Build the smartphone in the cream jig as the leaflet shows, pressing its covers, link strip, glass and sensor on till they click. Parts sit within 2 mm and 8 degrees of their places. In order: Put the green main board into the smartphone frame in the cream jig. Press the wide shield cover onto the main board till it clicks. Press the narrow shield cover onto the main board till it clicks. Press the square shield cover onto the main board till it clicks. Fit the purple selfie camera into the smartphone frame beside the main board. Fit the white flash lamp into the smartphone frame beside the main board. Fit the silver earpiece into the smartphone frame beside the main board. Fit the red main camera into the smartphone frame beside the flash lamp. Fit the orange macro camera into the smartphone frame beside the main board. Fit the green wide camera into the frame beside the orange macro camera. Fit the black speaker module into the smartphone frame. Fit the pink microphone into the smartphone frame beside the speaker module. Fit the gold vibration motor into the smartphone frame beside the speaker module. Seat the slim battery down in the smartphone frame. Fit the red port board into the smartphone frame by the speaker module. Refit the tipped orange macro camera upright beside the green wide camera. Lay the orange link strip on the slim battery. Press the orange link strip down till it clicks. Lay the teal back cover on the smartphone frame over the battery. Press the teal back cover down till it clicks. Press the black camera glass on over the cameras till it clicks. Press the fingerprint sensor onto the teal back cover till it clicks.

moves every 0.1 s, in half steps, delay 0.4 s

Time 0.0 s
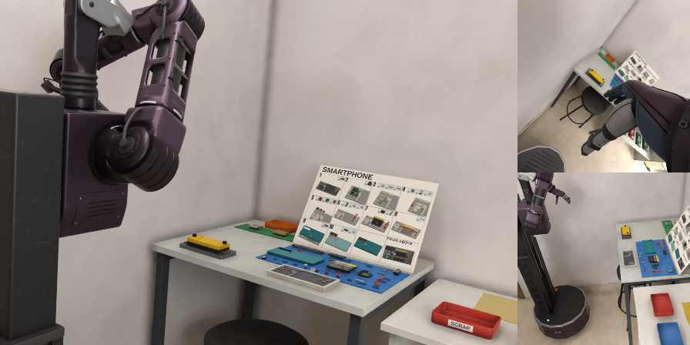C508 R410538565500600500557500582081t513490603i518589604m503590605r489590602l476588586e457467530

hold
Rm500499500
Ri498500500m500484499r500491501l500498501
Ri496500500m500463488r500464495l502480506
Ri496500500m501454468r502447472l505455497
Rm502466464r502458456l506450473
Rm501486474r502482464l503470461
Rl502491470
Rm500499495l500500487
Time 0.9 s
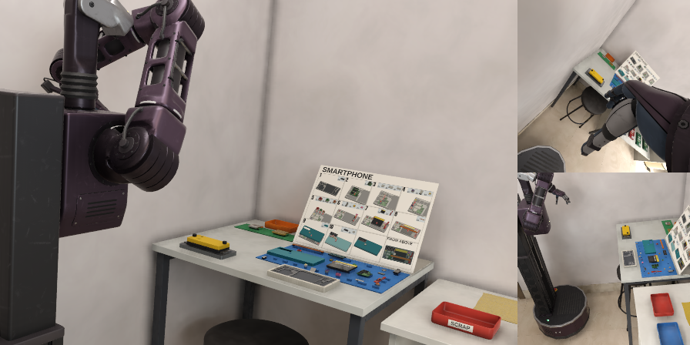C508 R410538565500600500557500582072t513490603i515589604m503560598r489563601l478574591e457467530

Rm500500496r500501496
Rr500500498 B504499500
Rr500500498l500500499 B513497500
Rr500500499 B526494500
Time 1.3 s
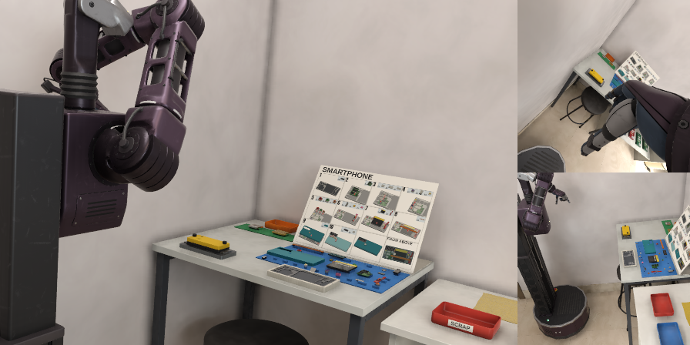C508 R410538565500600500557500582060t513489603i513588604m505537566r491533559l482532553e457467530

B539491500
B549488501
B557486501
B561485501
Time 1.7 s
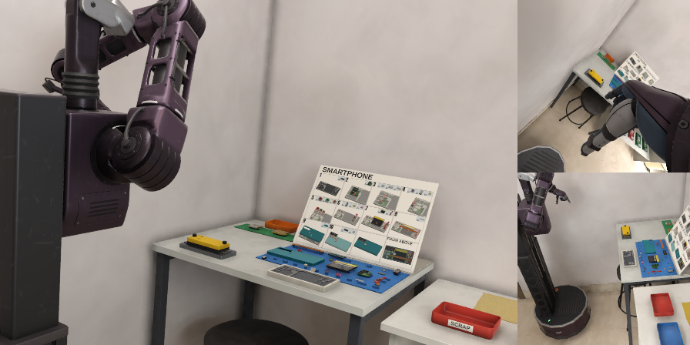C508 R412537567500600501557499582060t513489603i513588604m505537562r492533556l482532550e459467532

B562485500
B559486500
B555487500
B548489501
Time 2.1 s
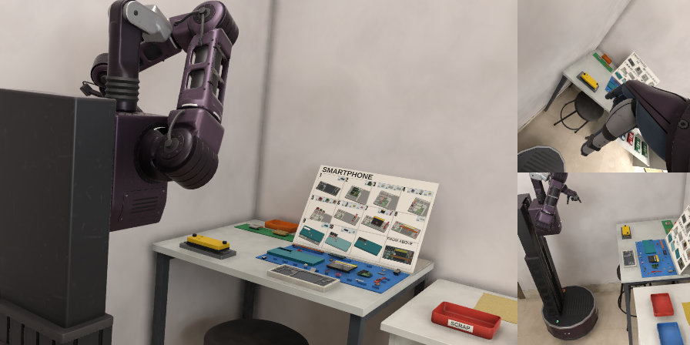C508 R429538583500600500557500582060t513489603i513588604m505537562r492533556l482532550e474467545

B538491501
B526494500
B513497500
hold
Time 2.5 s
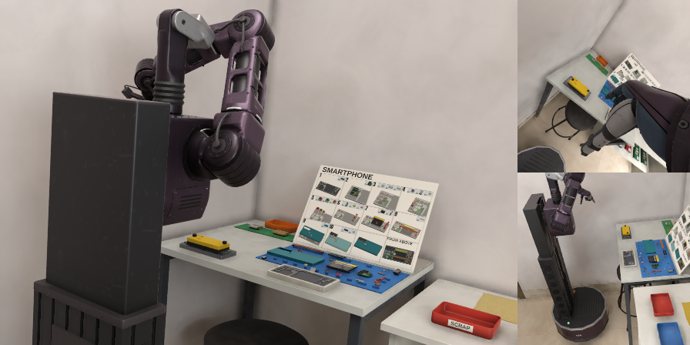C508 R449538600500600500557500582060t513489603i513588604m505537562r492533556l482532550e493467563

hold
hold
hold
hold
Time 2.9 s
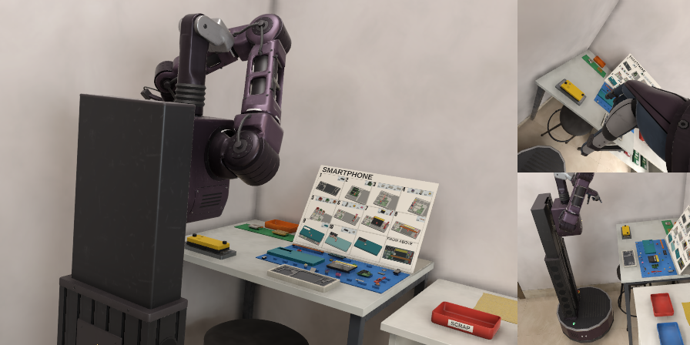C508 R456538607500600500557500582060t513489603i513588604m505537562r492533556l482532550e502467571

hold
hold
hold
R498502500
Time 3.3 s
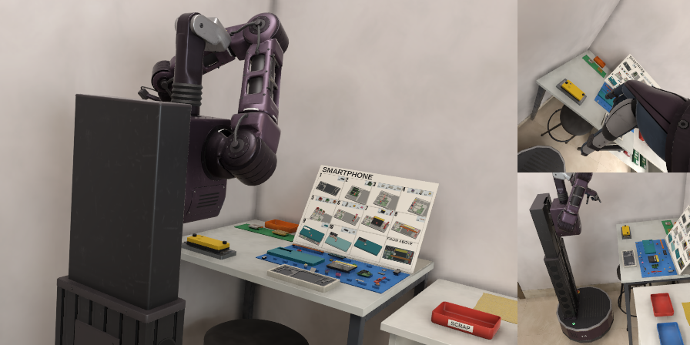C508 R455538606500600500557500582060t513489603i513588604m505537562r492533556l482532550e502467571

R500510500e500510500
R500522500e500524500
R500538500e500538500
R500548502e498546502
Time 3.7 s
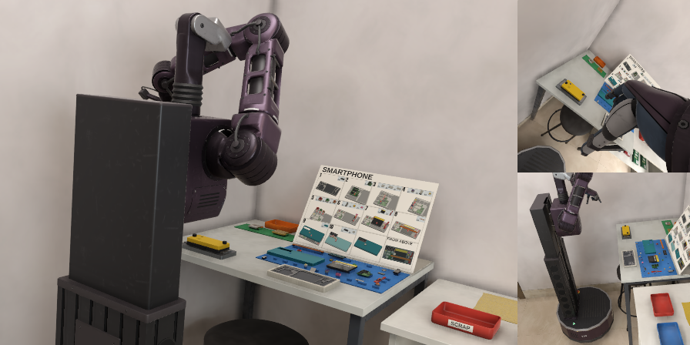C508 R455538606500600500557500582060t513489603i513588604m505537562r492533556l482532550e502467571

R500556502e498548504
R500552500e498546502
R498546500e500544500
R498546500e500546500
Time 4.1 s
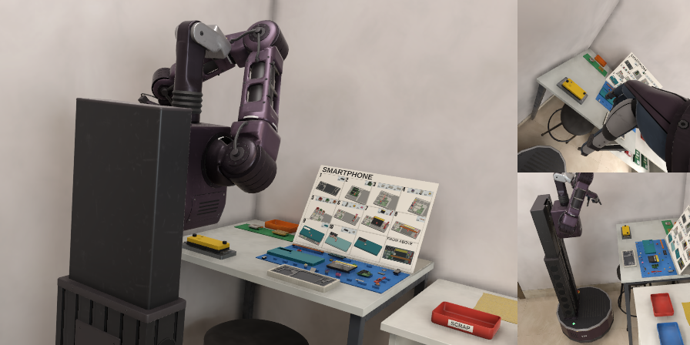C508 R455542606500600500557500582060t513489603i513588604m505537562r492533556l482532550e502471571

R500546500e500546500
R500546500e500546500
R500544500e500546500
R500544500e500546500
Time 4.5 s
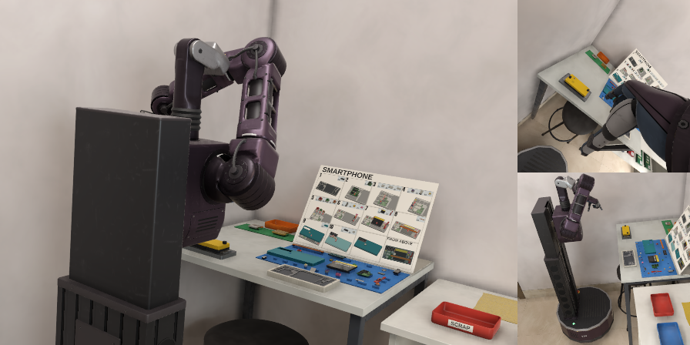C508 R455552606500600500557500582060t513489603i513588604m505537562r492533556l482532550e502480572

R500544500e500546500
R500544500e500544500
R498538500e500542498
R498526500e503536494
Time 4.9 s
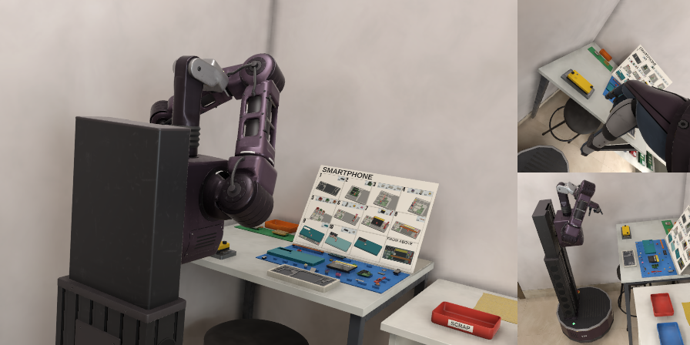C508 R455563606500600500557500582060t513489603i513588604m505537562r492533556l482532550e502489572

hold
hold
R500500502
hold
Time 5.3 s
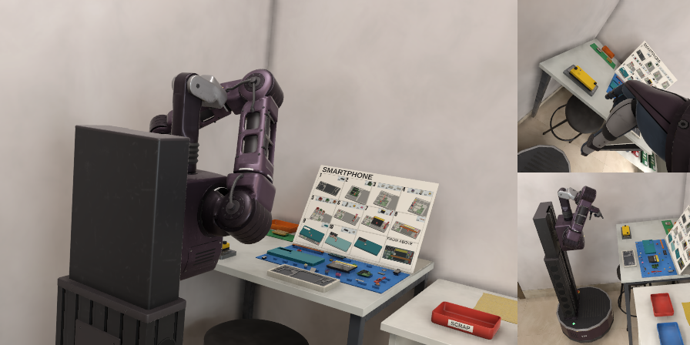C508 R455571606500600500557500582060t513489603i513588604m505537562r492533556l482532550e502498572

hold
hold
hold
R498500498497502506500
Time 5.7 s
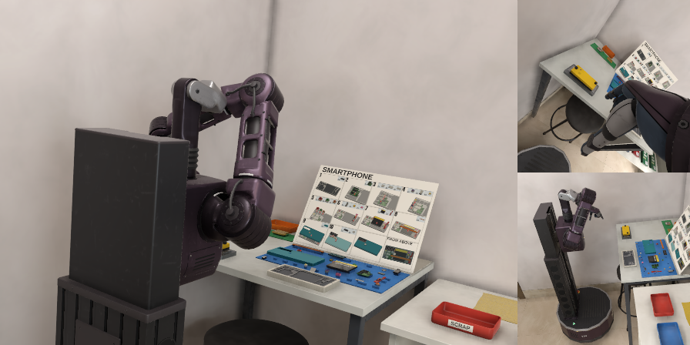C508 R455571606500600500557500582060t513489603i513588604m505537562r492533556l482532550e502501571

R498500496495506516500
R497498492491510527500
R497494490486514539500
R495488489481520550500e570516505
R495482489476526560500e584524502
R495476489474532568500e596534501
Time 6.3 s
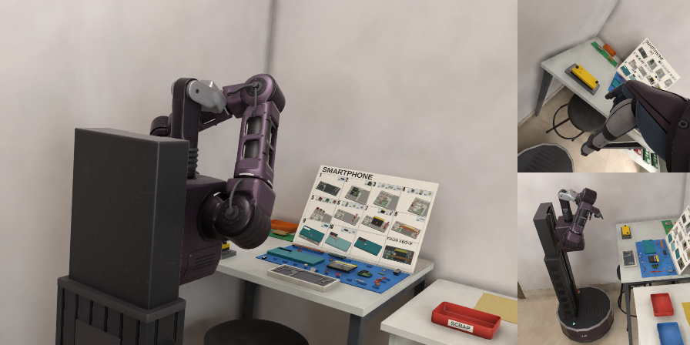C508 R455571606495600499558504581060t513489603i513588604m505537562r492533556l482532550e504501571

R499466490469538577500e611550498
R506456497462544587500e619562493
R516446503457550592500
R531438515451558598500
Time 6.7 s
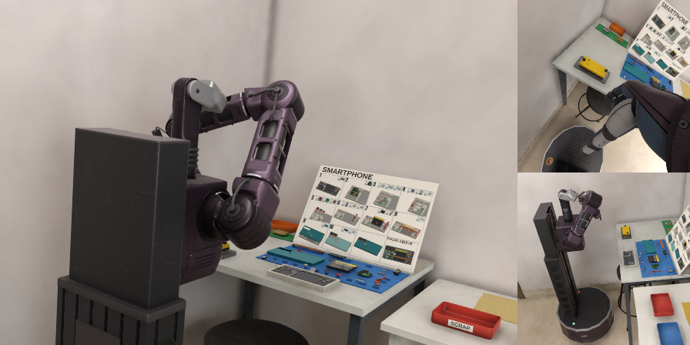C508 R453570604469594491562528573060t513489603i513588604m505537562r492533556l482532550e517504572

R550432527444562601500
R575432539438568605500
R604440550434572608500
R633456559427576612500
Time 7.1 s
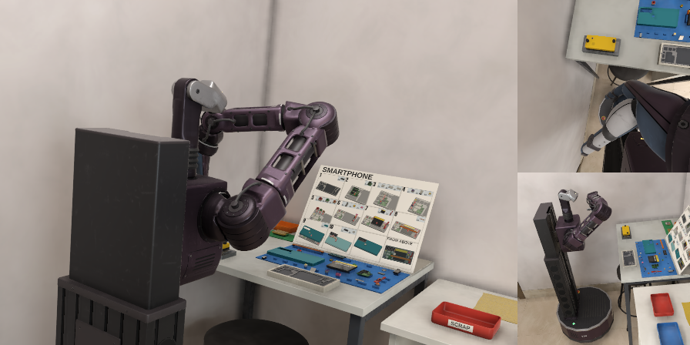C508 R452559602416553490545580540060t513489603i513588604m505537562r492533556l482532550e540516571

R663478564423578611500
R689504562421580613500
R712530552419586617500
R731548538416594627500
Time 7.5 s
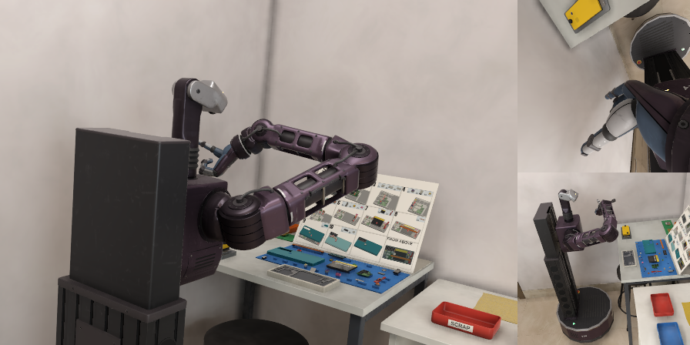C508 R466544611405487527484598492060t513489603i513588604m505537562r492533556l482532550e564538561

R739556519419598633500
R721554499432596630500
R693552482442590621500e488500416
R660550465451584610500
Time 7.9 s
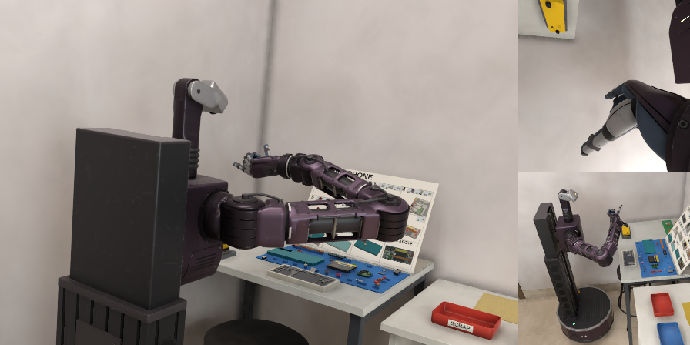C508 R505542625462462584412544481060t513489603i513588604m505537562r492533556l482532550e575561537

R629554452454576600500
R602556441459572595500
R575560433462568587500
R549560426462562579500e490486475
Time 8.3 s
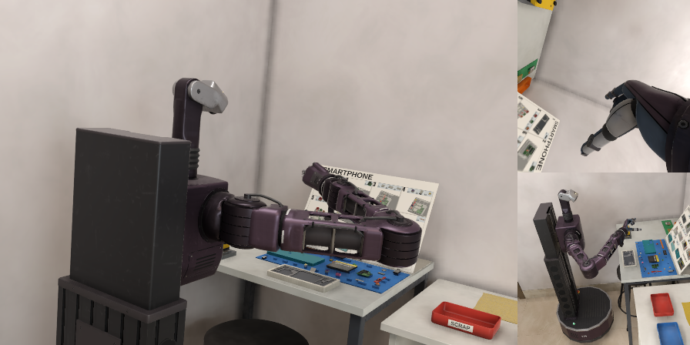C508 R553555626539513591417462541060t513489603i513588604m505537562r492533556l482532550e574566514

R527554424465556571500e490484479
R511548425466550563500e492486481
R499542428467544555500
R490536433469536547500
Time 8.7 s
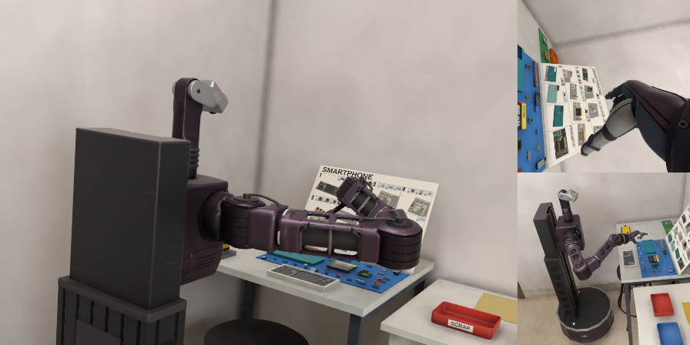C508 R576569613549568555483446582060t513489603i513588604m505537562r492533556l482532550e572564506

R485528442474530538500
R482520452477524530500
R483512462482518524500
R486508475486512517500
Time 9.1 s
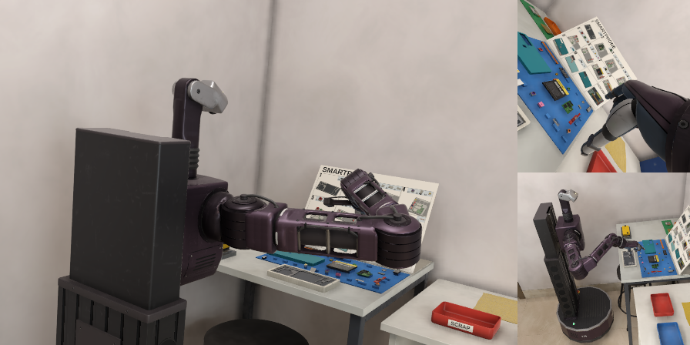C508 R579581596525594522535471589060t513489603i513588604m505537562r492533556l482532550e571562501

R493504485491506509500
hold
hold
hold
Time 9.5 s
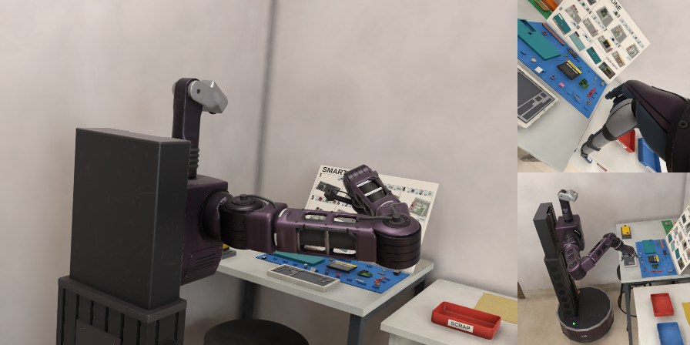C508 R576586585504600504554495584060t513489603i513588604m505537562r492533556l482532550e570561499

hold
hold
R496498502
hold
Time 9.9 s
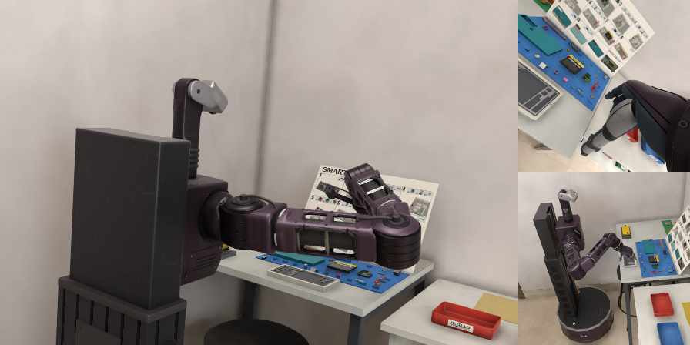C508 R575587583500600500557500582060t513489603i513588604m505537562r492533556l482532550e570561499

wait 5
R500508516t500508501i499492499
R507518533502502500500t500512497i499488494
R515530556t500512494i500487490
R519540572t500512487i500491488e518498560
R522544582t500510495i500497500e520498570
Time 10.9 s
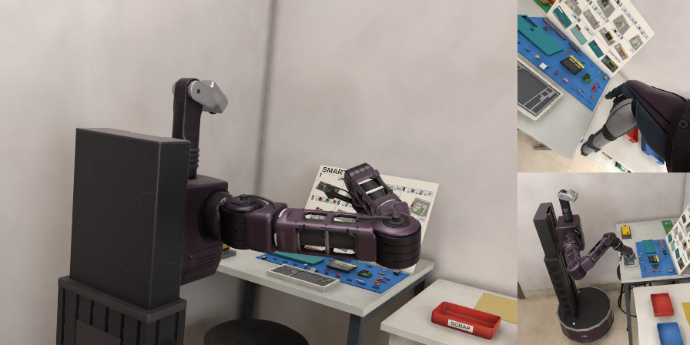C508 R575586583500600500557500582060t513489603i513588604m505537562r492533556l482532550e570561500

R522544582t500516497i501487497m500500498r500500498l501501498e516498570
R522546582t499501496i500499497m501500500r500501500l501500500
R522544582t500506499i501492497m500500499r500500499l500500499
R522544582t500494497i500506498m500500501r500500501l500500501
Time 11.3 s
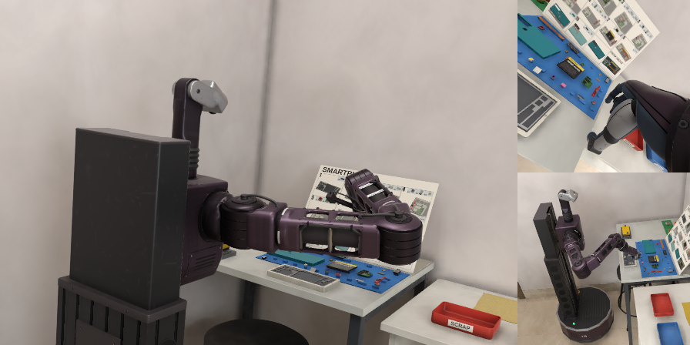C508 R577592593499600500557500582037t513505598i513571595m505537562r492533556l482532550e573561508

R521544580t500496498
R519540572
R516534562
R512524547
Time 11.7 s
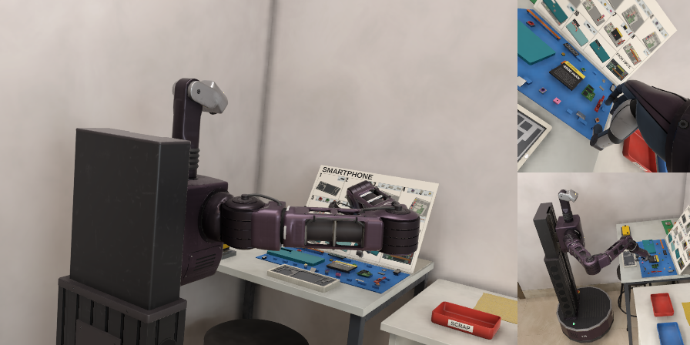C508 R582601609499600500557500582025t513514593i513565593m505537561r492534555l482533549e576562523

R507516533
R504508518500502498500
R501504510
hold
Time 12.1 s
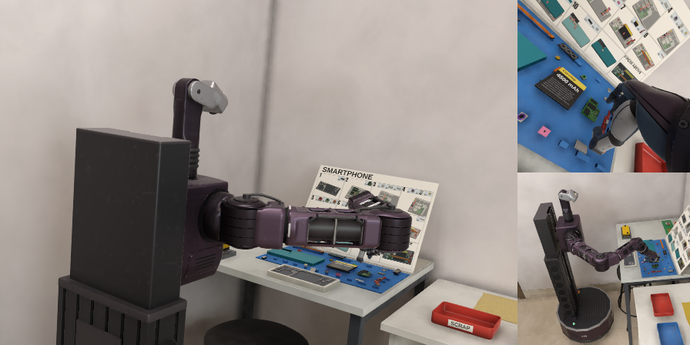C508 R586609624499600500557500582031t513510591i513569591m505537562r492534556l482533550e576565537

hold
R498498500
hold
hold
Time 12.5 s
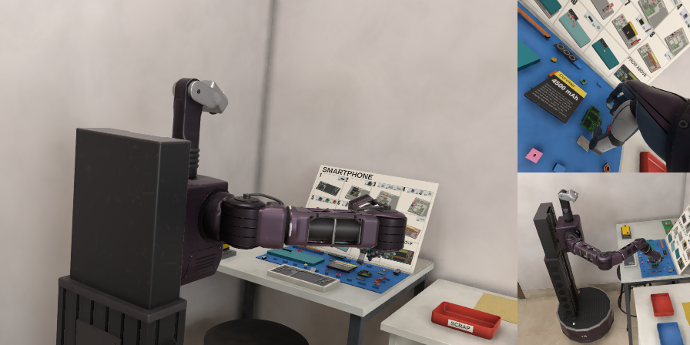C508 R588612629500600500558500582031t513510591i513569591m505537562r492534556l482533550e575566542

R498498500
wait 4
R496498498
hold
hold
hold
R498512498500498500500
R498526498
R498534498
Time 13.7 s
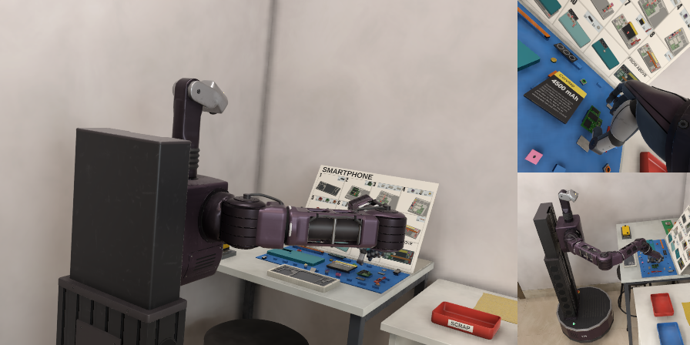C508 R588612629500600500558500582031t513510591i513569591m505537562r492534556l482533550e575566542

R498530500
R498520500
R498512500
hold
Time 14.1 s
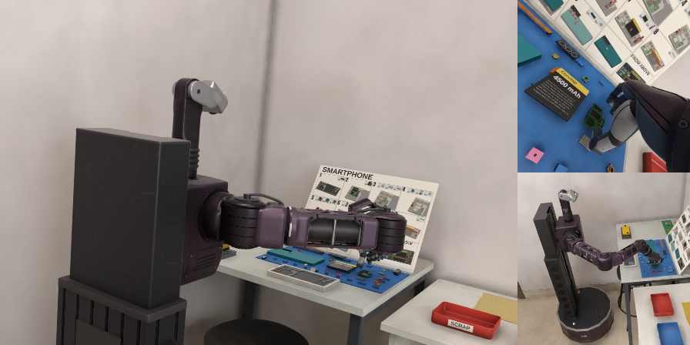C508 R588615629500600500557500582031t513510591i513569591m505537562r492534556l482533550e575567542

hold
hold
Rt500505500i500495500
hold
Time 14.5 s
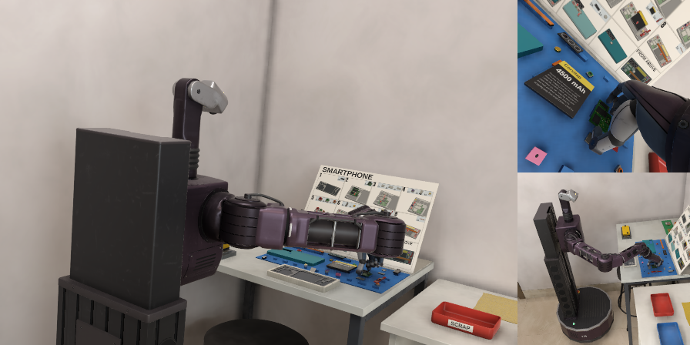C508 R588619629500600500557500582031t513510591i513569591m505537562r492534556l482533550e575570542

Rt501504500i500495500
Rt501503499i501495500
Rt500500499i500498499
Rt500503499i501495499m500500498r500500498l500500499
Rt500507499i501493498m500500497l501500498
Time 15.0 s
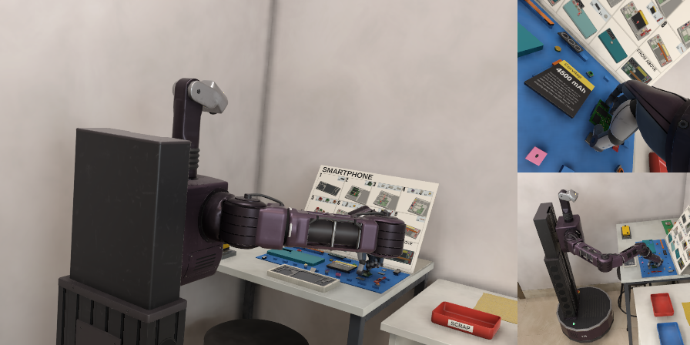C508 R588620629500600500557500582025t513514591i513566591m505537562r492534556l482533550e575570542

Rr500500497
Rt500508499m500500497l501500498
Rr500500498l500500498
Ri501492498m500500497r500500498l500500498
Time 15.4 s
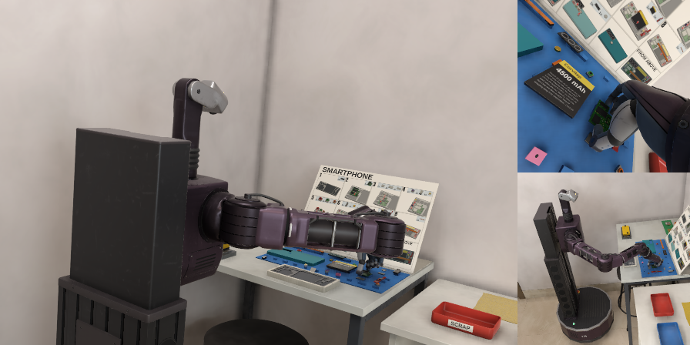C508 R588619629500600500557500582026t513513591i513565592m505537561r492534555l482533549e575570542

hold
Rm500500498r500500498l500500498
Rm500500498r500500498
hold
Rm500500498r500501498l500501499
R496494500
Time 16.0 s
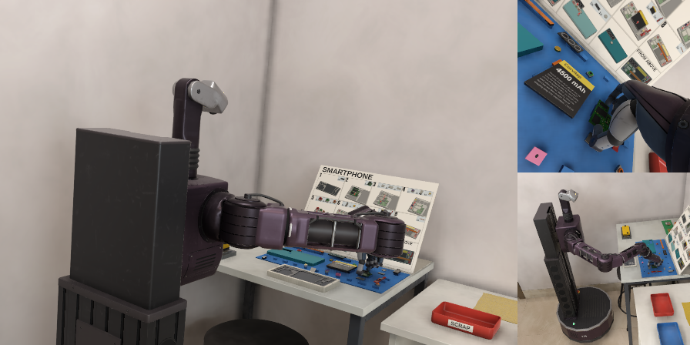C508 R588619629500600500557500582025t513513591i513565592m505537556r492533551l482533546e575570542

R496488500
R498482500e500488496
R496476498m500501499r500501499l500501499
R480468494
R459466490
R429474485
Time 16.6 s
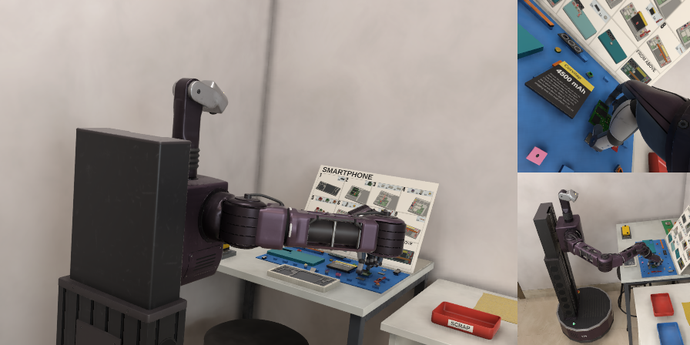C508 R588619629500600500557500582025t513513591i514565592m505537553r492534548l482534544e575569542

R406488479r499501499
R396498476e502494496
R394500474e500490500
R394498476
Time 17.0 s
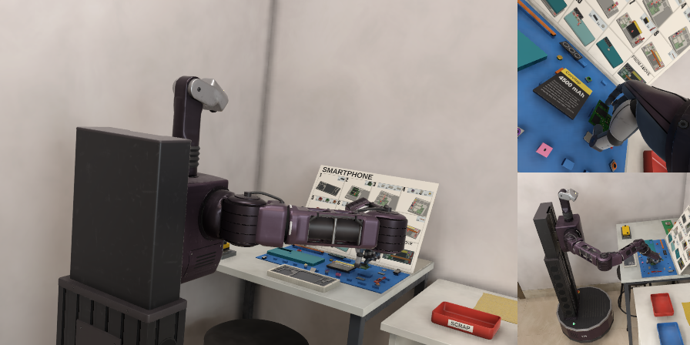C508 R584613628500600500557500582026t513513591i514565592m505538552r492535547l482535543e575567540

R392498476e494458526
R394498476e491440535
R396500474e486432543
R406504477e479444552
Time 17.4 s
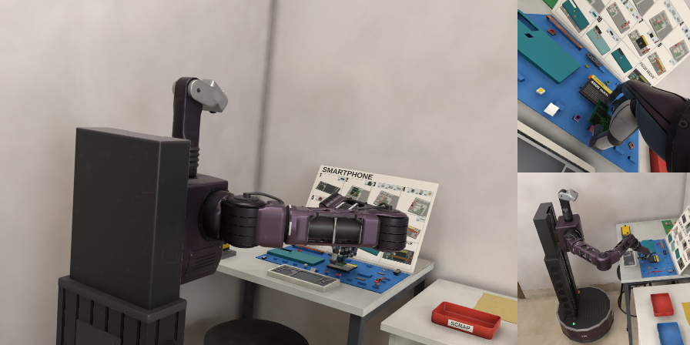C508 R565612623501600501557499582026t513513591i514565592m505538552r491536547l482535543e575565540

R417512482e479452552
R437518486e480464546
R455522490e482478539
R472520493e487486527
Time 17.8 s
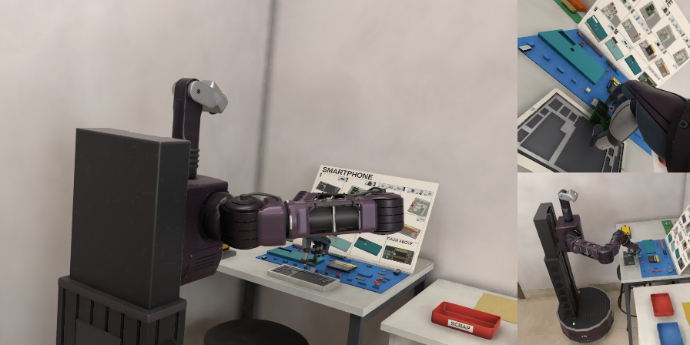C508 R547612619501600501557499582026t513513591i514565592m505538552r491536547l482535543e573556546

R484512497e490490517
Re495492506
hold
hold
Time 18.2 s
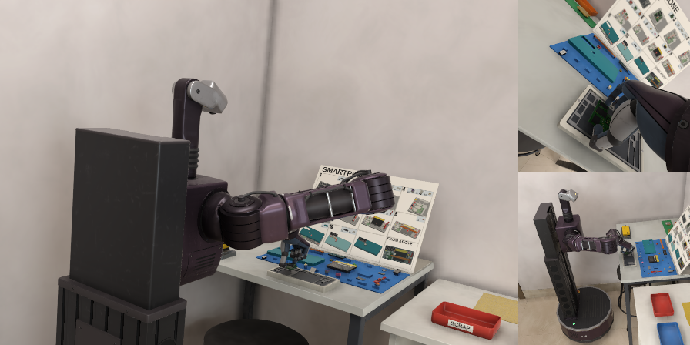C508 R532614615500600501557499582026t513513591i514565592m505538552r491536547l482535543e569549556

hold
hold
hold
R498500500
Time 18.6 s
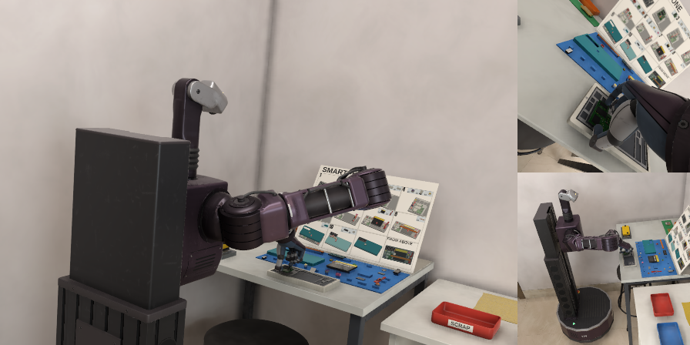C508 R530617615500600500557500582026t513513591i514565592m505538552r491536547l482535543e568547558

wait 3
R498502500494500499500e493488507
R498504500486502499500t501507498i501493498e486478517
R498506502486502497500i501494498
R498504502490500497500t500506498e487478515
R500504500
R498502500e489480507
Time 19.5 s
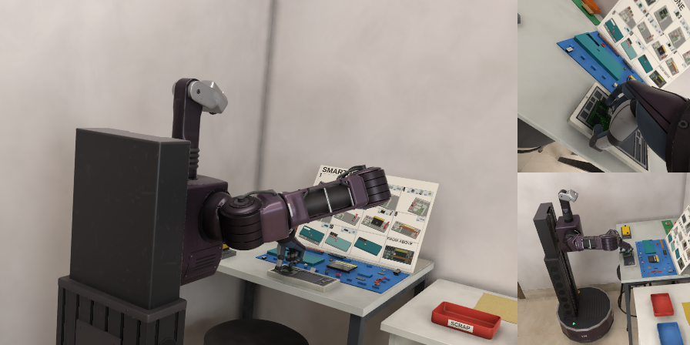C508 R530617615500600498557502582026t513513591i514565592m505538552r491536547l482535543e567547559

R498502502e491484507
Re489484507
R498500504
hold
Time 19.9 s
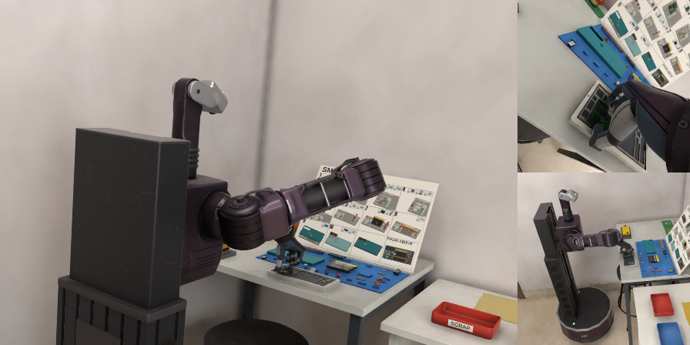C508 R530618615501600492558506581026t513513591i514565592m505538552r491536547l482535543e565543562

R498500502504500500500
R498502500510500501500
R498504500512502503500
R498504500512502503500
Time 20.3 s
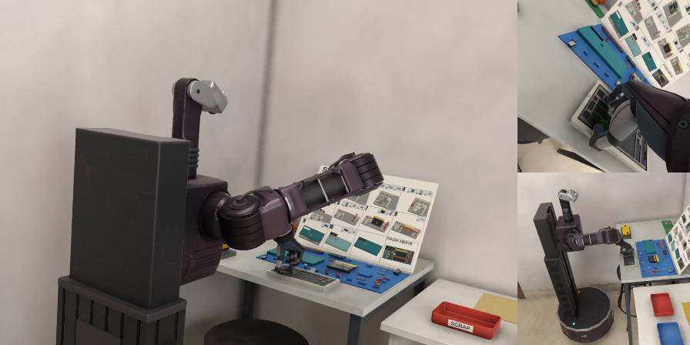C508 R530618615501600492558506581026t513513591i514565592m505538552r491536547l482535543e563540563

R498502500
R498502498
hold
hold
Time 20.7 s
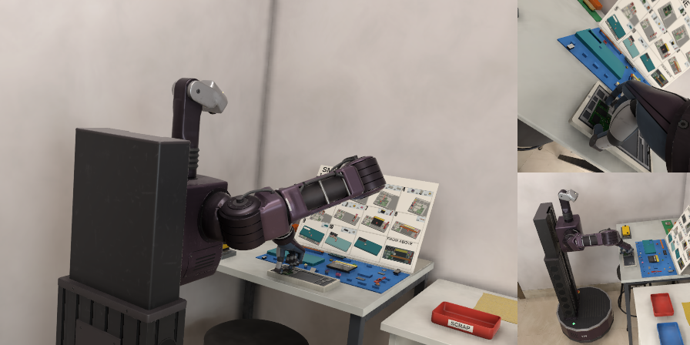C508 R530619615500600498558502581026t513513591i514565591m505538552r491536547l482535543e564541562

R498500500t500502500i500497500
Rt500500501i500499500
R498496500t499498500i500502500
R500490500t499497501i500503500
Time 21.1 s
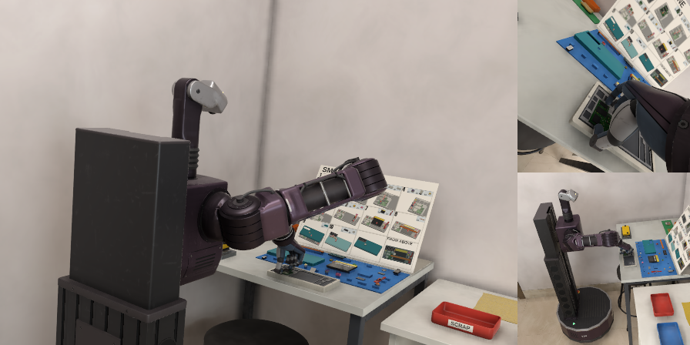C508 R530619615500600500558500581026t513514591i514565591m505538552r491536547l482535543e565542561

R502478496t500497500i500504500m500500501r500500501l500500501
R507470495i499502500m500499505r500499503l501498502
R507470495l501498503
R506478497m500500505r500499505l501498503
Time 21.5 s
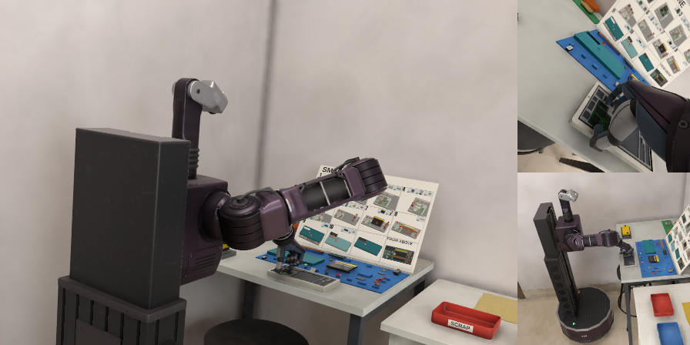C508 R530618615500600500558501581027t512513591i514566592m505538552r491536547l482535543e565542561

R502486498m500500505l500500505
Rm500500504r500500503l500500504
Rm500499503
Rr500500502
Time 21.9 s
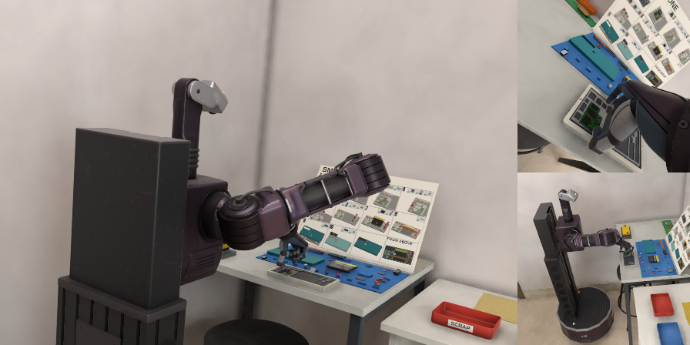C508 R531613614500600500558500581030t513510591i513569592m505537557r491535550l482533545e566539557

Rm500500501
hold
Rr500499501
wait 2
R512498501502486498500t501506500i501495500e506496478
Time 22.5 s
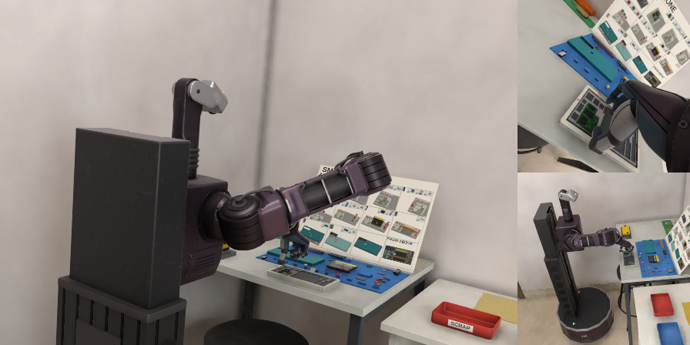C508 R532612614500600500558500581030t513510591i513569592m505536562r491534554l482533550e566538556

R528496503502472498500e519504452
R550496505500454500500i501495500e536530417
R566500506498442502500t500503499i500495500e542554399
R575500509500434500500i500496500e533554403
R577500509500432500500e519538425
R573498509500434498500t500499500i501498499r500500499
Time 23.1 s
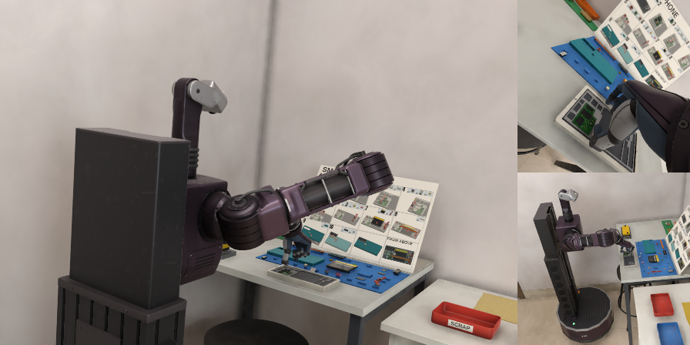C508 R534612614500600501551499586024t513514591i513565592m505537562r491533556l482533550e567538552

R569498511502436498500t500502500i500499500r500501500
R567498510502438498500t500501500i500497500
R570500509502438498500t500499500i500500501
R570500509500434498500t501501500i500501500
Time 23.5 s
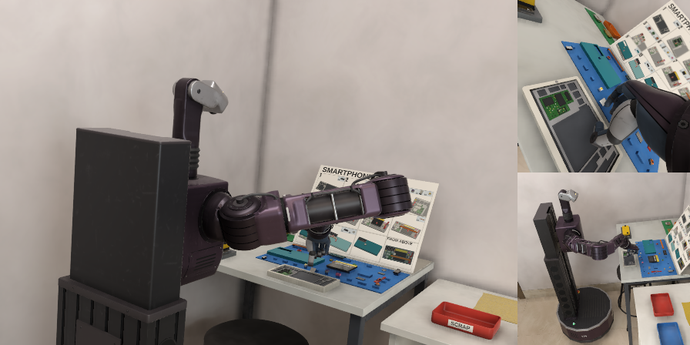C508 R549612616499600499511501599019t513517590i514560592m505537562r491533556l482533550e574547535

R571498509500430500500
R568500508500432500500t500501500r500499500
R562502508502440500500
R550506507502454498500
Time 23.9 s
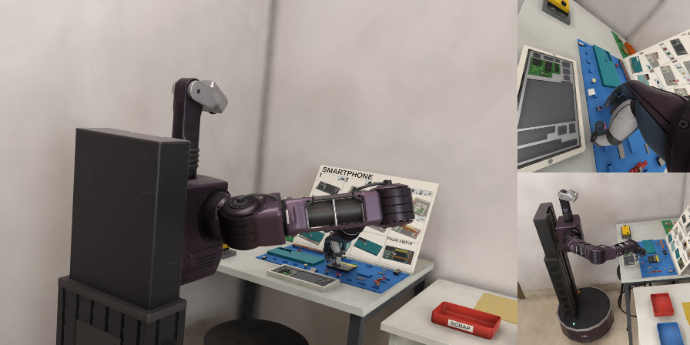C508 R561612618500600500475500597017t513518590i514558591m505537562r491534556l482533550e575552532

R538506506500466498500
R524506502500476498500
R512502501500486498500
R504500500
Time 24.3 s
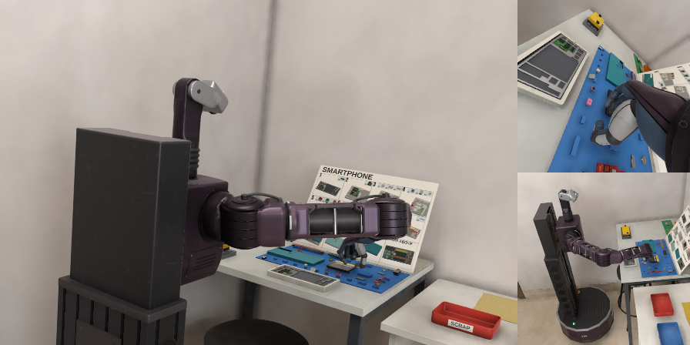C508 R577612619499600500431500573017t514519590i514560591m505537562r491534556l482533550e575560542

hold
hold
R498498500500500500500
hold
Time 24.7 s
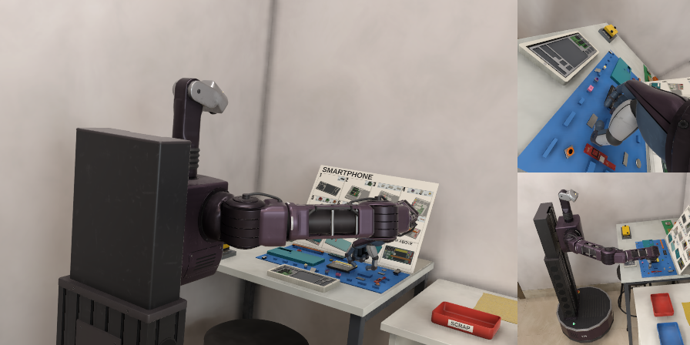C508 R583614620500600500419499559017t514519590i514560591m505537562r491533556l482533550e573563551

hold
hold
hold
R498514500
R498528500500502500500
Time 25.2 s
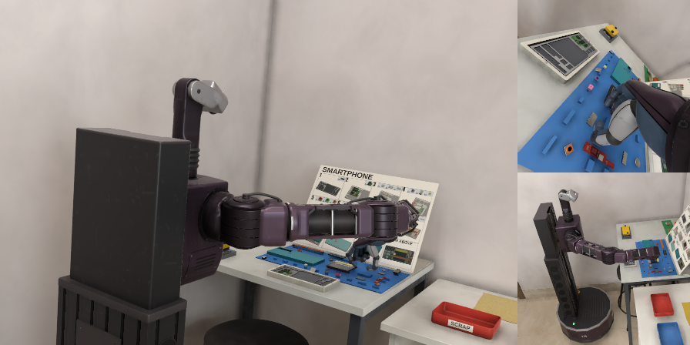C508 R583614620500600500419500558017t514519590i514560591m505537562r491533556l482533550e573563552

R498534500
R498528500500502498500
R498520500500502498500
R498510498
R498504498
hold
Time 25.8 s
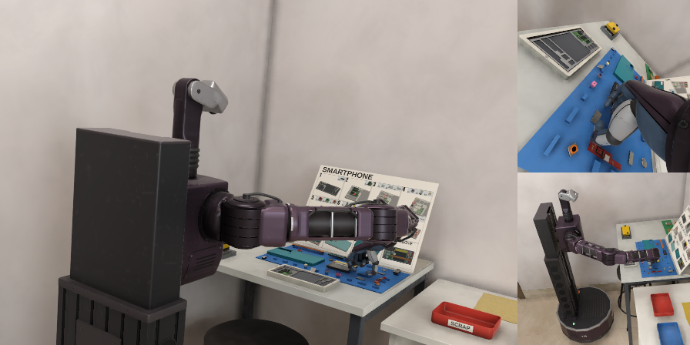C508 R583618620499600500419499559017t514519590i514560591m505537562r491533556l482533550e573566552

hold
Rt501505500i501495500
hold
Ri500495500
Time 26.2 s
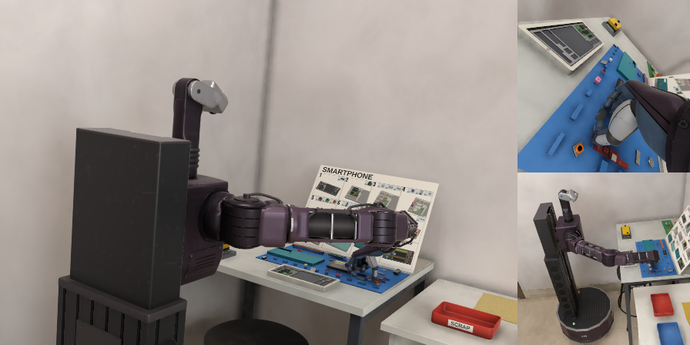C508 R584621620500600500420500560017t514519590i514560591m505537562r491533556l482533550e573567552

Rt500502500i500495500
Rt500498500i500499500
Rt500501498i501497498m500500499r500501499l500500499
R498500500t500505497i501495497m500500497r500500497l501500498
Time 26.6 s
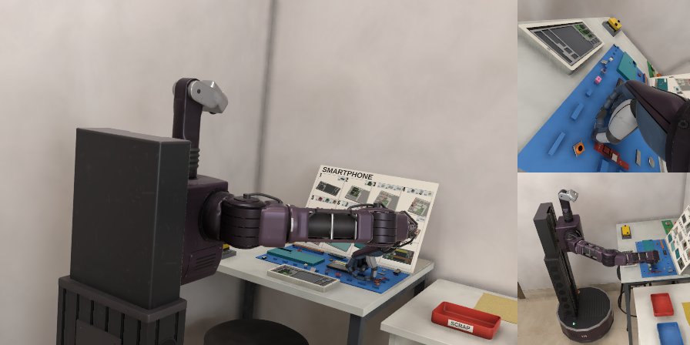C508 R584621620500600500420500560011t515523590i515556592m505537562r491533556l482533550e573567552

Rt500507498i501493497
Rm500500497r500500498l501500498
Rm500500497r500500498l501500498
Rr500500498
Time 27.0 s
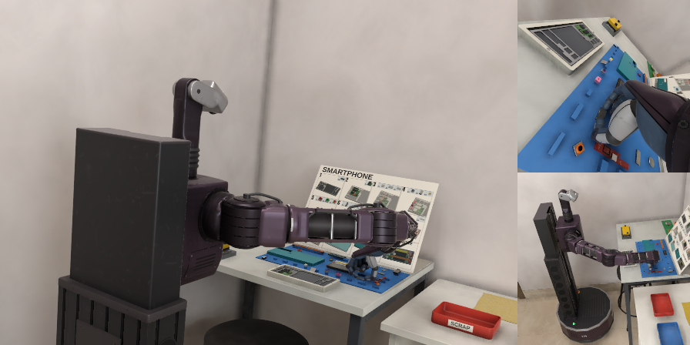C508 R584621620500600500420500560011t514522590i515554591m505537562r491534555l482533549e573567552

Rm500500497r500500498l500500498
hold
Rm500500498r500500498l500500498
Rm500500498r500500498
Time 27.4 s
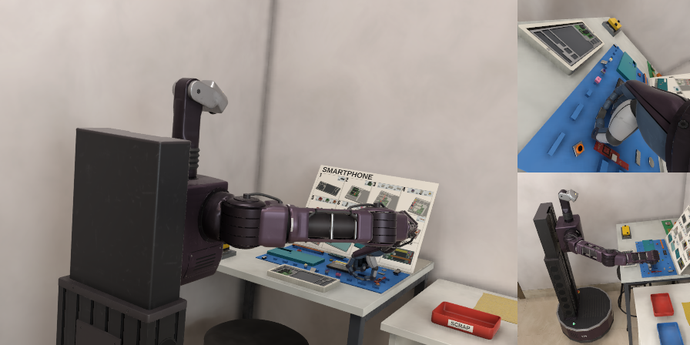C508 R584621620500600500420500560011t514522591i515554591m505537557r492533552l483533546e573567552

hold
R498494500
R498490500m500501499r500501499l500501499
R498482500
R494476499
R480462498e503470490
R460452496500498500500r500501499l500501499
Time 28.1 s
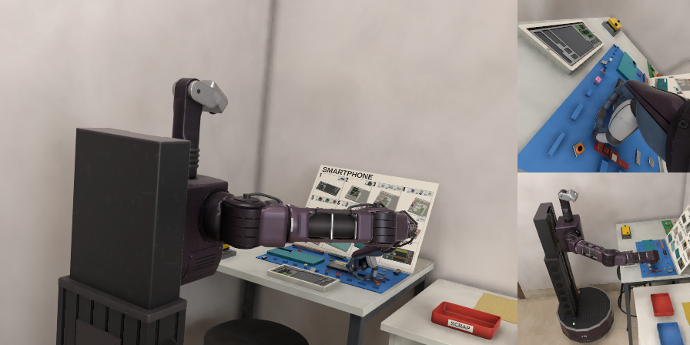C508 R584621620500600500420500560011t514522591i515554591m505537554r492533549l482533544e573567552

R434464494
R412484494500496500500
R402496493
R402498493500496502500r499501500
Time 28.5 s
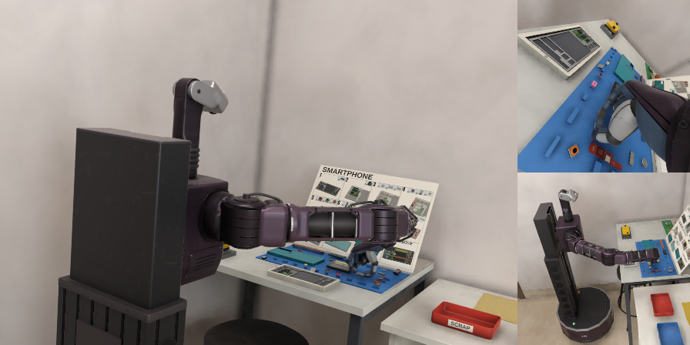C508 R582616620500600500420500560011t514522591i515554591m505538553r492534548l482534543e573564550

R400498493e501488484
R400498493500496502500e499482494
R400498493500496500500e498484500
R402500493500496500500e497486506
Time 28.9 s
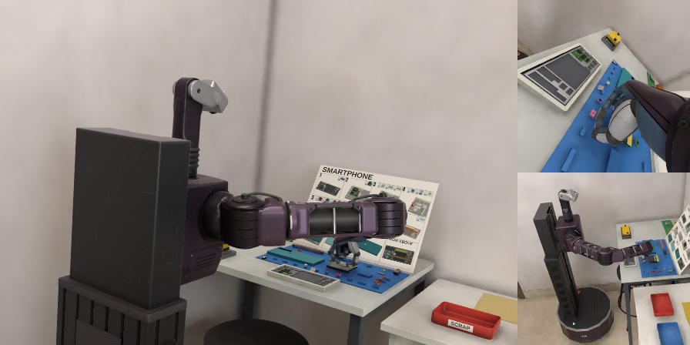C508 R567612619501600500418501558011t514522591i515554591m505538553r492535547l482535542e574560544

R412504494e497490512
R424512495500498502500
R442518497
R458520498500498500500
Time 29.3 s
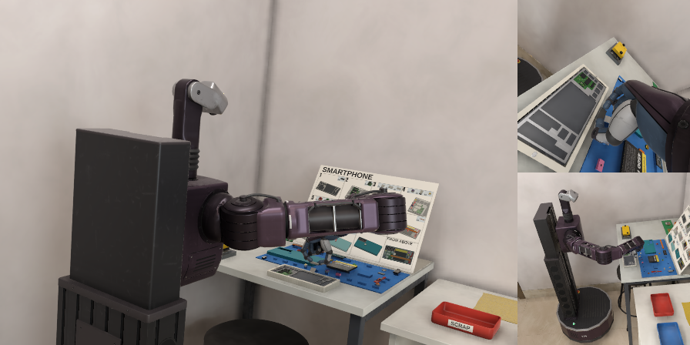C508 R548612618500600500417500556011t514522591i515554591m505538553r491536547l482535542e574557542

R474516498500498500500
R486508499
R492504499
R496500500
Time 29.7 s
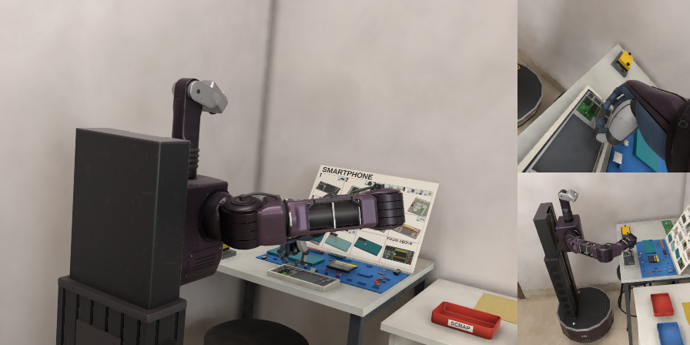C508 R533614617500600500416500555011t514522591i515554591m505538553r491536547l482535542e574555545

hold
hold
hold
Rt501507496i501493498
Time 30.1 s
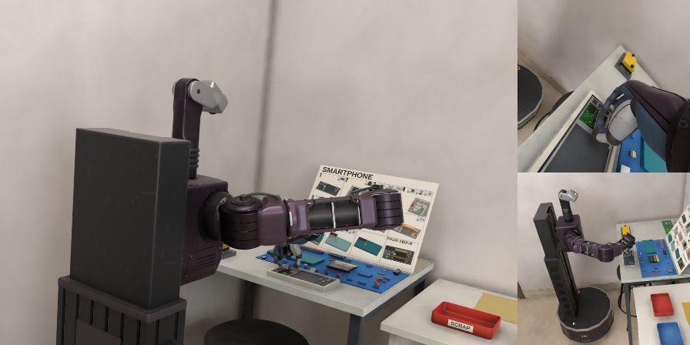C508 R530616616500600500416500554011t514522591i515554591m505538553r491536547l482535542e573556546

hold
hold
R498504500500502500500t500510496i502489495
R500506500500504500500t500511495i502487493
R500508500500504500500t501512495i503486493
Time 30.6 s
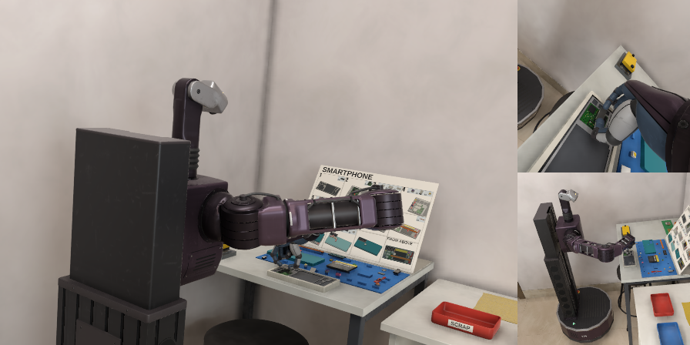C508 R529616616500600500416500554011t515523591i514555592m505538553r491536547l482535542e573556546

R498506500
R498506500
R498504500
R498506500
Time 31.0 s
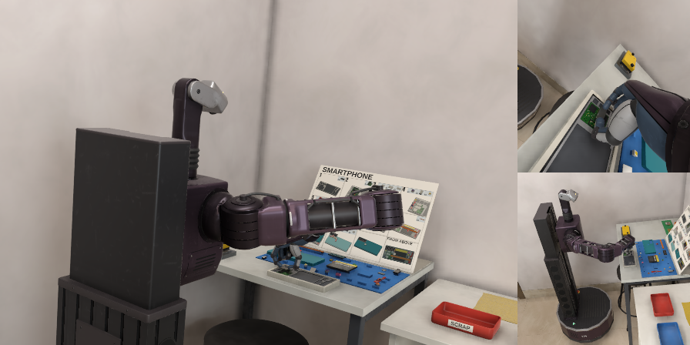C508 R530617616500600500417500555011t515523590i514555593m505538553r491536547l482535542e573556546

R498512500
R498514500
R498518498
R498522498
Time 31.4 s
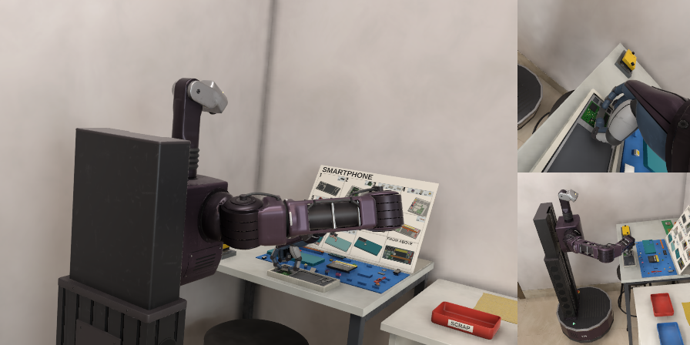C508 R530618616500600500417500556011t515523591i516554593m505538553r491536547l482535542e574557546

R498524498
hold
hold
R500510500
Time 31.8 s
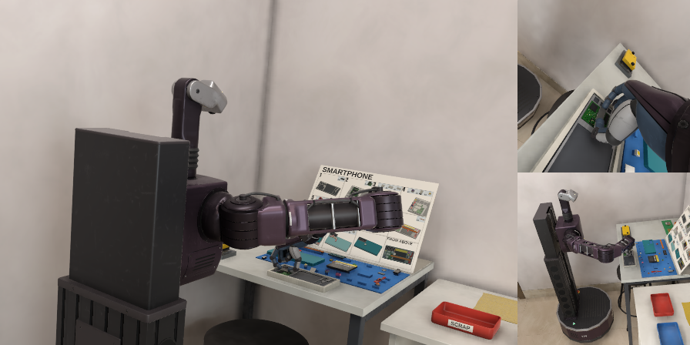C508 R529618616500600501417499556011t515522591i516554591m505538553r491536547l482535542e574557546

R498500500
R498498500
hold
hold
Rt500507497i500493497
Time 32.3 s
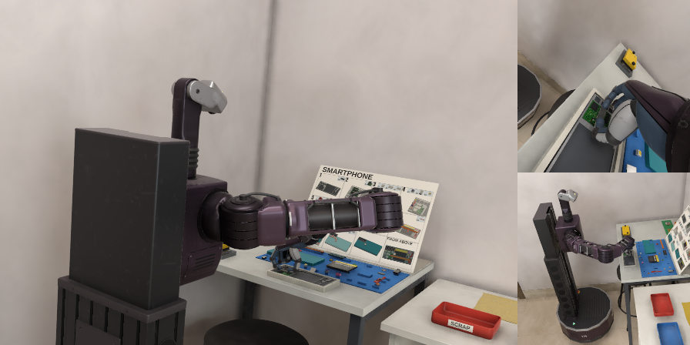C508 R529619616500600501417499556011t515523590i516555591m505538553r491536547l482535542e574558546

Rt500500499i500500499
Rt500498500i500502500
Rt500495501i500504500
Rt500496500
Rt500498500i500504500
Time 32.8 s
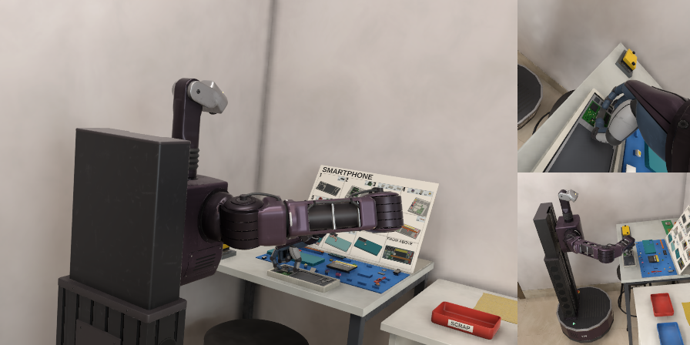C508 R529619616500600500417500556011t515522591i516554592m505538553r491536547l482535542e574558546

Ri500502500
Rm500499502r500500501l500500501
R498496500
R498494500
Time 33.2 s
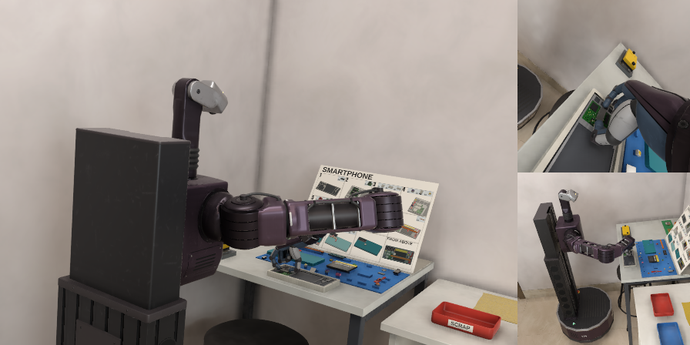C508 R529619616500600500417500556017t515519591i516558592m505538553r491536547l482535542e574558546

R498488500t499501500i499500500m500500502r500500501l501499502
R498484500m500500505r500500503l500499502
R508476503500506500500t500506500i499495500m500500507r500498507l501498506e499480494
R524468506500518498500e499476486
R547470512500534498500i500495500e502480474
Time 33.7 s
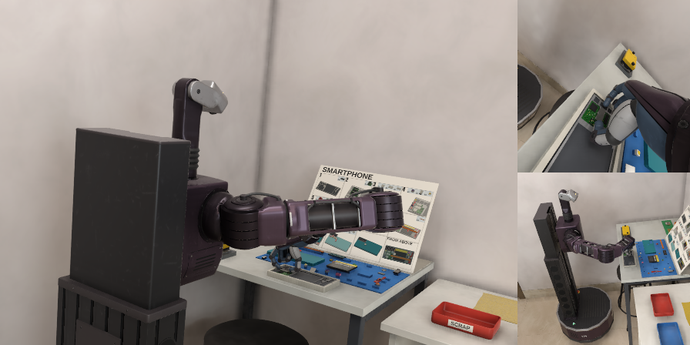C508 R530618616500600500417500556017t515519591i516559592m505537555r491536548l481535543e574557546

R571482519500550500500i500497500e503486470
R588494524500562500500
R594500527500566500500t500502500
R594500527500566500500t500500499i500496499
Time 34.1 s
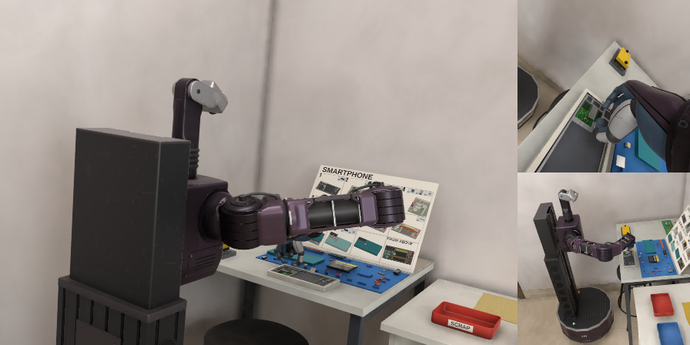C508 R533613617500600500422500562010t514524591i515555592m505537562r491534555l482533549e573554545

R594500527500568498500t500501500i500499500
R596498525500568498500t500503498i500496498r500500499
R594498527500568498500t500501500i500501500r501500500
R594498527500566498500e497494514
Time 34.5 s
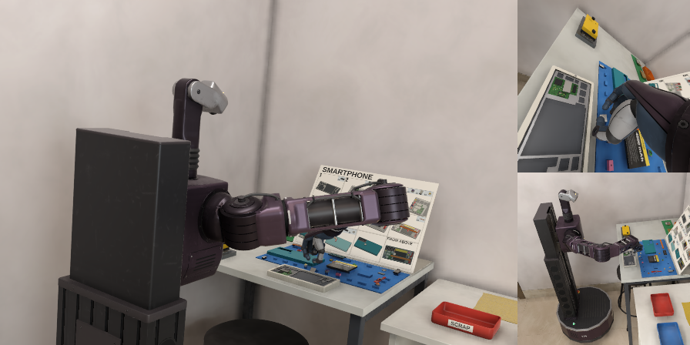C508 R548612621500600500449500586007t515525591i515553592m505537562r491534555l482533550e574552540

R594500527500566498500e500512522
R594500525500566498500
R594500527500568498500r499500500
R588500526500564498500
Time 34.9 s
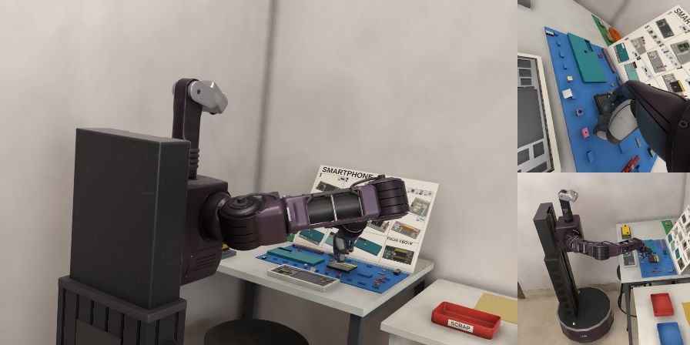C508 R570612627499600500499500600004t515527590i515551591m505537562r492534555l482533550e573549540

R576502523500556498500
R561506518500544498500
R545508512500534498500
R529506509500522498500
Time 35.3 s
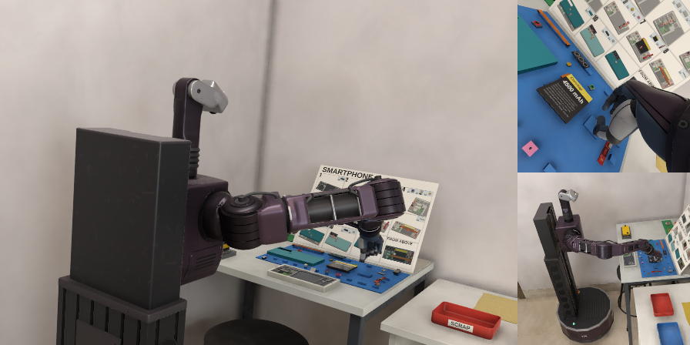C508 R587612632499600500538501593005t514527590i515552591m505537562r492534555l482533550e573550545

R516504505500512498500
R506502503500506498500
hold
hold
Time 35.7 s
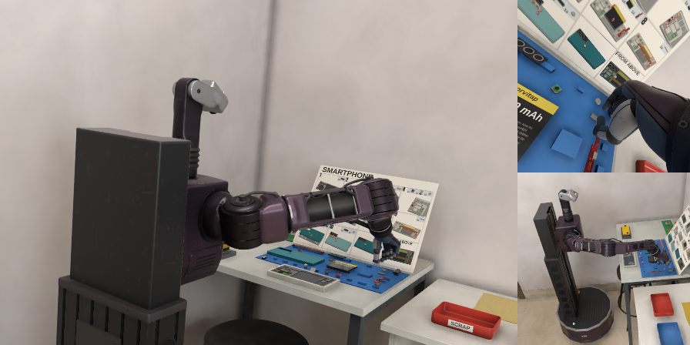C508 R601613636499600500567500574005t514527591i515552592m505537562r491534555l482533550e571552553

R496498500
hold
hold
hold
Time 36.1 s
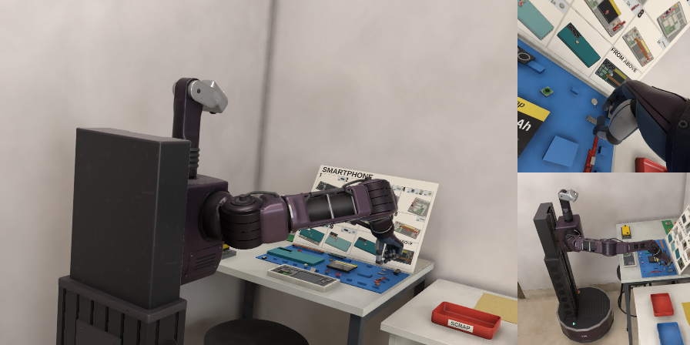C508 R603614636500600500570500571005t514527591i515552592m505537562r491534555l482533550e570553555

hold
R496512500
R496526500
R496534498
R496530498
R496520500
R496512500
R498504500
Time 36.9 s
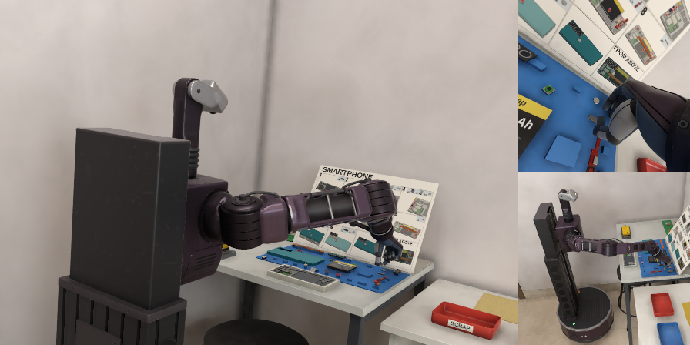C508 R602615636500600500570500572005t514527591i515552592m505537562r491534555l482533550e570554556

hold
hold
Rt500505500i500495500
hold
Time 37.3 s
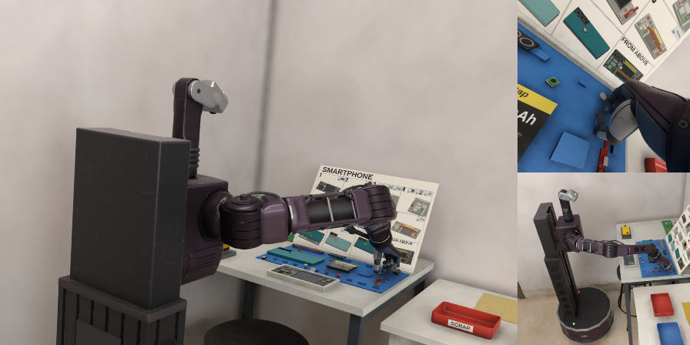C508 R602621636500600500570500572005t514527591i515552592m505537562r491534555l482533550e570556556

Ri501495500
Rt500503500i501495500
Rt500500499i500498499
Rt501503497i501496497m500500498r500501498l500500499
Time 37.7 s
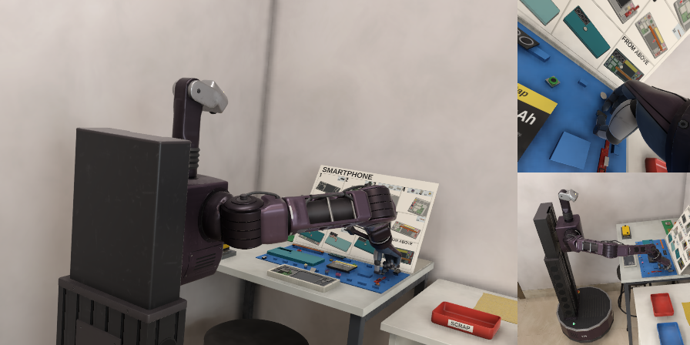C508 R602621636500600500570500572004t514528591i515551592m505537562r491534555l482533550e570557556

Rt501506495i501494495m500500497r500500497l500500498
Rt501506496i501494496l501500498
Rt501507497i501493497m500500497r500500498l501500498
Rr500500498l501501498
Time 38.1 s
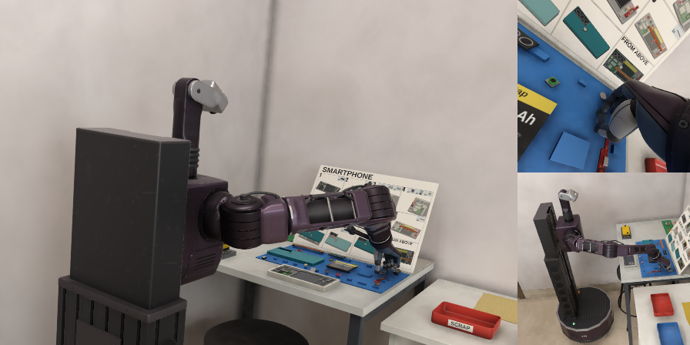C508 R602621636500600500570500572000t514530591i515547592m505537562r491534555l482533550e570557556

Rm500500497r500500498l500500498
hold
Rm500500498r500500498l500500498
Rm500500498r500500498
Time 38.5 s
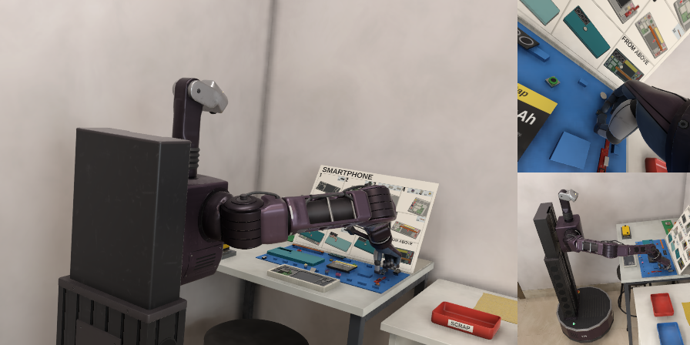C508 R602621636500600500570500572000t515530590i515547592m505537558r492534552l483533547e570557556

hold
Rm500500498r500501498l500501499
R498496500
R498492500
R498484500
R496478500
R496480500500506500500
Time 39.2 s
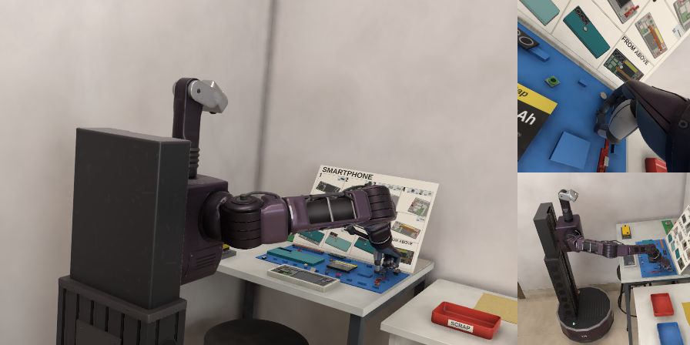C508 R602621636500600500570500572000t515530591i515547592m505537554r492533549l482533544e570557556

R496490500500516500500
R496498500500532500500
R496502500500546500500
R494504501500556500500
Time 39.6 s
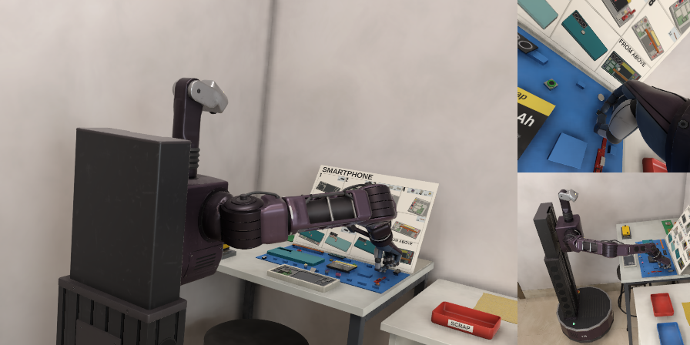C508 R602619636500600500570500571000t515530591i515547592m505537553r492534548l482534544e570556556

R494506501498560498500
R494508501498554498500
R496506500500542500500
R496506500500526500500
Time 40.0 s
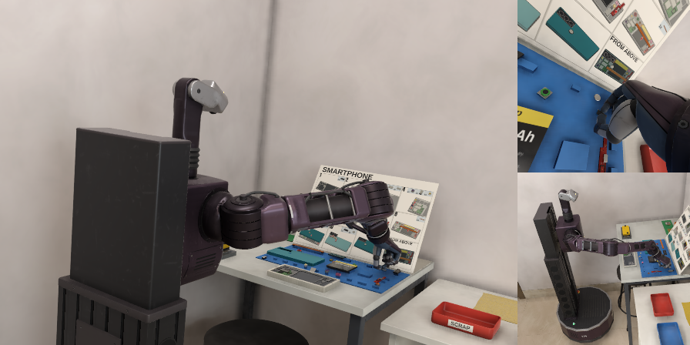C508 R602618636500600500580500560000t515530591i515547592m505537553r492534548l482534544e569554559

R496504500500512500500
R498506500
R498504498
R498504498
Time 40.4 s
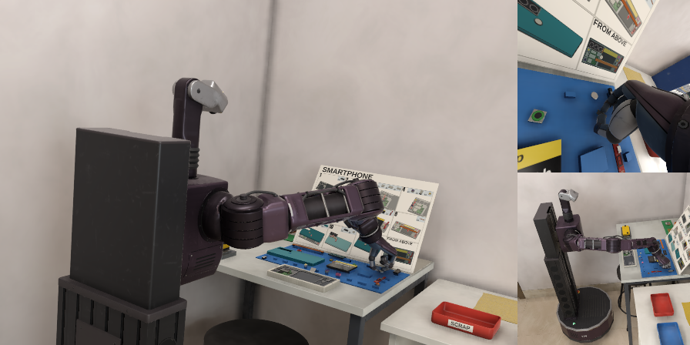C508 R601620636500600500596500526000t515530591i515547592m505537553r492534548l482534544e566556566

hold
hold
hold
Rt500504498i501497498r500501500
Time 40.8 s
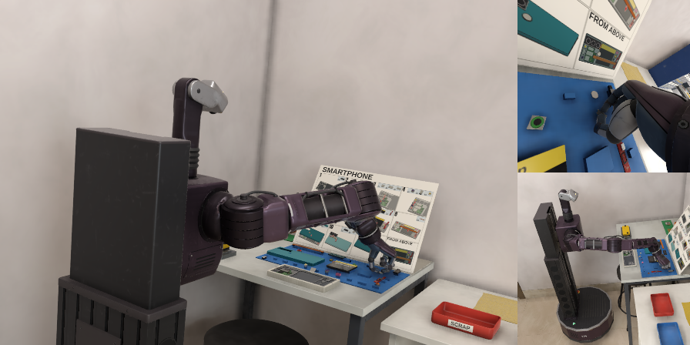C508 R601621636500600500598500518000t515530591i515547592m505537553r492534548l482534544e565556568

Rt500501500i500499500r500500499
Rt500498500i500502500r500499500
Rt500496500i499504500r500499500
hold
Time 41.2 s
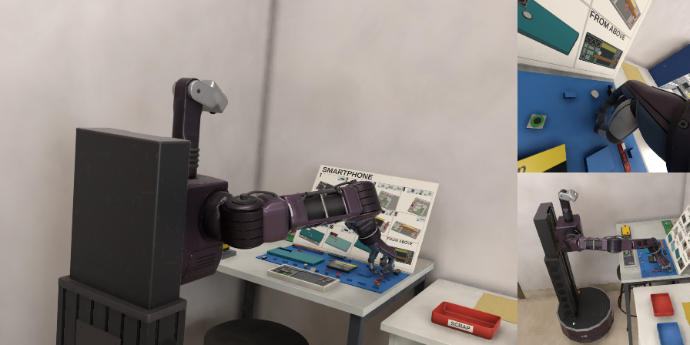C508 R601621636500600500598500518000t515530591i515547592m505537553r492534548l482534544e565557568

Rt500499500i500504500m500499504r500500502l500499502
Ri500502500m500499506r500500504l500499504
Rm500500507
R498496500
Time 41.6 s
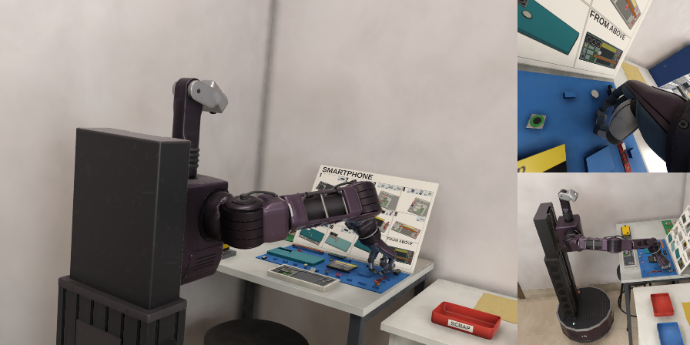C508 R601621636500600500598500518002t515528591i515549592m505537553r492534548l482534544e565557568

R498492500m500501503r500501503l501500501
R498486500r500500504l501500501
R496482500r500500503l500500501
R496482500500494500500t499494500i499506499l500500501
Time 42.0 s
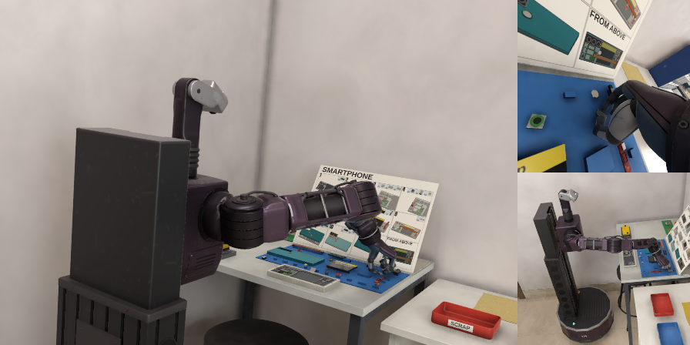C508 R601621636500600500598500518005t515527591i515552592m505536560r492534551l482533547e565557568

R496488500500482500500l500500502
R498490500500464500500
R498490502500446500500i500501500e518494461
R498490502500434500500e518494454
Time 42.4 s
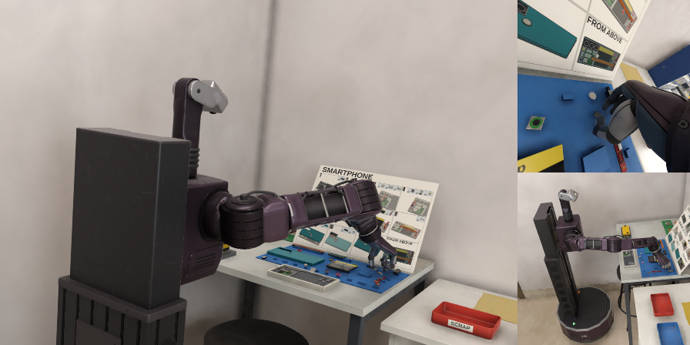C508 R601619636500600500598500518005t515527591i515552592m505537562r492534555l482533548e565556567

R496490500500430500500e518498456
R496492500502428500500
R498492500502428500500
R498494500500430500500
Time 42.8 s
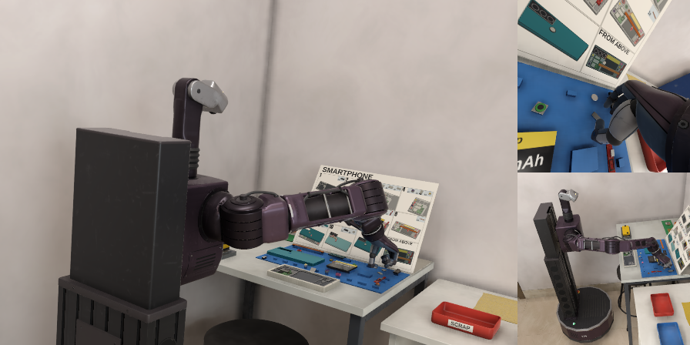C508 R601617636500600500592500540014t514521590i514558591m505537562r492534555l482533550e568554562

R498492500500428500500
R498492502500428498500
R498492500500428498500
R496494500500432500500
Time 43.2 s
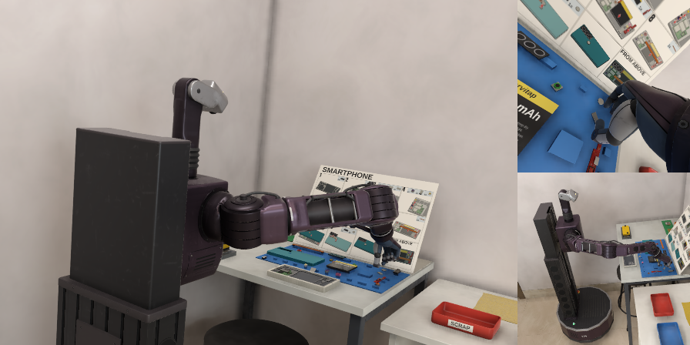C508 R601616637500600500558500582014t514521591i514558591m505537562r492534555l482533550e571556554

R496494500500438500500
R496494502500452498500
R496496500500464498500
R496496500500476500500
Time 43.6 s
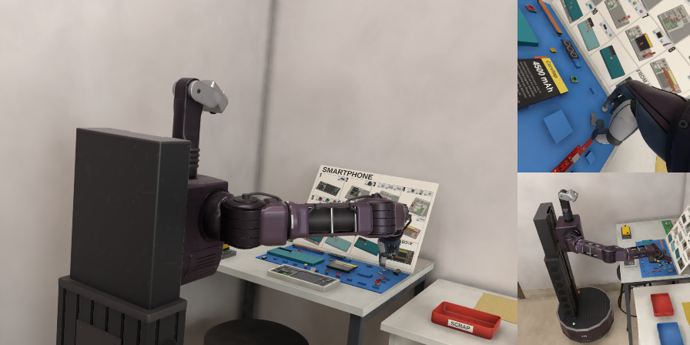C508 R601614637500600500513500599014t514521591i514558591m505537562r492534555l482533550e572562553

R496498500500486500500
R498498500
R498498500500498498500
hold
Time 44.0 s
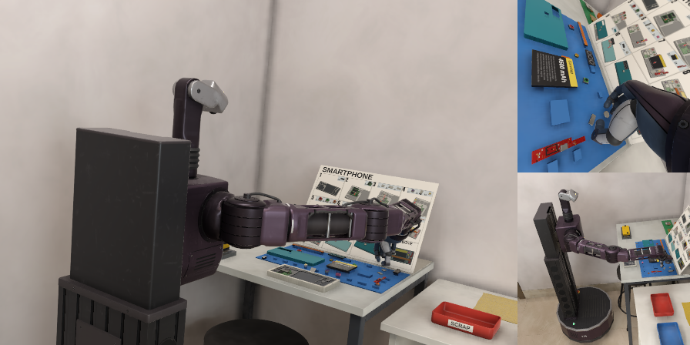C508 R601614637500600500482500598014t514521591i514558591m505537562r492534555l482533550e570567560

hold
hold
hold
hold
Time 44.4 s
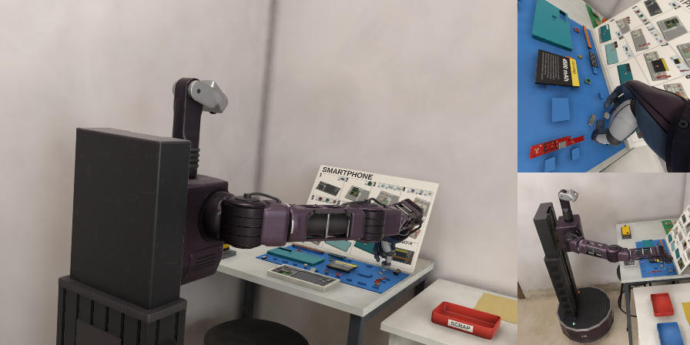C508 R601614637500600500477500597014t514521591i514558591m505537562r492534555l482533550e568567562

hold
R498512498
R498528498500502500500
R496534498
R496528500
R496520500
R498512500
R498504500
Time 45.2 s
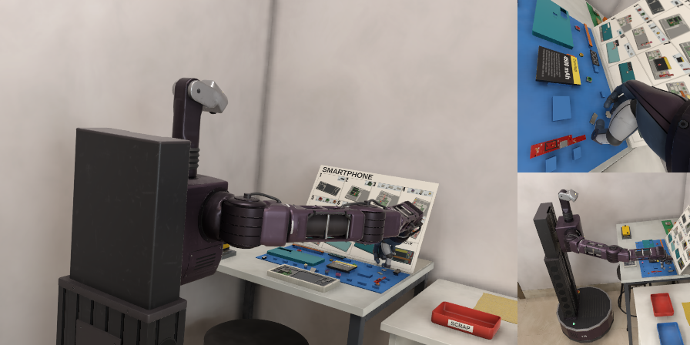C508 R601616637500600500478500598014t514521591i514558591m505537562r492534555l482533550e568569562

hold
hold
Rt501505500i501495500
hold
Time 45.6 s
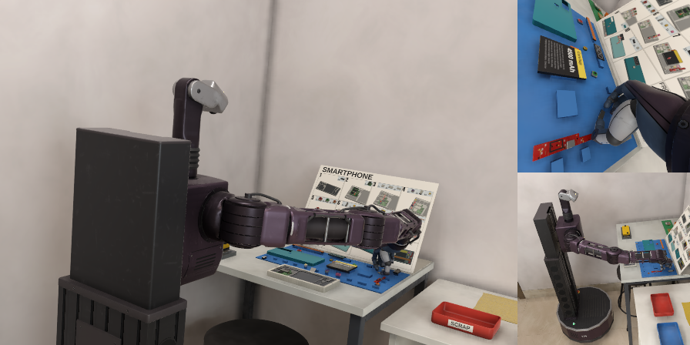C508 R601621637500600500478500598014t514521591i514558591m505537562r492534555l482533550e568571563

Ri500495500
Ri500495500
Rt500499499i500499499
Rt500502498i501497498m500500499r500500499l500500499
Rt500505497i501495497m500500497r500500497l501500498
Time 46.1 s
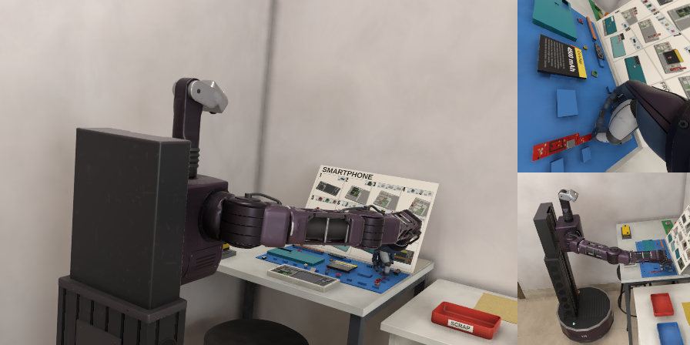C508 R601621637500600500478500598009t514524591i515554591m505537562r492534555l482533550e568572563

hold
Rt501507497i501493497m500500497l501500498
Rm500500497r500500498l500500498
Rr500500498l500500498
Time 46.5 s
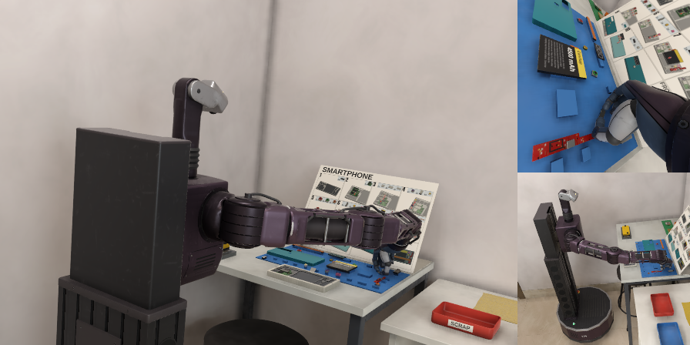C508 R601621637500600500478500598008t514524590i515552591m505537562r492534555l482533550e568571563

Rm500500497r500500498l500500498
hold
Rt500507497m500500498r500500498l500500498
hold
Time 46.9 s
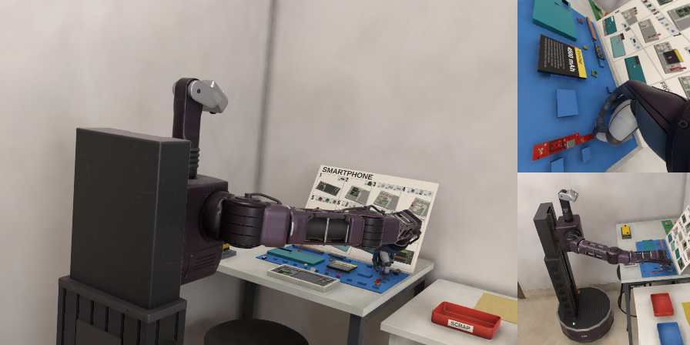C508 R601621637500600500478500598008t515524590i515553591m505537558r492534552l483533547e568571563

Rm500501498r500501498l500501498
R498494500
R498488500
R496480500
R494474497r499501499l500501500
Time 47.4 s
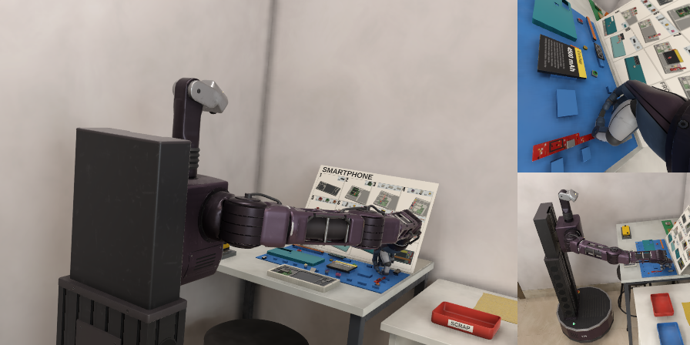C508 R601621637500600500478500598008t515524590i515553591m505537554r492534549l482533544e568571563

R478462494500494500500e512470479
R459454490500488500500e517466465
R427464481500480500500
R406482475500472500500
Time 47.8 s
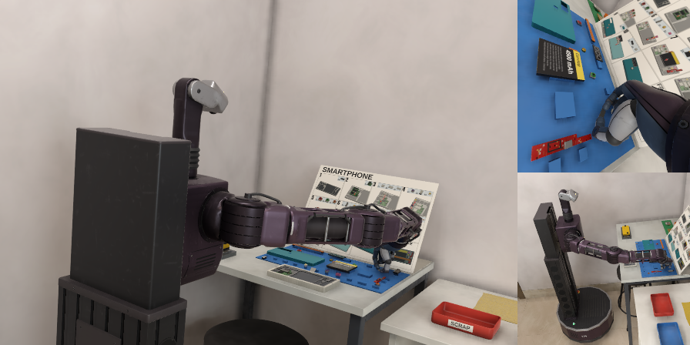C508 R601619637500600500478500598008t515524591i515552591m505538553r492535548l482534543e568571562

R392496472500468502500
R390500474500468502500
R390500474500468502500e507492465
R390498474500468500500
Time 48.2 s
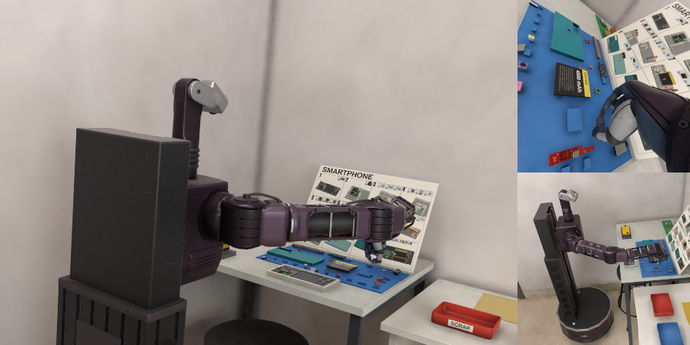C508 R591612635501600500469500595008t515524591i515552591m505538553r491535547l482535543e571565555

R390498474498468500500
R390500474498468500500
R390500474500468502500
R394500474500468502500
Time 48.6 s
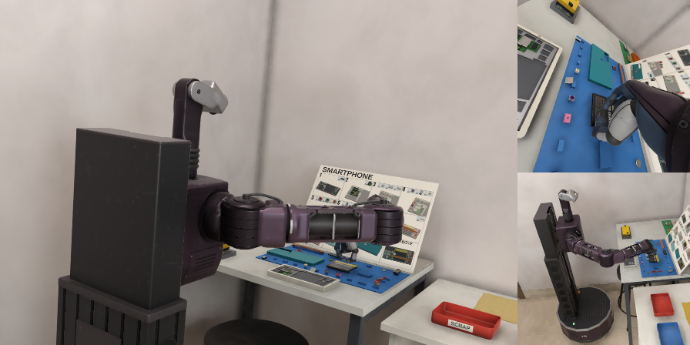C508 R570612629500600500449500586008t515524591i515552591m505538553r491535547l482535543e574564546

R404504477500472502500
R416510480500476502500e497496514
R435516484500482502500e497498514
R453520488500486500500e499508508
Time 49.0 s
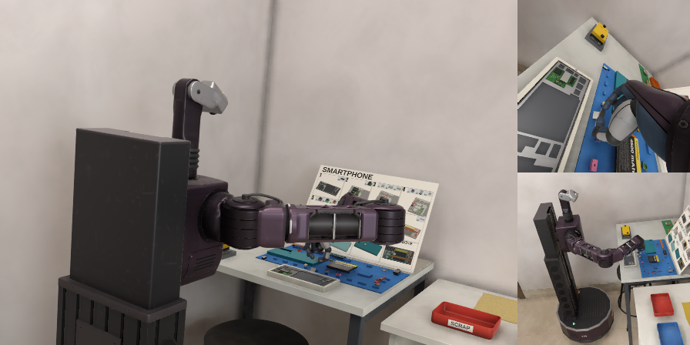C508 R552612625501600500434500575008t515524591i515552591m505538553r491535547l482535543e575563543

R471518493500492500500e499512506
R484512497500496500500
hold
hold
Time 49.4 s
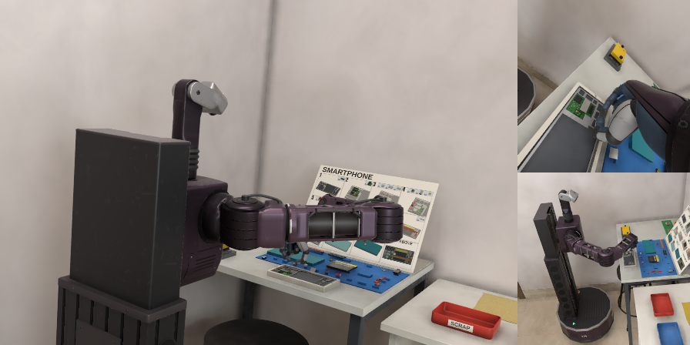C508 R534614620500600500421500562008t515524591i515552591m505538553r491535547l482535543e574563545

hold
hold
hold
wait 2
R496502500500498500500t500510495i502490495r500501500
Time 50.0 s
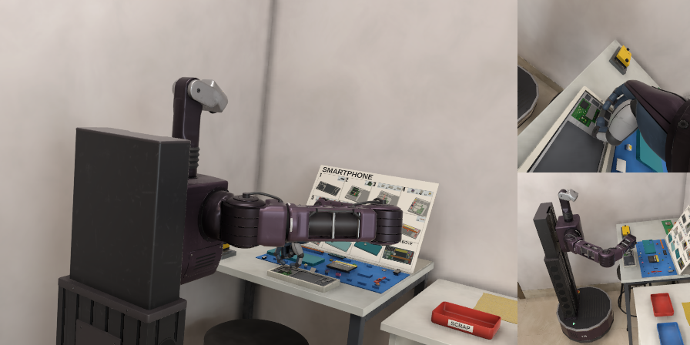C508 R531616619500600500420500560008t515524591i515552591m505538553r491535547l482535543e574564546

R496506498500496500500t500512495i502488495
R496508498i502488494
R498508498
R498506500t501512494
R498504500
R498506500
R498510500
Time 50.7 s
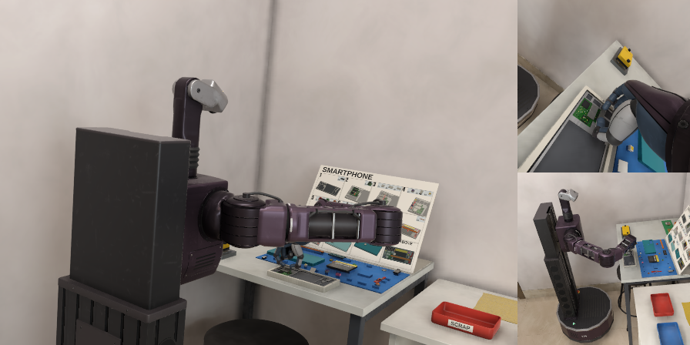C508 R531617619500600500419500558008t514524591i515552592m505538553r491536547l482535543e574565546

R498514500
R498516500
R498520500
R498520500
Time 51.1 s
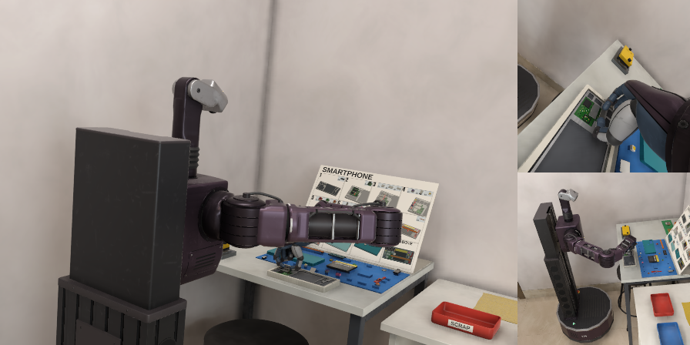C508 R531618619500600500419500558008t514524591i515552592m505538553r491536547l482535543e574565546

R498520500
R498518500
R498508500
R498498500
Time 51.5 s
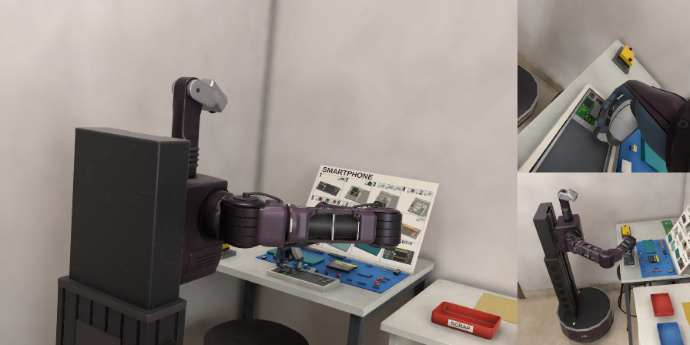C508 R531619619500600501419500558008t513525590i515553591m505538553r491536547l482535543e574566546

R498496500
hold
hold
Rt501506497i501494497
Rt500500499i500501500
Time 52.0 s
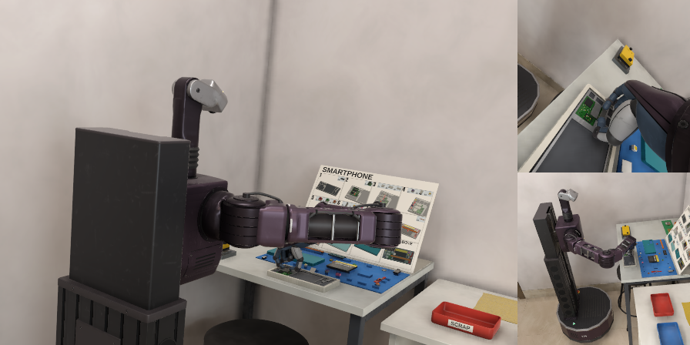C508 R531619619500600500419500558008t514525590i515553591m505538553r491536547l482535543e574566546

Rt500498500i500502500
Rt499496500i499503500
Rt500498500i500504500m500499502r500500501l500500501
Ri500503500m500499505r500498503
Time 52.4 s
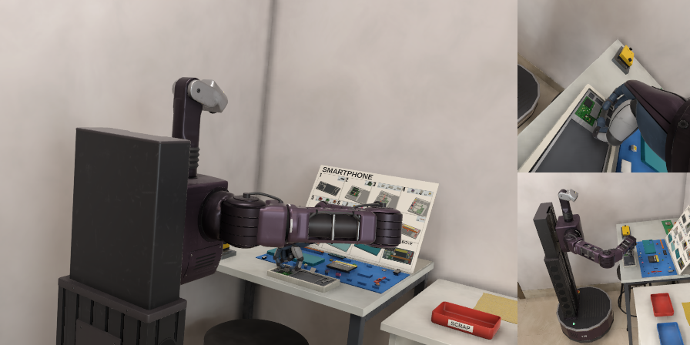C508 R531619619500600500419500558008t514524590i515553592m505538553r491536547l482535543e574566546

R498498500t501500500m500498506r500499502l500498504
R498494502m500499506r500499505l500499503
R498488502m500500504r500500503
R498484500m500501503r500500503l501499503
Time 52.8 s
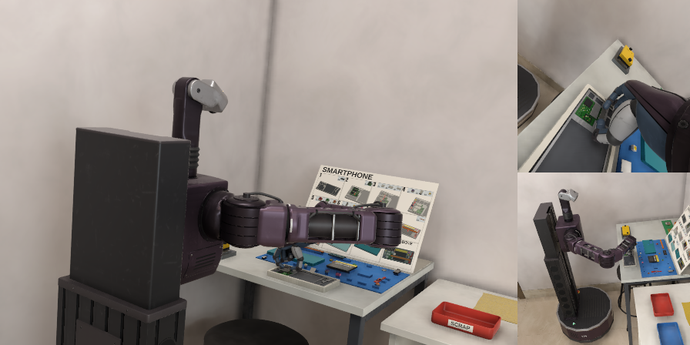C508 R531619619500600500419500558013t513521590i514556592m505538553r491536548l482535543e574566546

R513476507500498500500t500502500i500498499r500499503l501499503
R540468520500494500500t501506499i501494498m500500499r500499501l501500501
R569472535500492500500t500502500i500497499m500500501r500500501l500500501e494494520
R584488542500490500500t501506498i501495498m500500499r500500499l500500499e493502531
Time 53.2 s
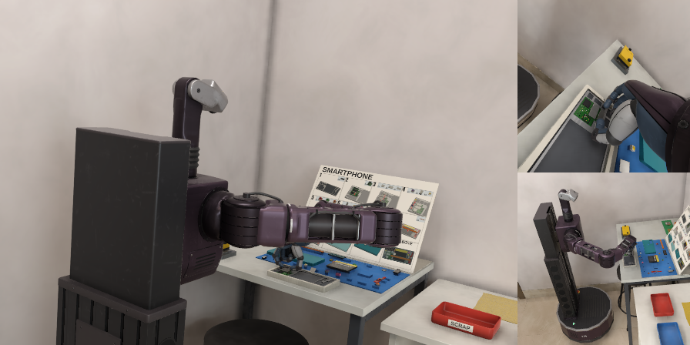C508 R531618619500600500419500558013t514522590i514557592m505536561r492535552l481534547e574566546

R575498537500490500500t500498501i500502501m500500501r500500501l500500501
R548502525
R521502510500498498500
R506500503
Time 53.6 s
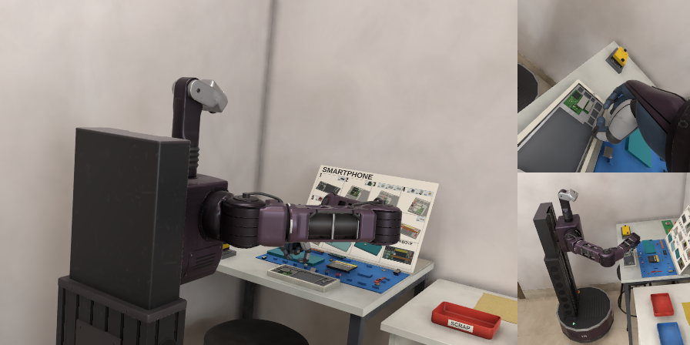C508 R539612623500600500417500555007t515525590i515553590m505537561r492534554l482533549e574564548

hold
hold
hold
hold
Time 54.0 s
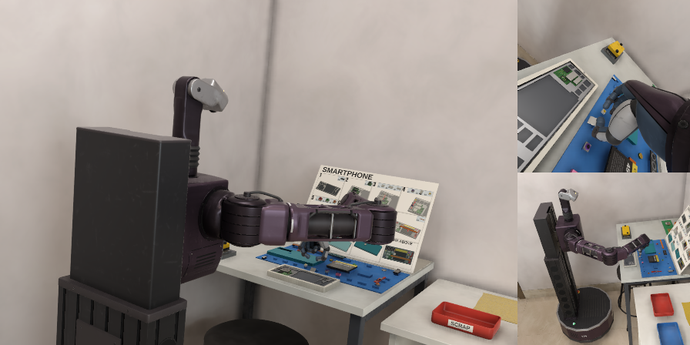C508 R550613628499600500414499551009t515524590i515555591m505536562r492534555l482533550e572566553

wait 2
R496514498519502490500
R495528493536504479500
R493526489549502474500
R493516489551500475500e512510433
R493510493551500475500e508508438
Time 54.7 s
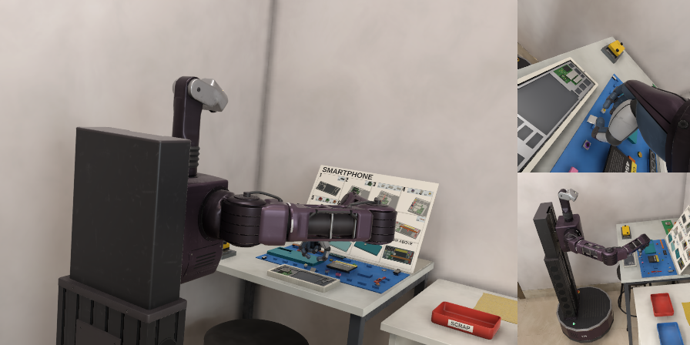C508 R550613628500600500414500552010t515523591i515555591m505537562r492534555l482533550e572566553

R494510495546500476500e505510448
R496510500530500483500
R500510502513500493500
R501508506
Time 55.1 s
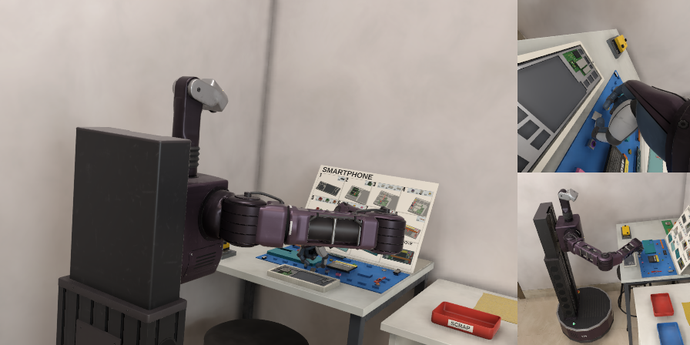C508 R550617628515595528415498553010t515523591i515555591m505537562r492534555l482533550e575568541

R501508506t500505500i500496500
hold
Ri500495500
Ri500495500
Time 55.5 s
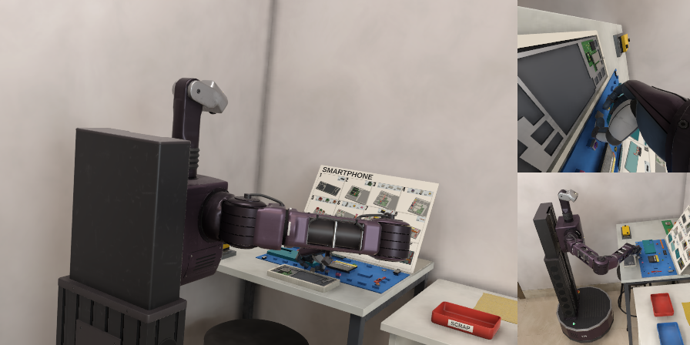C508 R550619628526584548415496552010t515523591i515555591m505537562r492534555l482533550e576570534

Rt500497500i500499500
R498500500t500500498i500498498m500500499
Rt500503497i501496497m500500497r500500498l500500498
Rt500507497i501493497l501500498
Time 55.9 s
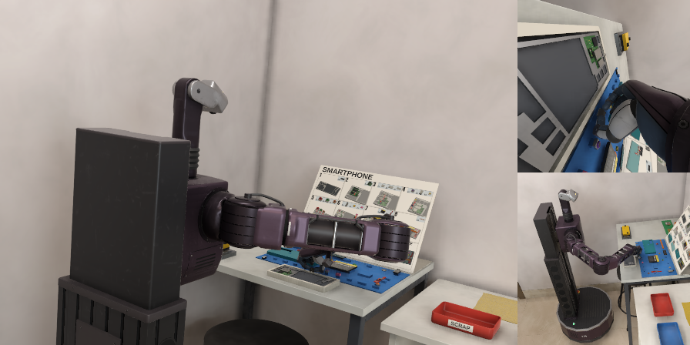C508 R551620629525584548415496552004t515528591i515552591m505537562r492534555l482533550e576570534

Rt501507498m500500497r500500497
Rm500500497l501500498
Rr500500498
Rm500500497r500500498l500500498
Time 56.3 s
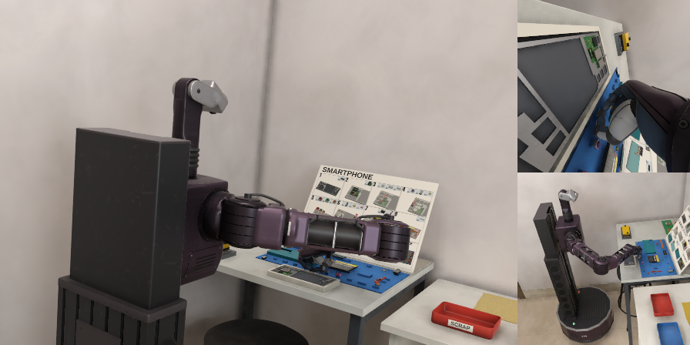C508 R551620629525584548415496552005t515526590i515550591m506537562r492534555l482533550e576570534

Rr500500498l500500498
hold
Rm500500498r500500498l500500498
hold
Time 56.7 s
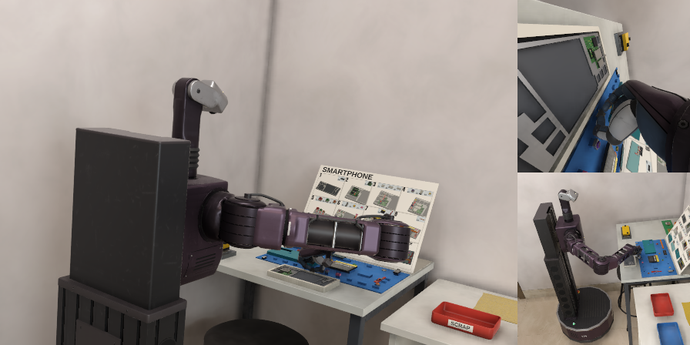C508 R551620629525584548415496552004t514526590i515550592m506537556r492534551l483533546e576570534

R498502500
Rm500501499r500501499l500501499
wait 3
Rr500501499l500501499
R496498498
R496492498496500502500
R496486498481500510500
R498480500464500519500
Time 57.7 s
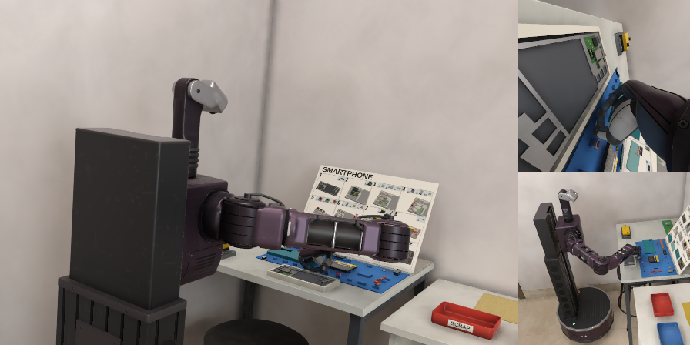C508 R551620629525584548415496552005t514526590i515550592m506538553r492535548l482534543e576570534

R498480502454500524500
R499482506451500526500
R501484508449500525500
R499482510454500524500
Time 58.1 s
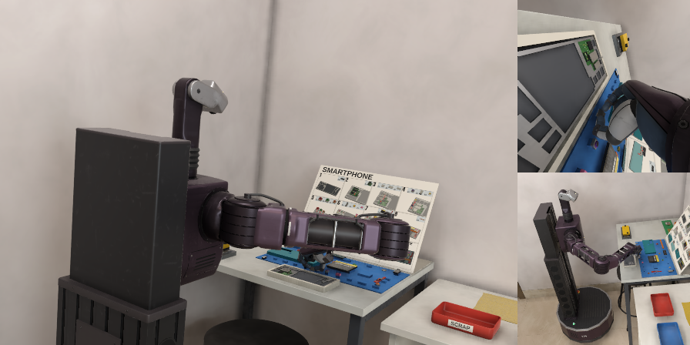C508 R550618628522589541415496553005t515526591i515549591m506538553r492535547l482535542e576569535

R484478499470502515500
R464478481487504507500
R437484460498506500500
R420492448500508500500e510478457
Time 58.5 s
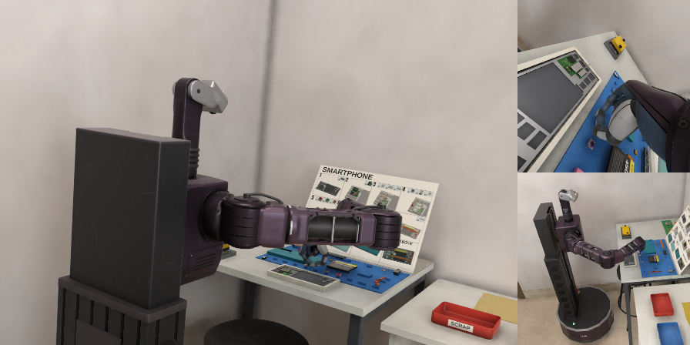C508 R550615628505599509415499553005t515526591i515549591m506538553r492535547l482535542e574567547

R418502450500508500500e507476465
R426508455500508500500
R443518467500506500500
R458522476500504502500
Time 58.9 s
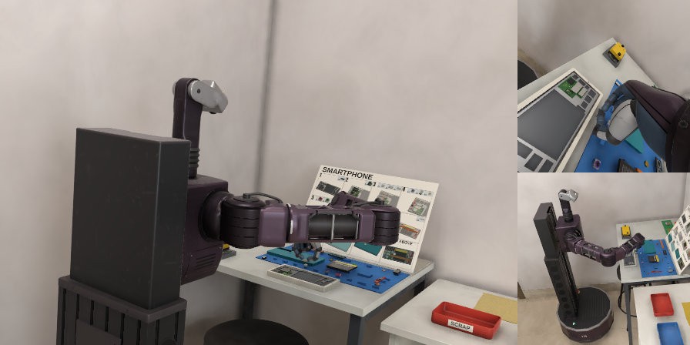C508 R542612623501600500417500555005t515526591i515549591m506538553r492535547l482535542e573565549

R475518486
R485510493
R492504497
hold
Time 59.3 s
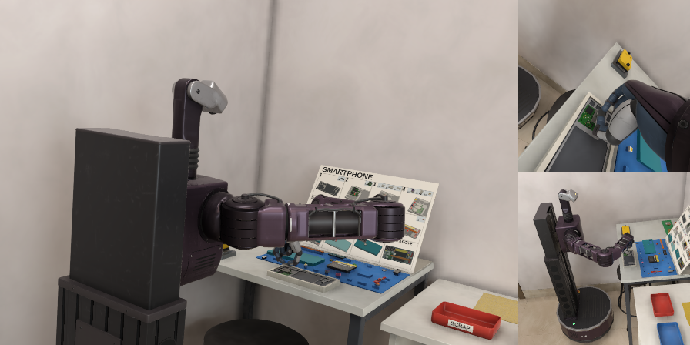C508 R529614615501600500420501560005t515526591i515549591m506538553r492535547l482535542e575562543

hold
hold
hold
hold
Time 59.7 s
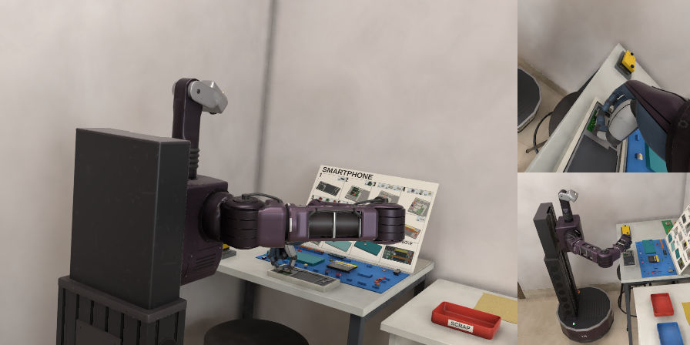C508 R526616614500600500420500560005t515526591i515549591m506538553r492535547l482535542e575563543

hold
R500504500500496500500t501511495i502491495r499501500
R500506502500492500500t501512494i502489494
R500508502t501513494i502488494
R498506502500496498500t501513493
R498506500
R498504500i501488493
R498508498
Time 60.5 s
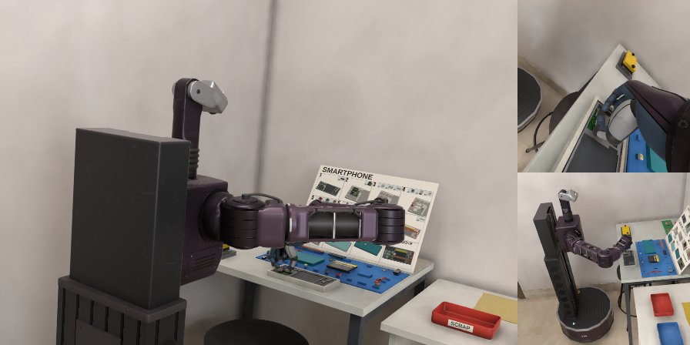C508 R527617614500600500419500558005t515526591i515549592m506538553r491536547l482535542e575563543

R498512500
R498514500
R498518500
R500520500
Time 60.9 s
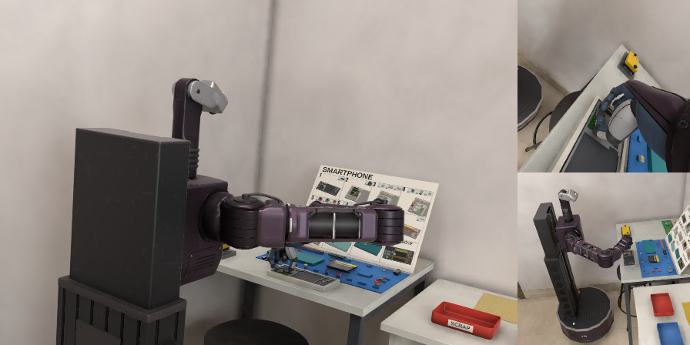C508 R527618614501600500417500556004t515526591i516549592m506538553r491536547l482535542e575564544

R500520500
R500522500
R500520500
R500510500
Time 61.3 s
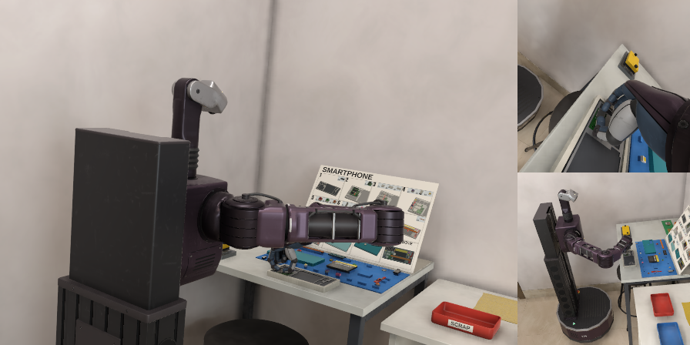C508 R527619614500600501418500557005t515526590i515549591m506538553r491536547l482535542e575564544

R498500500
R498500500
hold
hold
R498500500
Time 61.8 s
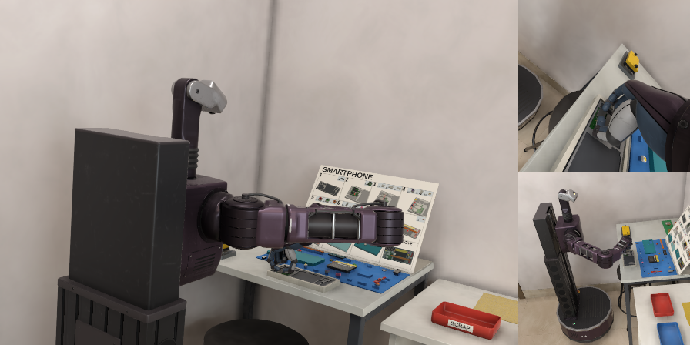C508 R527619614501600501418500557005t514526590i515549591m506538553r491536547l482535542e575565544

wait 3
Rt501509496i501493496
Rt500501499i500499499
Rt500498500i500502500
R500502500t500496500i500504500
Ri500505500
Rt500499500i499504500m500499504r500500503l500499501
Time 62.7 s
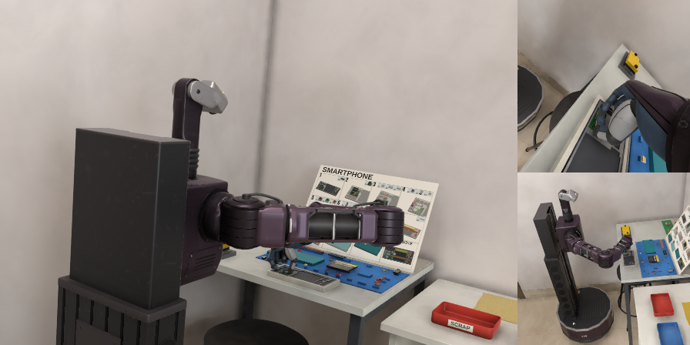C508 R527619614501600500417500557005t514526591i515549592m506538553r491536547l482535542e575565544

R498496500t500501500m500500505l501498504
R498494500m500499506r500498504
R496490500l500500503
R496484500m500500503r500500502l500500501
R500478500500506500500t500501500i500499500m500500503r500499504l500500504
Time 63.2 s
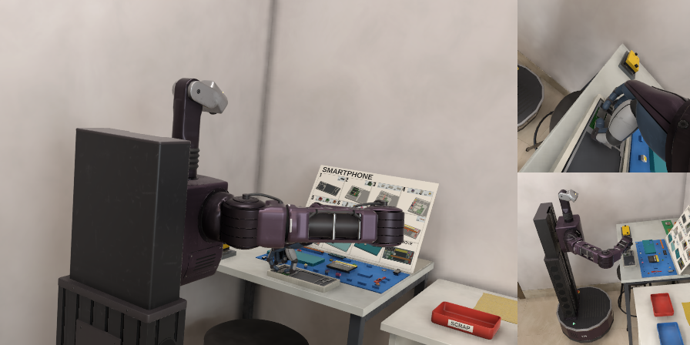C508 R527619614500600500418500557011t514522591i515554591m506537554r491536548l482535543e575565544

R510472503500516500500t501505498i501496498m500500501r500499502l501500503
R522474506500532500500t500501500i500499500m500500501r500499502
R535480511500550500500t501505498i501495498m500500499r500500499l501500500
R545490514500564500500t500499500i500500501m500500501r500500501l500500501
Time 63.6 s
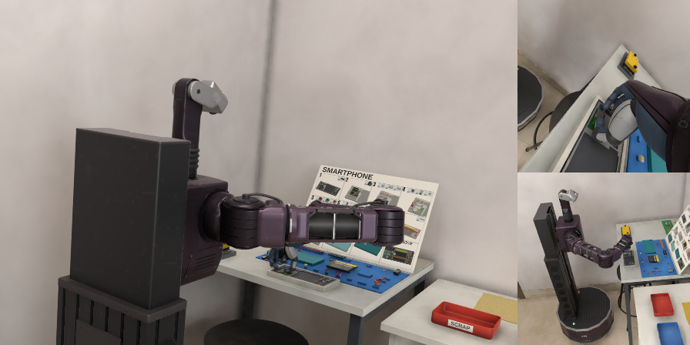C508 R527617614501600500418500557010t514523591i515555592m506536560r491535552l482533547e575564544

R549494517500568500500t500504499i500496499m500500499r500500499l500500499
R549498517500570500500t499499501i499502501m500500501r500500501l500500501e502484478
R549498517500570500500t500499501e499484490
R549500517500570500500t500498501
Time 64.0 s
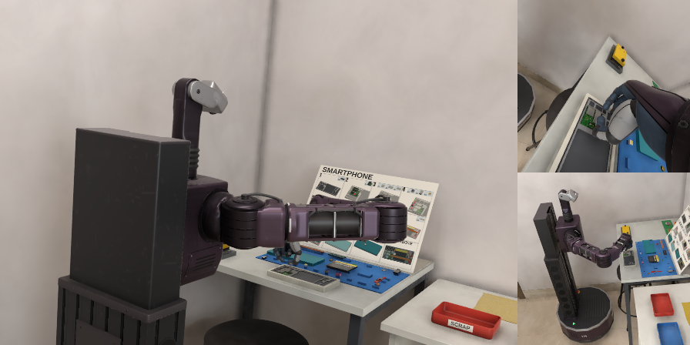C508 R531612615500600500431500572005t515526590i515552591m506536561r491534555l482533549e575561540

R549500515500570498500
R549500515500570498500
R549498517502570498500
R547500516502568500500
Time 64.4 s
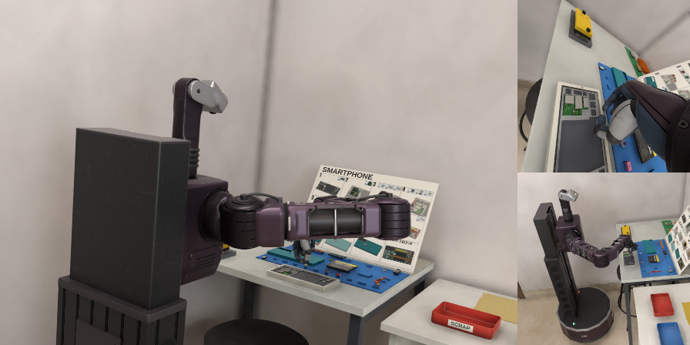C508 R541612618500600500471500596004t514527590i515552591m506536562r491534555l482533550e575558536

R541500514500562500500
R533500511500550500500
R525498508500538498500
R518498506500526498500e497494516
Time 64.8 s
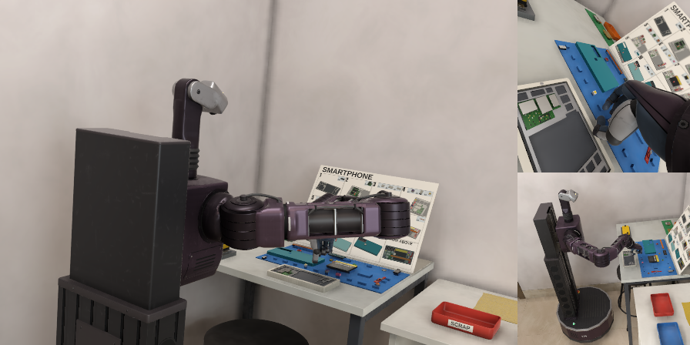C508 R550612621500600500513500599006t515526590i515553591m506536562r491534556l482533550e575558538

R508498503500516500500
R502498502
R500500500500502500500
hold
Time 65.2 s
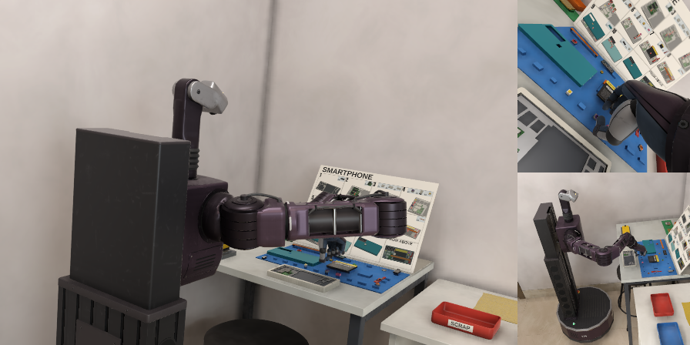C508 R559612624500600500552500585006t515526590i515553591m506536562r491534556l482533550e575559542

hold
hold
hold
hold
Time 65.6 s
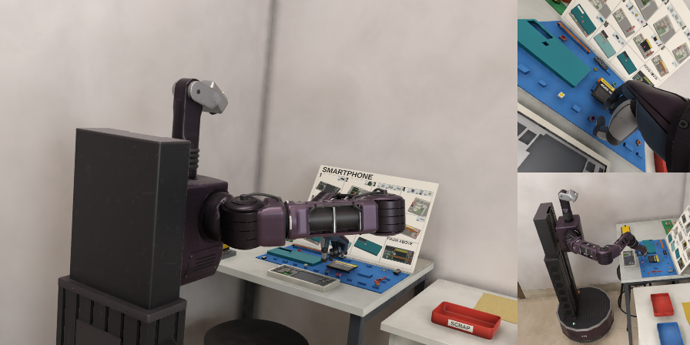C508 R561612624500600500559500581006t515526590i515553591m506536562r491534556l482533550e574558543

hold
R496512500500504500500
R496526500500508500500
R496532500
R498528500500504498500
R498518500
R498512500
hold
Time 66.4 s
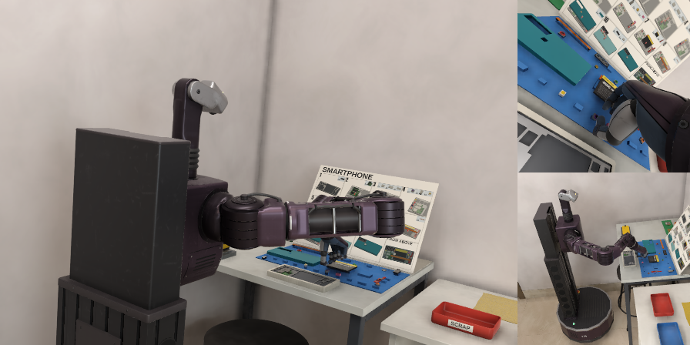C508 R560615624500600500561500579006t515526590i515553591m506536562r491534556l482533550e574559544

hold
hold
Rt500506500i501495500
hold
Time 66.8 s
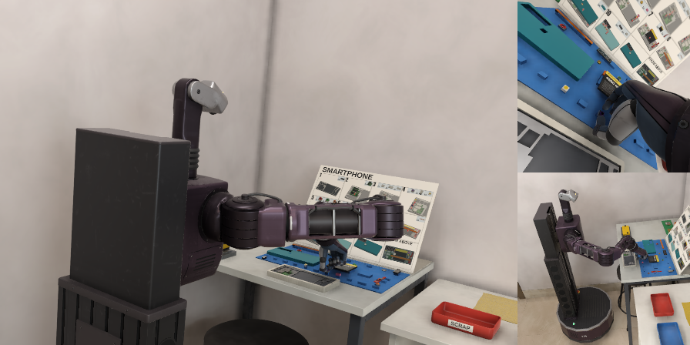C508 R561619624501600500562500579006t515526590i515553591m506536562r491534556l482533550e574562545

Ri501495500
Rt500500501
Rt500500499i500498499l500500499
Rt501503497i501496497m500500498r500500498l500500498
Rt501506496i501494497m500500497
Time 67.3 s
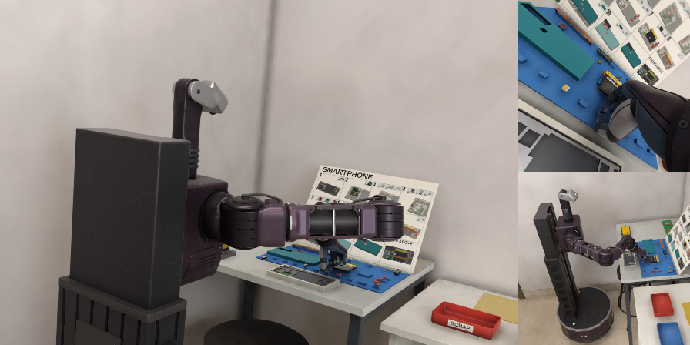C508 R561619624501600500562499579000t514530591i516549592m506536562r491534556l482533550e574562545

Ri501495497r500500497l501500498
Rt501507497i501494497m500500497l501501498
Rr500500498
Rm500500497r500500498l500500498
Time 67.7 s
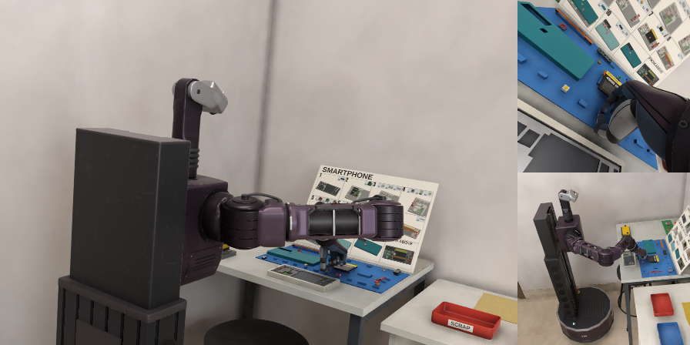C508 R561619624501600500562499579000t515529590i516548591m506536561r491534554l482533549e574562545

Rr500500498l500500498
hold
Rm500500498r500500498l500500498
hold
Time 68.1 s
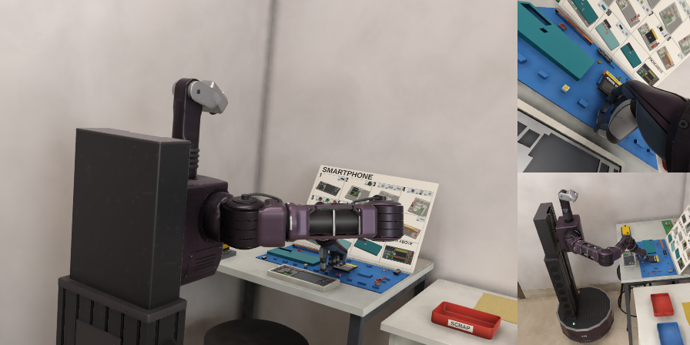C508 R561619624501600500562499579000t515530590i516548592m506536557r492534551l482534547e574562545

hold
R496494500m500501498r500501499l500501499
R496488500
R498482500
R496478500
R480472496r500501499e498478502
R459468490e495464506
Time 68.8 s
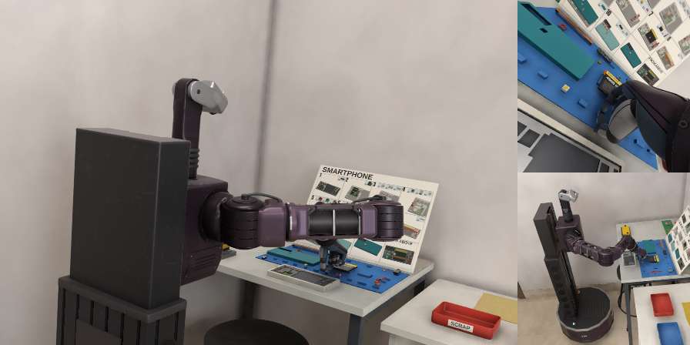C508 R561619624501600500562500579000t515530590i516548592m506536554r492534549l482534544e574562545

R429476483e490452519
R408490477e483442535
R396498474e473434550
R398500474e462432559
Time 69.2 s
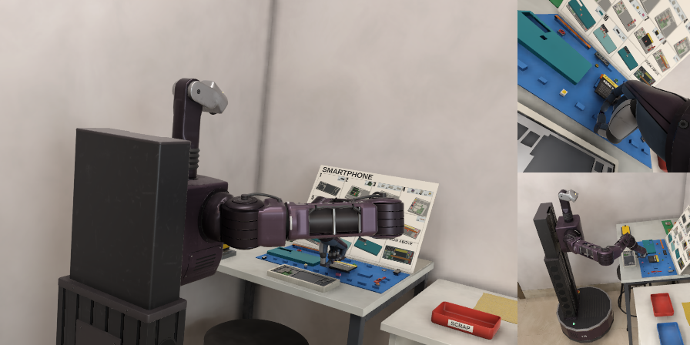C508 R559615624501600500562499579000t515530590i516548592m506537553r492535548l482535543e574559545

R408504477e458438560
R421510481e456446560
R439518484498500502500e461462553
R455522490e466476545
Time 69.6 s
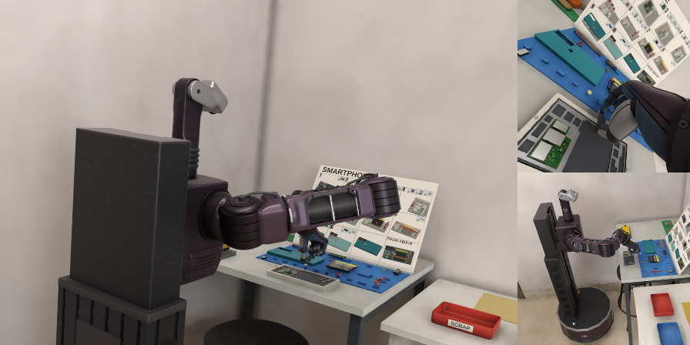C508 R543612620501600501562499579000t515530590i516548592m506537553r492535547l482535543e571548551

R472518493e479490528
R484510497
hold
R496502500
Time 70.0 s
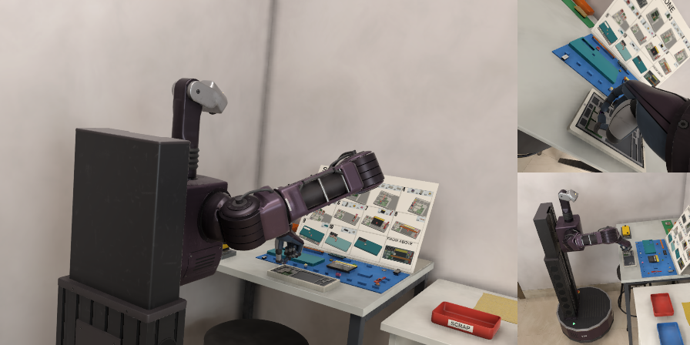C508 R528614616501600500562499579000t515530590i516548592m506537553r492535547l482535543e562538563

hold
hold
hold
hold
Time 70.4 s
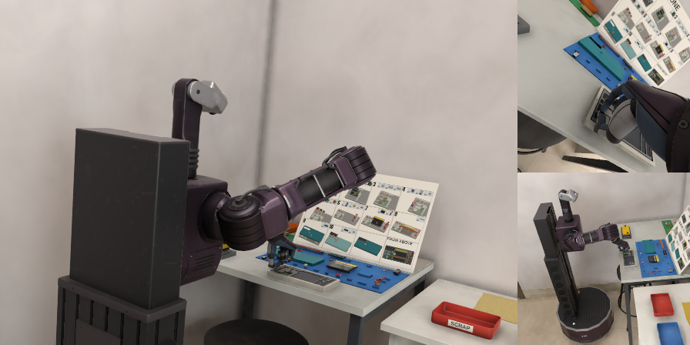C508 R524616615500600500562500579000t515530590i516548592m506537553r492535547l482535543e559537567

hold
R498502500486498497500
R496504502474498496500t501506497i500494497r500501499
R496506504472500495500
R496506504480500496500i500495497
R498504502488500497500
R498502500
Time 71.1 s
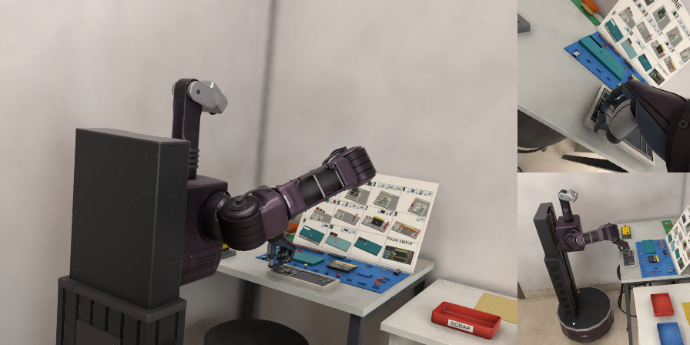C508 R524617615501600497562502579000t515530590i516548592m506537553r492535547l482535543e559537568

hold
R498500502
R498500504
R496500504502500500500
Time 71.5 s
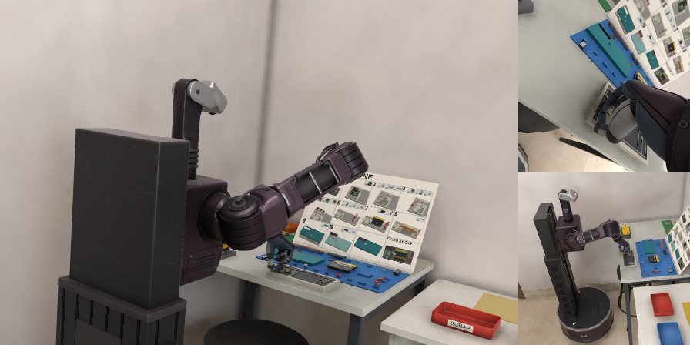C508 R524618615504598482561512578000t515530591i515548592m506537553r492536547l482535543e555535572

R496500502510500503500
R498502500520500504500
R500502498526500504500
R500502496526500504500
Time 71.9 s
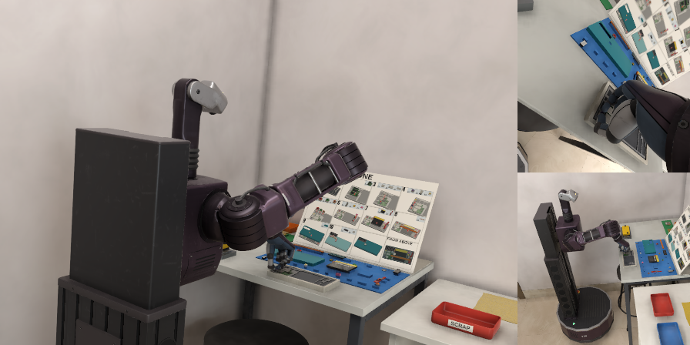C508 R524618615504598482562512578000t515530591i515548592m506537553r492536547l482535543e555535572

R498502498516500501500e511508491
R498500498506500501500
hold
R498500500
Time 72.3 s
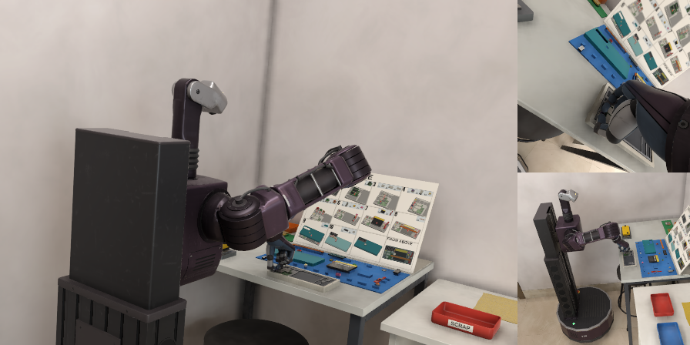C508 R523619615501600493561505579001t515530591i515548592m506537553r492536547l482535543e558537570

hold
hold
Rt500503499i500498499
Rt499500500i500499500
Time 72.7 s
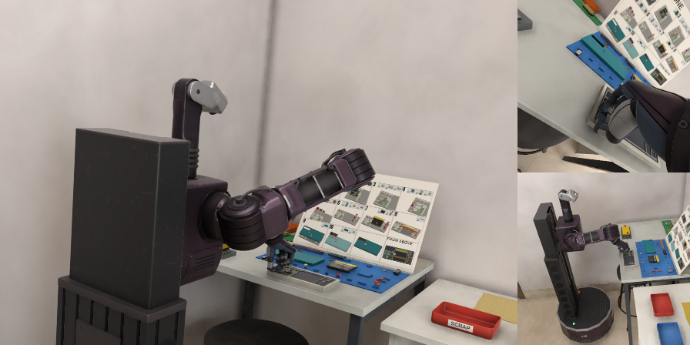C508 R523619615500600500561500579001t515530591i515548592m506537553r492536547l482535543e559538569

Rt500498500i500502500
Rt500496500i499504500
hold
Rt500498500i500502500m500500502r500500501l500500501
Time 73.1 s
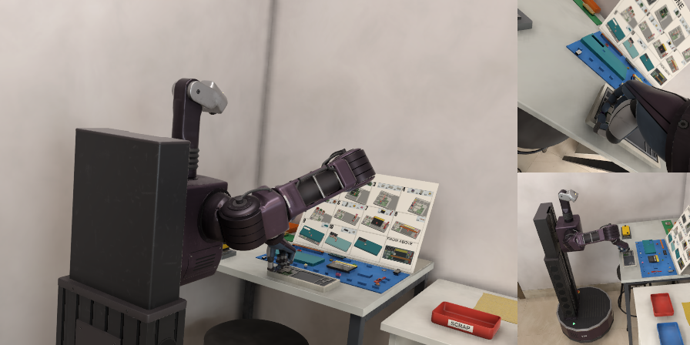C508 R523619615500600500561500579001t515530591i515548592m506537553r492536547l482535543e559538569

R498498500
R498494500
R498488500r500499501
R498482500m500499504r500500503l500500502
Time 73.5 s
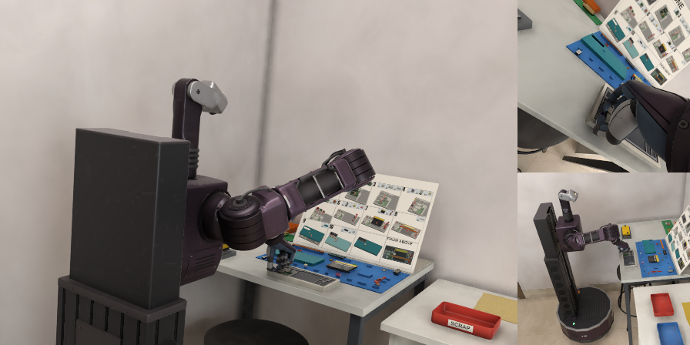C508 R524619615500600500561500579005t515527590i515551592m506537553r492536547l482535543e559538569

R504476504t500501500m500499506r500498505l501498504
R515468513500498500500r500499503l500499503
R529470529500494500500m500500504r500500503
R546482543500490500500r500500502l500500501e513494471
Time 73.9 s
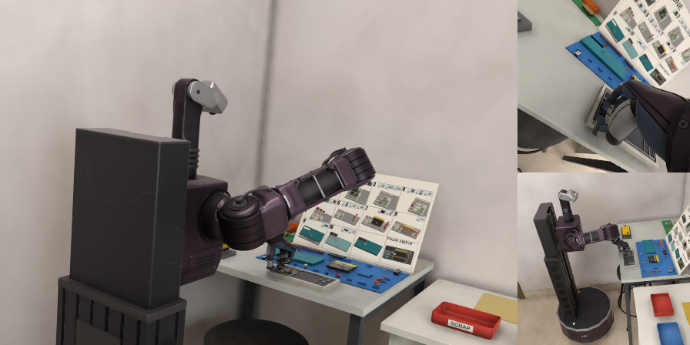C508 R524617615500600500561500579006t515526590i515552592m506537555r492535548l481535544e559538568

R557494552500490500500r500499503l501499502e514502477
R561498554502490500500l501499502e520520480
R558500550502490498500e522532484
R550500543500490498500
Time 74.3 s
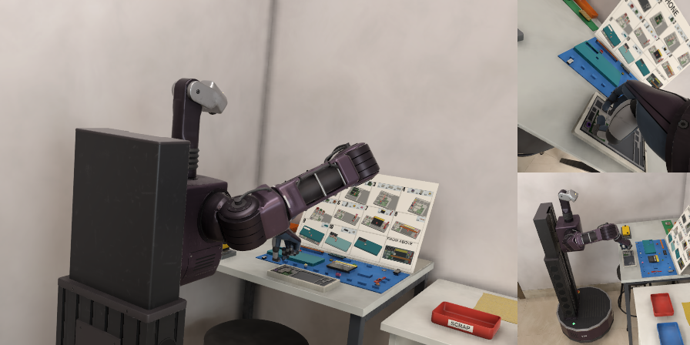C508 R528612619500600500559500581005t515527590i515552592m506536561r492535553l481534548e560534564

R541500536500492498500
R530498527500494500500
R518500518
R509498509
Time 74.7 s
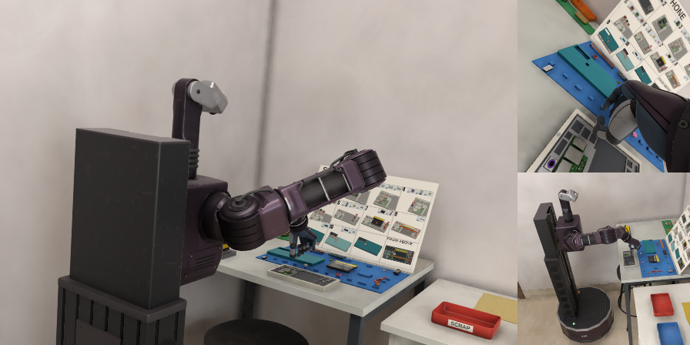C508 R540612629500600500553500585005t515527590i515552592m506536562r492534555l482533550e564537560

R502498504
hold
hold
hold
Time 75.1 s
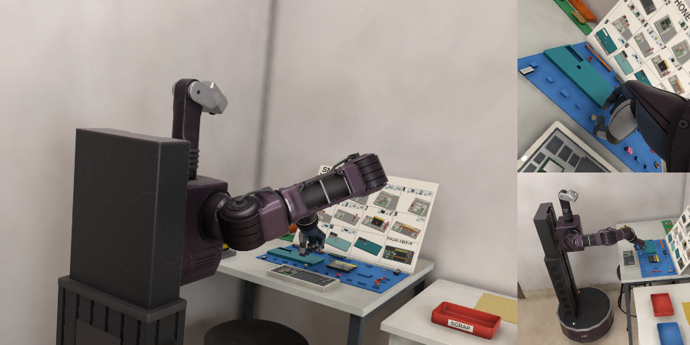C508 R546612634500600499550501587005t515527590i515552592m506536562r492534555l482533550e565540560

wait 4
R498512500502514500500
R498526500502528500500
R498532500500526500500
R498528500500516498500
R498520498500508498500
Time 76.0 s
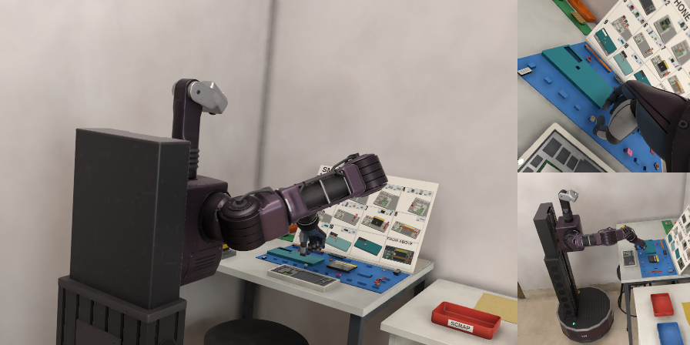C508 R546612634500600500550500587005t515527590i515552592m506536562r492534555l482533550e565540560

R496512498
hold
R498502500
hold
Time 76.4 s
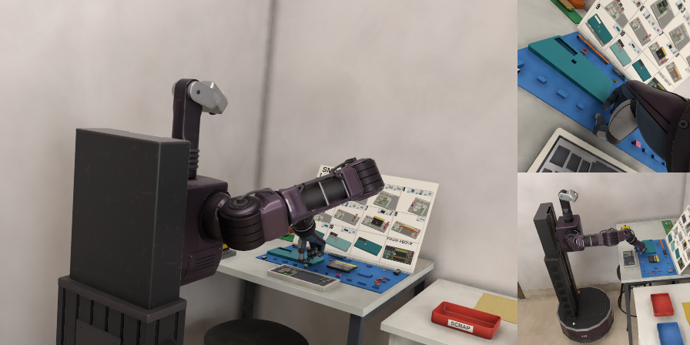C508 R546617635500600500563500578005t515527590i515552592m506536562r492534555l482533550e564543564

Rt499504500i500495500
hold
Rt500504500i501495500
Rt501503500i501495500
Rt500499499i500499499
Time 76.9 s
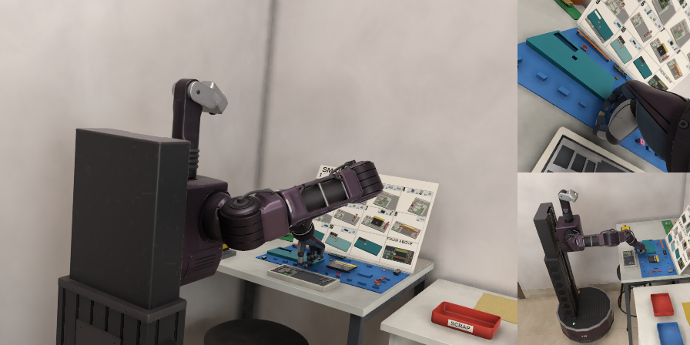C508 R546619634500600500564499577005t515527590i515552592m506536562r492534555l482533550e564545565

Rt500502498i500497498m500500499r500500499
Rt501503498i501496497m500500498r500500498l500501498
Rt501505498i501495498m500500497r500500497
Rt501506497i501495497l501500498
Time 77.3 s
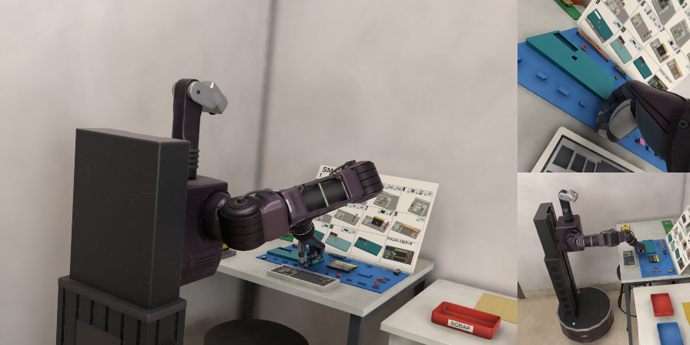C508 R546619634500600500564499577000t514531591i516547592m506536562r492534555l482533550e564544565

Rt501507497i501494497m500500497r500500498l500500498
Rr500500498
Rm500500497r500500498l500500498
hold
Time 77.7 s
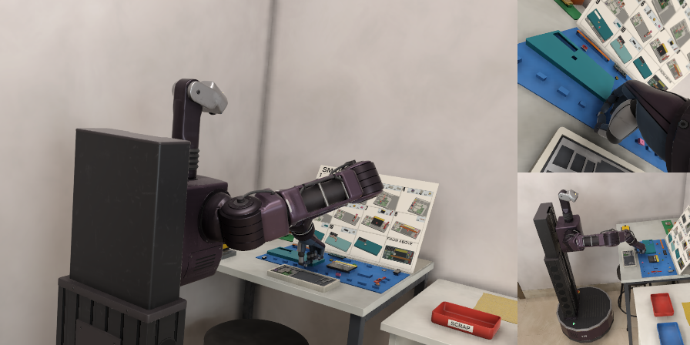C508 R546619634500600500564499577000t515530590i516546592m506536560r492534553l482533548e564544565

Rm500500497r500500498l501501498
hold
hold
R498494500m500501499r500501499l500501499
R498490500
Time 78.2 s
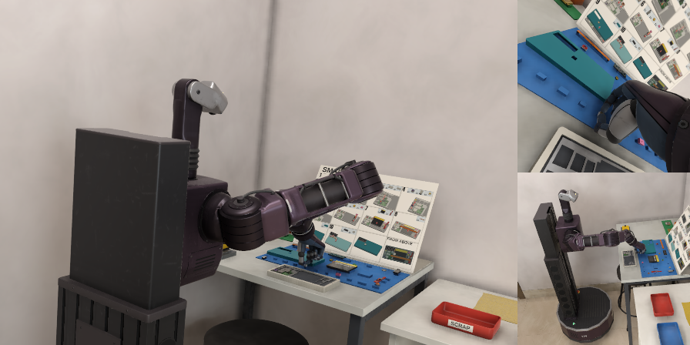C508 R546619634500600500564499577000t515530590i516546592m506536556r492533550l482533545e564544565

R498482500e496484498
R492478497i501493496m500501499r499501499l499500499
R470470481
R443470463
R423486447e487480505
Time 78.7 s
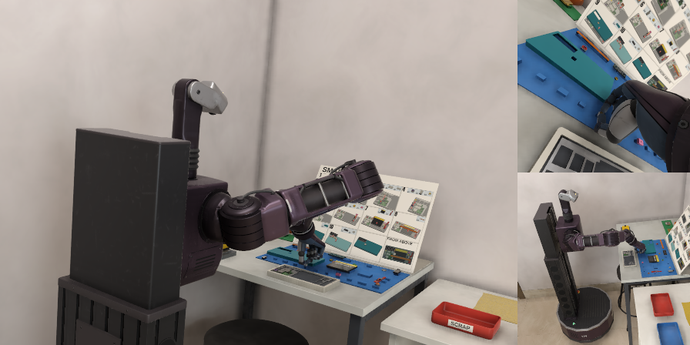C508 R546618634500600500564499577000t515530590i516547592m506537553r492534548l482535544e564544564

R417510444e484492521
R438522458
R462520476498502502500
R483512490
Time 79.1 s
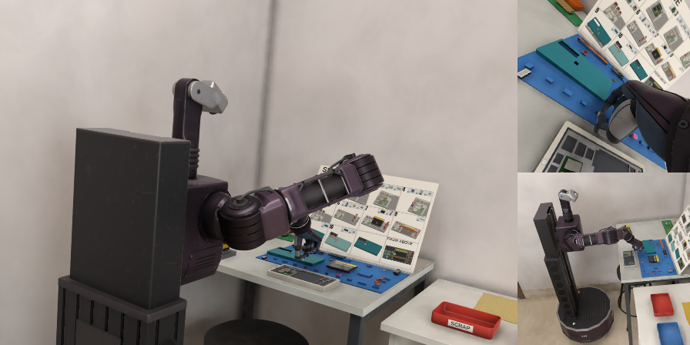C508 R541613631500600501564499577000t515530590i516546592m506538553r491535548l481535543e563540563

hold
hold
hold
hold
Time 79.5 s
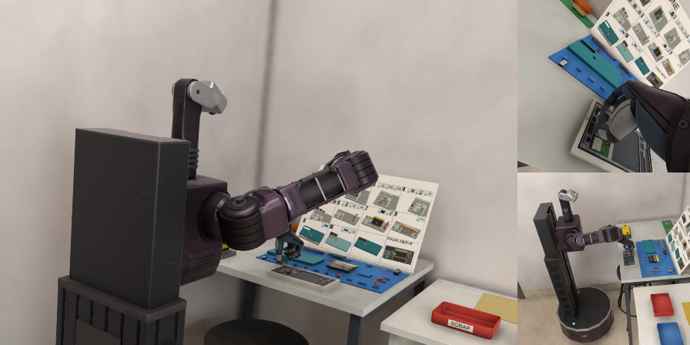C508 R529616622500600501564499577000t515530590i516546592m506538553r491535548l481535543e561539567

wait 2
R498502500486498497500
R498506500474498494500t501506497i501494497r500501499
R496506502472500493500e471480529
R496506502480500496500e474480524
R498504500488500499500
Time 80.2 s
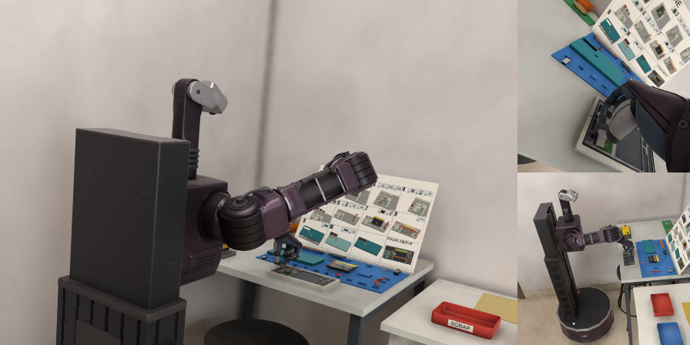C508 R528616622500600500564500576000t515530590i516546592m506538553r491535548l481535543e560540567

R498504500e487484507
Ri500495497
R498500502t500505498
R498500504t501505498
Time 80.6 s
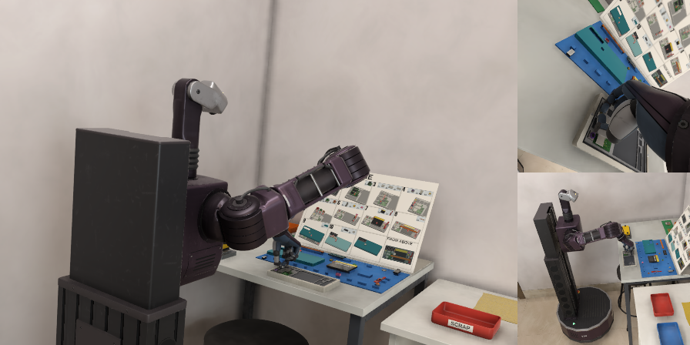C508 R528618622503599484564510576000t515530590i516546592m506538553r491536547l481535543e556537572

R498500504502500498500
R496500502510500501500
R496500498520500504500
R498502496526500504500
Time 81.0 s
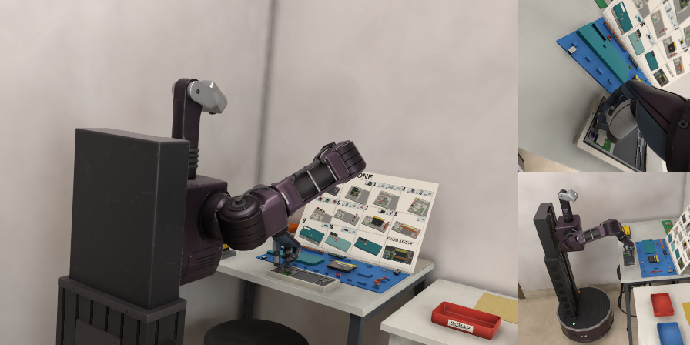C508 R528618622503598482564512576000t514530590i515546592m506538553r491536547l481535543e554535573

R498502496526500504500
R498502496516500503500
hold
hold
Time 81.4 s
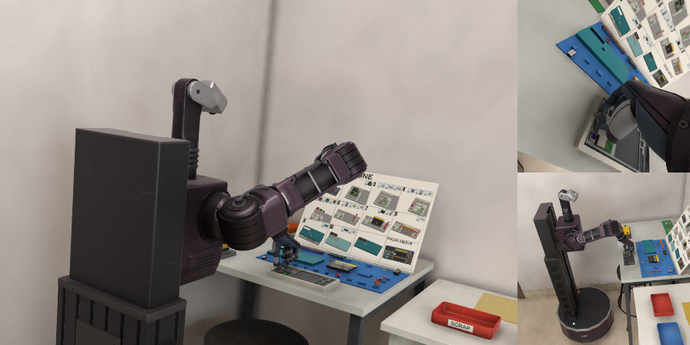C508 R528618622502599488564508576000t515530591i516546592m506538553r491536547l481535543e555536572

Rt500504498i501496498
Rt500501499i500499499
Rt500499500i500501500
Rt500497500i499503500
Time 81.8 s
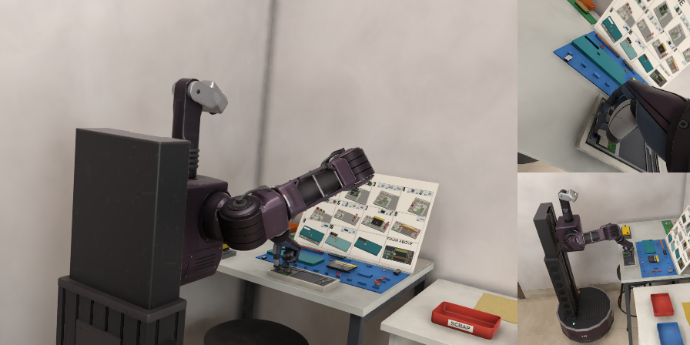C508 R528619622500600500564500577000t515530591i516546592m506538553r491536547l481535543e559538569

Rt500496500i499504500
Rt500498500i499504500m500499502r500500501l500500501
Rm500499505r500497503l501498504
Rt500501500i500501500r500498505l501499503
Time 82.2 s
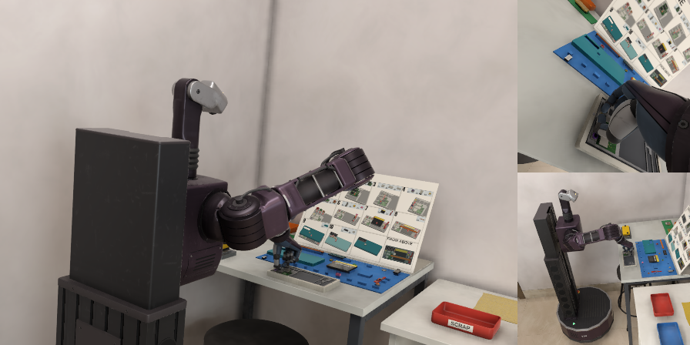C508 R528619622500600500564500577000t515530591i516546592m506538553r491536547l481535543e559538569

R498498500m500500505r500499503l501499505
R498494500m499500505r500500502
R498490500r500500502l500499503
R498486500l500500501
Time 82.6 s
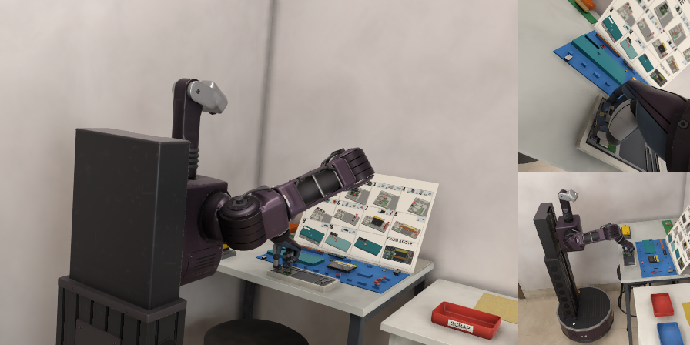C508 R528619622500600500564500577005t515527591i515551592m506537555r491535548l481534544e559538569

R498482502502498498500m500500501r500500502l500500501
R493476507502488498500
R490474517500474500500r500500502
R485478529498456500500m500500501e501484484
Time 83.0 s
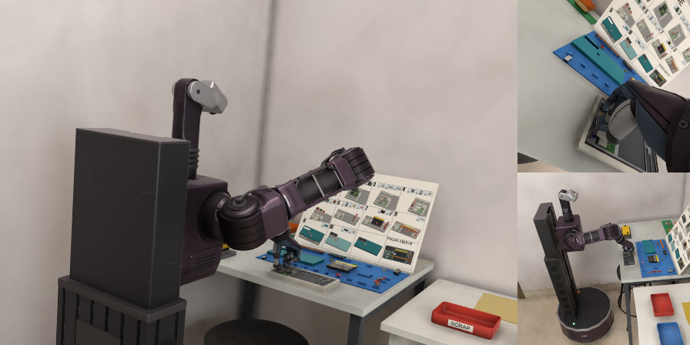C508 R528618622500600500564500577004t515527591i515551592m505537561r492534552l482533549e559537569

R482486539500442500500e503490486
R480492544500432500500e507500489
R480496544500430500500e515518491
R480498544500432500500e512522499
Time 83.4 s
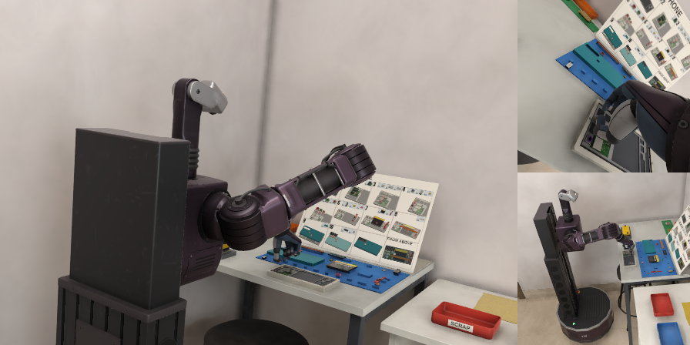C508 R528614623501600501560499580004t515527591i515551592m505537562r492534554l482533550e559535567

R480500544500432500500e507524507
R478500544500432500500e503526514
R478500544500430500500e502532520
R480498546502430500500e502544526
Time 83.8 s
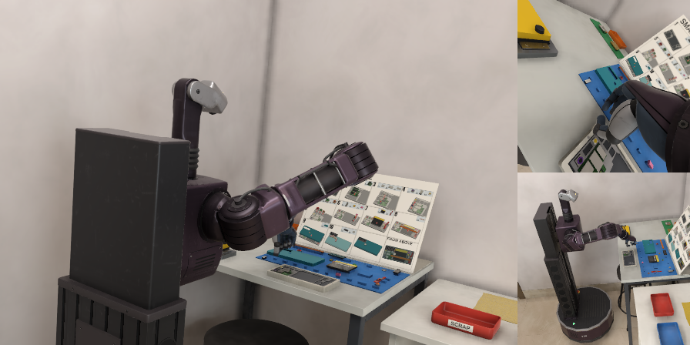C508 R524612631501600500518500598004t515528591i515551592m505537562r492534555l482533550e560535565

R480502544502430500500e503564530
R480506538502436500500e501572530
R483508531502446500500
R486506525500458500500
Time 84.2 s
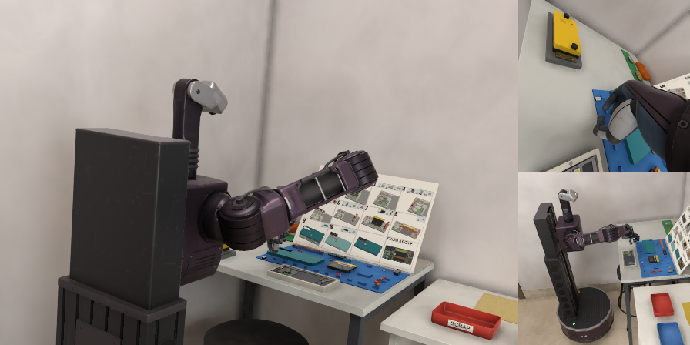C508 R520612640501600499471501596004t515528591i515551592m505537562r492534555l482533550e561540568

R488504517500470500500
R491502509500482500500
R495502506502490498500
hold
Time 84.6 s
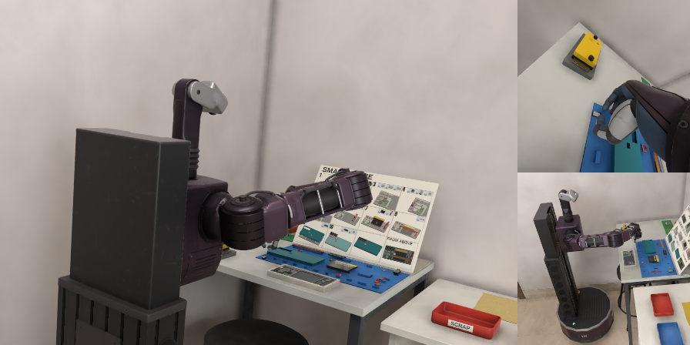C508 R517613648500600500434500575004t515528591i515551592m505537562r492534555l482533550e560553574

hold
hold
hold
hold
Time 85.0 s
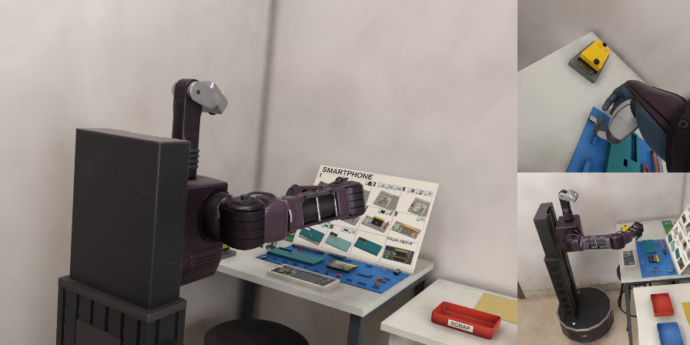C508 R516614651500600500424500565004t515527591i515551592m505537562r492534555l482533550e559558577

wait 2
R498512500
R498524500498500500500
R498530500
R498526500
R498520500
R496512500
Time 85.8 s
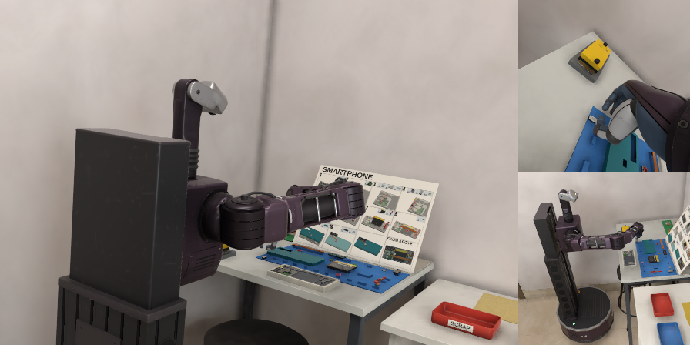C508 R516614651500600501423500564004t515528591i515551592m505537562r492534555l482533550e559559577

hold
hold
hold
Rt500505500i501495500
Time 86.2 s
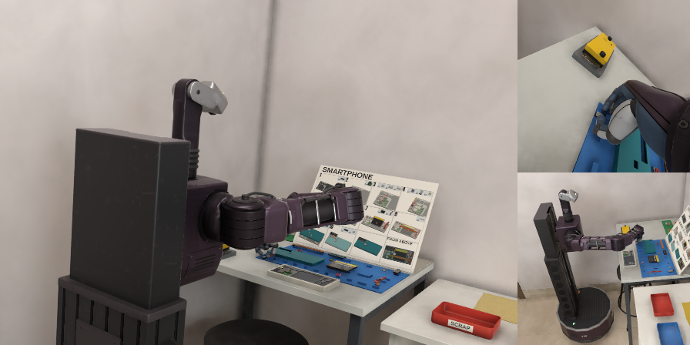C508 R516620651500600500423500564004t515528591i515551592m505537562r492534555l482533550e558562578

hold
Ri500495500
Rt500503500i500495500
R498500498t500501498i500497498
Rt501504497i501495496m500500498r500500498l501500499
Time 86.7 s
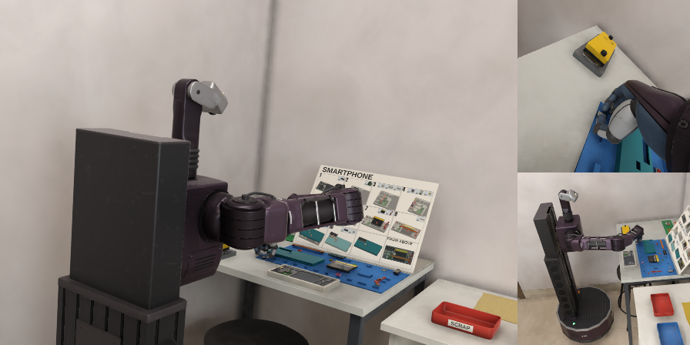C508 R516621651500600500423500564000t515530591i516549592m505537562r492534555l482533550e558562578

Rt501506496i502493495m500500497l501500498
Ri501494496r500500497
Rt501507496i501493496m500500497l501500498
Rr500500498l501500498
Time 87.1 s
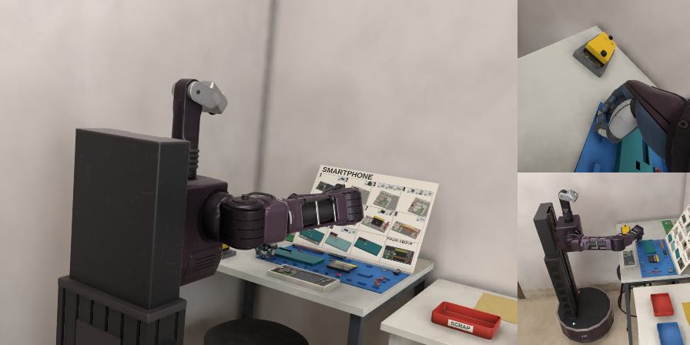C508 R516620651500600500423500564000t514530591i515547592m505537562r492534555l482533550e558562578

Rt501508496m500500497r500500498
Rr500500498l500500498
hold
Rm500500498r500500498l500500498
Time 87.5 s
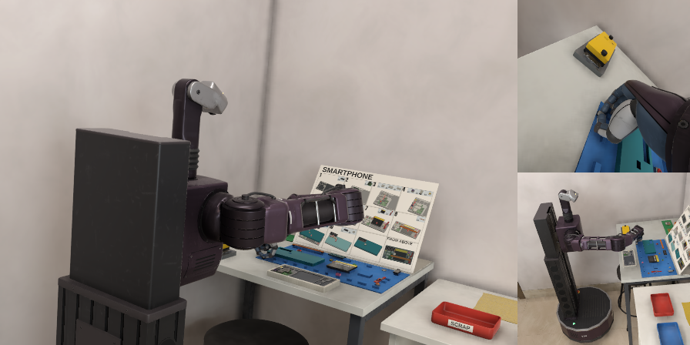C508 R516621651500600500423500564000t515530591i515547592m505537559r492534552l483533547e558562578

hold
R498498500
R498494500m500501498r500501499l500501499
R498488500
R498482500
R498478498
R501466484r500501499l500501499e510472483
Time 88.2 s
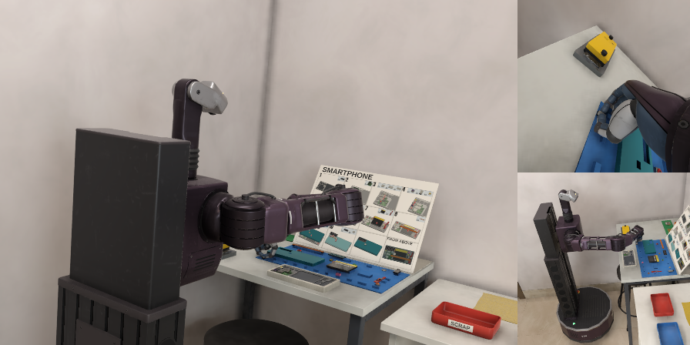C508 R516621651500600500423500564000t515530591i515547592m505537555r492533549l482533544e559562578

R505458466e519466470
R514466441e533470447
R519484421e541480432
R524498412r499501500e541486424
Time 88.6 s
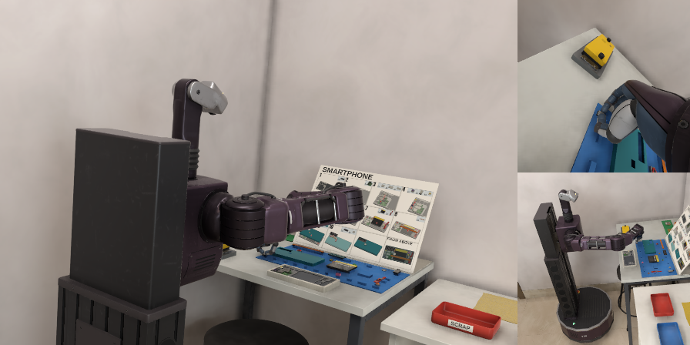C508 R516618651500600500423500564000t515530591i515547592m505538553r492534548l482534543e559561578

R524502412
R521506422
R516512433
R513518449
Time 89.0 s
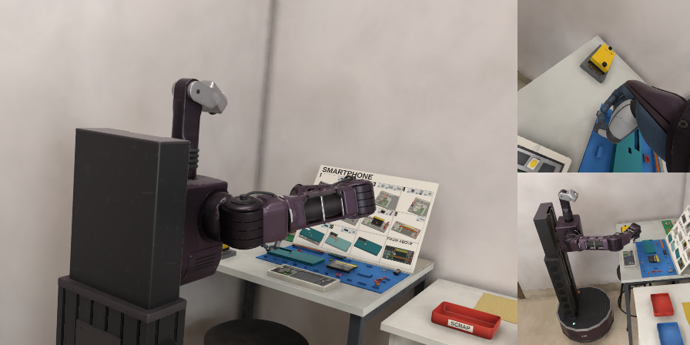C508 R518612643500600500423500564000t515530591i515547592m505538553r492535547l482535543e564555568

R508520463
R504516478
R501508488
R500504496500500500500
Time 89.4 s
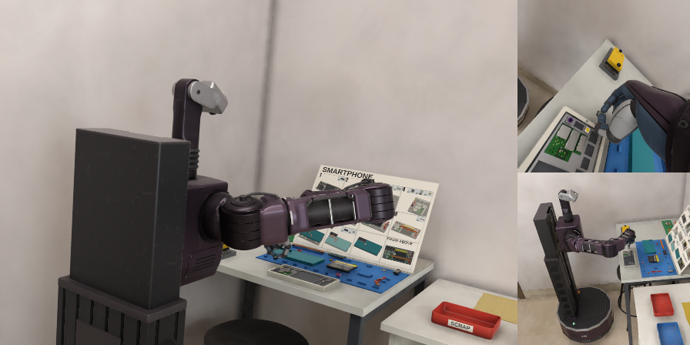C508 R524613625500600500423500564000t515530591i515547592m505538553r491536547l482535542e571555554

hold
hold
hold
hold
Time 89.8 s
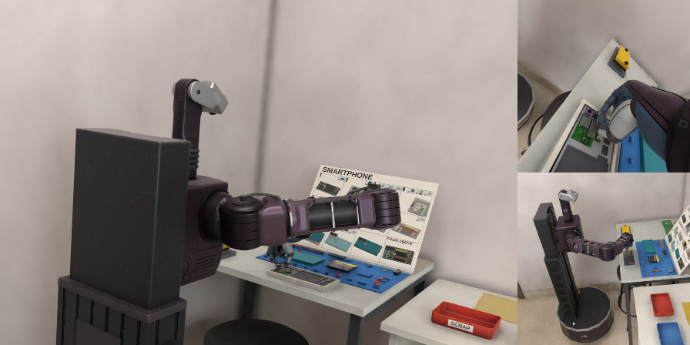C508 R525616619500600500423500564000t515530591i515547592m505538553r491536547l482535542e573556549

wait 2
R496500500503498486500
R496504498505496472500t500507496i501494497e488464519
R494506497505496472500
R496504500504500480500t500506497
R496504500503500488500i501495497
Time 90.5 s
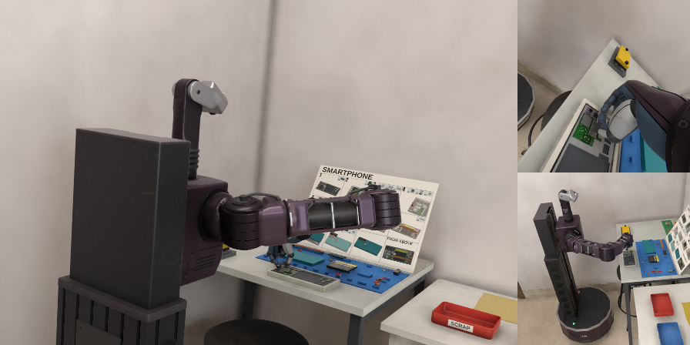C508 R525616619500600500423500564000t515530591i515547592m505538553r491536547l482535542e573557549

R498504500t501506497
R496502500
R494502499
R494500499
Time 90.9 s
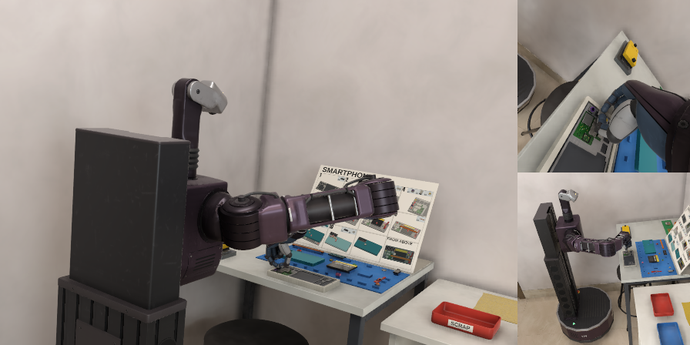C508 R525617619516599503423511563000t514530590i515547592m505538553r491536547l482535542e571551552

R494500499498500502500
R498500500497500510500
R500500500496500520500
R500500500496500526500
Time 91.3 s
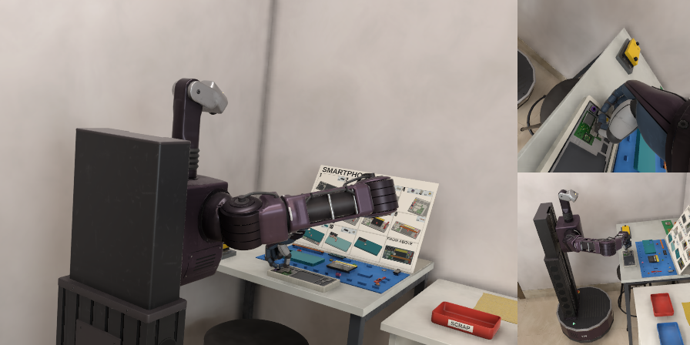C508 R525618619518598504423512563000t514530590i515547592m505538553r491536547l482535542e571550552

R500502500496500526500
R500502500
R500502500499500506500
hold
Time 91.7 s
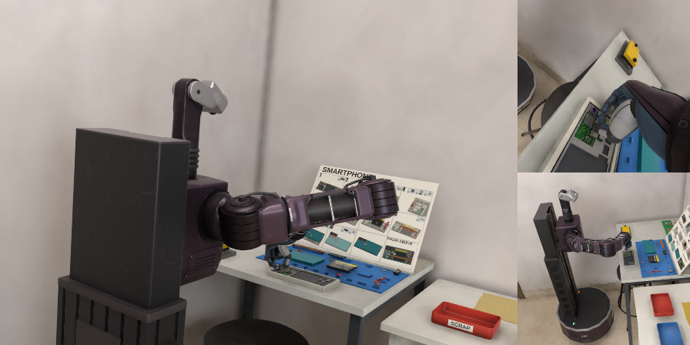C508 R525618619512599502423508563000t514530590i515547592m505538553r491536547l482535542e571552551

hold
Rt501504498i501496498
R498500500t500501499i500499499
Rt500499500i500501500
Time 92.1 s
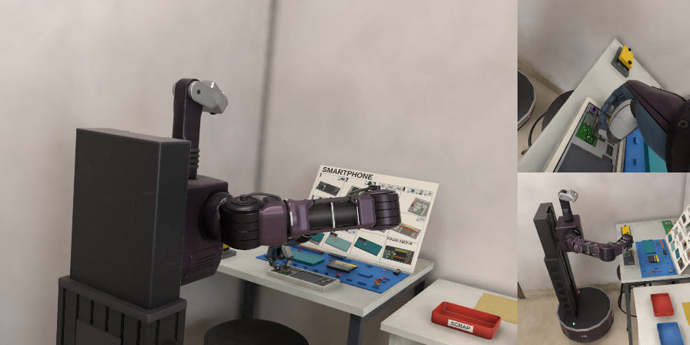C508 R525618619500600500422500563000t514531590i515547592m505538553r491536547l482535542e573557549

Rt500496500i500503500
R498498502
hold
Ri499502500
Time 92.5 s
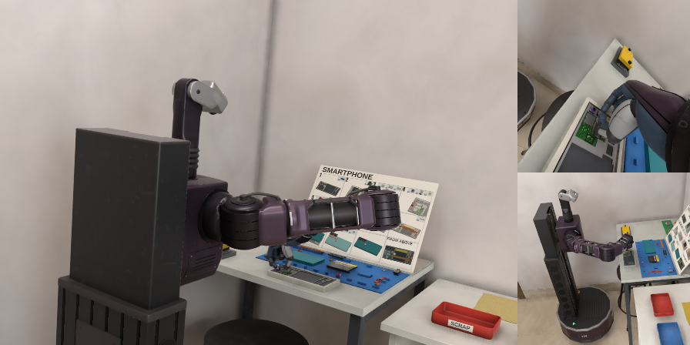C508 R525618619500600500422500563000t514531590i516547592m505538553r491536547l482535542e573557549

R498496500t500500501m500499504r500499504l500499501
R498490500t500499501i499503500m500500505r500499503l500498504
R500480502t500499500m500500505r500499506l500499503
R501472506m500500505l501499505
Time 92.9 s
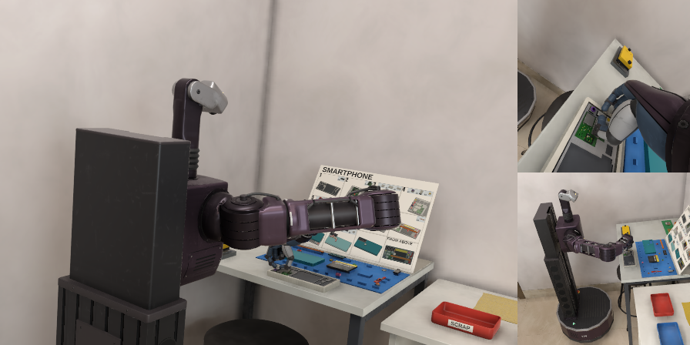C508 R525618619500600500422500563004t514527590i515550592m505538553r491536547l482535542e573557549

R503472508m500499503r500499504
R501478506m500499503r500500502l501500503
R500488502m500500502r500500501
Rl500500501
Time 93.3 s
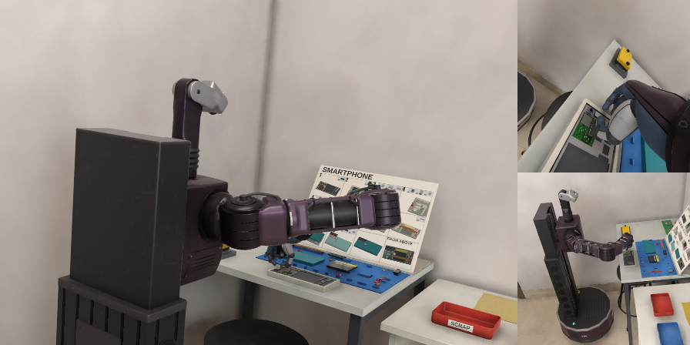C508 R525616619500600500422500563007t514526591i515553592m505537558r491534552l481533546e573556549

hold
hold
hold
hold
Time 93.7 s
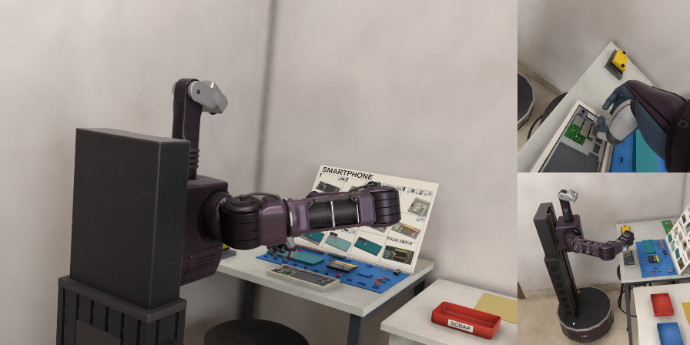C508 R526612620500600500422500563007t514526590i515554592m505536562r491534555l482533549e573555549

R500500498500502500500e501490494 B500500502
R505498494e501492492 B500500505
R507498493500504500500 B500500507
R509500491500504500500 B500500509
R511500487500506500500 B500500512
R515498485500506500500 B500500514
R518498484500506500500 B500500516
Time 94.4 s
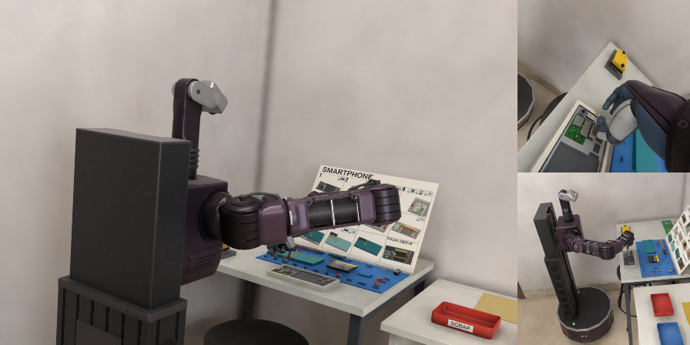C508 R526612620500600500422500563007t514526590i515554592m505537562r491534555l482533550e572554549

R518500482500506498500 B500500517
R520500480500508498500 B500500519
R522500478500510500500 B500500521
R524498476498510500500 B500500522
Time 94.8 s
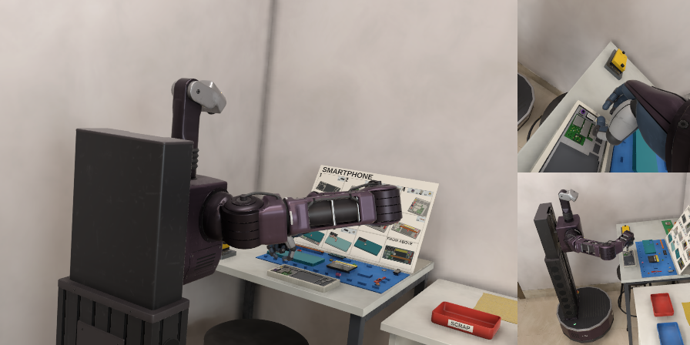C508 R526612621500600500422500563007t514526590i515554592m505537562r491534555l482533550e573554549

R524498476498510500500 B500500523
R526500476500510500500 B500500523
R527500474500510500500 B500500524
R527500472500510500500 B500500524
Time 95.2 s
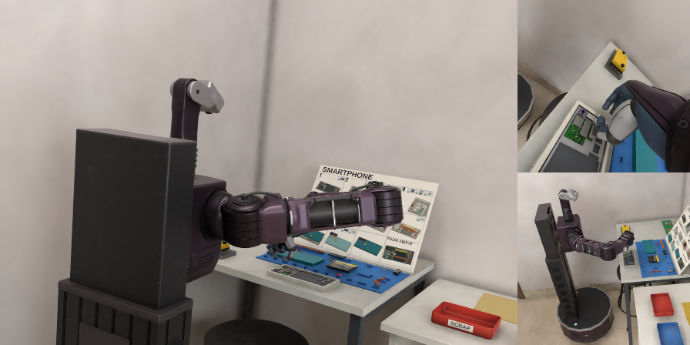C508 R526612621500600500422500563007t514526590i515554592m505537562r491534555l482533550e574555550

R527498472500510500500 B500500524
R527500474500510500500e506500456 B500500523
R526500476500510498500 B500500523
R524498476500508498500 B500500523
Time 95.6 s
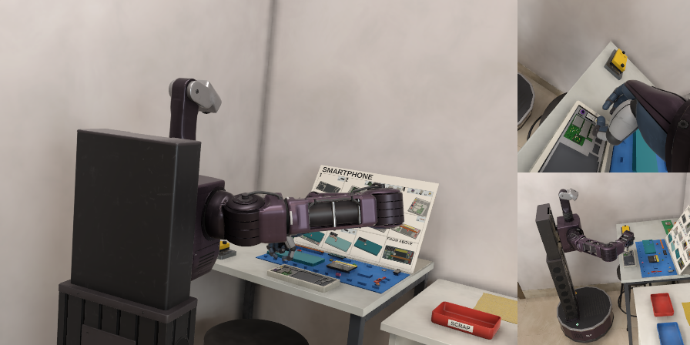C508 R526612621500600500422500563007t514526590i515554592m505537562r491534555l482533550e575556550

R522498476498508500500 B500500522
R522500478498508500500 B500500520
R520500480500508500500 B500500518
R518500482500508500500 B500500517
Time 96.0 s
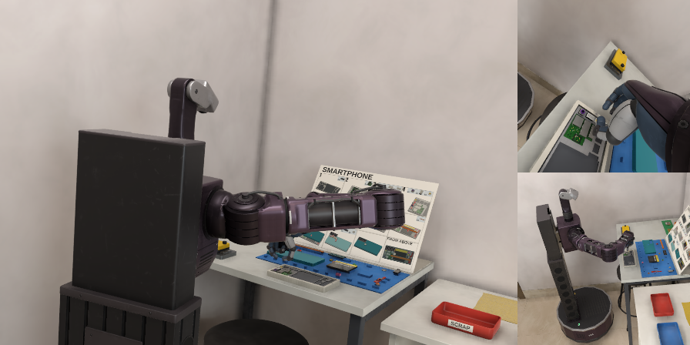C508 R526612621500600500422500563007t514526590i515554592m505537562r491534555l482533550e575556550

R516500483500506500500 B500500516
R513500487500506500500 B500500514
R511498489 B500500511
R509498491500504500500 B500500508
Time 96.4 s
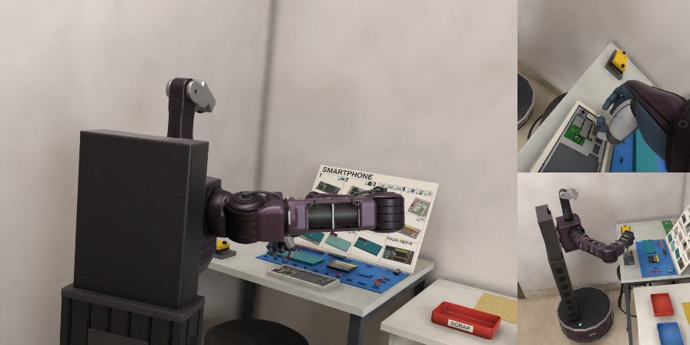C508 R526612621500600500422500563007t514526590i515554592m505537562r491534555l482533550e576558550

R507500493 B500500506
R505500494 B500500505
hold
hold
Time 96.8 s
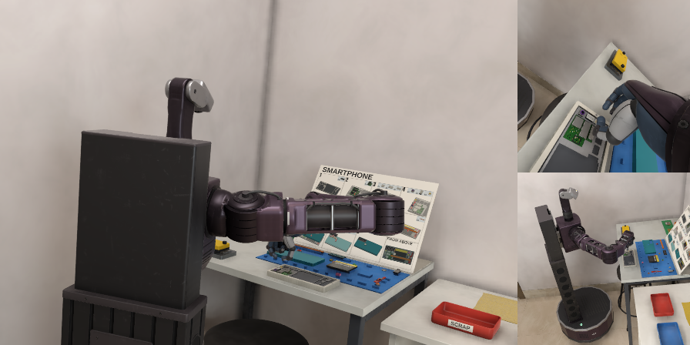C508 R526612621500600500422500562007t514526590i515554592m505537562r491534555l482533550e576560550

hold
R504498518t500498500i500502499
R510496539500498498500
R520498568500496498500
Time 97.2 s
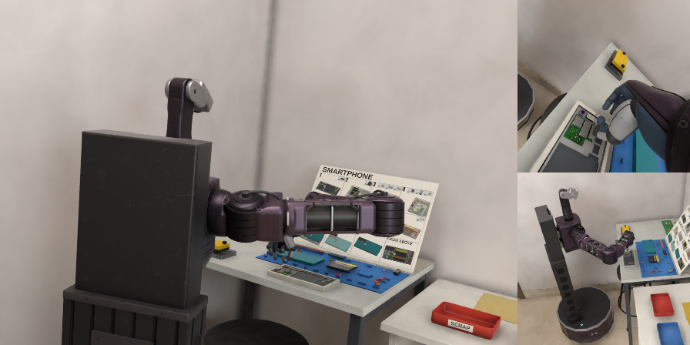C508 R526612621500600500422500562007t514526590i515554592m505537562r491534555l482533550e576560550

R528498589500494500500
R531500601500494500500
R530500603500494500500e476496584
R531500601502494498500e470498588
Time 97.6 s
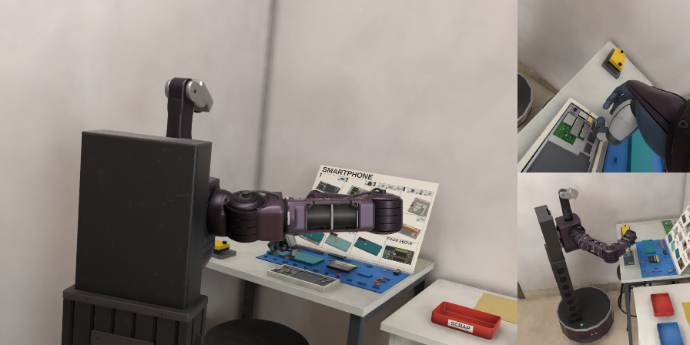C508 R527612626500600500421500561009t514524590i515555591m505537562r491534555l482533550e576559553

R531498601502494498500e464504587
R533498602502494498500e455510592
R533498600500494500500
R530500591
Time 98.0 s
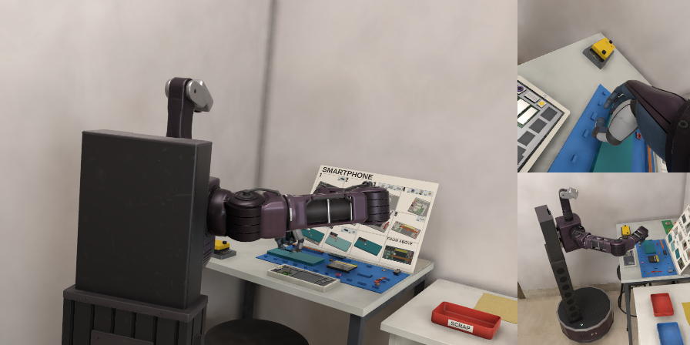C508 R534612645500600499418500558010t514524590i515556591m505537562r491534555l482533550e572558569

R523502576502496498500
R517506558
R512508539502498498500
R508506523500498498500
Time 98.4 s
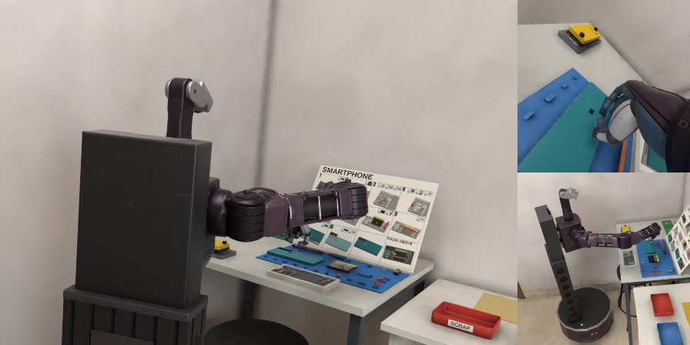C508 R540612666499600499416500554010t514524590i515556591m505537562r491534555l482533550e563560588

R503502512
hold
hold
hold
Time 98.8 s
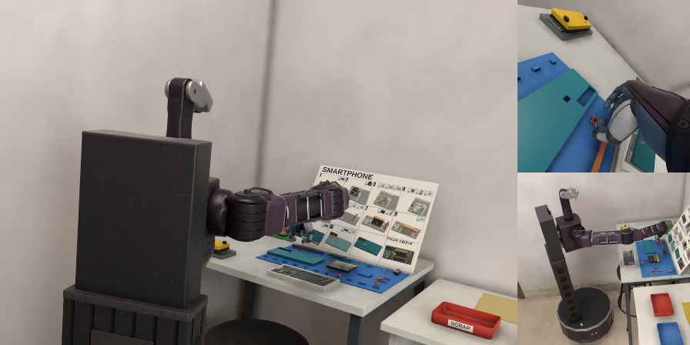C508 R544613677499600500415499553010t514524590i515556591m505537562r491534555l482533550e551565602

hold
hold
hold
hold
hold
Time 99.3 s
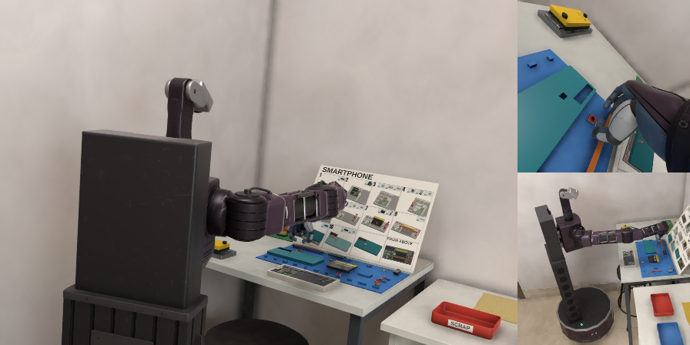C508 R544614678500600500415500552010t514524590i515556591m505537562r491534555l482533550e548566605

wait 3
R498510498500498500500
R498524498
R498530498500496500500
R498528498
R496520498
R496512498
hold
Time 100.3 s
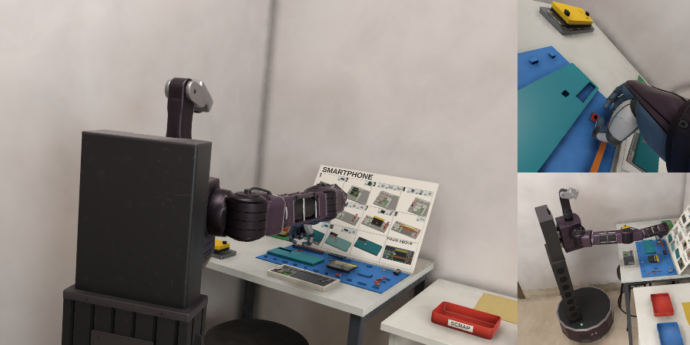C508 R544616678500600500414500551010t514524590i515556591m505537562r491534555l482533550e547567605

hold
Rt500505500i500495500
hold
Ri500495500
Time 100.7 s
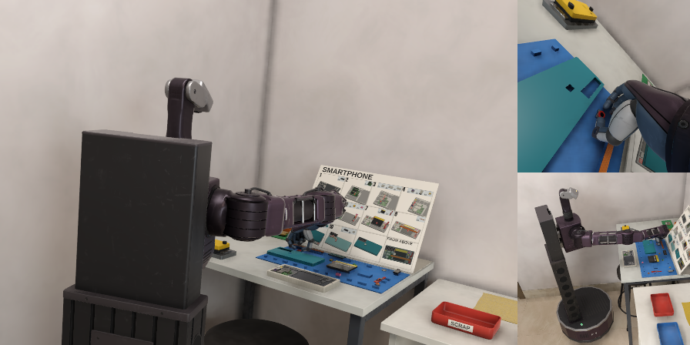C508 R544621678500600500414500550010t514524590i515556591m505537562r491534555l482533550e546570606

Ri500495500
Rt500498499i500499499
Rt501501498i501497498m500500498r500500499l500500499
Rt501503498i501496498m500500497r500500497l500500498
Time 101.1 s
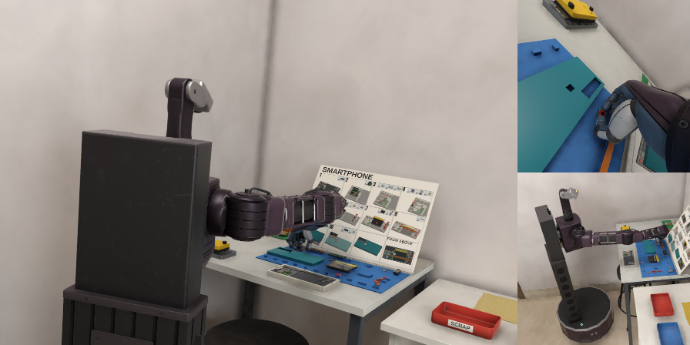C508 R544621678500600500414500550004t514528590i515552591m505537562r491534555l482533550e546570606

Rt501504499i501495499l501500498
Rt500505498m500500497l501501498
Rt501506498i501494498r500500498l501501498
Rt501507497i501493497m500500497r500500498
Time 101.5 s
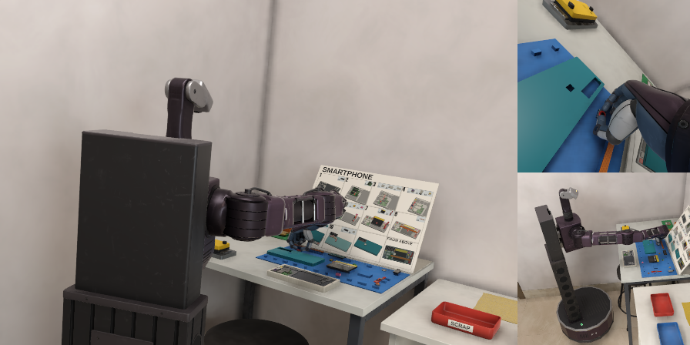C508 R544621678500600500414500550003t515527589i516549591m505537561r491534555l482533549e546570606

Rr500500498l500500498
Rm500500497r500500498
hold
R498498498m500500498r500501498l500501498
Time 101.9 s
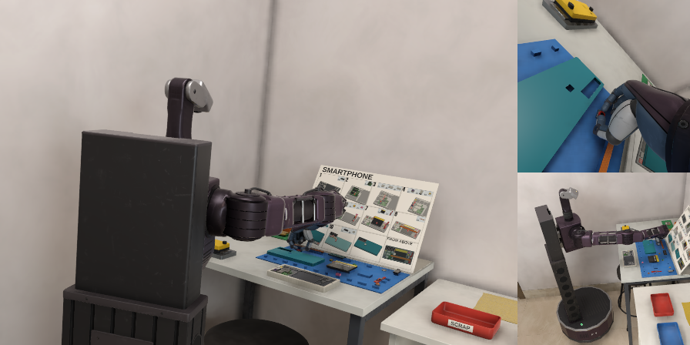C508 R544620678500600500414500550003t515527590i516548591m505537557r491534551l483534546e546570606

R498494498
R498486498
R498478500m500501499r500501499l500501499
R495468491
R490458475500502500500
R487460451500504500500e569454430
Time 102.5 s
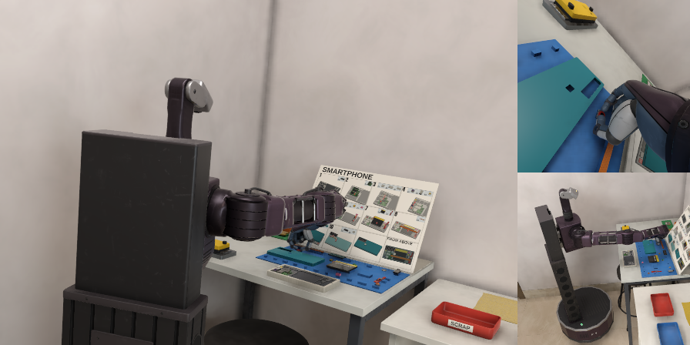C508 R544620678500600500414500550003t515527590i516548592m505537554r492535549l482534544e546569606

R481476424500506500500
R475492407500506500500
R471498403500506502500
R471498405500506502500
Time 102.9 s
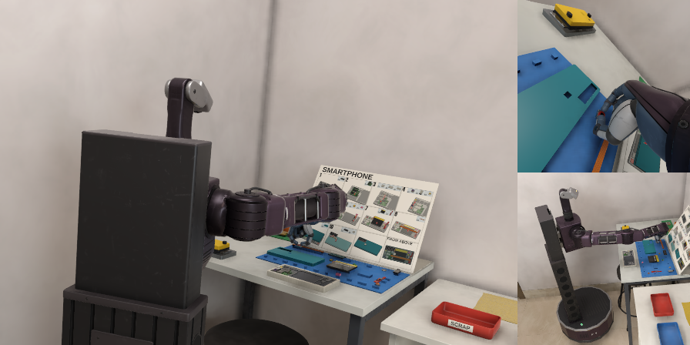C508 R544615676500600500414500551003t515527590i516548592m505538553r492536548l482535543e551566602

R473500405500506502500
R473500403500506500500e534490415
R473500403
R474502409498504500500
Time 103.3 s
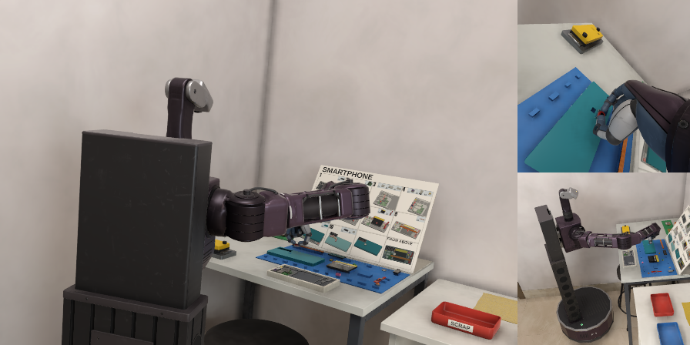C508 R540612660501600500416500554003t515527590i516548592m505538553r492536548l482535543e565560584

R477508422498504502500
R482514438498504502500
R484518454500504500500
R489516469
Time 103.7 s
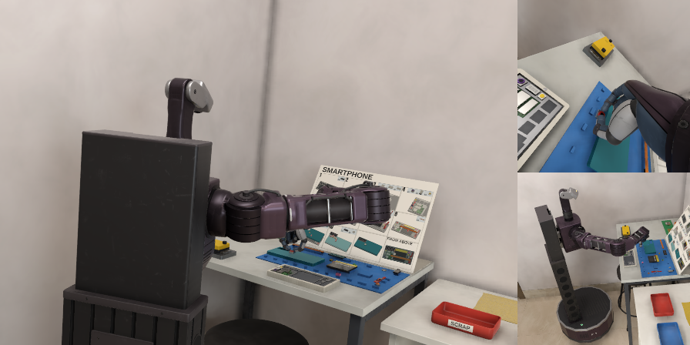C508 R535612641500600501418500558003t515527590i516548592m505538553r492536548l482535543e573558566

R494512483
R497506492
hold
hold
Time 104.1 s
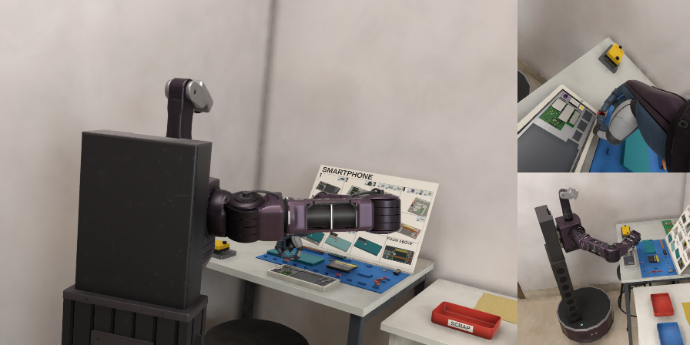C508 R532614629500600500420500560003t515527590i516548592m505538553r492536548l482535543e575560555

hold
hold
hold
hold
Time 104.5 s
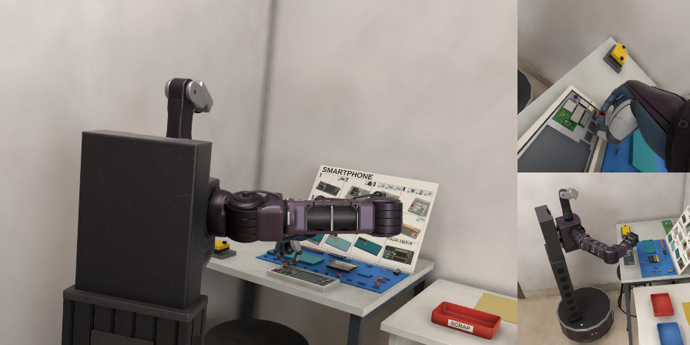C508 R531616625500600501420500560003t515527590i516548592m505538553r492536548l482535543e576561553

hold
R498502500514504503500
R496504498526508506500t500506498i501494496r500501499
R498506496528508507500
R498504496520504504500
R498504498510502501500i501495497
R496504500504500500500
hold
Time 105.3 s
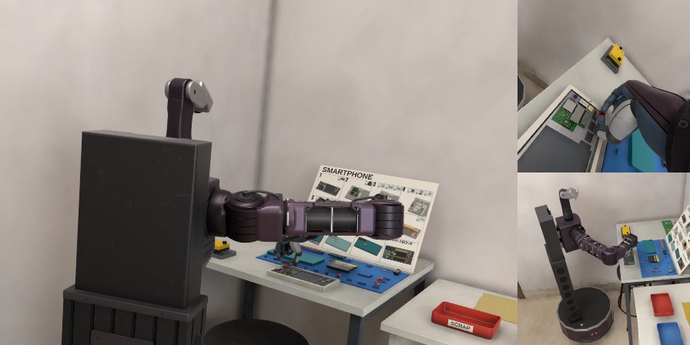C508 R531616626499600506421495562003t515527590i516548592m505538553r492536548l482535543e576563549

R498500498
R500500496
R498500496498500500500
R498500500490500497500
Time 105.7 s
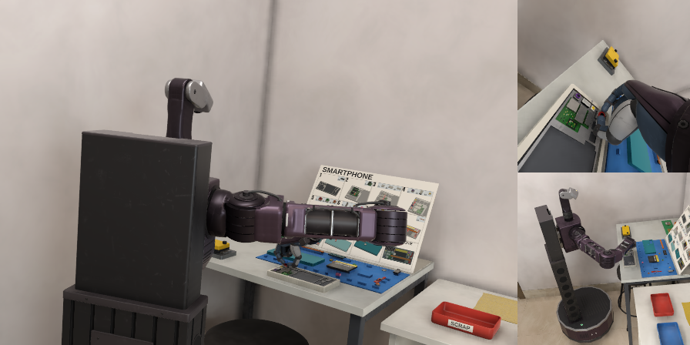C508 R530617625497598518423486563003t514527591i516548591m505538553r492537547l482535543e576565545

R498502504480500496500
R498502504474500496500
R496502504474500496500
R496502504484500497500e498486526
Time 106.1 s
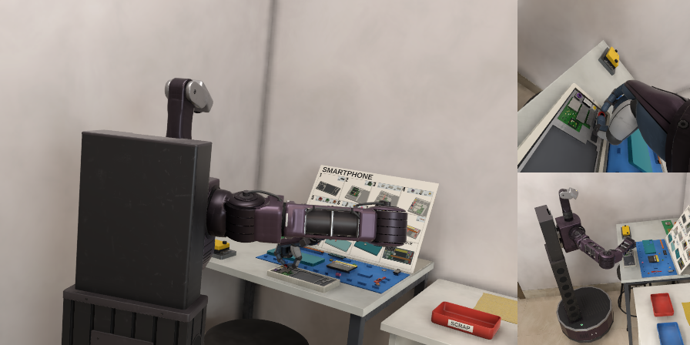C508 R531617625496598518423486563003t514527591i516548591m505538553r492537547l482535543e576565544

Rt501506497i500496498
R498500500
hold
hold
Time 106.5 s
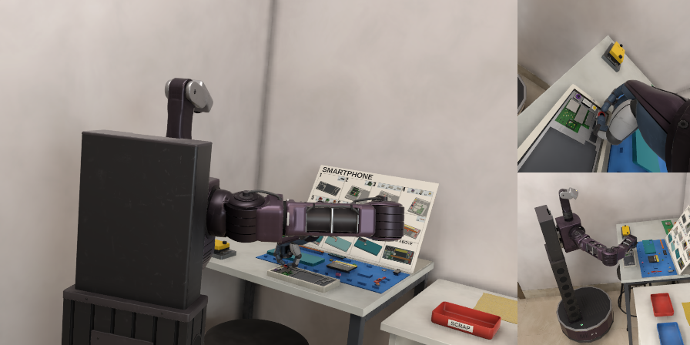C508 R531618625499600503423498564003t514527591i516548591m505538553r492537547l482535543e576563551

hold
Rt501505498i501497499
Rt500502499i500499499
Rt500499500i500501500
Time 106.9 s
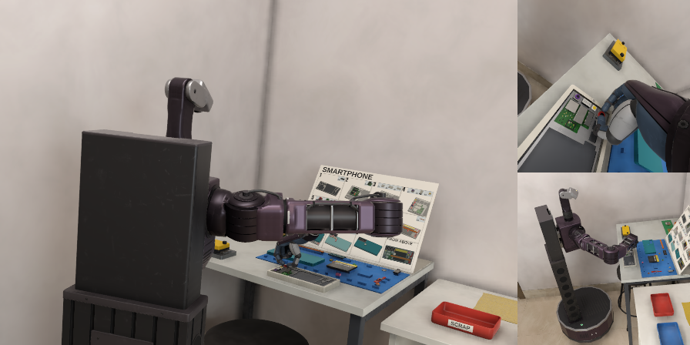C508 R530618625500600500423500564003t514527591i515548591m505538553r492537547l482535543e576561553

Rt500496500i499503500
Rt500495501i500505500
Rt500497500i499505500m500499504r500500502l500499501
Rm500500505r500498505l500498504
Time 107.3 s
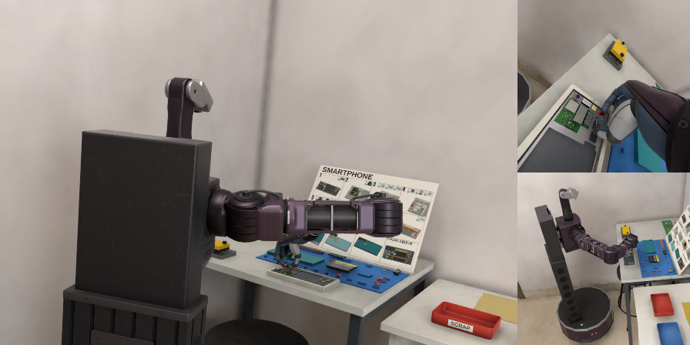C508 R530618625500600500423500564003t514527591i516548591m505538553r492537547l482535543e576562553

Rm500500505r500497504l500499503
R498498500m500500505r500498504l501499505
R498494500t500501500m500499504r500501503
R498490500r500501503l501499503
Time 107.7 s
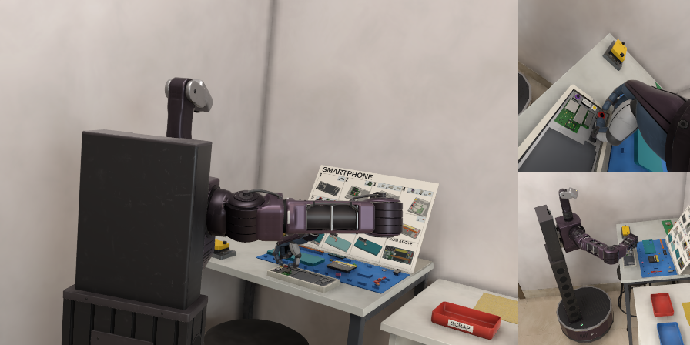C508 R530618625500600500423500564009t514523591i515553591m505537554r492537547l482535543e576562553

R498486500r500500502
R498482500m500500501r500499502l500500501
R502482504500502500500t500503499i500497499m500501500r500499500
R507482509500506500500t500501500i500500501m500500501r500500501
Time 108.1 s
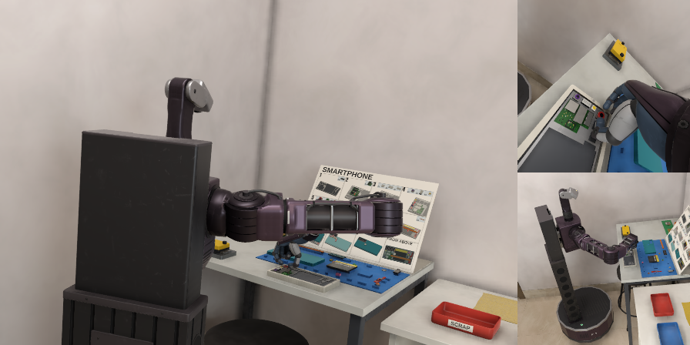C508 R530618625500600500423500564010t514523591i515554591m505537560r492534552l482533548e576561553

R514480517500512500500t500502499i500498499m500500499r500500499
R518474522500516500500t500499500i500500501m500500501r500500501
R516476520500514498500t500499500
R511482513500510498500m500500501
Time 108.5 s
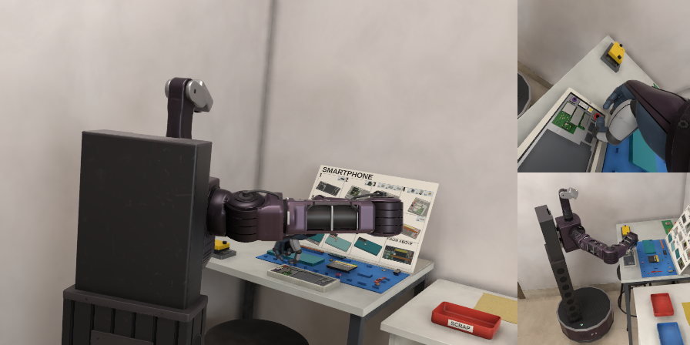C508 R531615625500600500423500564008t514525591i515554591m505537562r492534555l482533550e576561552

R505490507500506500500
R500496502t500501500i500500499
hold
hold
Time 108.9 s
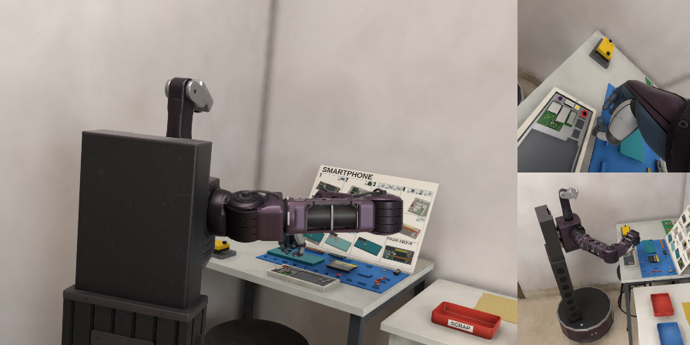C508 R534610629500600500429500571007t514525590i515553592m505537562r492534556l482533550e576560553

hold
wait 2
R498500502
hold
hold
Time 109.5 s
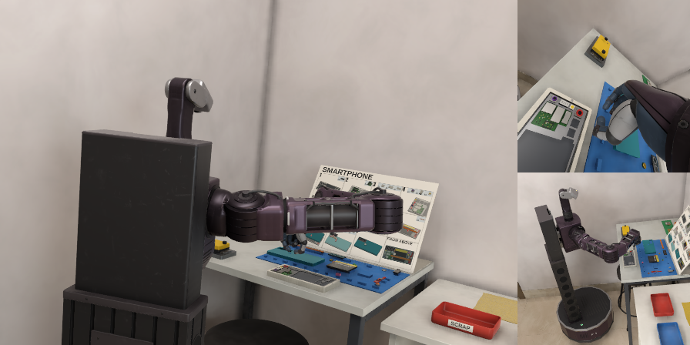C508 R535609630500600500431500573007t514526590i515553591m505537563r492534556l482533550e576559553

R498500500
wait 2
B500500496
B500500484
B500500467
B500500451
B500500440
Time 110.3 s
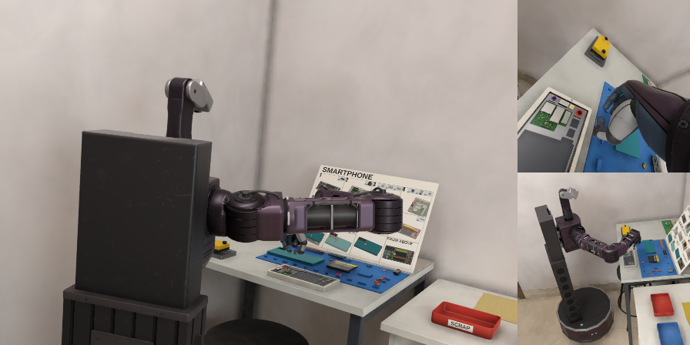C508 R535609630500600500431500573007t514526590i515554591m505537563r492534556l482533550e576559553

B500500433
B500500434
B500500439
B500500450
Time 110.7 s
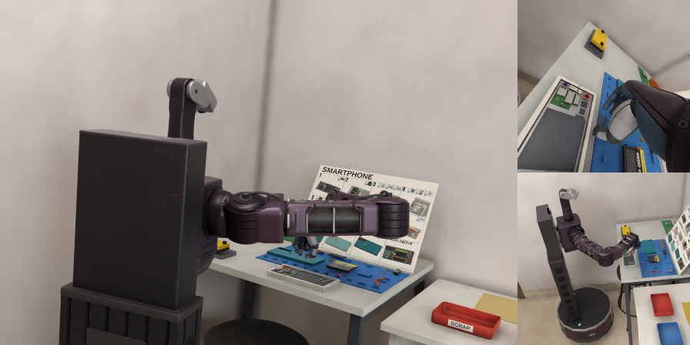C508 R545609621500600500440500580007t514526590i515554591m505537563r492534556l482533550e576559543

B500500465
B500500482
hold
hold
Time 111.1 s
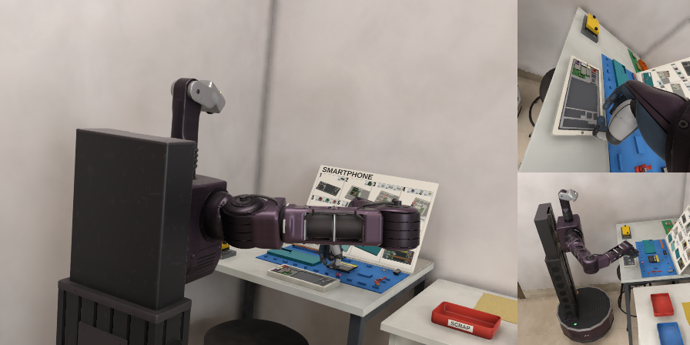C508 R559609602500600500456500590007t514526590i515554591m505537563r492534556l482533550e575559519

hold
hold
R514502505500502500500
R533504513500506498500
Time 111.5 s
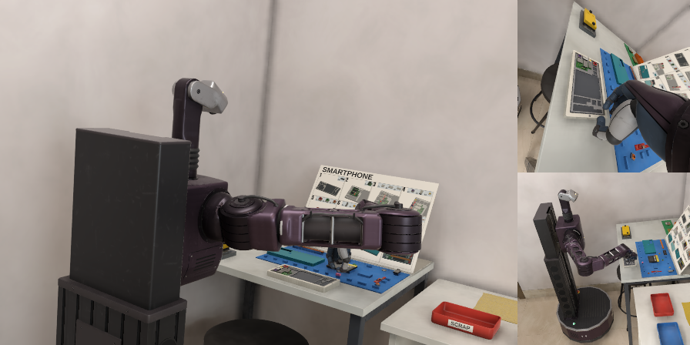C508 R562609597500600500460500592007t514526590i515554591m505537563r492534556l482533550e574559511

R558506524500510498500
R573508531500512500500
R585510534500512500500
R587508534500514500500
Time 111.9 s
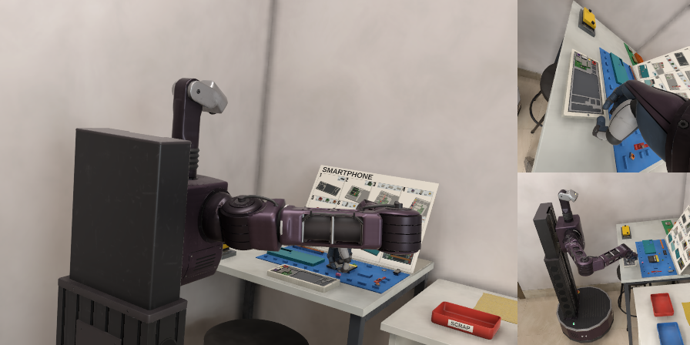C508 R563610598500600500461500592007t514526590i515554591m505537563r492534556l482533550e574559512

R577506531500512498500
R564504526500510498500
R548504521500508498500
R535506513500506498500e502500524
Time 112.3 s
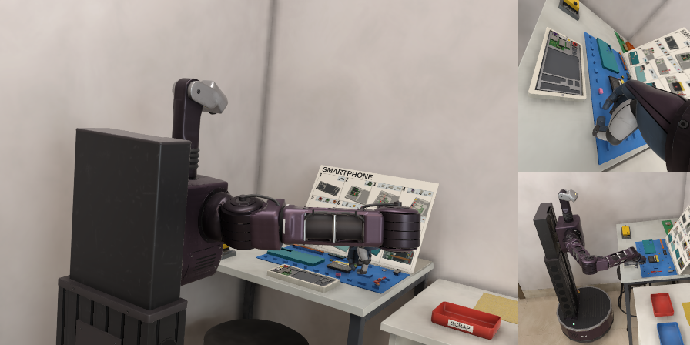C508 R579611604500600500468500595007t514526590i515554591m505537563r492534556l482533550e575560517

R519506508500504498500e500494516
R510502505e499498506
hold
hold
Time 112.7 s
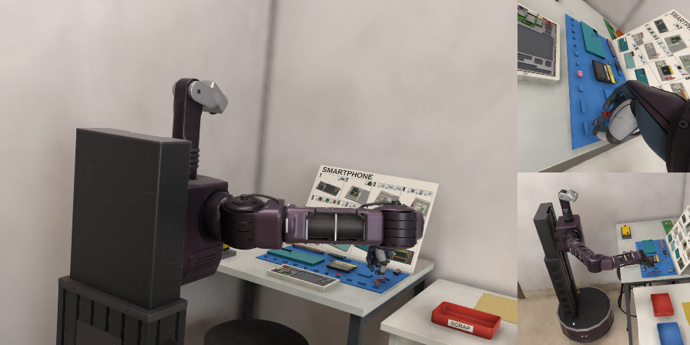C508 R591613609500600500475500597007t514526590i515554591m505537563r492534556l482533550e576561525

hold
hold
hold
hold
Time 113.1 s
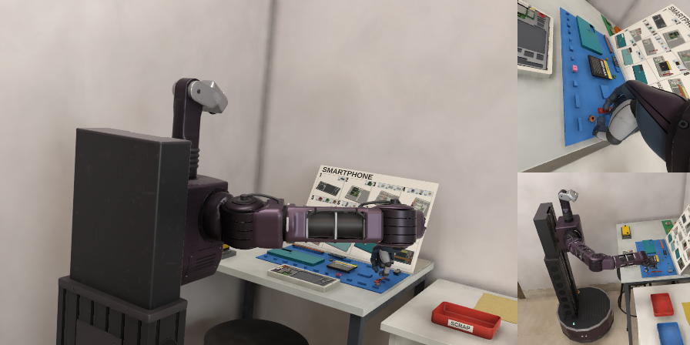C508 R593614610500600500476500597007t514526590i515554591m505537563r492534556l482533550e576560528

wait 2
R496514500500494500500
R496526500500488500500
R496532500500490500500
R496528500500494500500
R498518500500496500500
R498510500
hold
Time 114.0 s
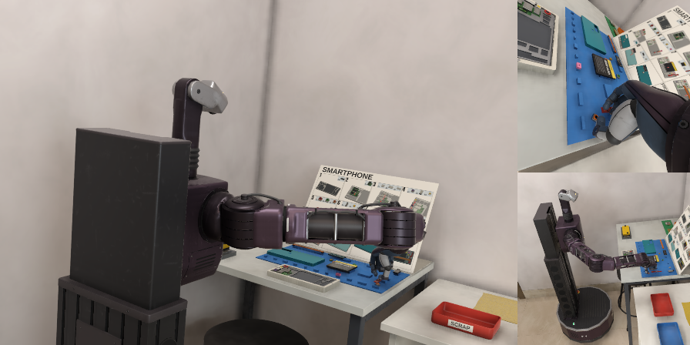C508 R593617610500600500471500596007t514526590i515554591m505537563r492534556l482533550e576562528

hold
hold
Rt500504500i500495500
hold
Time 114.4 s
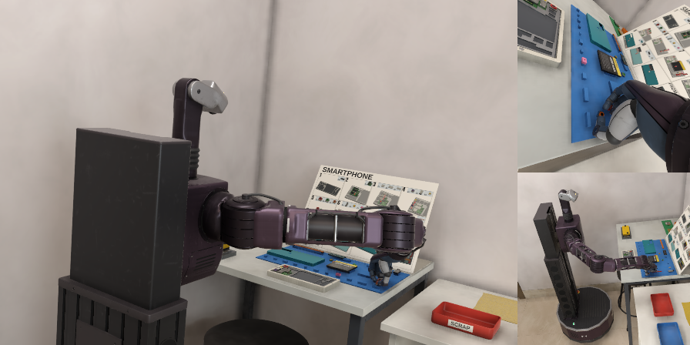C508 R593621610500600500469500595007t514526590i515554591m505537563r492534556l482533550e576564529

hold
Rt500502500i501495500
Rt500502500
Rt500500499i500498499r500500499
Rt501503497i501497497m500500498r500500498l500500499
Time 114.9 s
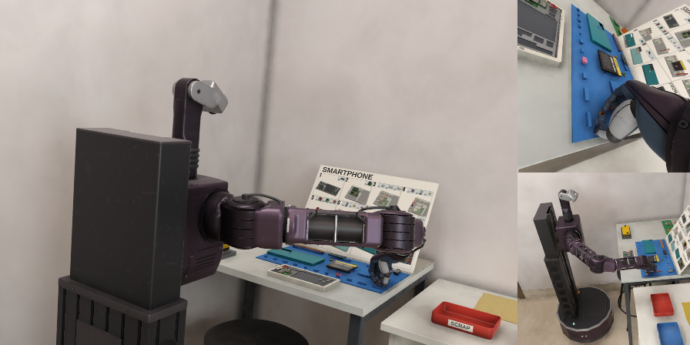C508 R593621610500600500469500595001t514529590i515550591m505537563r492534556l482533550e576564529

Rt501506496i501495496m500500497r500500497l500500498
Rl501500498
Rt501507497i501493497m500500497r500500498l501500498
Rr500500498l501500498
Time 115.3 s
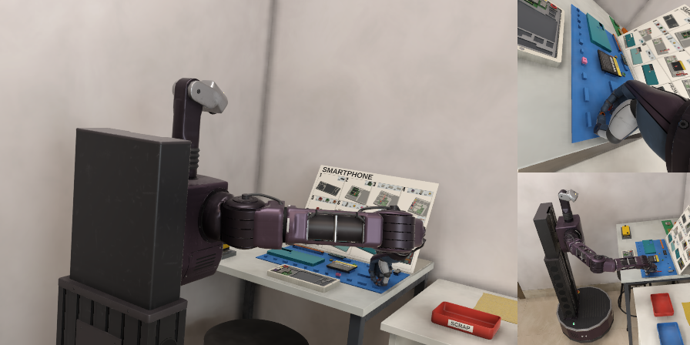C508 R593621610500600500469500595001t514528591i515548592m505537563r492534555l482533550e576564529

Rm500500497r500500498l500500498
Rr500500498l500500498
hold
Rm500500497r500500498l500500498
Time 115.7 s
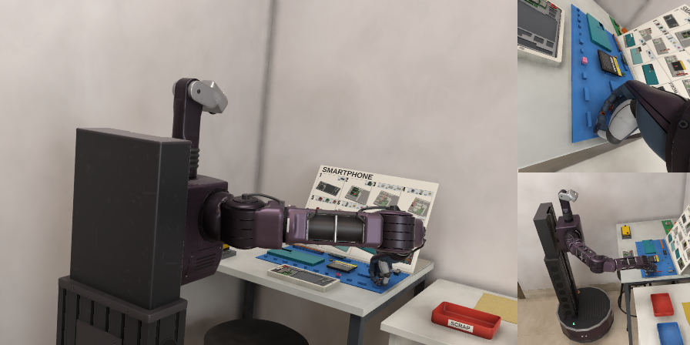C508 R593621610500600500469500595001t515529590i516548592m506537559r492534553l483533547e576564529

hold
R498494500
R498488500m500501498r499501498l500501499
R498482500
R494476501500502500500
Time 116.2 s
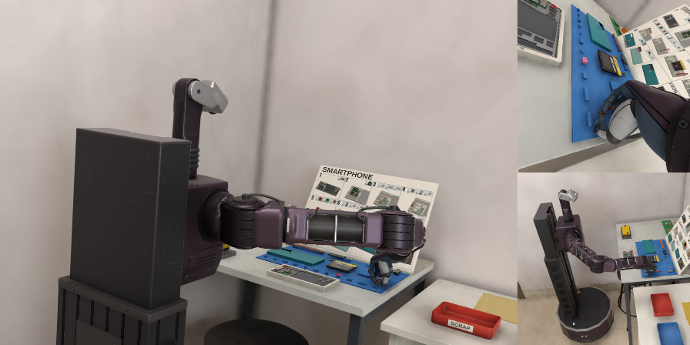C508 R593621610500600500469500595001t515529590i516548592m506537555r492534550l482533545e576564529

R480464504500510500500
R461456506500518500500
R435468510498532500500e496466476
R412486516498544500500e496462484
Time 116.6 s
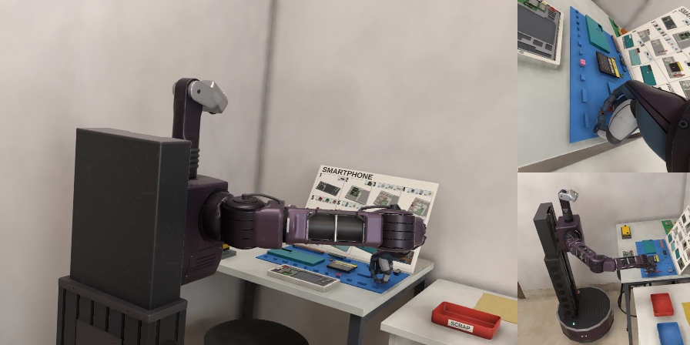C508 R593619610500600500469500595002t515529590i516548592m506538553r491534548l482534543e576563529

R400496519500550500500e495462493
R396498520502550500500
R398498519502550502500
R400498519500552502500
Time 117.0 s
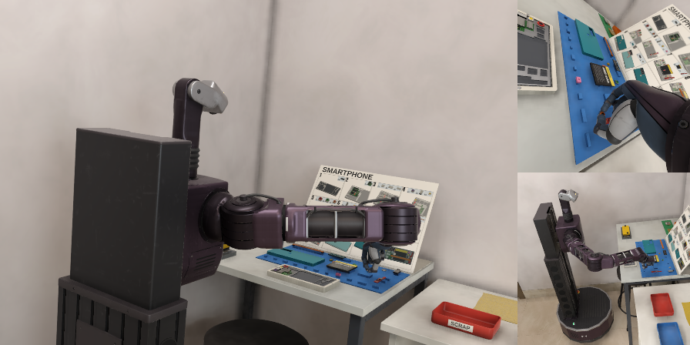C508 R584612611500600499485501599002t515529590i516548592m506538552r491534548l482534543e576559526

R400498519500552500500
R404500521502550500500
R412504520502546500500
R424512515500540502500
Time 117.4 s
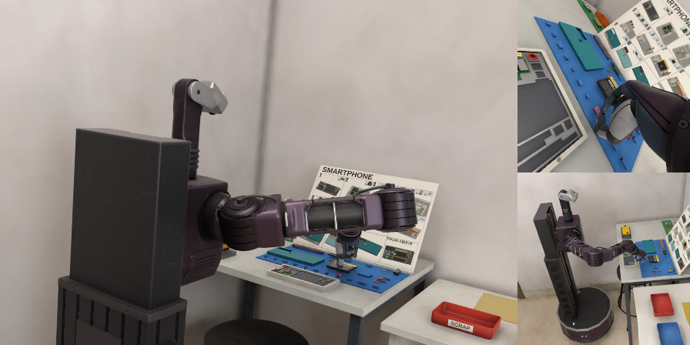C508 R564612615500600499519501598002t515529590i516548592m506538552r491534548l482534543e575552527

R441518510500530502500e481496575
R457522508500522500500e480492562
R474516504500514500500e482486542
R486510503e488488523
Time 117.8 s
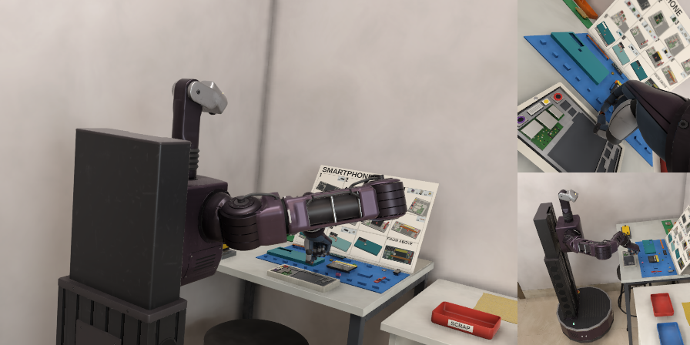C508 R548612618500600500546500589002t515529590i516548592m506538552r491534548l482534543e573550543

R494502501
R498500500500502500500
hold
R496500500500500500500
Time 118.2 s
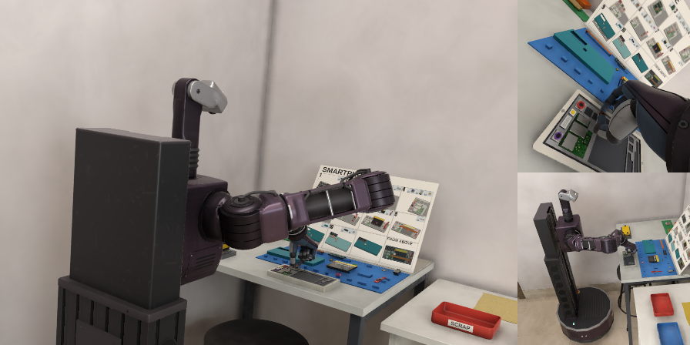C508 R539616620500600500561500579002t515529590i516548592m506538552r491534548l482534543e569548555

hold
hold
hold
R496502500497500514500t501506498r500501499l500501499
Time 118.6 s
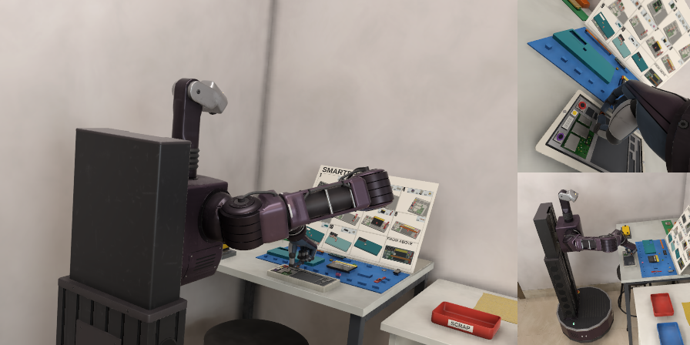C508 R538616620500600500562500579002t515529590i516548592m506538552r491534548l482534543e569547556

R494506497496500526500i501494496
R496506498495500528500
R498504500496500520500r500501500
R500502502499500510500t501506497i500495497
R498504502500500504500
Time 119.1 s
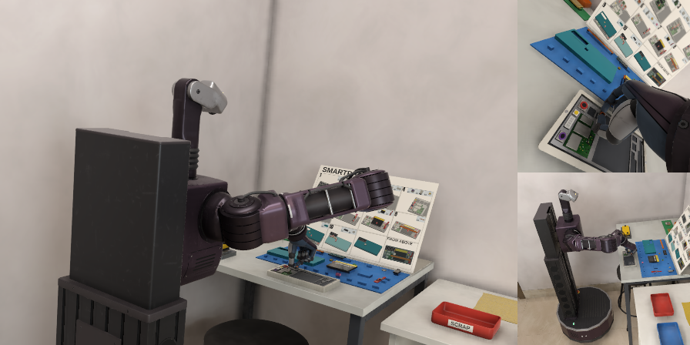C508 R538617620497600499561502579002t515528590i516548592m506538552r491535547l482534543e569548556

R500502500
Ri501496498
R502500500
R502500500500500498500
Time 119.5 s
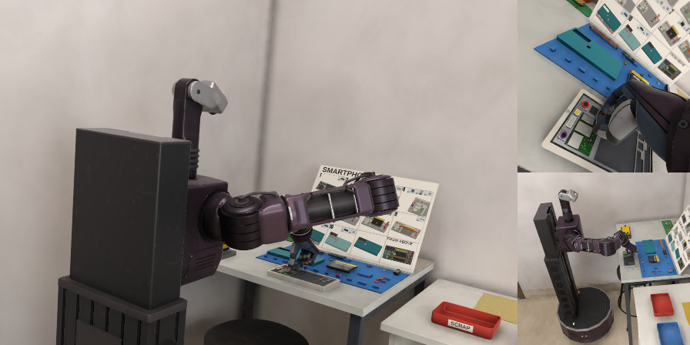C508 R537618620482598497560513579002t515528591i515547591m506538552r491536547l482535542e571550552

R498500500503500490500
R496500500504500480500
R494500499504500474500
R494502499504500474500
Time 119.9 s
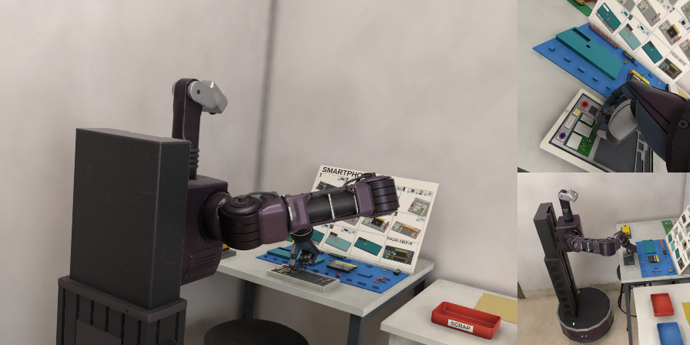C508 R538618620482598497560514579002t515528591i516547591m506538552r491536547l482535542e571550552

R494502499504500482500
hold
hold
hold
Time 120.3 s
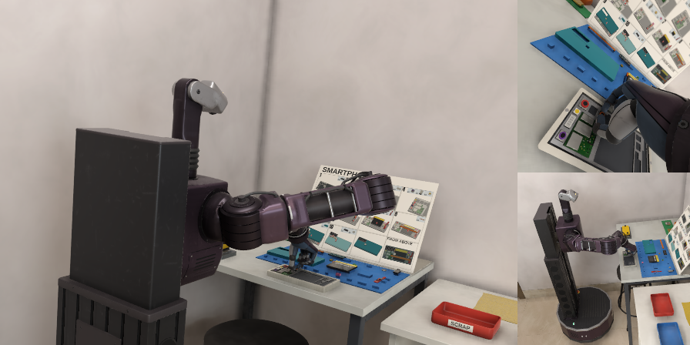C508 R538618620495600499561504579002t515528591i516548592m506538552r491536547l482535542e570550555

Rt500503499i500497499
Rt500499500i500499500
Rt500497500i500502500
Rt500496500i500504500
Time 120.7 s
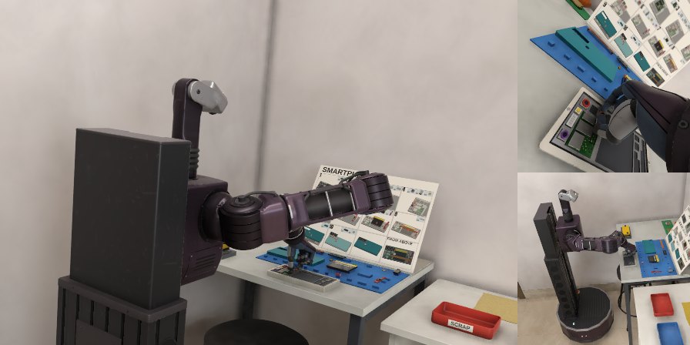C508 R538619620500600500561500579002t515529591i516548592m506538552r491536547l482535542e569550557

Rt500498500i500505500m500500501r500500501l500500501
Rm500499505r500500503l500499503
R498496500r500499503l501498503
R498492500i499501500m500500505r500497503l501499504e498486498
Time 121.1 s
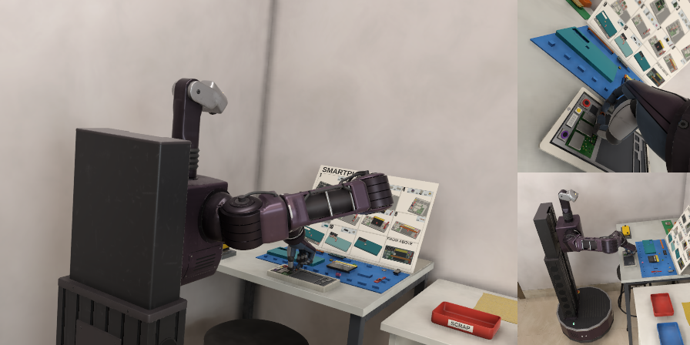C508 R538619620500600500561500579004t515527590i516549592m506538552r491536547l482535542e569550557

R498488500m500500504r500498503e498486498
R496484500m500500504r500499503l500500503
R506476505500494500500t500499500i500501500l500499502
R521468514500484500500r500500502l500500501
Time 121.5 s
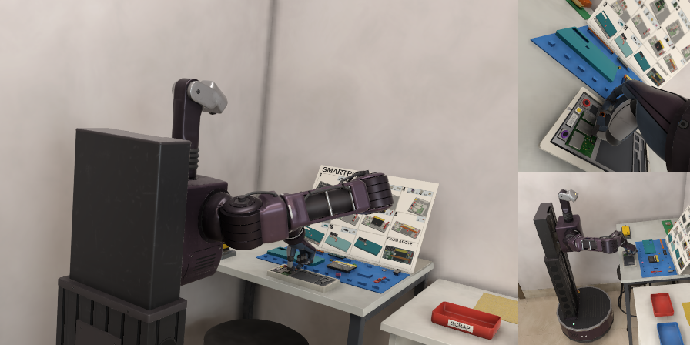C508 R538618620500600500561500579006t515526590i515553592m506537557r492535550l482533545e569549557

R542470528500470500500m500500501l500500501
R562484542500454500500r500500502
R578496551498444500500
R583500554500440500500e506504482
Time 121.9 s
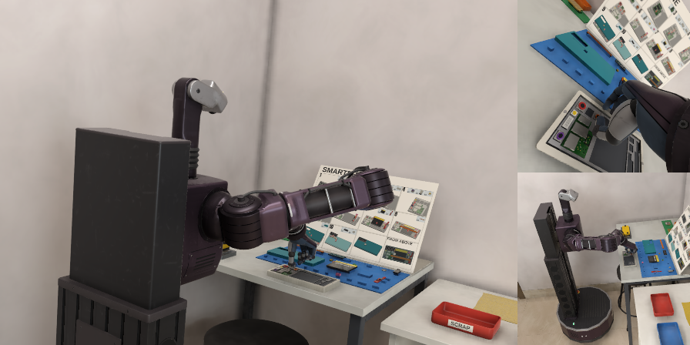C508 R539615620500600500559500581007t515525590i515554592m506537561r492533553l482533549e569547556

R581498554500440500500e500504502
R579496554502442500500e501522514
R577496553502444498500e506558525
R579498554502442498500
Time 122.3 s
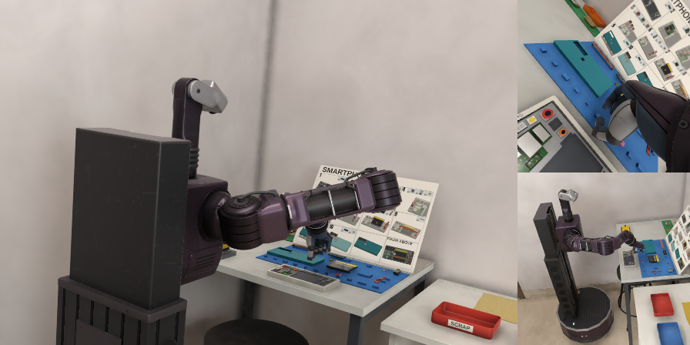C508 R551612629500600499531501595008t515525590i515554592m506537562r492533555l482533550e571547549

R580502552502442498500
R572504547502446498500
R557504537502456498500
R544506528502468498500
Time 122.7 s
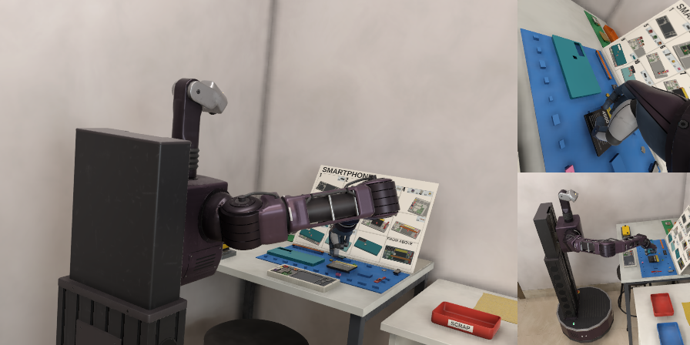C508 R568611640500600499493501600008t515525590i515554592m506537562r492533555l482533550e571551551

R530506519502478498500
R517504510500488498500
R508502503500494498500
hold
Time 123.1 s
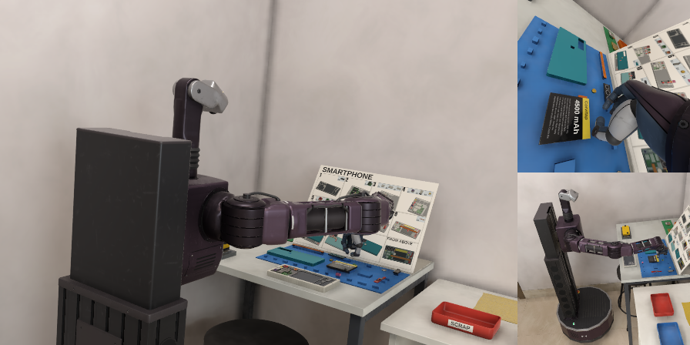C508 R581612649499600500459500591008t515525590i515554592m506537562r492533555l482533550e567564566

R500498500
hold
hold
hold
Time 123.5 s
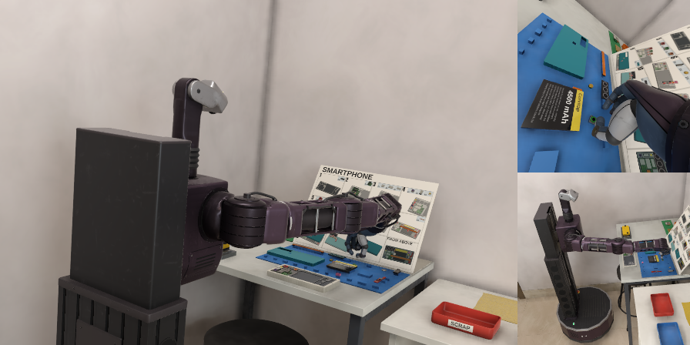C508 R584614651499600500452499588008t515525590i515554592m506537562r492533555l482533550e558567579

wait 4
R498496498
hold
hold
R496498498
hold
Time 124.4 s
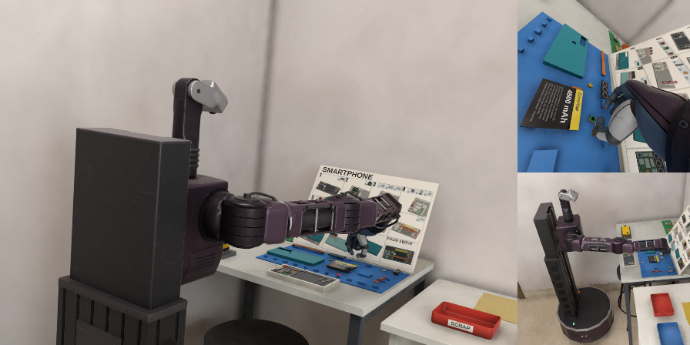C508 R585614651500600500452500588008t515525590i515554592m506537562r492533555l482533550e558567580

hold
R496512500500498500500
R496526500
R494532499
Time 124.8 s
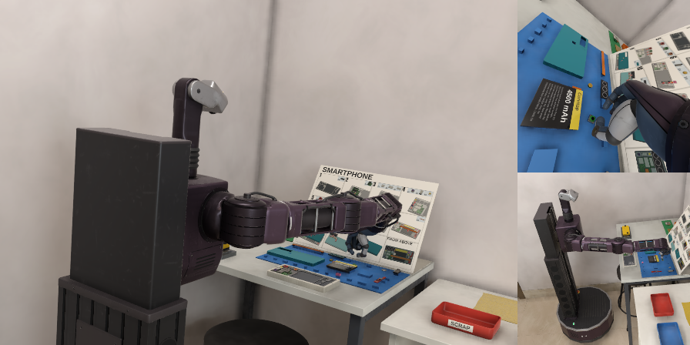C508 R585613651500600500452500588008t515525590i515554592m506537562r492533555l482533550e558567579

R496528498
R498518498
R498512498
R496504500
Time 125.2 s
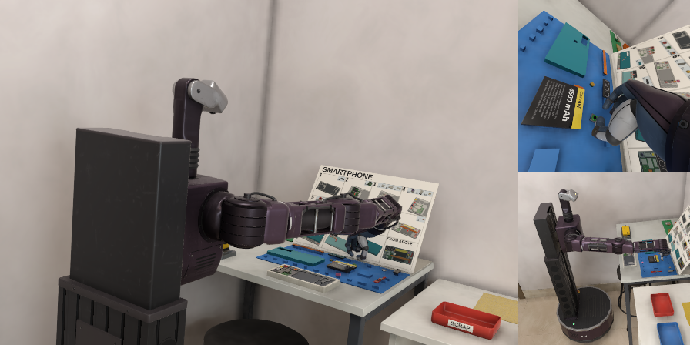C508 R585616650500600500451500587008t515525590i515554592m506537562r492533555l482533550e557569580

hold
hold
Rt500505500i501495500
hold
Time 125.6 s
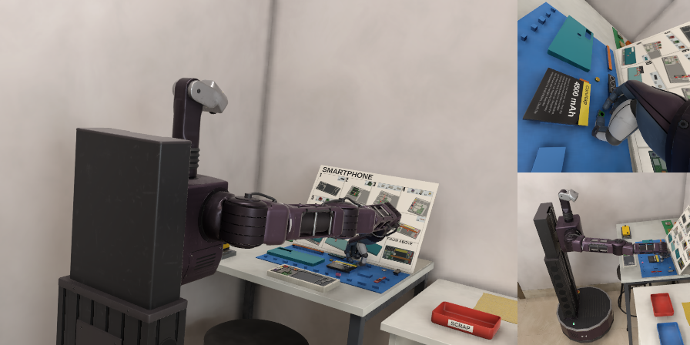C508 R585620650500600500451500587008t515525590i515554592m506537562r492533555l482533550e556571581

Ri500495500
Ri500495500
Rt500498499i500498498
Rt500502498i501496497m500500498r500501498l501500499
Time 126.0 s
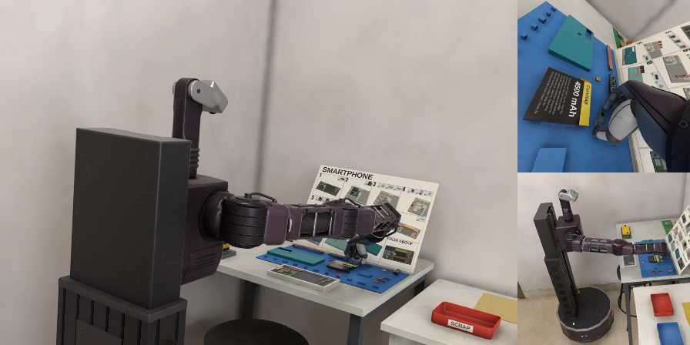C508 R585621650500600500451500587004t515527590i515552592m506537562r492533555l482533550e557571580

Rt500505496i501494496m500500497r500500497l501500498
Ri501495498
Rt501508497i501494498m500500497r500500498l500500498
Rt501506498i501494497r500500498l500500498
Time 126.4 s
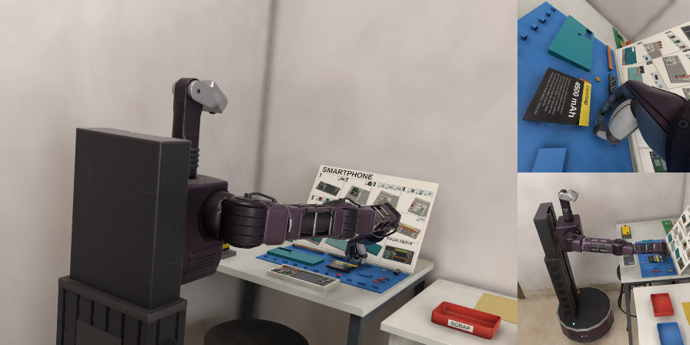C508 R585620650500600500451500587003t515527591i515549592m506537562r492533555l482533550e557571580

Ri501493497m500500497r500500498
Rr500500498l501501498
Rm500500497r500500498
hold
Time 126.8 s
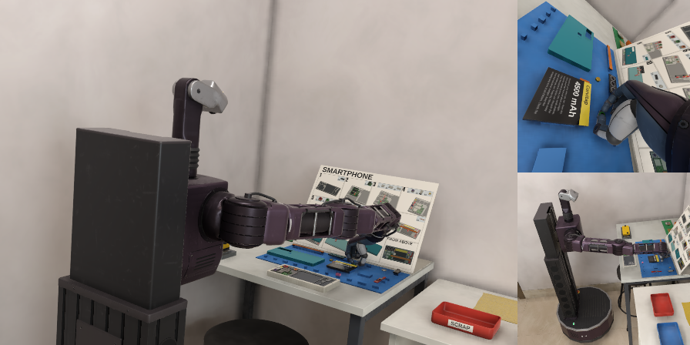C508 R585620650500600500451500587001t515528590i516547591m506537558r492533552l482533547e557571580

Rt500507497m500500498r500501498l500500498
hold
R496498500
R498492500m500501499r500501499l500501499
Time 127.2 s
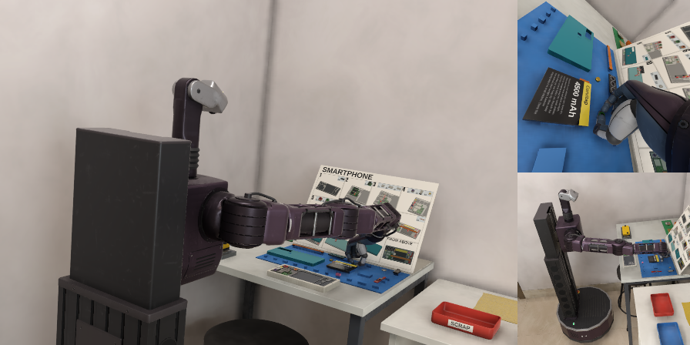C508 R585620650500600500451500587001t515528590i515547591m506537555r492533550l483534545e557571580

R498486500
R496480500
R492474495500504498500
R485468491500510498500r499501499
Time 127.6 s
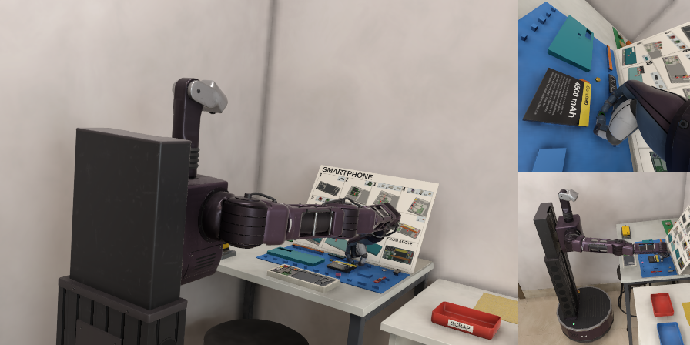C508 R584620650500600500451500587001t514528590i515547592m506537553r492534548l482534543e557571580

R475464484500516500500
R464470479500522500500
R448482473500534500500e542454420
R435494466500542500500e533444423
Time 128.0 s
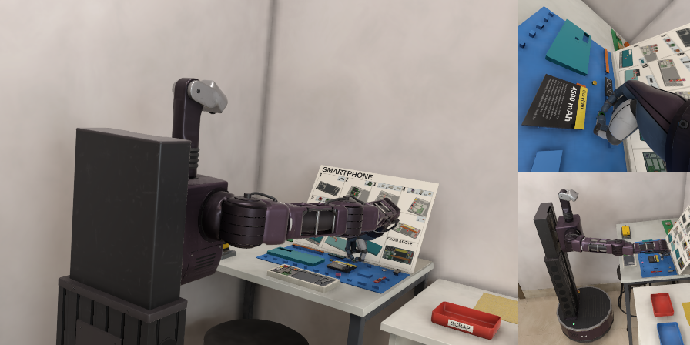C508 R584616650501600500453500588002t514528590i515547592m506538553r492535547l482535543e559569578

R426500459500548502500
R418500456500550502500
R414500454500554502500e502442462
R412500454500556502500e500464474
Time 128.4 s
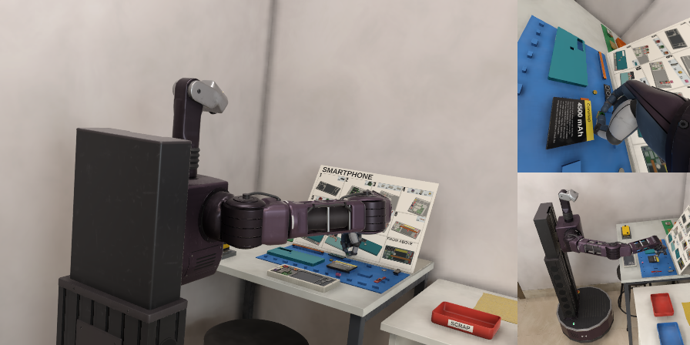C508 R577612646501600500470501596002t514528590i515547592m506538553r491536547l482535543e569563562

R412500454500558502500
R412498454500560502500
R412498456502560502500
R420504458502556500500
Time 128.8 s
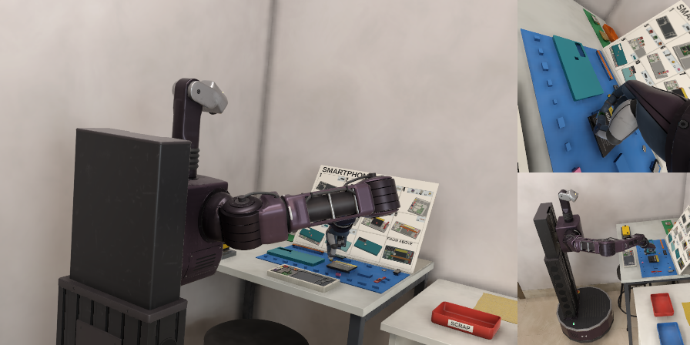C508 R561612637501600499505501600002t514528590i515547592m506538553r491536547l482535543e571550551

R433510466500548500500e479488548
R450516473500536500500e478484546
R464520481500524500500e478484540
R477514488500514500500e483486527
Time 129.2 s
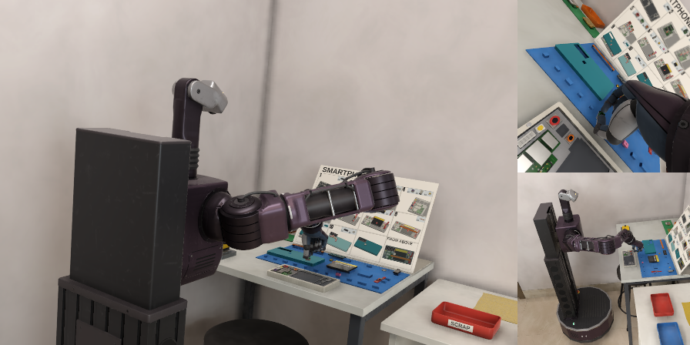C508 R545612627500600500544500590002t514528590i515547592m506538553r491536547l482535543e570547551

R488508495498508500500e488486517
Re493492507
hold
hold
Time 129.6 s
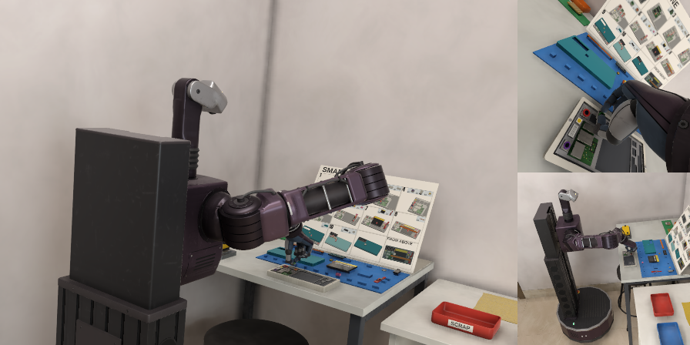C508 R536615622501600501563499578002t514528590i515547592m506538553r491536547l482535543e567545560

hold
hold
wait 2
R498504500486500499500
R498506502474502496500t501506497e473474532
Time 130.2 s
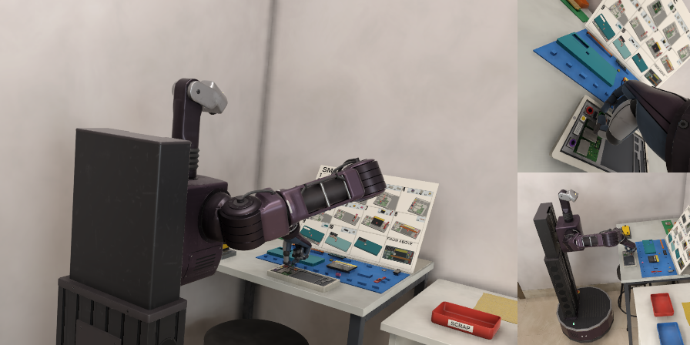C508 R535616622500600500565500576002t514528590i515547592m506538553r491536547l482535543e565543562

R496506504472502495500i501494497e466468537
R496504504478500496500t501505498i501495497
R498504502e484488517
hold
hold
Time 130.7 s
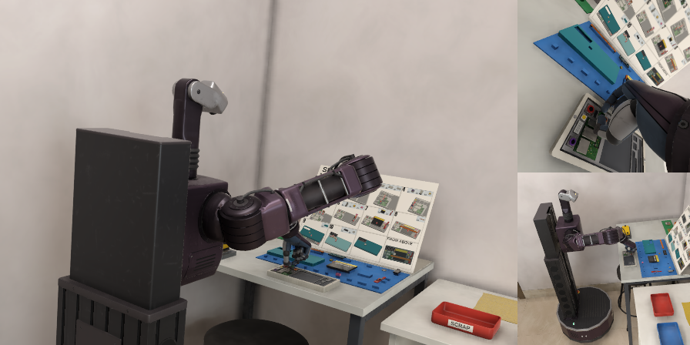C508 R535617622502599489565507575002t515528590i515547592m506538553r491536547l482535543e563541565

R498500502
R498500504
R496500504
R496500500510500501500
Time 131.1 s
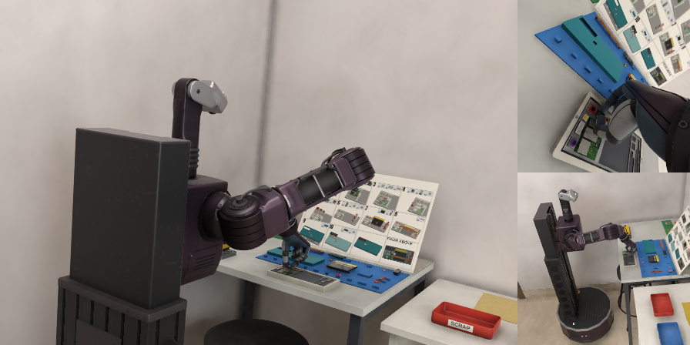C508 R535618622503598482565512575002t515528591i516547591m506538553r491536547l482535543e559538569

R498500498520500504500
R498502496526500504500
R498502496524500504500t500504498i500497498r500500501l500500501
R498502496516500503500t500502499i500498499m500500502r500500502
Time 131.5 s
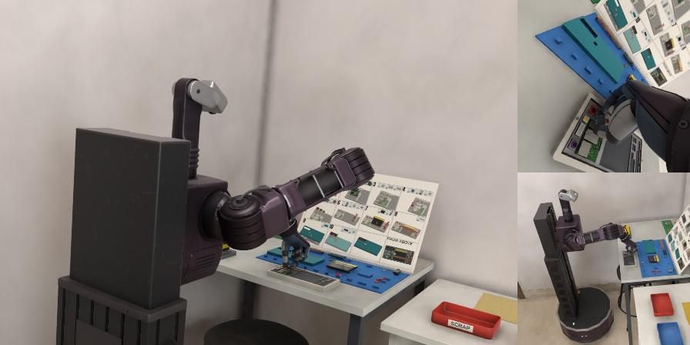C508 R535618623503598482565512575002t515528591i516547591m506538553r491536547l482535543e559538569

Rm500499503l500499502
Rr500499502
Rt500503499m500500502l501499502
hold
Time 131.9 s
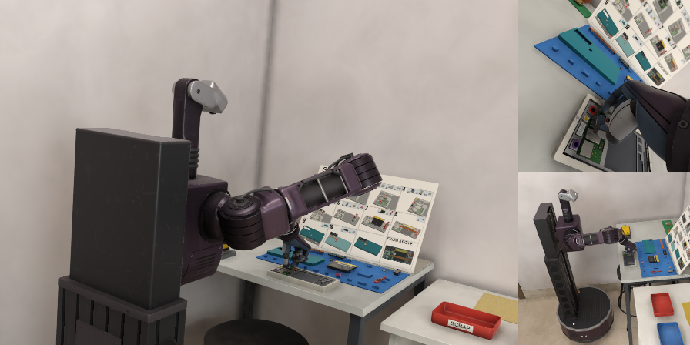C508 R535618622500600498565501576002t515528590i516547591m506538553r491536547l482535543e562540565

hold
hold
hold
hold
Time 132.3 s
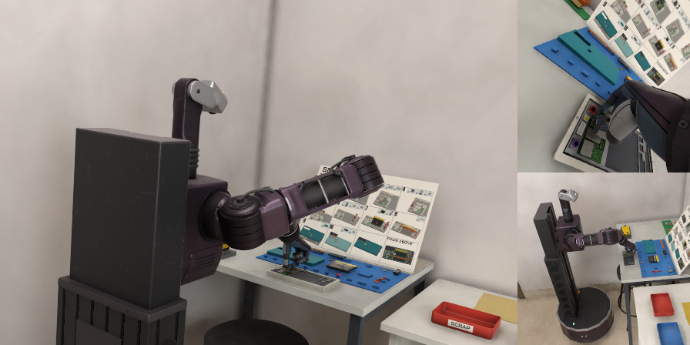C508 R535618622499600500565501576001t515528590i515547591m506537556r491535550l482534545e563541564

hold
Rt500501499i500498499
Rt500500499i500499500
Rt500498500i500502500
Rt500496500i499505500
Ri499506500m500500501r500500501l500500501
Rt500499500m500499503r500499502
Rm500499504r500499503l500500501
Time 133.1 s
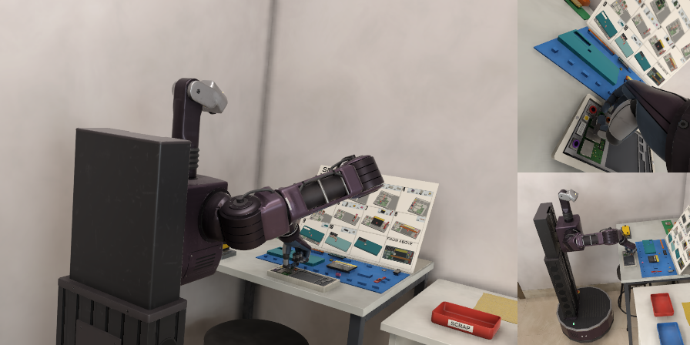C508 R535618622499600500565501576002t514528590i515547592m506537556r491535550l482534546e563541564

Ri500501500m500500504l500500501
R498498500r500500502l500500501
R498494500r500500502l500500501
R498488500m499500501l500500501
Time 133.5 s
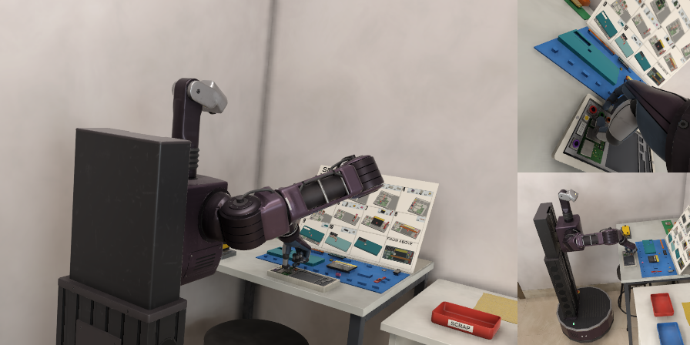C508 R535618622499600500565501576007t514525590i515553592m506537558r492534552l482534546e563541564

R498482500r500500502l500500501
R508476503t499489501i499512500m500500501l500500501
R524472506t499489500i498513500
R551474511t499490500l501500501
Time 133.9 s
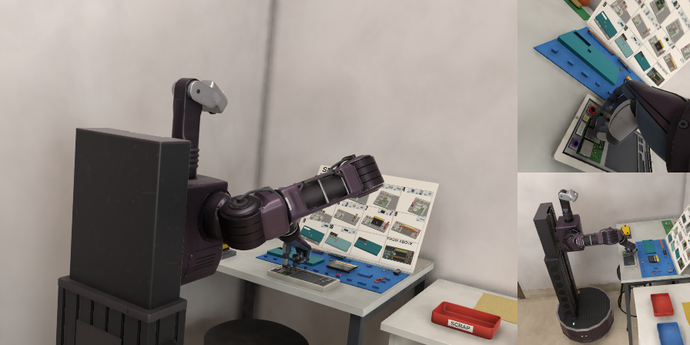C508 R535618622499600500565501576008t514525590i515554592m506537561r492534554l482534548e563541564

R579484515500498498500
R597494519500496498500e529526450
R602500522502496500500l500499501e528534454
R602500522502496500500e526542460
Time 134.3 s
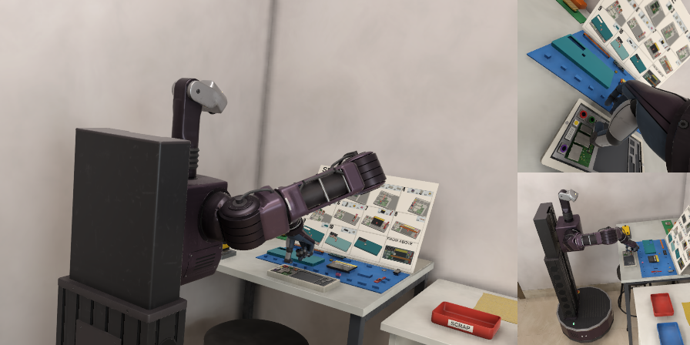C508 R538613623499600500565501576022t514516591i513565592m505537562r492534556l482534549e564539561

R600498522500496498500e519534470
R603500520500496498500e512526481
R603500520500496498500e507516491
R603498520500496498500e504514500
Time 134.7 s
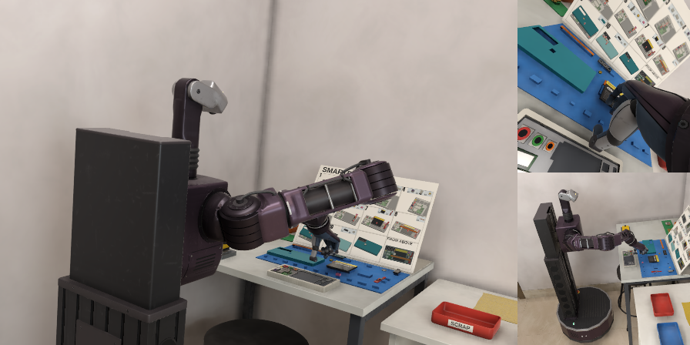C508 R557612627499600500563501578026t513513591i513567592m505537562r492534556l482533550e569542552

R601498520e501516508
R600498522502496500500e500522520
R600498522
R595498519500496498500
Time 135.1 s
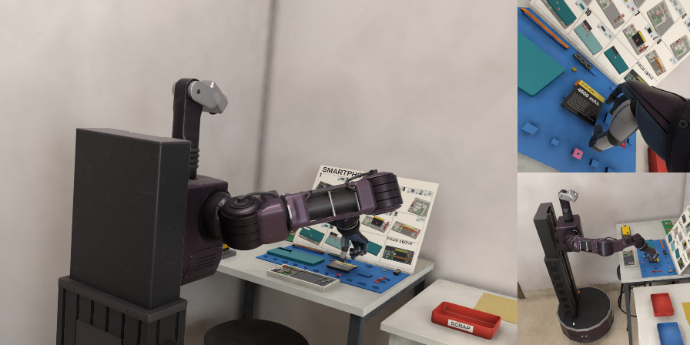C508 R578612631500600500561501579027t513513591i513567592m505537562r492534556l482533550e571548548

R585498516500496498500
R567498514
R549498511
R529498507
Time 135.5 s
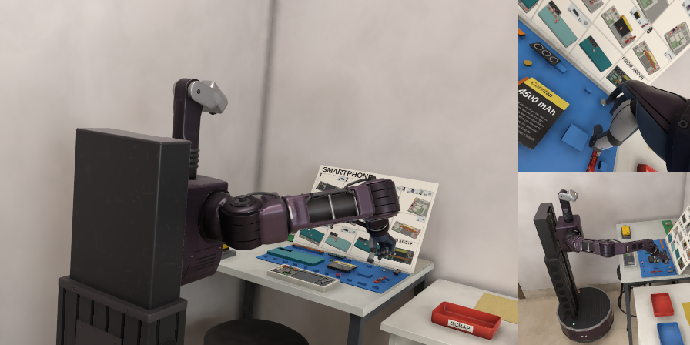C508 R596612635499600500559501581027t513513591i513567592m505537562r492534556l482533550e571552551

R516498503500498498500
R506498503
R502498500
hold
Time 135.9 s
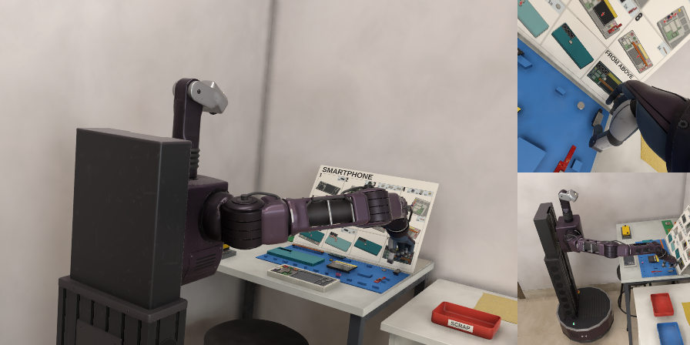C508 R612612638499600500558501582027t513513591i513567592m505537562r492534556l482533550e570558559

hold
hold
hold
hold
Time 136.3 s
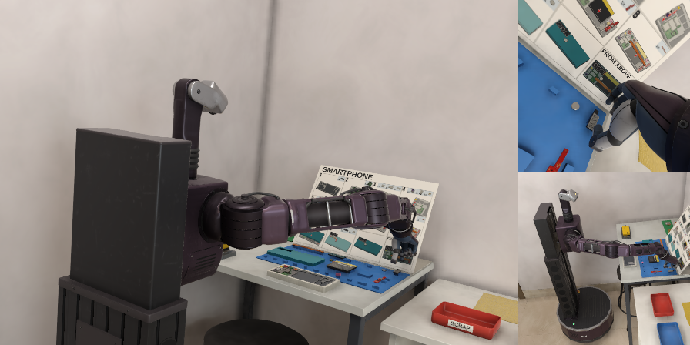C508 R614612638500600500557500582027t513513591i513567592m505537562r492534556l482533550e569560561

hold
hold
hold
R496496500
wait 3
R498512500
R498524500500502500500
R496530500
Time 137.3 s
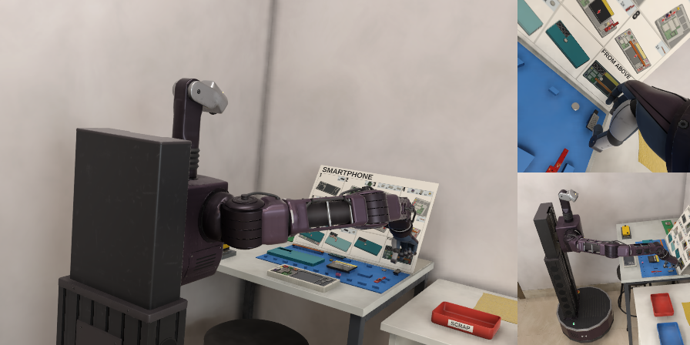C508 R614612638500600500557500582027t513513591i513567592m505537562r492534556l482533550e569559561

R496526500
R496518500
R498512498
hold
hold
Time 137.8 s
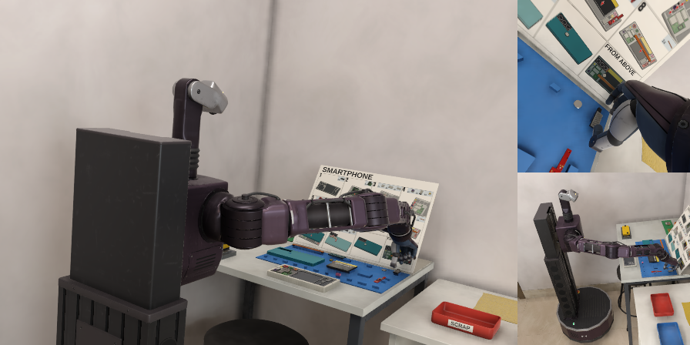C508 R614616638500600500558500582027t513513591i513567592m505537562r492534556l482533550e569561561

hold
R496498500t501505500i501495500
hold
Rt500504500i500495500
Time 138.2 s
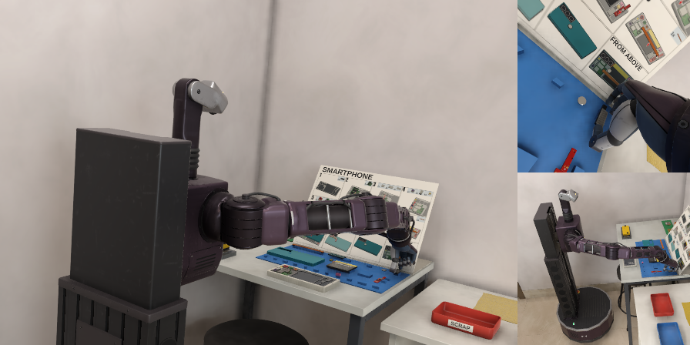C508 R614619638500600500558500582027t513513591i513567592m505537562r492534556l482533550e569563561

Ri501495500
R498498500t499499499i500498499r500500499
Rt500502499i501496498m500500498r500500498l500501498
Rt500504499m500500497r500500497l501500498
Rt501507499i501494499l501500498
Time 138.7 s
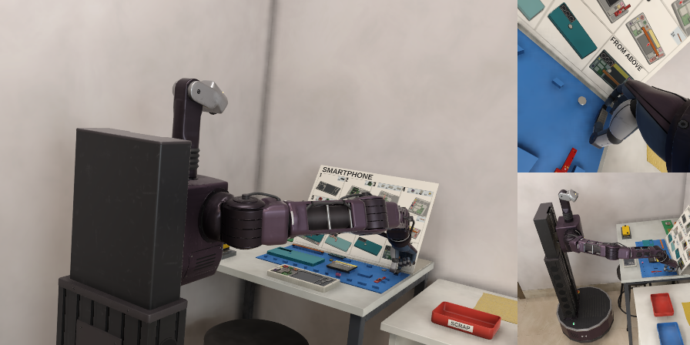C508 R614619638500600500558500582021t514516591i514562592m505537562r492534556l482533550e569563561

Rt501507498i501493498m500500497r500500498l501500498
Rt501507498i501492498r500500498
Rm500500497r500500498l500500498
Rr500500498l500500498
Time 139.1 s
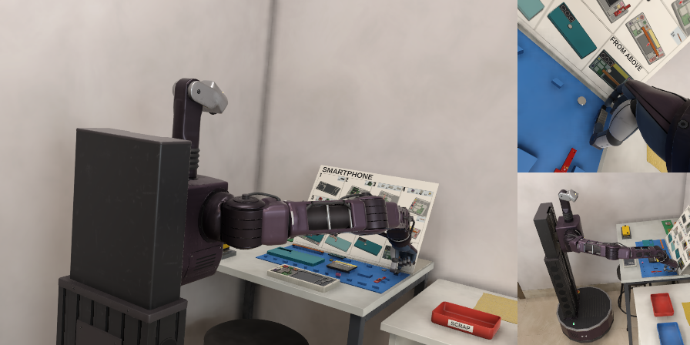C508 R614619638500600500558500582021t513516591i514561591m505537561r492534554l482533549e569563561

hold
Rm500500498r500500498l500501498
R496494500
R496488500
R498482500m500501498r500501499l500501499
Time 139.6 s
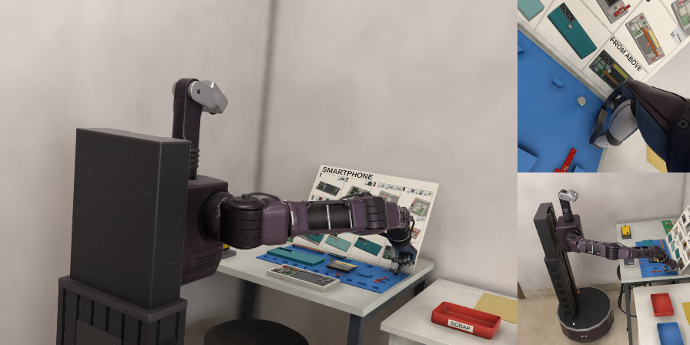C508 R614619638500600500558500582021t514516591i514561592m505537557r492533551l482533546e569563561

R496476498
R481470488e508470479
R462468476e514456457
R435476460r500501499
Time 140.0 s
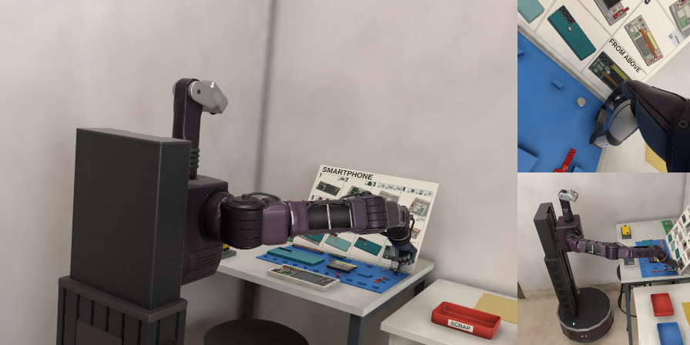C508 R614618639500600500558500582021t514516591i514561592m505537555r492533549l482534544e569563561

R415490446
R403498441
R399500438e513490423
R399500440r499501499e511502431
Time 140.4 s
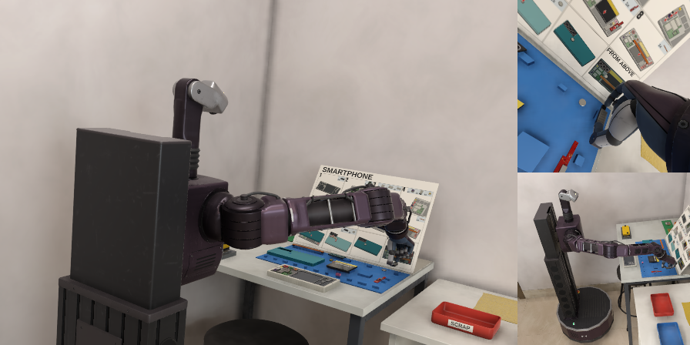C508 R609612636500600500558500582021t514516591i514561592m505538553r492534548l482535543e570557557

R403498441e506502436
R403498441e503500446
R399498440e503504450
R401498440e500500462
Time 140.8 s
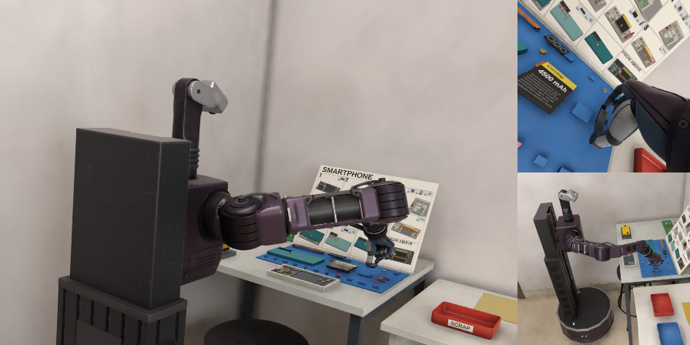C508 R591612624500600500558500582021t514516591i514561592m505538553r492535548l482535543e574551541

R405502441
R413506448498498500500
R426508455
R443516467
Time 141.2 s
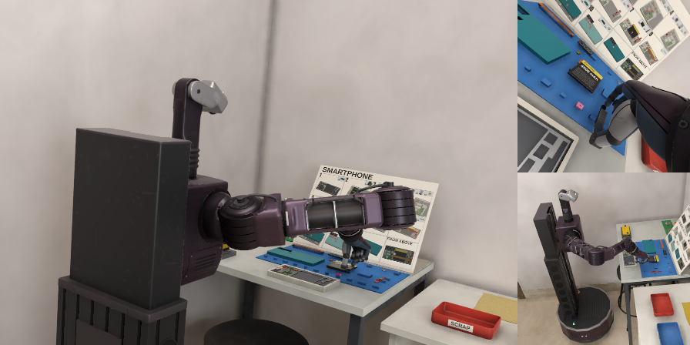C508 R571612612500600501558499582021t514516591i514561592m505538553r491536547l482535543e575552530

R458522476
R473520485
R485510493
R492504497
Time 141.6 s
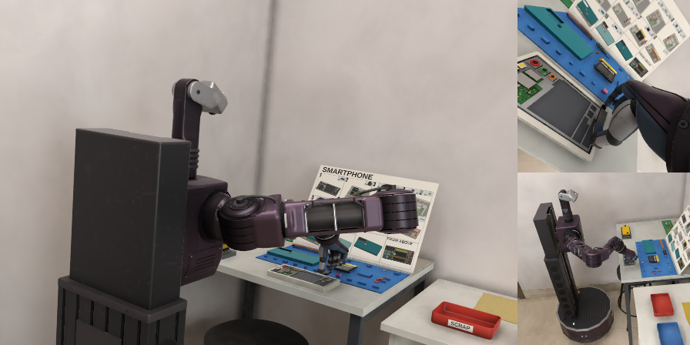C508 R555613602501600500557499582021t514516591i514561592m505538553r491536547l482535543e575552525

hold
hold
hold
hold
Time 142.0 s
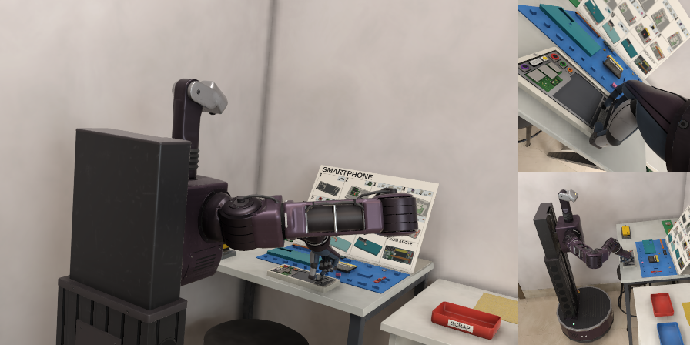C508 R551616599500600500557500582021t514516591i514561592m505538553r491536547l482535543e575554526

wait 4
R500500502
hold
hold
hold
R498504502500506500500
R500508502500510500500t501506498i501493498
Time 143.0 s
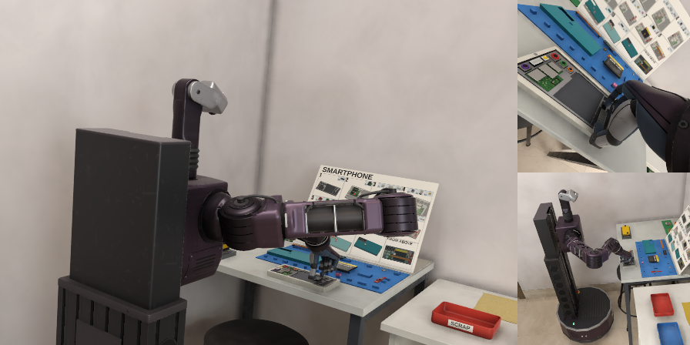C508 R551616599500600500557500582021t514516591i514561592m505538553r491536547l482535543e575554526

R500508502500508500500
R498506502
R498504500
R500502500
R500502500
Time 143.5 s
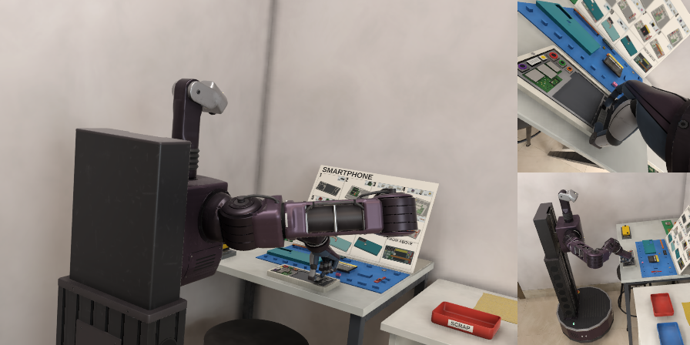C508 R551617599500600500560500580021t514516591i514561592m505538553r491536547l482535543e575555527

R500502502
R498502504t500505499
R496502504
R494502501
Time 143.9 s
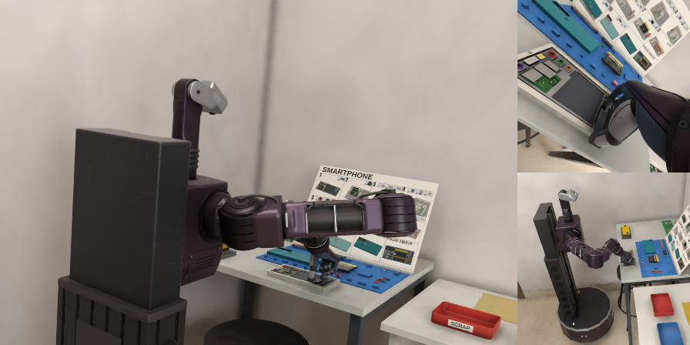C508 R551618600500600500561500579021t515516591i514561592m505538553r491536547l482535543e575555527

R494502497
hold
R498504496
R500504498
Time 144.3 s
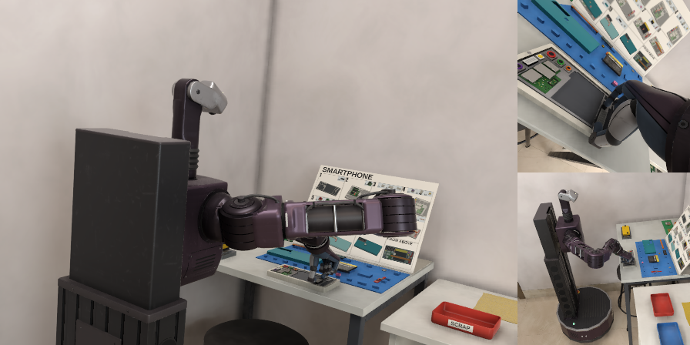C508 R551618600500600500561500579021t515516591i514561592m505538553r491536547l482535543e575555528

hold
R500504502
hold
hold
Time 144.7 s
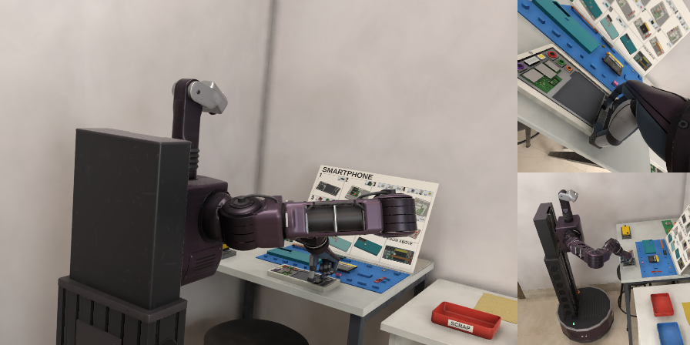C508 R551618600500600500561500579021t514516591i514561592m505538553r491536547l482535543e575555528

R498504500
hold
hold
R498502500t500503499i500497500
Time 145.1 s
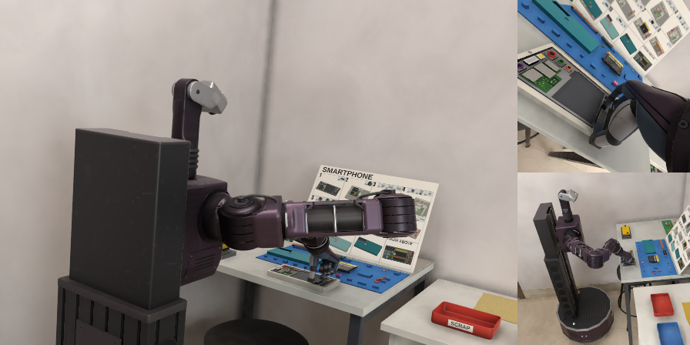C508 R551618600500600500561500579021t515515591i514561591m505538553r491536547l482535543e575555528

R498500500t500501500i500499500
R498498500t500498500i500502500
R498492500t499495500i500504500
R502482498i500505500e499486488
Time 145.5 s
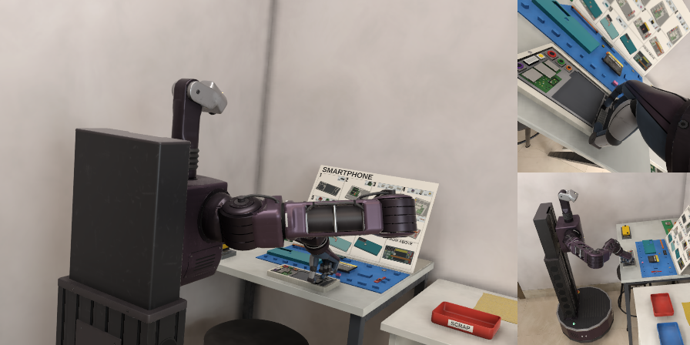C508 R551618600500600500561500579021t515515591i514561591m505538553r491536547l482535543e575555528

R507472495t499499500i499503500m500499504r500498502l500499503
R507472495i499502500m500500505r500498505
R504480496m500500505r500499504l501498505
R502490498t500501499m500500505l501499503
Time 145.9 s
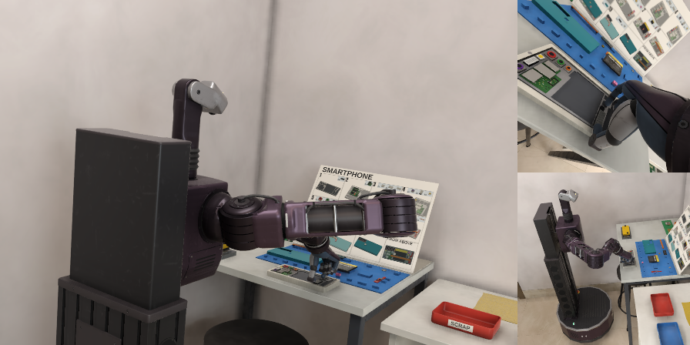C508 R551617599500600500561500579026t514512591i514564591m505538553r491536547l482535543e575555527

R500496500m500499504r500500502l501499503
hold
Rr500500502
Rm500500501r500500502l500500501
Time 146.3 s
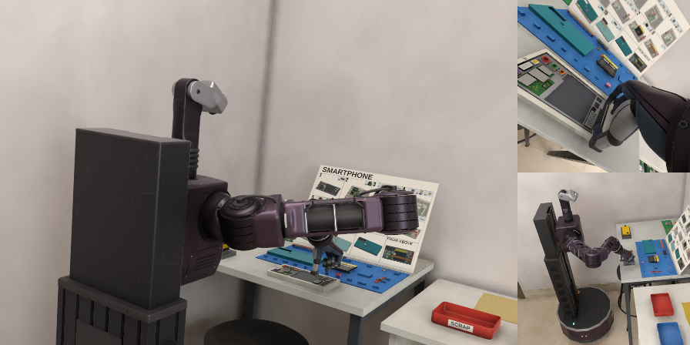C508 R553613598500600500561500579027t513512591i513566591m505537558r491534551l482533547e575553524

hold
Rr500500501
Rr500500501
hold
R500498504500494500500t501511500i501488500
R503496508500482500500t500504500i500498500
R510496517500466500500t500504499i501496499m500500498r500500498l500501498
R516496526500448500500t501504500i501495500m499500500r501500500l500501500
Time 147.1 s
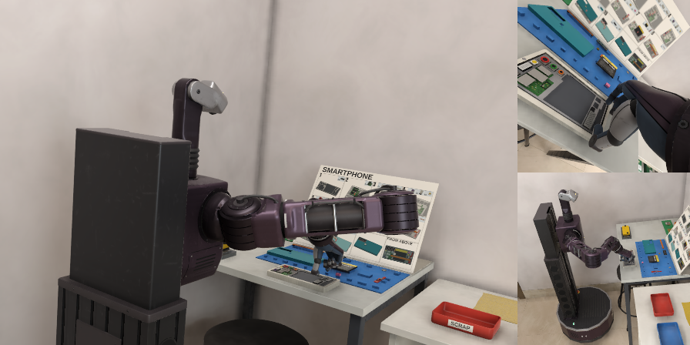C508 R553613598500600500561500579026t513513590i513566591m505536562r491534555l482532550e575553524

R519498530500436500500t501506500i501495500r500500501l500500501
R519498532502432500500t500502500i500495500m500500501r500500501
R521500532502430500500t500501500
R521500532500430498500t500501500
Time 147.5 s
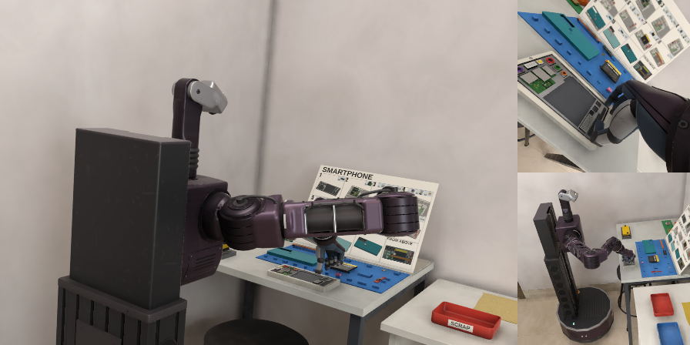C508 R554612601500600499547501588017t514519590i514560591m505537561r491534554l482533549e575553522

R521500532500430498500t500499500i500499500
R519498534500432498500t500502499i501496499m500500499r500500499l501500498
R519498534502430500500t500500499i500499500m500501500r500501500l501500500
R519500532502430500500t500504499i500497499m500500499r500500499l500500499
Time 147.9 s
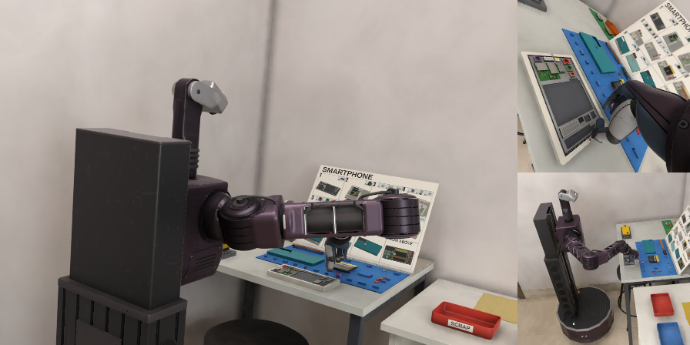C508 R559612607499600500502500600010t514523590i515555591m505536562r492534555l482533550e574554520

R517500530502434500500t500500501i499502501m500500501r500500501l500500501
R513498527502440500500t500500501
R510498521500452500500
R507498515500464498500i500501500
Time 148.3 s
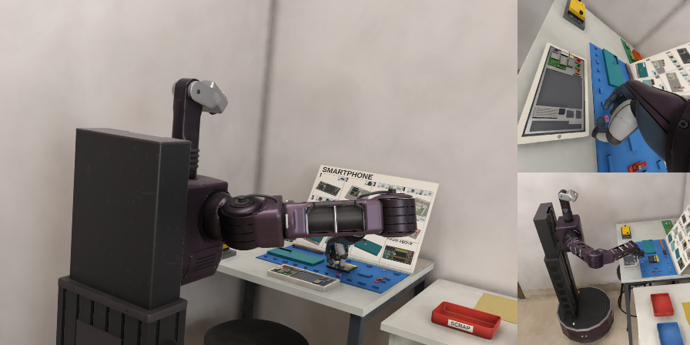C508 R563612614500600500457500590008t514524590i515553591m505537562r492534555l482533550e575555528

R505498511500476498500
hold
R500500502500494500500
hold
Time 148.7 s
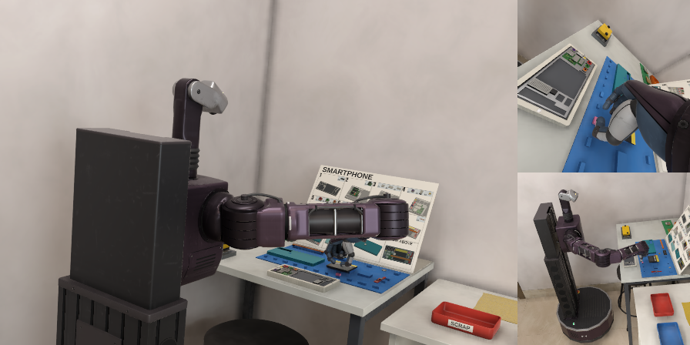C508 R566612618499600500429499570008t514525591i515554592m505537562r492534556l482533550e575560539

hold
R498498500
hold
hold
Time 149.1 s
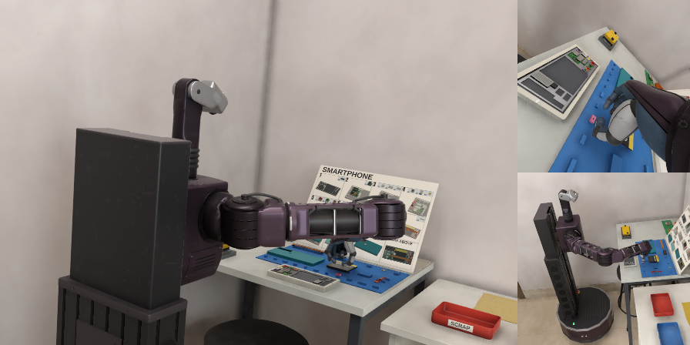C508 R567612620500600500421500561008t514525591i515555592m505537563r492534556l482533550e575561543

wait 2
R498512500
R500526500500498498500
R500532500
R498526500500498500500
R498518500
R498510500
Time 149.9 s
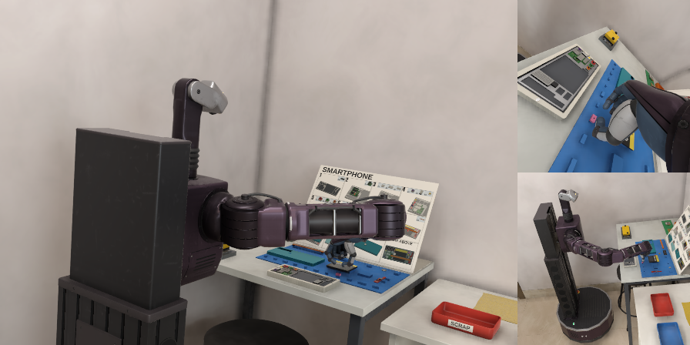C508 R567614620500600500421500561008t514525591i515555592m505537563r492534556l482533550e575561544

Re500494504
hold
hold
Rt500505500i500495500
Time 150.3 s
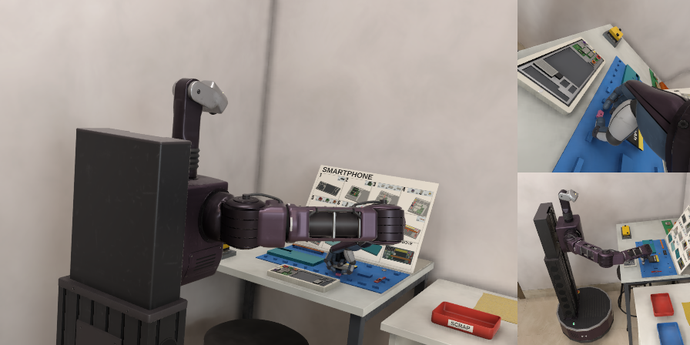C508 R568619620500600500420500560008t514525591i515555592m505537563r492534556l482533550e574564545

hold
Ri501495500
Ri501495500
Rt500497499i500499499
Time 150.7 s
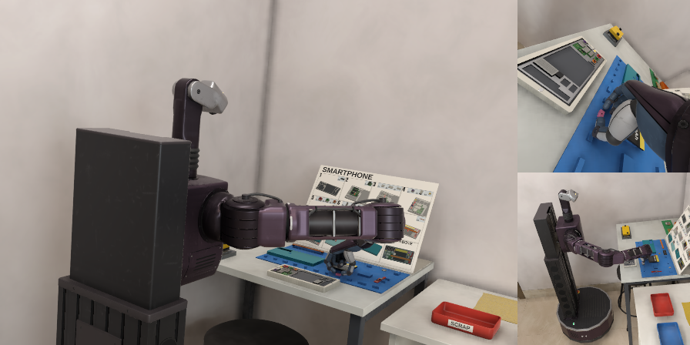C508 R568619620500600500420500560008t514525591i515555592m505537563r492534556l482533550e574563545

Rt500500498i500497498m500500499r500500499l500500499
Rt501504497i501495497m500500497r500500497l500500498
Rt501507498i501493497l501500498
Rm500500497r500500497l501500498
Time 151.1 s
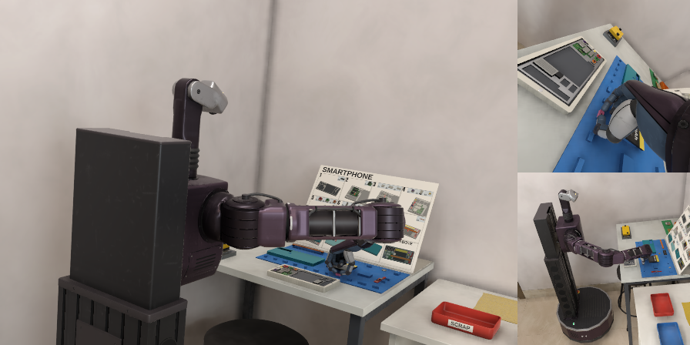C508 R568619620500600500420500560002t514528591i515549593m505537563r492534556l482533550e574563545

Rt501507497m500500497l501500498
Rr500500498l500500498
Rm500500497r500500498l500500498
hold
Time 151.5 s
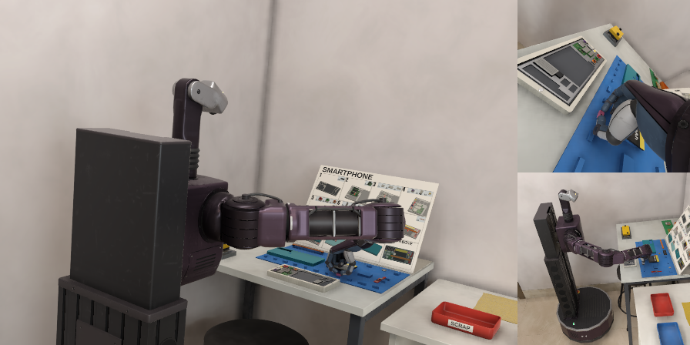C508 R568619620500600500420500560003t514527590i515548592m505537560r492534553l482533548e574563545

Rm500500498r500500498l500500498
Rm500500498r500500498
hold
R498496500
R496492500m500501499r500501499l500501499
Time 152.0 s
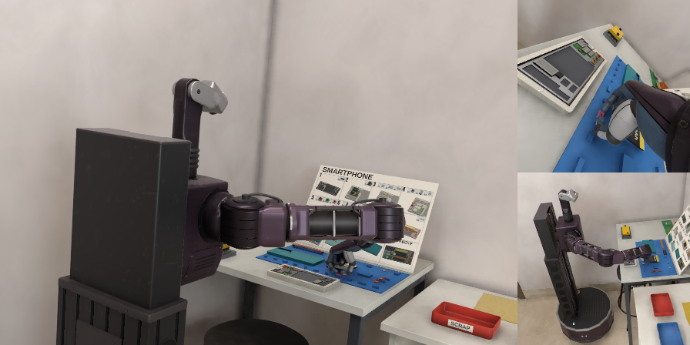C508 R568619620500600500420500560003t514527591i515548592m505537555r492534550l482533545e574563545

R496486500
R498480500
R489474491
R474468473r499501499l500501499
R458478456500502500500
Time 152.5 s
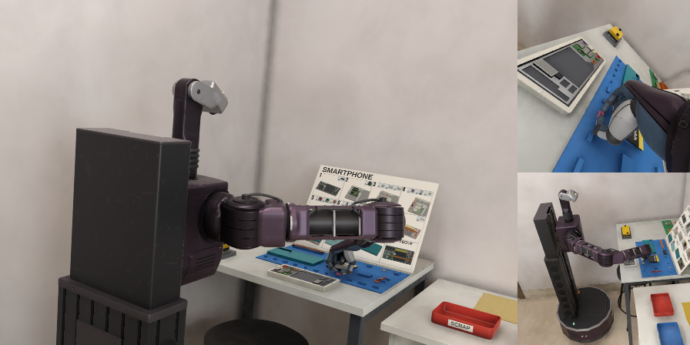C508 R568618620500600500420500560003t515527591i515548592m505537553r492534548l482533544e574563545

R451502447
R456520454
R469520471
R483512486
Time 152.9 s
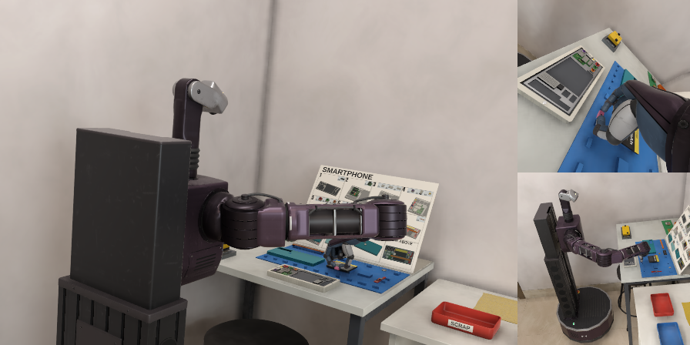C508 R565613617500600500420500560003t515527591i515548592m505538553r492535547l482534543e575561542

hold
hold
hold
hold
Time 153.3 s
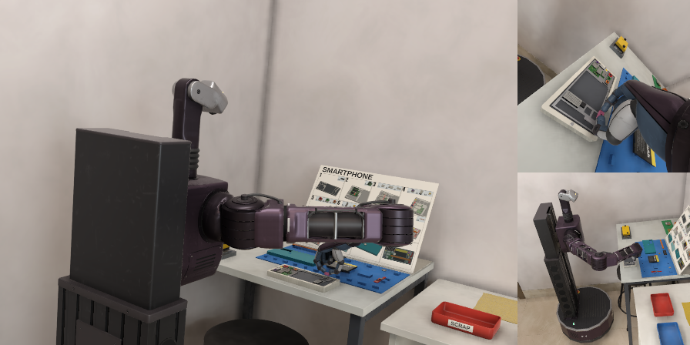C508 R557616609500600500420500561003t515527591i515548592m505538553r491535547l482535543e576561532

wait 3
R498502500514502501500
R498506498526502504500r500501500
R498506496528500505500t500506497i501494497
R500504498522500502500
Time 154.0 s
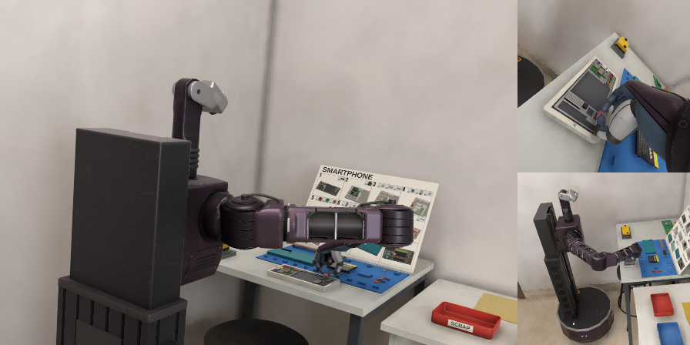C508 R557616609500600500420500561003t515527591i515548592m505538553r491535547l482535543e576561532

R498504500512500501500
R498504500
Re498496500
R498500498
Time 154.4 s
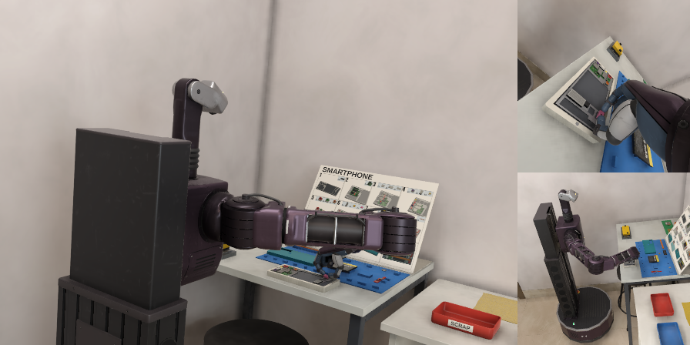C508 R557617609497599515421489560003t514527591i515548592m505538553r491536547l482535543e576564526

R498500496
R498500496498500500500
R498500500490500499500
R498500502480500496500
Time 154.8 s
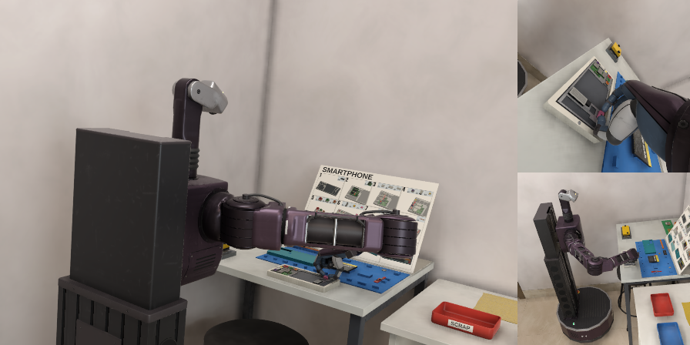C508 R557618609497598518421487560003t514527590i515548592m505538553r491536547l482535543e576565524

R498502504474500496500
R498502504474500494500
R498502504484500497500
hold
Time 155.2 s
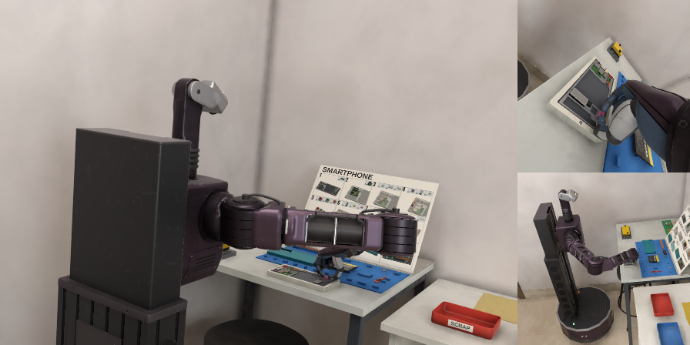C508 R557618608497599514421489560003t514527590i515548592m505538553r491536547l482535543e576565525

hold
hold
Rt500503499i500497499
Rt500499500i500499500
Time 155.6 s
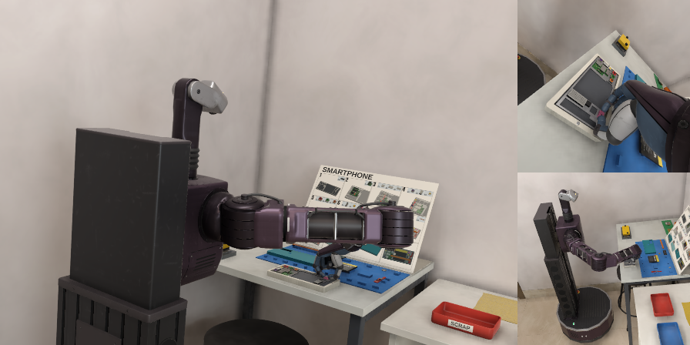C508 R557619608500600500421500561003t514527590i515548592m505538553r491536547l482535543e576562531

Rt500498500i500502500
Rt500496500i500504500
Rt500497500i499505500
Rt500499500i499504500m500499504r500499504l501498502
R496496500t501501500m500500505r500499503l500498504
R496492500m500500505r500499506l500499503
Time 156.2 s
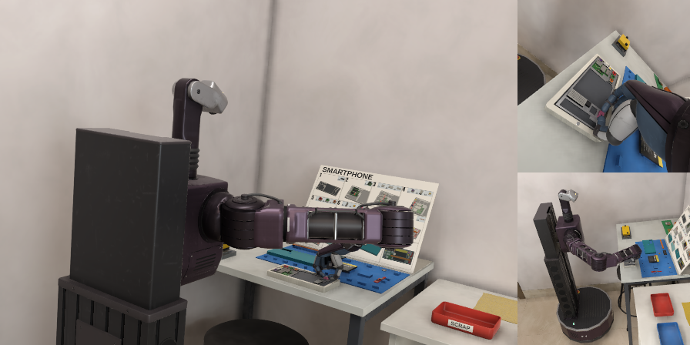C508 R557619608500600500421500561004t514526590i515548592m505538553r491536547l482535543e576562532

R498488500t500501500m500500505r500499504l500500505
R498482500m500499504r500499504
R501476512498502500500t500501500i500499500
R503468530498504500500
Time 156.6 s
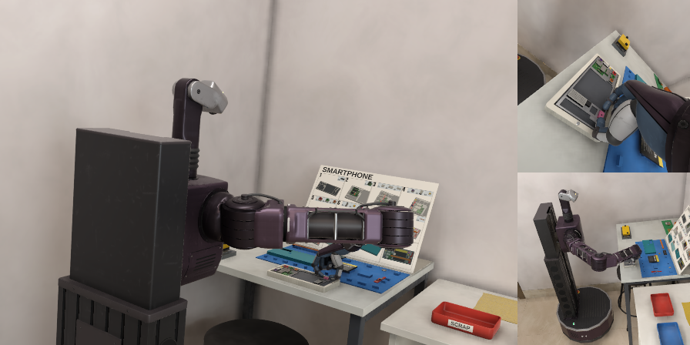C508 R557619608500600500421500561009t514524590i515554592m505537556r491535550l482533545e576562532

R510472559500508500500m500500501r500500501e495484552
R516484586500514500500e491488575
R520494604500518500500e483492591
R522500613500520498500
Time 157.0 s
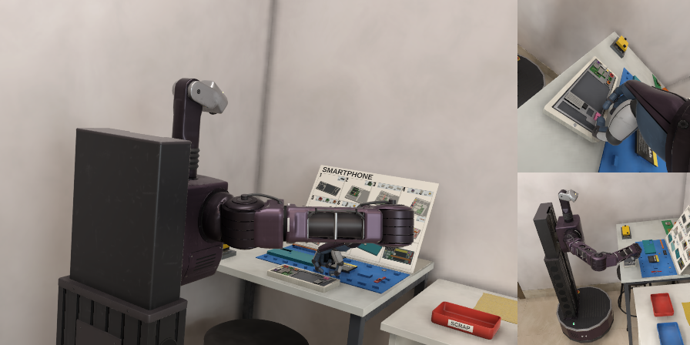C508 R557615609500600500421500562008t514525590i515554592m505536562r492534555l482533549e576561532

R522500613502520498500
R522500613502520498500
R520500606502518498500
R519502594500516498500
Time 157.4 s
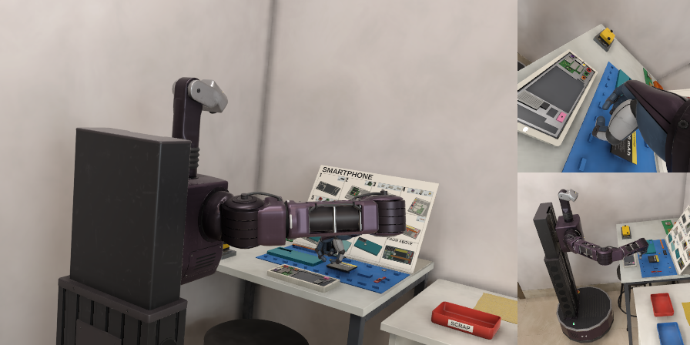C508 R561612624500600499427500568007t515526590i515553592m505536562r492534556l482533550e574558546

R515504576500514498500
R511508555500510498500
R507508537502506498500
R502506520
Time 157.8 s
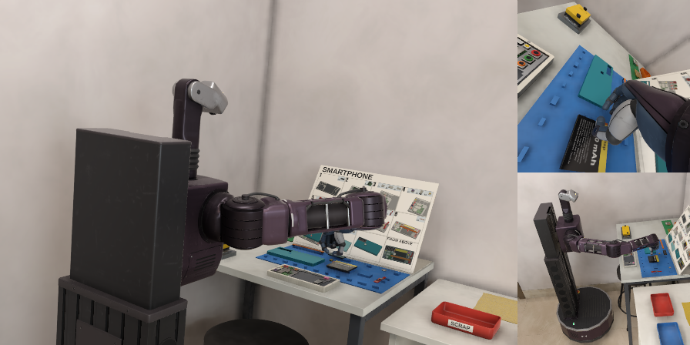C508 R565612646500600500436500577007t515526590i515553592m505536562r492534556l482533550e566561567

R499502508
R498500502500502500500
hold
hold
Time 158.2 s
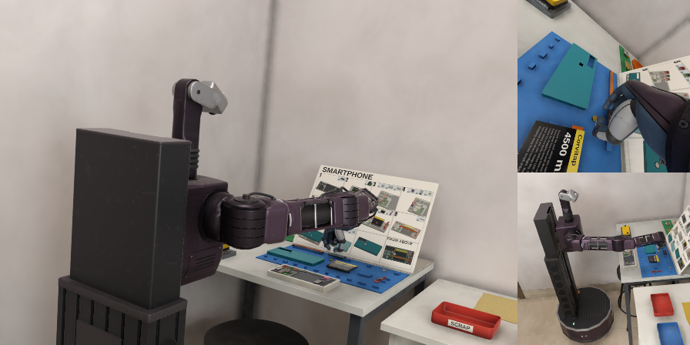C508 R568613659500600500442500581007t515526590i515553592m505536562r492534556l482533550e556565582

R498498500
hold
hold
hold
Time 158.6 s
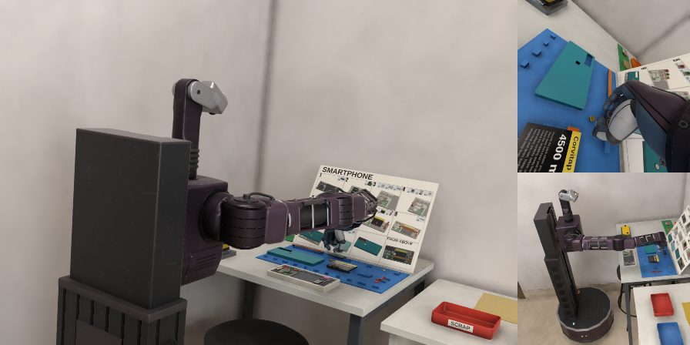C508 R568614660500600500442500582007t515526590i515553592m505536562r492534556l482533550e554566584

hold
R496512498
R496526498
R498532498
R498528500500500498500
R498518500
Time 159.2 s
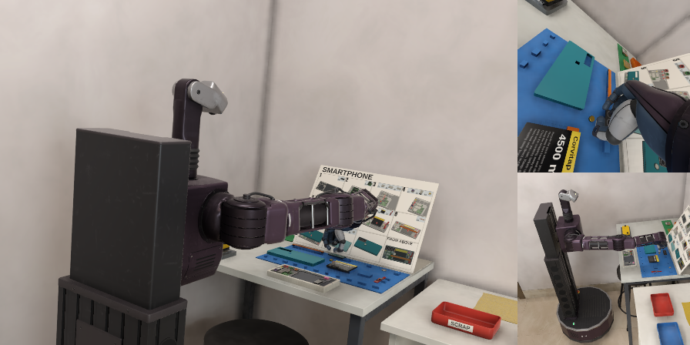C508 R568614660500600500443500582007t515526590i515553592m505536562r492534556l482533550e554566584

R496512498
hold
R498500500
hold
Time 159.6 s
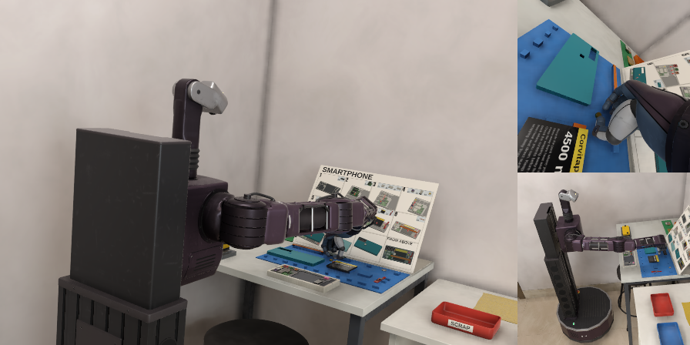C508 R568620660500600500442500582007t515526590i515553592m505536562r492534556l482533550e554569584

Rt500504500i501494500
hold
Ri501494500
Rt500502500i501494499
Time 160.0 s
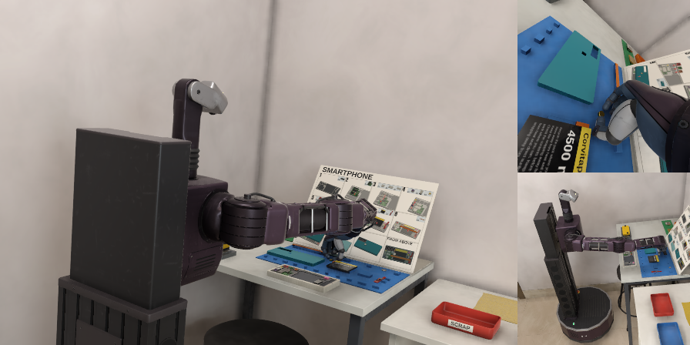C508 R568621660500600500442500582007t515526590i515553592m505536562r492534556l482533550e554570584

Rt500499500i500498499
Rt500502498i500497497m500500499r500500499
Rt501504497i501497497m500500497r500500497l501500498
Rt501507497i501495498
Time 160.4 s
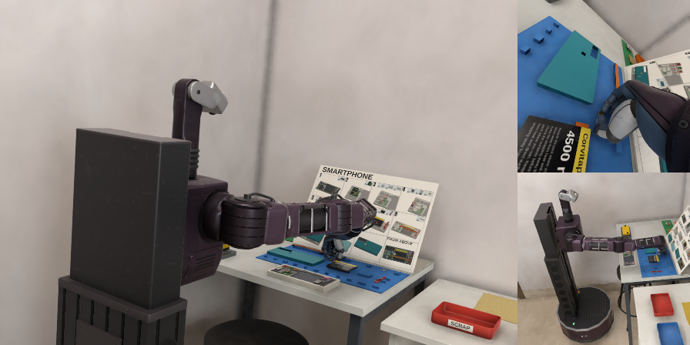C508 R568621660500600500442500582001t515529591i516548593m505536562r492534556l482533550e553570584

Ri501494498m500500497l501500498
Rt501507497i501493497m500500497r500500498l500500498
Rt501508496r500500498
Rm500500497r500500498l500500498
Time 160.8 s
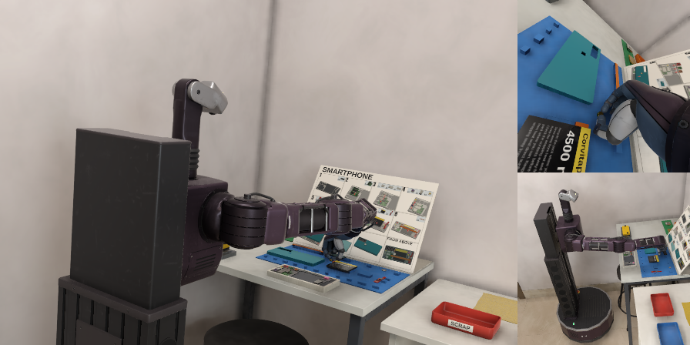C508 R568621660501600500442500582001t515528590i516547591m505536560r492534554l482533549e553570584

hold
Rm500500497r500500498l500501498
R496494498
R496490498
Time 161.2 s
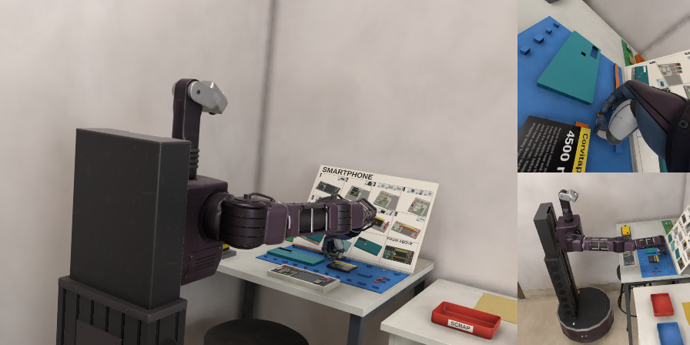C508 R568621660500600500442500582001t515528591i516546592m506536557r492534551l482533546e553570584

R498482500m500501499r500501498l500501499
R498476498
R494464483500498500500
R489456463500496500500
R484466434500494500500e564454416
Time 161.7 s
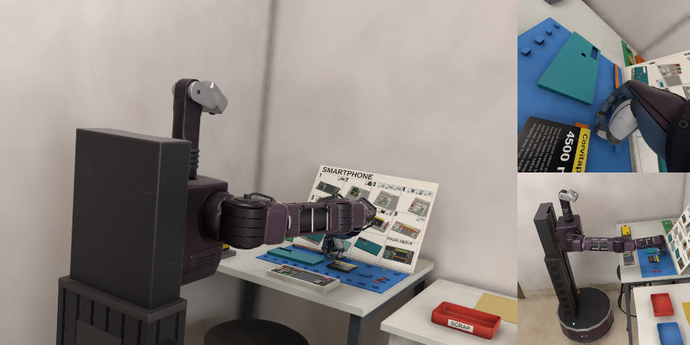C508 R568620660501600500442500582001t515528590i516547592m506536554r492533549l482534544e554570583

R476484413500492500500r500501499l500500499e564456398
R473498401500492502500e556468393
R473500401500490502500
R473500403498490502500
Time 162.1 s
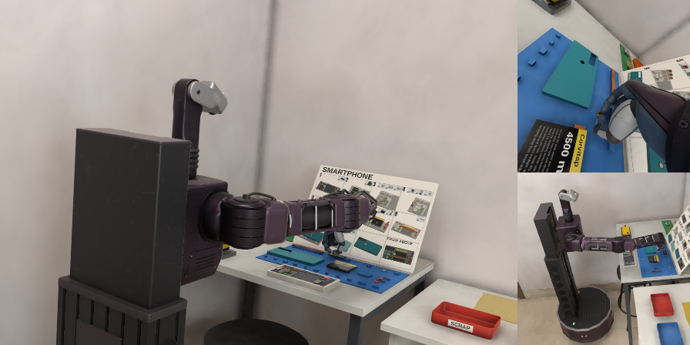C508 R568614657501600500441500581001t515528590i516547592m506537553r492534548l482535543e559565578

R473498403498490500500
R473500401500490500500
R475500403500492502500e515494407
R478506414498492502500
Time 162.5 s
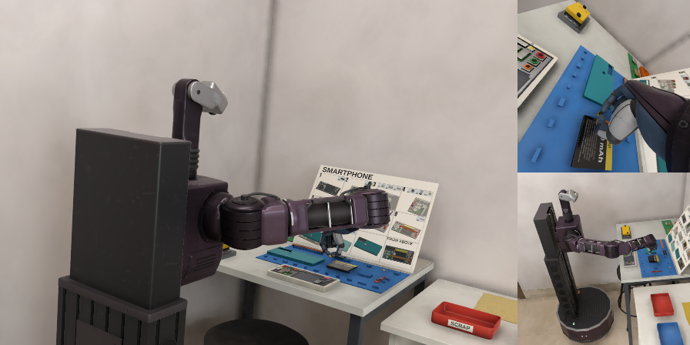C508 R563612639501600501437500578001t515528590i516547592m506537553r492535547l481535543e570558557

R481510428498492500500
R485518444498494500500
R490522459
R492518475500498502500
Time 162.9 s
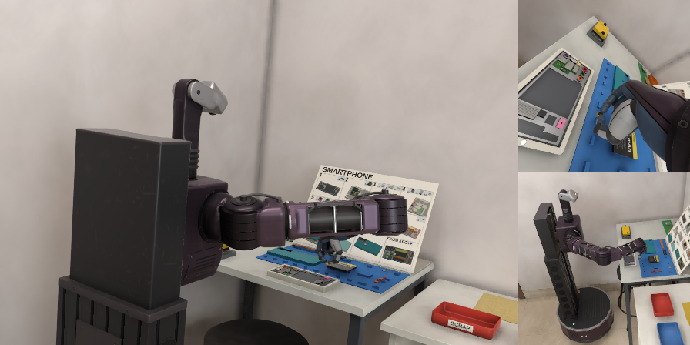C508 R559612619501600501432500574001t515528590i516547592m506537553r492535547l481535542e575557538

R495510487500498500500
hold
hold
hold
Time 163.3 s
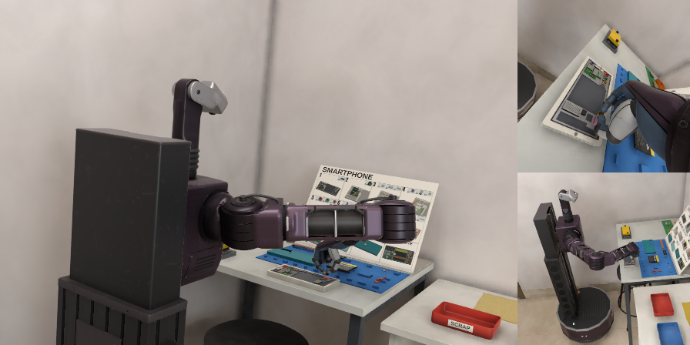C508 R556614608501600500430500571001t515528590i516547592m506537553r492535547l481535542e576559528

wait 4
R498502500514500503500t501507497r499501500
R498504500526500506500t501506497
R498506496528500505500i501494496r500501500
R498504496520500502500i501494497
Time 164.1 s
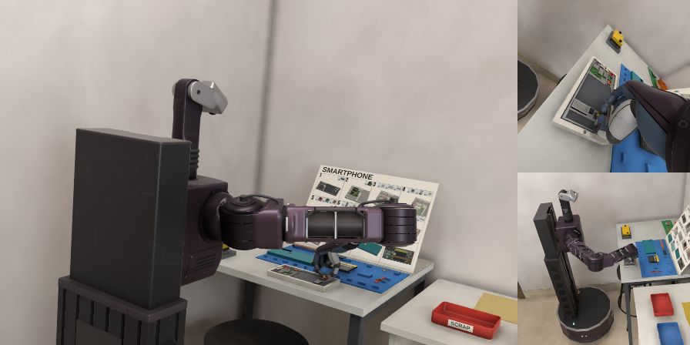C508 R556616606500600500429500571001t515528590i516547592m506537553r492535547l481535542e576560526

R498504500512500501500
R498504502
R498504500
R498500498
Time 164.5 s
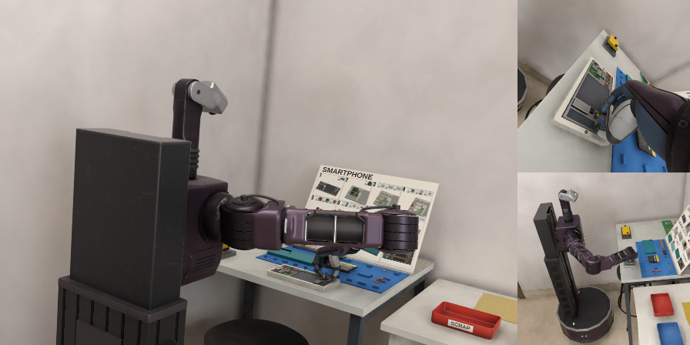C508 R555617606498599511429491570001t515528590i516546592m506537553r491536547l481535542e576563521

R498500496
R498500496498500500500
R498500498490500499500
R498502502480500496500
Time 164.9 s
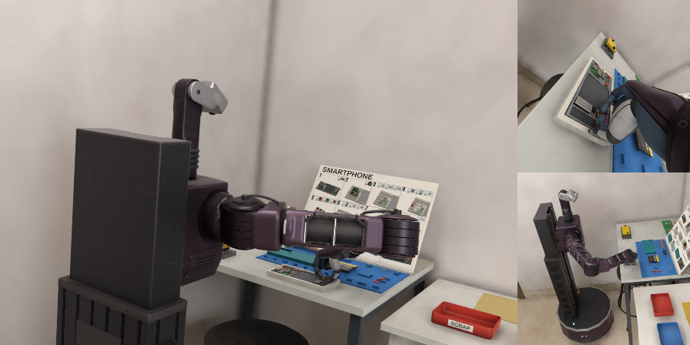C508 R555618606497598518429485569001t515528590i516546593m506537553r492536547l481535542e575564519

R498502504474500496500
R498502504474500496500
R498502502482500496500t501505498
R498502502
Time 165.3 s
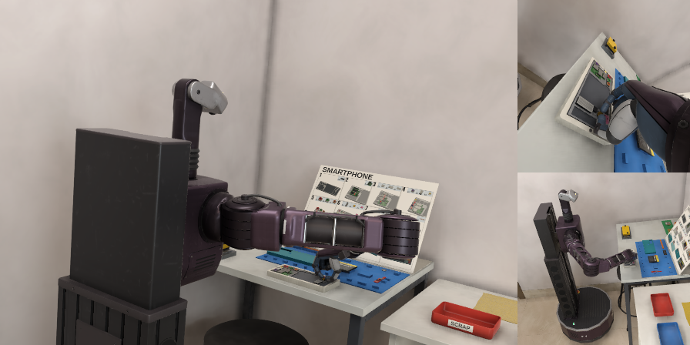C508 R555618605497599516429487569001t515529590i516547593m506537553r492536547l481535542e575564520

hold
hold
Rt501503498i500497498
R498500500t500501500i500499500
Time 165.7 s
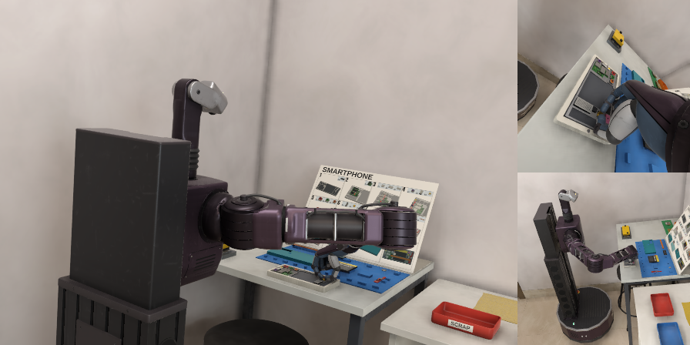C508 R555618605500600500429500570001t515528590i516547593m506537553r492536547l481535542e576561526

Rt500498500i500502500
Rt500496500i500505500
hold
Rt500499500i499505500m500499503r500500501l500500501
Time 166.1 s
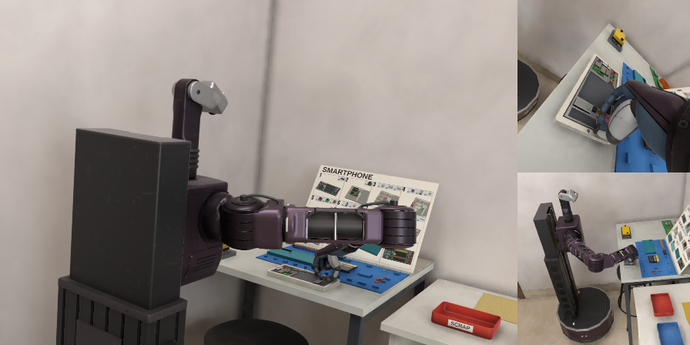C508 R556619605500600499429500570001t515528591i516546592m506537553r492536547l481535542e576561527

Rm500499506r500498505l501498504
Rm500499506r500499504l500499503
R498496500t500501500m500500505r500498505l501499505
R498492500m500500503r500499504
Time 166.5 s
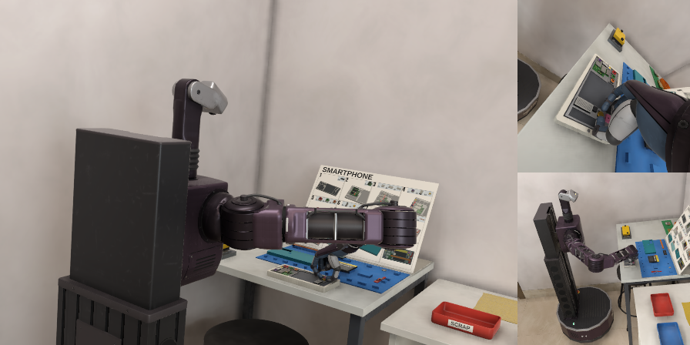C508 R556619605500600500429500570007t515525591i516550592m506537553r492536547l481535542e576561527

R498488500m500501502r500499504l501499503
R496484500r500500502e498486498
R499478506500506500500m500500501l500500501e498482498
R504470516500516500500e498482498
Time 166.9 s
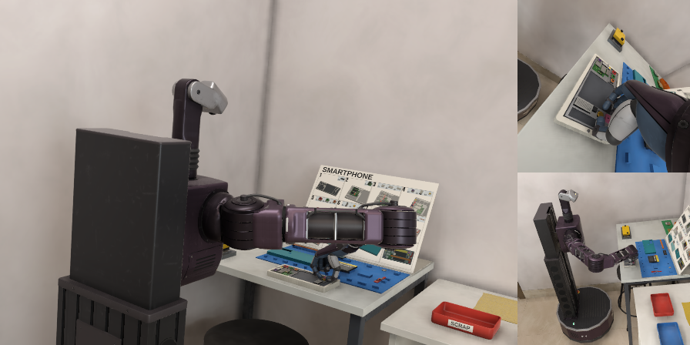C508 R556619605500600500429500570007t515525591i515553592m506536559r492535551l482534546e576561527

R511472529500532500500
R518482544500550500500
R523494554500562500500
R524498561500568500500
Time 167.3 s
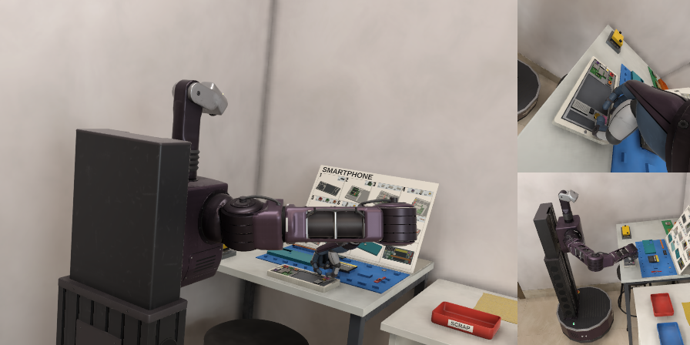C508 R556616606500600500430500571007t515526591i515553592m506537562r492534555l482533550e576559526

R524498561500568498500
R524498561502570498500
R522498560502568498500
R523496558500568498500e486470561
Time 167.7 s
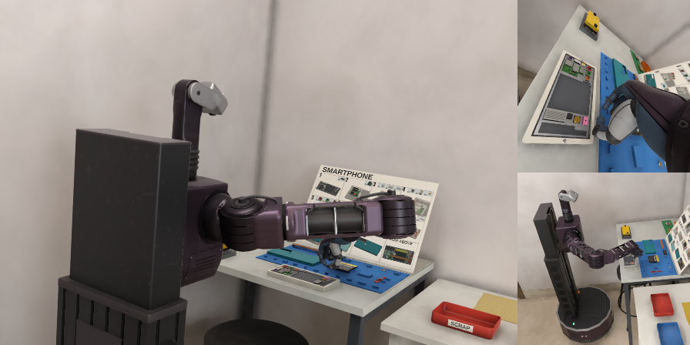C508 R559612614500600499455500589006t515526591i515553592m506536562r492534555l482533550e575555529

R525492559500568498500e481470569
R524488561502570498500
R523490554502562498500
R518492542500550498500
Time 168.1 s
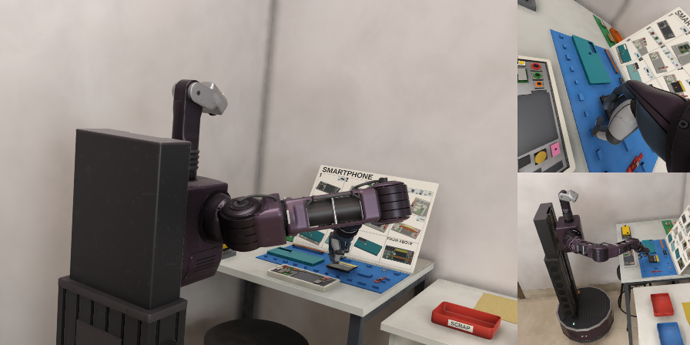C508 R564612626500600500500500600006t515526591i515553592m506536562r492534555l482533550e574550539

R510496527500532500500
R503496512500516500500
hold
hold
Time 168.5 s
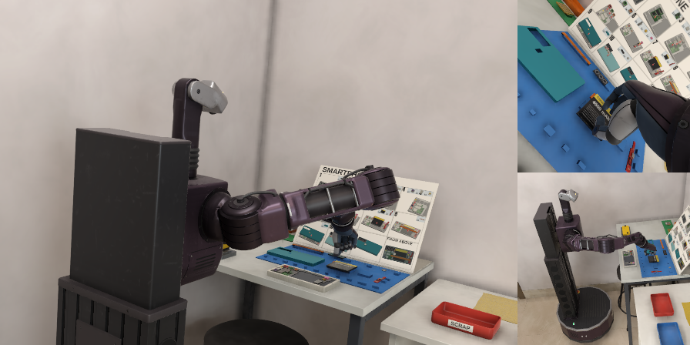C508 R569610636500600500540500592006t515526591i515553592m506536562r492534555l482533550e570545552

hold
hold
Rt500498503i499503504m500500503r500500501
Rt500489510i499513511m499503517r500497508l500500502
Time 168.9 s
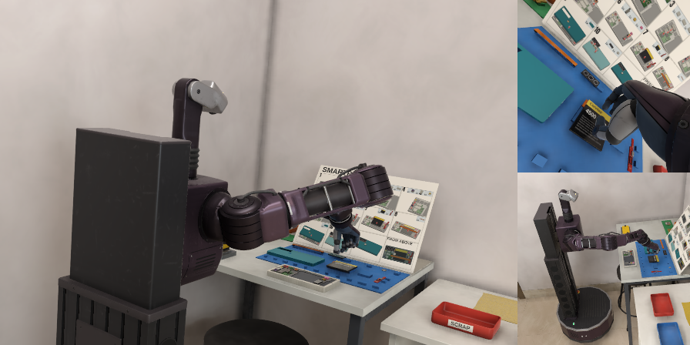C508 R571610641500600500557500582006t515526591i515553592m506536562r492534555l482533550e568545557

Rt500475514i501526513m498521536r498508532l501500520
Rt499470509i502530506m498542537r497537545l498517538
Rt499477503i504518501m499548523r496552534l493546534
Rt498487498i503509498m500528506r499546513l493553514
Rm500515499r501522500l497532499
Rm500506499r501510498l500513495
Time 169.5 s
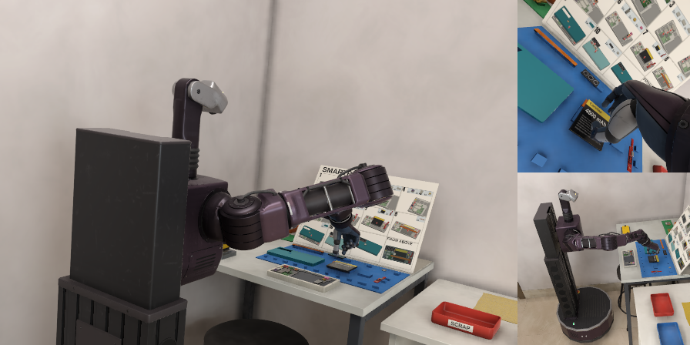C508 R571610641500600500557500582028t515514601i514569604m504540583r492531569l483531556e568545557

R496500500t499504501i500498500m500499500r501499499l501502499
R496510500t500506502l500501500
R496522500t500503501r500497500l500501500
R496530500t500505501i500503499m500500501l500499500
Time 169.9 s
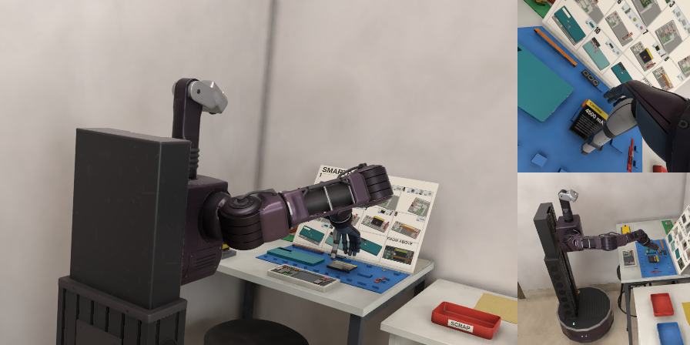C508 R571610641500600500557500582081t513490603i518587605m503585605r489586603l476582589e568545557

R498530500t500509501i500501499m500499500
R498522500t500513501i500499500m500498500
R498514500t500510501
Rt500492499i500505499m500501500l500501500
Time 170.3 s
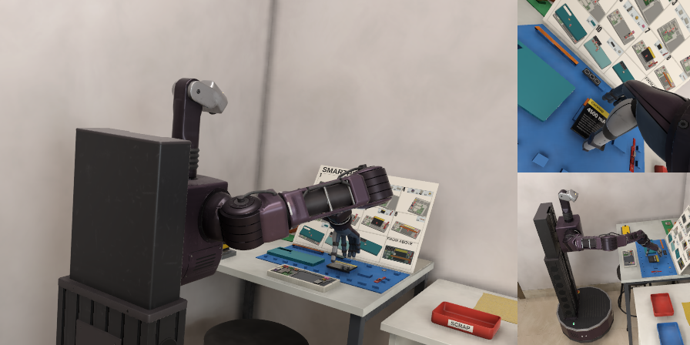C508 R571612641500600500557500582076t513494605i518581607m503585605r490585602l476585587e568546558

Rt500491498i500506498m500501500
Rt500491498i500506498
Rt500502500i500502499m500496500r500495500
R496498500t500511500i500493499m500490500r500489500l500493503
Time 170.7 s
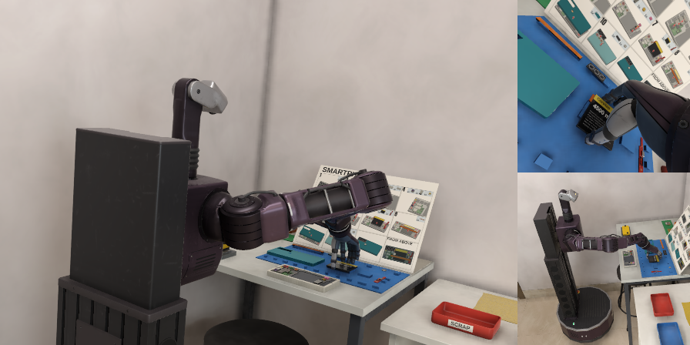C508 R571616641500600500557500582067t512502606i517579607m503583605r489585602l477584588e568549558

Rr500495500
Rt500503500i500494499m500495500r500495500l500493503
Rt500503501i500506500m500501500r500499500l500498501
Rt500509501i500504501m500500499
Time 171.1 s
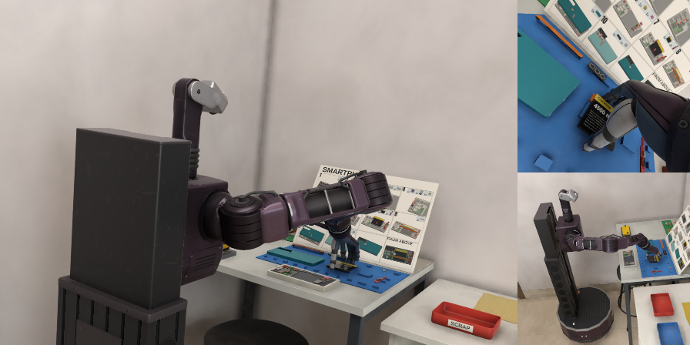C508 R571617641500600500557500582076t512494604i517582606m503583605r489583602l476585588e568549558

Rt500514501i500499501m500498500r500499500
Rm500496500
Rt499510500i500496500m500494500r500497500
Ri500497500
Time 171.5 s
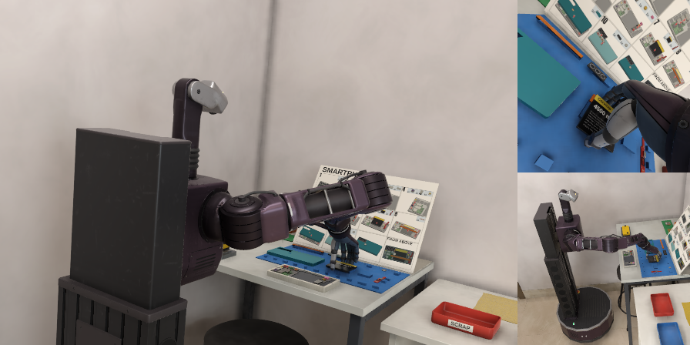C508 R571617641500600500557500582066t513499604i517578606m503577606r489576602l476577591e568549559

hold
Rr501497500
Rm501495500
hold
hold
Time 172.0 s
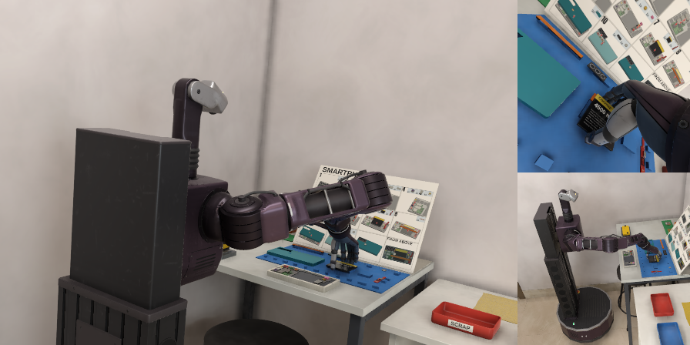C508 R571617641500600500557500582064t513502605i517579606m503578605r489578602l476577591e568549559

hold
R498496500
R498490500t498511500
R498482500
R496474498e496480496
R493474493
R481480484
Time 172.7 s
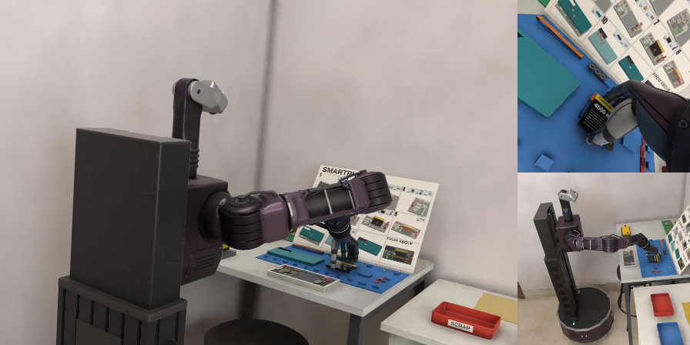C508 R571617641500600500557500582064t513502605i517579606m504578605r490578602l476577591e568549559

R467490467
R451494449500498500500
R440498436
R436498432e510490459
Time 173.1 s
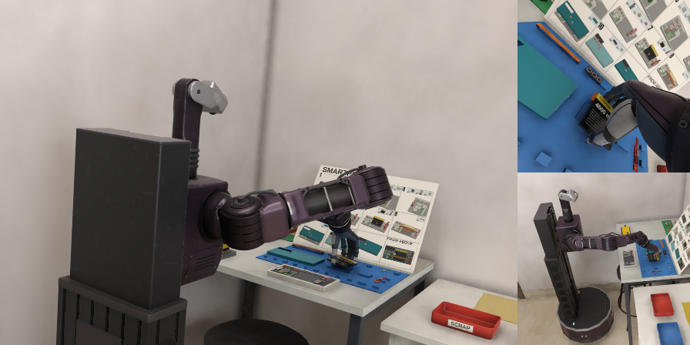C508 R570613640500600500557500582064t512502605i517579606m504579605r490577602l476577591e568546558

R434500432e507490465
R434500432e505492468
R438502436t500510500r500497501e504498474
R445502443500498500500e504500478
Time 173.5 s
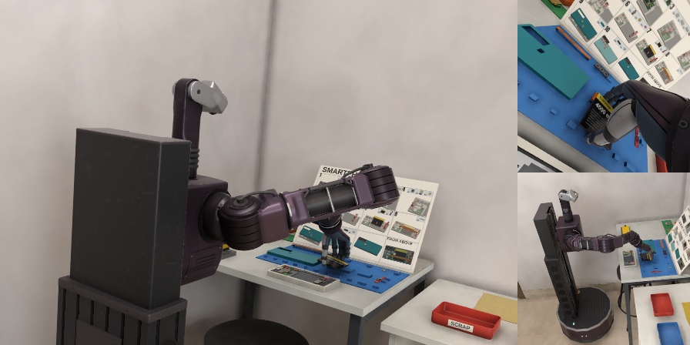C508 R563612631500600500556500583064t512502605i517579606m504579606r490576602l476577591e570545551

R454504454
R465506465
R476506476
R485504487498500500500t501510501m500493500r499500500
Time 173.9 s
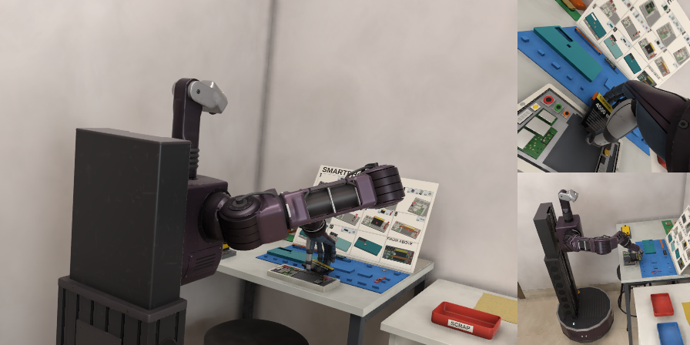C508 R549612617500600500556500583064t512502605i517579606m504579606r490576602l476577591e571543545

hold
R496500500t501511500i500496500m500492499l501498501
hold
hold
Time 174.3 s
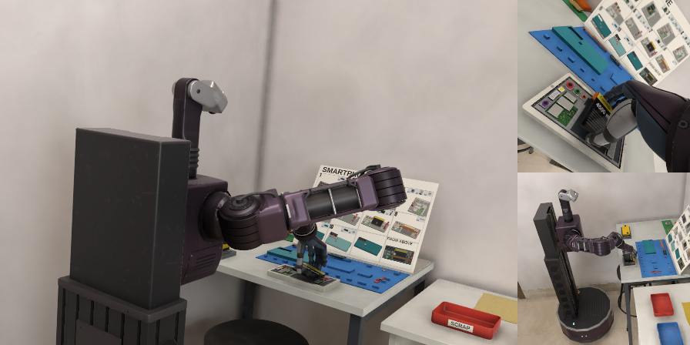C508 R543613610500600501555499583064t512503605i517580606m504579606r490574603l476577591e572544542

hold
hold
hold
Rt499511500r501500500
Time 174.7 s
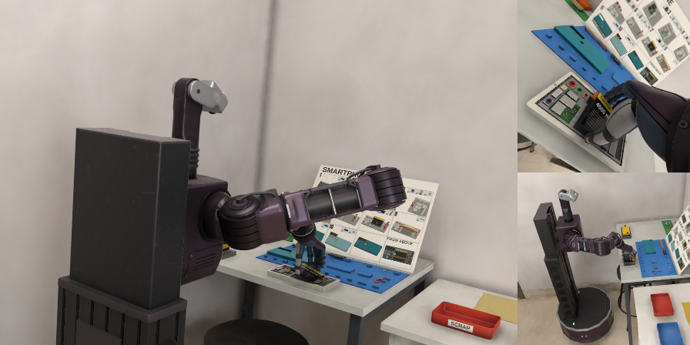C508 R542613610500600500555500583064t513502605i517579606m503578605r489574603l477575592e572544543

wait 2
R496500498509492507500
R496500498517486516500
R498500496522488520500
R501498494520494520500e514548433
R500502496513498513500
R500506500505500507500
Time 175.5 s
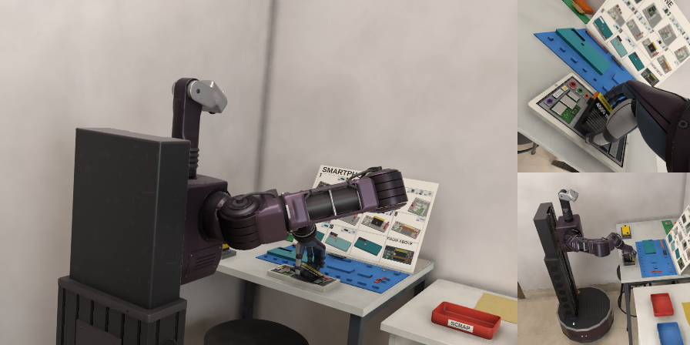C508 R542614610497600504553498585064t513502605i517579606m504578605r490574602l477575592e572545541

R498508500
R500506500498500502500
R500502498t500510499i500495500m500495500r500499500
R500500498498500502500i500495499
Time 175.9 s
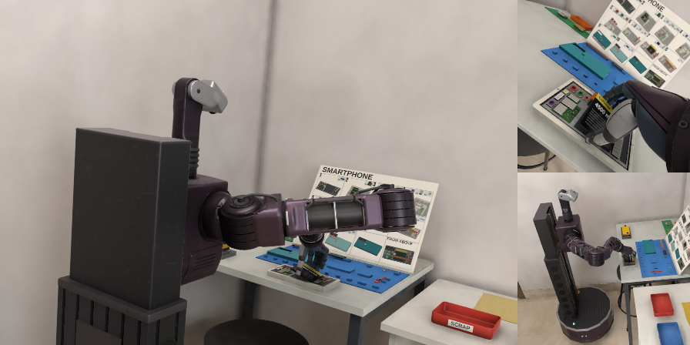C508 R542613609486598515549494587064t513502605i518579606m504578605r490574602l477575592e575553530

R498502500498500502500t500501500m500500501
R500502500496500502500i500499500m500496500l500494500
Rt500499500i500501500
Rt500496500i501500500m499501500l499500500
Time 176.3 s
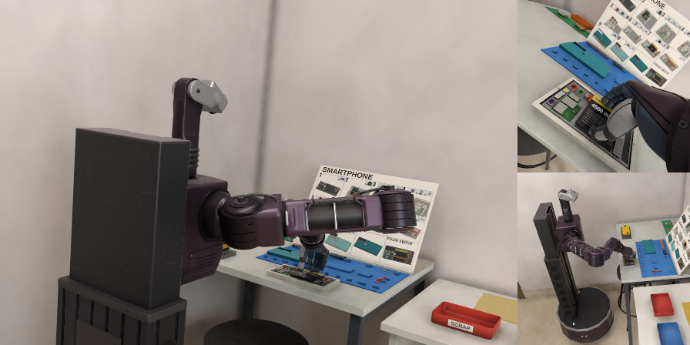C508 R542614609485598514550495587047t513514604i517574606m504571605r490574602l477575592e575553529

R498504500t500493500i500502500m499505500r499502500l500504500
Rt500488500i500507500m499509500r499506500l500507499
Rt500487500i500510500m500511501r500508500l500510497
Rt500490500m500509501r500508500
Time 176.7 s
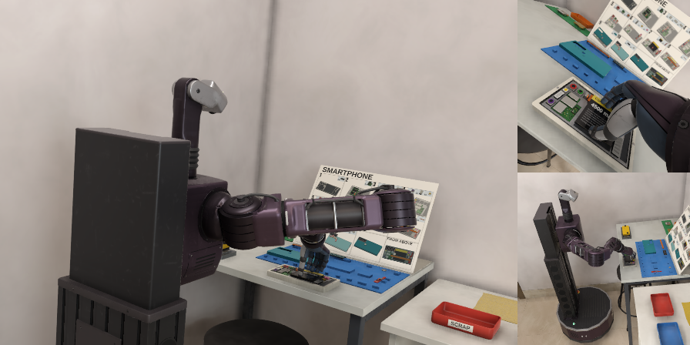C508 R543614609484598513549497587045t513513605i517572606m504570605r490574602l478569592e575553529

Rm500508501l500505498
Rm500508500
hold
R498500502m499500500
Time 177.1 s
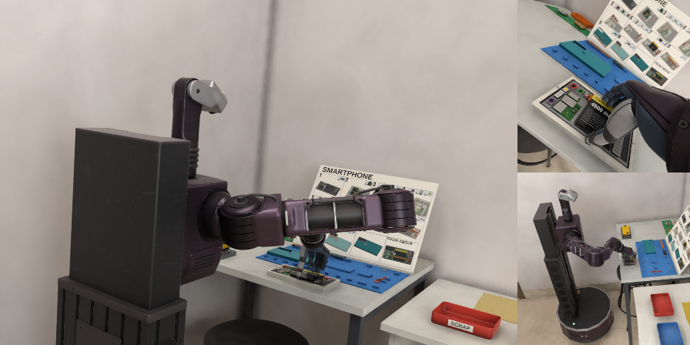C508 R543614609484598513549497587063t513502605i518579606m503577605r490579602l477578591e575553529

Rm500497500
hold
hold
hold
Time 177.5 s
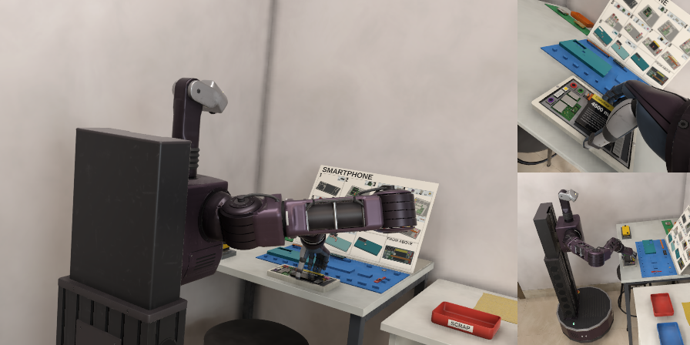C508 R543615609484598512550497587074t513496605i518582605m503584605r490583602l477582589e575553529

R498496500t500499500i500502500m500501500r500501500l500501499
R498492500500502500500
R496486502493510493500t500499500
R498484502483516484500
R518484498480514478500
R541488490482508476500
R554492483489502485500
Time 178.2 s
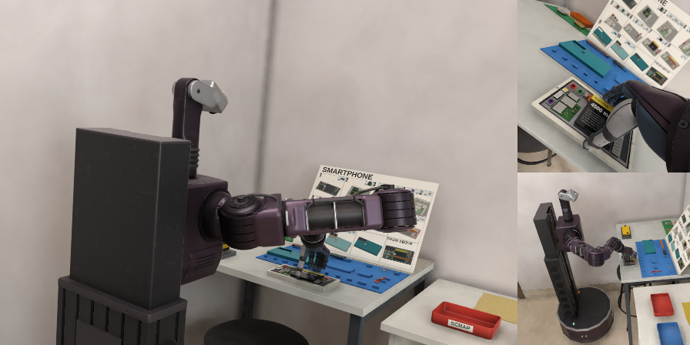C508 R543614609484598512551497586076t513495605i518584605m503583605r490584602l477581589e575553529

R552494483
R533496489e499500470
Re499498486
hold
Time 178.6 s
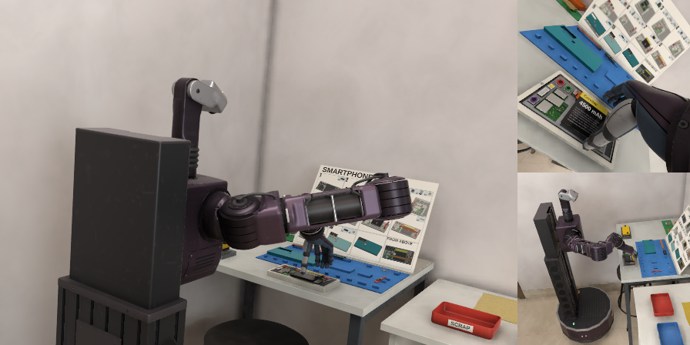C508 R548611607499600501557500582076t513495605i518584605m503583605r490584602l477581589e574548535

hold
hold
Rm500499500
Rt500499500i498501500m500487498r500494500l499502499
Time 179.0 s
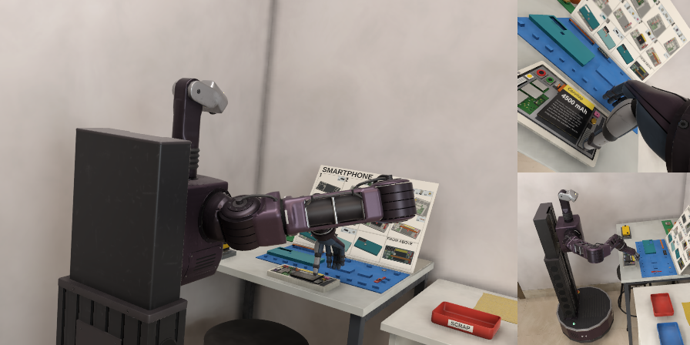C508 R554610605500600500557500582076t513495605i518584605m503583605r490584602l477581589e574548529

Rt500497499i497503499m500466487r500470494l501486503
Rt500495499i496504499m501458467r501454475l504461494
Ri497504499m502471463r502461461l505454471
Rm501488473r502482462l503471459
Rr501496481
Rl500502487
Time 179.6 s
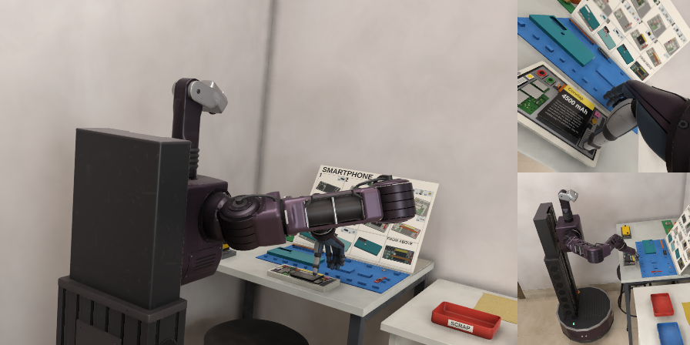C508 R554610605500600500557500582069t513494604i516585605m503566601r490572602l478576591e574548529

Rr500500498
R498500504t500507501i499494501r500500497l500501497
R491504509t500512497i499488494
R482510520t500514491i500488491
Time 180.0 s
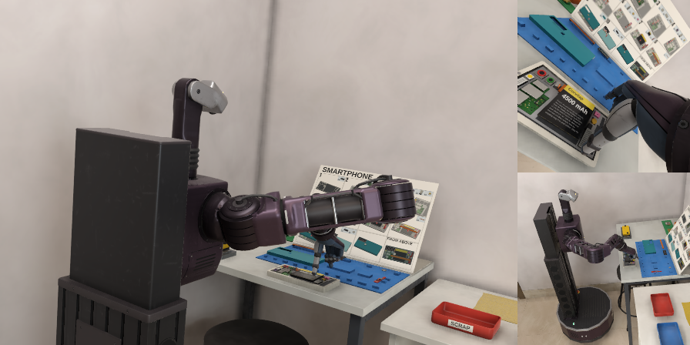C508 R554610605500600500557500582060t513490603i513588604m505537564r492534559l482531555e574548529

R473518534t500512488i500491487
R470522539t501510490i501492491
R473520534t501511494i501490495
R480514524498500500500t501510497i501490498
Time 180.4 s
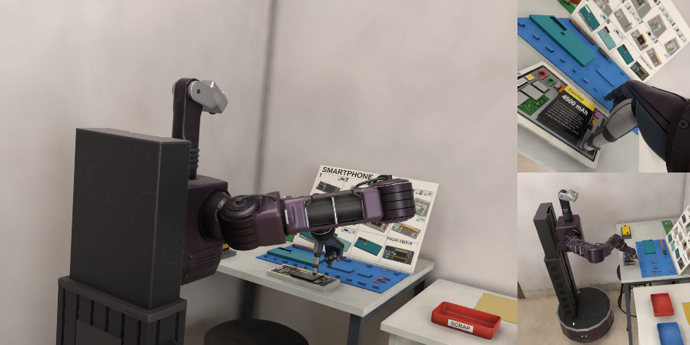C508 R554610606500600500557500582053t513494604i513583606m505536563r492534556l482533551e574548530

R489512513491500505500t500506499i500494499e494492526
R495512506485500511500t500502500i501495500
R500510502t500502501i500499500
R500506500t500499499i501497499m500500499r500500499
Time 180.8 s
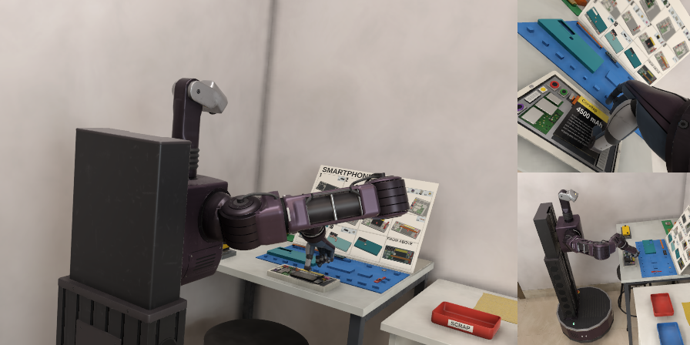C508 R549615613500600500557500582026t514513592i513566592m505536563r492533556l482533550e573548541

R498504498t500503500i500497500r500501500
hold
R496502498t501504500
R496500498t500500499i500498499
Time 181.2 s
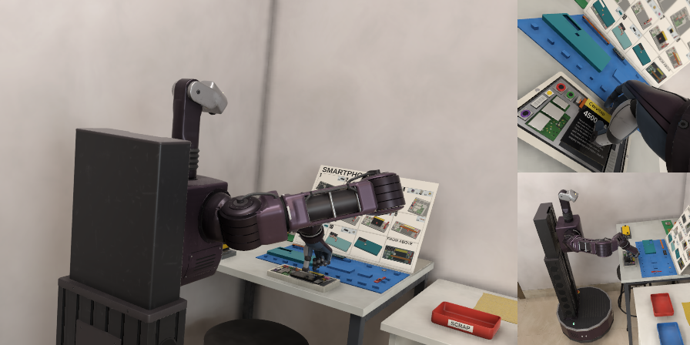C508 R548617614495600493557509582016t514519591i514559592m505536563r492533556l482533550e572547545

R496500496t500499500i500499500m500500501
R494498495t500500499i500498500
Rt501504499i501496499m500500499r500500498l501500499
R494498497t501507498i501493497m500500497l501500498
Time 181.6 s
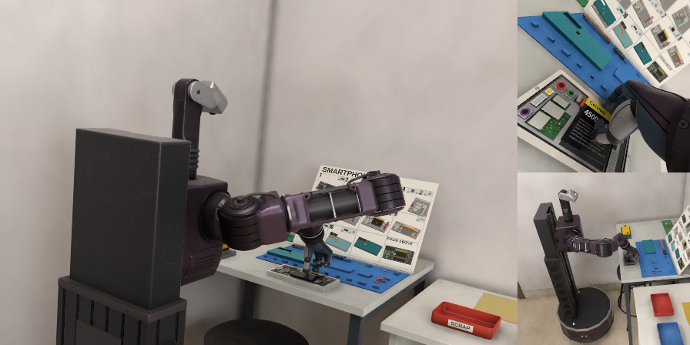C508 R548618614495600493557509582012t514522591i514556592m505536562r492534556l482533550e572548545

R496500498t500501501i500501500m500501500r500499500l500499500
Ri499504501l500500501
Rm500500502r500500501
Rm500500501
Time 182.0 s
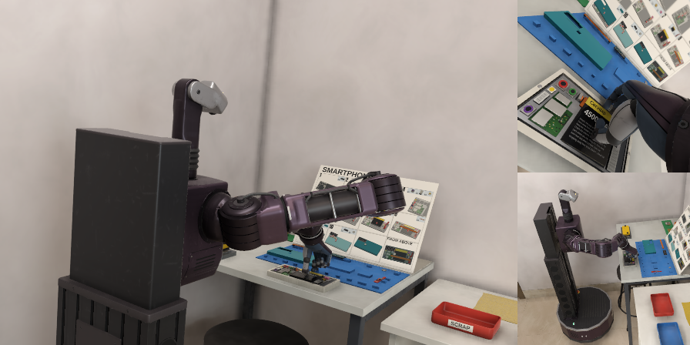C508 R547618613495600493557509582011t514522590i514555592m505536562r492534556l482533550e572548545

Rt500499500i500502501
hold
hold
R498498502i499502501
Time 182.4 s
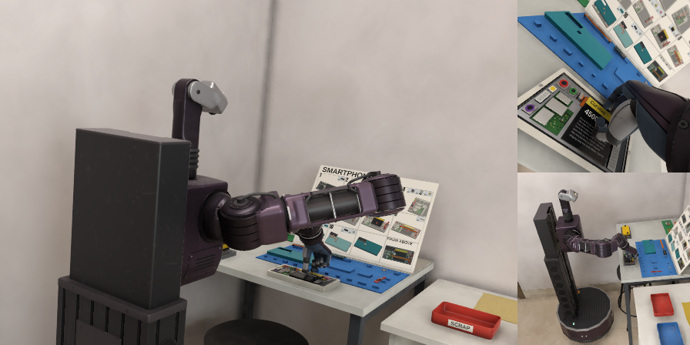C508 R547618613495600493557508582010t514524591i515555591m505536562r492534555l482533550e572548544

R500494502
R498490502504500496500
R498488500513500491500i500499500
R496488498513500489500
R498488498
R507488493502500498500
R516488481
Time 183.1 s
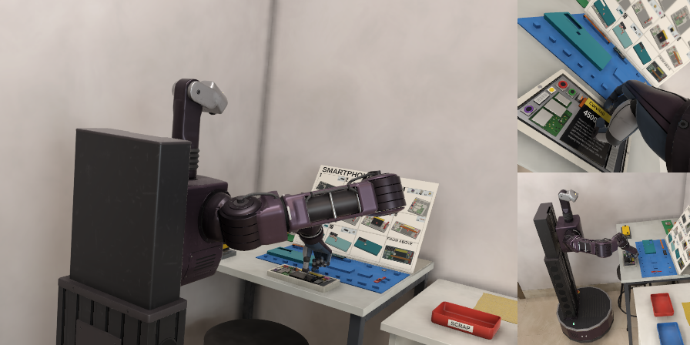C508 R547617613496600494557507582011t514523591i514557592m505537562r492534555l482533550e572548544

R527490468
R532490463e508502436
R527490470e503500452
R514494481
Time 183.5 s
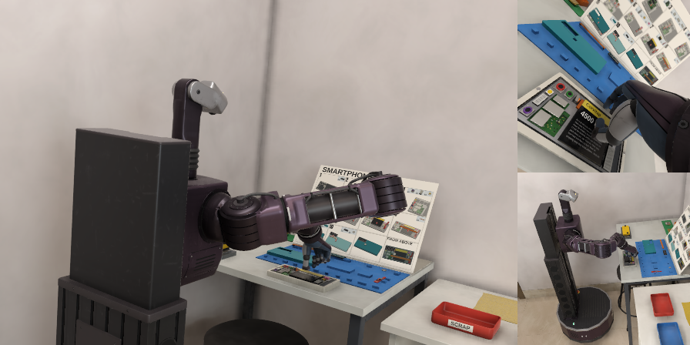C508 R548615613501600500557500582011t514523591i514556592m505537562r492534555l482533550e573548542

R505498492
hold
hold
hold
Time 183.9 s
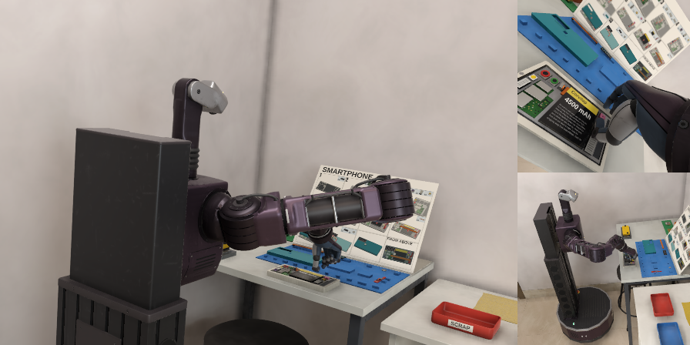C508 R554613606500600500557500582011t514523591i514556592m505537562r492534555l482533550e574548532

hold
R494500501500488500500t500501500i500499500
R489500505500474500500t500503499i500496499m500500499r500500499l500500499e504514482
R483502506500458500500t500503500i500497500m501500500r499500500l500499500e504522478
R479504508500444500500t500502499i500498499r499500500
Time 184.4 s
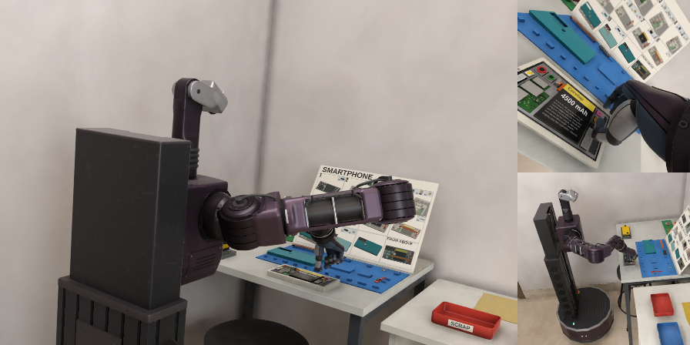C508 R554612605500600500557500582011t514523591i514556592m505537562r492534555l482533550e574548530

R475504512500436500500t500501500i500499500m500500501r500500501l500500501
R475502512500434500500i500498499m499500500r501500500l500501500
R475502512500434500500i500500501e500506498
R475502512502434500500t500501499i500498499e502508500
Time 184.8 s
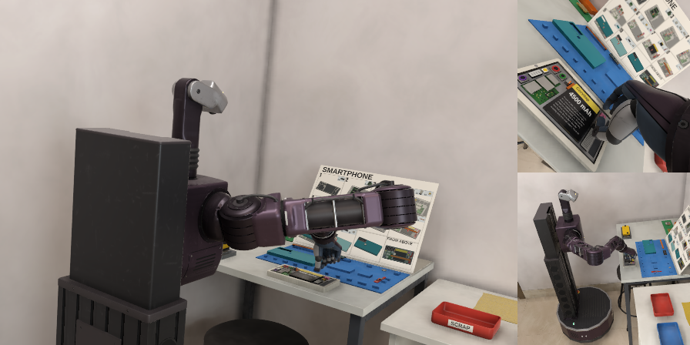C508 R552613606500600500539500592007t514525590i515553592m506536562r491534555l482533550e574551528

R475504512502436500500t500500501i500501500
R477504512500434500500l500499500
R475504512500434500500t500500501i500501501
R475504512500434500500
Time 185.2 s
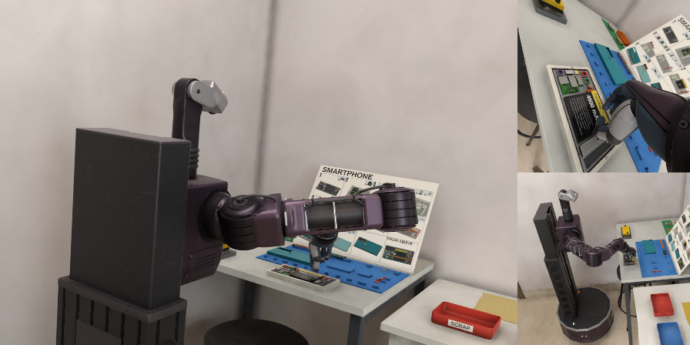C508 R548614609500600499494501600006t514526590i515553592m505536562r492534555l482533550e575552526

R475504510500434500500
R475504510500434500500
R479502508500446500500
R483502506500462498500
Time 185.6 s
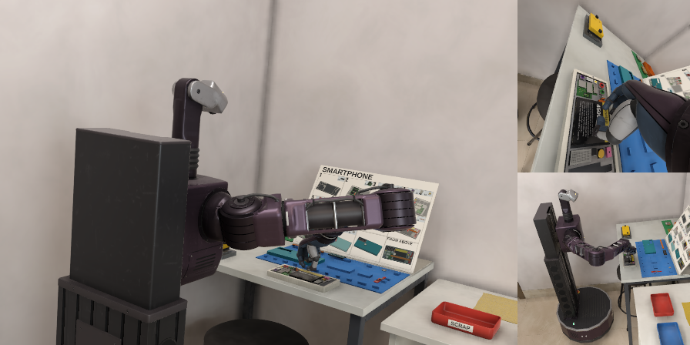C508 R543614611500600500452500588006t514526591i515553592m505536562r492534555l482532550e575553530

R490506503495480491500
R494512501489492485500e493482529
R498512500
R498508500497500494500
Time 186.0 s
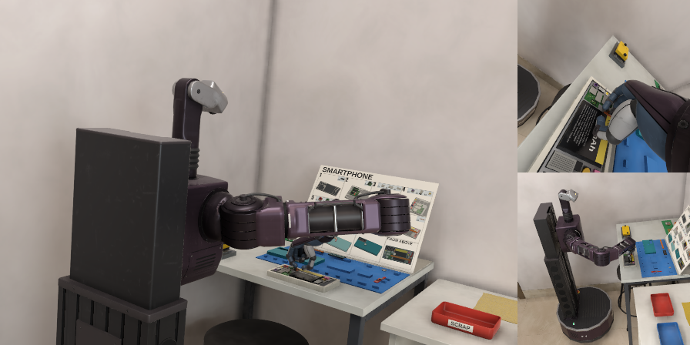C508 R539615613500600500423500564006t514526591i515553592m505536562r492534555l482532550e575557538

R498504498
R498504500
R498502500
R500500498
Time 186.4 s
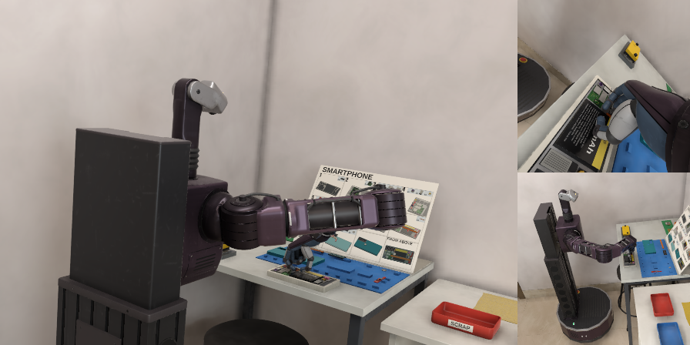C508 R539617613507600495418508556006t514526591i515553592m505536562r492534555l482532550e574555543

hold
R500498498
R500500498
R502500498
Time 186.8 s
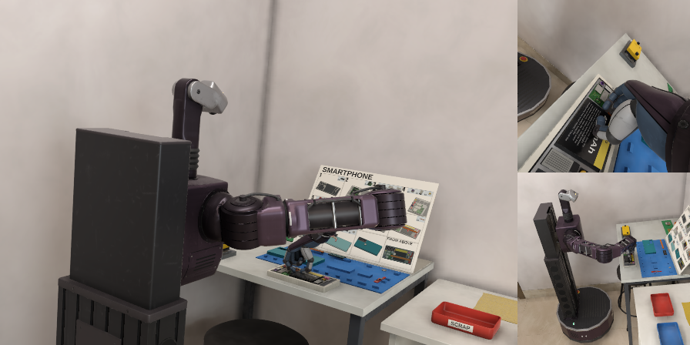C508 R539618613507600495418509556006t514526591i515553592m505536562r492534555l482532550e574555543

R502500498
R500498498
R498498498
hold
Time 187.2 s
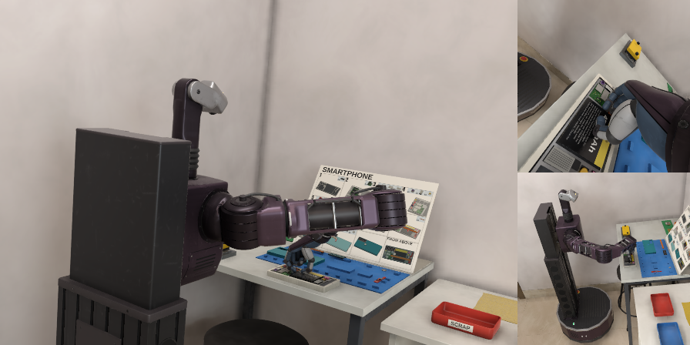C508 R539618612507600495418509557006t514526591i515553592m505536562r492534555l482532550e574555542

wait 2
R498496500
R498494502500500502500
R498490500505500509500
R498488500511500513500
R500486498509500511500
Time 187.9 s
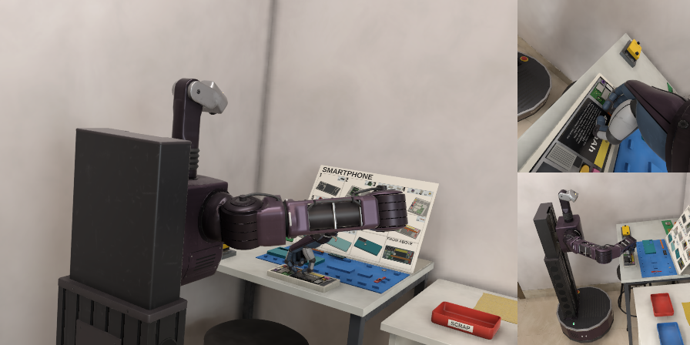C508 R540618612507600495418509557006t514526591i515553592m505536562r492534555l482532550e574556542

R500486500
R509488511
R520490522
R529490531
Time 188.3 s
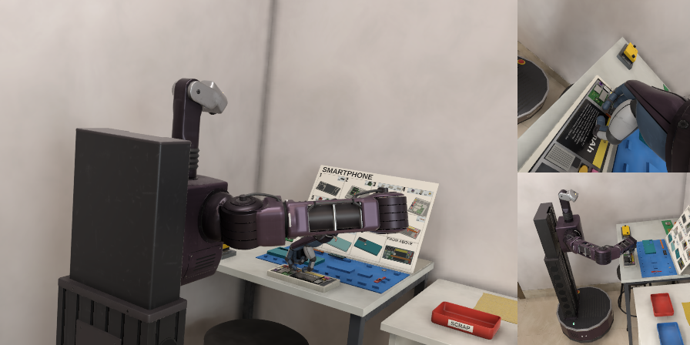C508 R540617612504600497418505557006t514526591i515553592m505536562r492534555l482532550e575557540

R531488531
R522492524
R513496513e497492512
R503498506e498492504
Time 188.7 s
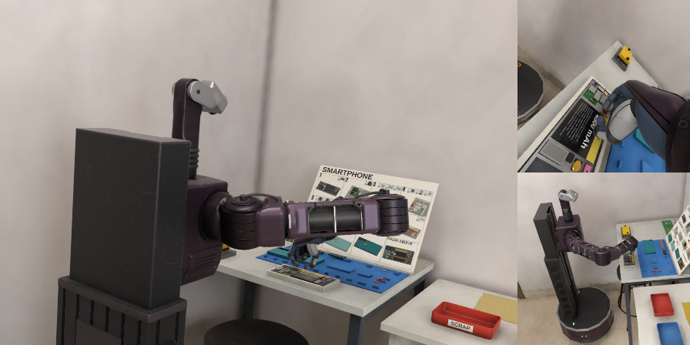C508 R542614614500600500418500557006t514526591i515553592m505536562r492534555l482532550e575558540

hold
R498498500
hold
hold
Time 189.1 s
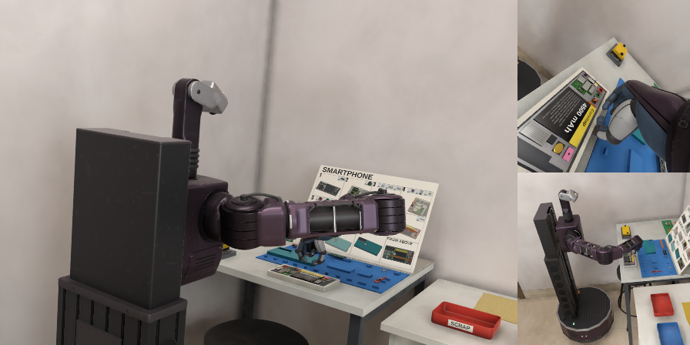C508 R547613619500600500418500557006t514526591i515553592m505536562r492534555l482532550e574558544

R512498499500514500500i500499500
R528496501500528500500
R550496503500548500500
R564498504500562500500
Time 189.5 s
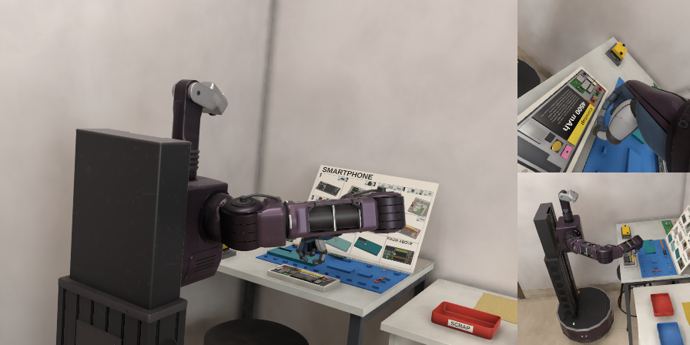C508 R547612619500600500418500557006t514526591i515553592m505536562r492534555l482532550e574557544

R574498503502570500500
R578498503502572500500e501480468
R578498503500572498500
R576498503500572498500
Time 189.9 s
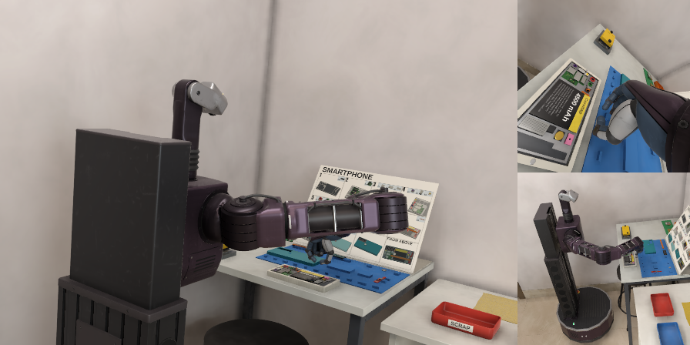C508 R554612620500600499433500574006t514526591i515553592m505536562r492534555l482532550e575557540

R576498503500572498500e499490490
R576498505500574500500e498492498
R576498505500574500500e500502502
R576500505500572498500e499502510
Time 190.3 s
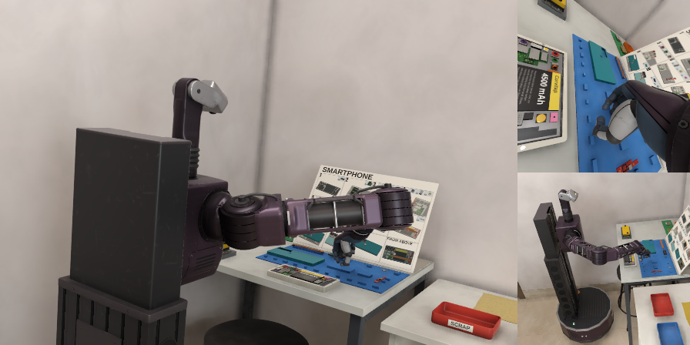C508 R570612620500600500477500597006t514526591i515553592m505536562r492534555l482532550e575553534

R568502504500564498500
R558504503500556498500
R544506502500544500500
R530506501500532500500
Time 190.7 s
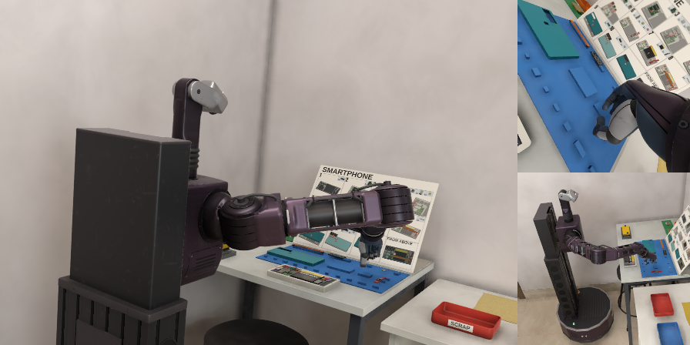C508 R586612621499600500526500596006t514526591i515553592m505536562r492534555l482532550e575552534

R518504502500518500500
R508502501498510498500
hold
hold
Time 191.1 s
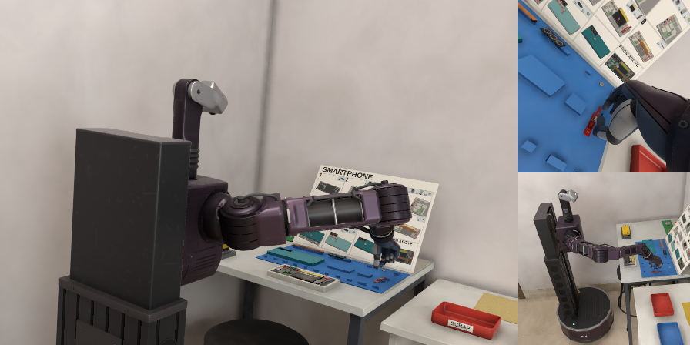C508 R596613622500600500556500583006t514526591i515553592m505536562r492534555l482532550e574552537

hold
hold
hold
hold
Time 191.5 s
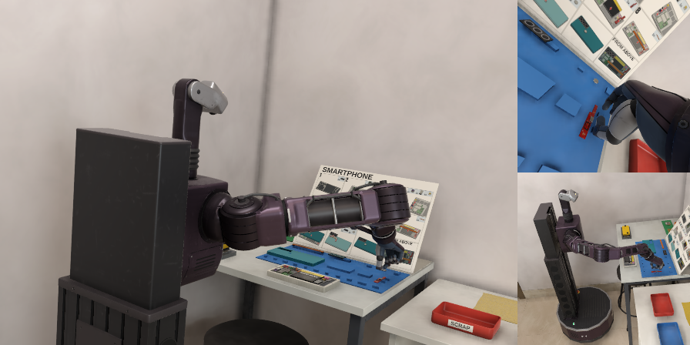C508 R599614622500600500564500577006t514526591i515553592m505536562r492534555l482532550e574552539

hold
R496512500
R496526500
R496532500
R496528500
R496520500
R498510500
R498504500
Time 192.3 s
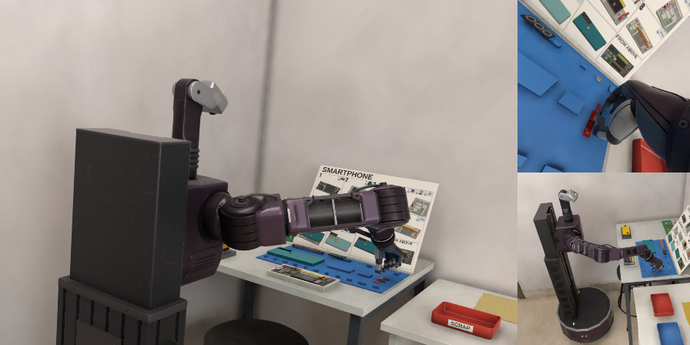C508 R599617622500600500563500577006t514526591i515553592m505536562r492534555l482532550e574553540

hold
hold
Rt500504500i500494500
hold
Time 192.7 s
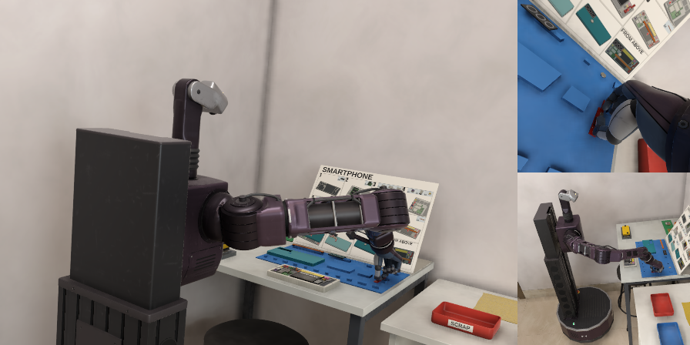C508 R599621622500600500564500577006t514526591i515553592m505536562r492534555l482532550e574555540

Ri500494500
Rt500501500i501494499
Rt500499499i500498499
Rt501502498i501496497m500500499r499500499l501501499
Rt501504497m500500498r499500498l501501498
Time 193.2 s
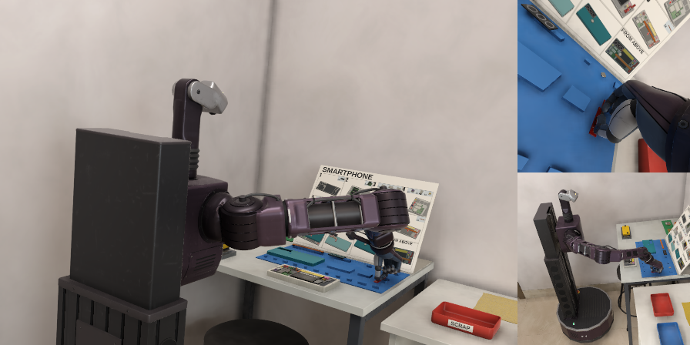C508 R599621622500600500563500577000t514529591i515548592m505536562r492534555l482532550e575555540

Rt501506498i501495498m500500497r500500497
Rl500500498
Rt501507497i501494497m500500497r500500498l500500498
Rt501508496i501493496r500500498l500500498
Rm500500497r500500498l500500498
hold
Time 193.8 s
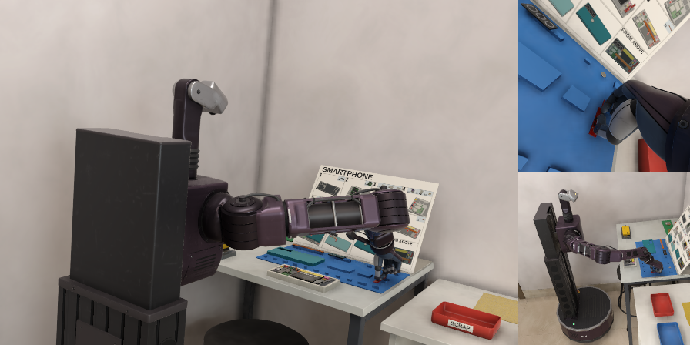C508 R599621622500600500563500577000t515529590i516546592m505536560r492534553l482533548e575555540

Rt501508497m500500498r500500498l500501498
R498496500
R498492500m500501498r500501498
R498486500
R498480500
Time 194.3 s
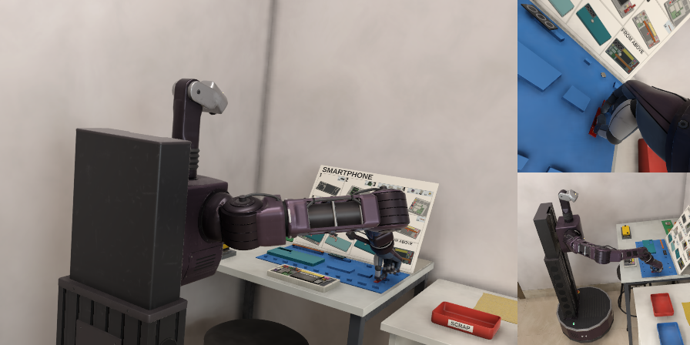C508 R599621622500600500563500577000t514529590i515546592m505536556r492534550l482533545e574555540

R488470495t501508496r500501499l500501499
R473456487e498474478
R452458475e499476464
R429474461e500484454
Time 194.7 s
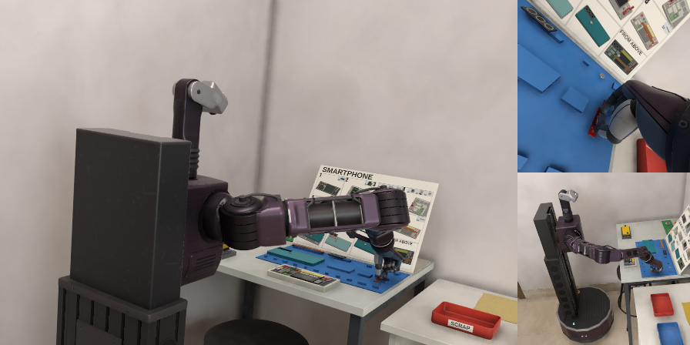C508 R599619622500600500563500577000t514529591i515546592m505537553r492534548l482534544e574555540

R414494452500500502500e503504448
R410500449e503512452
R408500451e502514456
R408500451e502512462
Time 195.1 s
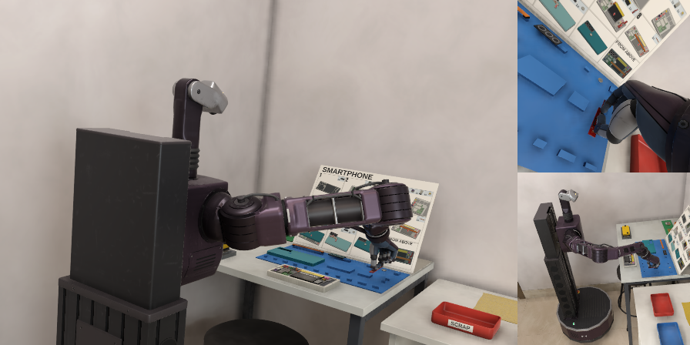C508 R593612619501600500564500577000t514529591i515546592m505537553r492535547l482535543e574551536

R414502454e501510472
R424510459e500506482
R437516468e501506490
R452522475e500510500
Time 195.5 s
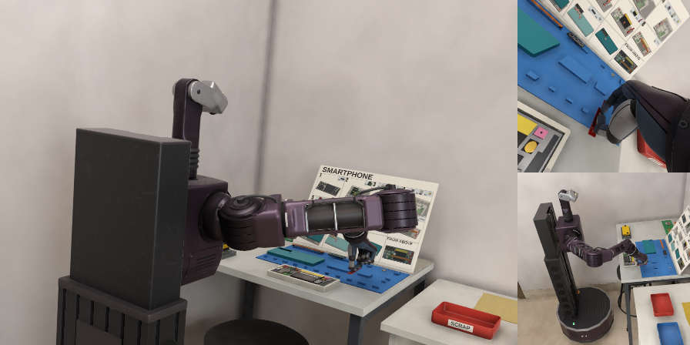C508 R575612609500600501564499577000t514529591i515546592m505537553r492535547l482535543e575552526

R469520485e502508500
R483514492
R490506497
R494502497
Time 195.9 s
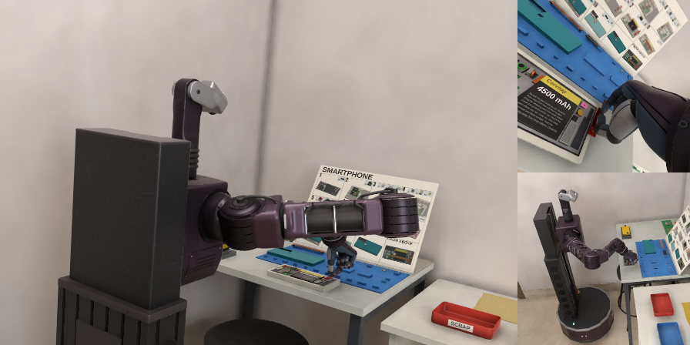C508 R561614601500600500564500577000t514529591i515546592m505537553r492535547l482535543e575554523

hold
hold
hold
hold
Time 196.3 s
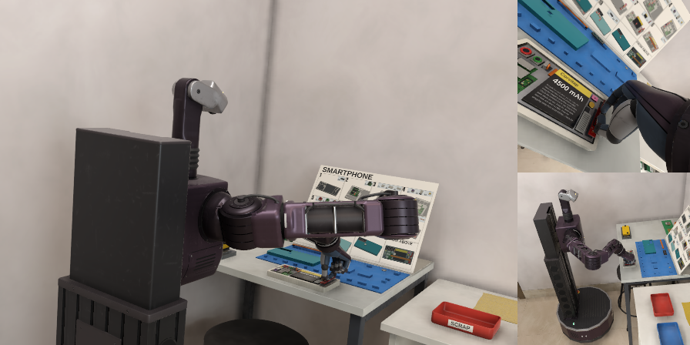C508 R558616599500600500564500577000t514529591i515546592m505537553r492535547l482535543e575555523

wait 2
R498500502510494505500
R498502502519490510500
R498504498519492510500
R498504498515498507500
R498504500
R498504502
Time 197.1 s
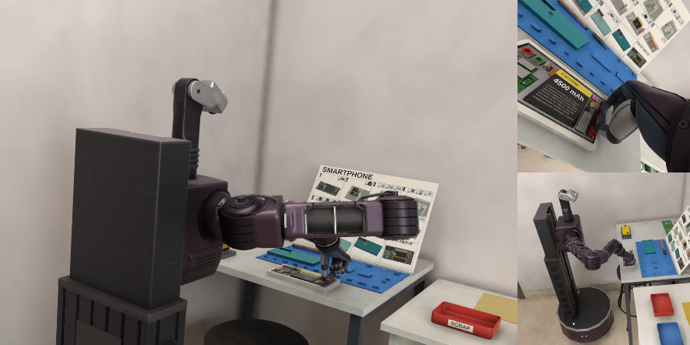C508 R558616599499600500563500577000t514529591i515546592m505537553r492535547l482535543e575556522

R498504500
hold
R498500498
R498500498496500498500
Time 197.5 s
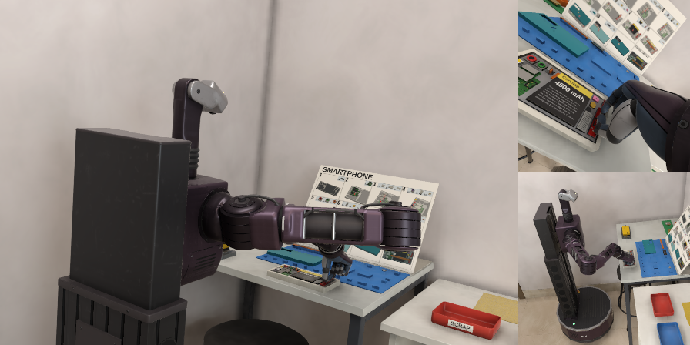C508 R558617599493599512560494580000t514529591i515546592m505537553r492535547l482535543e574559515

R498500500490500495500
R498502502485500491500
R496502504485500491500
R496502504485500491500
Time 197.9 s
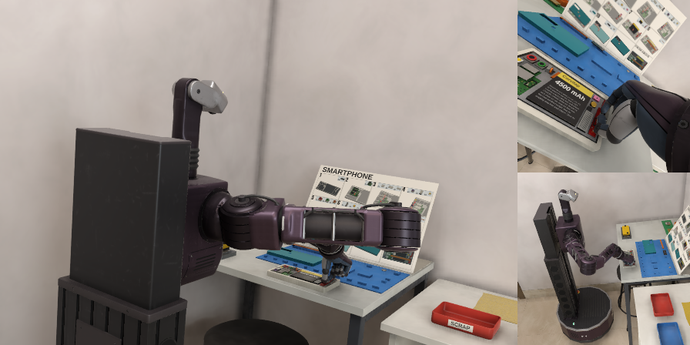C508 R558618599493599513560494580000t514529591i515546592m505537553r492535547l482535543e574560515

hold
hold
hold
Rt501504498i501496498
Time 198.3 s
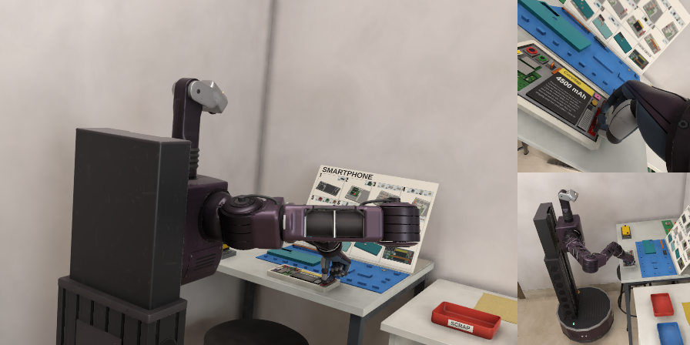C508 R558618599498600504560498580000t515529591i515546592m505537553r492535547l482535543e575558520

R498500502t500499500i500499500
Rt500498500i500502500
Rt500495500i499505500
Rt500497500i499506500m500500502r500500501l500500501
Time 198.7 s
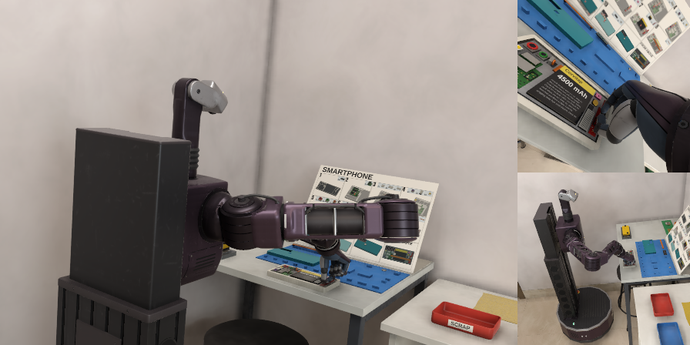C508 R558618599500600500560500580000t514529591i515546592m505537553r492535547l482535543e575557522

Rt500499500m500500505r500499503l500498502
Ri500502499m500499506l501498505
Rt500501499i500500499m500499506r500499506l500499503
R498498500m500500502
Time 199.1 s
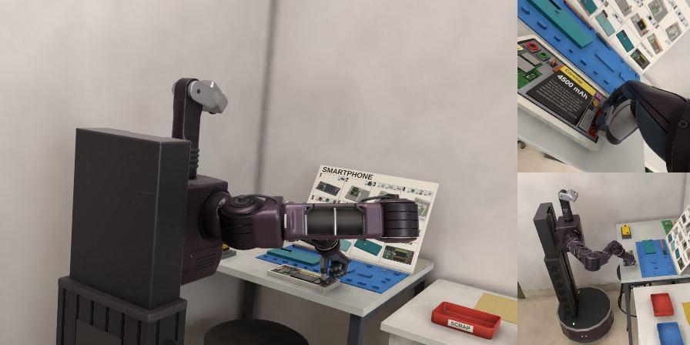C508 R558619599500600500560500580003t515527591i515548592m505537553r492535547l482535543e575557523

R498494500t500501500m500500502l500500501
R498484500m500500502r500500502l501499503
R500474498
R502470498
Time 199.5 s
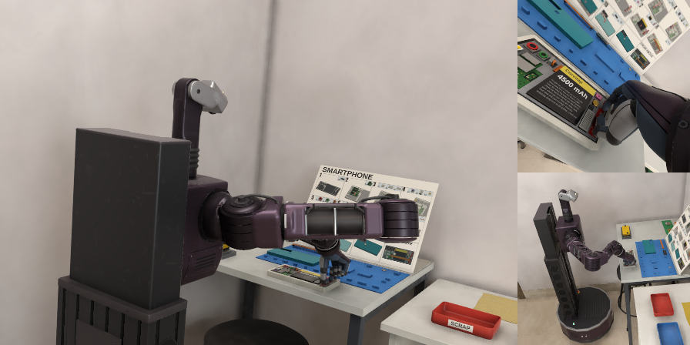C508 R558619599500600500560500580006t514526591i515552592m505536560r492534551l482533547e575557523

R502474498e497484490
R500484500
R498492500
hold
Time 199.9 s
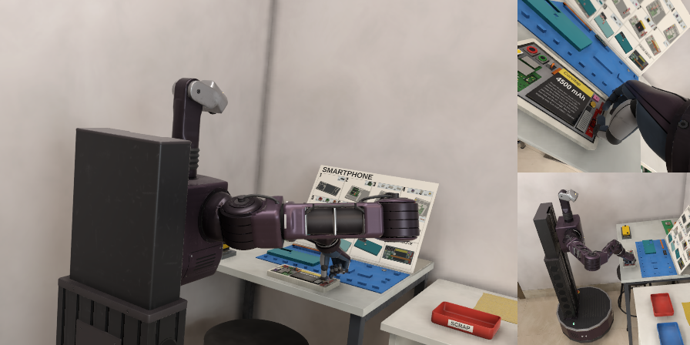C508 R558616599500600500560500580005t515527591i515552592m505536562r492534555l482533549e575556522

hold
hold
hold
R487498513500496500500t500498500i500501500
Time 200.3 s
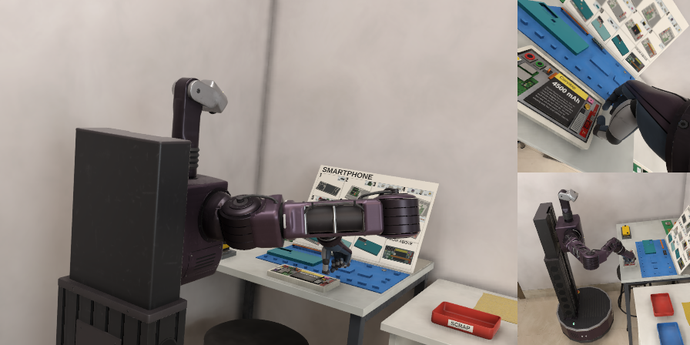C508 R558612599500600500560500580004t515527591i515552592m505536562r492534555l482533550e575554521

R471496529498490500500
R449498551498484500500t500499500
R436498566500478500500
R427500573500476500500e491482596
R429500570500476500500e485482591
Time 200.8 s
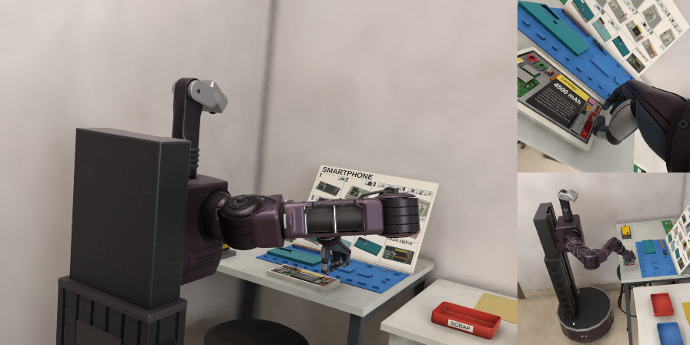C508 R557612600500600500559500581006t514526591i515553592m505536562r492534555l482533550e575553521

R440502557500480500500e485486573
R458504540502486500500
R480508520505492507500
R493510505507496515500
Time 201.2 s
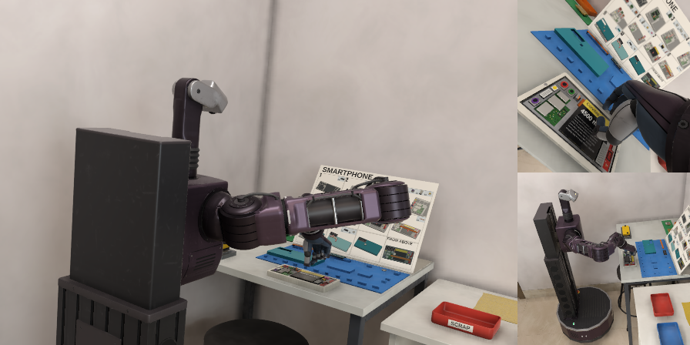C508 R545612613500600499546501589007t514526591i515553592m505536562r492534555l482533550e574550537

R502512498508500519500
R502512498508502519500
R500514500507500515500
R498512500505500511500
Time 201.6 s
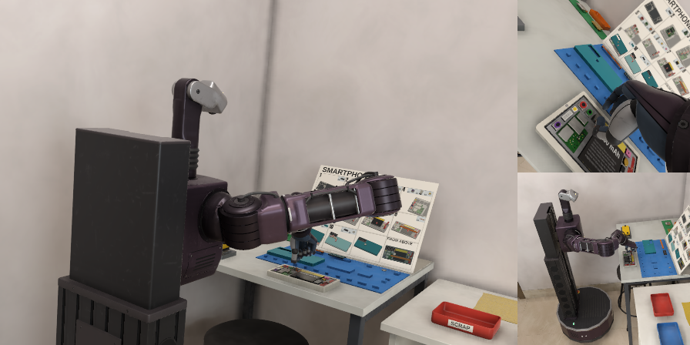C508 R538613620497600501538500592007t514526591i515553592m505536562r492534555l482533550e572549549

R496512500
R496510500
hold
hold
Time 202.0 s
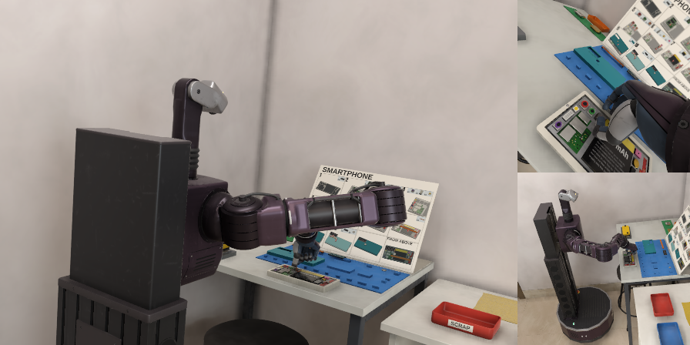C508 R538616620486599506538500592007t514526591i515553592m505536562r492534555l482533550e574554543

hold
Rt500505500i500495500
hold
Ri501495500
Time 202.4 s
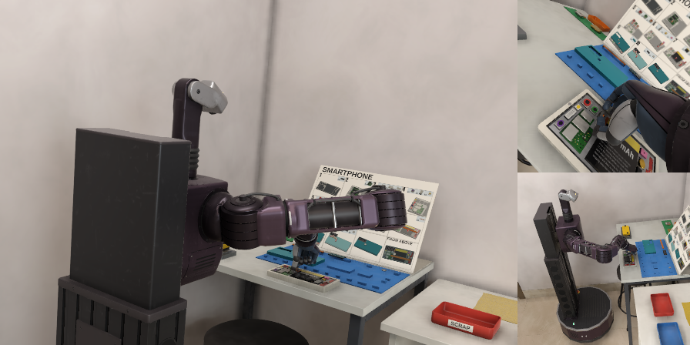C508 R538618620484599507539500592007t514526591i515553592m505536562r492534555l482533550e574556543

Rt500498500i501495500
R498500502t500499499i500498499
Rt501503497i501497497m500500498r500500498l500501498
Rm500500497l500500498
Rt501505498i501496498r500500497
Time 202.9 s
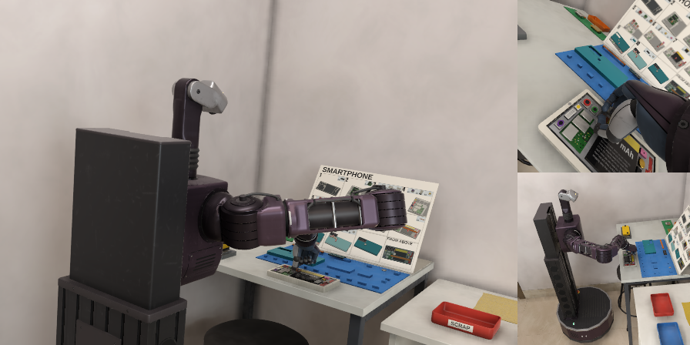C508 R538618620484599507539500592001t514529591i515549592m505536562r492534555l482533550e574556543

Ri500496499m500500497l500500498
Rt500503500i500497500r500500498
Rm500500498r499500498
R498500500t500503499i500498499m500501499r499501499l500501499
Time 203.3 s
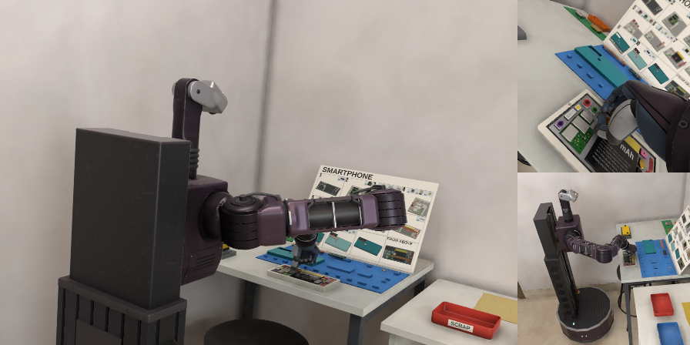C508 R538618620484599507539500592001t515528590i516548591m505536560r492534554l482533548e574556543

R498496500
R500492500
R500484500497500494500
R498478500495500485500
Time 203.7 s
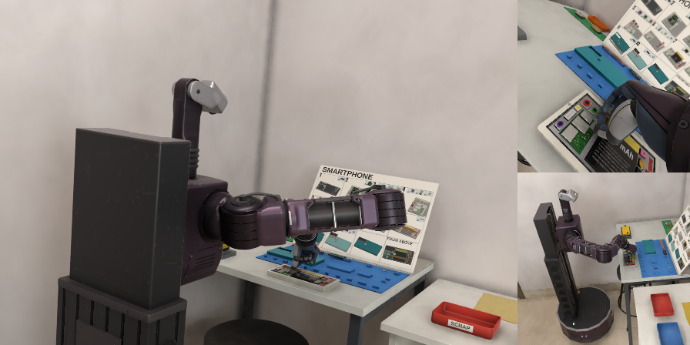C508 R538617620484599507539500592001t515528591i516548592m505536557r492534551l482533546e574555543

R496476500494500481500
R496478502494500483500
R507482513493500485500
R520486524493500487500e490476521
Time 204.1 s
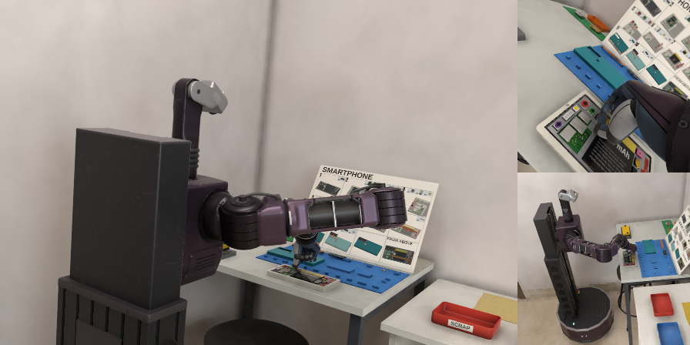C508 R538616620487599505539500592001t515528590i515548592m505537557r491534551l482534546e574554543

R540492540e492484517
R555496551e495496516
R563498558e497504516
R563500556e496506518
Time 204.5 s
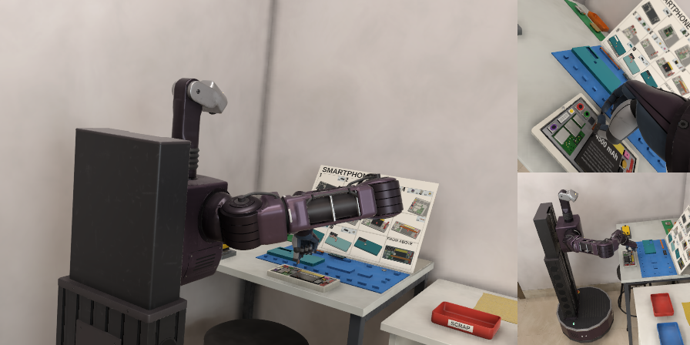C508 R539612622498600501539500592001t515528590i515548592m505537557r491534551l482534546e572550547

R550500547e496506518
R535500533501500494500t501504499i501497499e494502520
R514502517492500477500t501504498r500500499
R501506506484500458500i501496498m500500499
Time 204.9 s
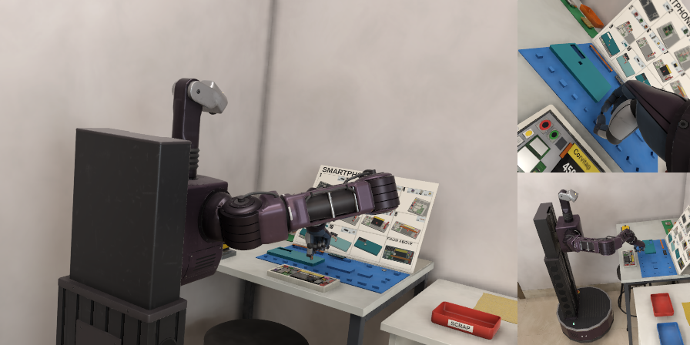C508 R550611632500600499539501592001t515528590i515548592m505537557r491534551l482534546e571548551

R492512503477500446500t500505498i500495498r500501498l500500499
R490518503477500444500t500504498
R492522501477500444500t500503499i500497499e451488578
R494524501477500444500i501497498r500500501l501500500e438484583
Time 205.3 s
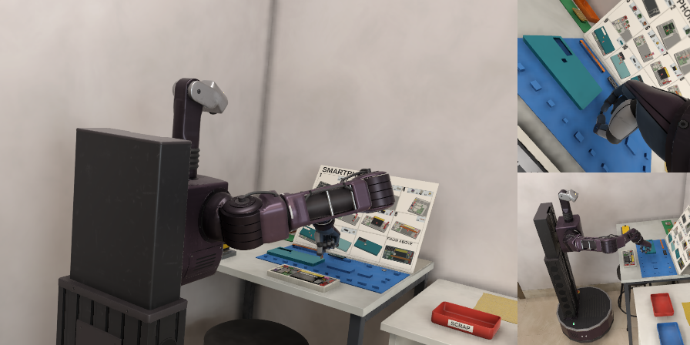C508 R557612637509600496539501592001t515529590i516548592m505537557r491534550l482534546e569548556

R494522501477500444500m500500501l501500501e421478589
R492522501479500448500e414484586
R494514501485500464500e438492556
R496510500
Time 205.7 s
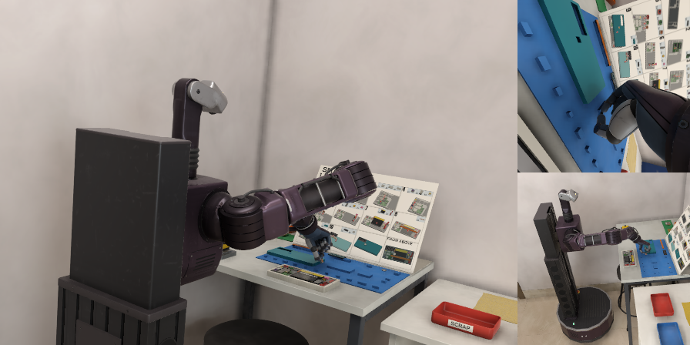C508 R558615637545587481539500592001t515529591i515548593m505537556r491535549l482534545e561545570

R500506498
R498504498500500500500t500503499i500498499
Rt500501500i500499500
R496500500t500499500i500501500
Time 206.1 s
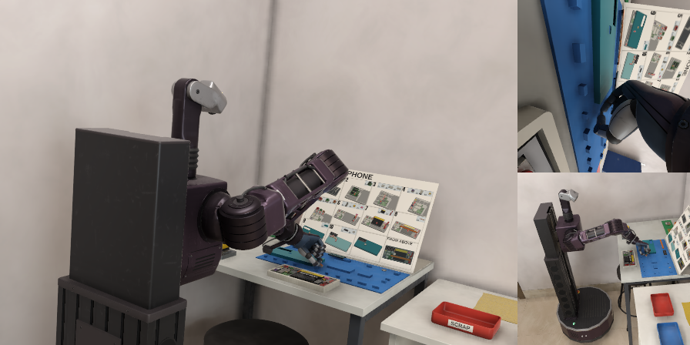C508 R557618638569567472538500592001t515529591i516548592m505537557r491535550l482534546e547542585

Rt500496500i500503500
Rt500494500i500506500
Rt500497500i499506500m500500503r500500502l500500501
Rm500500504l500499503
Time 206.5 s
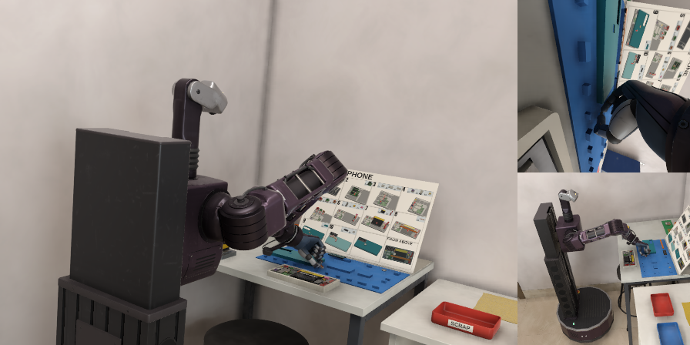C508 R558619637569567471539500592001t515529591i516548592m505537557r491535550l482534546e546543586

Rm500500504l500499503
Rr500500502
R498492500m500500502l500500501
R498486500502500502500l500500501
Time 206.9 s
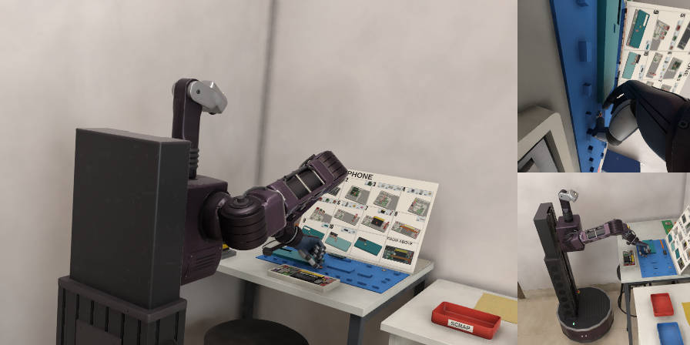C508 R558619637569567471539500592009t515524591i515554592m505537558r491535551l482534546e546543586

R500482498508500521500r500500501
R500482496516500542500
R504482496523500554500r500499501e563486426
R502484496525500557500e568506420
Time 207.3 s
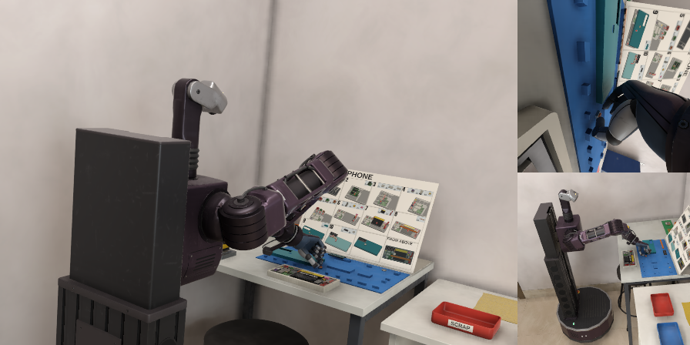C508 R558619638569567471539500592009t515524591i515555592m505537562r492535553l482533549e546543586

R502488498525500557500e570526414
R502488498523500554500r500499501
R504488498521500550500
R502488498520500546500
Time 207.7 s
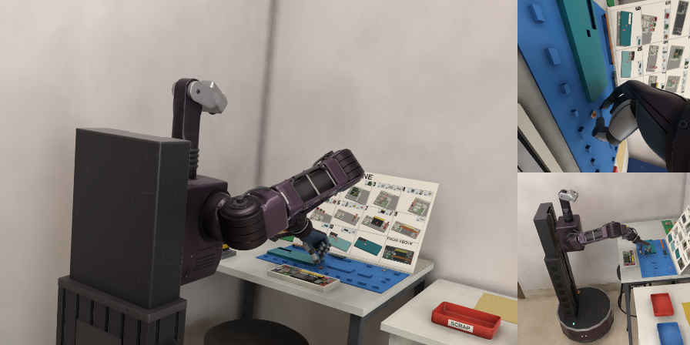C508 R558616637547586480539500592009t515524591i515555592m505537562r492535555l482533550e554540577

R500494498515500532500
R500496498508500519500
R498498500503500508500
hold
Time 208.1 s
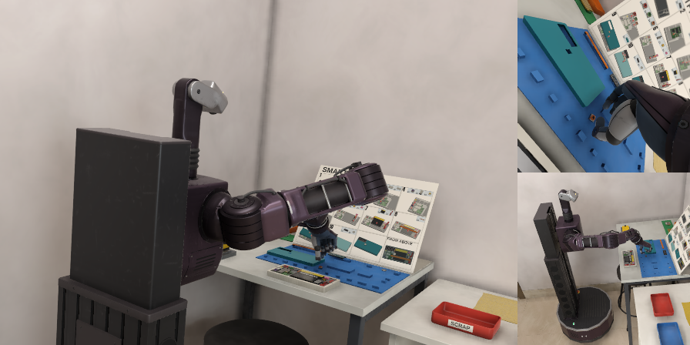C508 R557614638513599494538500592009t515524591i515555592m505537562r492533556l482533550e566545561

hold
hold
hold
hold
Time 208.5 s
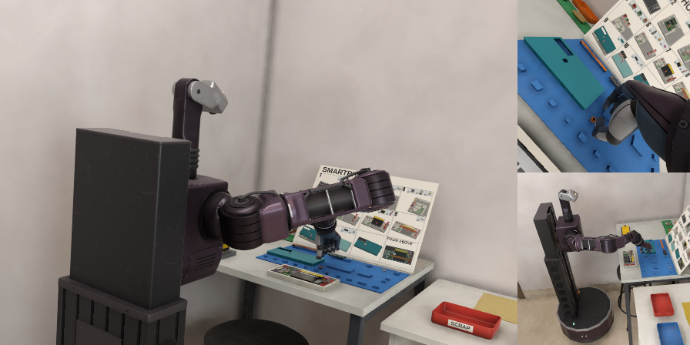C508 R557614638500600500538500592009t515524591i515555592m505537562r492533556l482533550e569548555

R498514498500506500500i500499499
R500526498500510500500t500503498i500496498m500500499r500500499l501500500
R500532498500510500500t500500499i500499500m500499500r500501500
R500526500500506500500t500502499i500498499m500500499
R498518500500504500500t500500501i500501501m500500501
R498510500t500500501
R498506500
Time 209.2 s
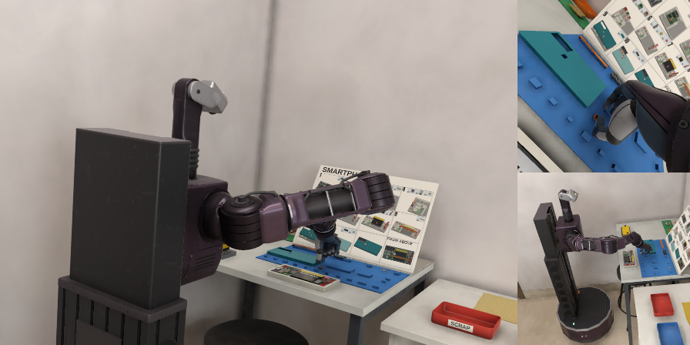C508 R557616637500600500542500591008t515525590i515554591m505537562r492533555l482533550e569549556

R498502500
hold
Rt500504500i500494500
hold
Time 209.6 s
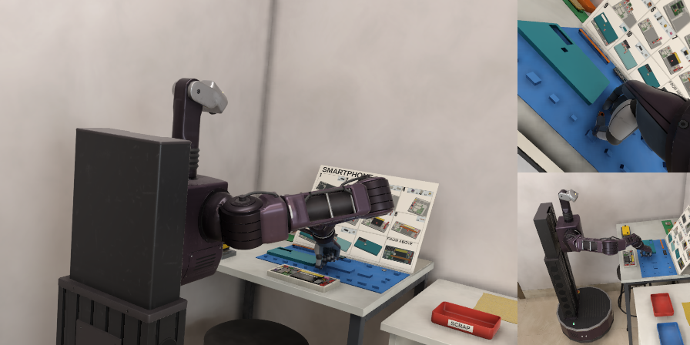C508 R558621637500600500545500590006t515526590i515553592m505536562r492534556l482533550e570552557

Rt500504500i501494500
Ri501494499
Rt500499499i500498498
Rt501502498i501496497m500500498r500500498l500500499
Rt501503497i501496497m500500497l500500498
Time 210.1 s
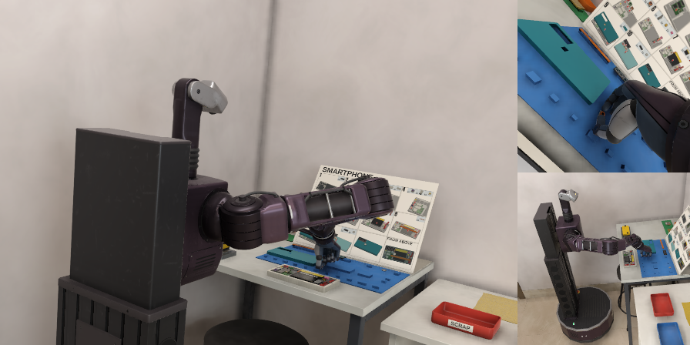C508 R558621637500600500545500590002t515529591i515550592m505536563r492534556l482533550e570552557

Rt501506497i501495498r500500497
Rm500500497l500500498
Rt500507497i501494497r500500498l500500498
Rt500508497i501493497m500500497r500500498
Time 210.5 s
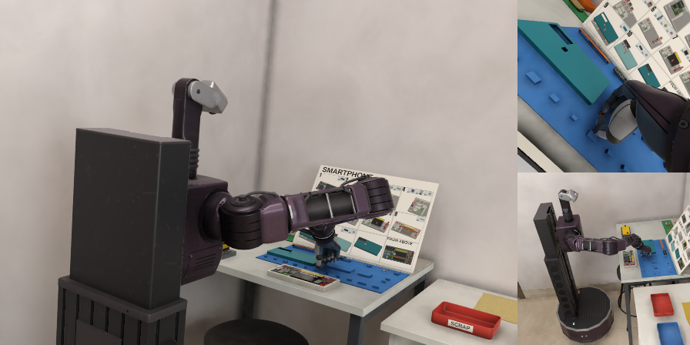C508 R558621637500600500545500590002t515528590i515547592m505536562r492534555l482533549e570552557

Rr500500498l501501498
hold
Rt501508496m500500497r500500498l500501498
R498498500
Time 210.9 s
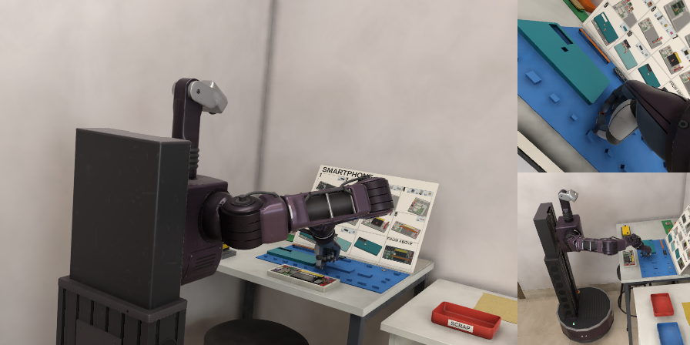C508 R558621637500600500545500590001t515528590i516547592m505537558r492534552l482533547e570552557

R498492500r500501498l500500498
R498486500e498486498
R498480500m500501499l500501499
R489470493500502498500
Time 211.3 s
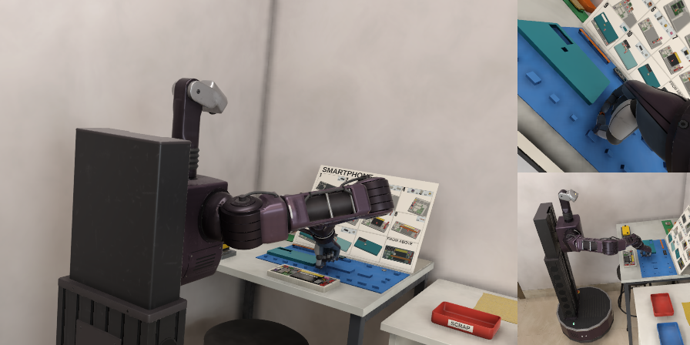C508 R558621637500600500545500590001t515528591i515547592m505537555r492534550l482534544e570552557

R478458482500506498500r499501499
R457460464500512500500
R439476448500516500500
R431494441500518500500e496486496
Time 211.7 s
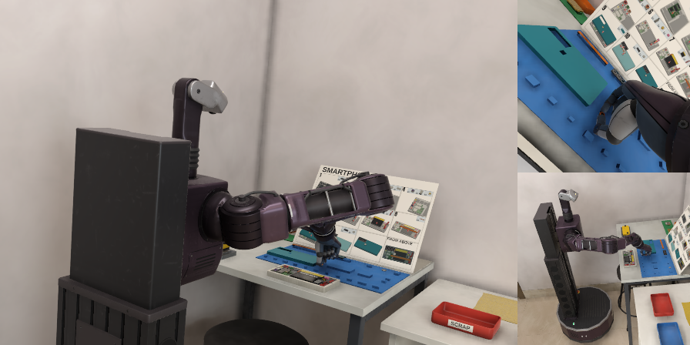C508 R558618637500600500545500589002t515528591i515547592m505537553r492535548l482535543e569550557

R435506446500518500500e496488504
R446516455498516500500
R459522466498512500500
R472522477500508500500
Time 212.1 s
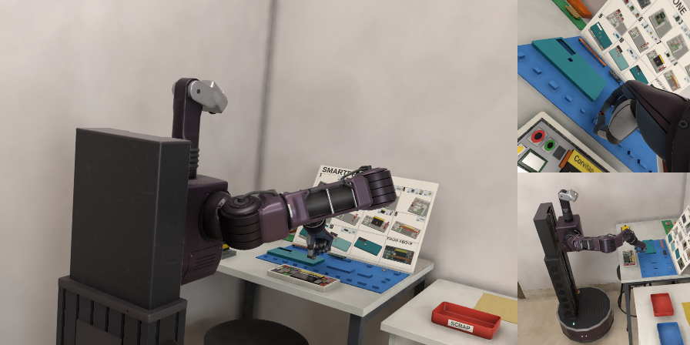C508 R549612629500600500552500585002t515528591i515547592m505538553r491536547l482535543e569546554

R483514486
R490506495
R496502498
hold
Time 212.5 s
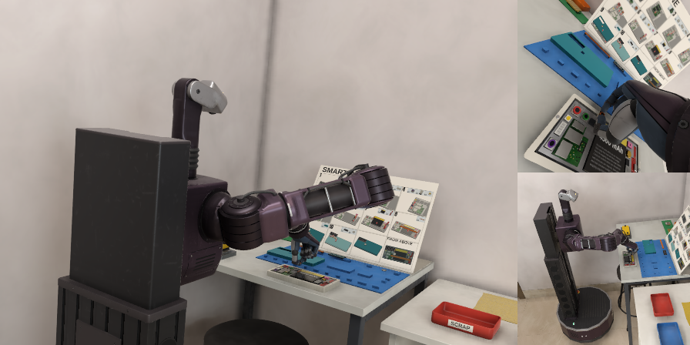C508 R539615621501600500560500580002t515528591i515547592m505538553r491536547l482535543e568545556

R498500500
hold
hold
hold
hold
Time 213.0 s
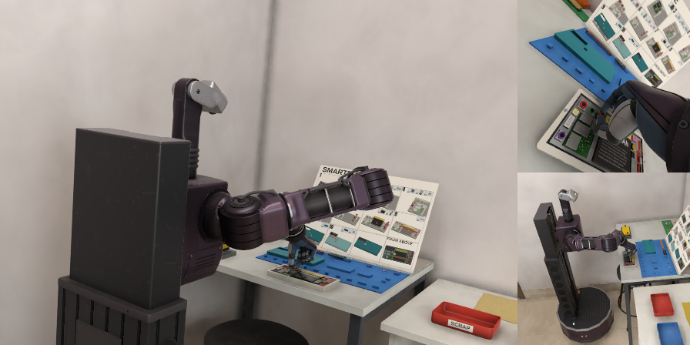C508 R538617620500600500561499579002t515528591i515547592m505538553r491536547l482535543e569547557

R498502500484500499500t501507497
R496504502472500495500t501506497i501494497e475468536
R496504504470500495500e470462539
R496504504480500496500
R498504500488500497500e486486517
Ri501495497
R498500502
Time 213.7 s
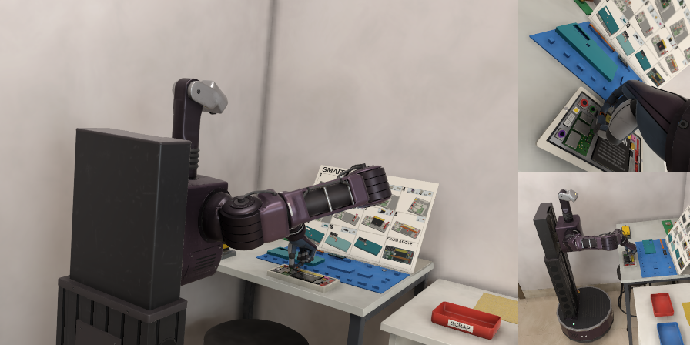C508 R538617619501600494561504579002t515528591i515547592m505538553r491536547l482535543e566545560

hold
R498500504
R498500504502500500500
R498500502512500503500
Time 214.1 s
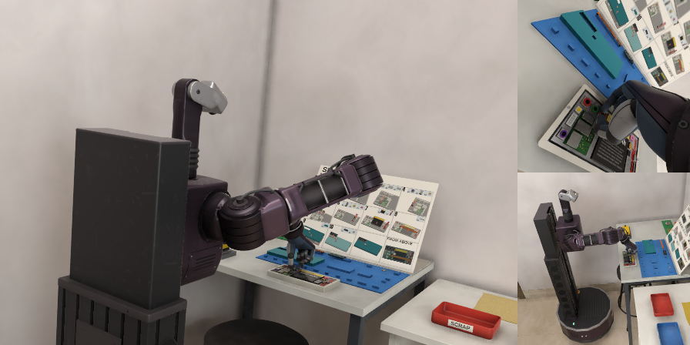C508 R538618620504598481561513578002t515528591i515547592m505538553r491536547l482535543e563541564

R498500498520500504500
R499502494526500504500
R498502496526500504500
hold
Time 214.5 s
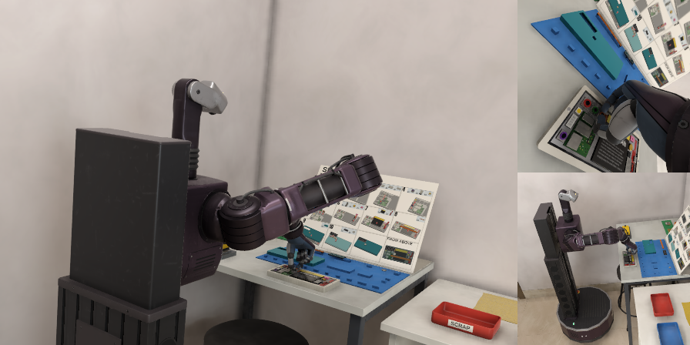C508 R538618620504598482561512578002t515528591i515547592m505538553r491536547l482535543e563541565

R498500498506500501500
hold
hold
hold
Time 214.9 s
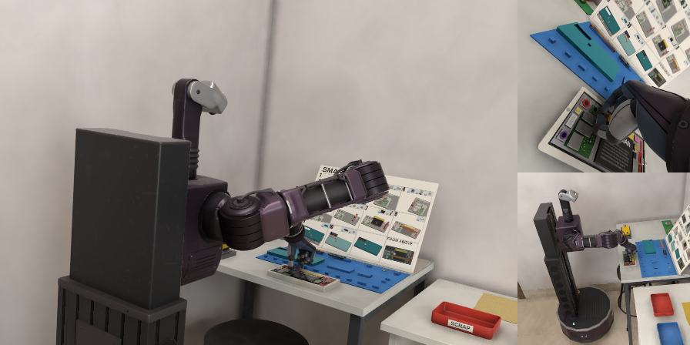C508 R538619620501600495561503579002t515528590i515547592m505538553r491536547l482535543e567544559

Rt500503499i500497499
Rt499500500i500499500
Rt500498500i500502500
Rt500496500i499504500
hold
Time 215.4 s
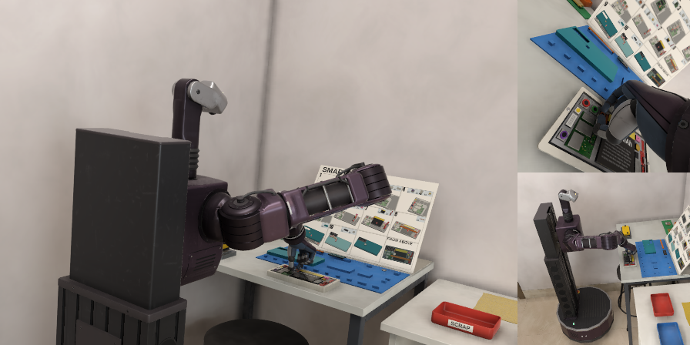C508 R538619620500600500561500579002t515528590i515547592m505538553r491536547l482535543e567545558

Rt500499500i499504500m500499504r500500501l500499503
Rm500499505
Rt500501500i500503499r500500501
R498498500r500500501l501499502
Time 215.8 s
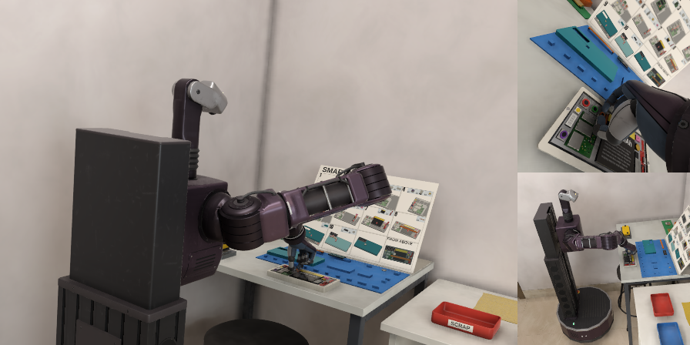C508 R538619620500600500561500579004t515526590i515549592m505538553r491536547l482535543e567545558

R498494502r500500501
R498488502m500500501r500500501
R498482500i500499500m500500503r500500502l500500501
R501476508m500500503r500498503l500500501
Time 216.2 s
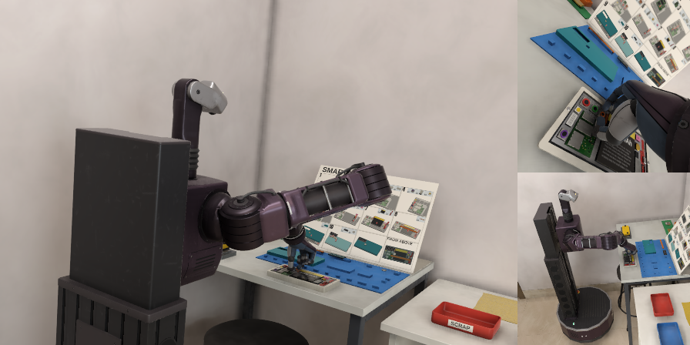C508 R538619620500600500561500579006t515525590i515552592m505536557r491536548l481534545e567545558

R510468525m500500503r500498503l500500501e492476501
R519470550r500499503l500500501e489480513
R531482573l500500501e485494527
R540496590r500500502l500500501e484508539
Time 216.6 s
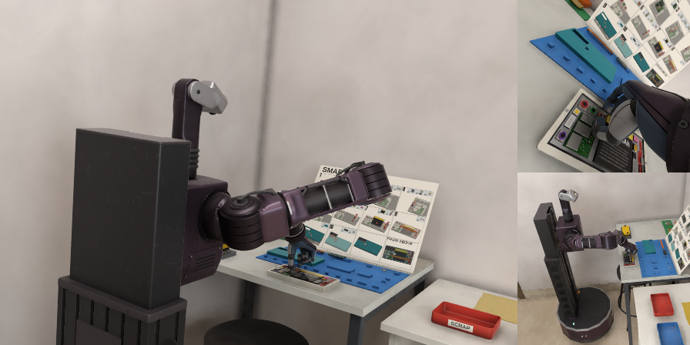C508 R538617620500600500561500579007t515526590i515554591m505536559r491536550l482533547e567544558

R543500594l501500501e482514546
R543500596e477516552
R543500594502502500500l501500501e475522554
R543498596e470526557
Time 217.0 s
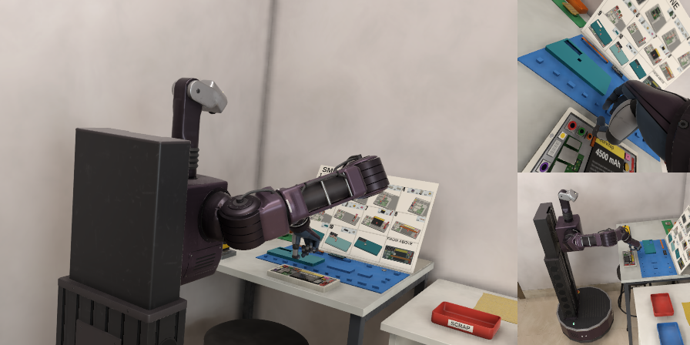C508 R542612629500600499561500579007t515526591i515553591m505536562r491534554l481533548e565541560

R543498596e466532559
R540500590e462536561
R537502580
R528500563
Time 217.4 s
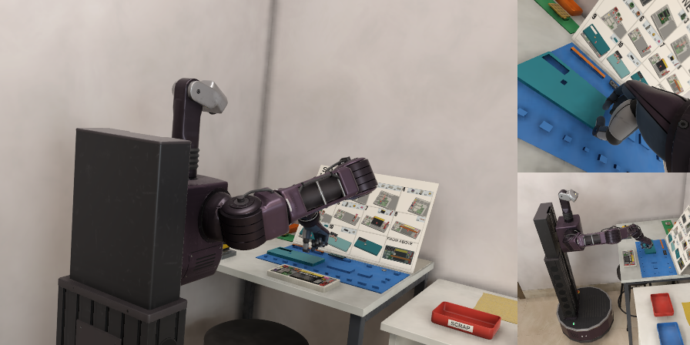C508 R551612648500600499561501579006t515526590i515553591m505536562r491534555l482533549e560544570

R520500546
R513498531
R508498519
hold
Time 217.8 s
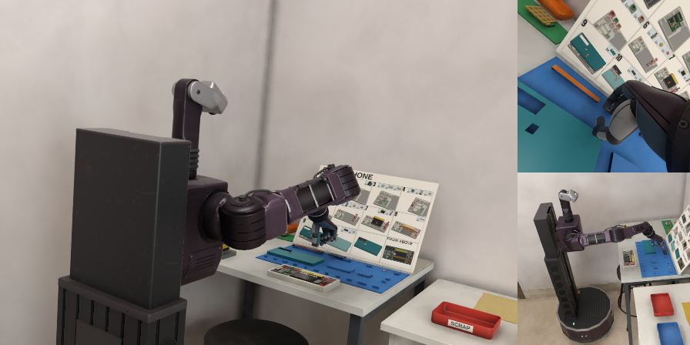C508 R559612666499600499562501579006t515526590i515553591m505536562r491534555l482533550e553551582

hold
hold
R498498500
hold
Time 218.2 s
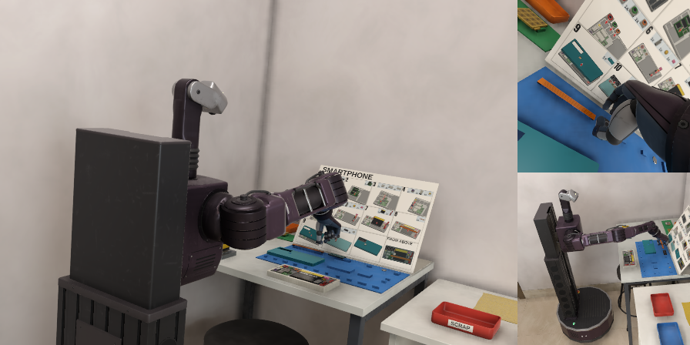C508 R563612673499600500562501579006t515526590i515553591m505536562r491534555l482533550e548556588

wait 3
R498512500
R498526500
R498532498
R498528498
R498518498
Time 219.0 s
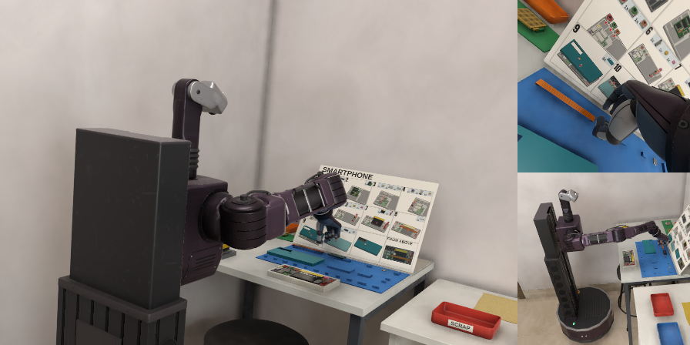C508 R563612674500600500562500579006t515526590i515553591m505536562r491534555l482533550e548556588

R498510500
R498504500
hold
hold
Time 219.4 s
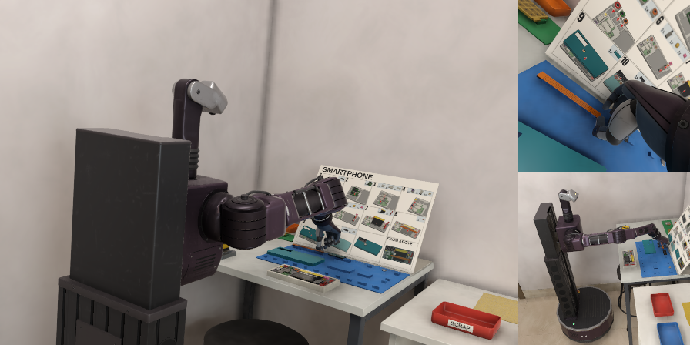C508 R563618673500600500562500579006t515526590i515553591m505536562r491534555l482533550e548559588

Rt500504500i500496500
hold
Rt500504500i501495500
Ri501495500
Rt500502500i501495500
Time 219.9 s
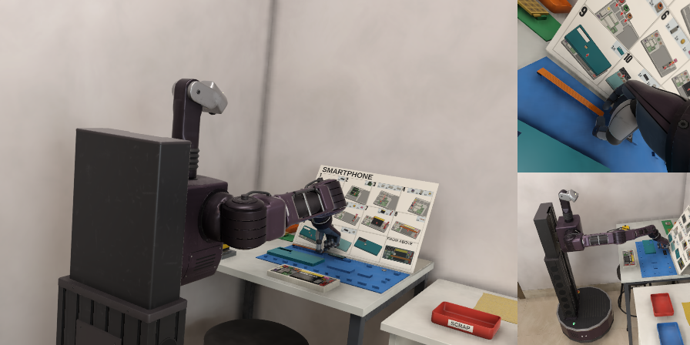C508 R563619673500600500562500579006t515526590i515553591m505536562r491534555l482533550e548560588

Rt500499499i500499499
Rt500502498i500497498m500500499r500500499
Rt501506496i501495496m500500497r500500497l500500498
hold
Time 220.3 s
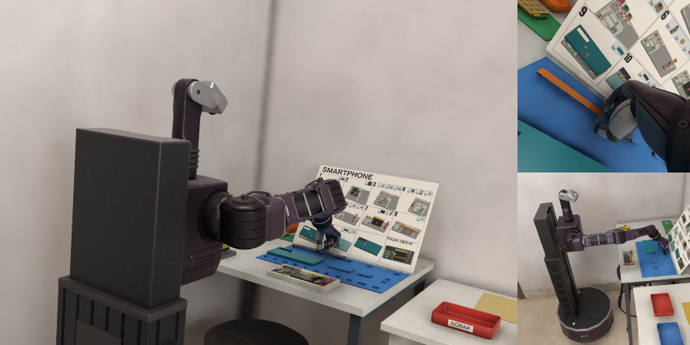C508 R563619673500600500562500579000t515530591i516548592m505536562r491534555l482533550e548560588

Rt501508497i501494497m500500497
Rm500500497r500500498l501500498
Rr500500498
Rm500500497r500500498l500500498
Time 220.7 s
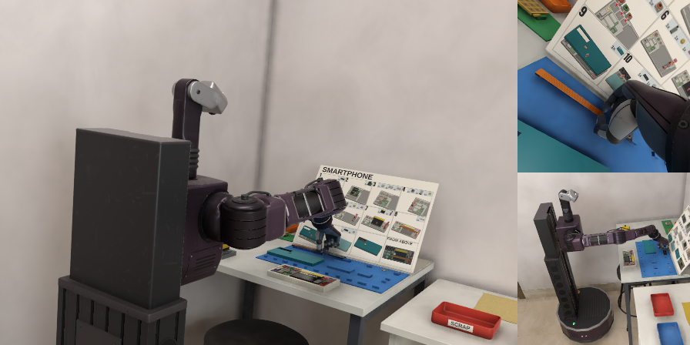C508 R563619673500600500562500579000t515529590i516547591m505536561r491534554l482533549e548560588

hold
Rm500500498r500500498l500500498
hold
R498494500m500501498r500501498l500501498
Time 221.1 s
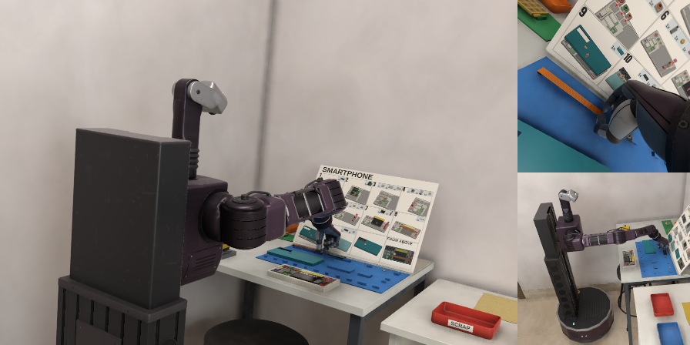C508 R563619673500600500562500579000t515529591i515548592m506536557r492533551l482533546e548560588

R496490500
R496482500
R496478496
R496470480t500507496r500501499l500501499
R494468459e529454465
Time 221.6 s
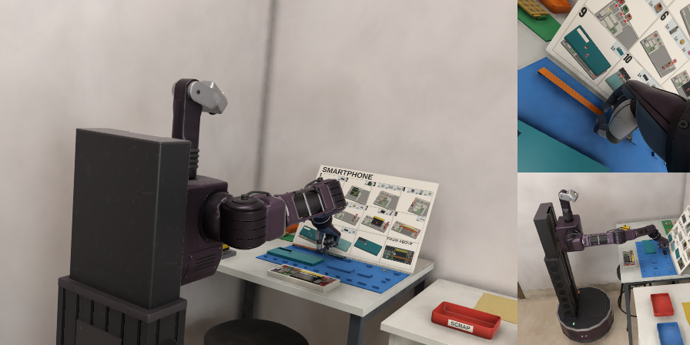C508 R563619673500600500562500579000t515529591i515548592m506537553r492534548l482534544e548560588

R491476427
R487488402
R486498388
R486500388
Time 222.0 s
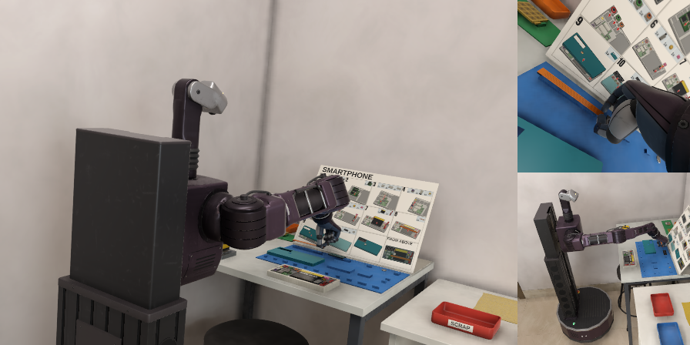C508 R563614671500600500562500579001t515529591i515548592m506537553r492535548l481535543e550557587

R486500388498500500500e542474414
R484498388e536478413
R484498388e532486413
R486500388e535508405
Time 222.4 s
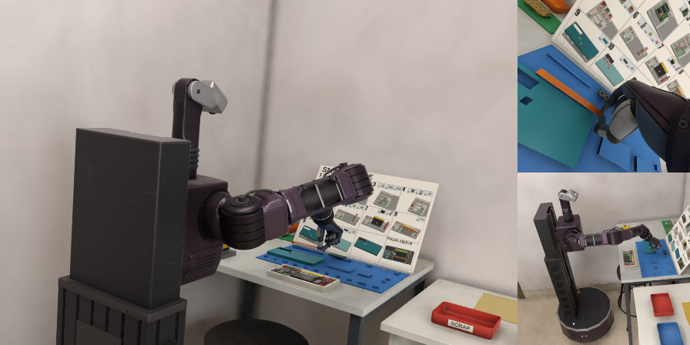C508 R561612652500600501562499579001t515529591i515548592m506537553r492535547l481535542e560547572

R486502388e533520401
R486500388
R486500388
R486504392
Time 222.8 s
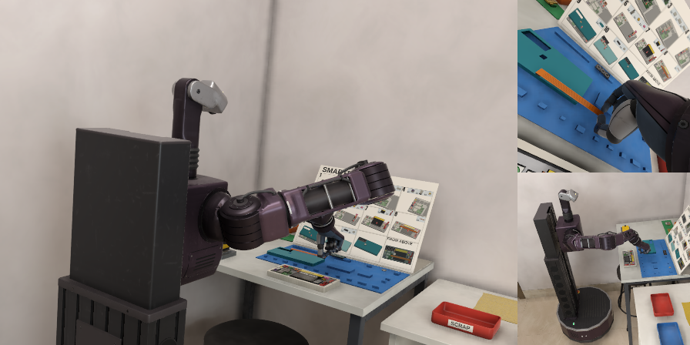C508 R559612633500600501562499579001t515529591i515548592m506537553r492535547l481535542e568543555

R488512413
R492518439
R495520467
R499516488
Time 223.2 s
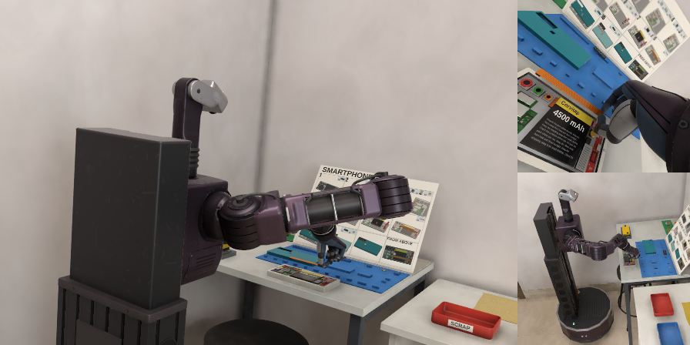C508 R557612611500600501562499579001t515529591i515548592m506537553r492535547l481535542e573547535

R498512498
R498508500
R498506502
R500504502
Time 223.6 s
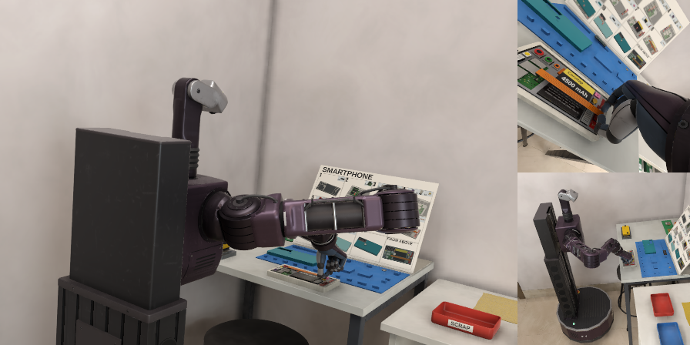C508 R555615597500600500562500579001t515529591i515548592m506537553r492535547l481535542e574552522

hold
R498500500
hold
hold
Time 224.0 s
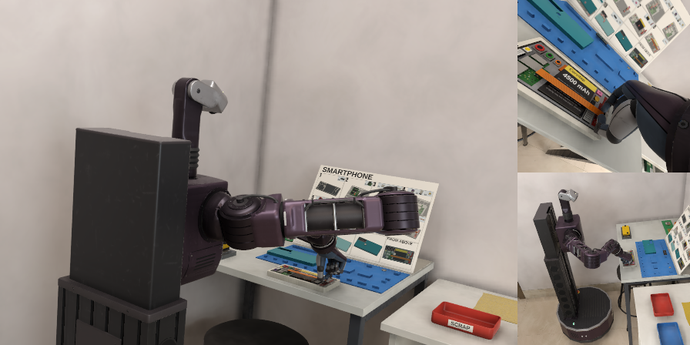C508 R555617597500600500562500579001t515529591i515548592m506537553r492535547l481535542e575553523

hold
R498500500
hold
R498500498
R498502500
R498502500
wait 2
Rt501505497i501495497r500501500
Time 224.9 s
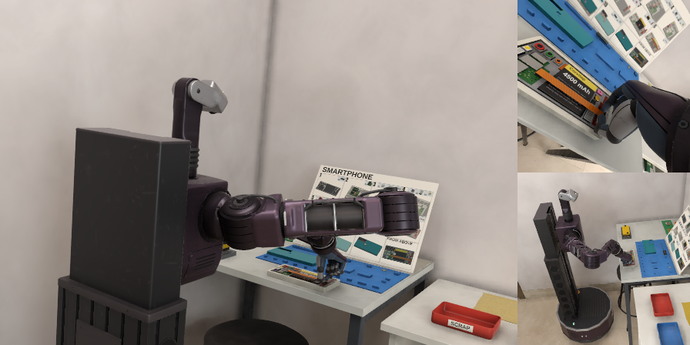C508 R555617597500600500562500579001t515529591i515548592m506537553r492535547l481535542e575553522

Rt500502499i500498499
Rt500499500i500501500r500499500
Rt500497500i500504500r500499500
Rt500496500i499504500
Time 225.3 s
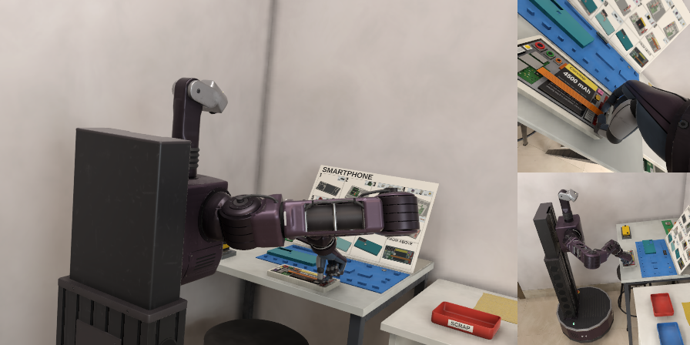C508 R555618597500600500562500579000t514530591i515548592m506537553r492535547l481535542e575553523

Rt500497500i499504500m500499503r500500503l500499503
Rt500499500m500499506r500499503l500499502
Ri500501500m500499506r500499506l501498504
Rm500500505l500499502
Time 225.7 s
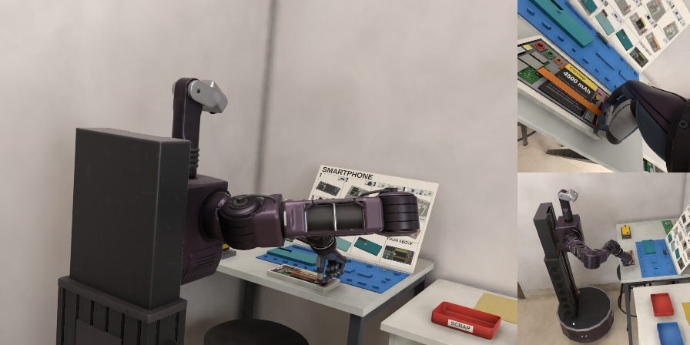C508 R555618597500600500562500579003t514528591i515550592m506537553r492535547l481535542e575553523

R498496500m500500504l501498503
R498492500r500500502l501499502
R498486500l501499502
R496482502t500505500i500495500l500501502e496486500
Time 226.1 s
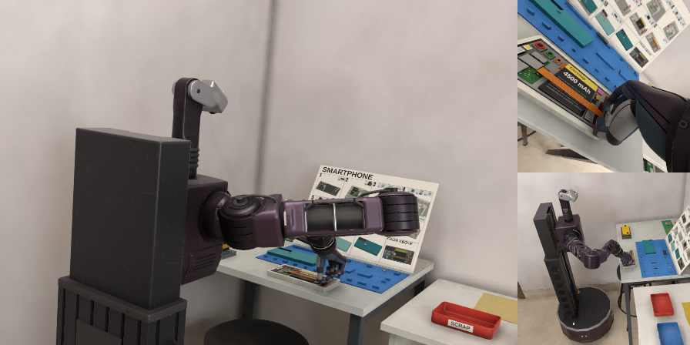C508 R555618597500600500562500579006t514526591i515553592m506536559r492534552l482533546e575553523

R487488509500498500500r500500501
R476498516500496500500i501495500
R461506526500494500500t500502500i501495500l500500501
R451510534500492500500t500502500i501495500
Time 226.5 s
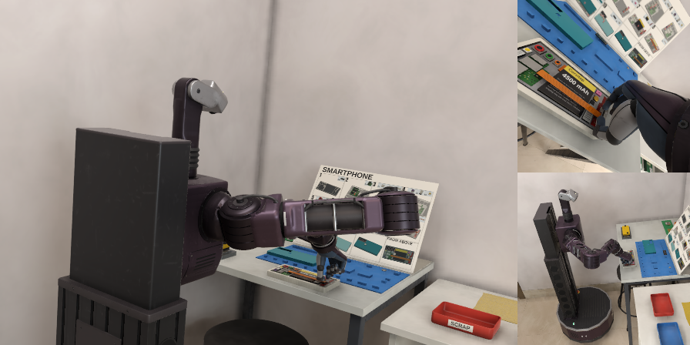C508 R555616596500600500562500579006t514526591i515553592m506536562r492534555l482532548e575553522

R453508532t500503500i500495500
R464506525500496500500t500504500
R481504512t500504499i500499499
R494508503t501501499i501498498
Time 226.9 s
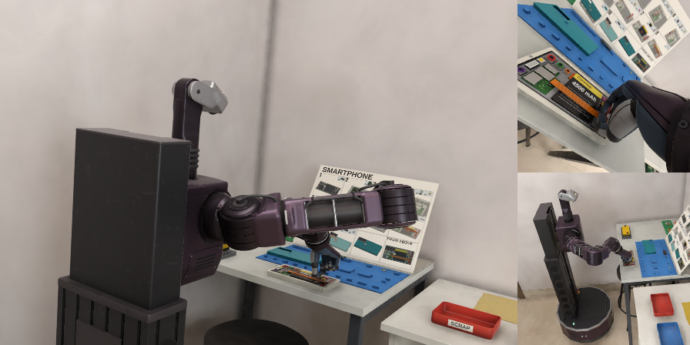C508 R550616600500600500559500580000t514531591i516546592m506536562r492534556l482533550e574550527

R498510500t501502498i501496497m500500498r500500498l500500498
R498514500e502504502
R498518500t500503498i500496498m500500498r500500498e499504506
R498522500t501506498i501494498m500500497r500500497l501500498
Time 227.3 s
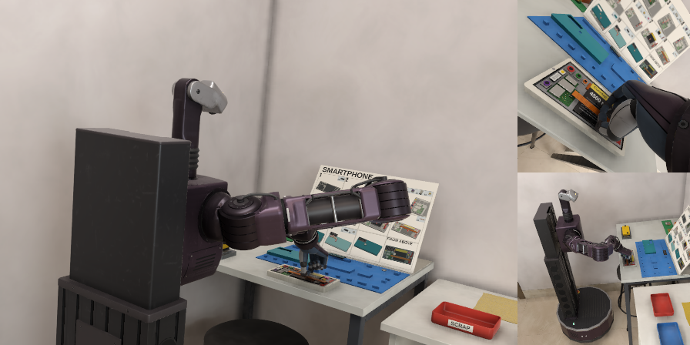C508 R544617604500600500557500582000t514534591i516543592m506536562r492534556l482533550e574550537

R498526500498498500500t501507498i501494498
R498528498t501507498m500500497r500500498l501501498
R498530498m500500497r500500498l500500498
R498528498r500500498l500500498
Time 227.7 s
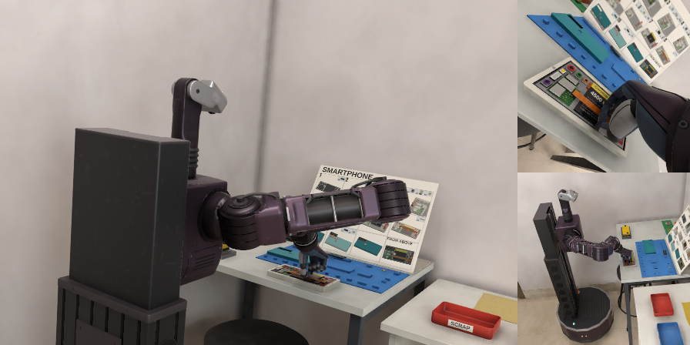C508 R544618604500600501557499582000t514533589i516542590m506536560r492534553l482533548e574550538

R498514498m500500497r500500498l500500498
R498498498
R498496498
Rm500501499r499501499l500501499
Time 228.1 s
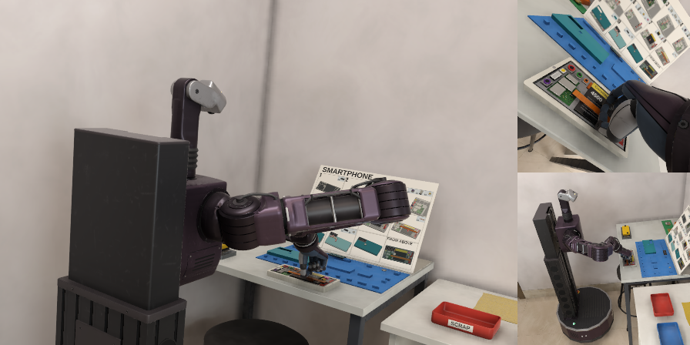C508 R544618604501600502557498582000t515533588i517542589m506536556r492533550l482533546e574551538

hold
hold
Rr500501499l500501499
hold
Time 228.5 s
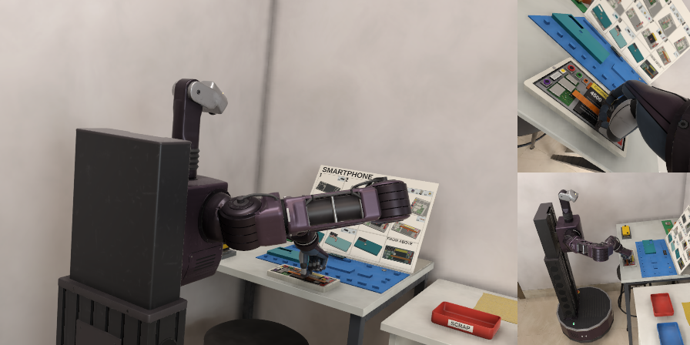C508 R544618604500600500557500582000t515534590i517541591m506537553r492534549l482534544e574550537

Rr500501499
R500502500r500501499
R500502502
R498504502r500501500
R496504504
R496504502
R496504500
R496506498
hold
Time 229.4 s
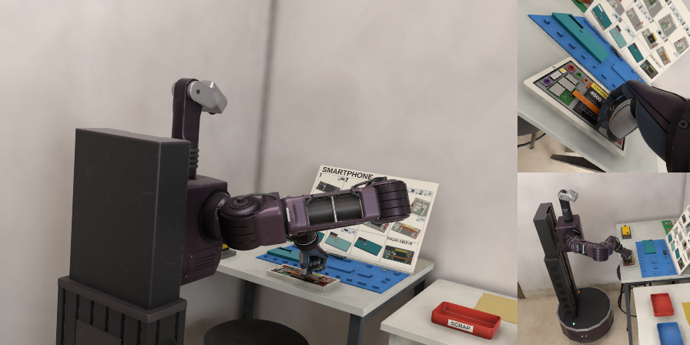C508 R544618604500600500557500582000t514534590i517541591m506537553r492536547l482535543e574550538

R498506498
R500506498
hold
R500508500
R500516502
R498530500
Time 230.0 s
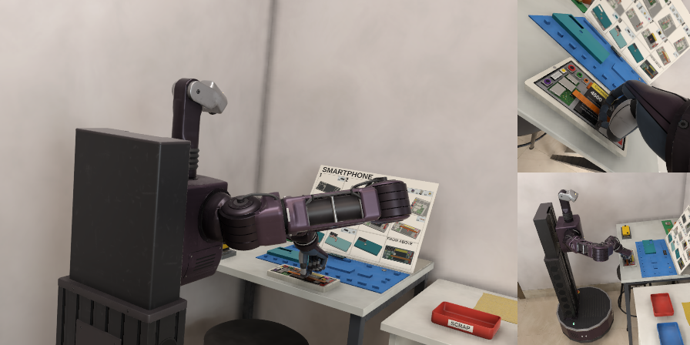C508 R544618604500600500557500582000t514534590i517541591m506537553r492536547l482535543e574550538

R498538500
R496538500
R498526500
R498504500e498492502
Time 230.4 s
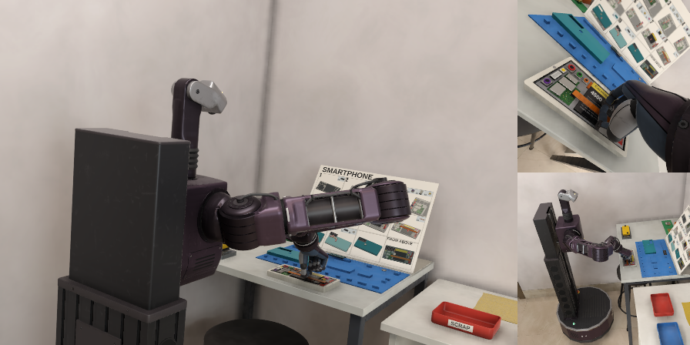C508 R544618604501600501557499582000t514533589i517541590m506537553r492536547l482535543e574551538

R498494500
R498494500
hold
R496498500
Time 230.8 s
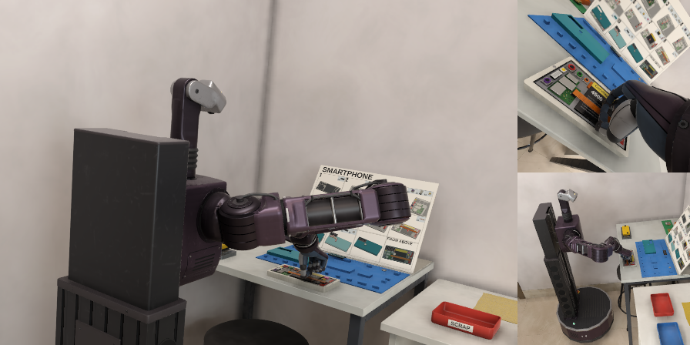C508 R544619604501600502557498582000t514533588i517542588m506537553r492536547l482535543e574552538

hold
hold
hold
hold
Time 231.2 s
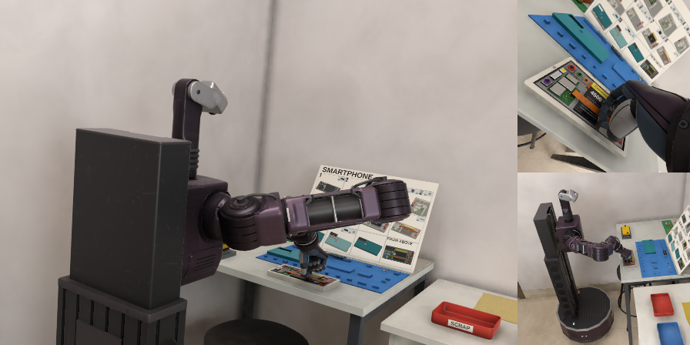C508 R544618604500600500557500582000t514534590i517541591m506537553r492536547l482535543e574550538

R498496500
R500492500t501504498i500496498m500501499r500501499
R500486500t501502499i500499499m500500501r500500501l500500501
R500480500t501501499m500500502r500499502l500499502
R498480500m500499503r500499503
R498482500m500499503r500499502l501499502
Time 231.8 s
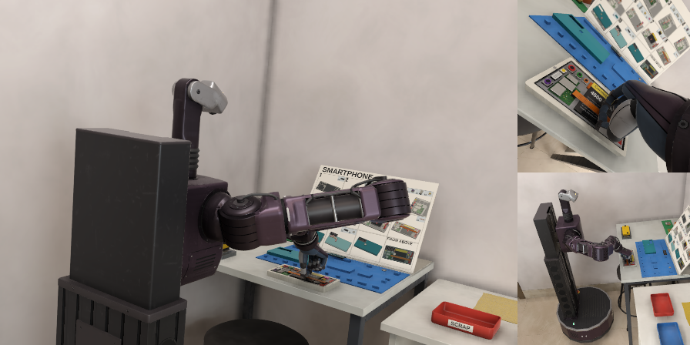C508 R544617604500600500557500582000t514534590i517541591m506537553r492536547l482535543e574550538

R498486500t500502499i500499499
R498490500
R498494502r500500501
Rm500500501
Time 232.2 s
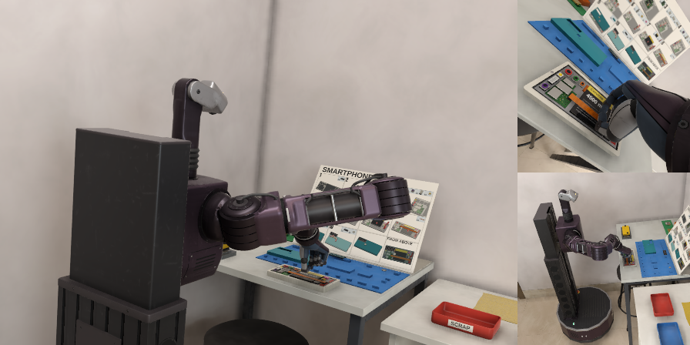C508 R544614604500600500557500582000t515533590i517542591m506537555r492535549l482534544e574548536

hold
hold
hold
R496498520
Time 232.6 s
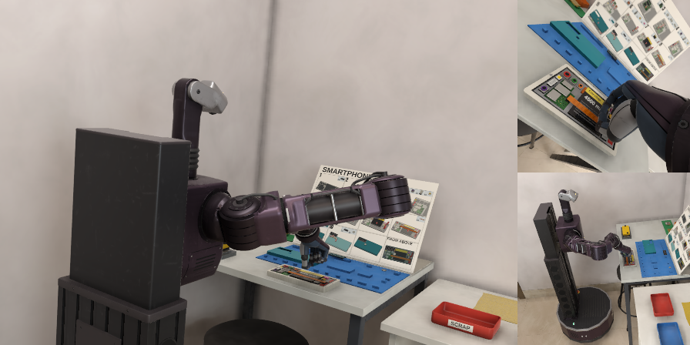C508 R544612604500600500557500582000t514533590i517542591m506536556r492535550l482534545e573547536

R494498544i500498499
R493498576
R493498598e478486584
R491496612e471488594
R489494613e467494591
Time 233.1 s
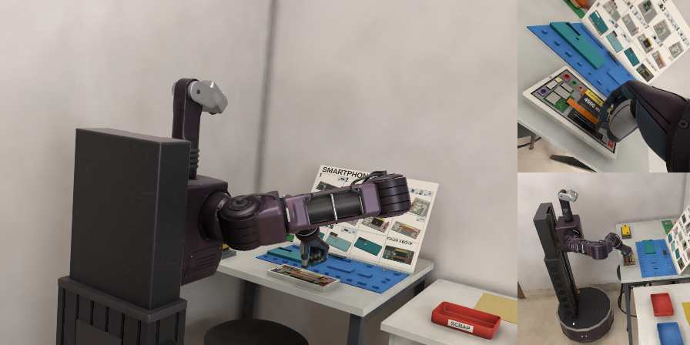C508 R544612606500600500557500582000t514533590i517542591m506536557r492535551l482534546e573547537

R489494613e464500587
R491496612e460504583
R491496612e456510580
R492494610e453514576
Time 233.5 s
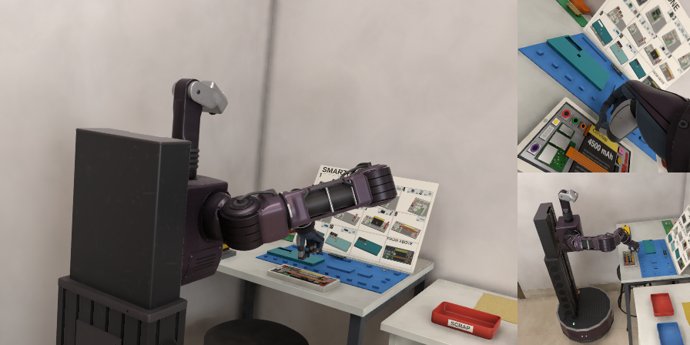C508 R543612623500600499557500582000t514533590i516542591m506536557r492535551l482534546e569544553

R492496590e458516562
R492496564e470514541
R497498532e484506521
hold
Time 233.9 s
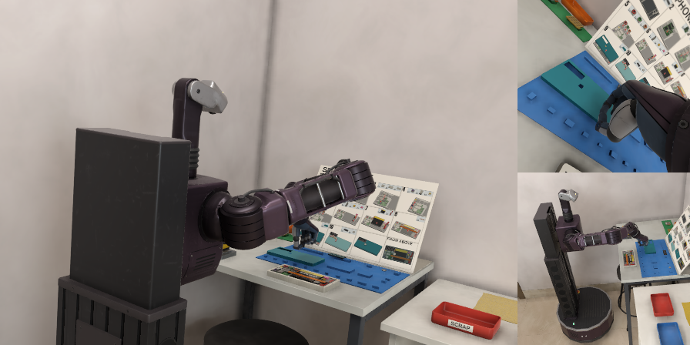C508 R541611648500600499557501582000t514533590i516542591m506536557r492535551l482534546e561545570

R498498500
hold
hold
Rt501501500i500500501
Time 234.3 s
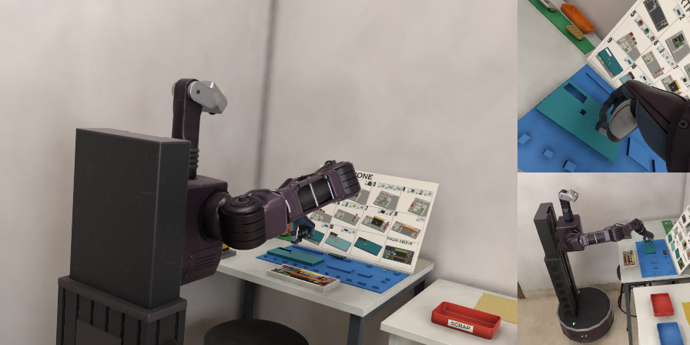C508 R541610660500600499557501582000t514533590i516542591m506536557r492535551l482534546e554547580

Rt501495506i499510510m499499510
Rt499479514i498527515m499506529r500500501l500500501
Rt497464513i501538511m499536544r500500502l500499502
Rt498467507i503531503m501548535r499500503l500499503
Rt500477499i502518498m501539516r500500502l500499503
Rt500489498i502507499m500518502r500500502
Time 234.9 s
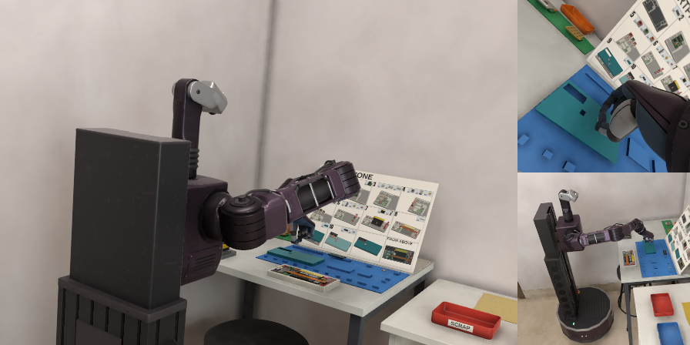C508 R541610660500600500557500582000t515532592i516545595m505536560r492535551l482534546e554547580

Ri502504499m500511500
hold
R498502500r500499501
R498514500i501501500
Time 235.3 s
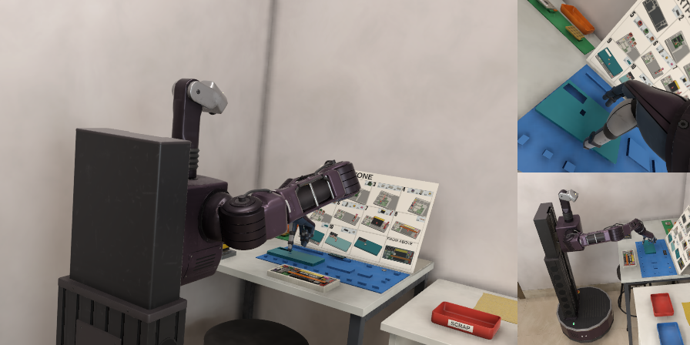C508 R541610660500600500557500582075t513494605i517585605m505578606r491535553l482533549e554547580

R498526500
R498532500
R498528500
R498520500
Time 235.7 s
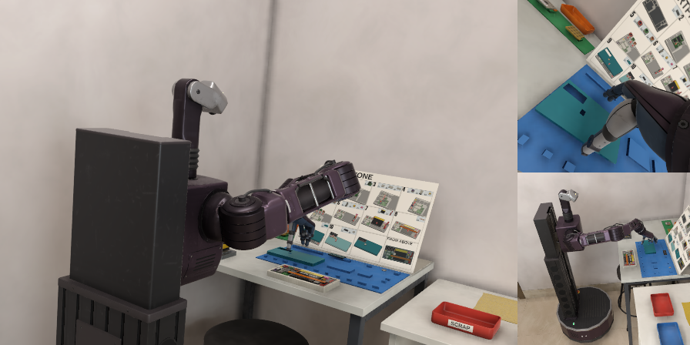C508 R541610660500600500557500582081t512489603i519589604m505589606r492535555l482532550e554547580

R498510500
R498504500
hold
hold
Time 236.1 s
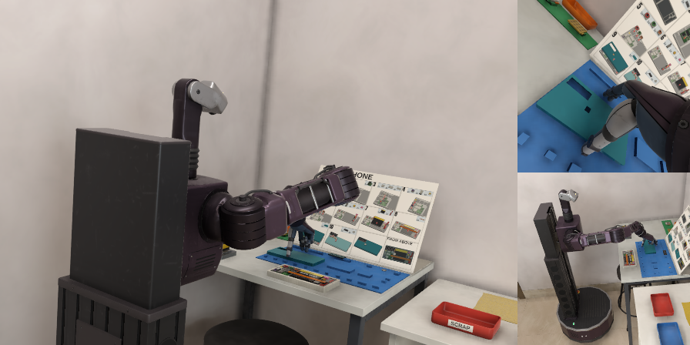C508 R541616660500600500557500582081t512489603i520589604m505589606r492534555l482532550e554551581

Rt500509501i500493501m500492499
Ri500489501m500490499
Rt500508501i500494500m500495500
Rt500504501i500501500
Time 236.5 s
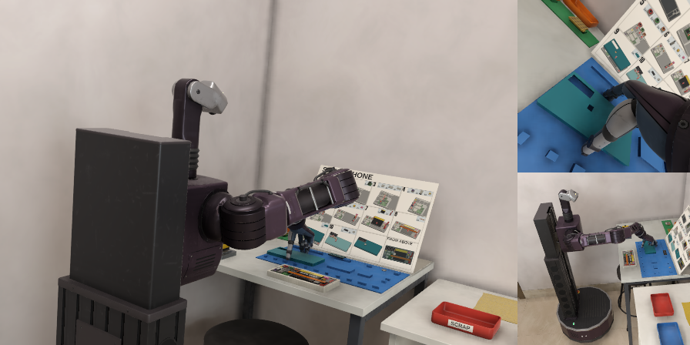C508 R541618660500600500557500582081t512489603i520589604m505589606r492534555l482532550e554552581

Rt500509502i500499501m500497501r500500499
Rt500513502i499494502m500494501r500500497l501501498
Rt500514501i499492501m500492500
Rl501500498
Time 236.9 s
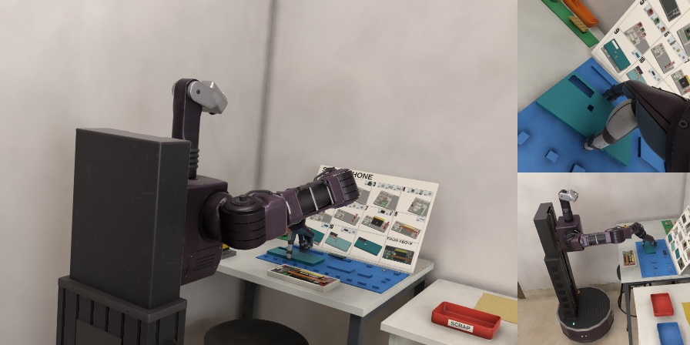C508 R541618660500600500557500582075t512495604i520583605m505583605r492534555l482532550e554552581

Rt501513501i500493501r500500498l500500498
Rr500500498
Rr500500498l500500498
hold
Rr500500498l500501498
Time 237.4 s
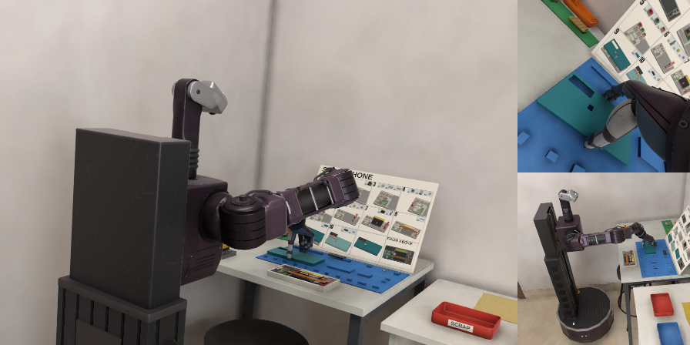C508 R541618660500600500557500582074t512497605i520583605m505583605r492534553l483533548e554552581

hold
R496498498
Rr500501498l500501499
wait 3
R498496500t500513501r499501499
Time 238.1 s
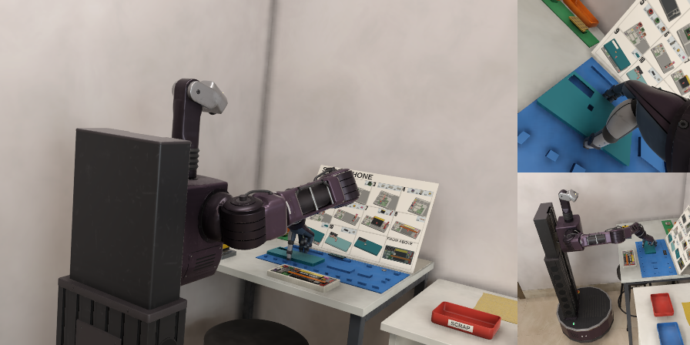C508 R541618660500600500557500582074t513496604i520583605m505583605r492534549l482534544e554552581

R498492500
R498486500
R496478500
R496472496
R498472480
R498478458
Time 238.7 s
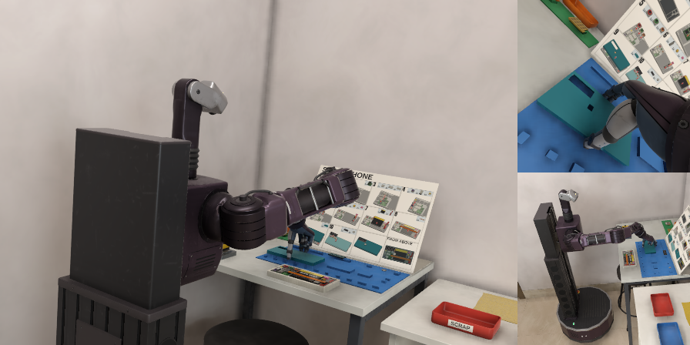C508 R541617660500600500557500582074t513496604i520583605m505583605r491535547l482535543e554552581

R501486430e533474449
R501494406e540476433
R500500392e543482424
R500500390e542490420
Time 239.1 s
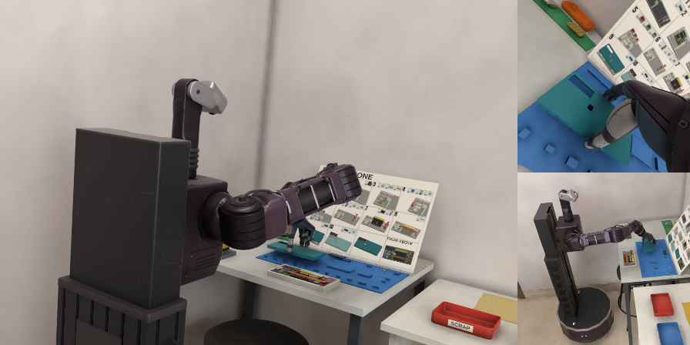C508 R541612657500600500557500582074t513496604i520583605m505583605r491536547l482535543e555549579

R500500390500498502500e538494417
R500500392e534496415
R499502401
R498504415
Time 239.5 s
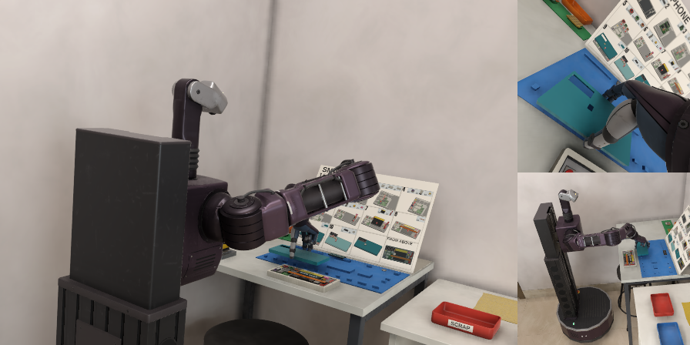C508 R541611641500600501557499582074t513496604i520583605m505583605r491536547l482535543e563545567

R498506438
R498508456
R498506474
R499504486
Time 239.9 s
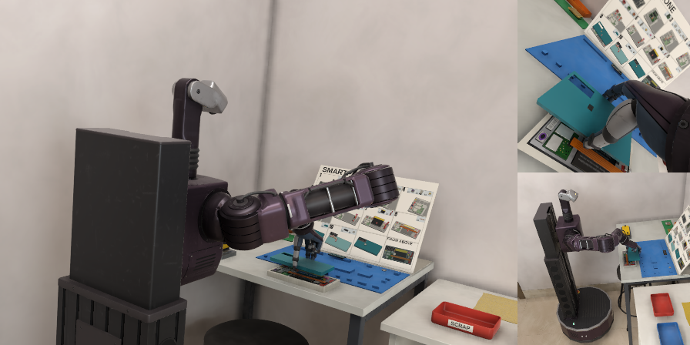C508 R542611618499600501556499583074t513496604i520583605m505583605r491536547l482535543e570544551

R499500494
R498500498
hold
hold
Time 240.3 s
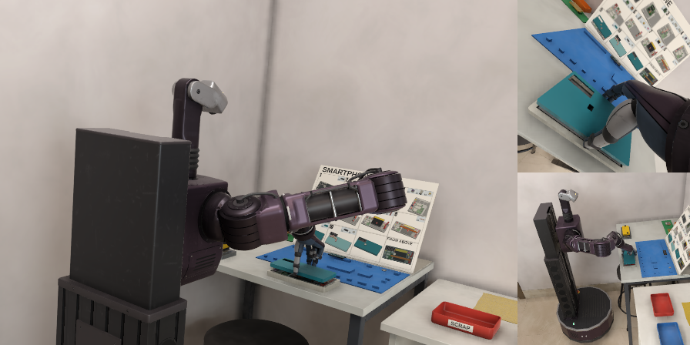C508 R542613610499600501556500583074t513496604i520583605m505583605r491536547l482535543e572546543

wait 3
R500502502502500498500
R500504504506502497500
R500506502506502497500
R498506500504502498500
hold
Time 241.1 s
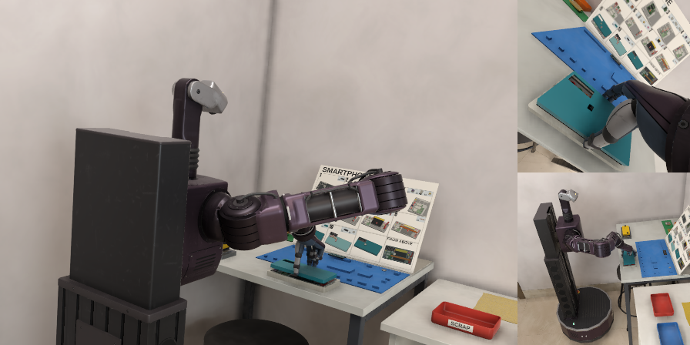C508 R542613609499600501556500583074t513496604i520583605m505583605r491536547l482535543e572546542

R498504500502500500500t499513501m500494500r500501500
R500502500
R500502498500500498500
R500502498498500496500
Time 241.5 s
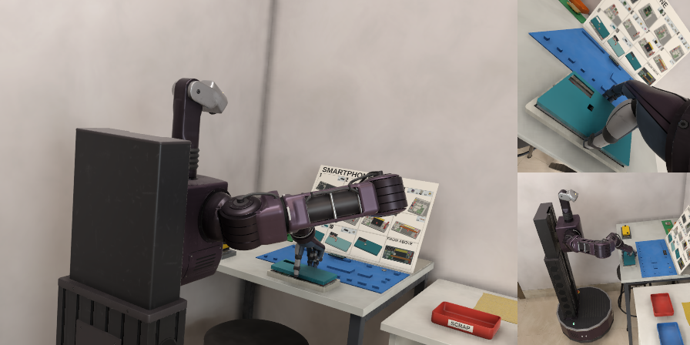C508 R542614610501600504557496582074t513496604i520583605m505583605r491536547l482535543e573548542

R498502498496500496500
R496502498
R494500495498498500500
R494500495498498502500
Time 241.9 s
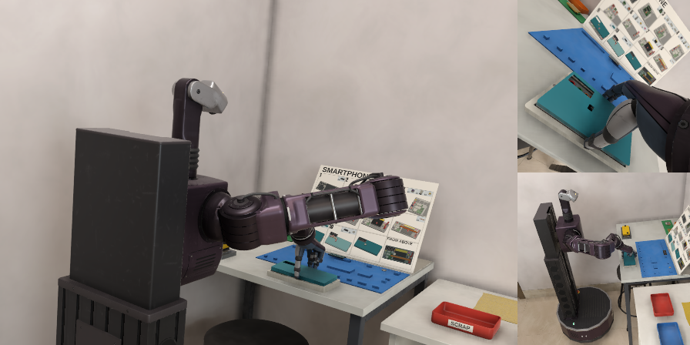C508 R543615610501600505557495582074t512497604i520583605m505583605r491536547l482535543e573548542

R496500500496498502500
R496502502496500502500
R496500502496500502500t500509501i500494501m500494500
R498500500498500502500t500503500i500498500m500498500
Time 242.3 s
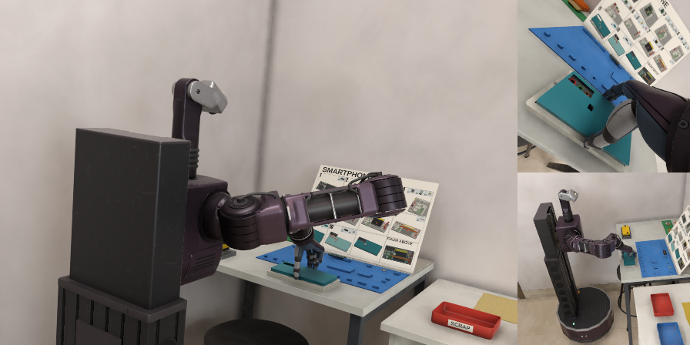C508 R542615609503600503556496582074t512497604i520583605m505583605r491536547l482535543e573548543

Rt500499500i500501500m500501500
Rt500497500i500503500m500503500
Rt500495500i500503500m500505500
Ri500503499
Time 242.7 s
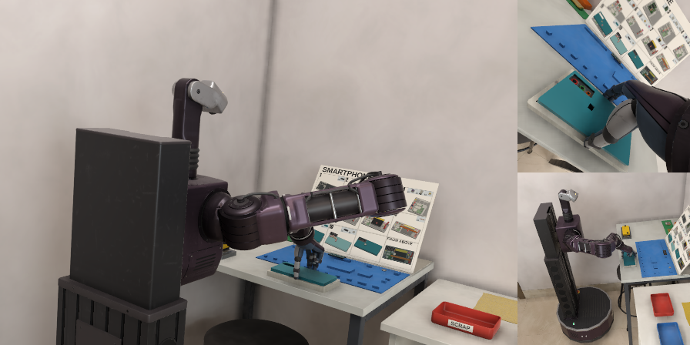C508 R542615609502600501556498583074t512497604i520584605m505583605r491536547l482535543e573548544

Rt500497499i500501500m500501500r500500501l500500501
Rt500499500r500500503l500499503
Rr500499503
Rr500498505l501498504
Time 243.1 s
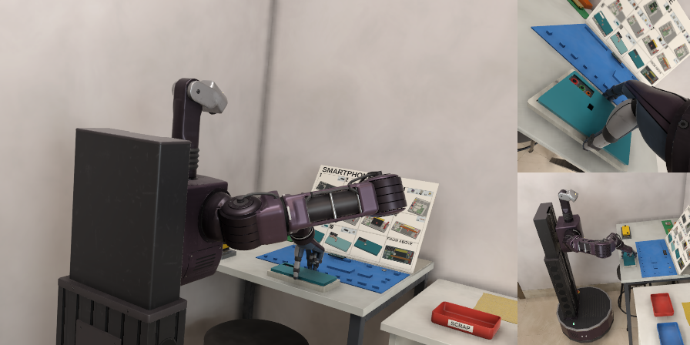C508 R542615609501600500556499583081t512493604i520587605m505587605r491536547l482535543e573548543

Ri500499500r500498504
Rr500500503l500500502
Rr500500502l500500501
Rl500500502
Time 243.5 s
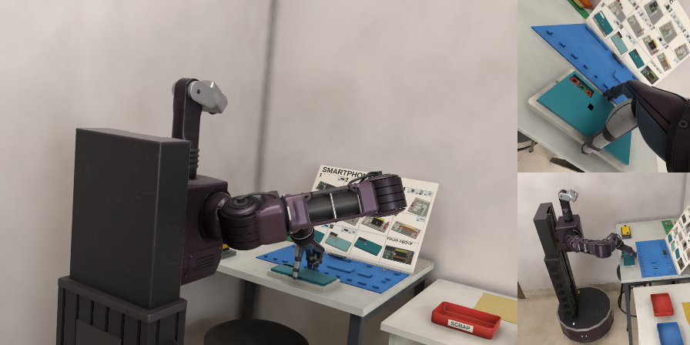C508 R542615609501600500556499583081t512491604i520588605m505588605r491536550l481534546e573548543

R498496500
R498490502500500502500r500500501
R498484502
R498484502e496484496
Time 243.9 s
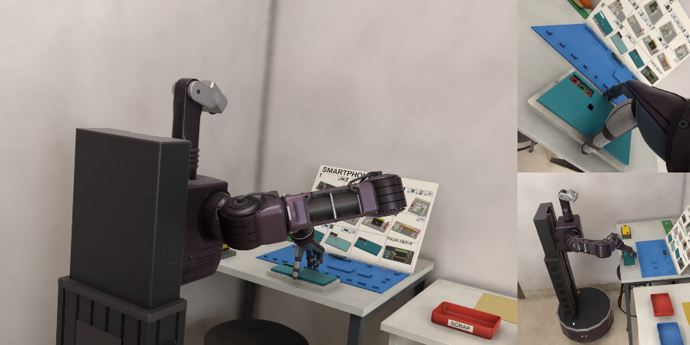C508 R542615609501600500556499583081t512491604i520587605m505588605r491534554l482533549e573548543

R498488502t500511501i500486501m500487501
R498492502500502500500
R496496502t500510500i500492500m500493500
Rt500505500i499500500l501500499
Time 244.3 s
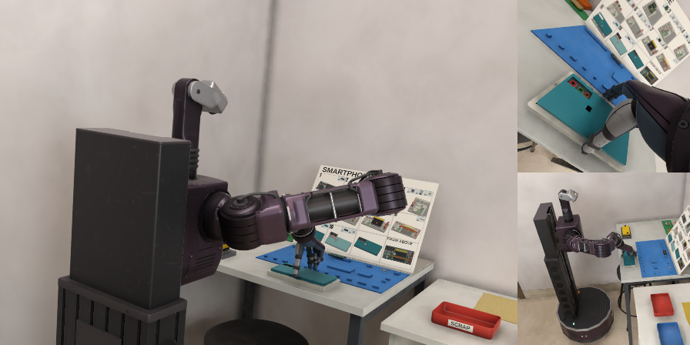C508 R542613609500600500556500583081t512491604i520587605m505588605r491534555l482533550e572547543

R498500500t500503500i500499500m500497500l501500500
R498504500t500503500i500498500m500497500
R498508500t500507500i500495500m500495500r500500499l500500499
R498512500t500502500i500501500m500499500r500499500l499500500
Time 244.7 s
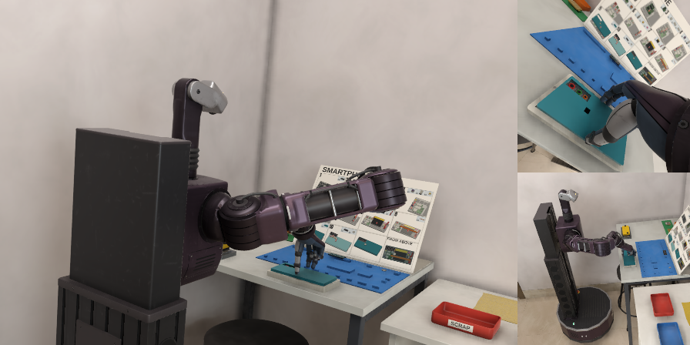C508 R542612610500600500557500582061t513502605i520574606m505576606r491534555l482533550e572545543

R498514500t500499500i500501500l500500501
R498516500t500497500m500501500r500500501l500500501
R498520500t500496500
R498522498
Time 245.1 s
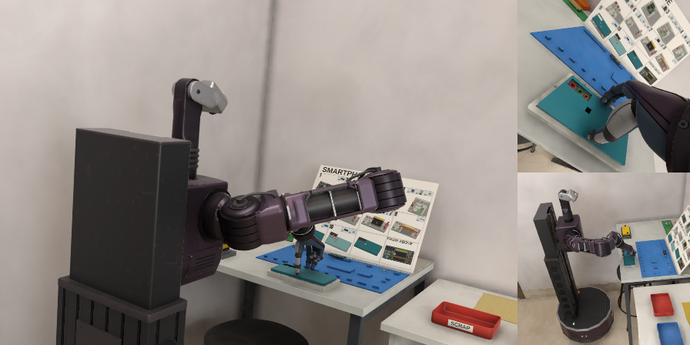C508 R542613610500600500557500582052t513508605i520572606m505573605r492534555l482533550e572545543

R498524498t501496500m500502501
R498524498t501495500
R498516498m501502501
R498502498t501494500
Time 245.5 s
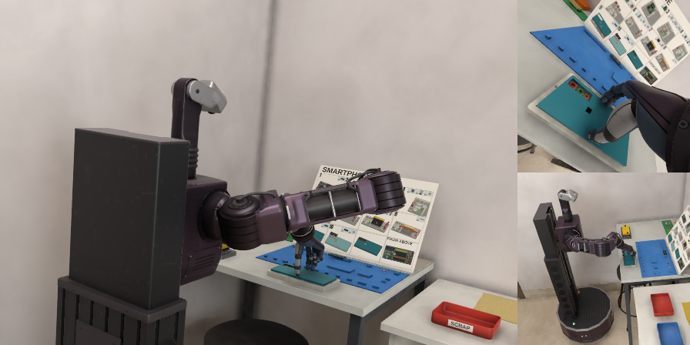C508 R542614610500600501557499582053t512507604i520573606m505573605r492534556l482533551e572546543

R498492498m501502501
R498488500
R498486502t500501500m500501500
R498486502t500503500m499499500
R498490500
hold
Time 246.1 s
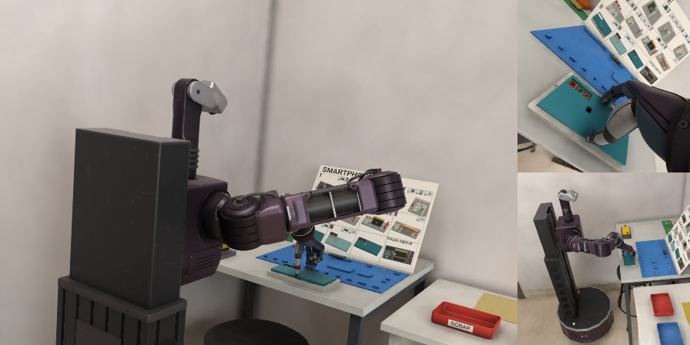C508 R542613610500600500557500582058t513503604i520574606m506574606r492534556l482533551e572546543

R498498500
hold
hold
hold
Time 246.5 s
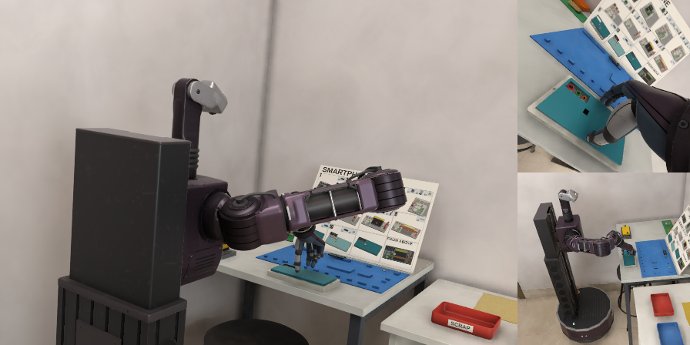C508 R542611610500600500557500582057t513504604i520574606m505574606r492534556l482533551e572545542

Rt500498500i499502500m500495498
Rt500494500i497507500m499481491
Rt500492500i495512499m499470477
Rt500491500i495512498m500471467
Rt500493500i496507499m502483469
Rt500493499i498503499m501494481
Ri499501500
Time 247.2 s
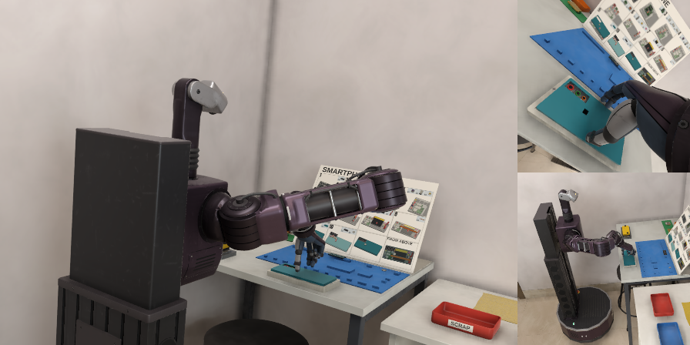C508 R542611610500600500557500582056t513503604i519577606m505566603r492534556l482533551e572545542

Rm500500497
R500500502t500505501i500494501
R507500515t500510499i500488497
R515500532500502500500t500512494i500487493e494494518
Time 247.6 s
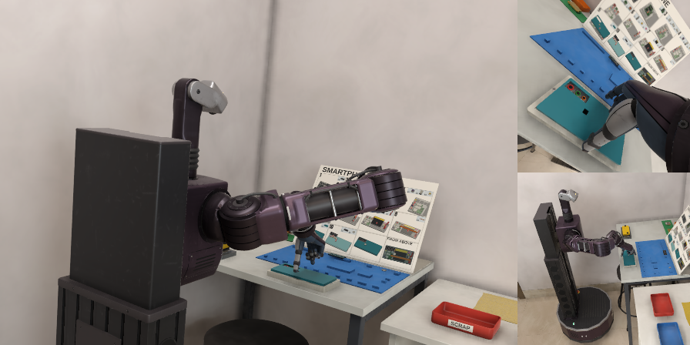C508 R542611610500600500557500582058t513492604i513588604m505537565r492534556l482533551e572545542

R529500557t500512488i500488487
R539500576500504498500t500510488i500490490
R544500585t501511492i501490494
R546500587500504500500t501511497i501490499e488504547
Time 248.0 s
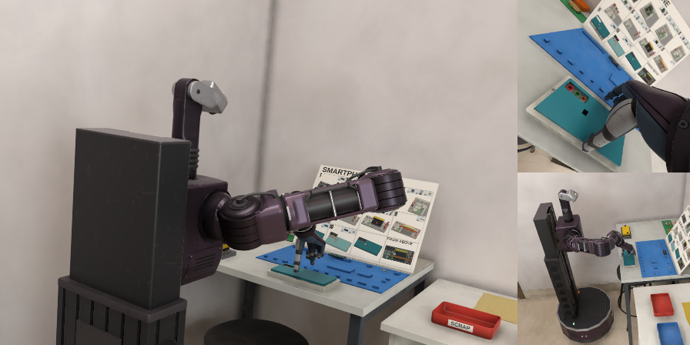C508 R543611611500600500557500582051t513496604i513581605m505537562r492534556l482533551e572545543

R546500585i501495500e483504551
R546500587502504498500t500503499i500496500e481506554
R546500585502504498500e478512558
R546500585i500499500e476516560
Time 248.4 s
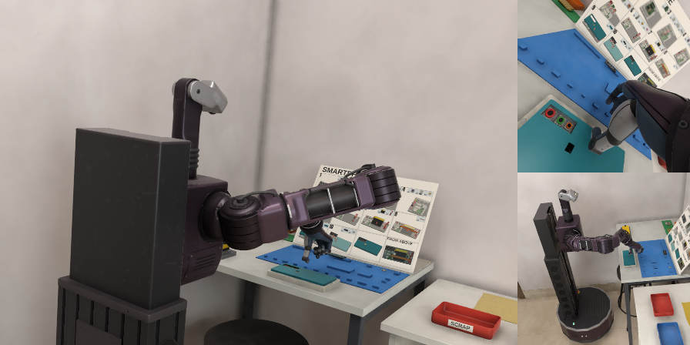C508 R550611624500600500559500581028t513511592i513566592m505537562r492534556l482533551e570545550

R546500585502504500500t500502500
R544500585502504498500t499500500i500498499l501500499
R541500576t500503499i501495498m500500498r500500498l501500498
R534500565500502498500t500501500i500499500m501500500r500500499l500500499
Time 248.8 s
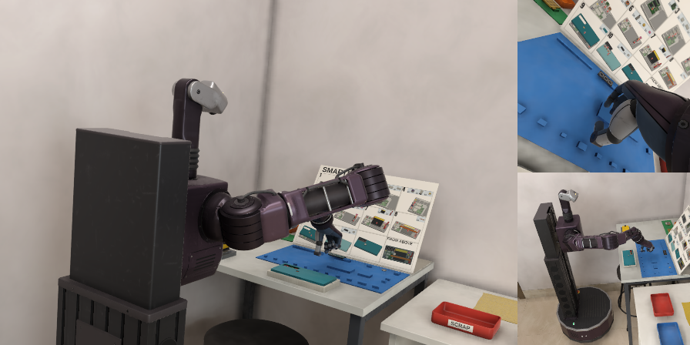C508 R558611639500600499560500580017t514518591i514559592m505537562r492534556l482533551e566546561

R525500551i500502501m500500501r500500501
R517498536502502498500m500500501r500500501l500500501
R510498521
R505498511
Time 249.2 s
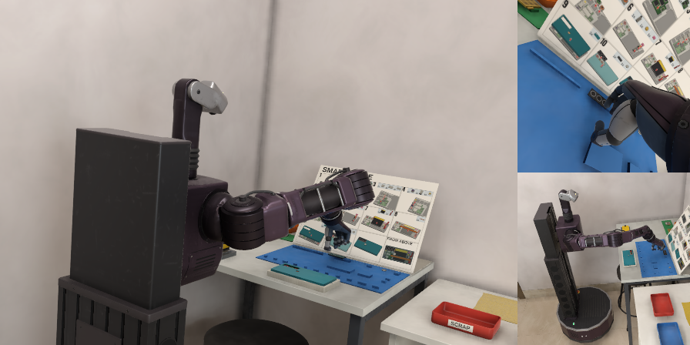C508 R569612658500600500562500578015t513519590i514557591m505537562r492534555l482533550e560551573

hold
R498498502500500500500
hold
hold
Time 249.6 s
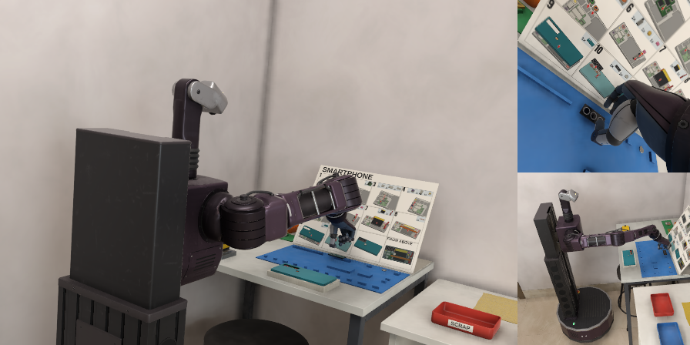C508 R573612665500600500563500578015t514520590i514558591m505537562r492534556l482533550e556555580

hold
hold
hold
R498514500
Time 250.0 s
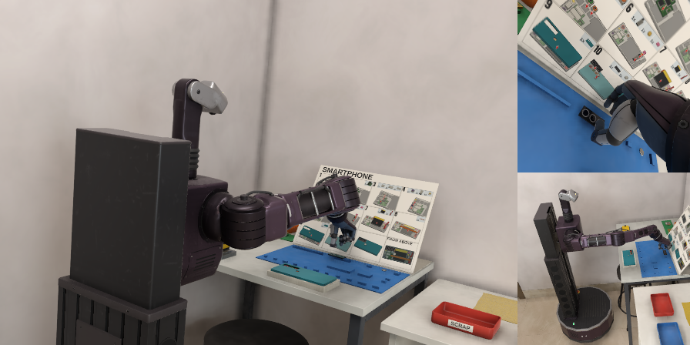C508 R574612666500600500563500578015t514520590i514559592m505537562r492534556l482533550e555556581

R498528500
R498534500
R498528500
R498518500e498506502
R498512500e495500506
Re497502506
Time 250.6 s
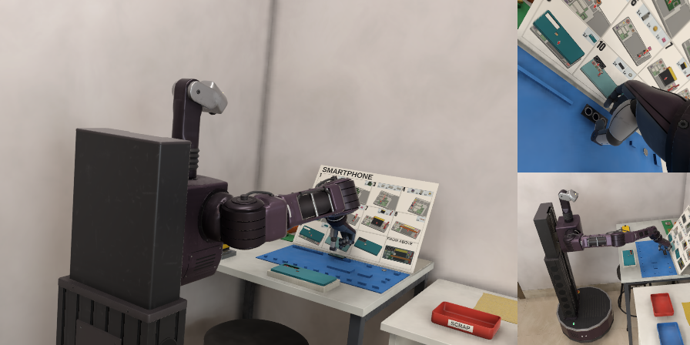C508 R574615666500600500563500578015t514520590i514559592m505537562r492534556l482533550e555557581

hold
hold
Rt501505500i500495500
hold
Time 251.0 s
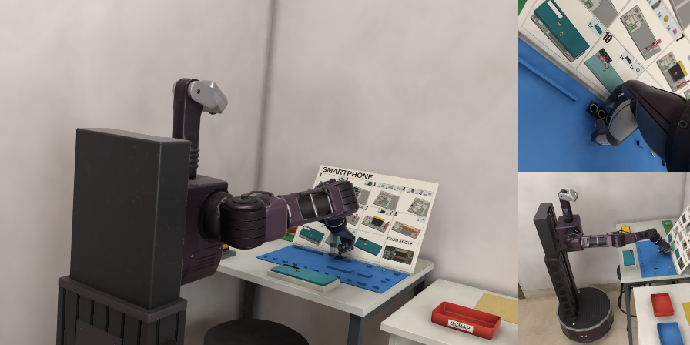C508 R574619667500600500563500578015t514520590i514559592m505537562r492534556l482533550e555559582

Ri501495500
Ri501495500
Rt500499500i500498499
Rt500504498i501494497m500500498r500500498l500500498
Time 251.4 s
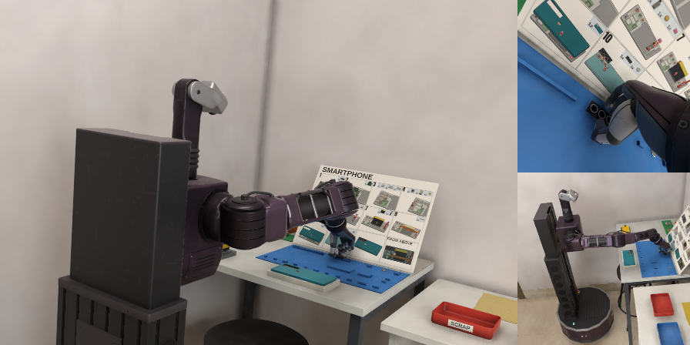C508 R574619667500600500563500578011t514522590i514556592m505537562r492534556l482533550e555560582

Rt501509496i502491495m500500497
Rt501510495r500500497l501500498
Rt501512495i501489495m500500497l501501498
Rr500500498
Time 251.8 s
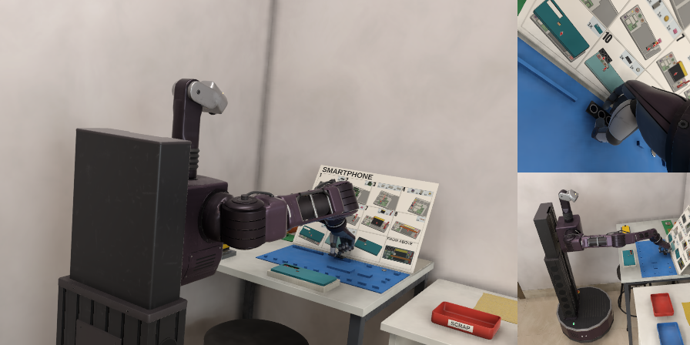C508 R574619667500600500563500578009t514523591i515553592m505536562r492534555l482533550e555559582

Rm500500497r500500498l500500498
Ri502488494r500500498l500500498
hold
Rm500500498r500500498l500500498
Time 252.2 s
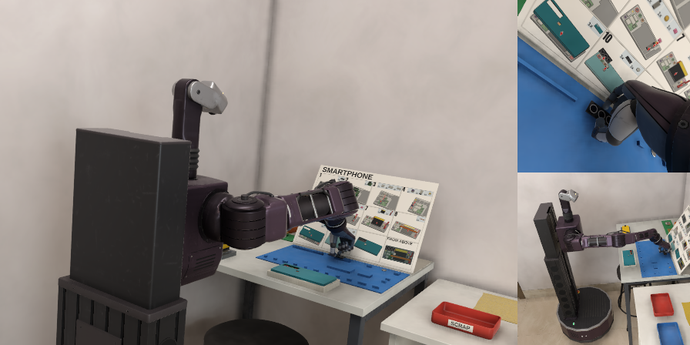C508 R574619667500600500563500578009t514523591i515553592m505537558r492534552l483533547e555560582

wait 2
R496498500m500501498r500501498l500501499
R496492500
R498486500
R498480500
R491470491
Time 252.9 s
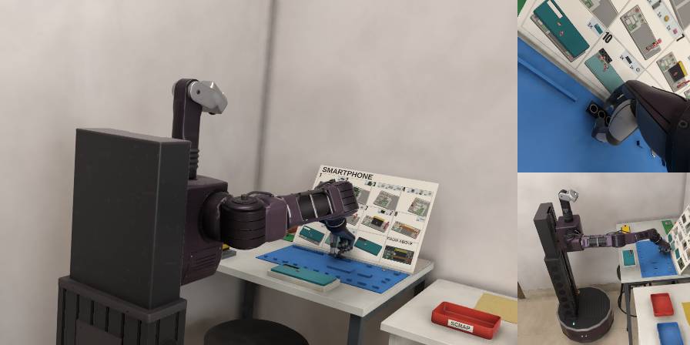C508 R574619667500600500563500578009t514523591i515553592m505537555r492534549l482533544e555560582

R480460478t501512494r500501499l500501500
R464462460500498500500
R447478443e527452452
R436492430500498500500
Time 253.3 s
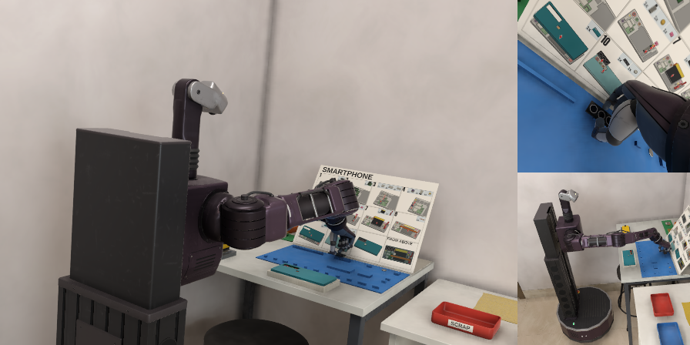C508 R574617667500600500563500578010t514523591i515553592m505538553r492535547l482534543e555558582

R431498423498498500500
R431500423498498500500
R431500425
R431500425500496502500e514480463
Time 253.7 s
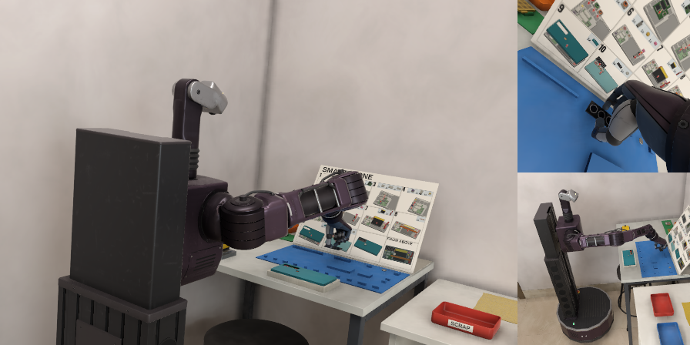C508 R568611660500600500562499578010t515523591i515553592m505538553r492535547l482535543e559551575

R431500423e511480465
R431502423e506484474
R431506425498498500500
R438512434
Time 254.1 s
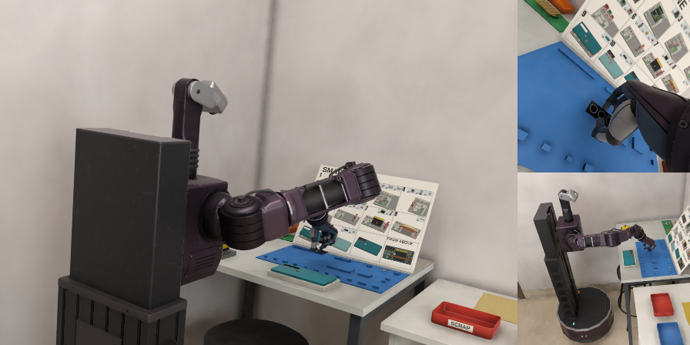C508 R555611645501600501562499579010t515523591i515553592m505538553r492535547l482535543e564545566

R453520447498498500500
R469522467
R483518484
R494512497
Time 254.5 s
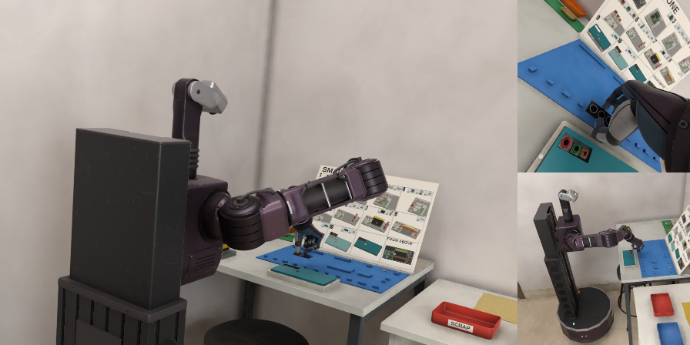C508 R543611632500600501560499580010t515523591i515553592m505538553r492535547l482535543e566542560

R498510500
R498506500
R498504500
R498504500
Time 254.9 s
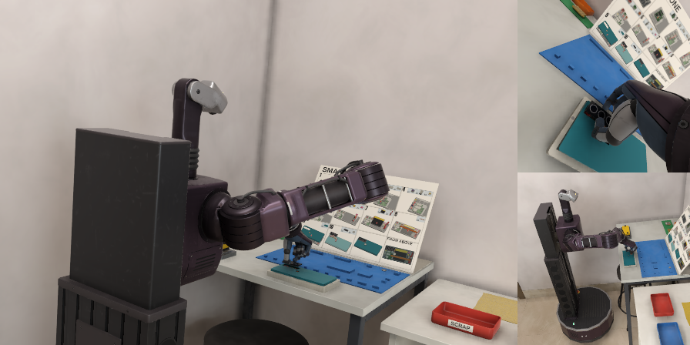C508 R535615622500600501559499580010t515523591i515553592m505538553r492535547l482535543e566544560

hold
hold
hold
R498500502500496500500
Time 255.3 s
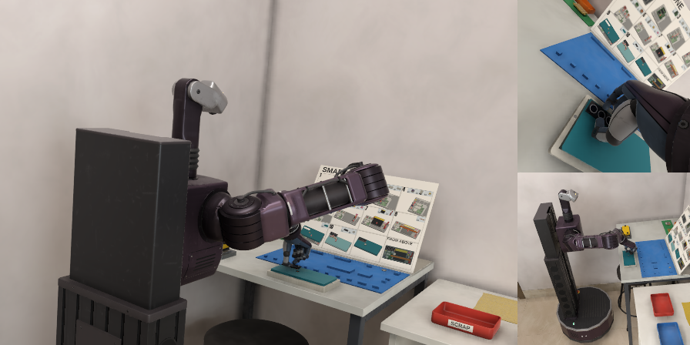C508 R535616622500600500559500580010t515523591i515553592m505538553r492535547l482535543e566545560

R496500502500492500500
hold
R498502500
R498506500
R498510500
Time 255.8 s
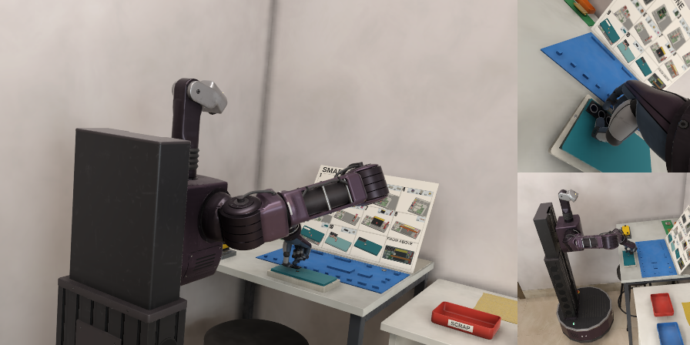C508 R535616622500600500559500581009t515524591i515553592m505538553r492535547l482535543e566545560

R498516500
R498520500
R498520500
R498522500e499506506
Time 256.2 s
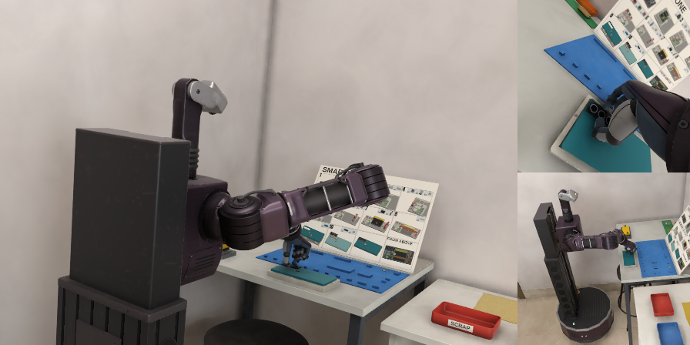C508 R535617622500600500556500583009t515524591i515553592m505538553r492535547l482535543e567546560

R498522500
hold
R498508502
R498496502
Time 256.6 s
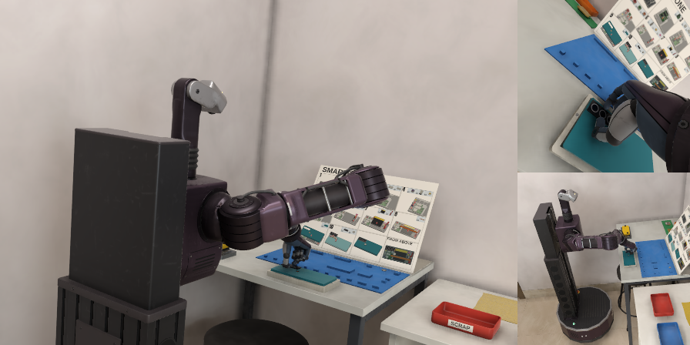C508 R534617622500600501556499583010t514524590i515554591m505538553r492535547l482535543e567546560

R498494502
R498496500
hold
hold
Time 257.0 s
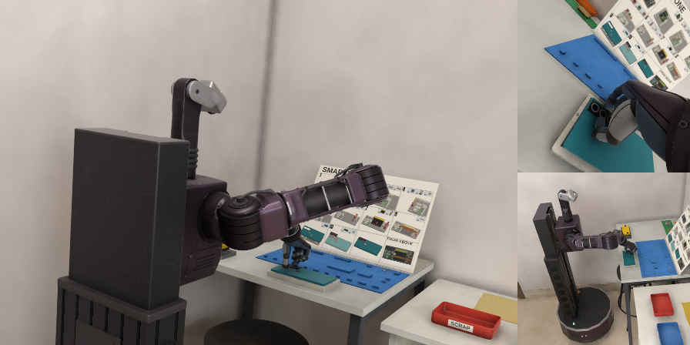C508 R534617622500600501557499582010t514524590i515554591m505538553r492535547l482535543e567546560

Rt500506497i501494497
Rt500500499i500499500
Rt500498500i500502500
Rt499496500i499504500
Rt500497500
Rt500499500i500503500m500499504r500500503l501498502
Rm500499506r500499503l500499502
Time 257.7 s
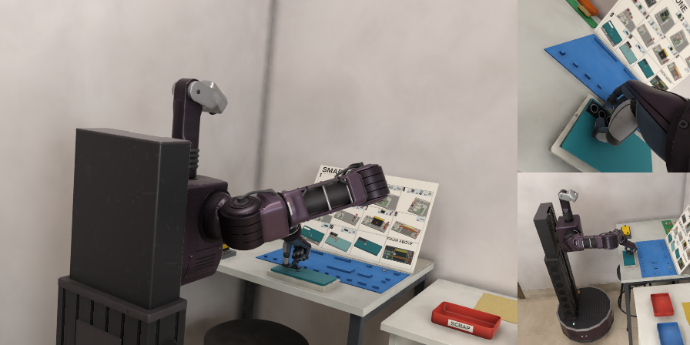C508 R535617622500600500556500583010t515523591i515554592m505538553r492535547l482535543e567545560

Rm500499506r500499506l500499504
R498498500m500500505r500500504l500499503
R498494500r500500502
R498488500m500500502r500500502l500500501
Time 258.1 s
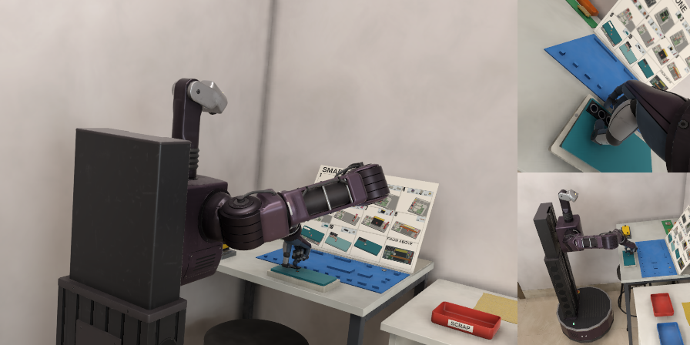C508 R535617622500600500557500582015t514520591i514558592m505537555r492535548l482534544e567545560

R498482500l500500501
R508480503t500502500i500498499m500500501r500499502l501500502
R527480509500502500500t500506499i500494498m500500499r500499500l501500501
R554484519500504500500t500502499i500498499m500500501r500500501l500500501
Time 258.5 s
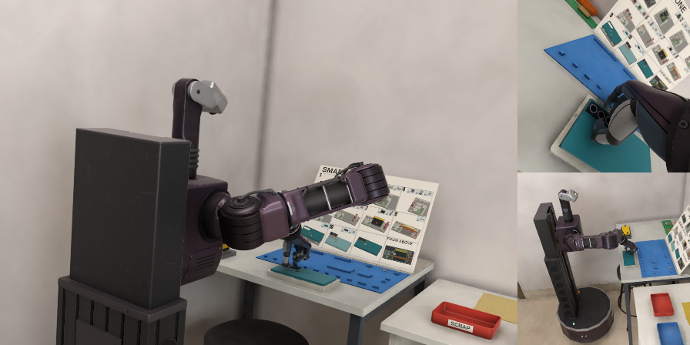C508 R535616622500600500557500583014t514520591i514558592m505536561r492535553l482533547e567545560

R582492528500506500500t501505498i501495498m500500499r500500499l500500499e511500471
R599498531500508500500t500499500i500499500m500500501r500500501l500500501e510504475
R605500532500508500500t500503499i501495499m500500499r500500499l500500499e510508479
R607498532500508498500t500498501i500503501m500500501r500500501l500500501e507512489
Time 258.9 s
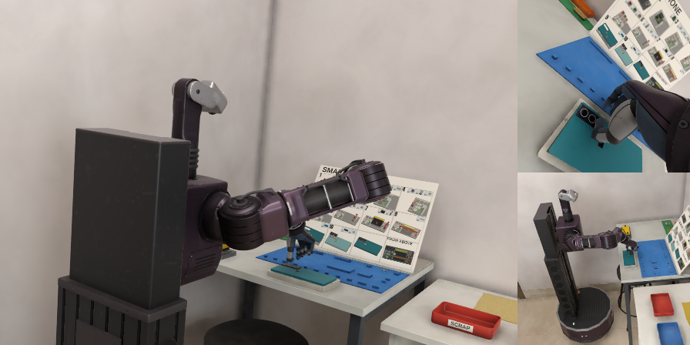C508 R538612623500600500557500582009t514524590i515555591m505536561r492534554l482533549e567543558

R607498534500508498500i499503501e504512496
R607498534500508498500
R605500534500508500500
R605500534502508498500
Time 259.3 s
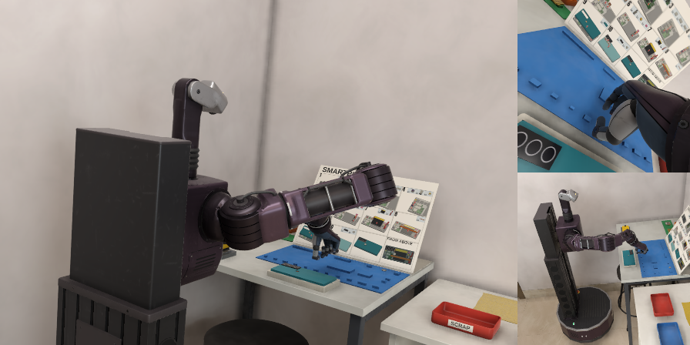C508 R558612630499600500561501579005t515526589i515552590m505536561r492534554l482533549e569544553

R605498534502508498500
R599498531500508498500
R588500528
R568504524500504498500
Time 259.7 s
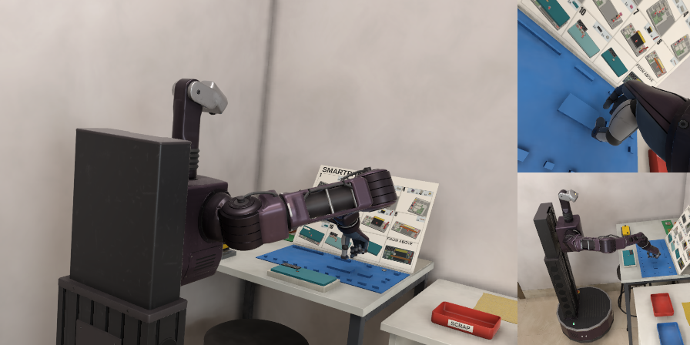C508 R580612637499600499565501576009t515524590i514555591m505536562r492534555l482533550e570547554

R549508517502504498500
R531506511
R517504508
R508502503500502500500
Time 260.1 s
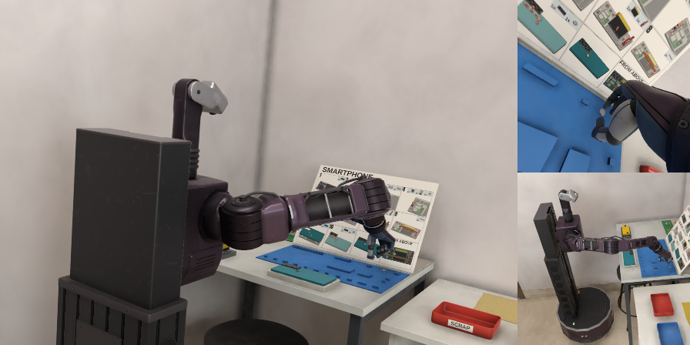C508 R600612643500600499569501573009t515524590i514555591m505536562r492534555l482533550e568553560

hold
hold
hold
hold
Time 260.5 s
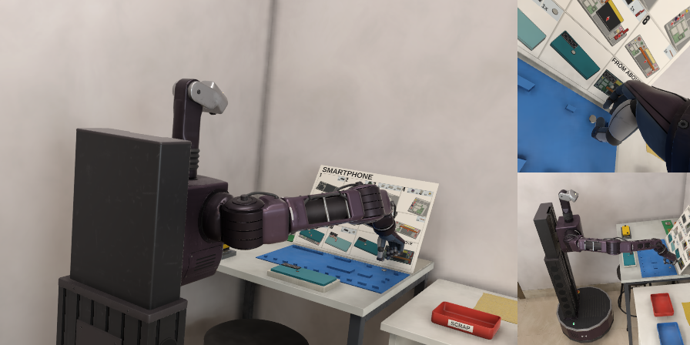C508 R606614645500600500570500572009t515524590i514555591m505536562r492534555l482533550e567557565

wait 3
R496512500e498500502
R496526500
R496532500
R498528498
R498518498500500498500
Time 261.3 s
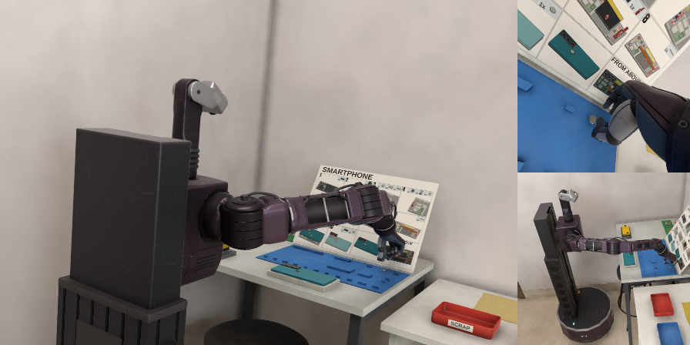C508 R606614645500600500570500571009t515524590i514555591m505536562r492534555l482533550e567558566

R498510500
hold
hold
hold
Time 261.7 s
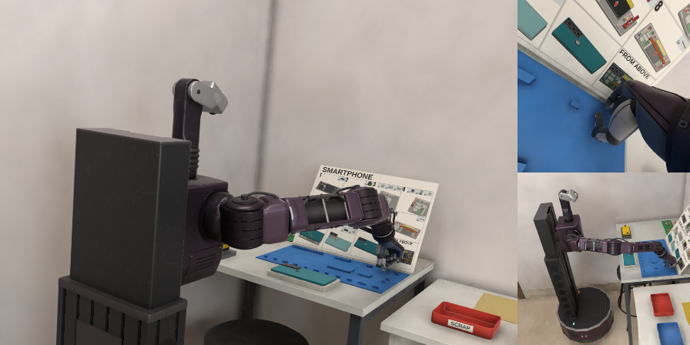C508 R606619645500600500570500571009t515524590i514555591m505536562r492534555l482533550e566560566

Rt500505500i501496500
hold
Ri501495500
Ri500496500
Rt500499500
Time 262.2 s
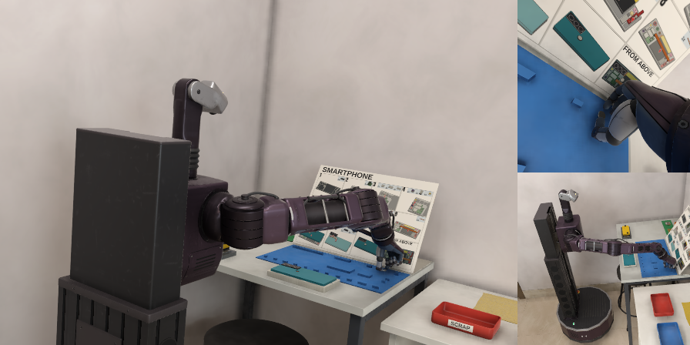C508 R606621645500600500570500571009t515524590i514555591m505536562r492534555l482533550e566561567

Rt500499499i500498499
Rt501502498i501496498m500500498r500500498l500500498
Rt501505497i501495497m500500497
Rr500500497l501500498
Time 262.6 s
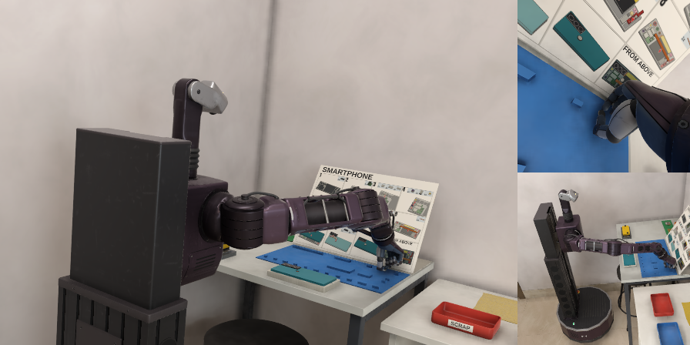C508 R606621645500600500570500571003t515528590i515551592m505536562r492534555l482533550e566561567

Rt500507497i501494497m500500497l501501498
Rr500500498
Rm500500497r500500498l500500498
Rr500500498l500500498
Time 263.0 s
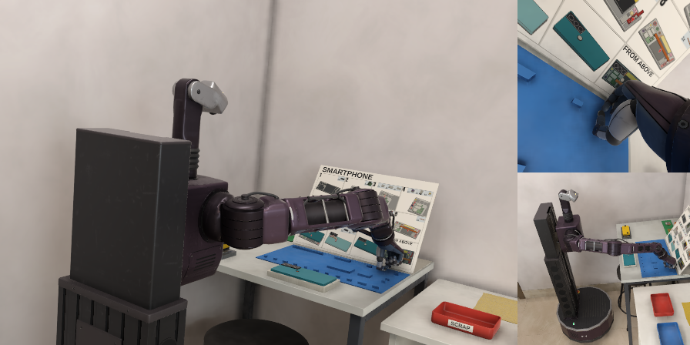C508 R606621645500600500570500571004t515527590i515550591m505536561r492534554l482533548e566561567

hold
Rm500500497r499500498l500500498
hold
R496494500
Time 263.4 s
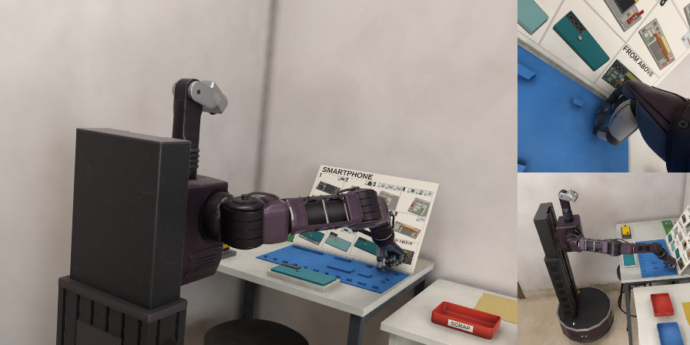C508 R606621645500600500570500571004t515527590i515550591m505536557r492534551l482534546e566561567

R496488500m500501499r500501499l500501499
R498482500
R494476497
R479462490
R460454480500502500500i501493497r500501499
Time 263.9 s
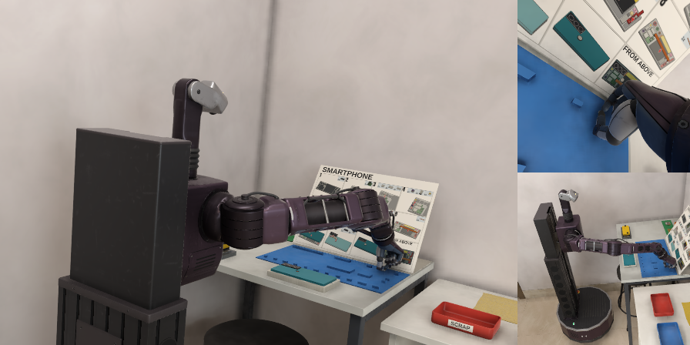C508 R606621645500600500570500571004t515527590i515550591m505536554r491534549l482534544e566561567

R431464467e512446453
R408484457500504500500e515460447
R396498452500506500500e515476447
R394498452500506502500e512486457
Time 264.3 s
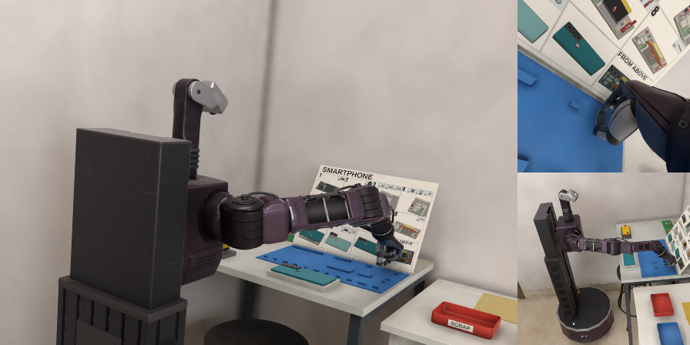C508 R605616644500600500570500571004t515527590i515550591m505537553r492534548l482535543e567557565

R394500452498506502500
R394500452
R394500452498504500500
R392498452500506500500e496482496
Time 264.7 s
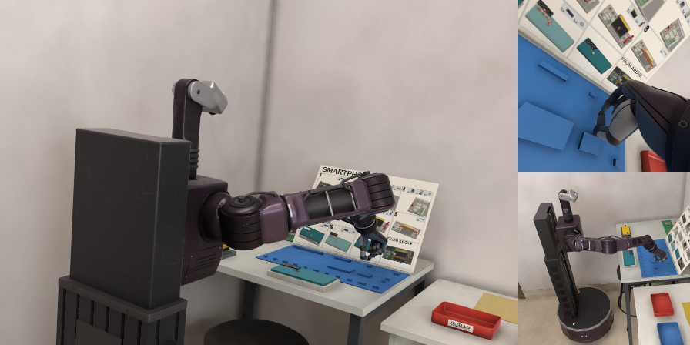C508 R589612637501600500572499569004t515527590i515549592m505537553r492535547l482535543e570549555

R392500452500506502500e489474509
R394500452498506502500e486472519
R406504457e481468528
R417506462498504500500e475460536
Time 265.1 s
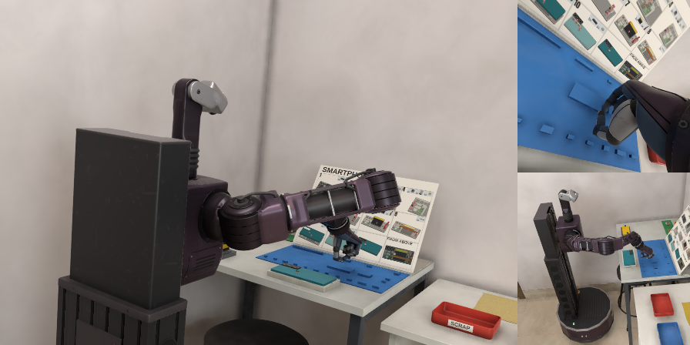C508 R569612627501600500575499567004t515527590i515549592m505537553r492535547l482535543e571547549

R438510472e470460537
R456514480e473468532
R471512489500502502500e482484522
R482506494
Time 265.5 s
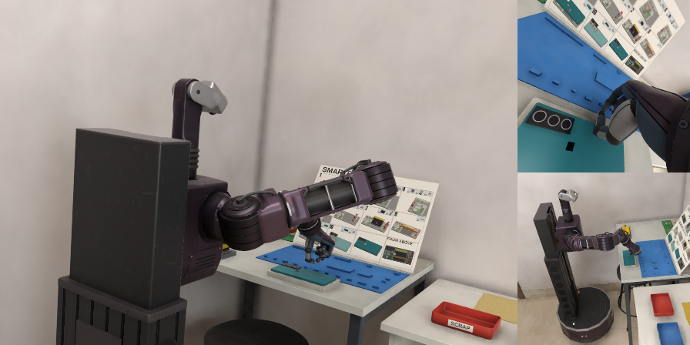C508 R549612618501600500577499564004t515527590i515549592m505537553r492535547l482535543e568541552

R492502497
R496500500498500500500
R498500500
hold
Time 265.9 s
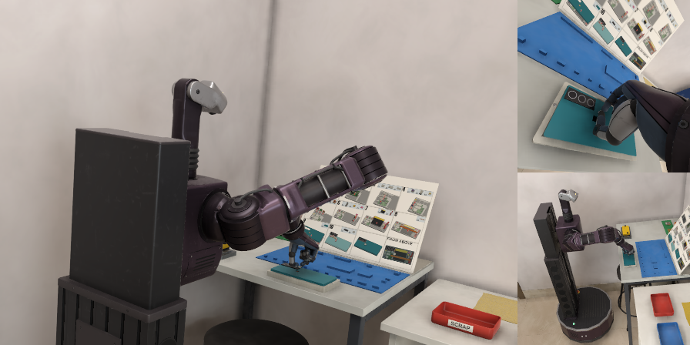C508 R539614613501600500578499563004t515527590i515549592m505537553r492535547l482535543e563535559

hold
hold
hold
R498502500t501513494i503488492m500500501r500501501l500500501
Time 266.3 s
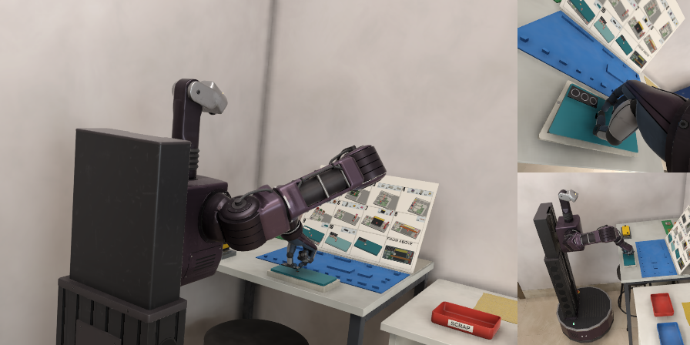C508 R538615613500600500578500562004t515527590i515549592m505537553r492535547l482535543e563535560

R498506500t502520489i504481486
R498508500t503524486i505479483r500501500
R498506500t503525484i505478482m500501499
R498504500l500500499
R498504500
R498512500t503525482r500500499
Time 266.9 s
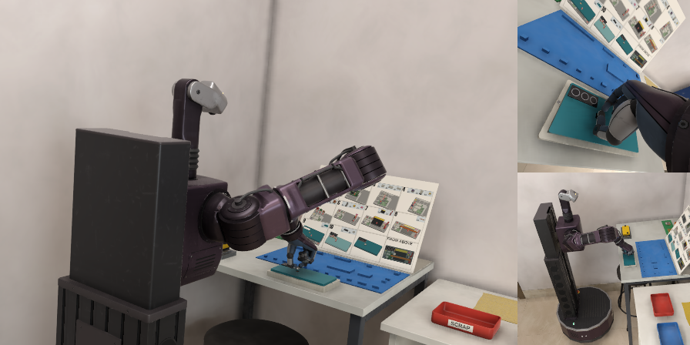C508 R538615613500600500578500562004t515527590i515549592m505537554r492536548l482535543e563536560

R498522500
R498524500
R498526500
R500526500
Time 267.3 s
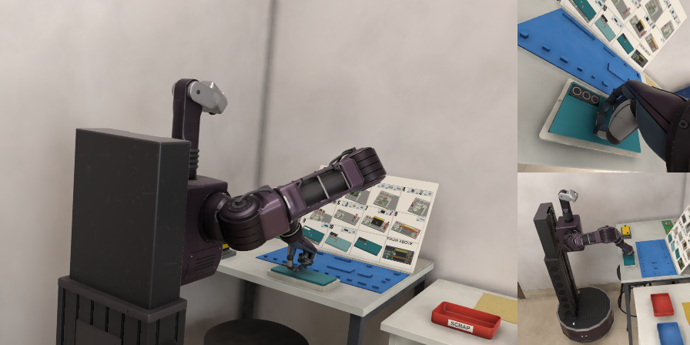C508 R538616613500600500578500562004t515527591i516549592m505538553r492536548l482535543e563536560

R500524500t504524485i505477484
R500510500
R500498500
R500496500
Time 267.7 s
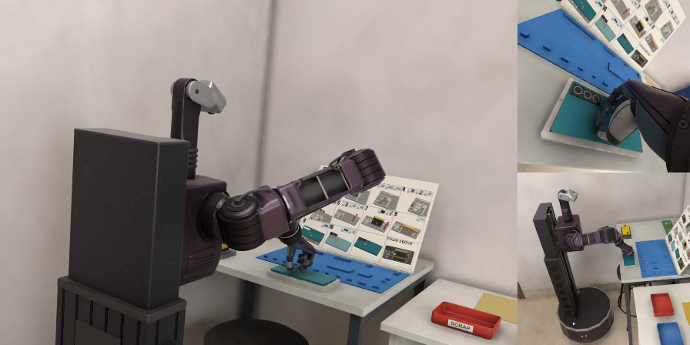C508 R538617613501600501578499562004t514527590i516550591m505538553r492536547l482535543e563538561

hold
hold
Rt504525483i506477482
hold
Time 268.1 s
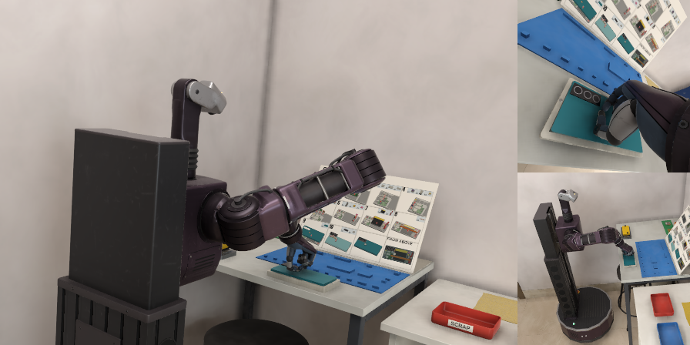C508 R538617613500600500578500562004t514527590i515550592m505538553r492536547l482535543e563537560

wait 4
Rt502514492i503487492
Rt500499500i500499500
R498502500t500498500i500502500
Rt500496500i499505500
R498500500t500495500i499507500m500499502r500500501l500500501
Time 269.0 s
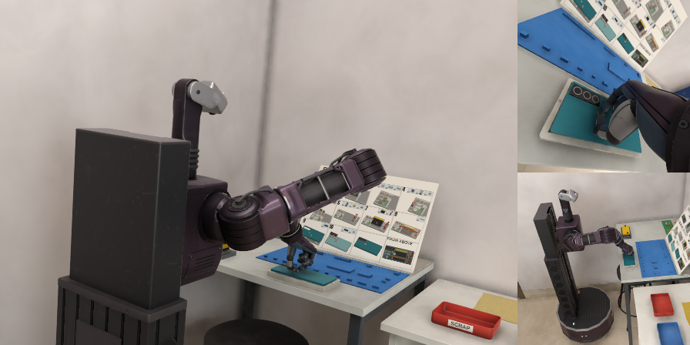C508 R538617613500600500578500562004t515527591i515549593m505538553r492536547l482535543e563537560

Rt500497500i499506500m500499505r500497503l501498502
Rt500500499i500503499r500499504l501498504
Ri500500499m500500505r500499503l500499503
R498498500t500501500i500499500m500500505r500501504l500500502
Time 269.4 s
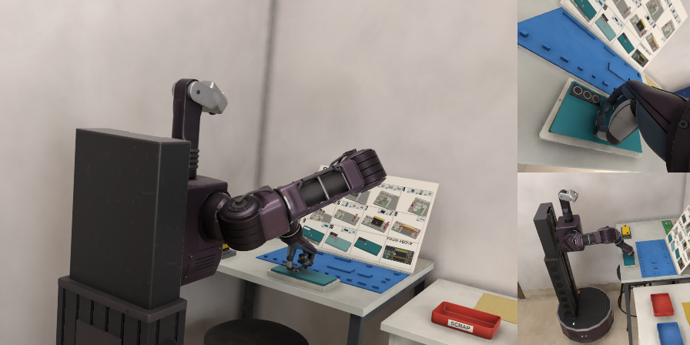C508 R538617613500600500578500562005t515526591i515550592m505538553r492536547l482535543e563537560

R498494500i500499500l500501503
R498488500i500499500
R498482500r500500501l500500501e497484494
R500476496500496500500t499489501i499512500l500500501e498480484
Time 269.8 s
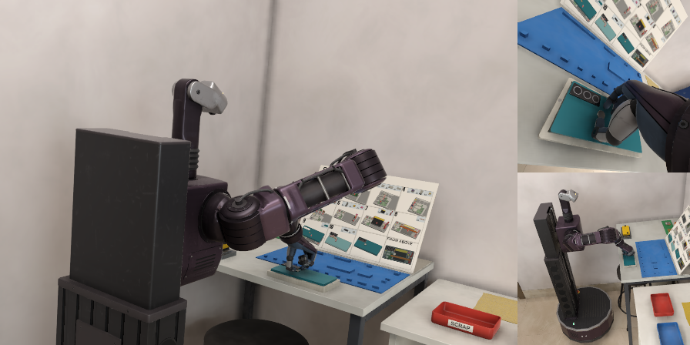C508 R538617613500600500578500562011t515523590i514556592m505537558r492535551l482533546e563537560

R503468488500490500500t498481506i498520506r500499501
R510454475500484500500t498482506
R517434463500476500500t499489504r500499501l501499501
R520424458500472500500i500503501
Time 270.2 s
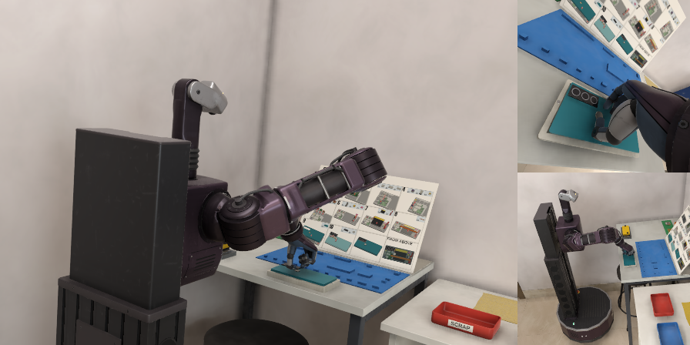C508 R538615613500600500578500562010t515524591i514555592m505537562r492535554l482534549e563536559

R520428460500472500500e509482386
R515442467500476500500e505496408
R510456479500482500500e508514432
R505472486500490500500e510522457
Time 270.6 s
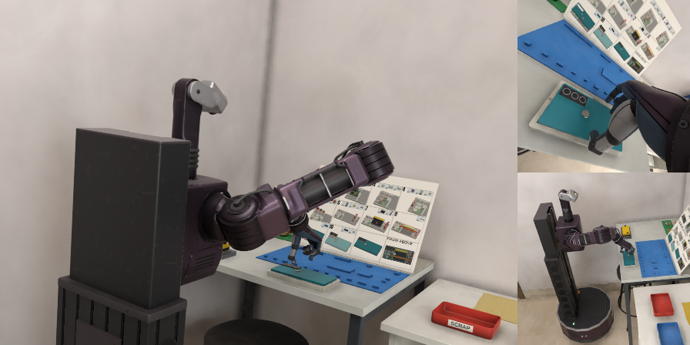C508 R541606608500600500572500570039t513505597i512575598m505537562r492534555l482533550e565531548

R505484492500494500500
hold
hold
hold
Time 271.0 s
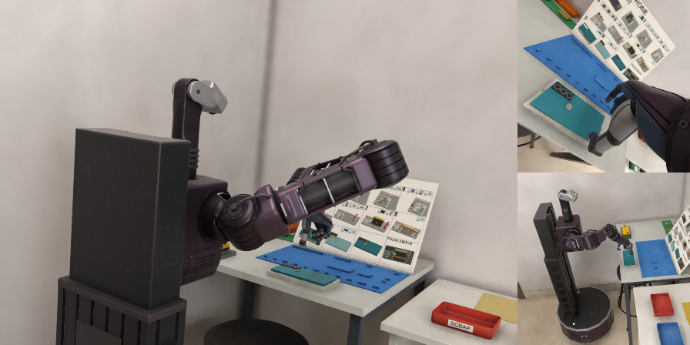C508 R544595602500600500560500580041t513503597i512576598m505537562r492534555l482533550e567530529

hold
hold
R498498500
hold
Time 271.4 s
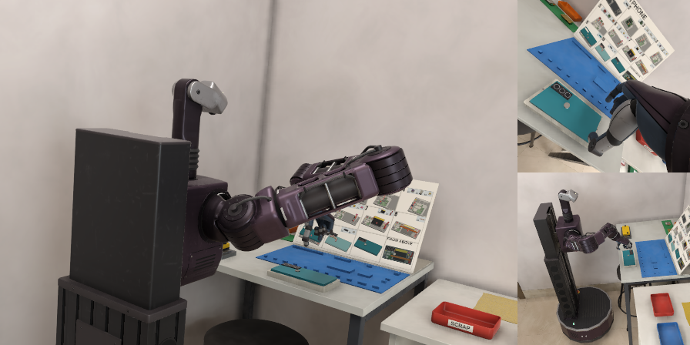C508 R545592601500600500557500582041t513503597i512576598m505537562r492534555l482533550e568532525

hold
hold
hold
hold
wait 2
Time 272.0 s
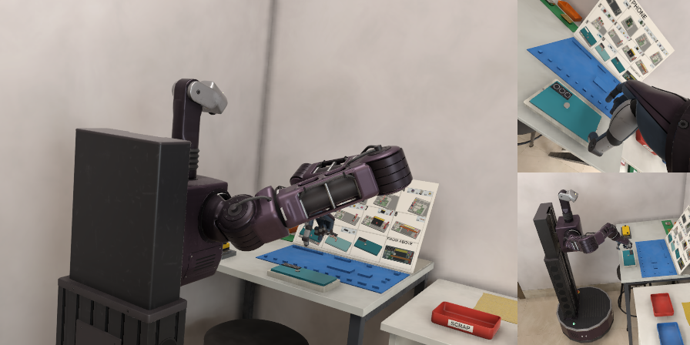C508 R545592600500600500557500582041t513503597i512576598m505537562r492534555l482533550e568532525

hold
hold
hold
hold
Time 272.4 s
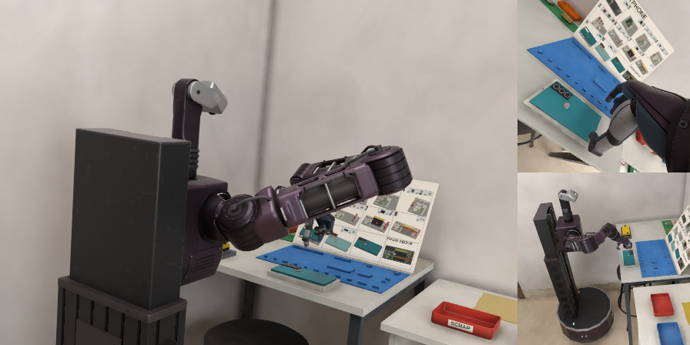C508 R545592600500600500557500582041t513503597i512576598m505537562r492534555l482533550e568532525

hold
hold
hold
hold
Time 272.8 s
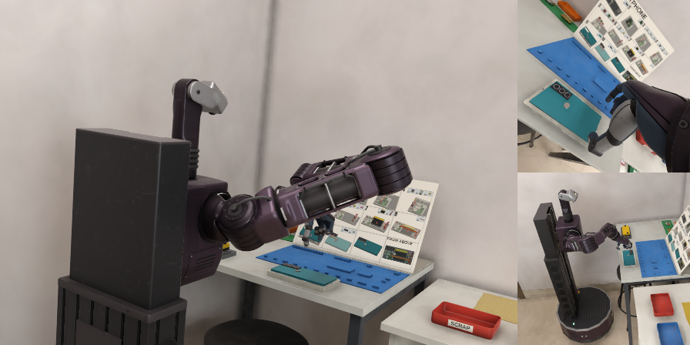C508 R545592600500600500557500582041t513503597i512576598m505537562r492534555l482533550e568532525

done
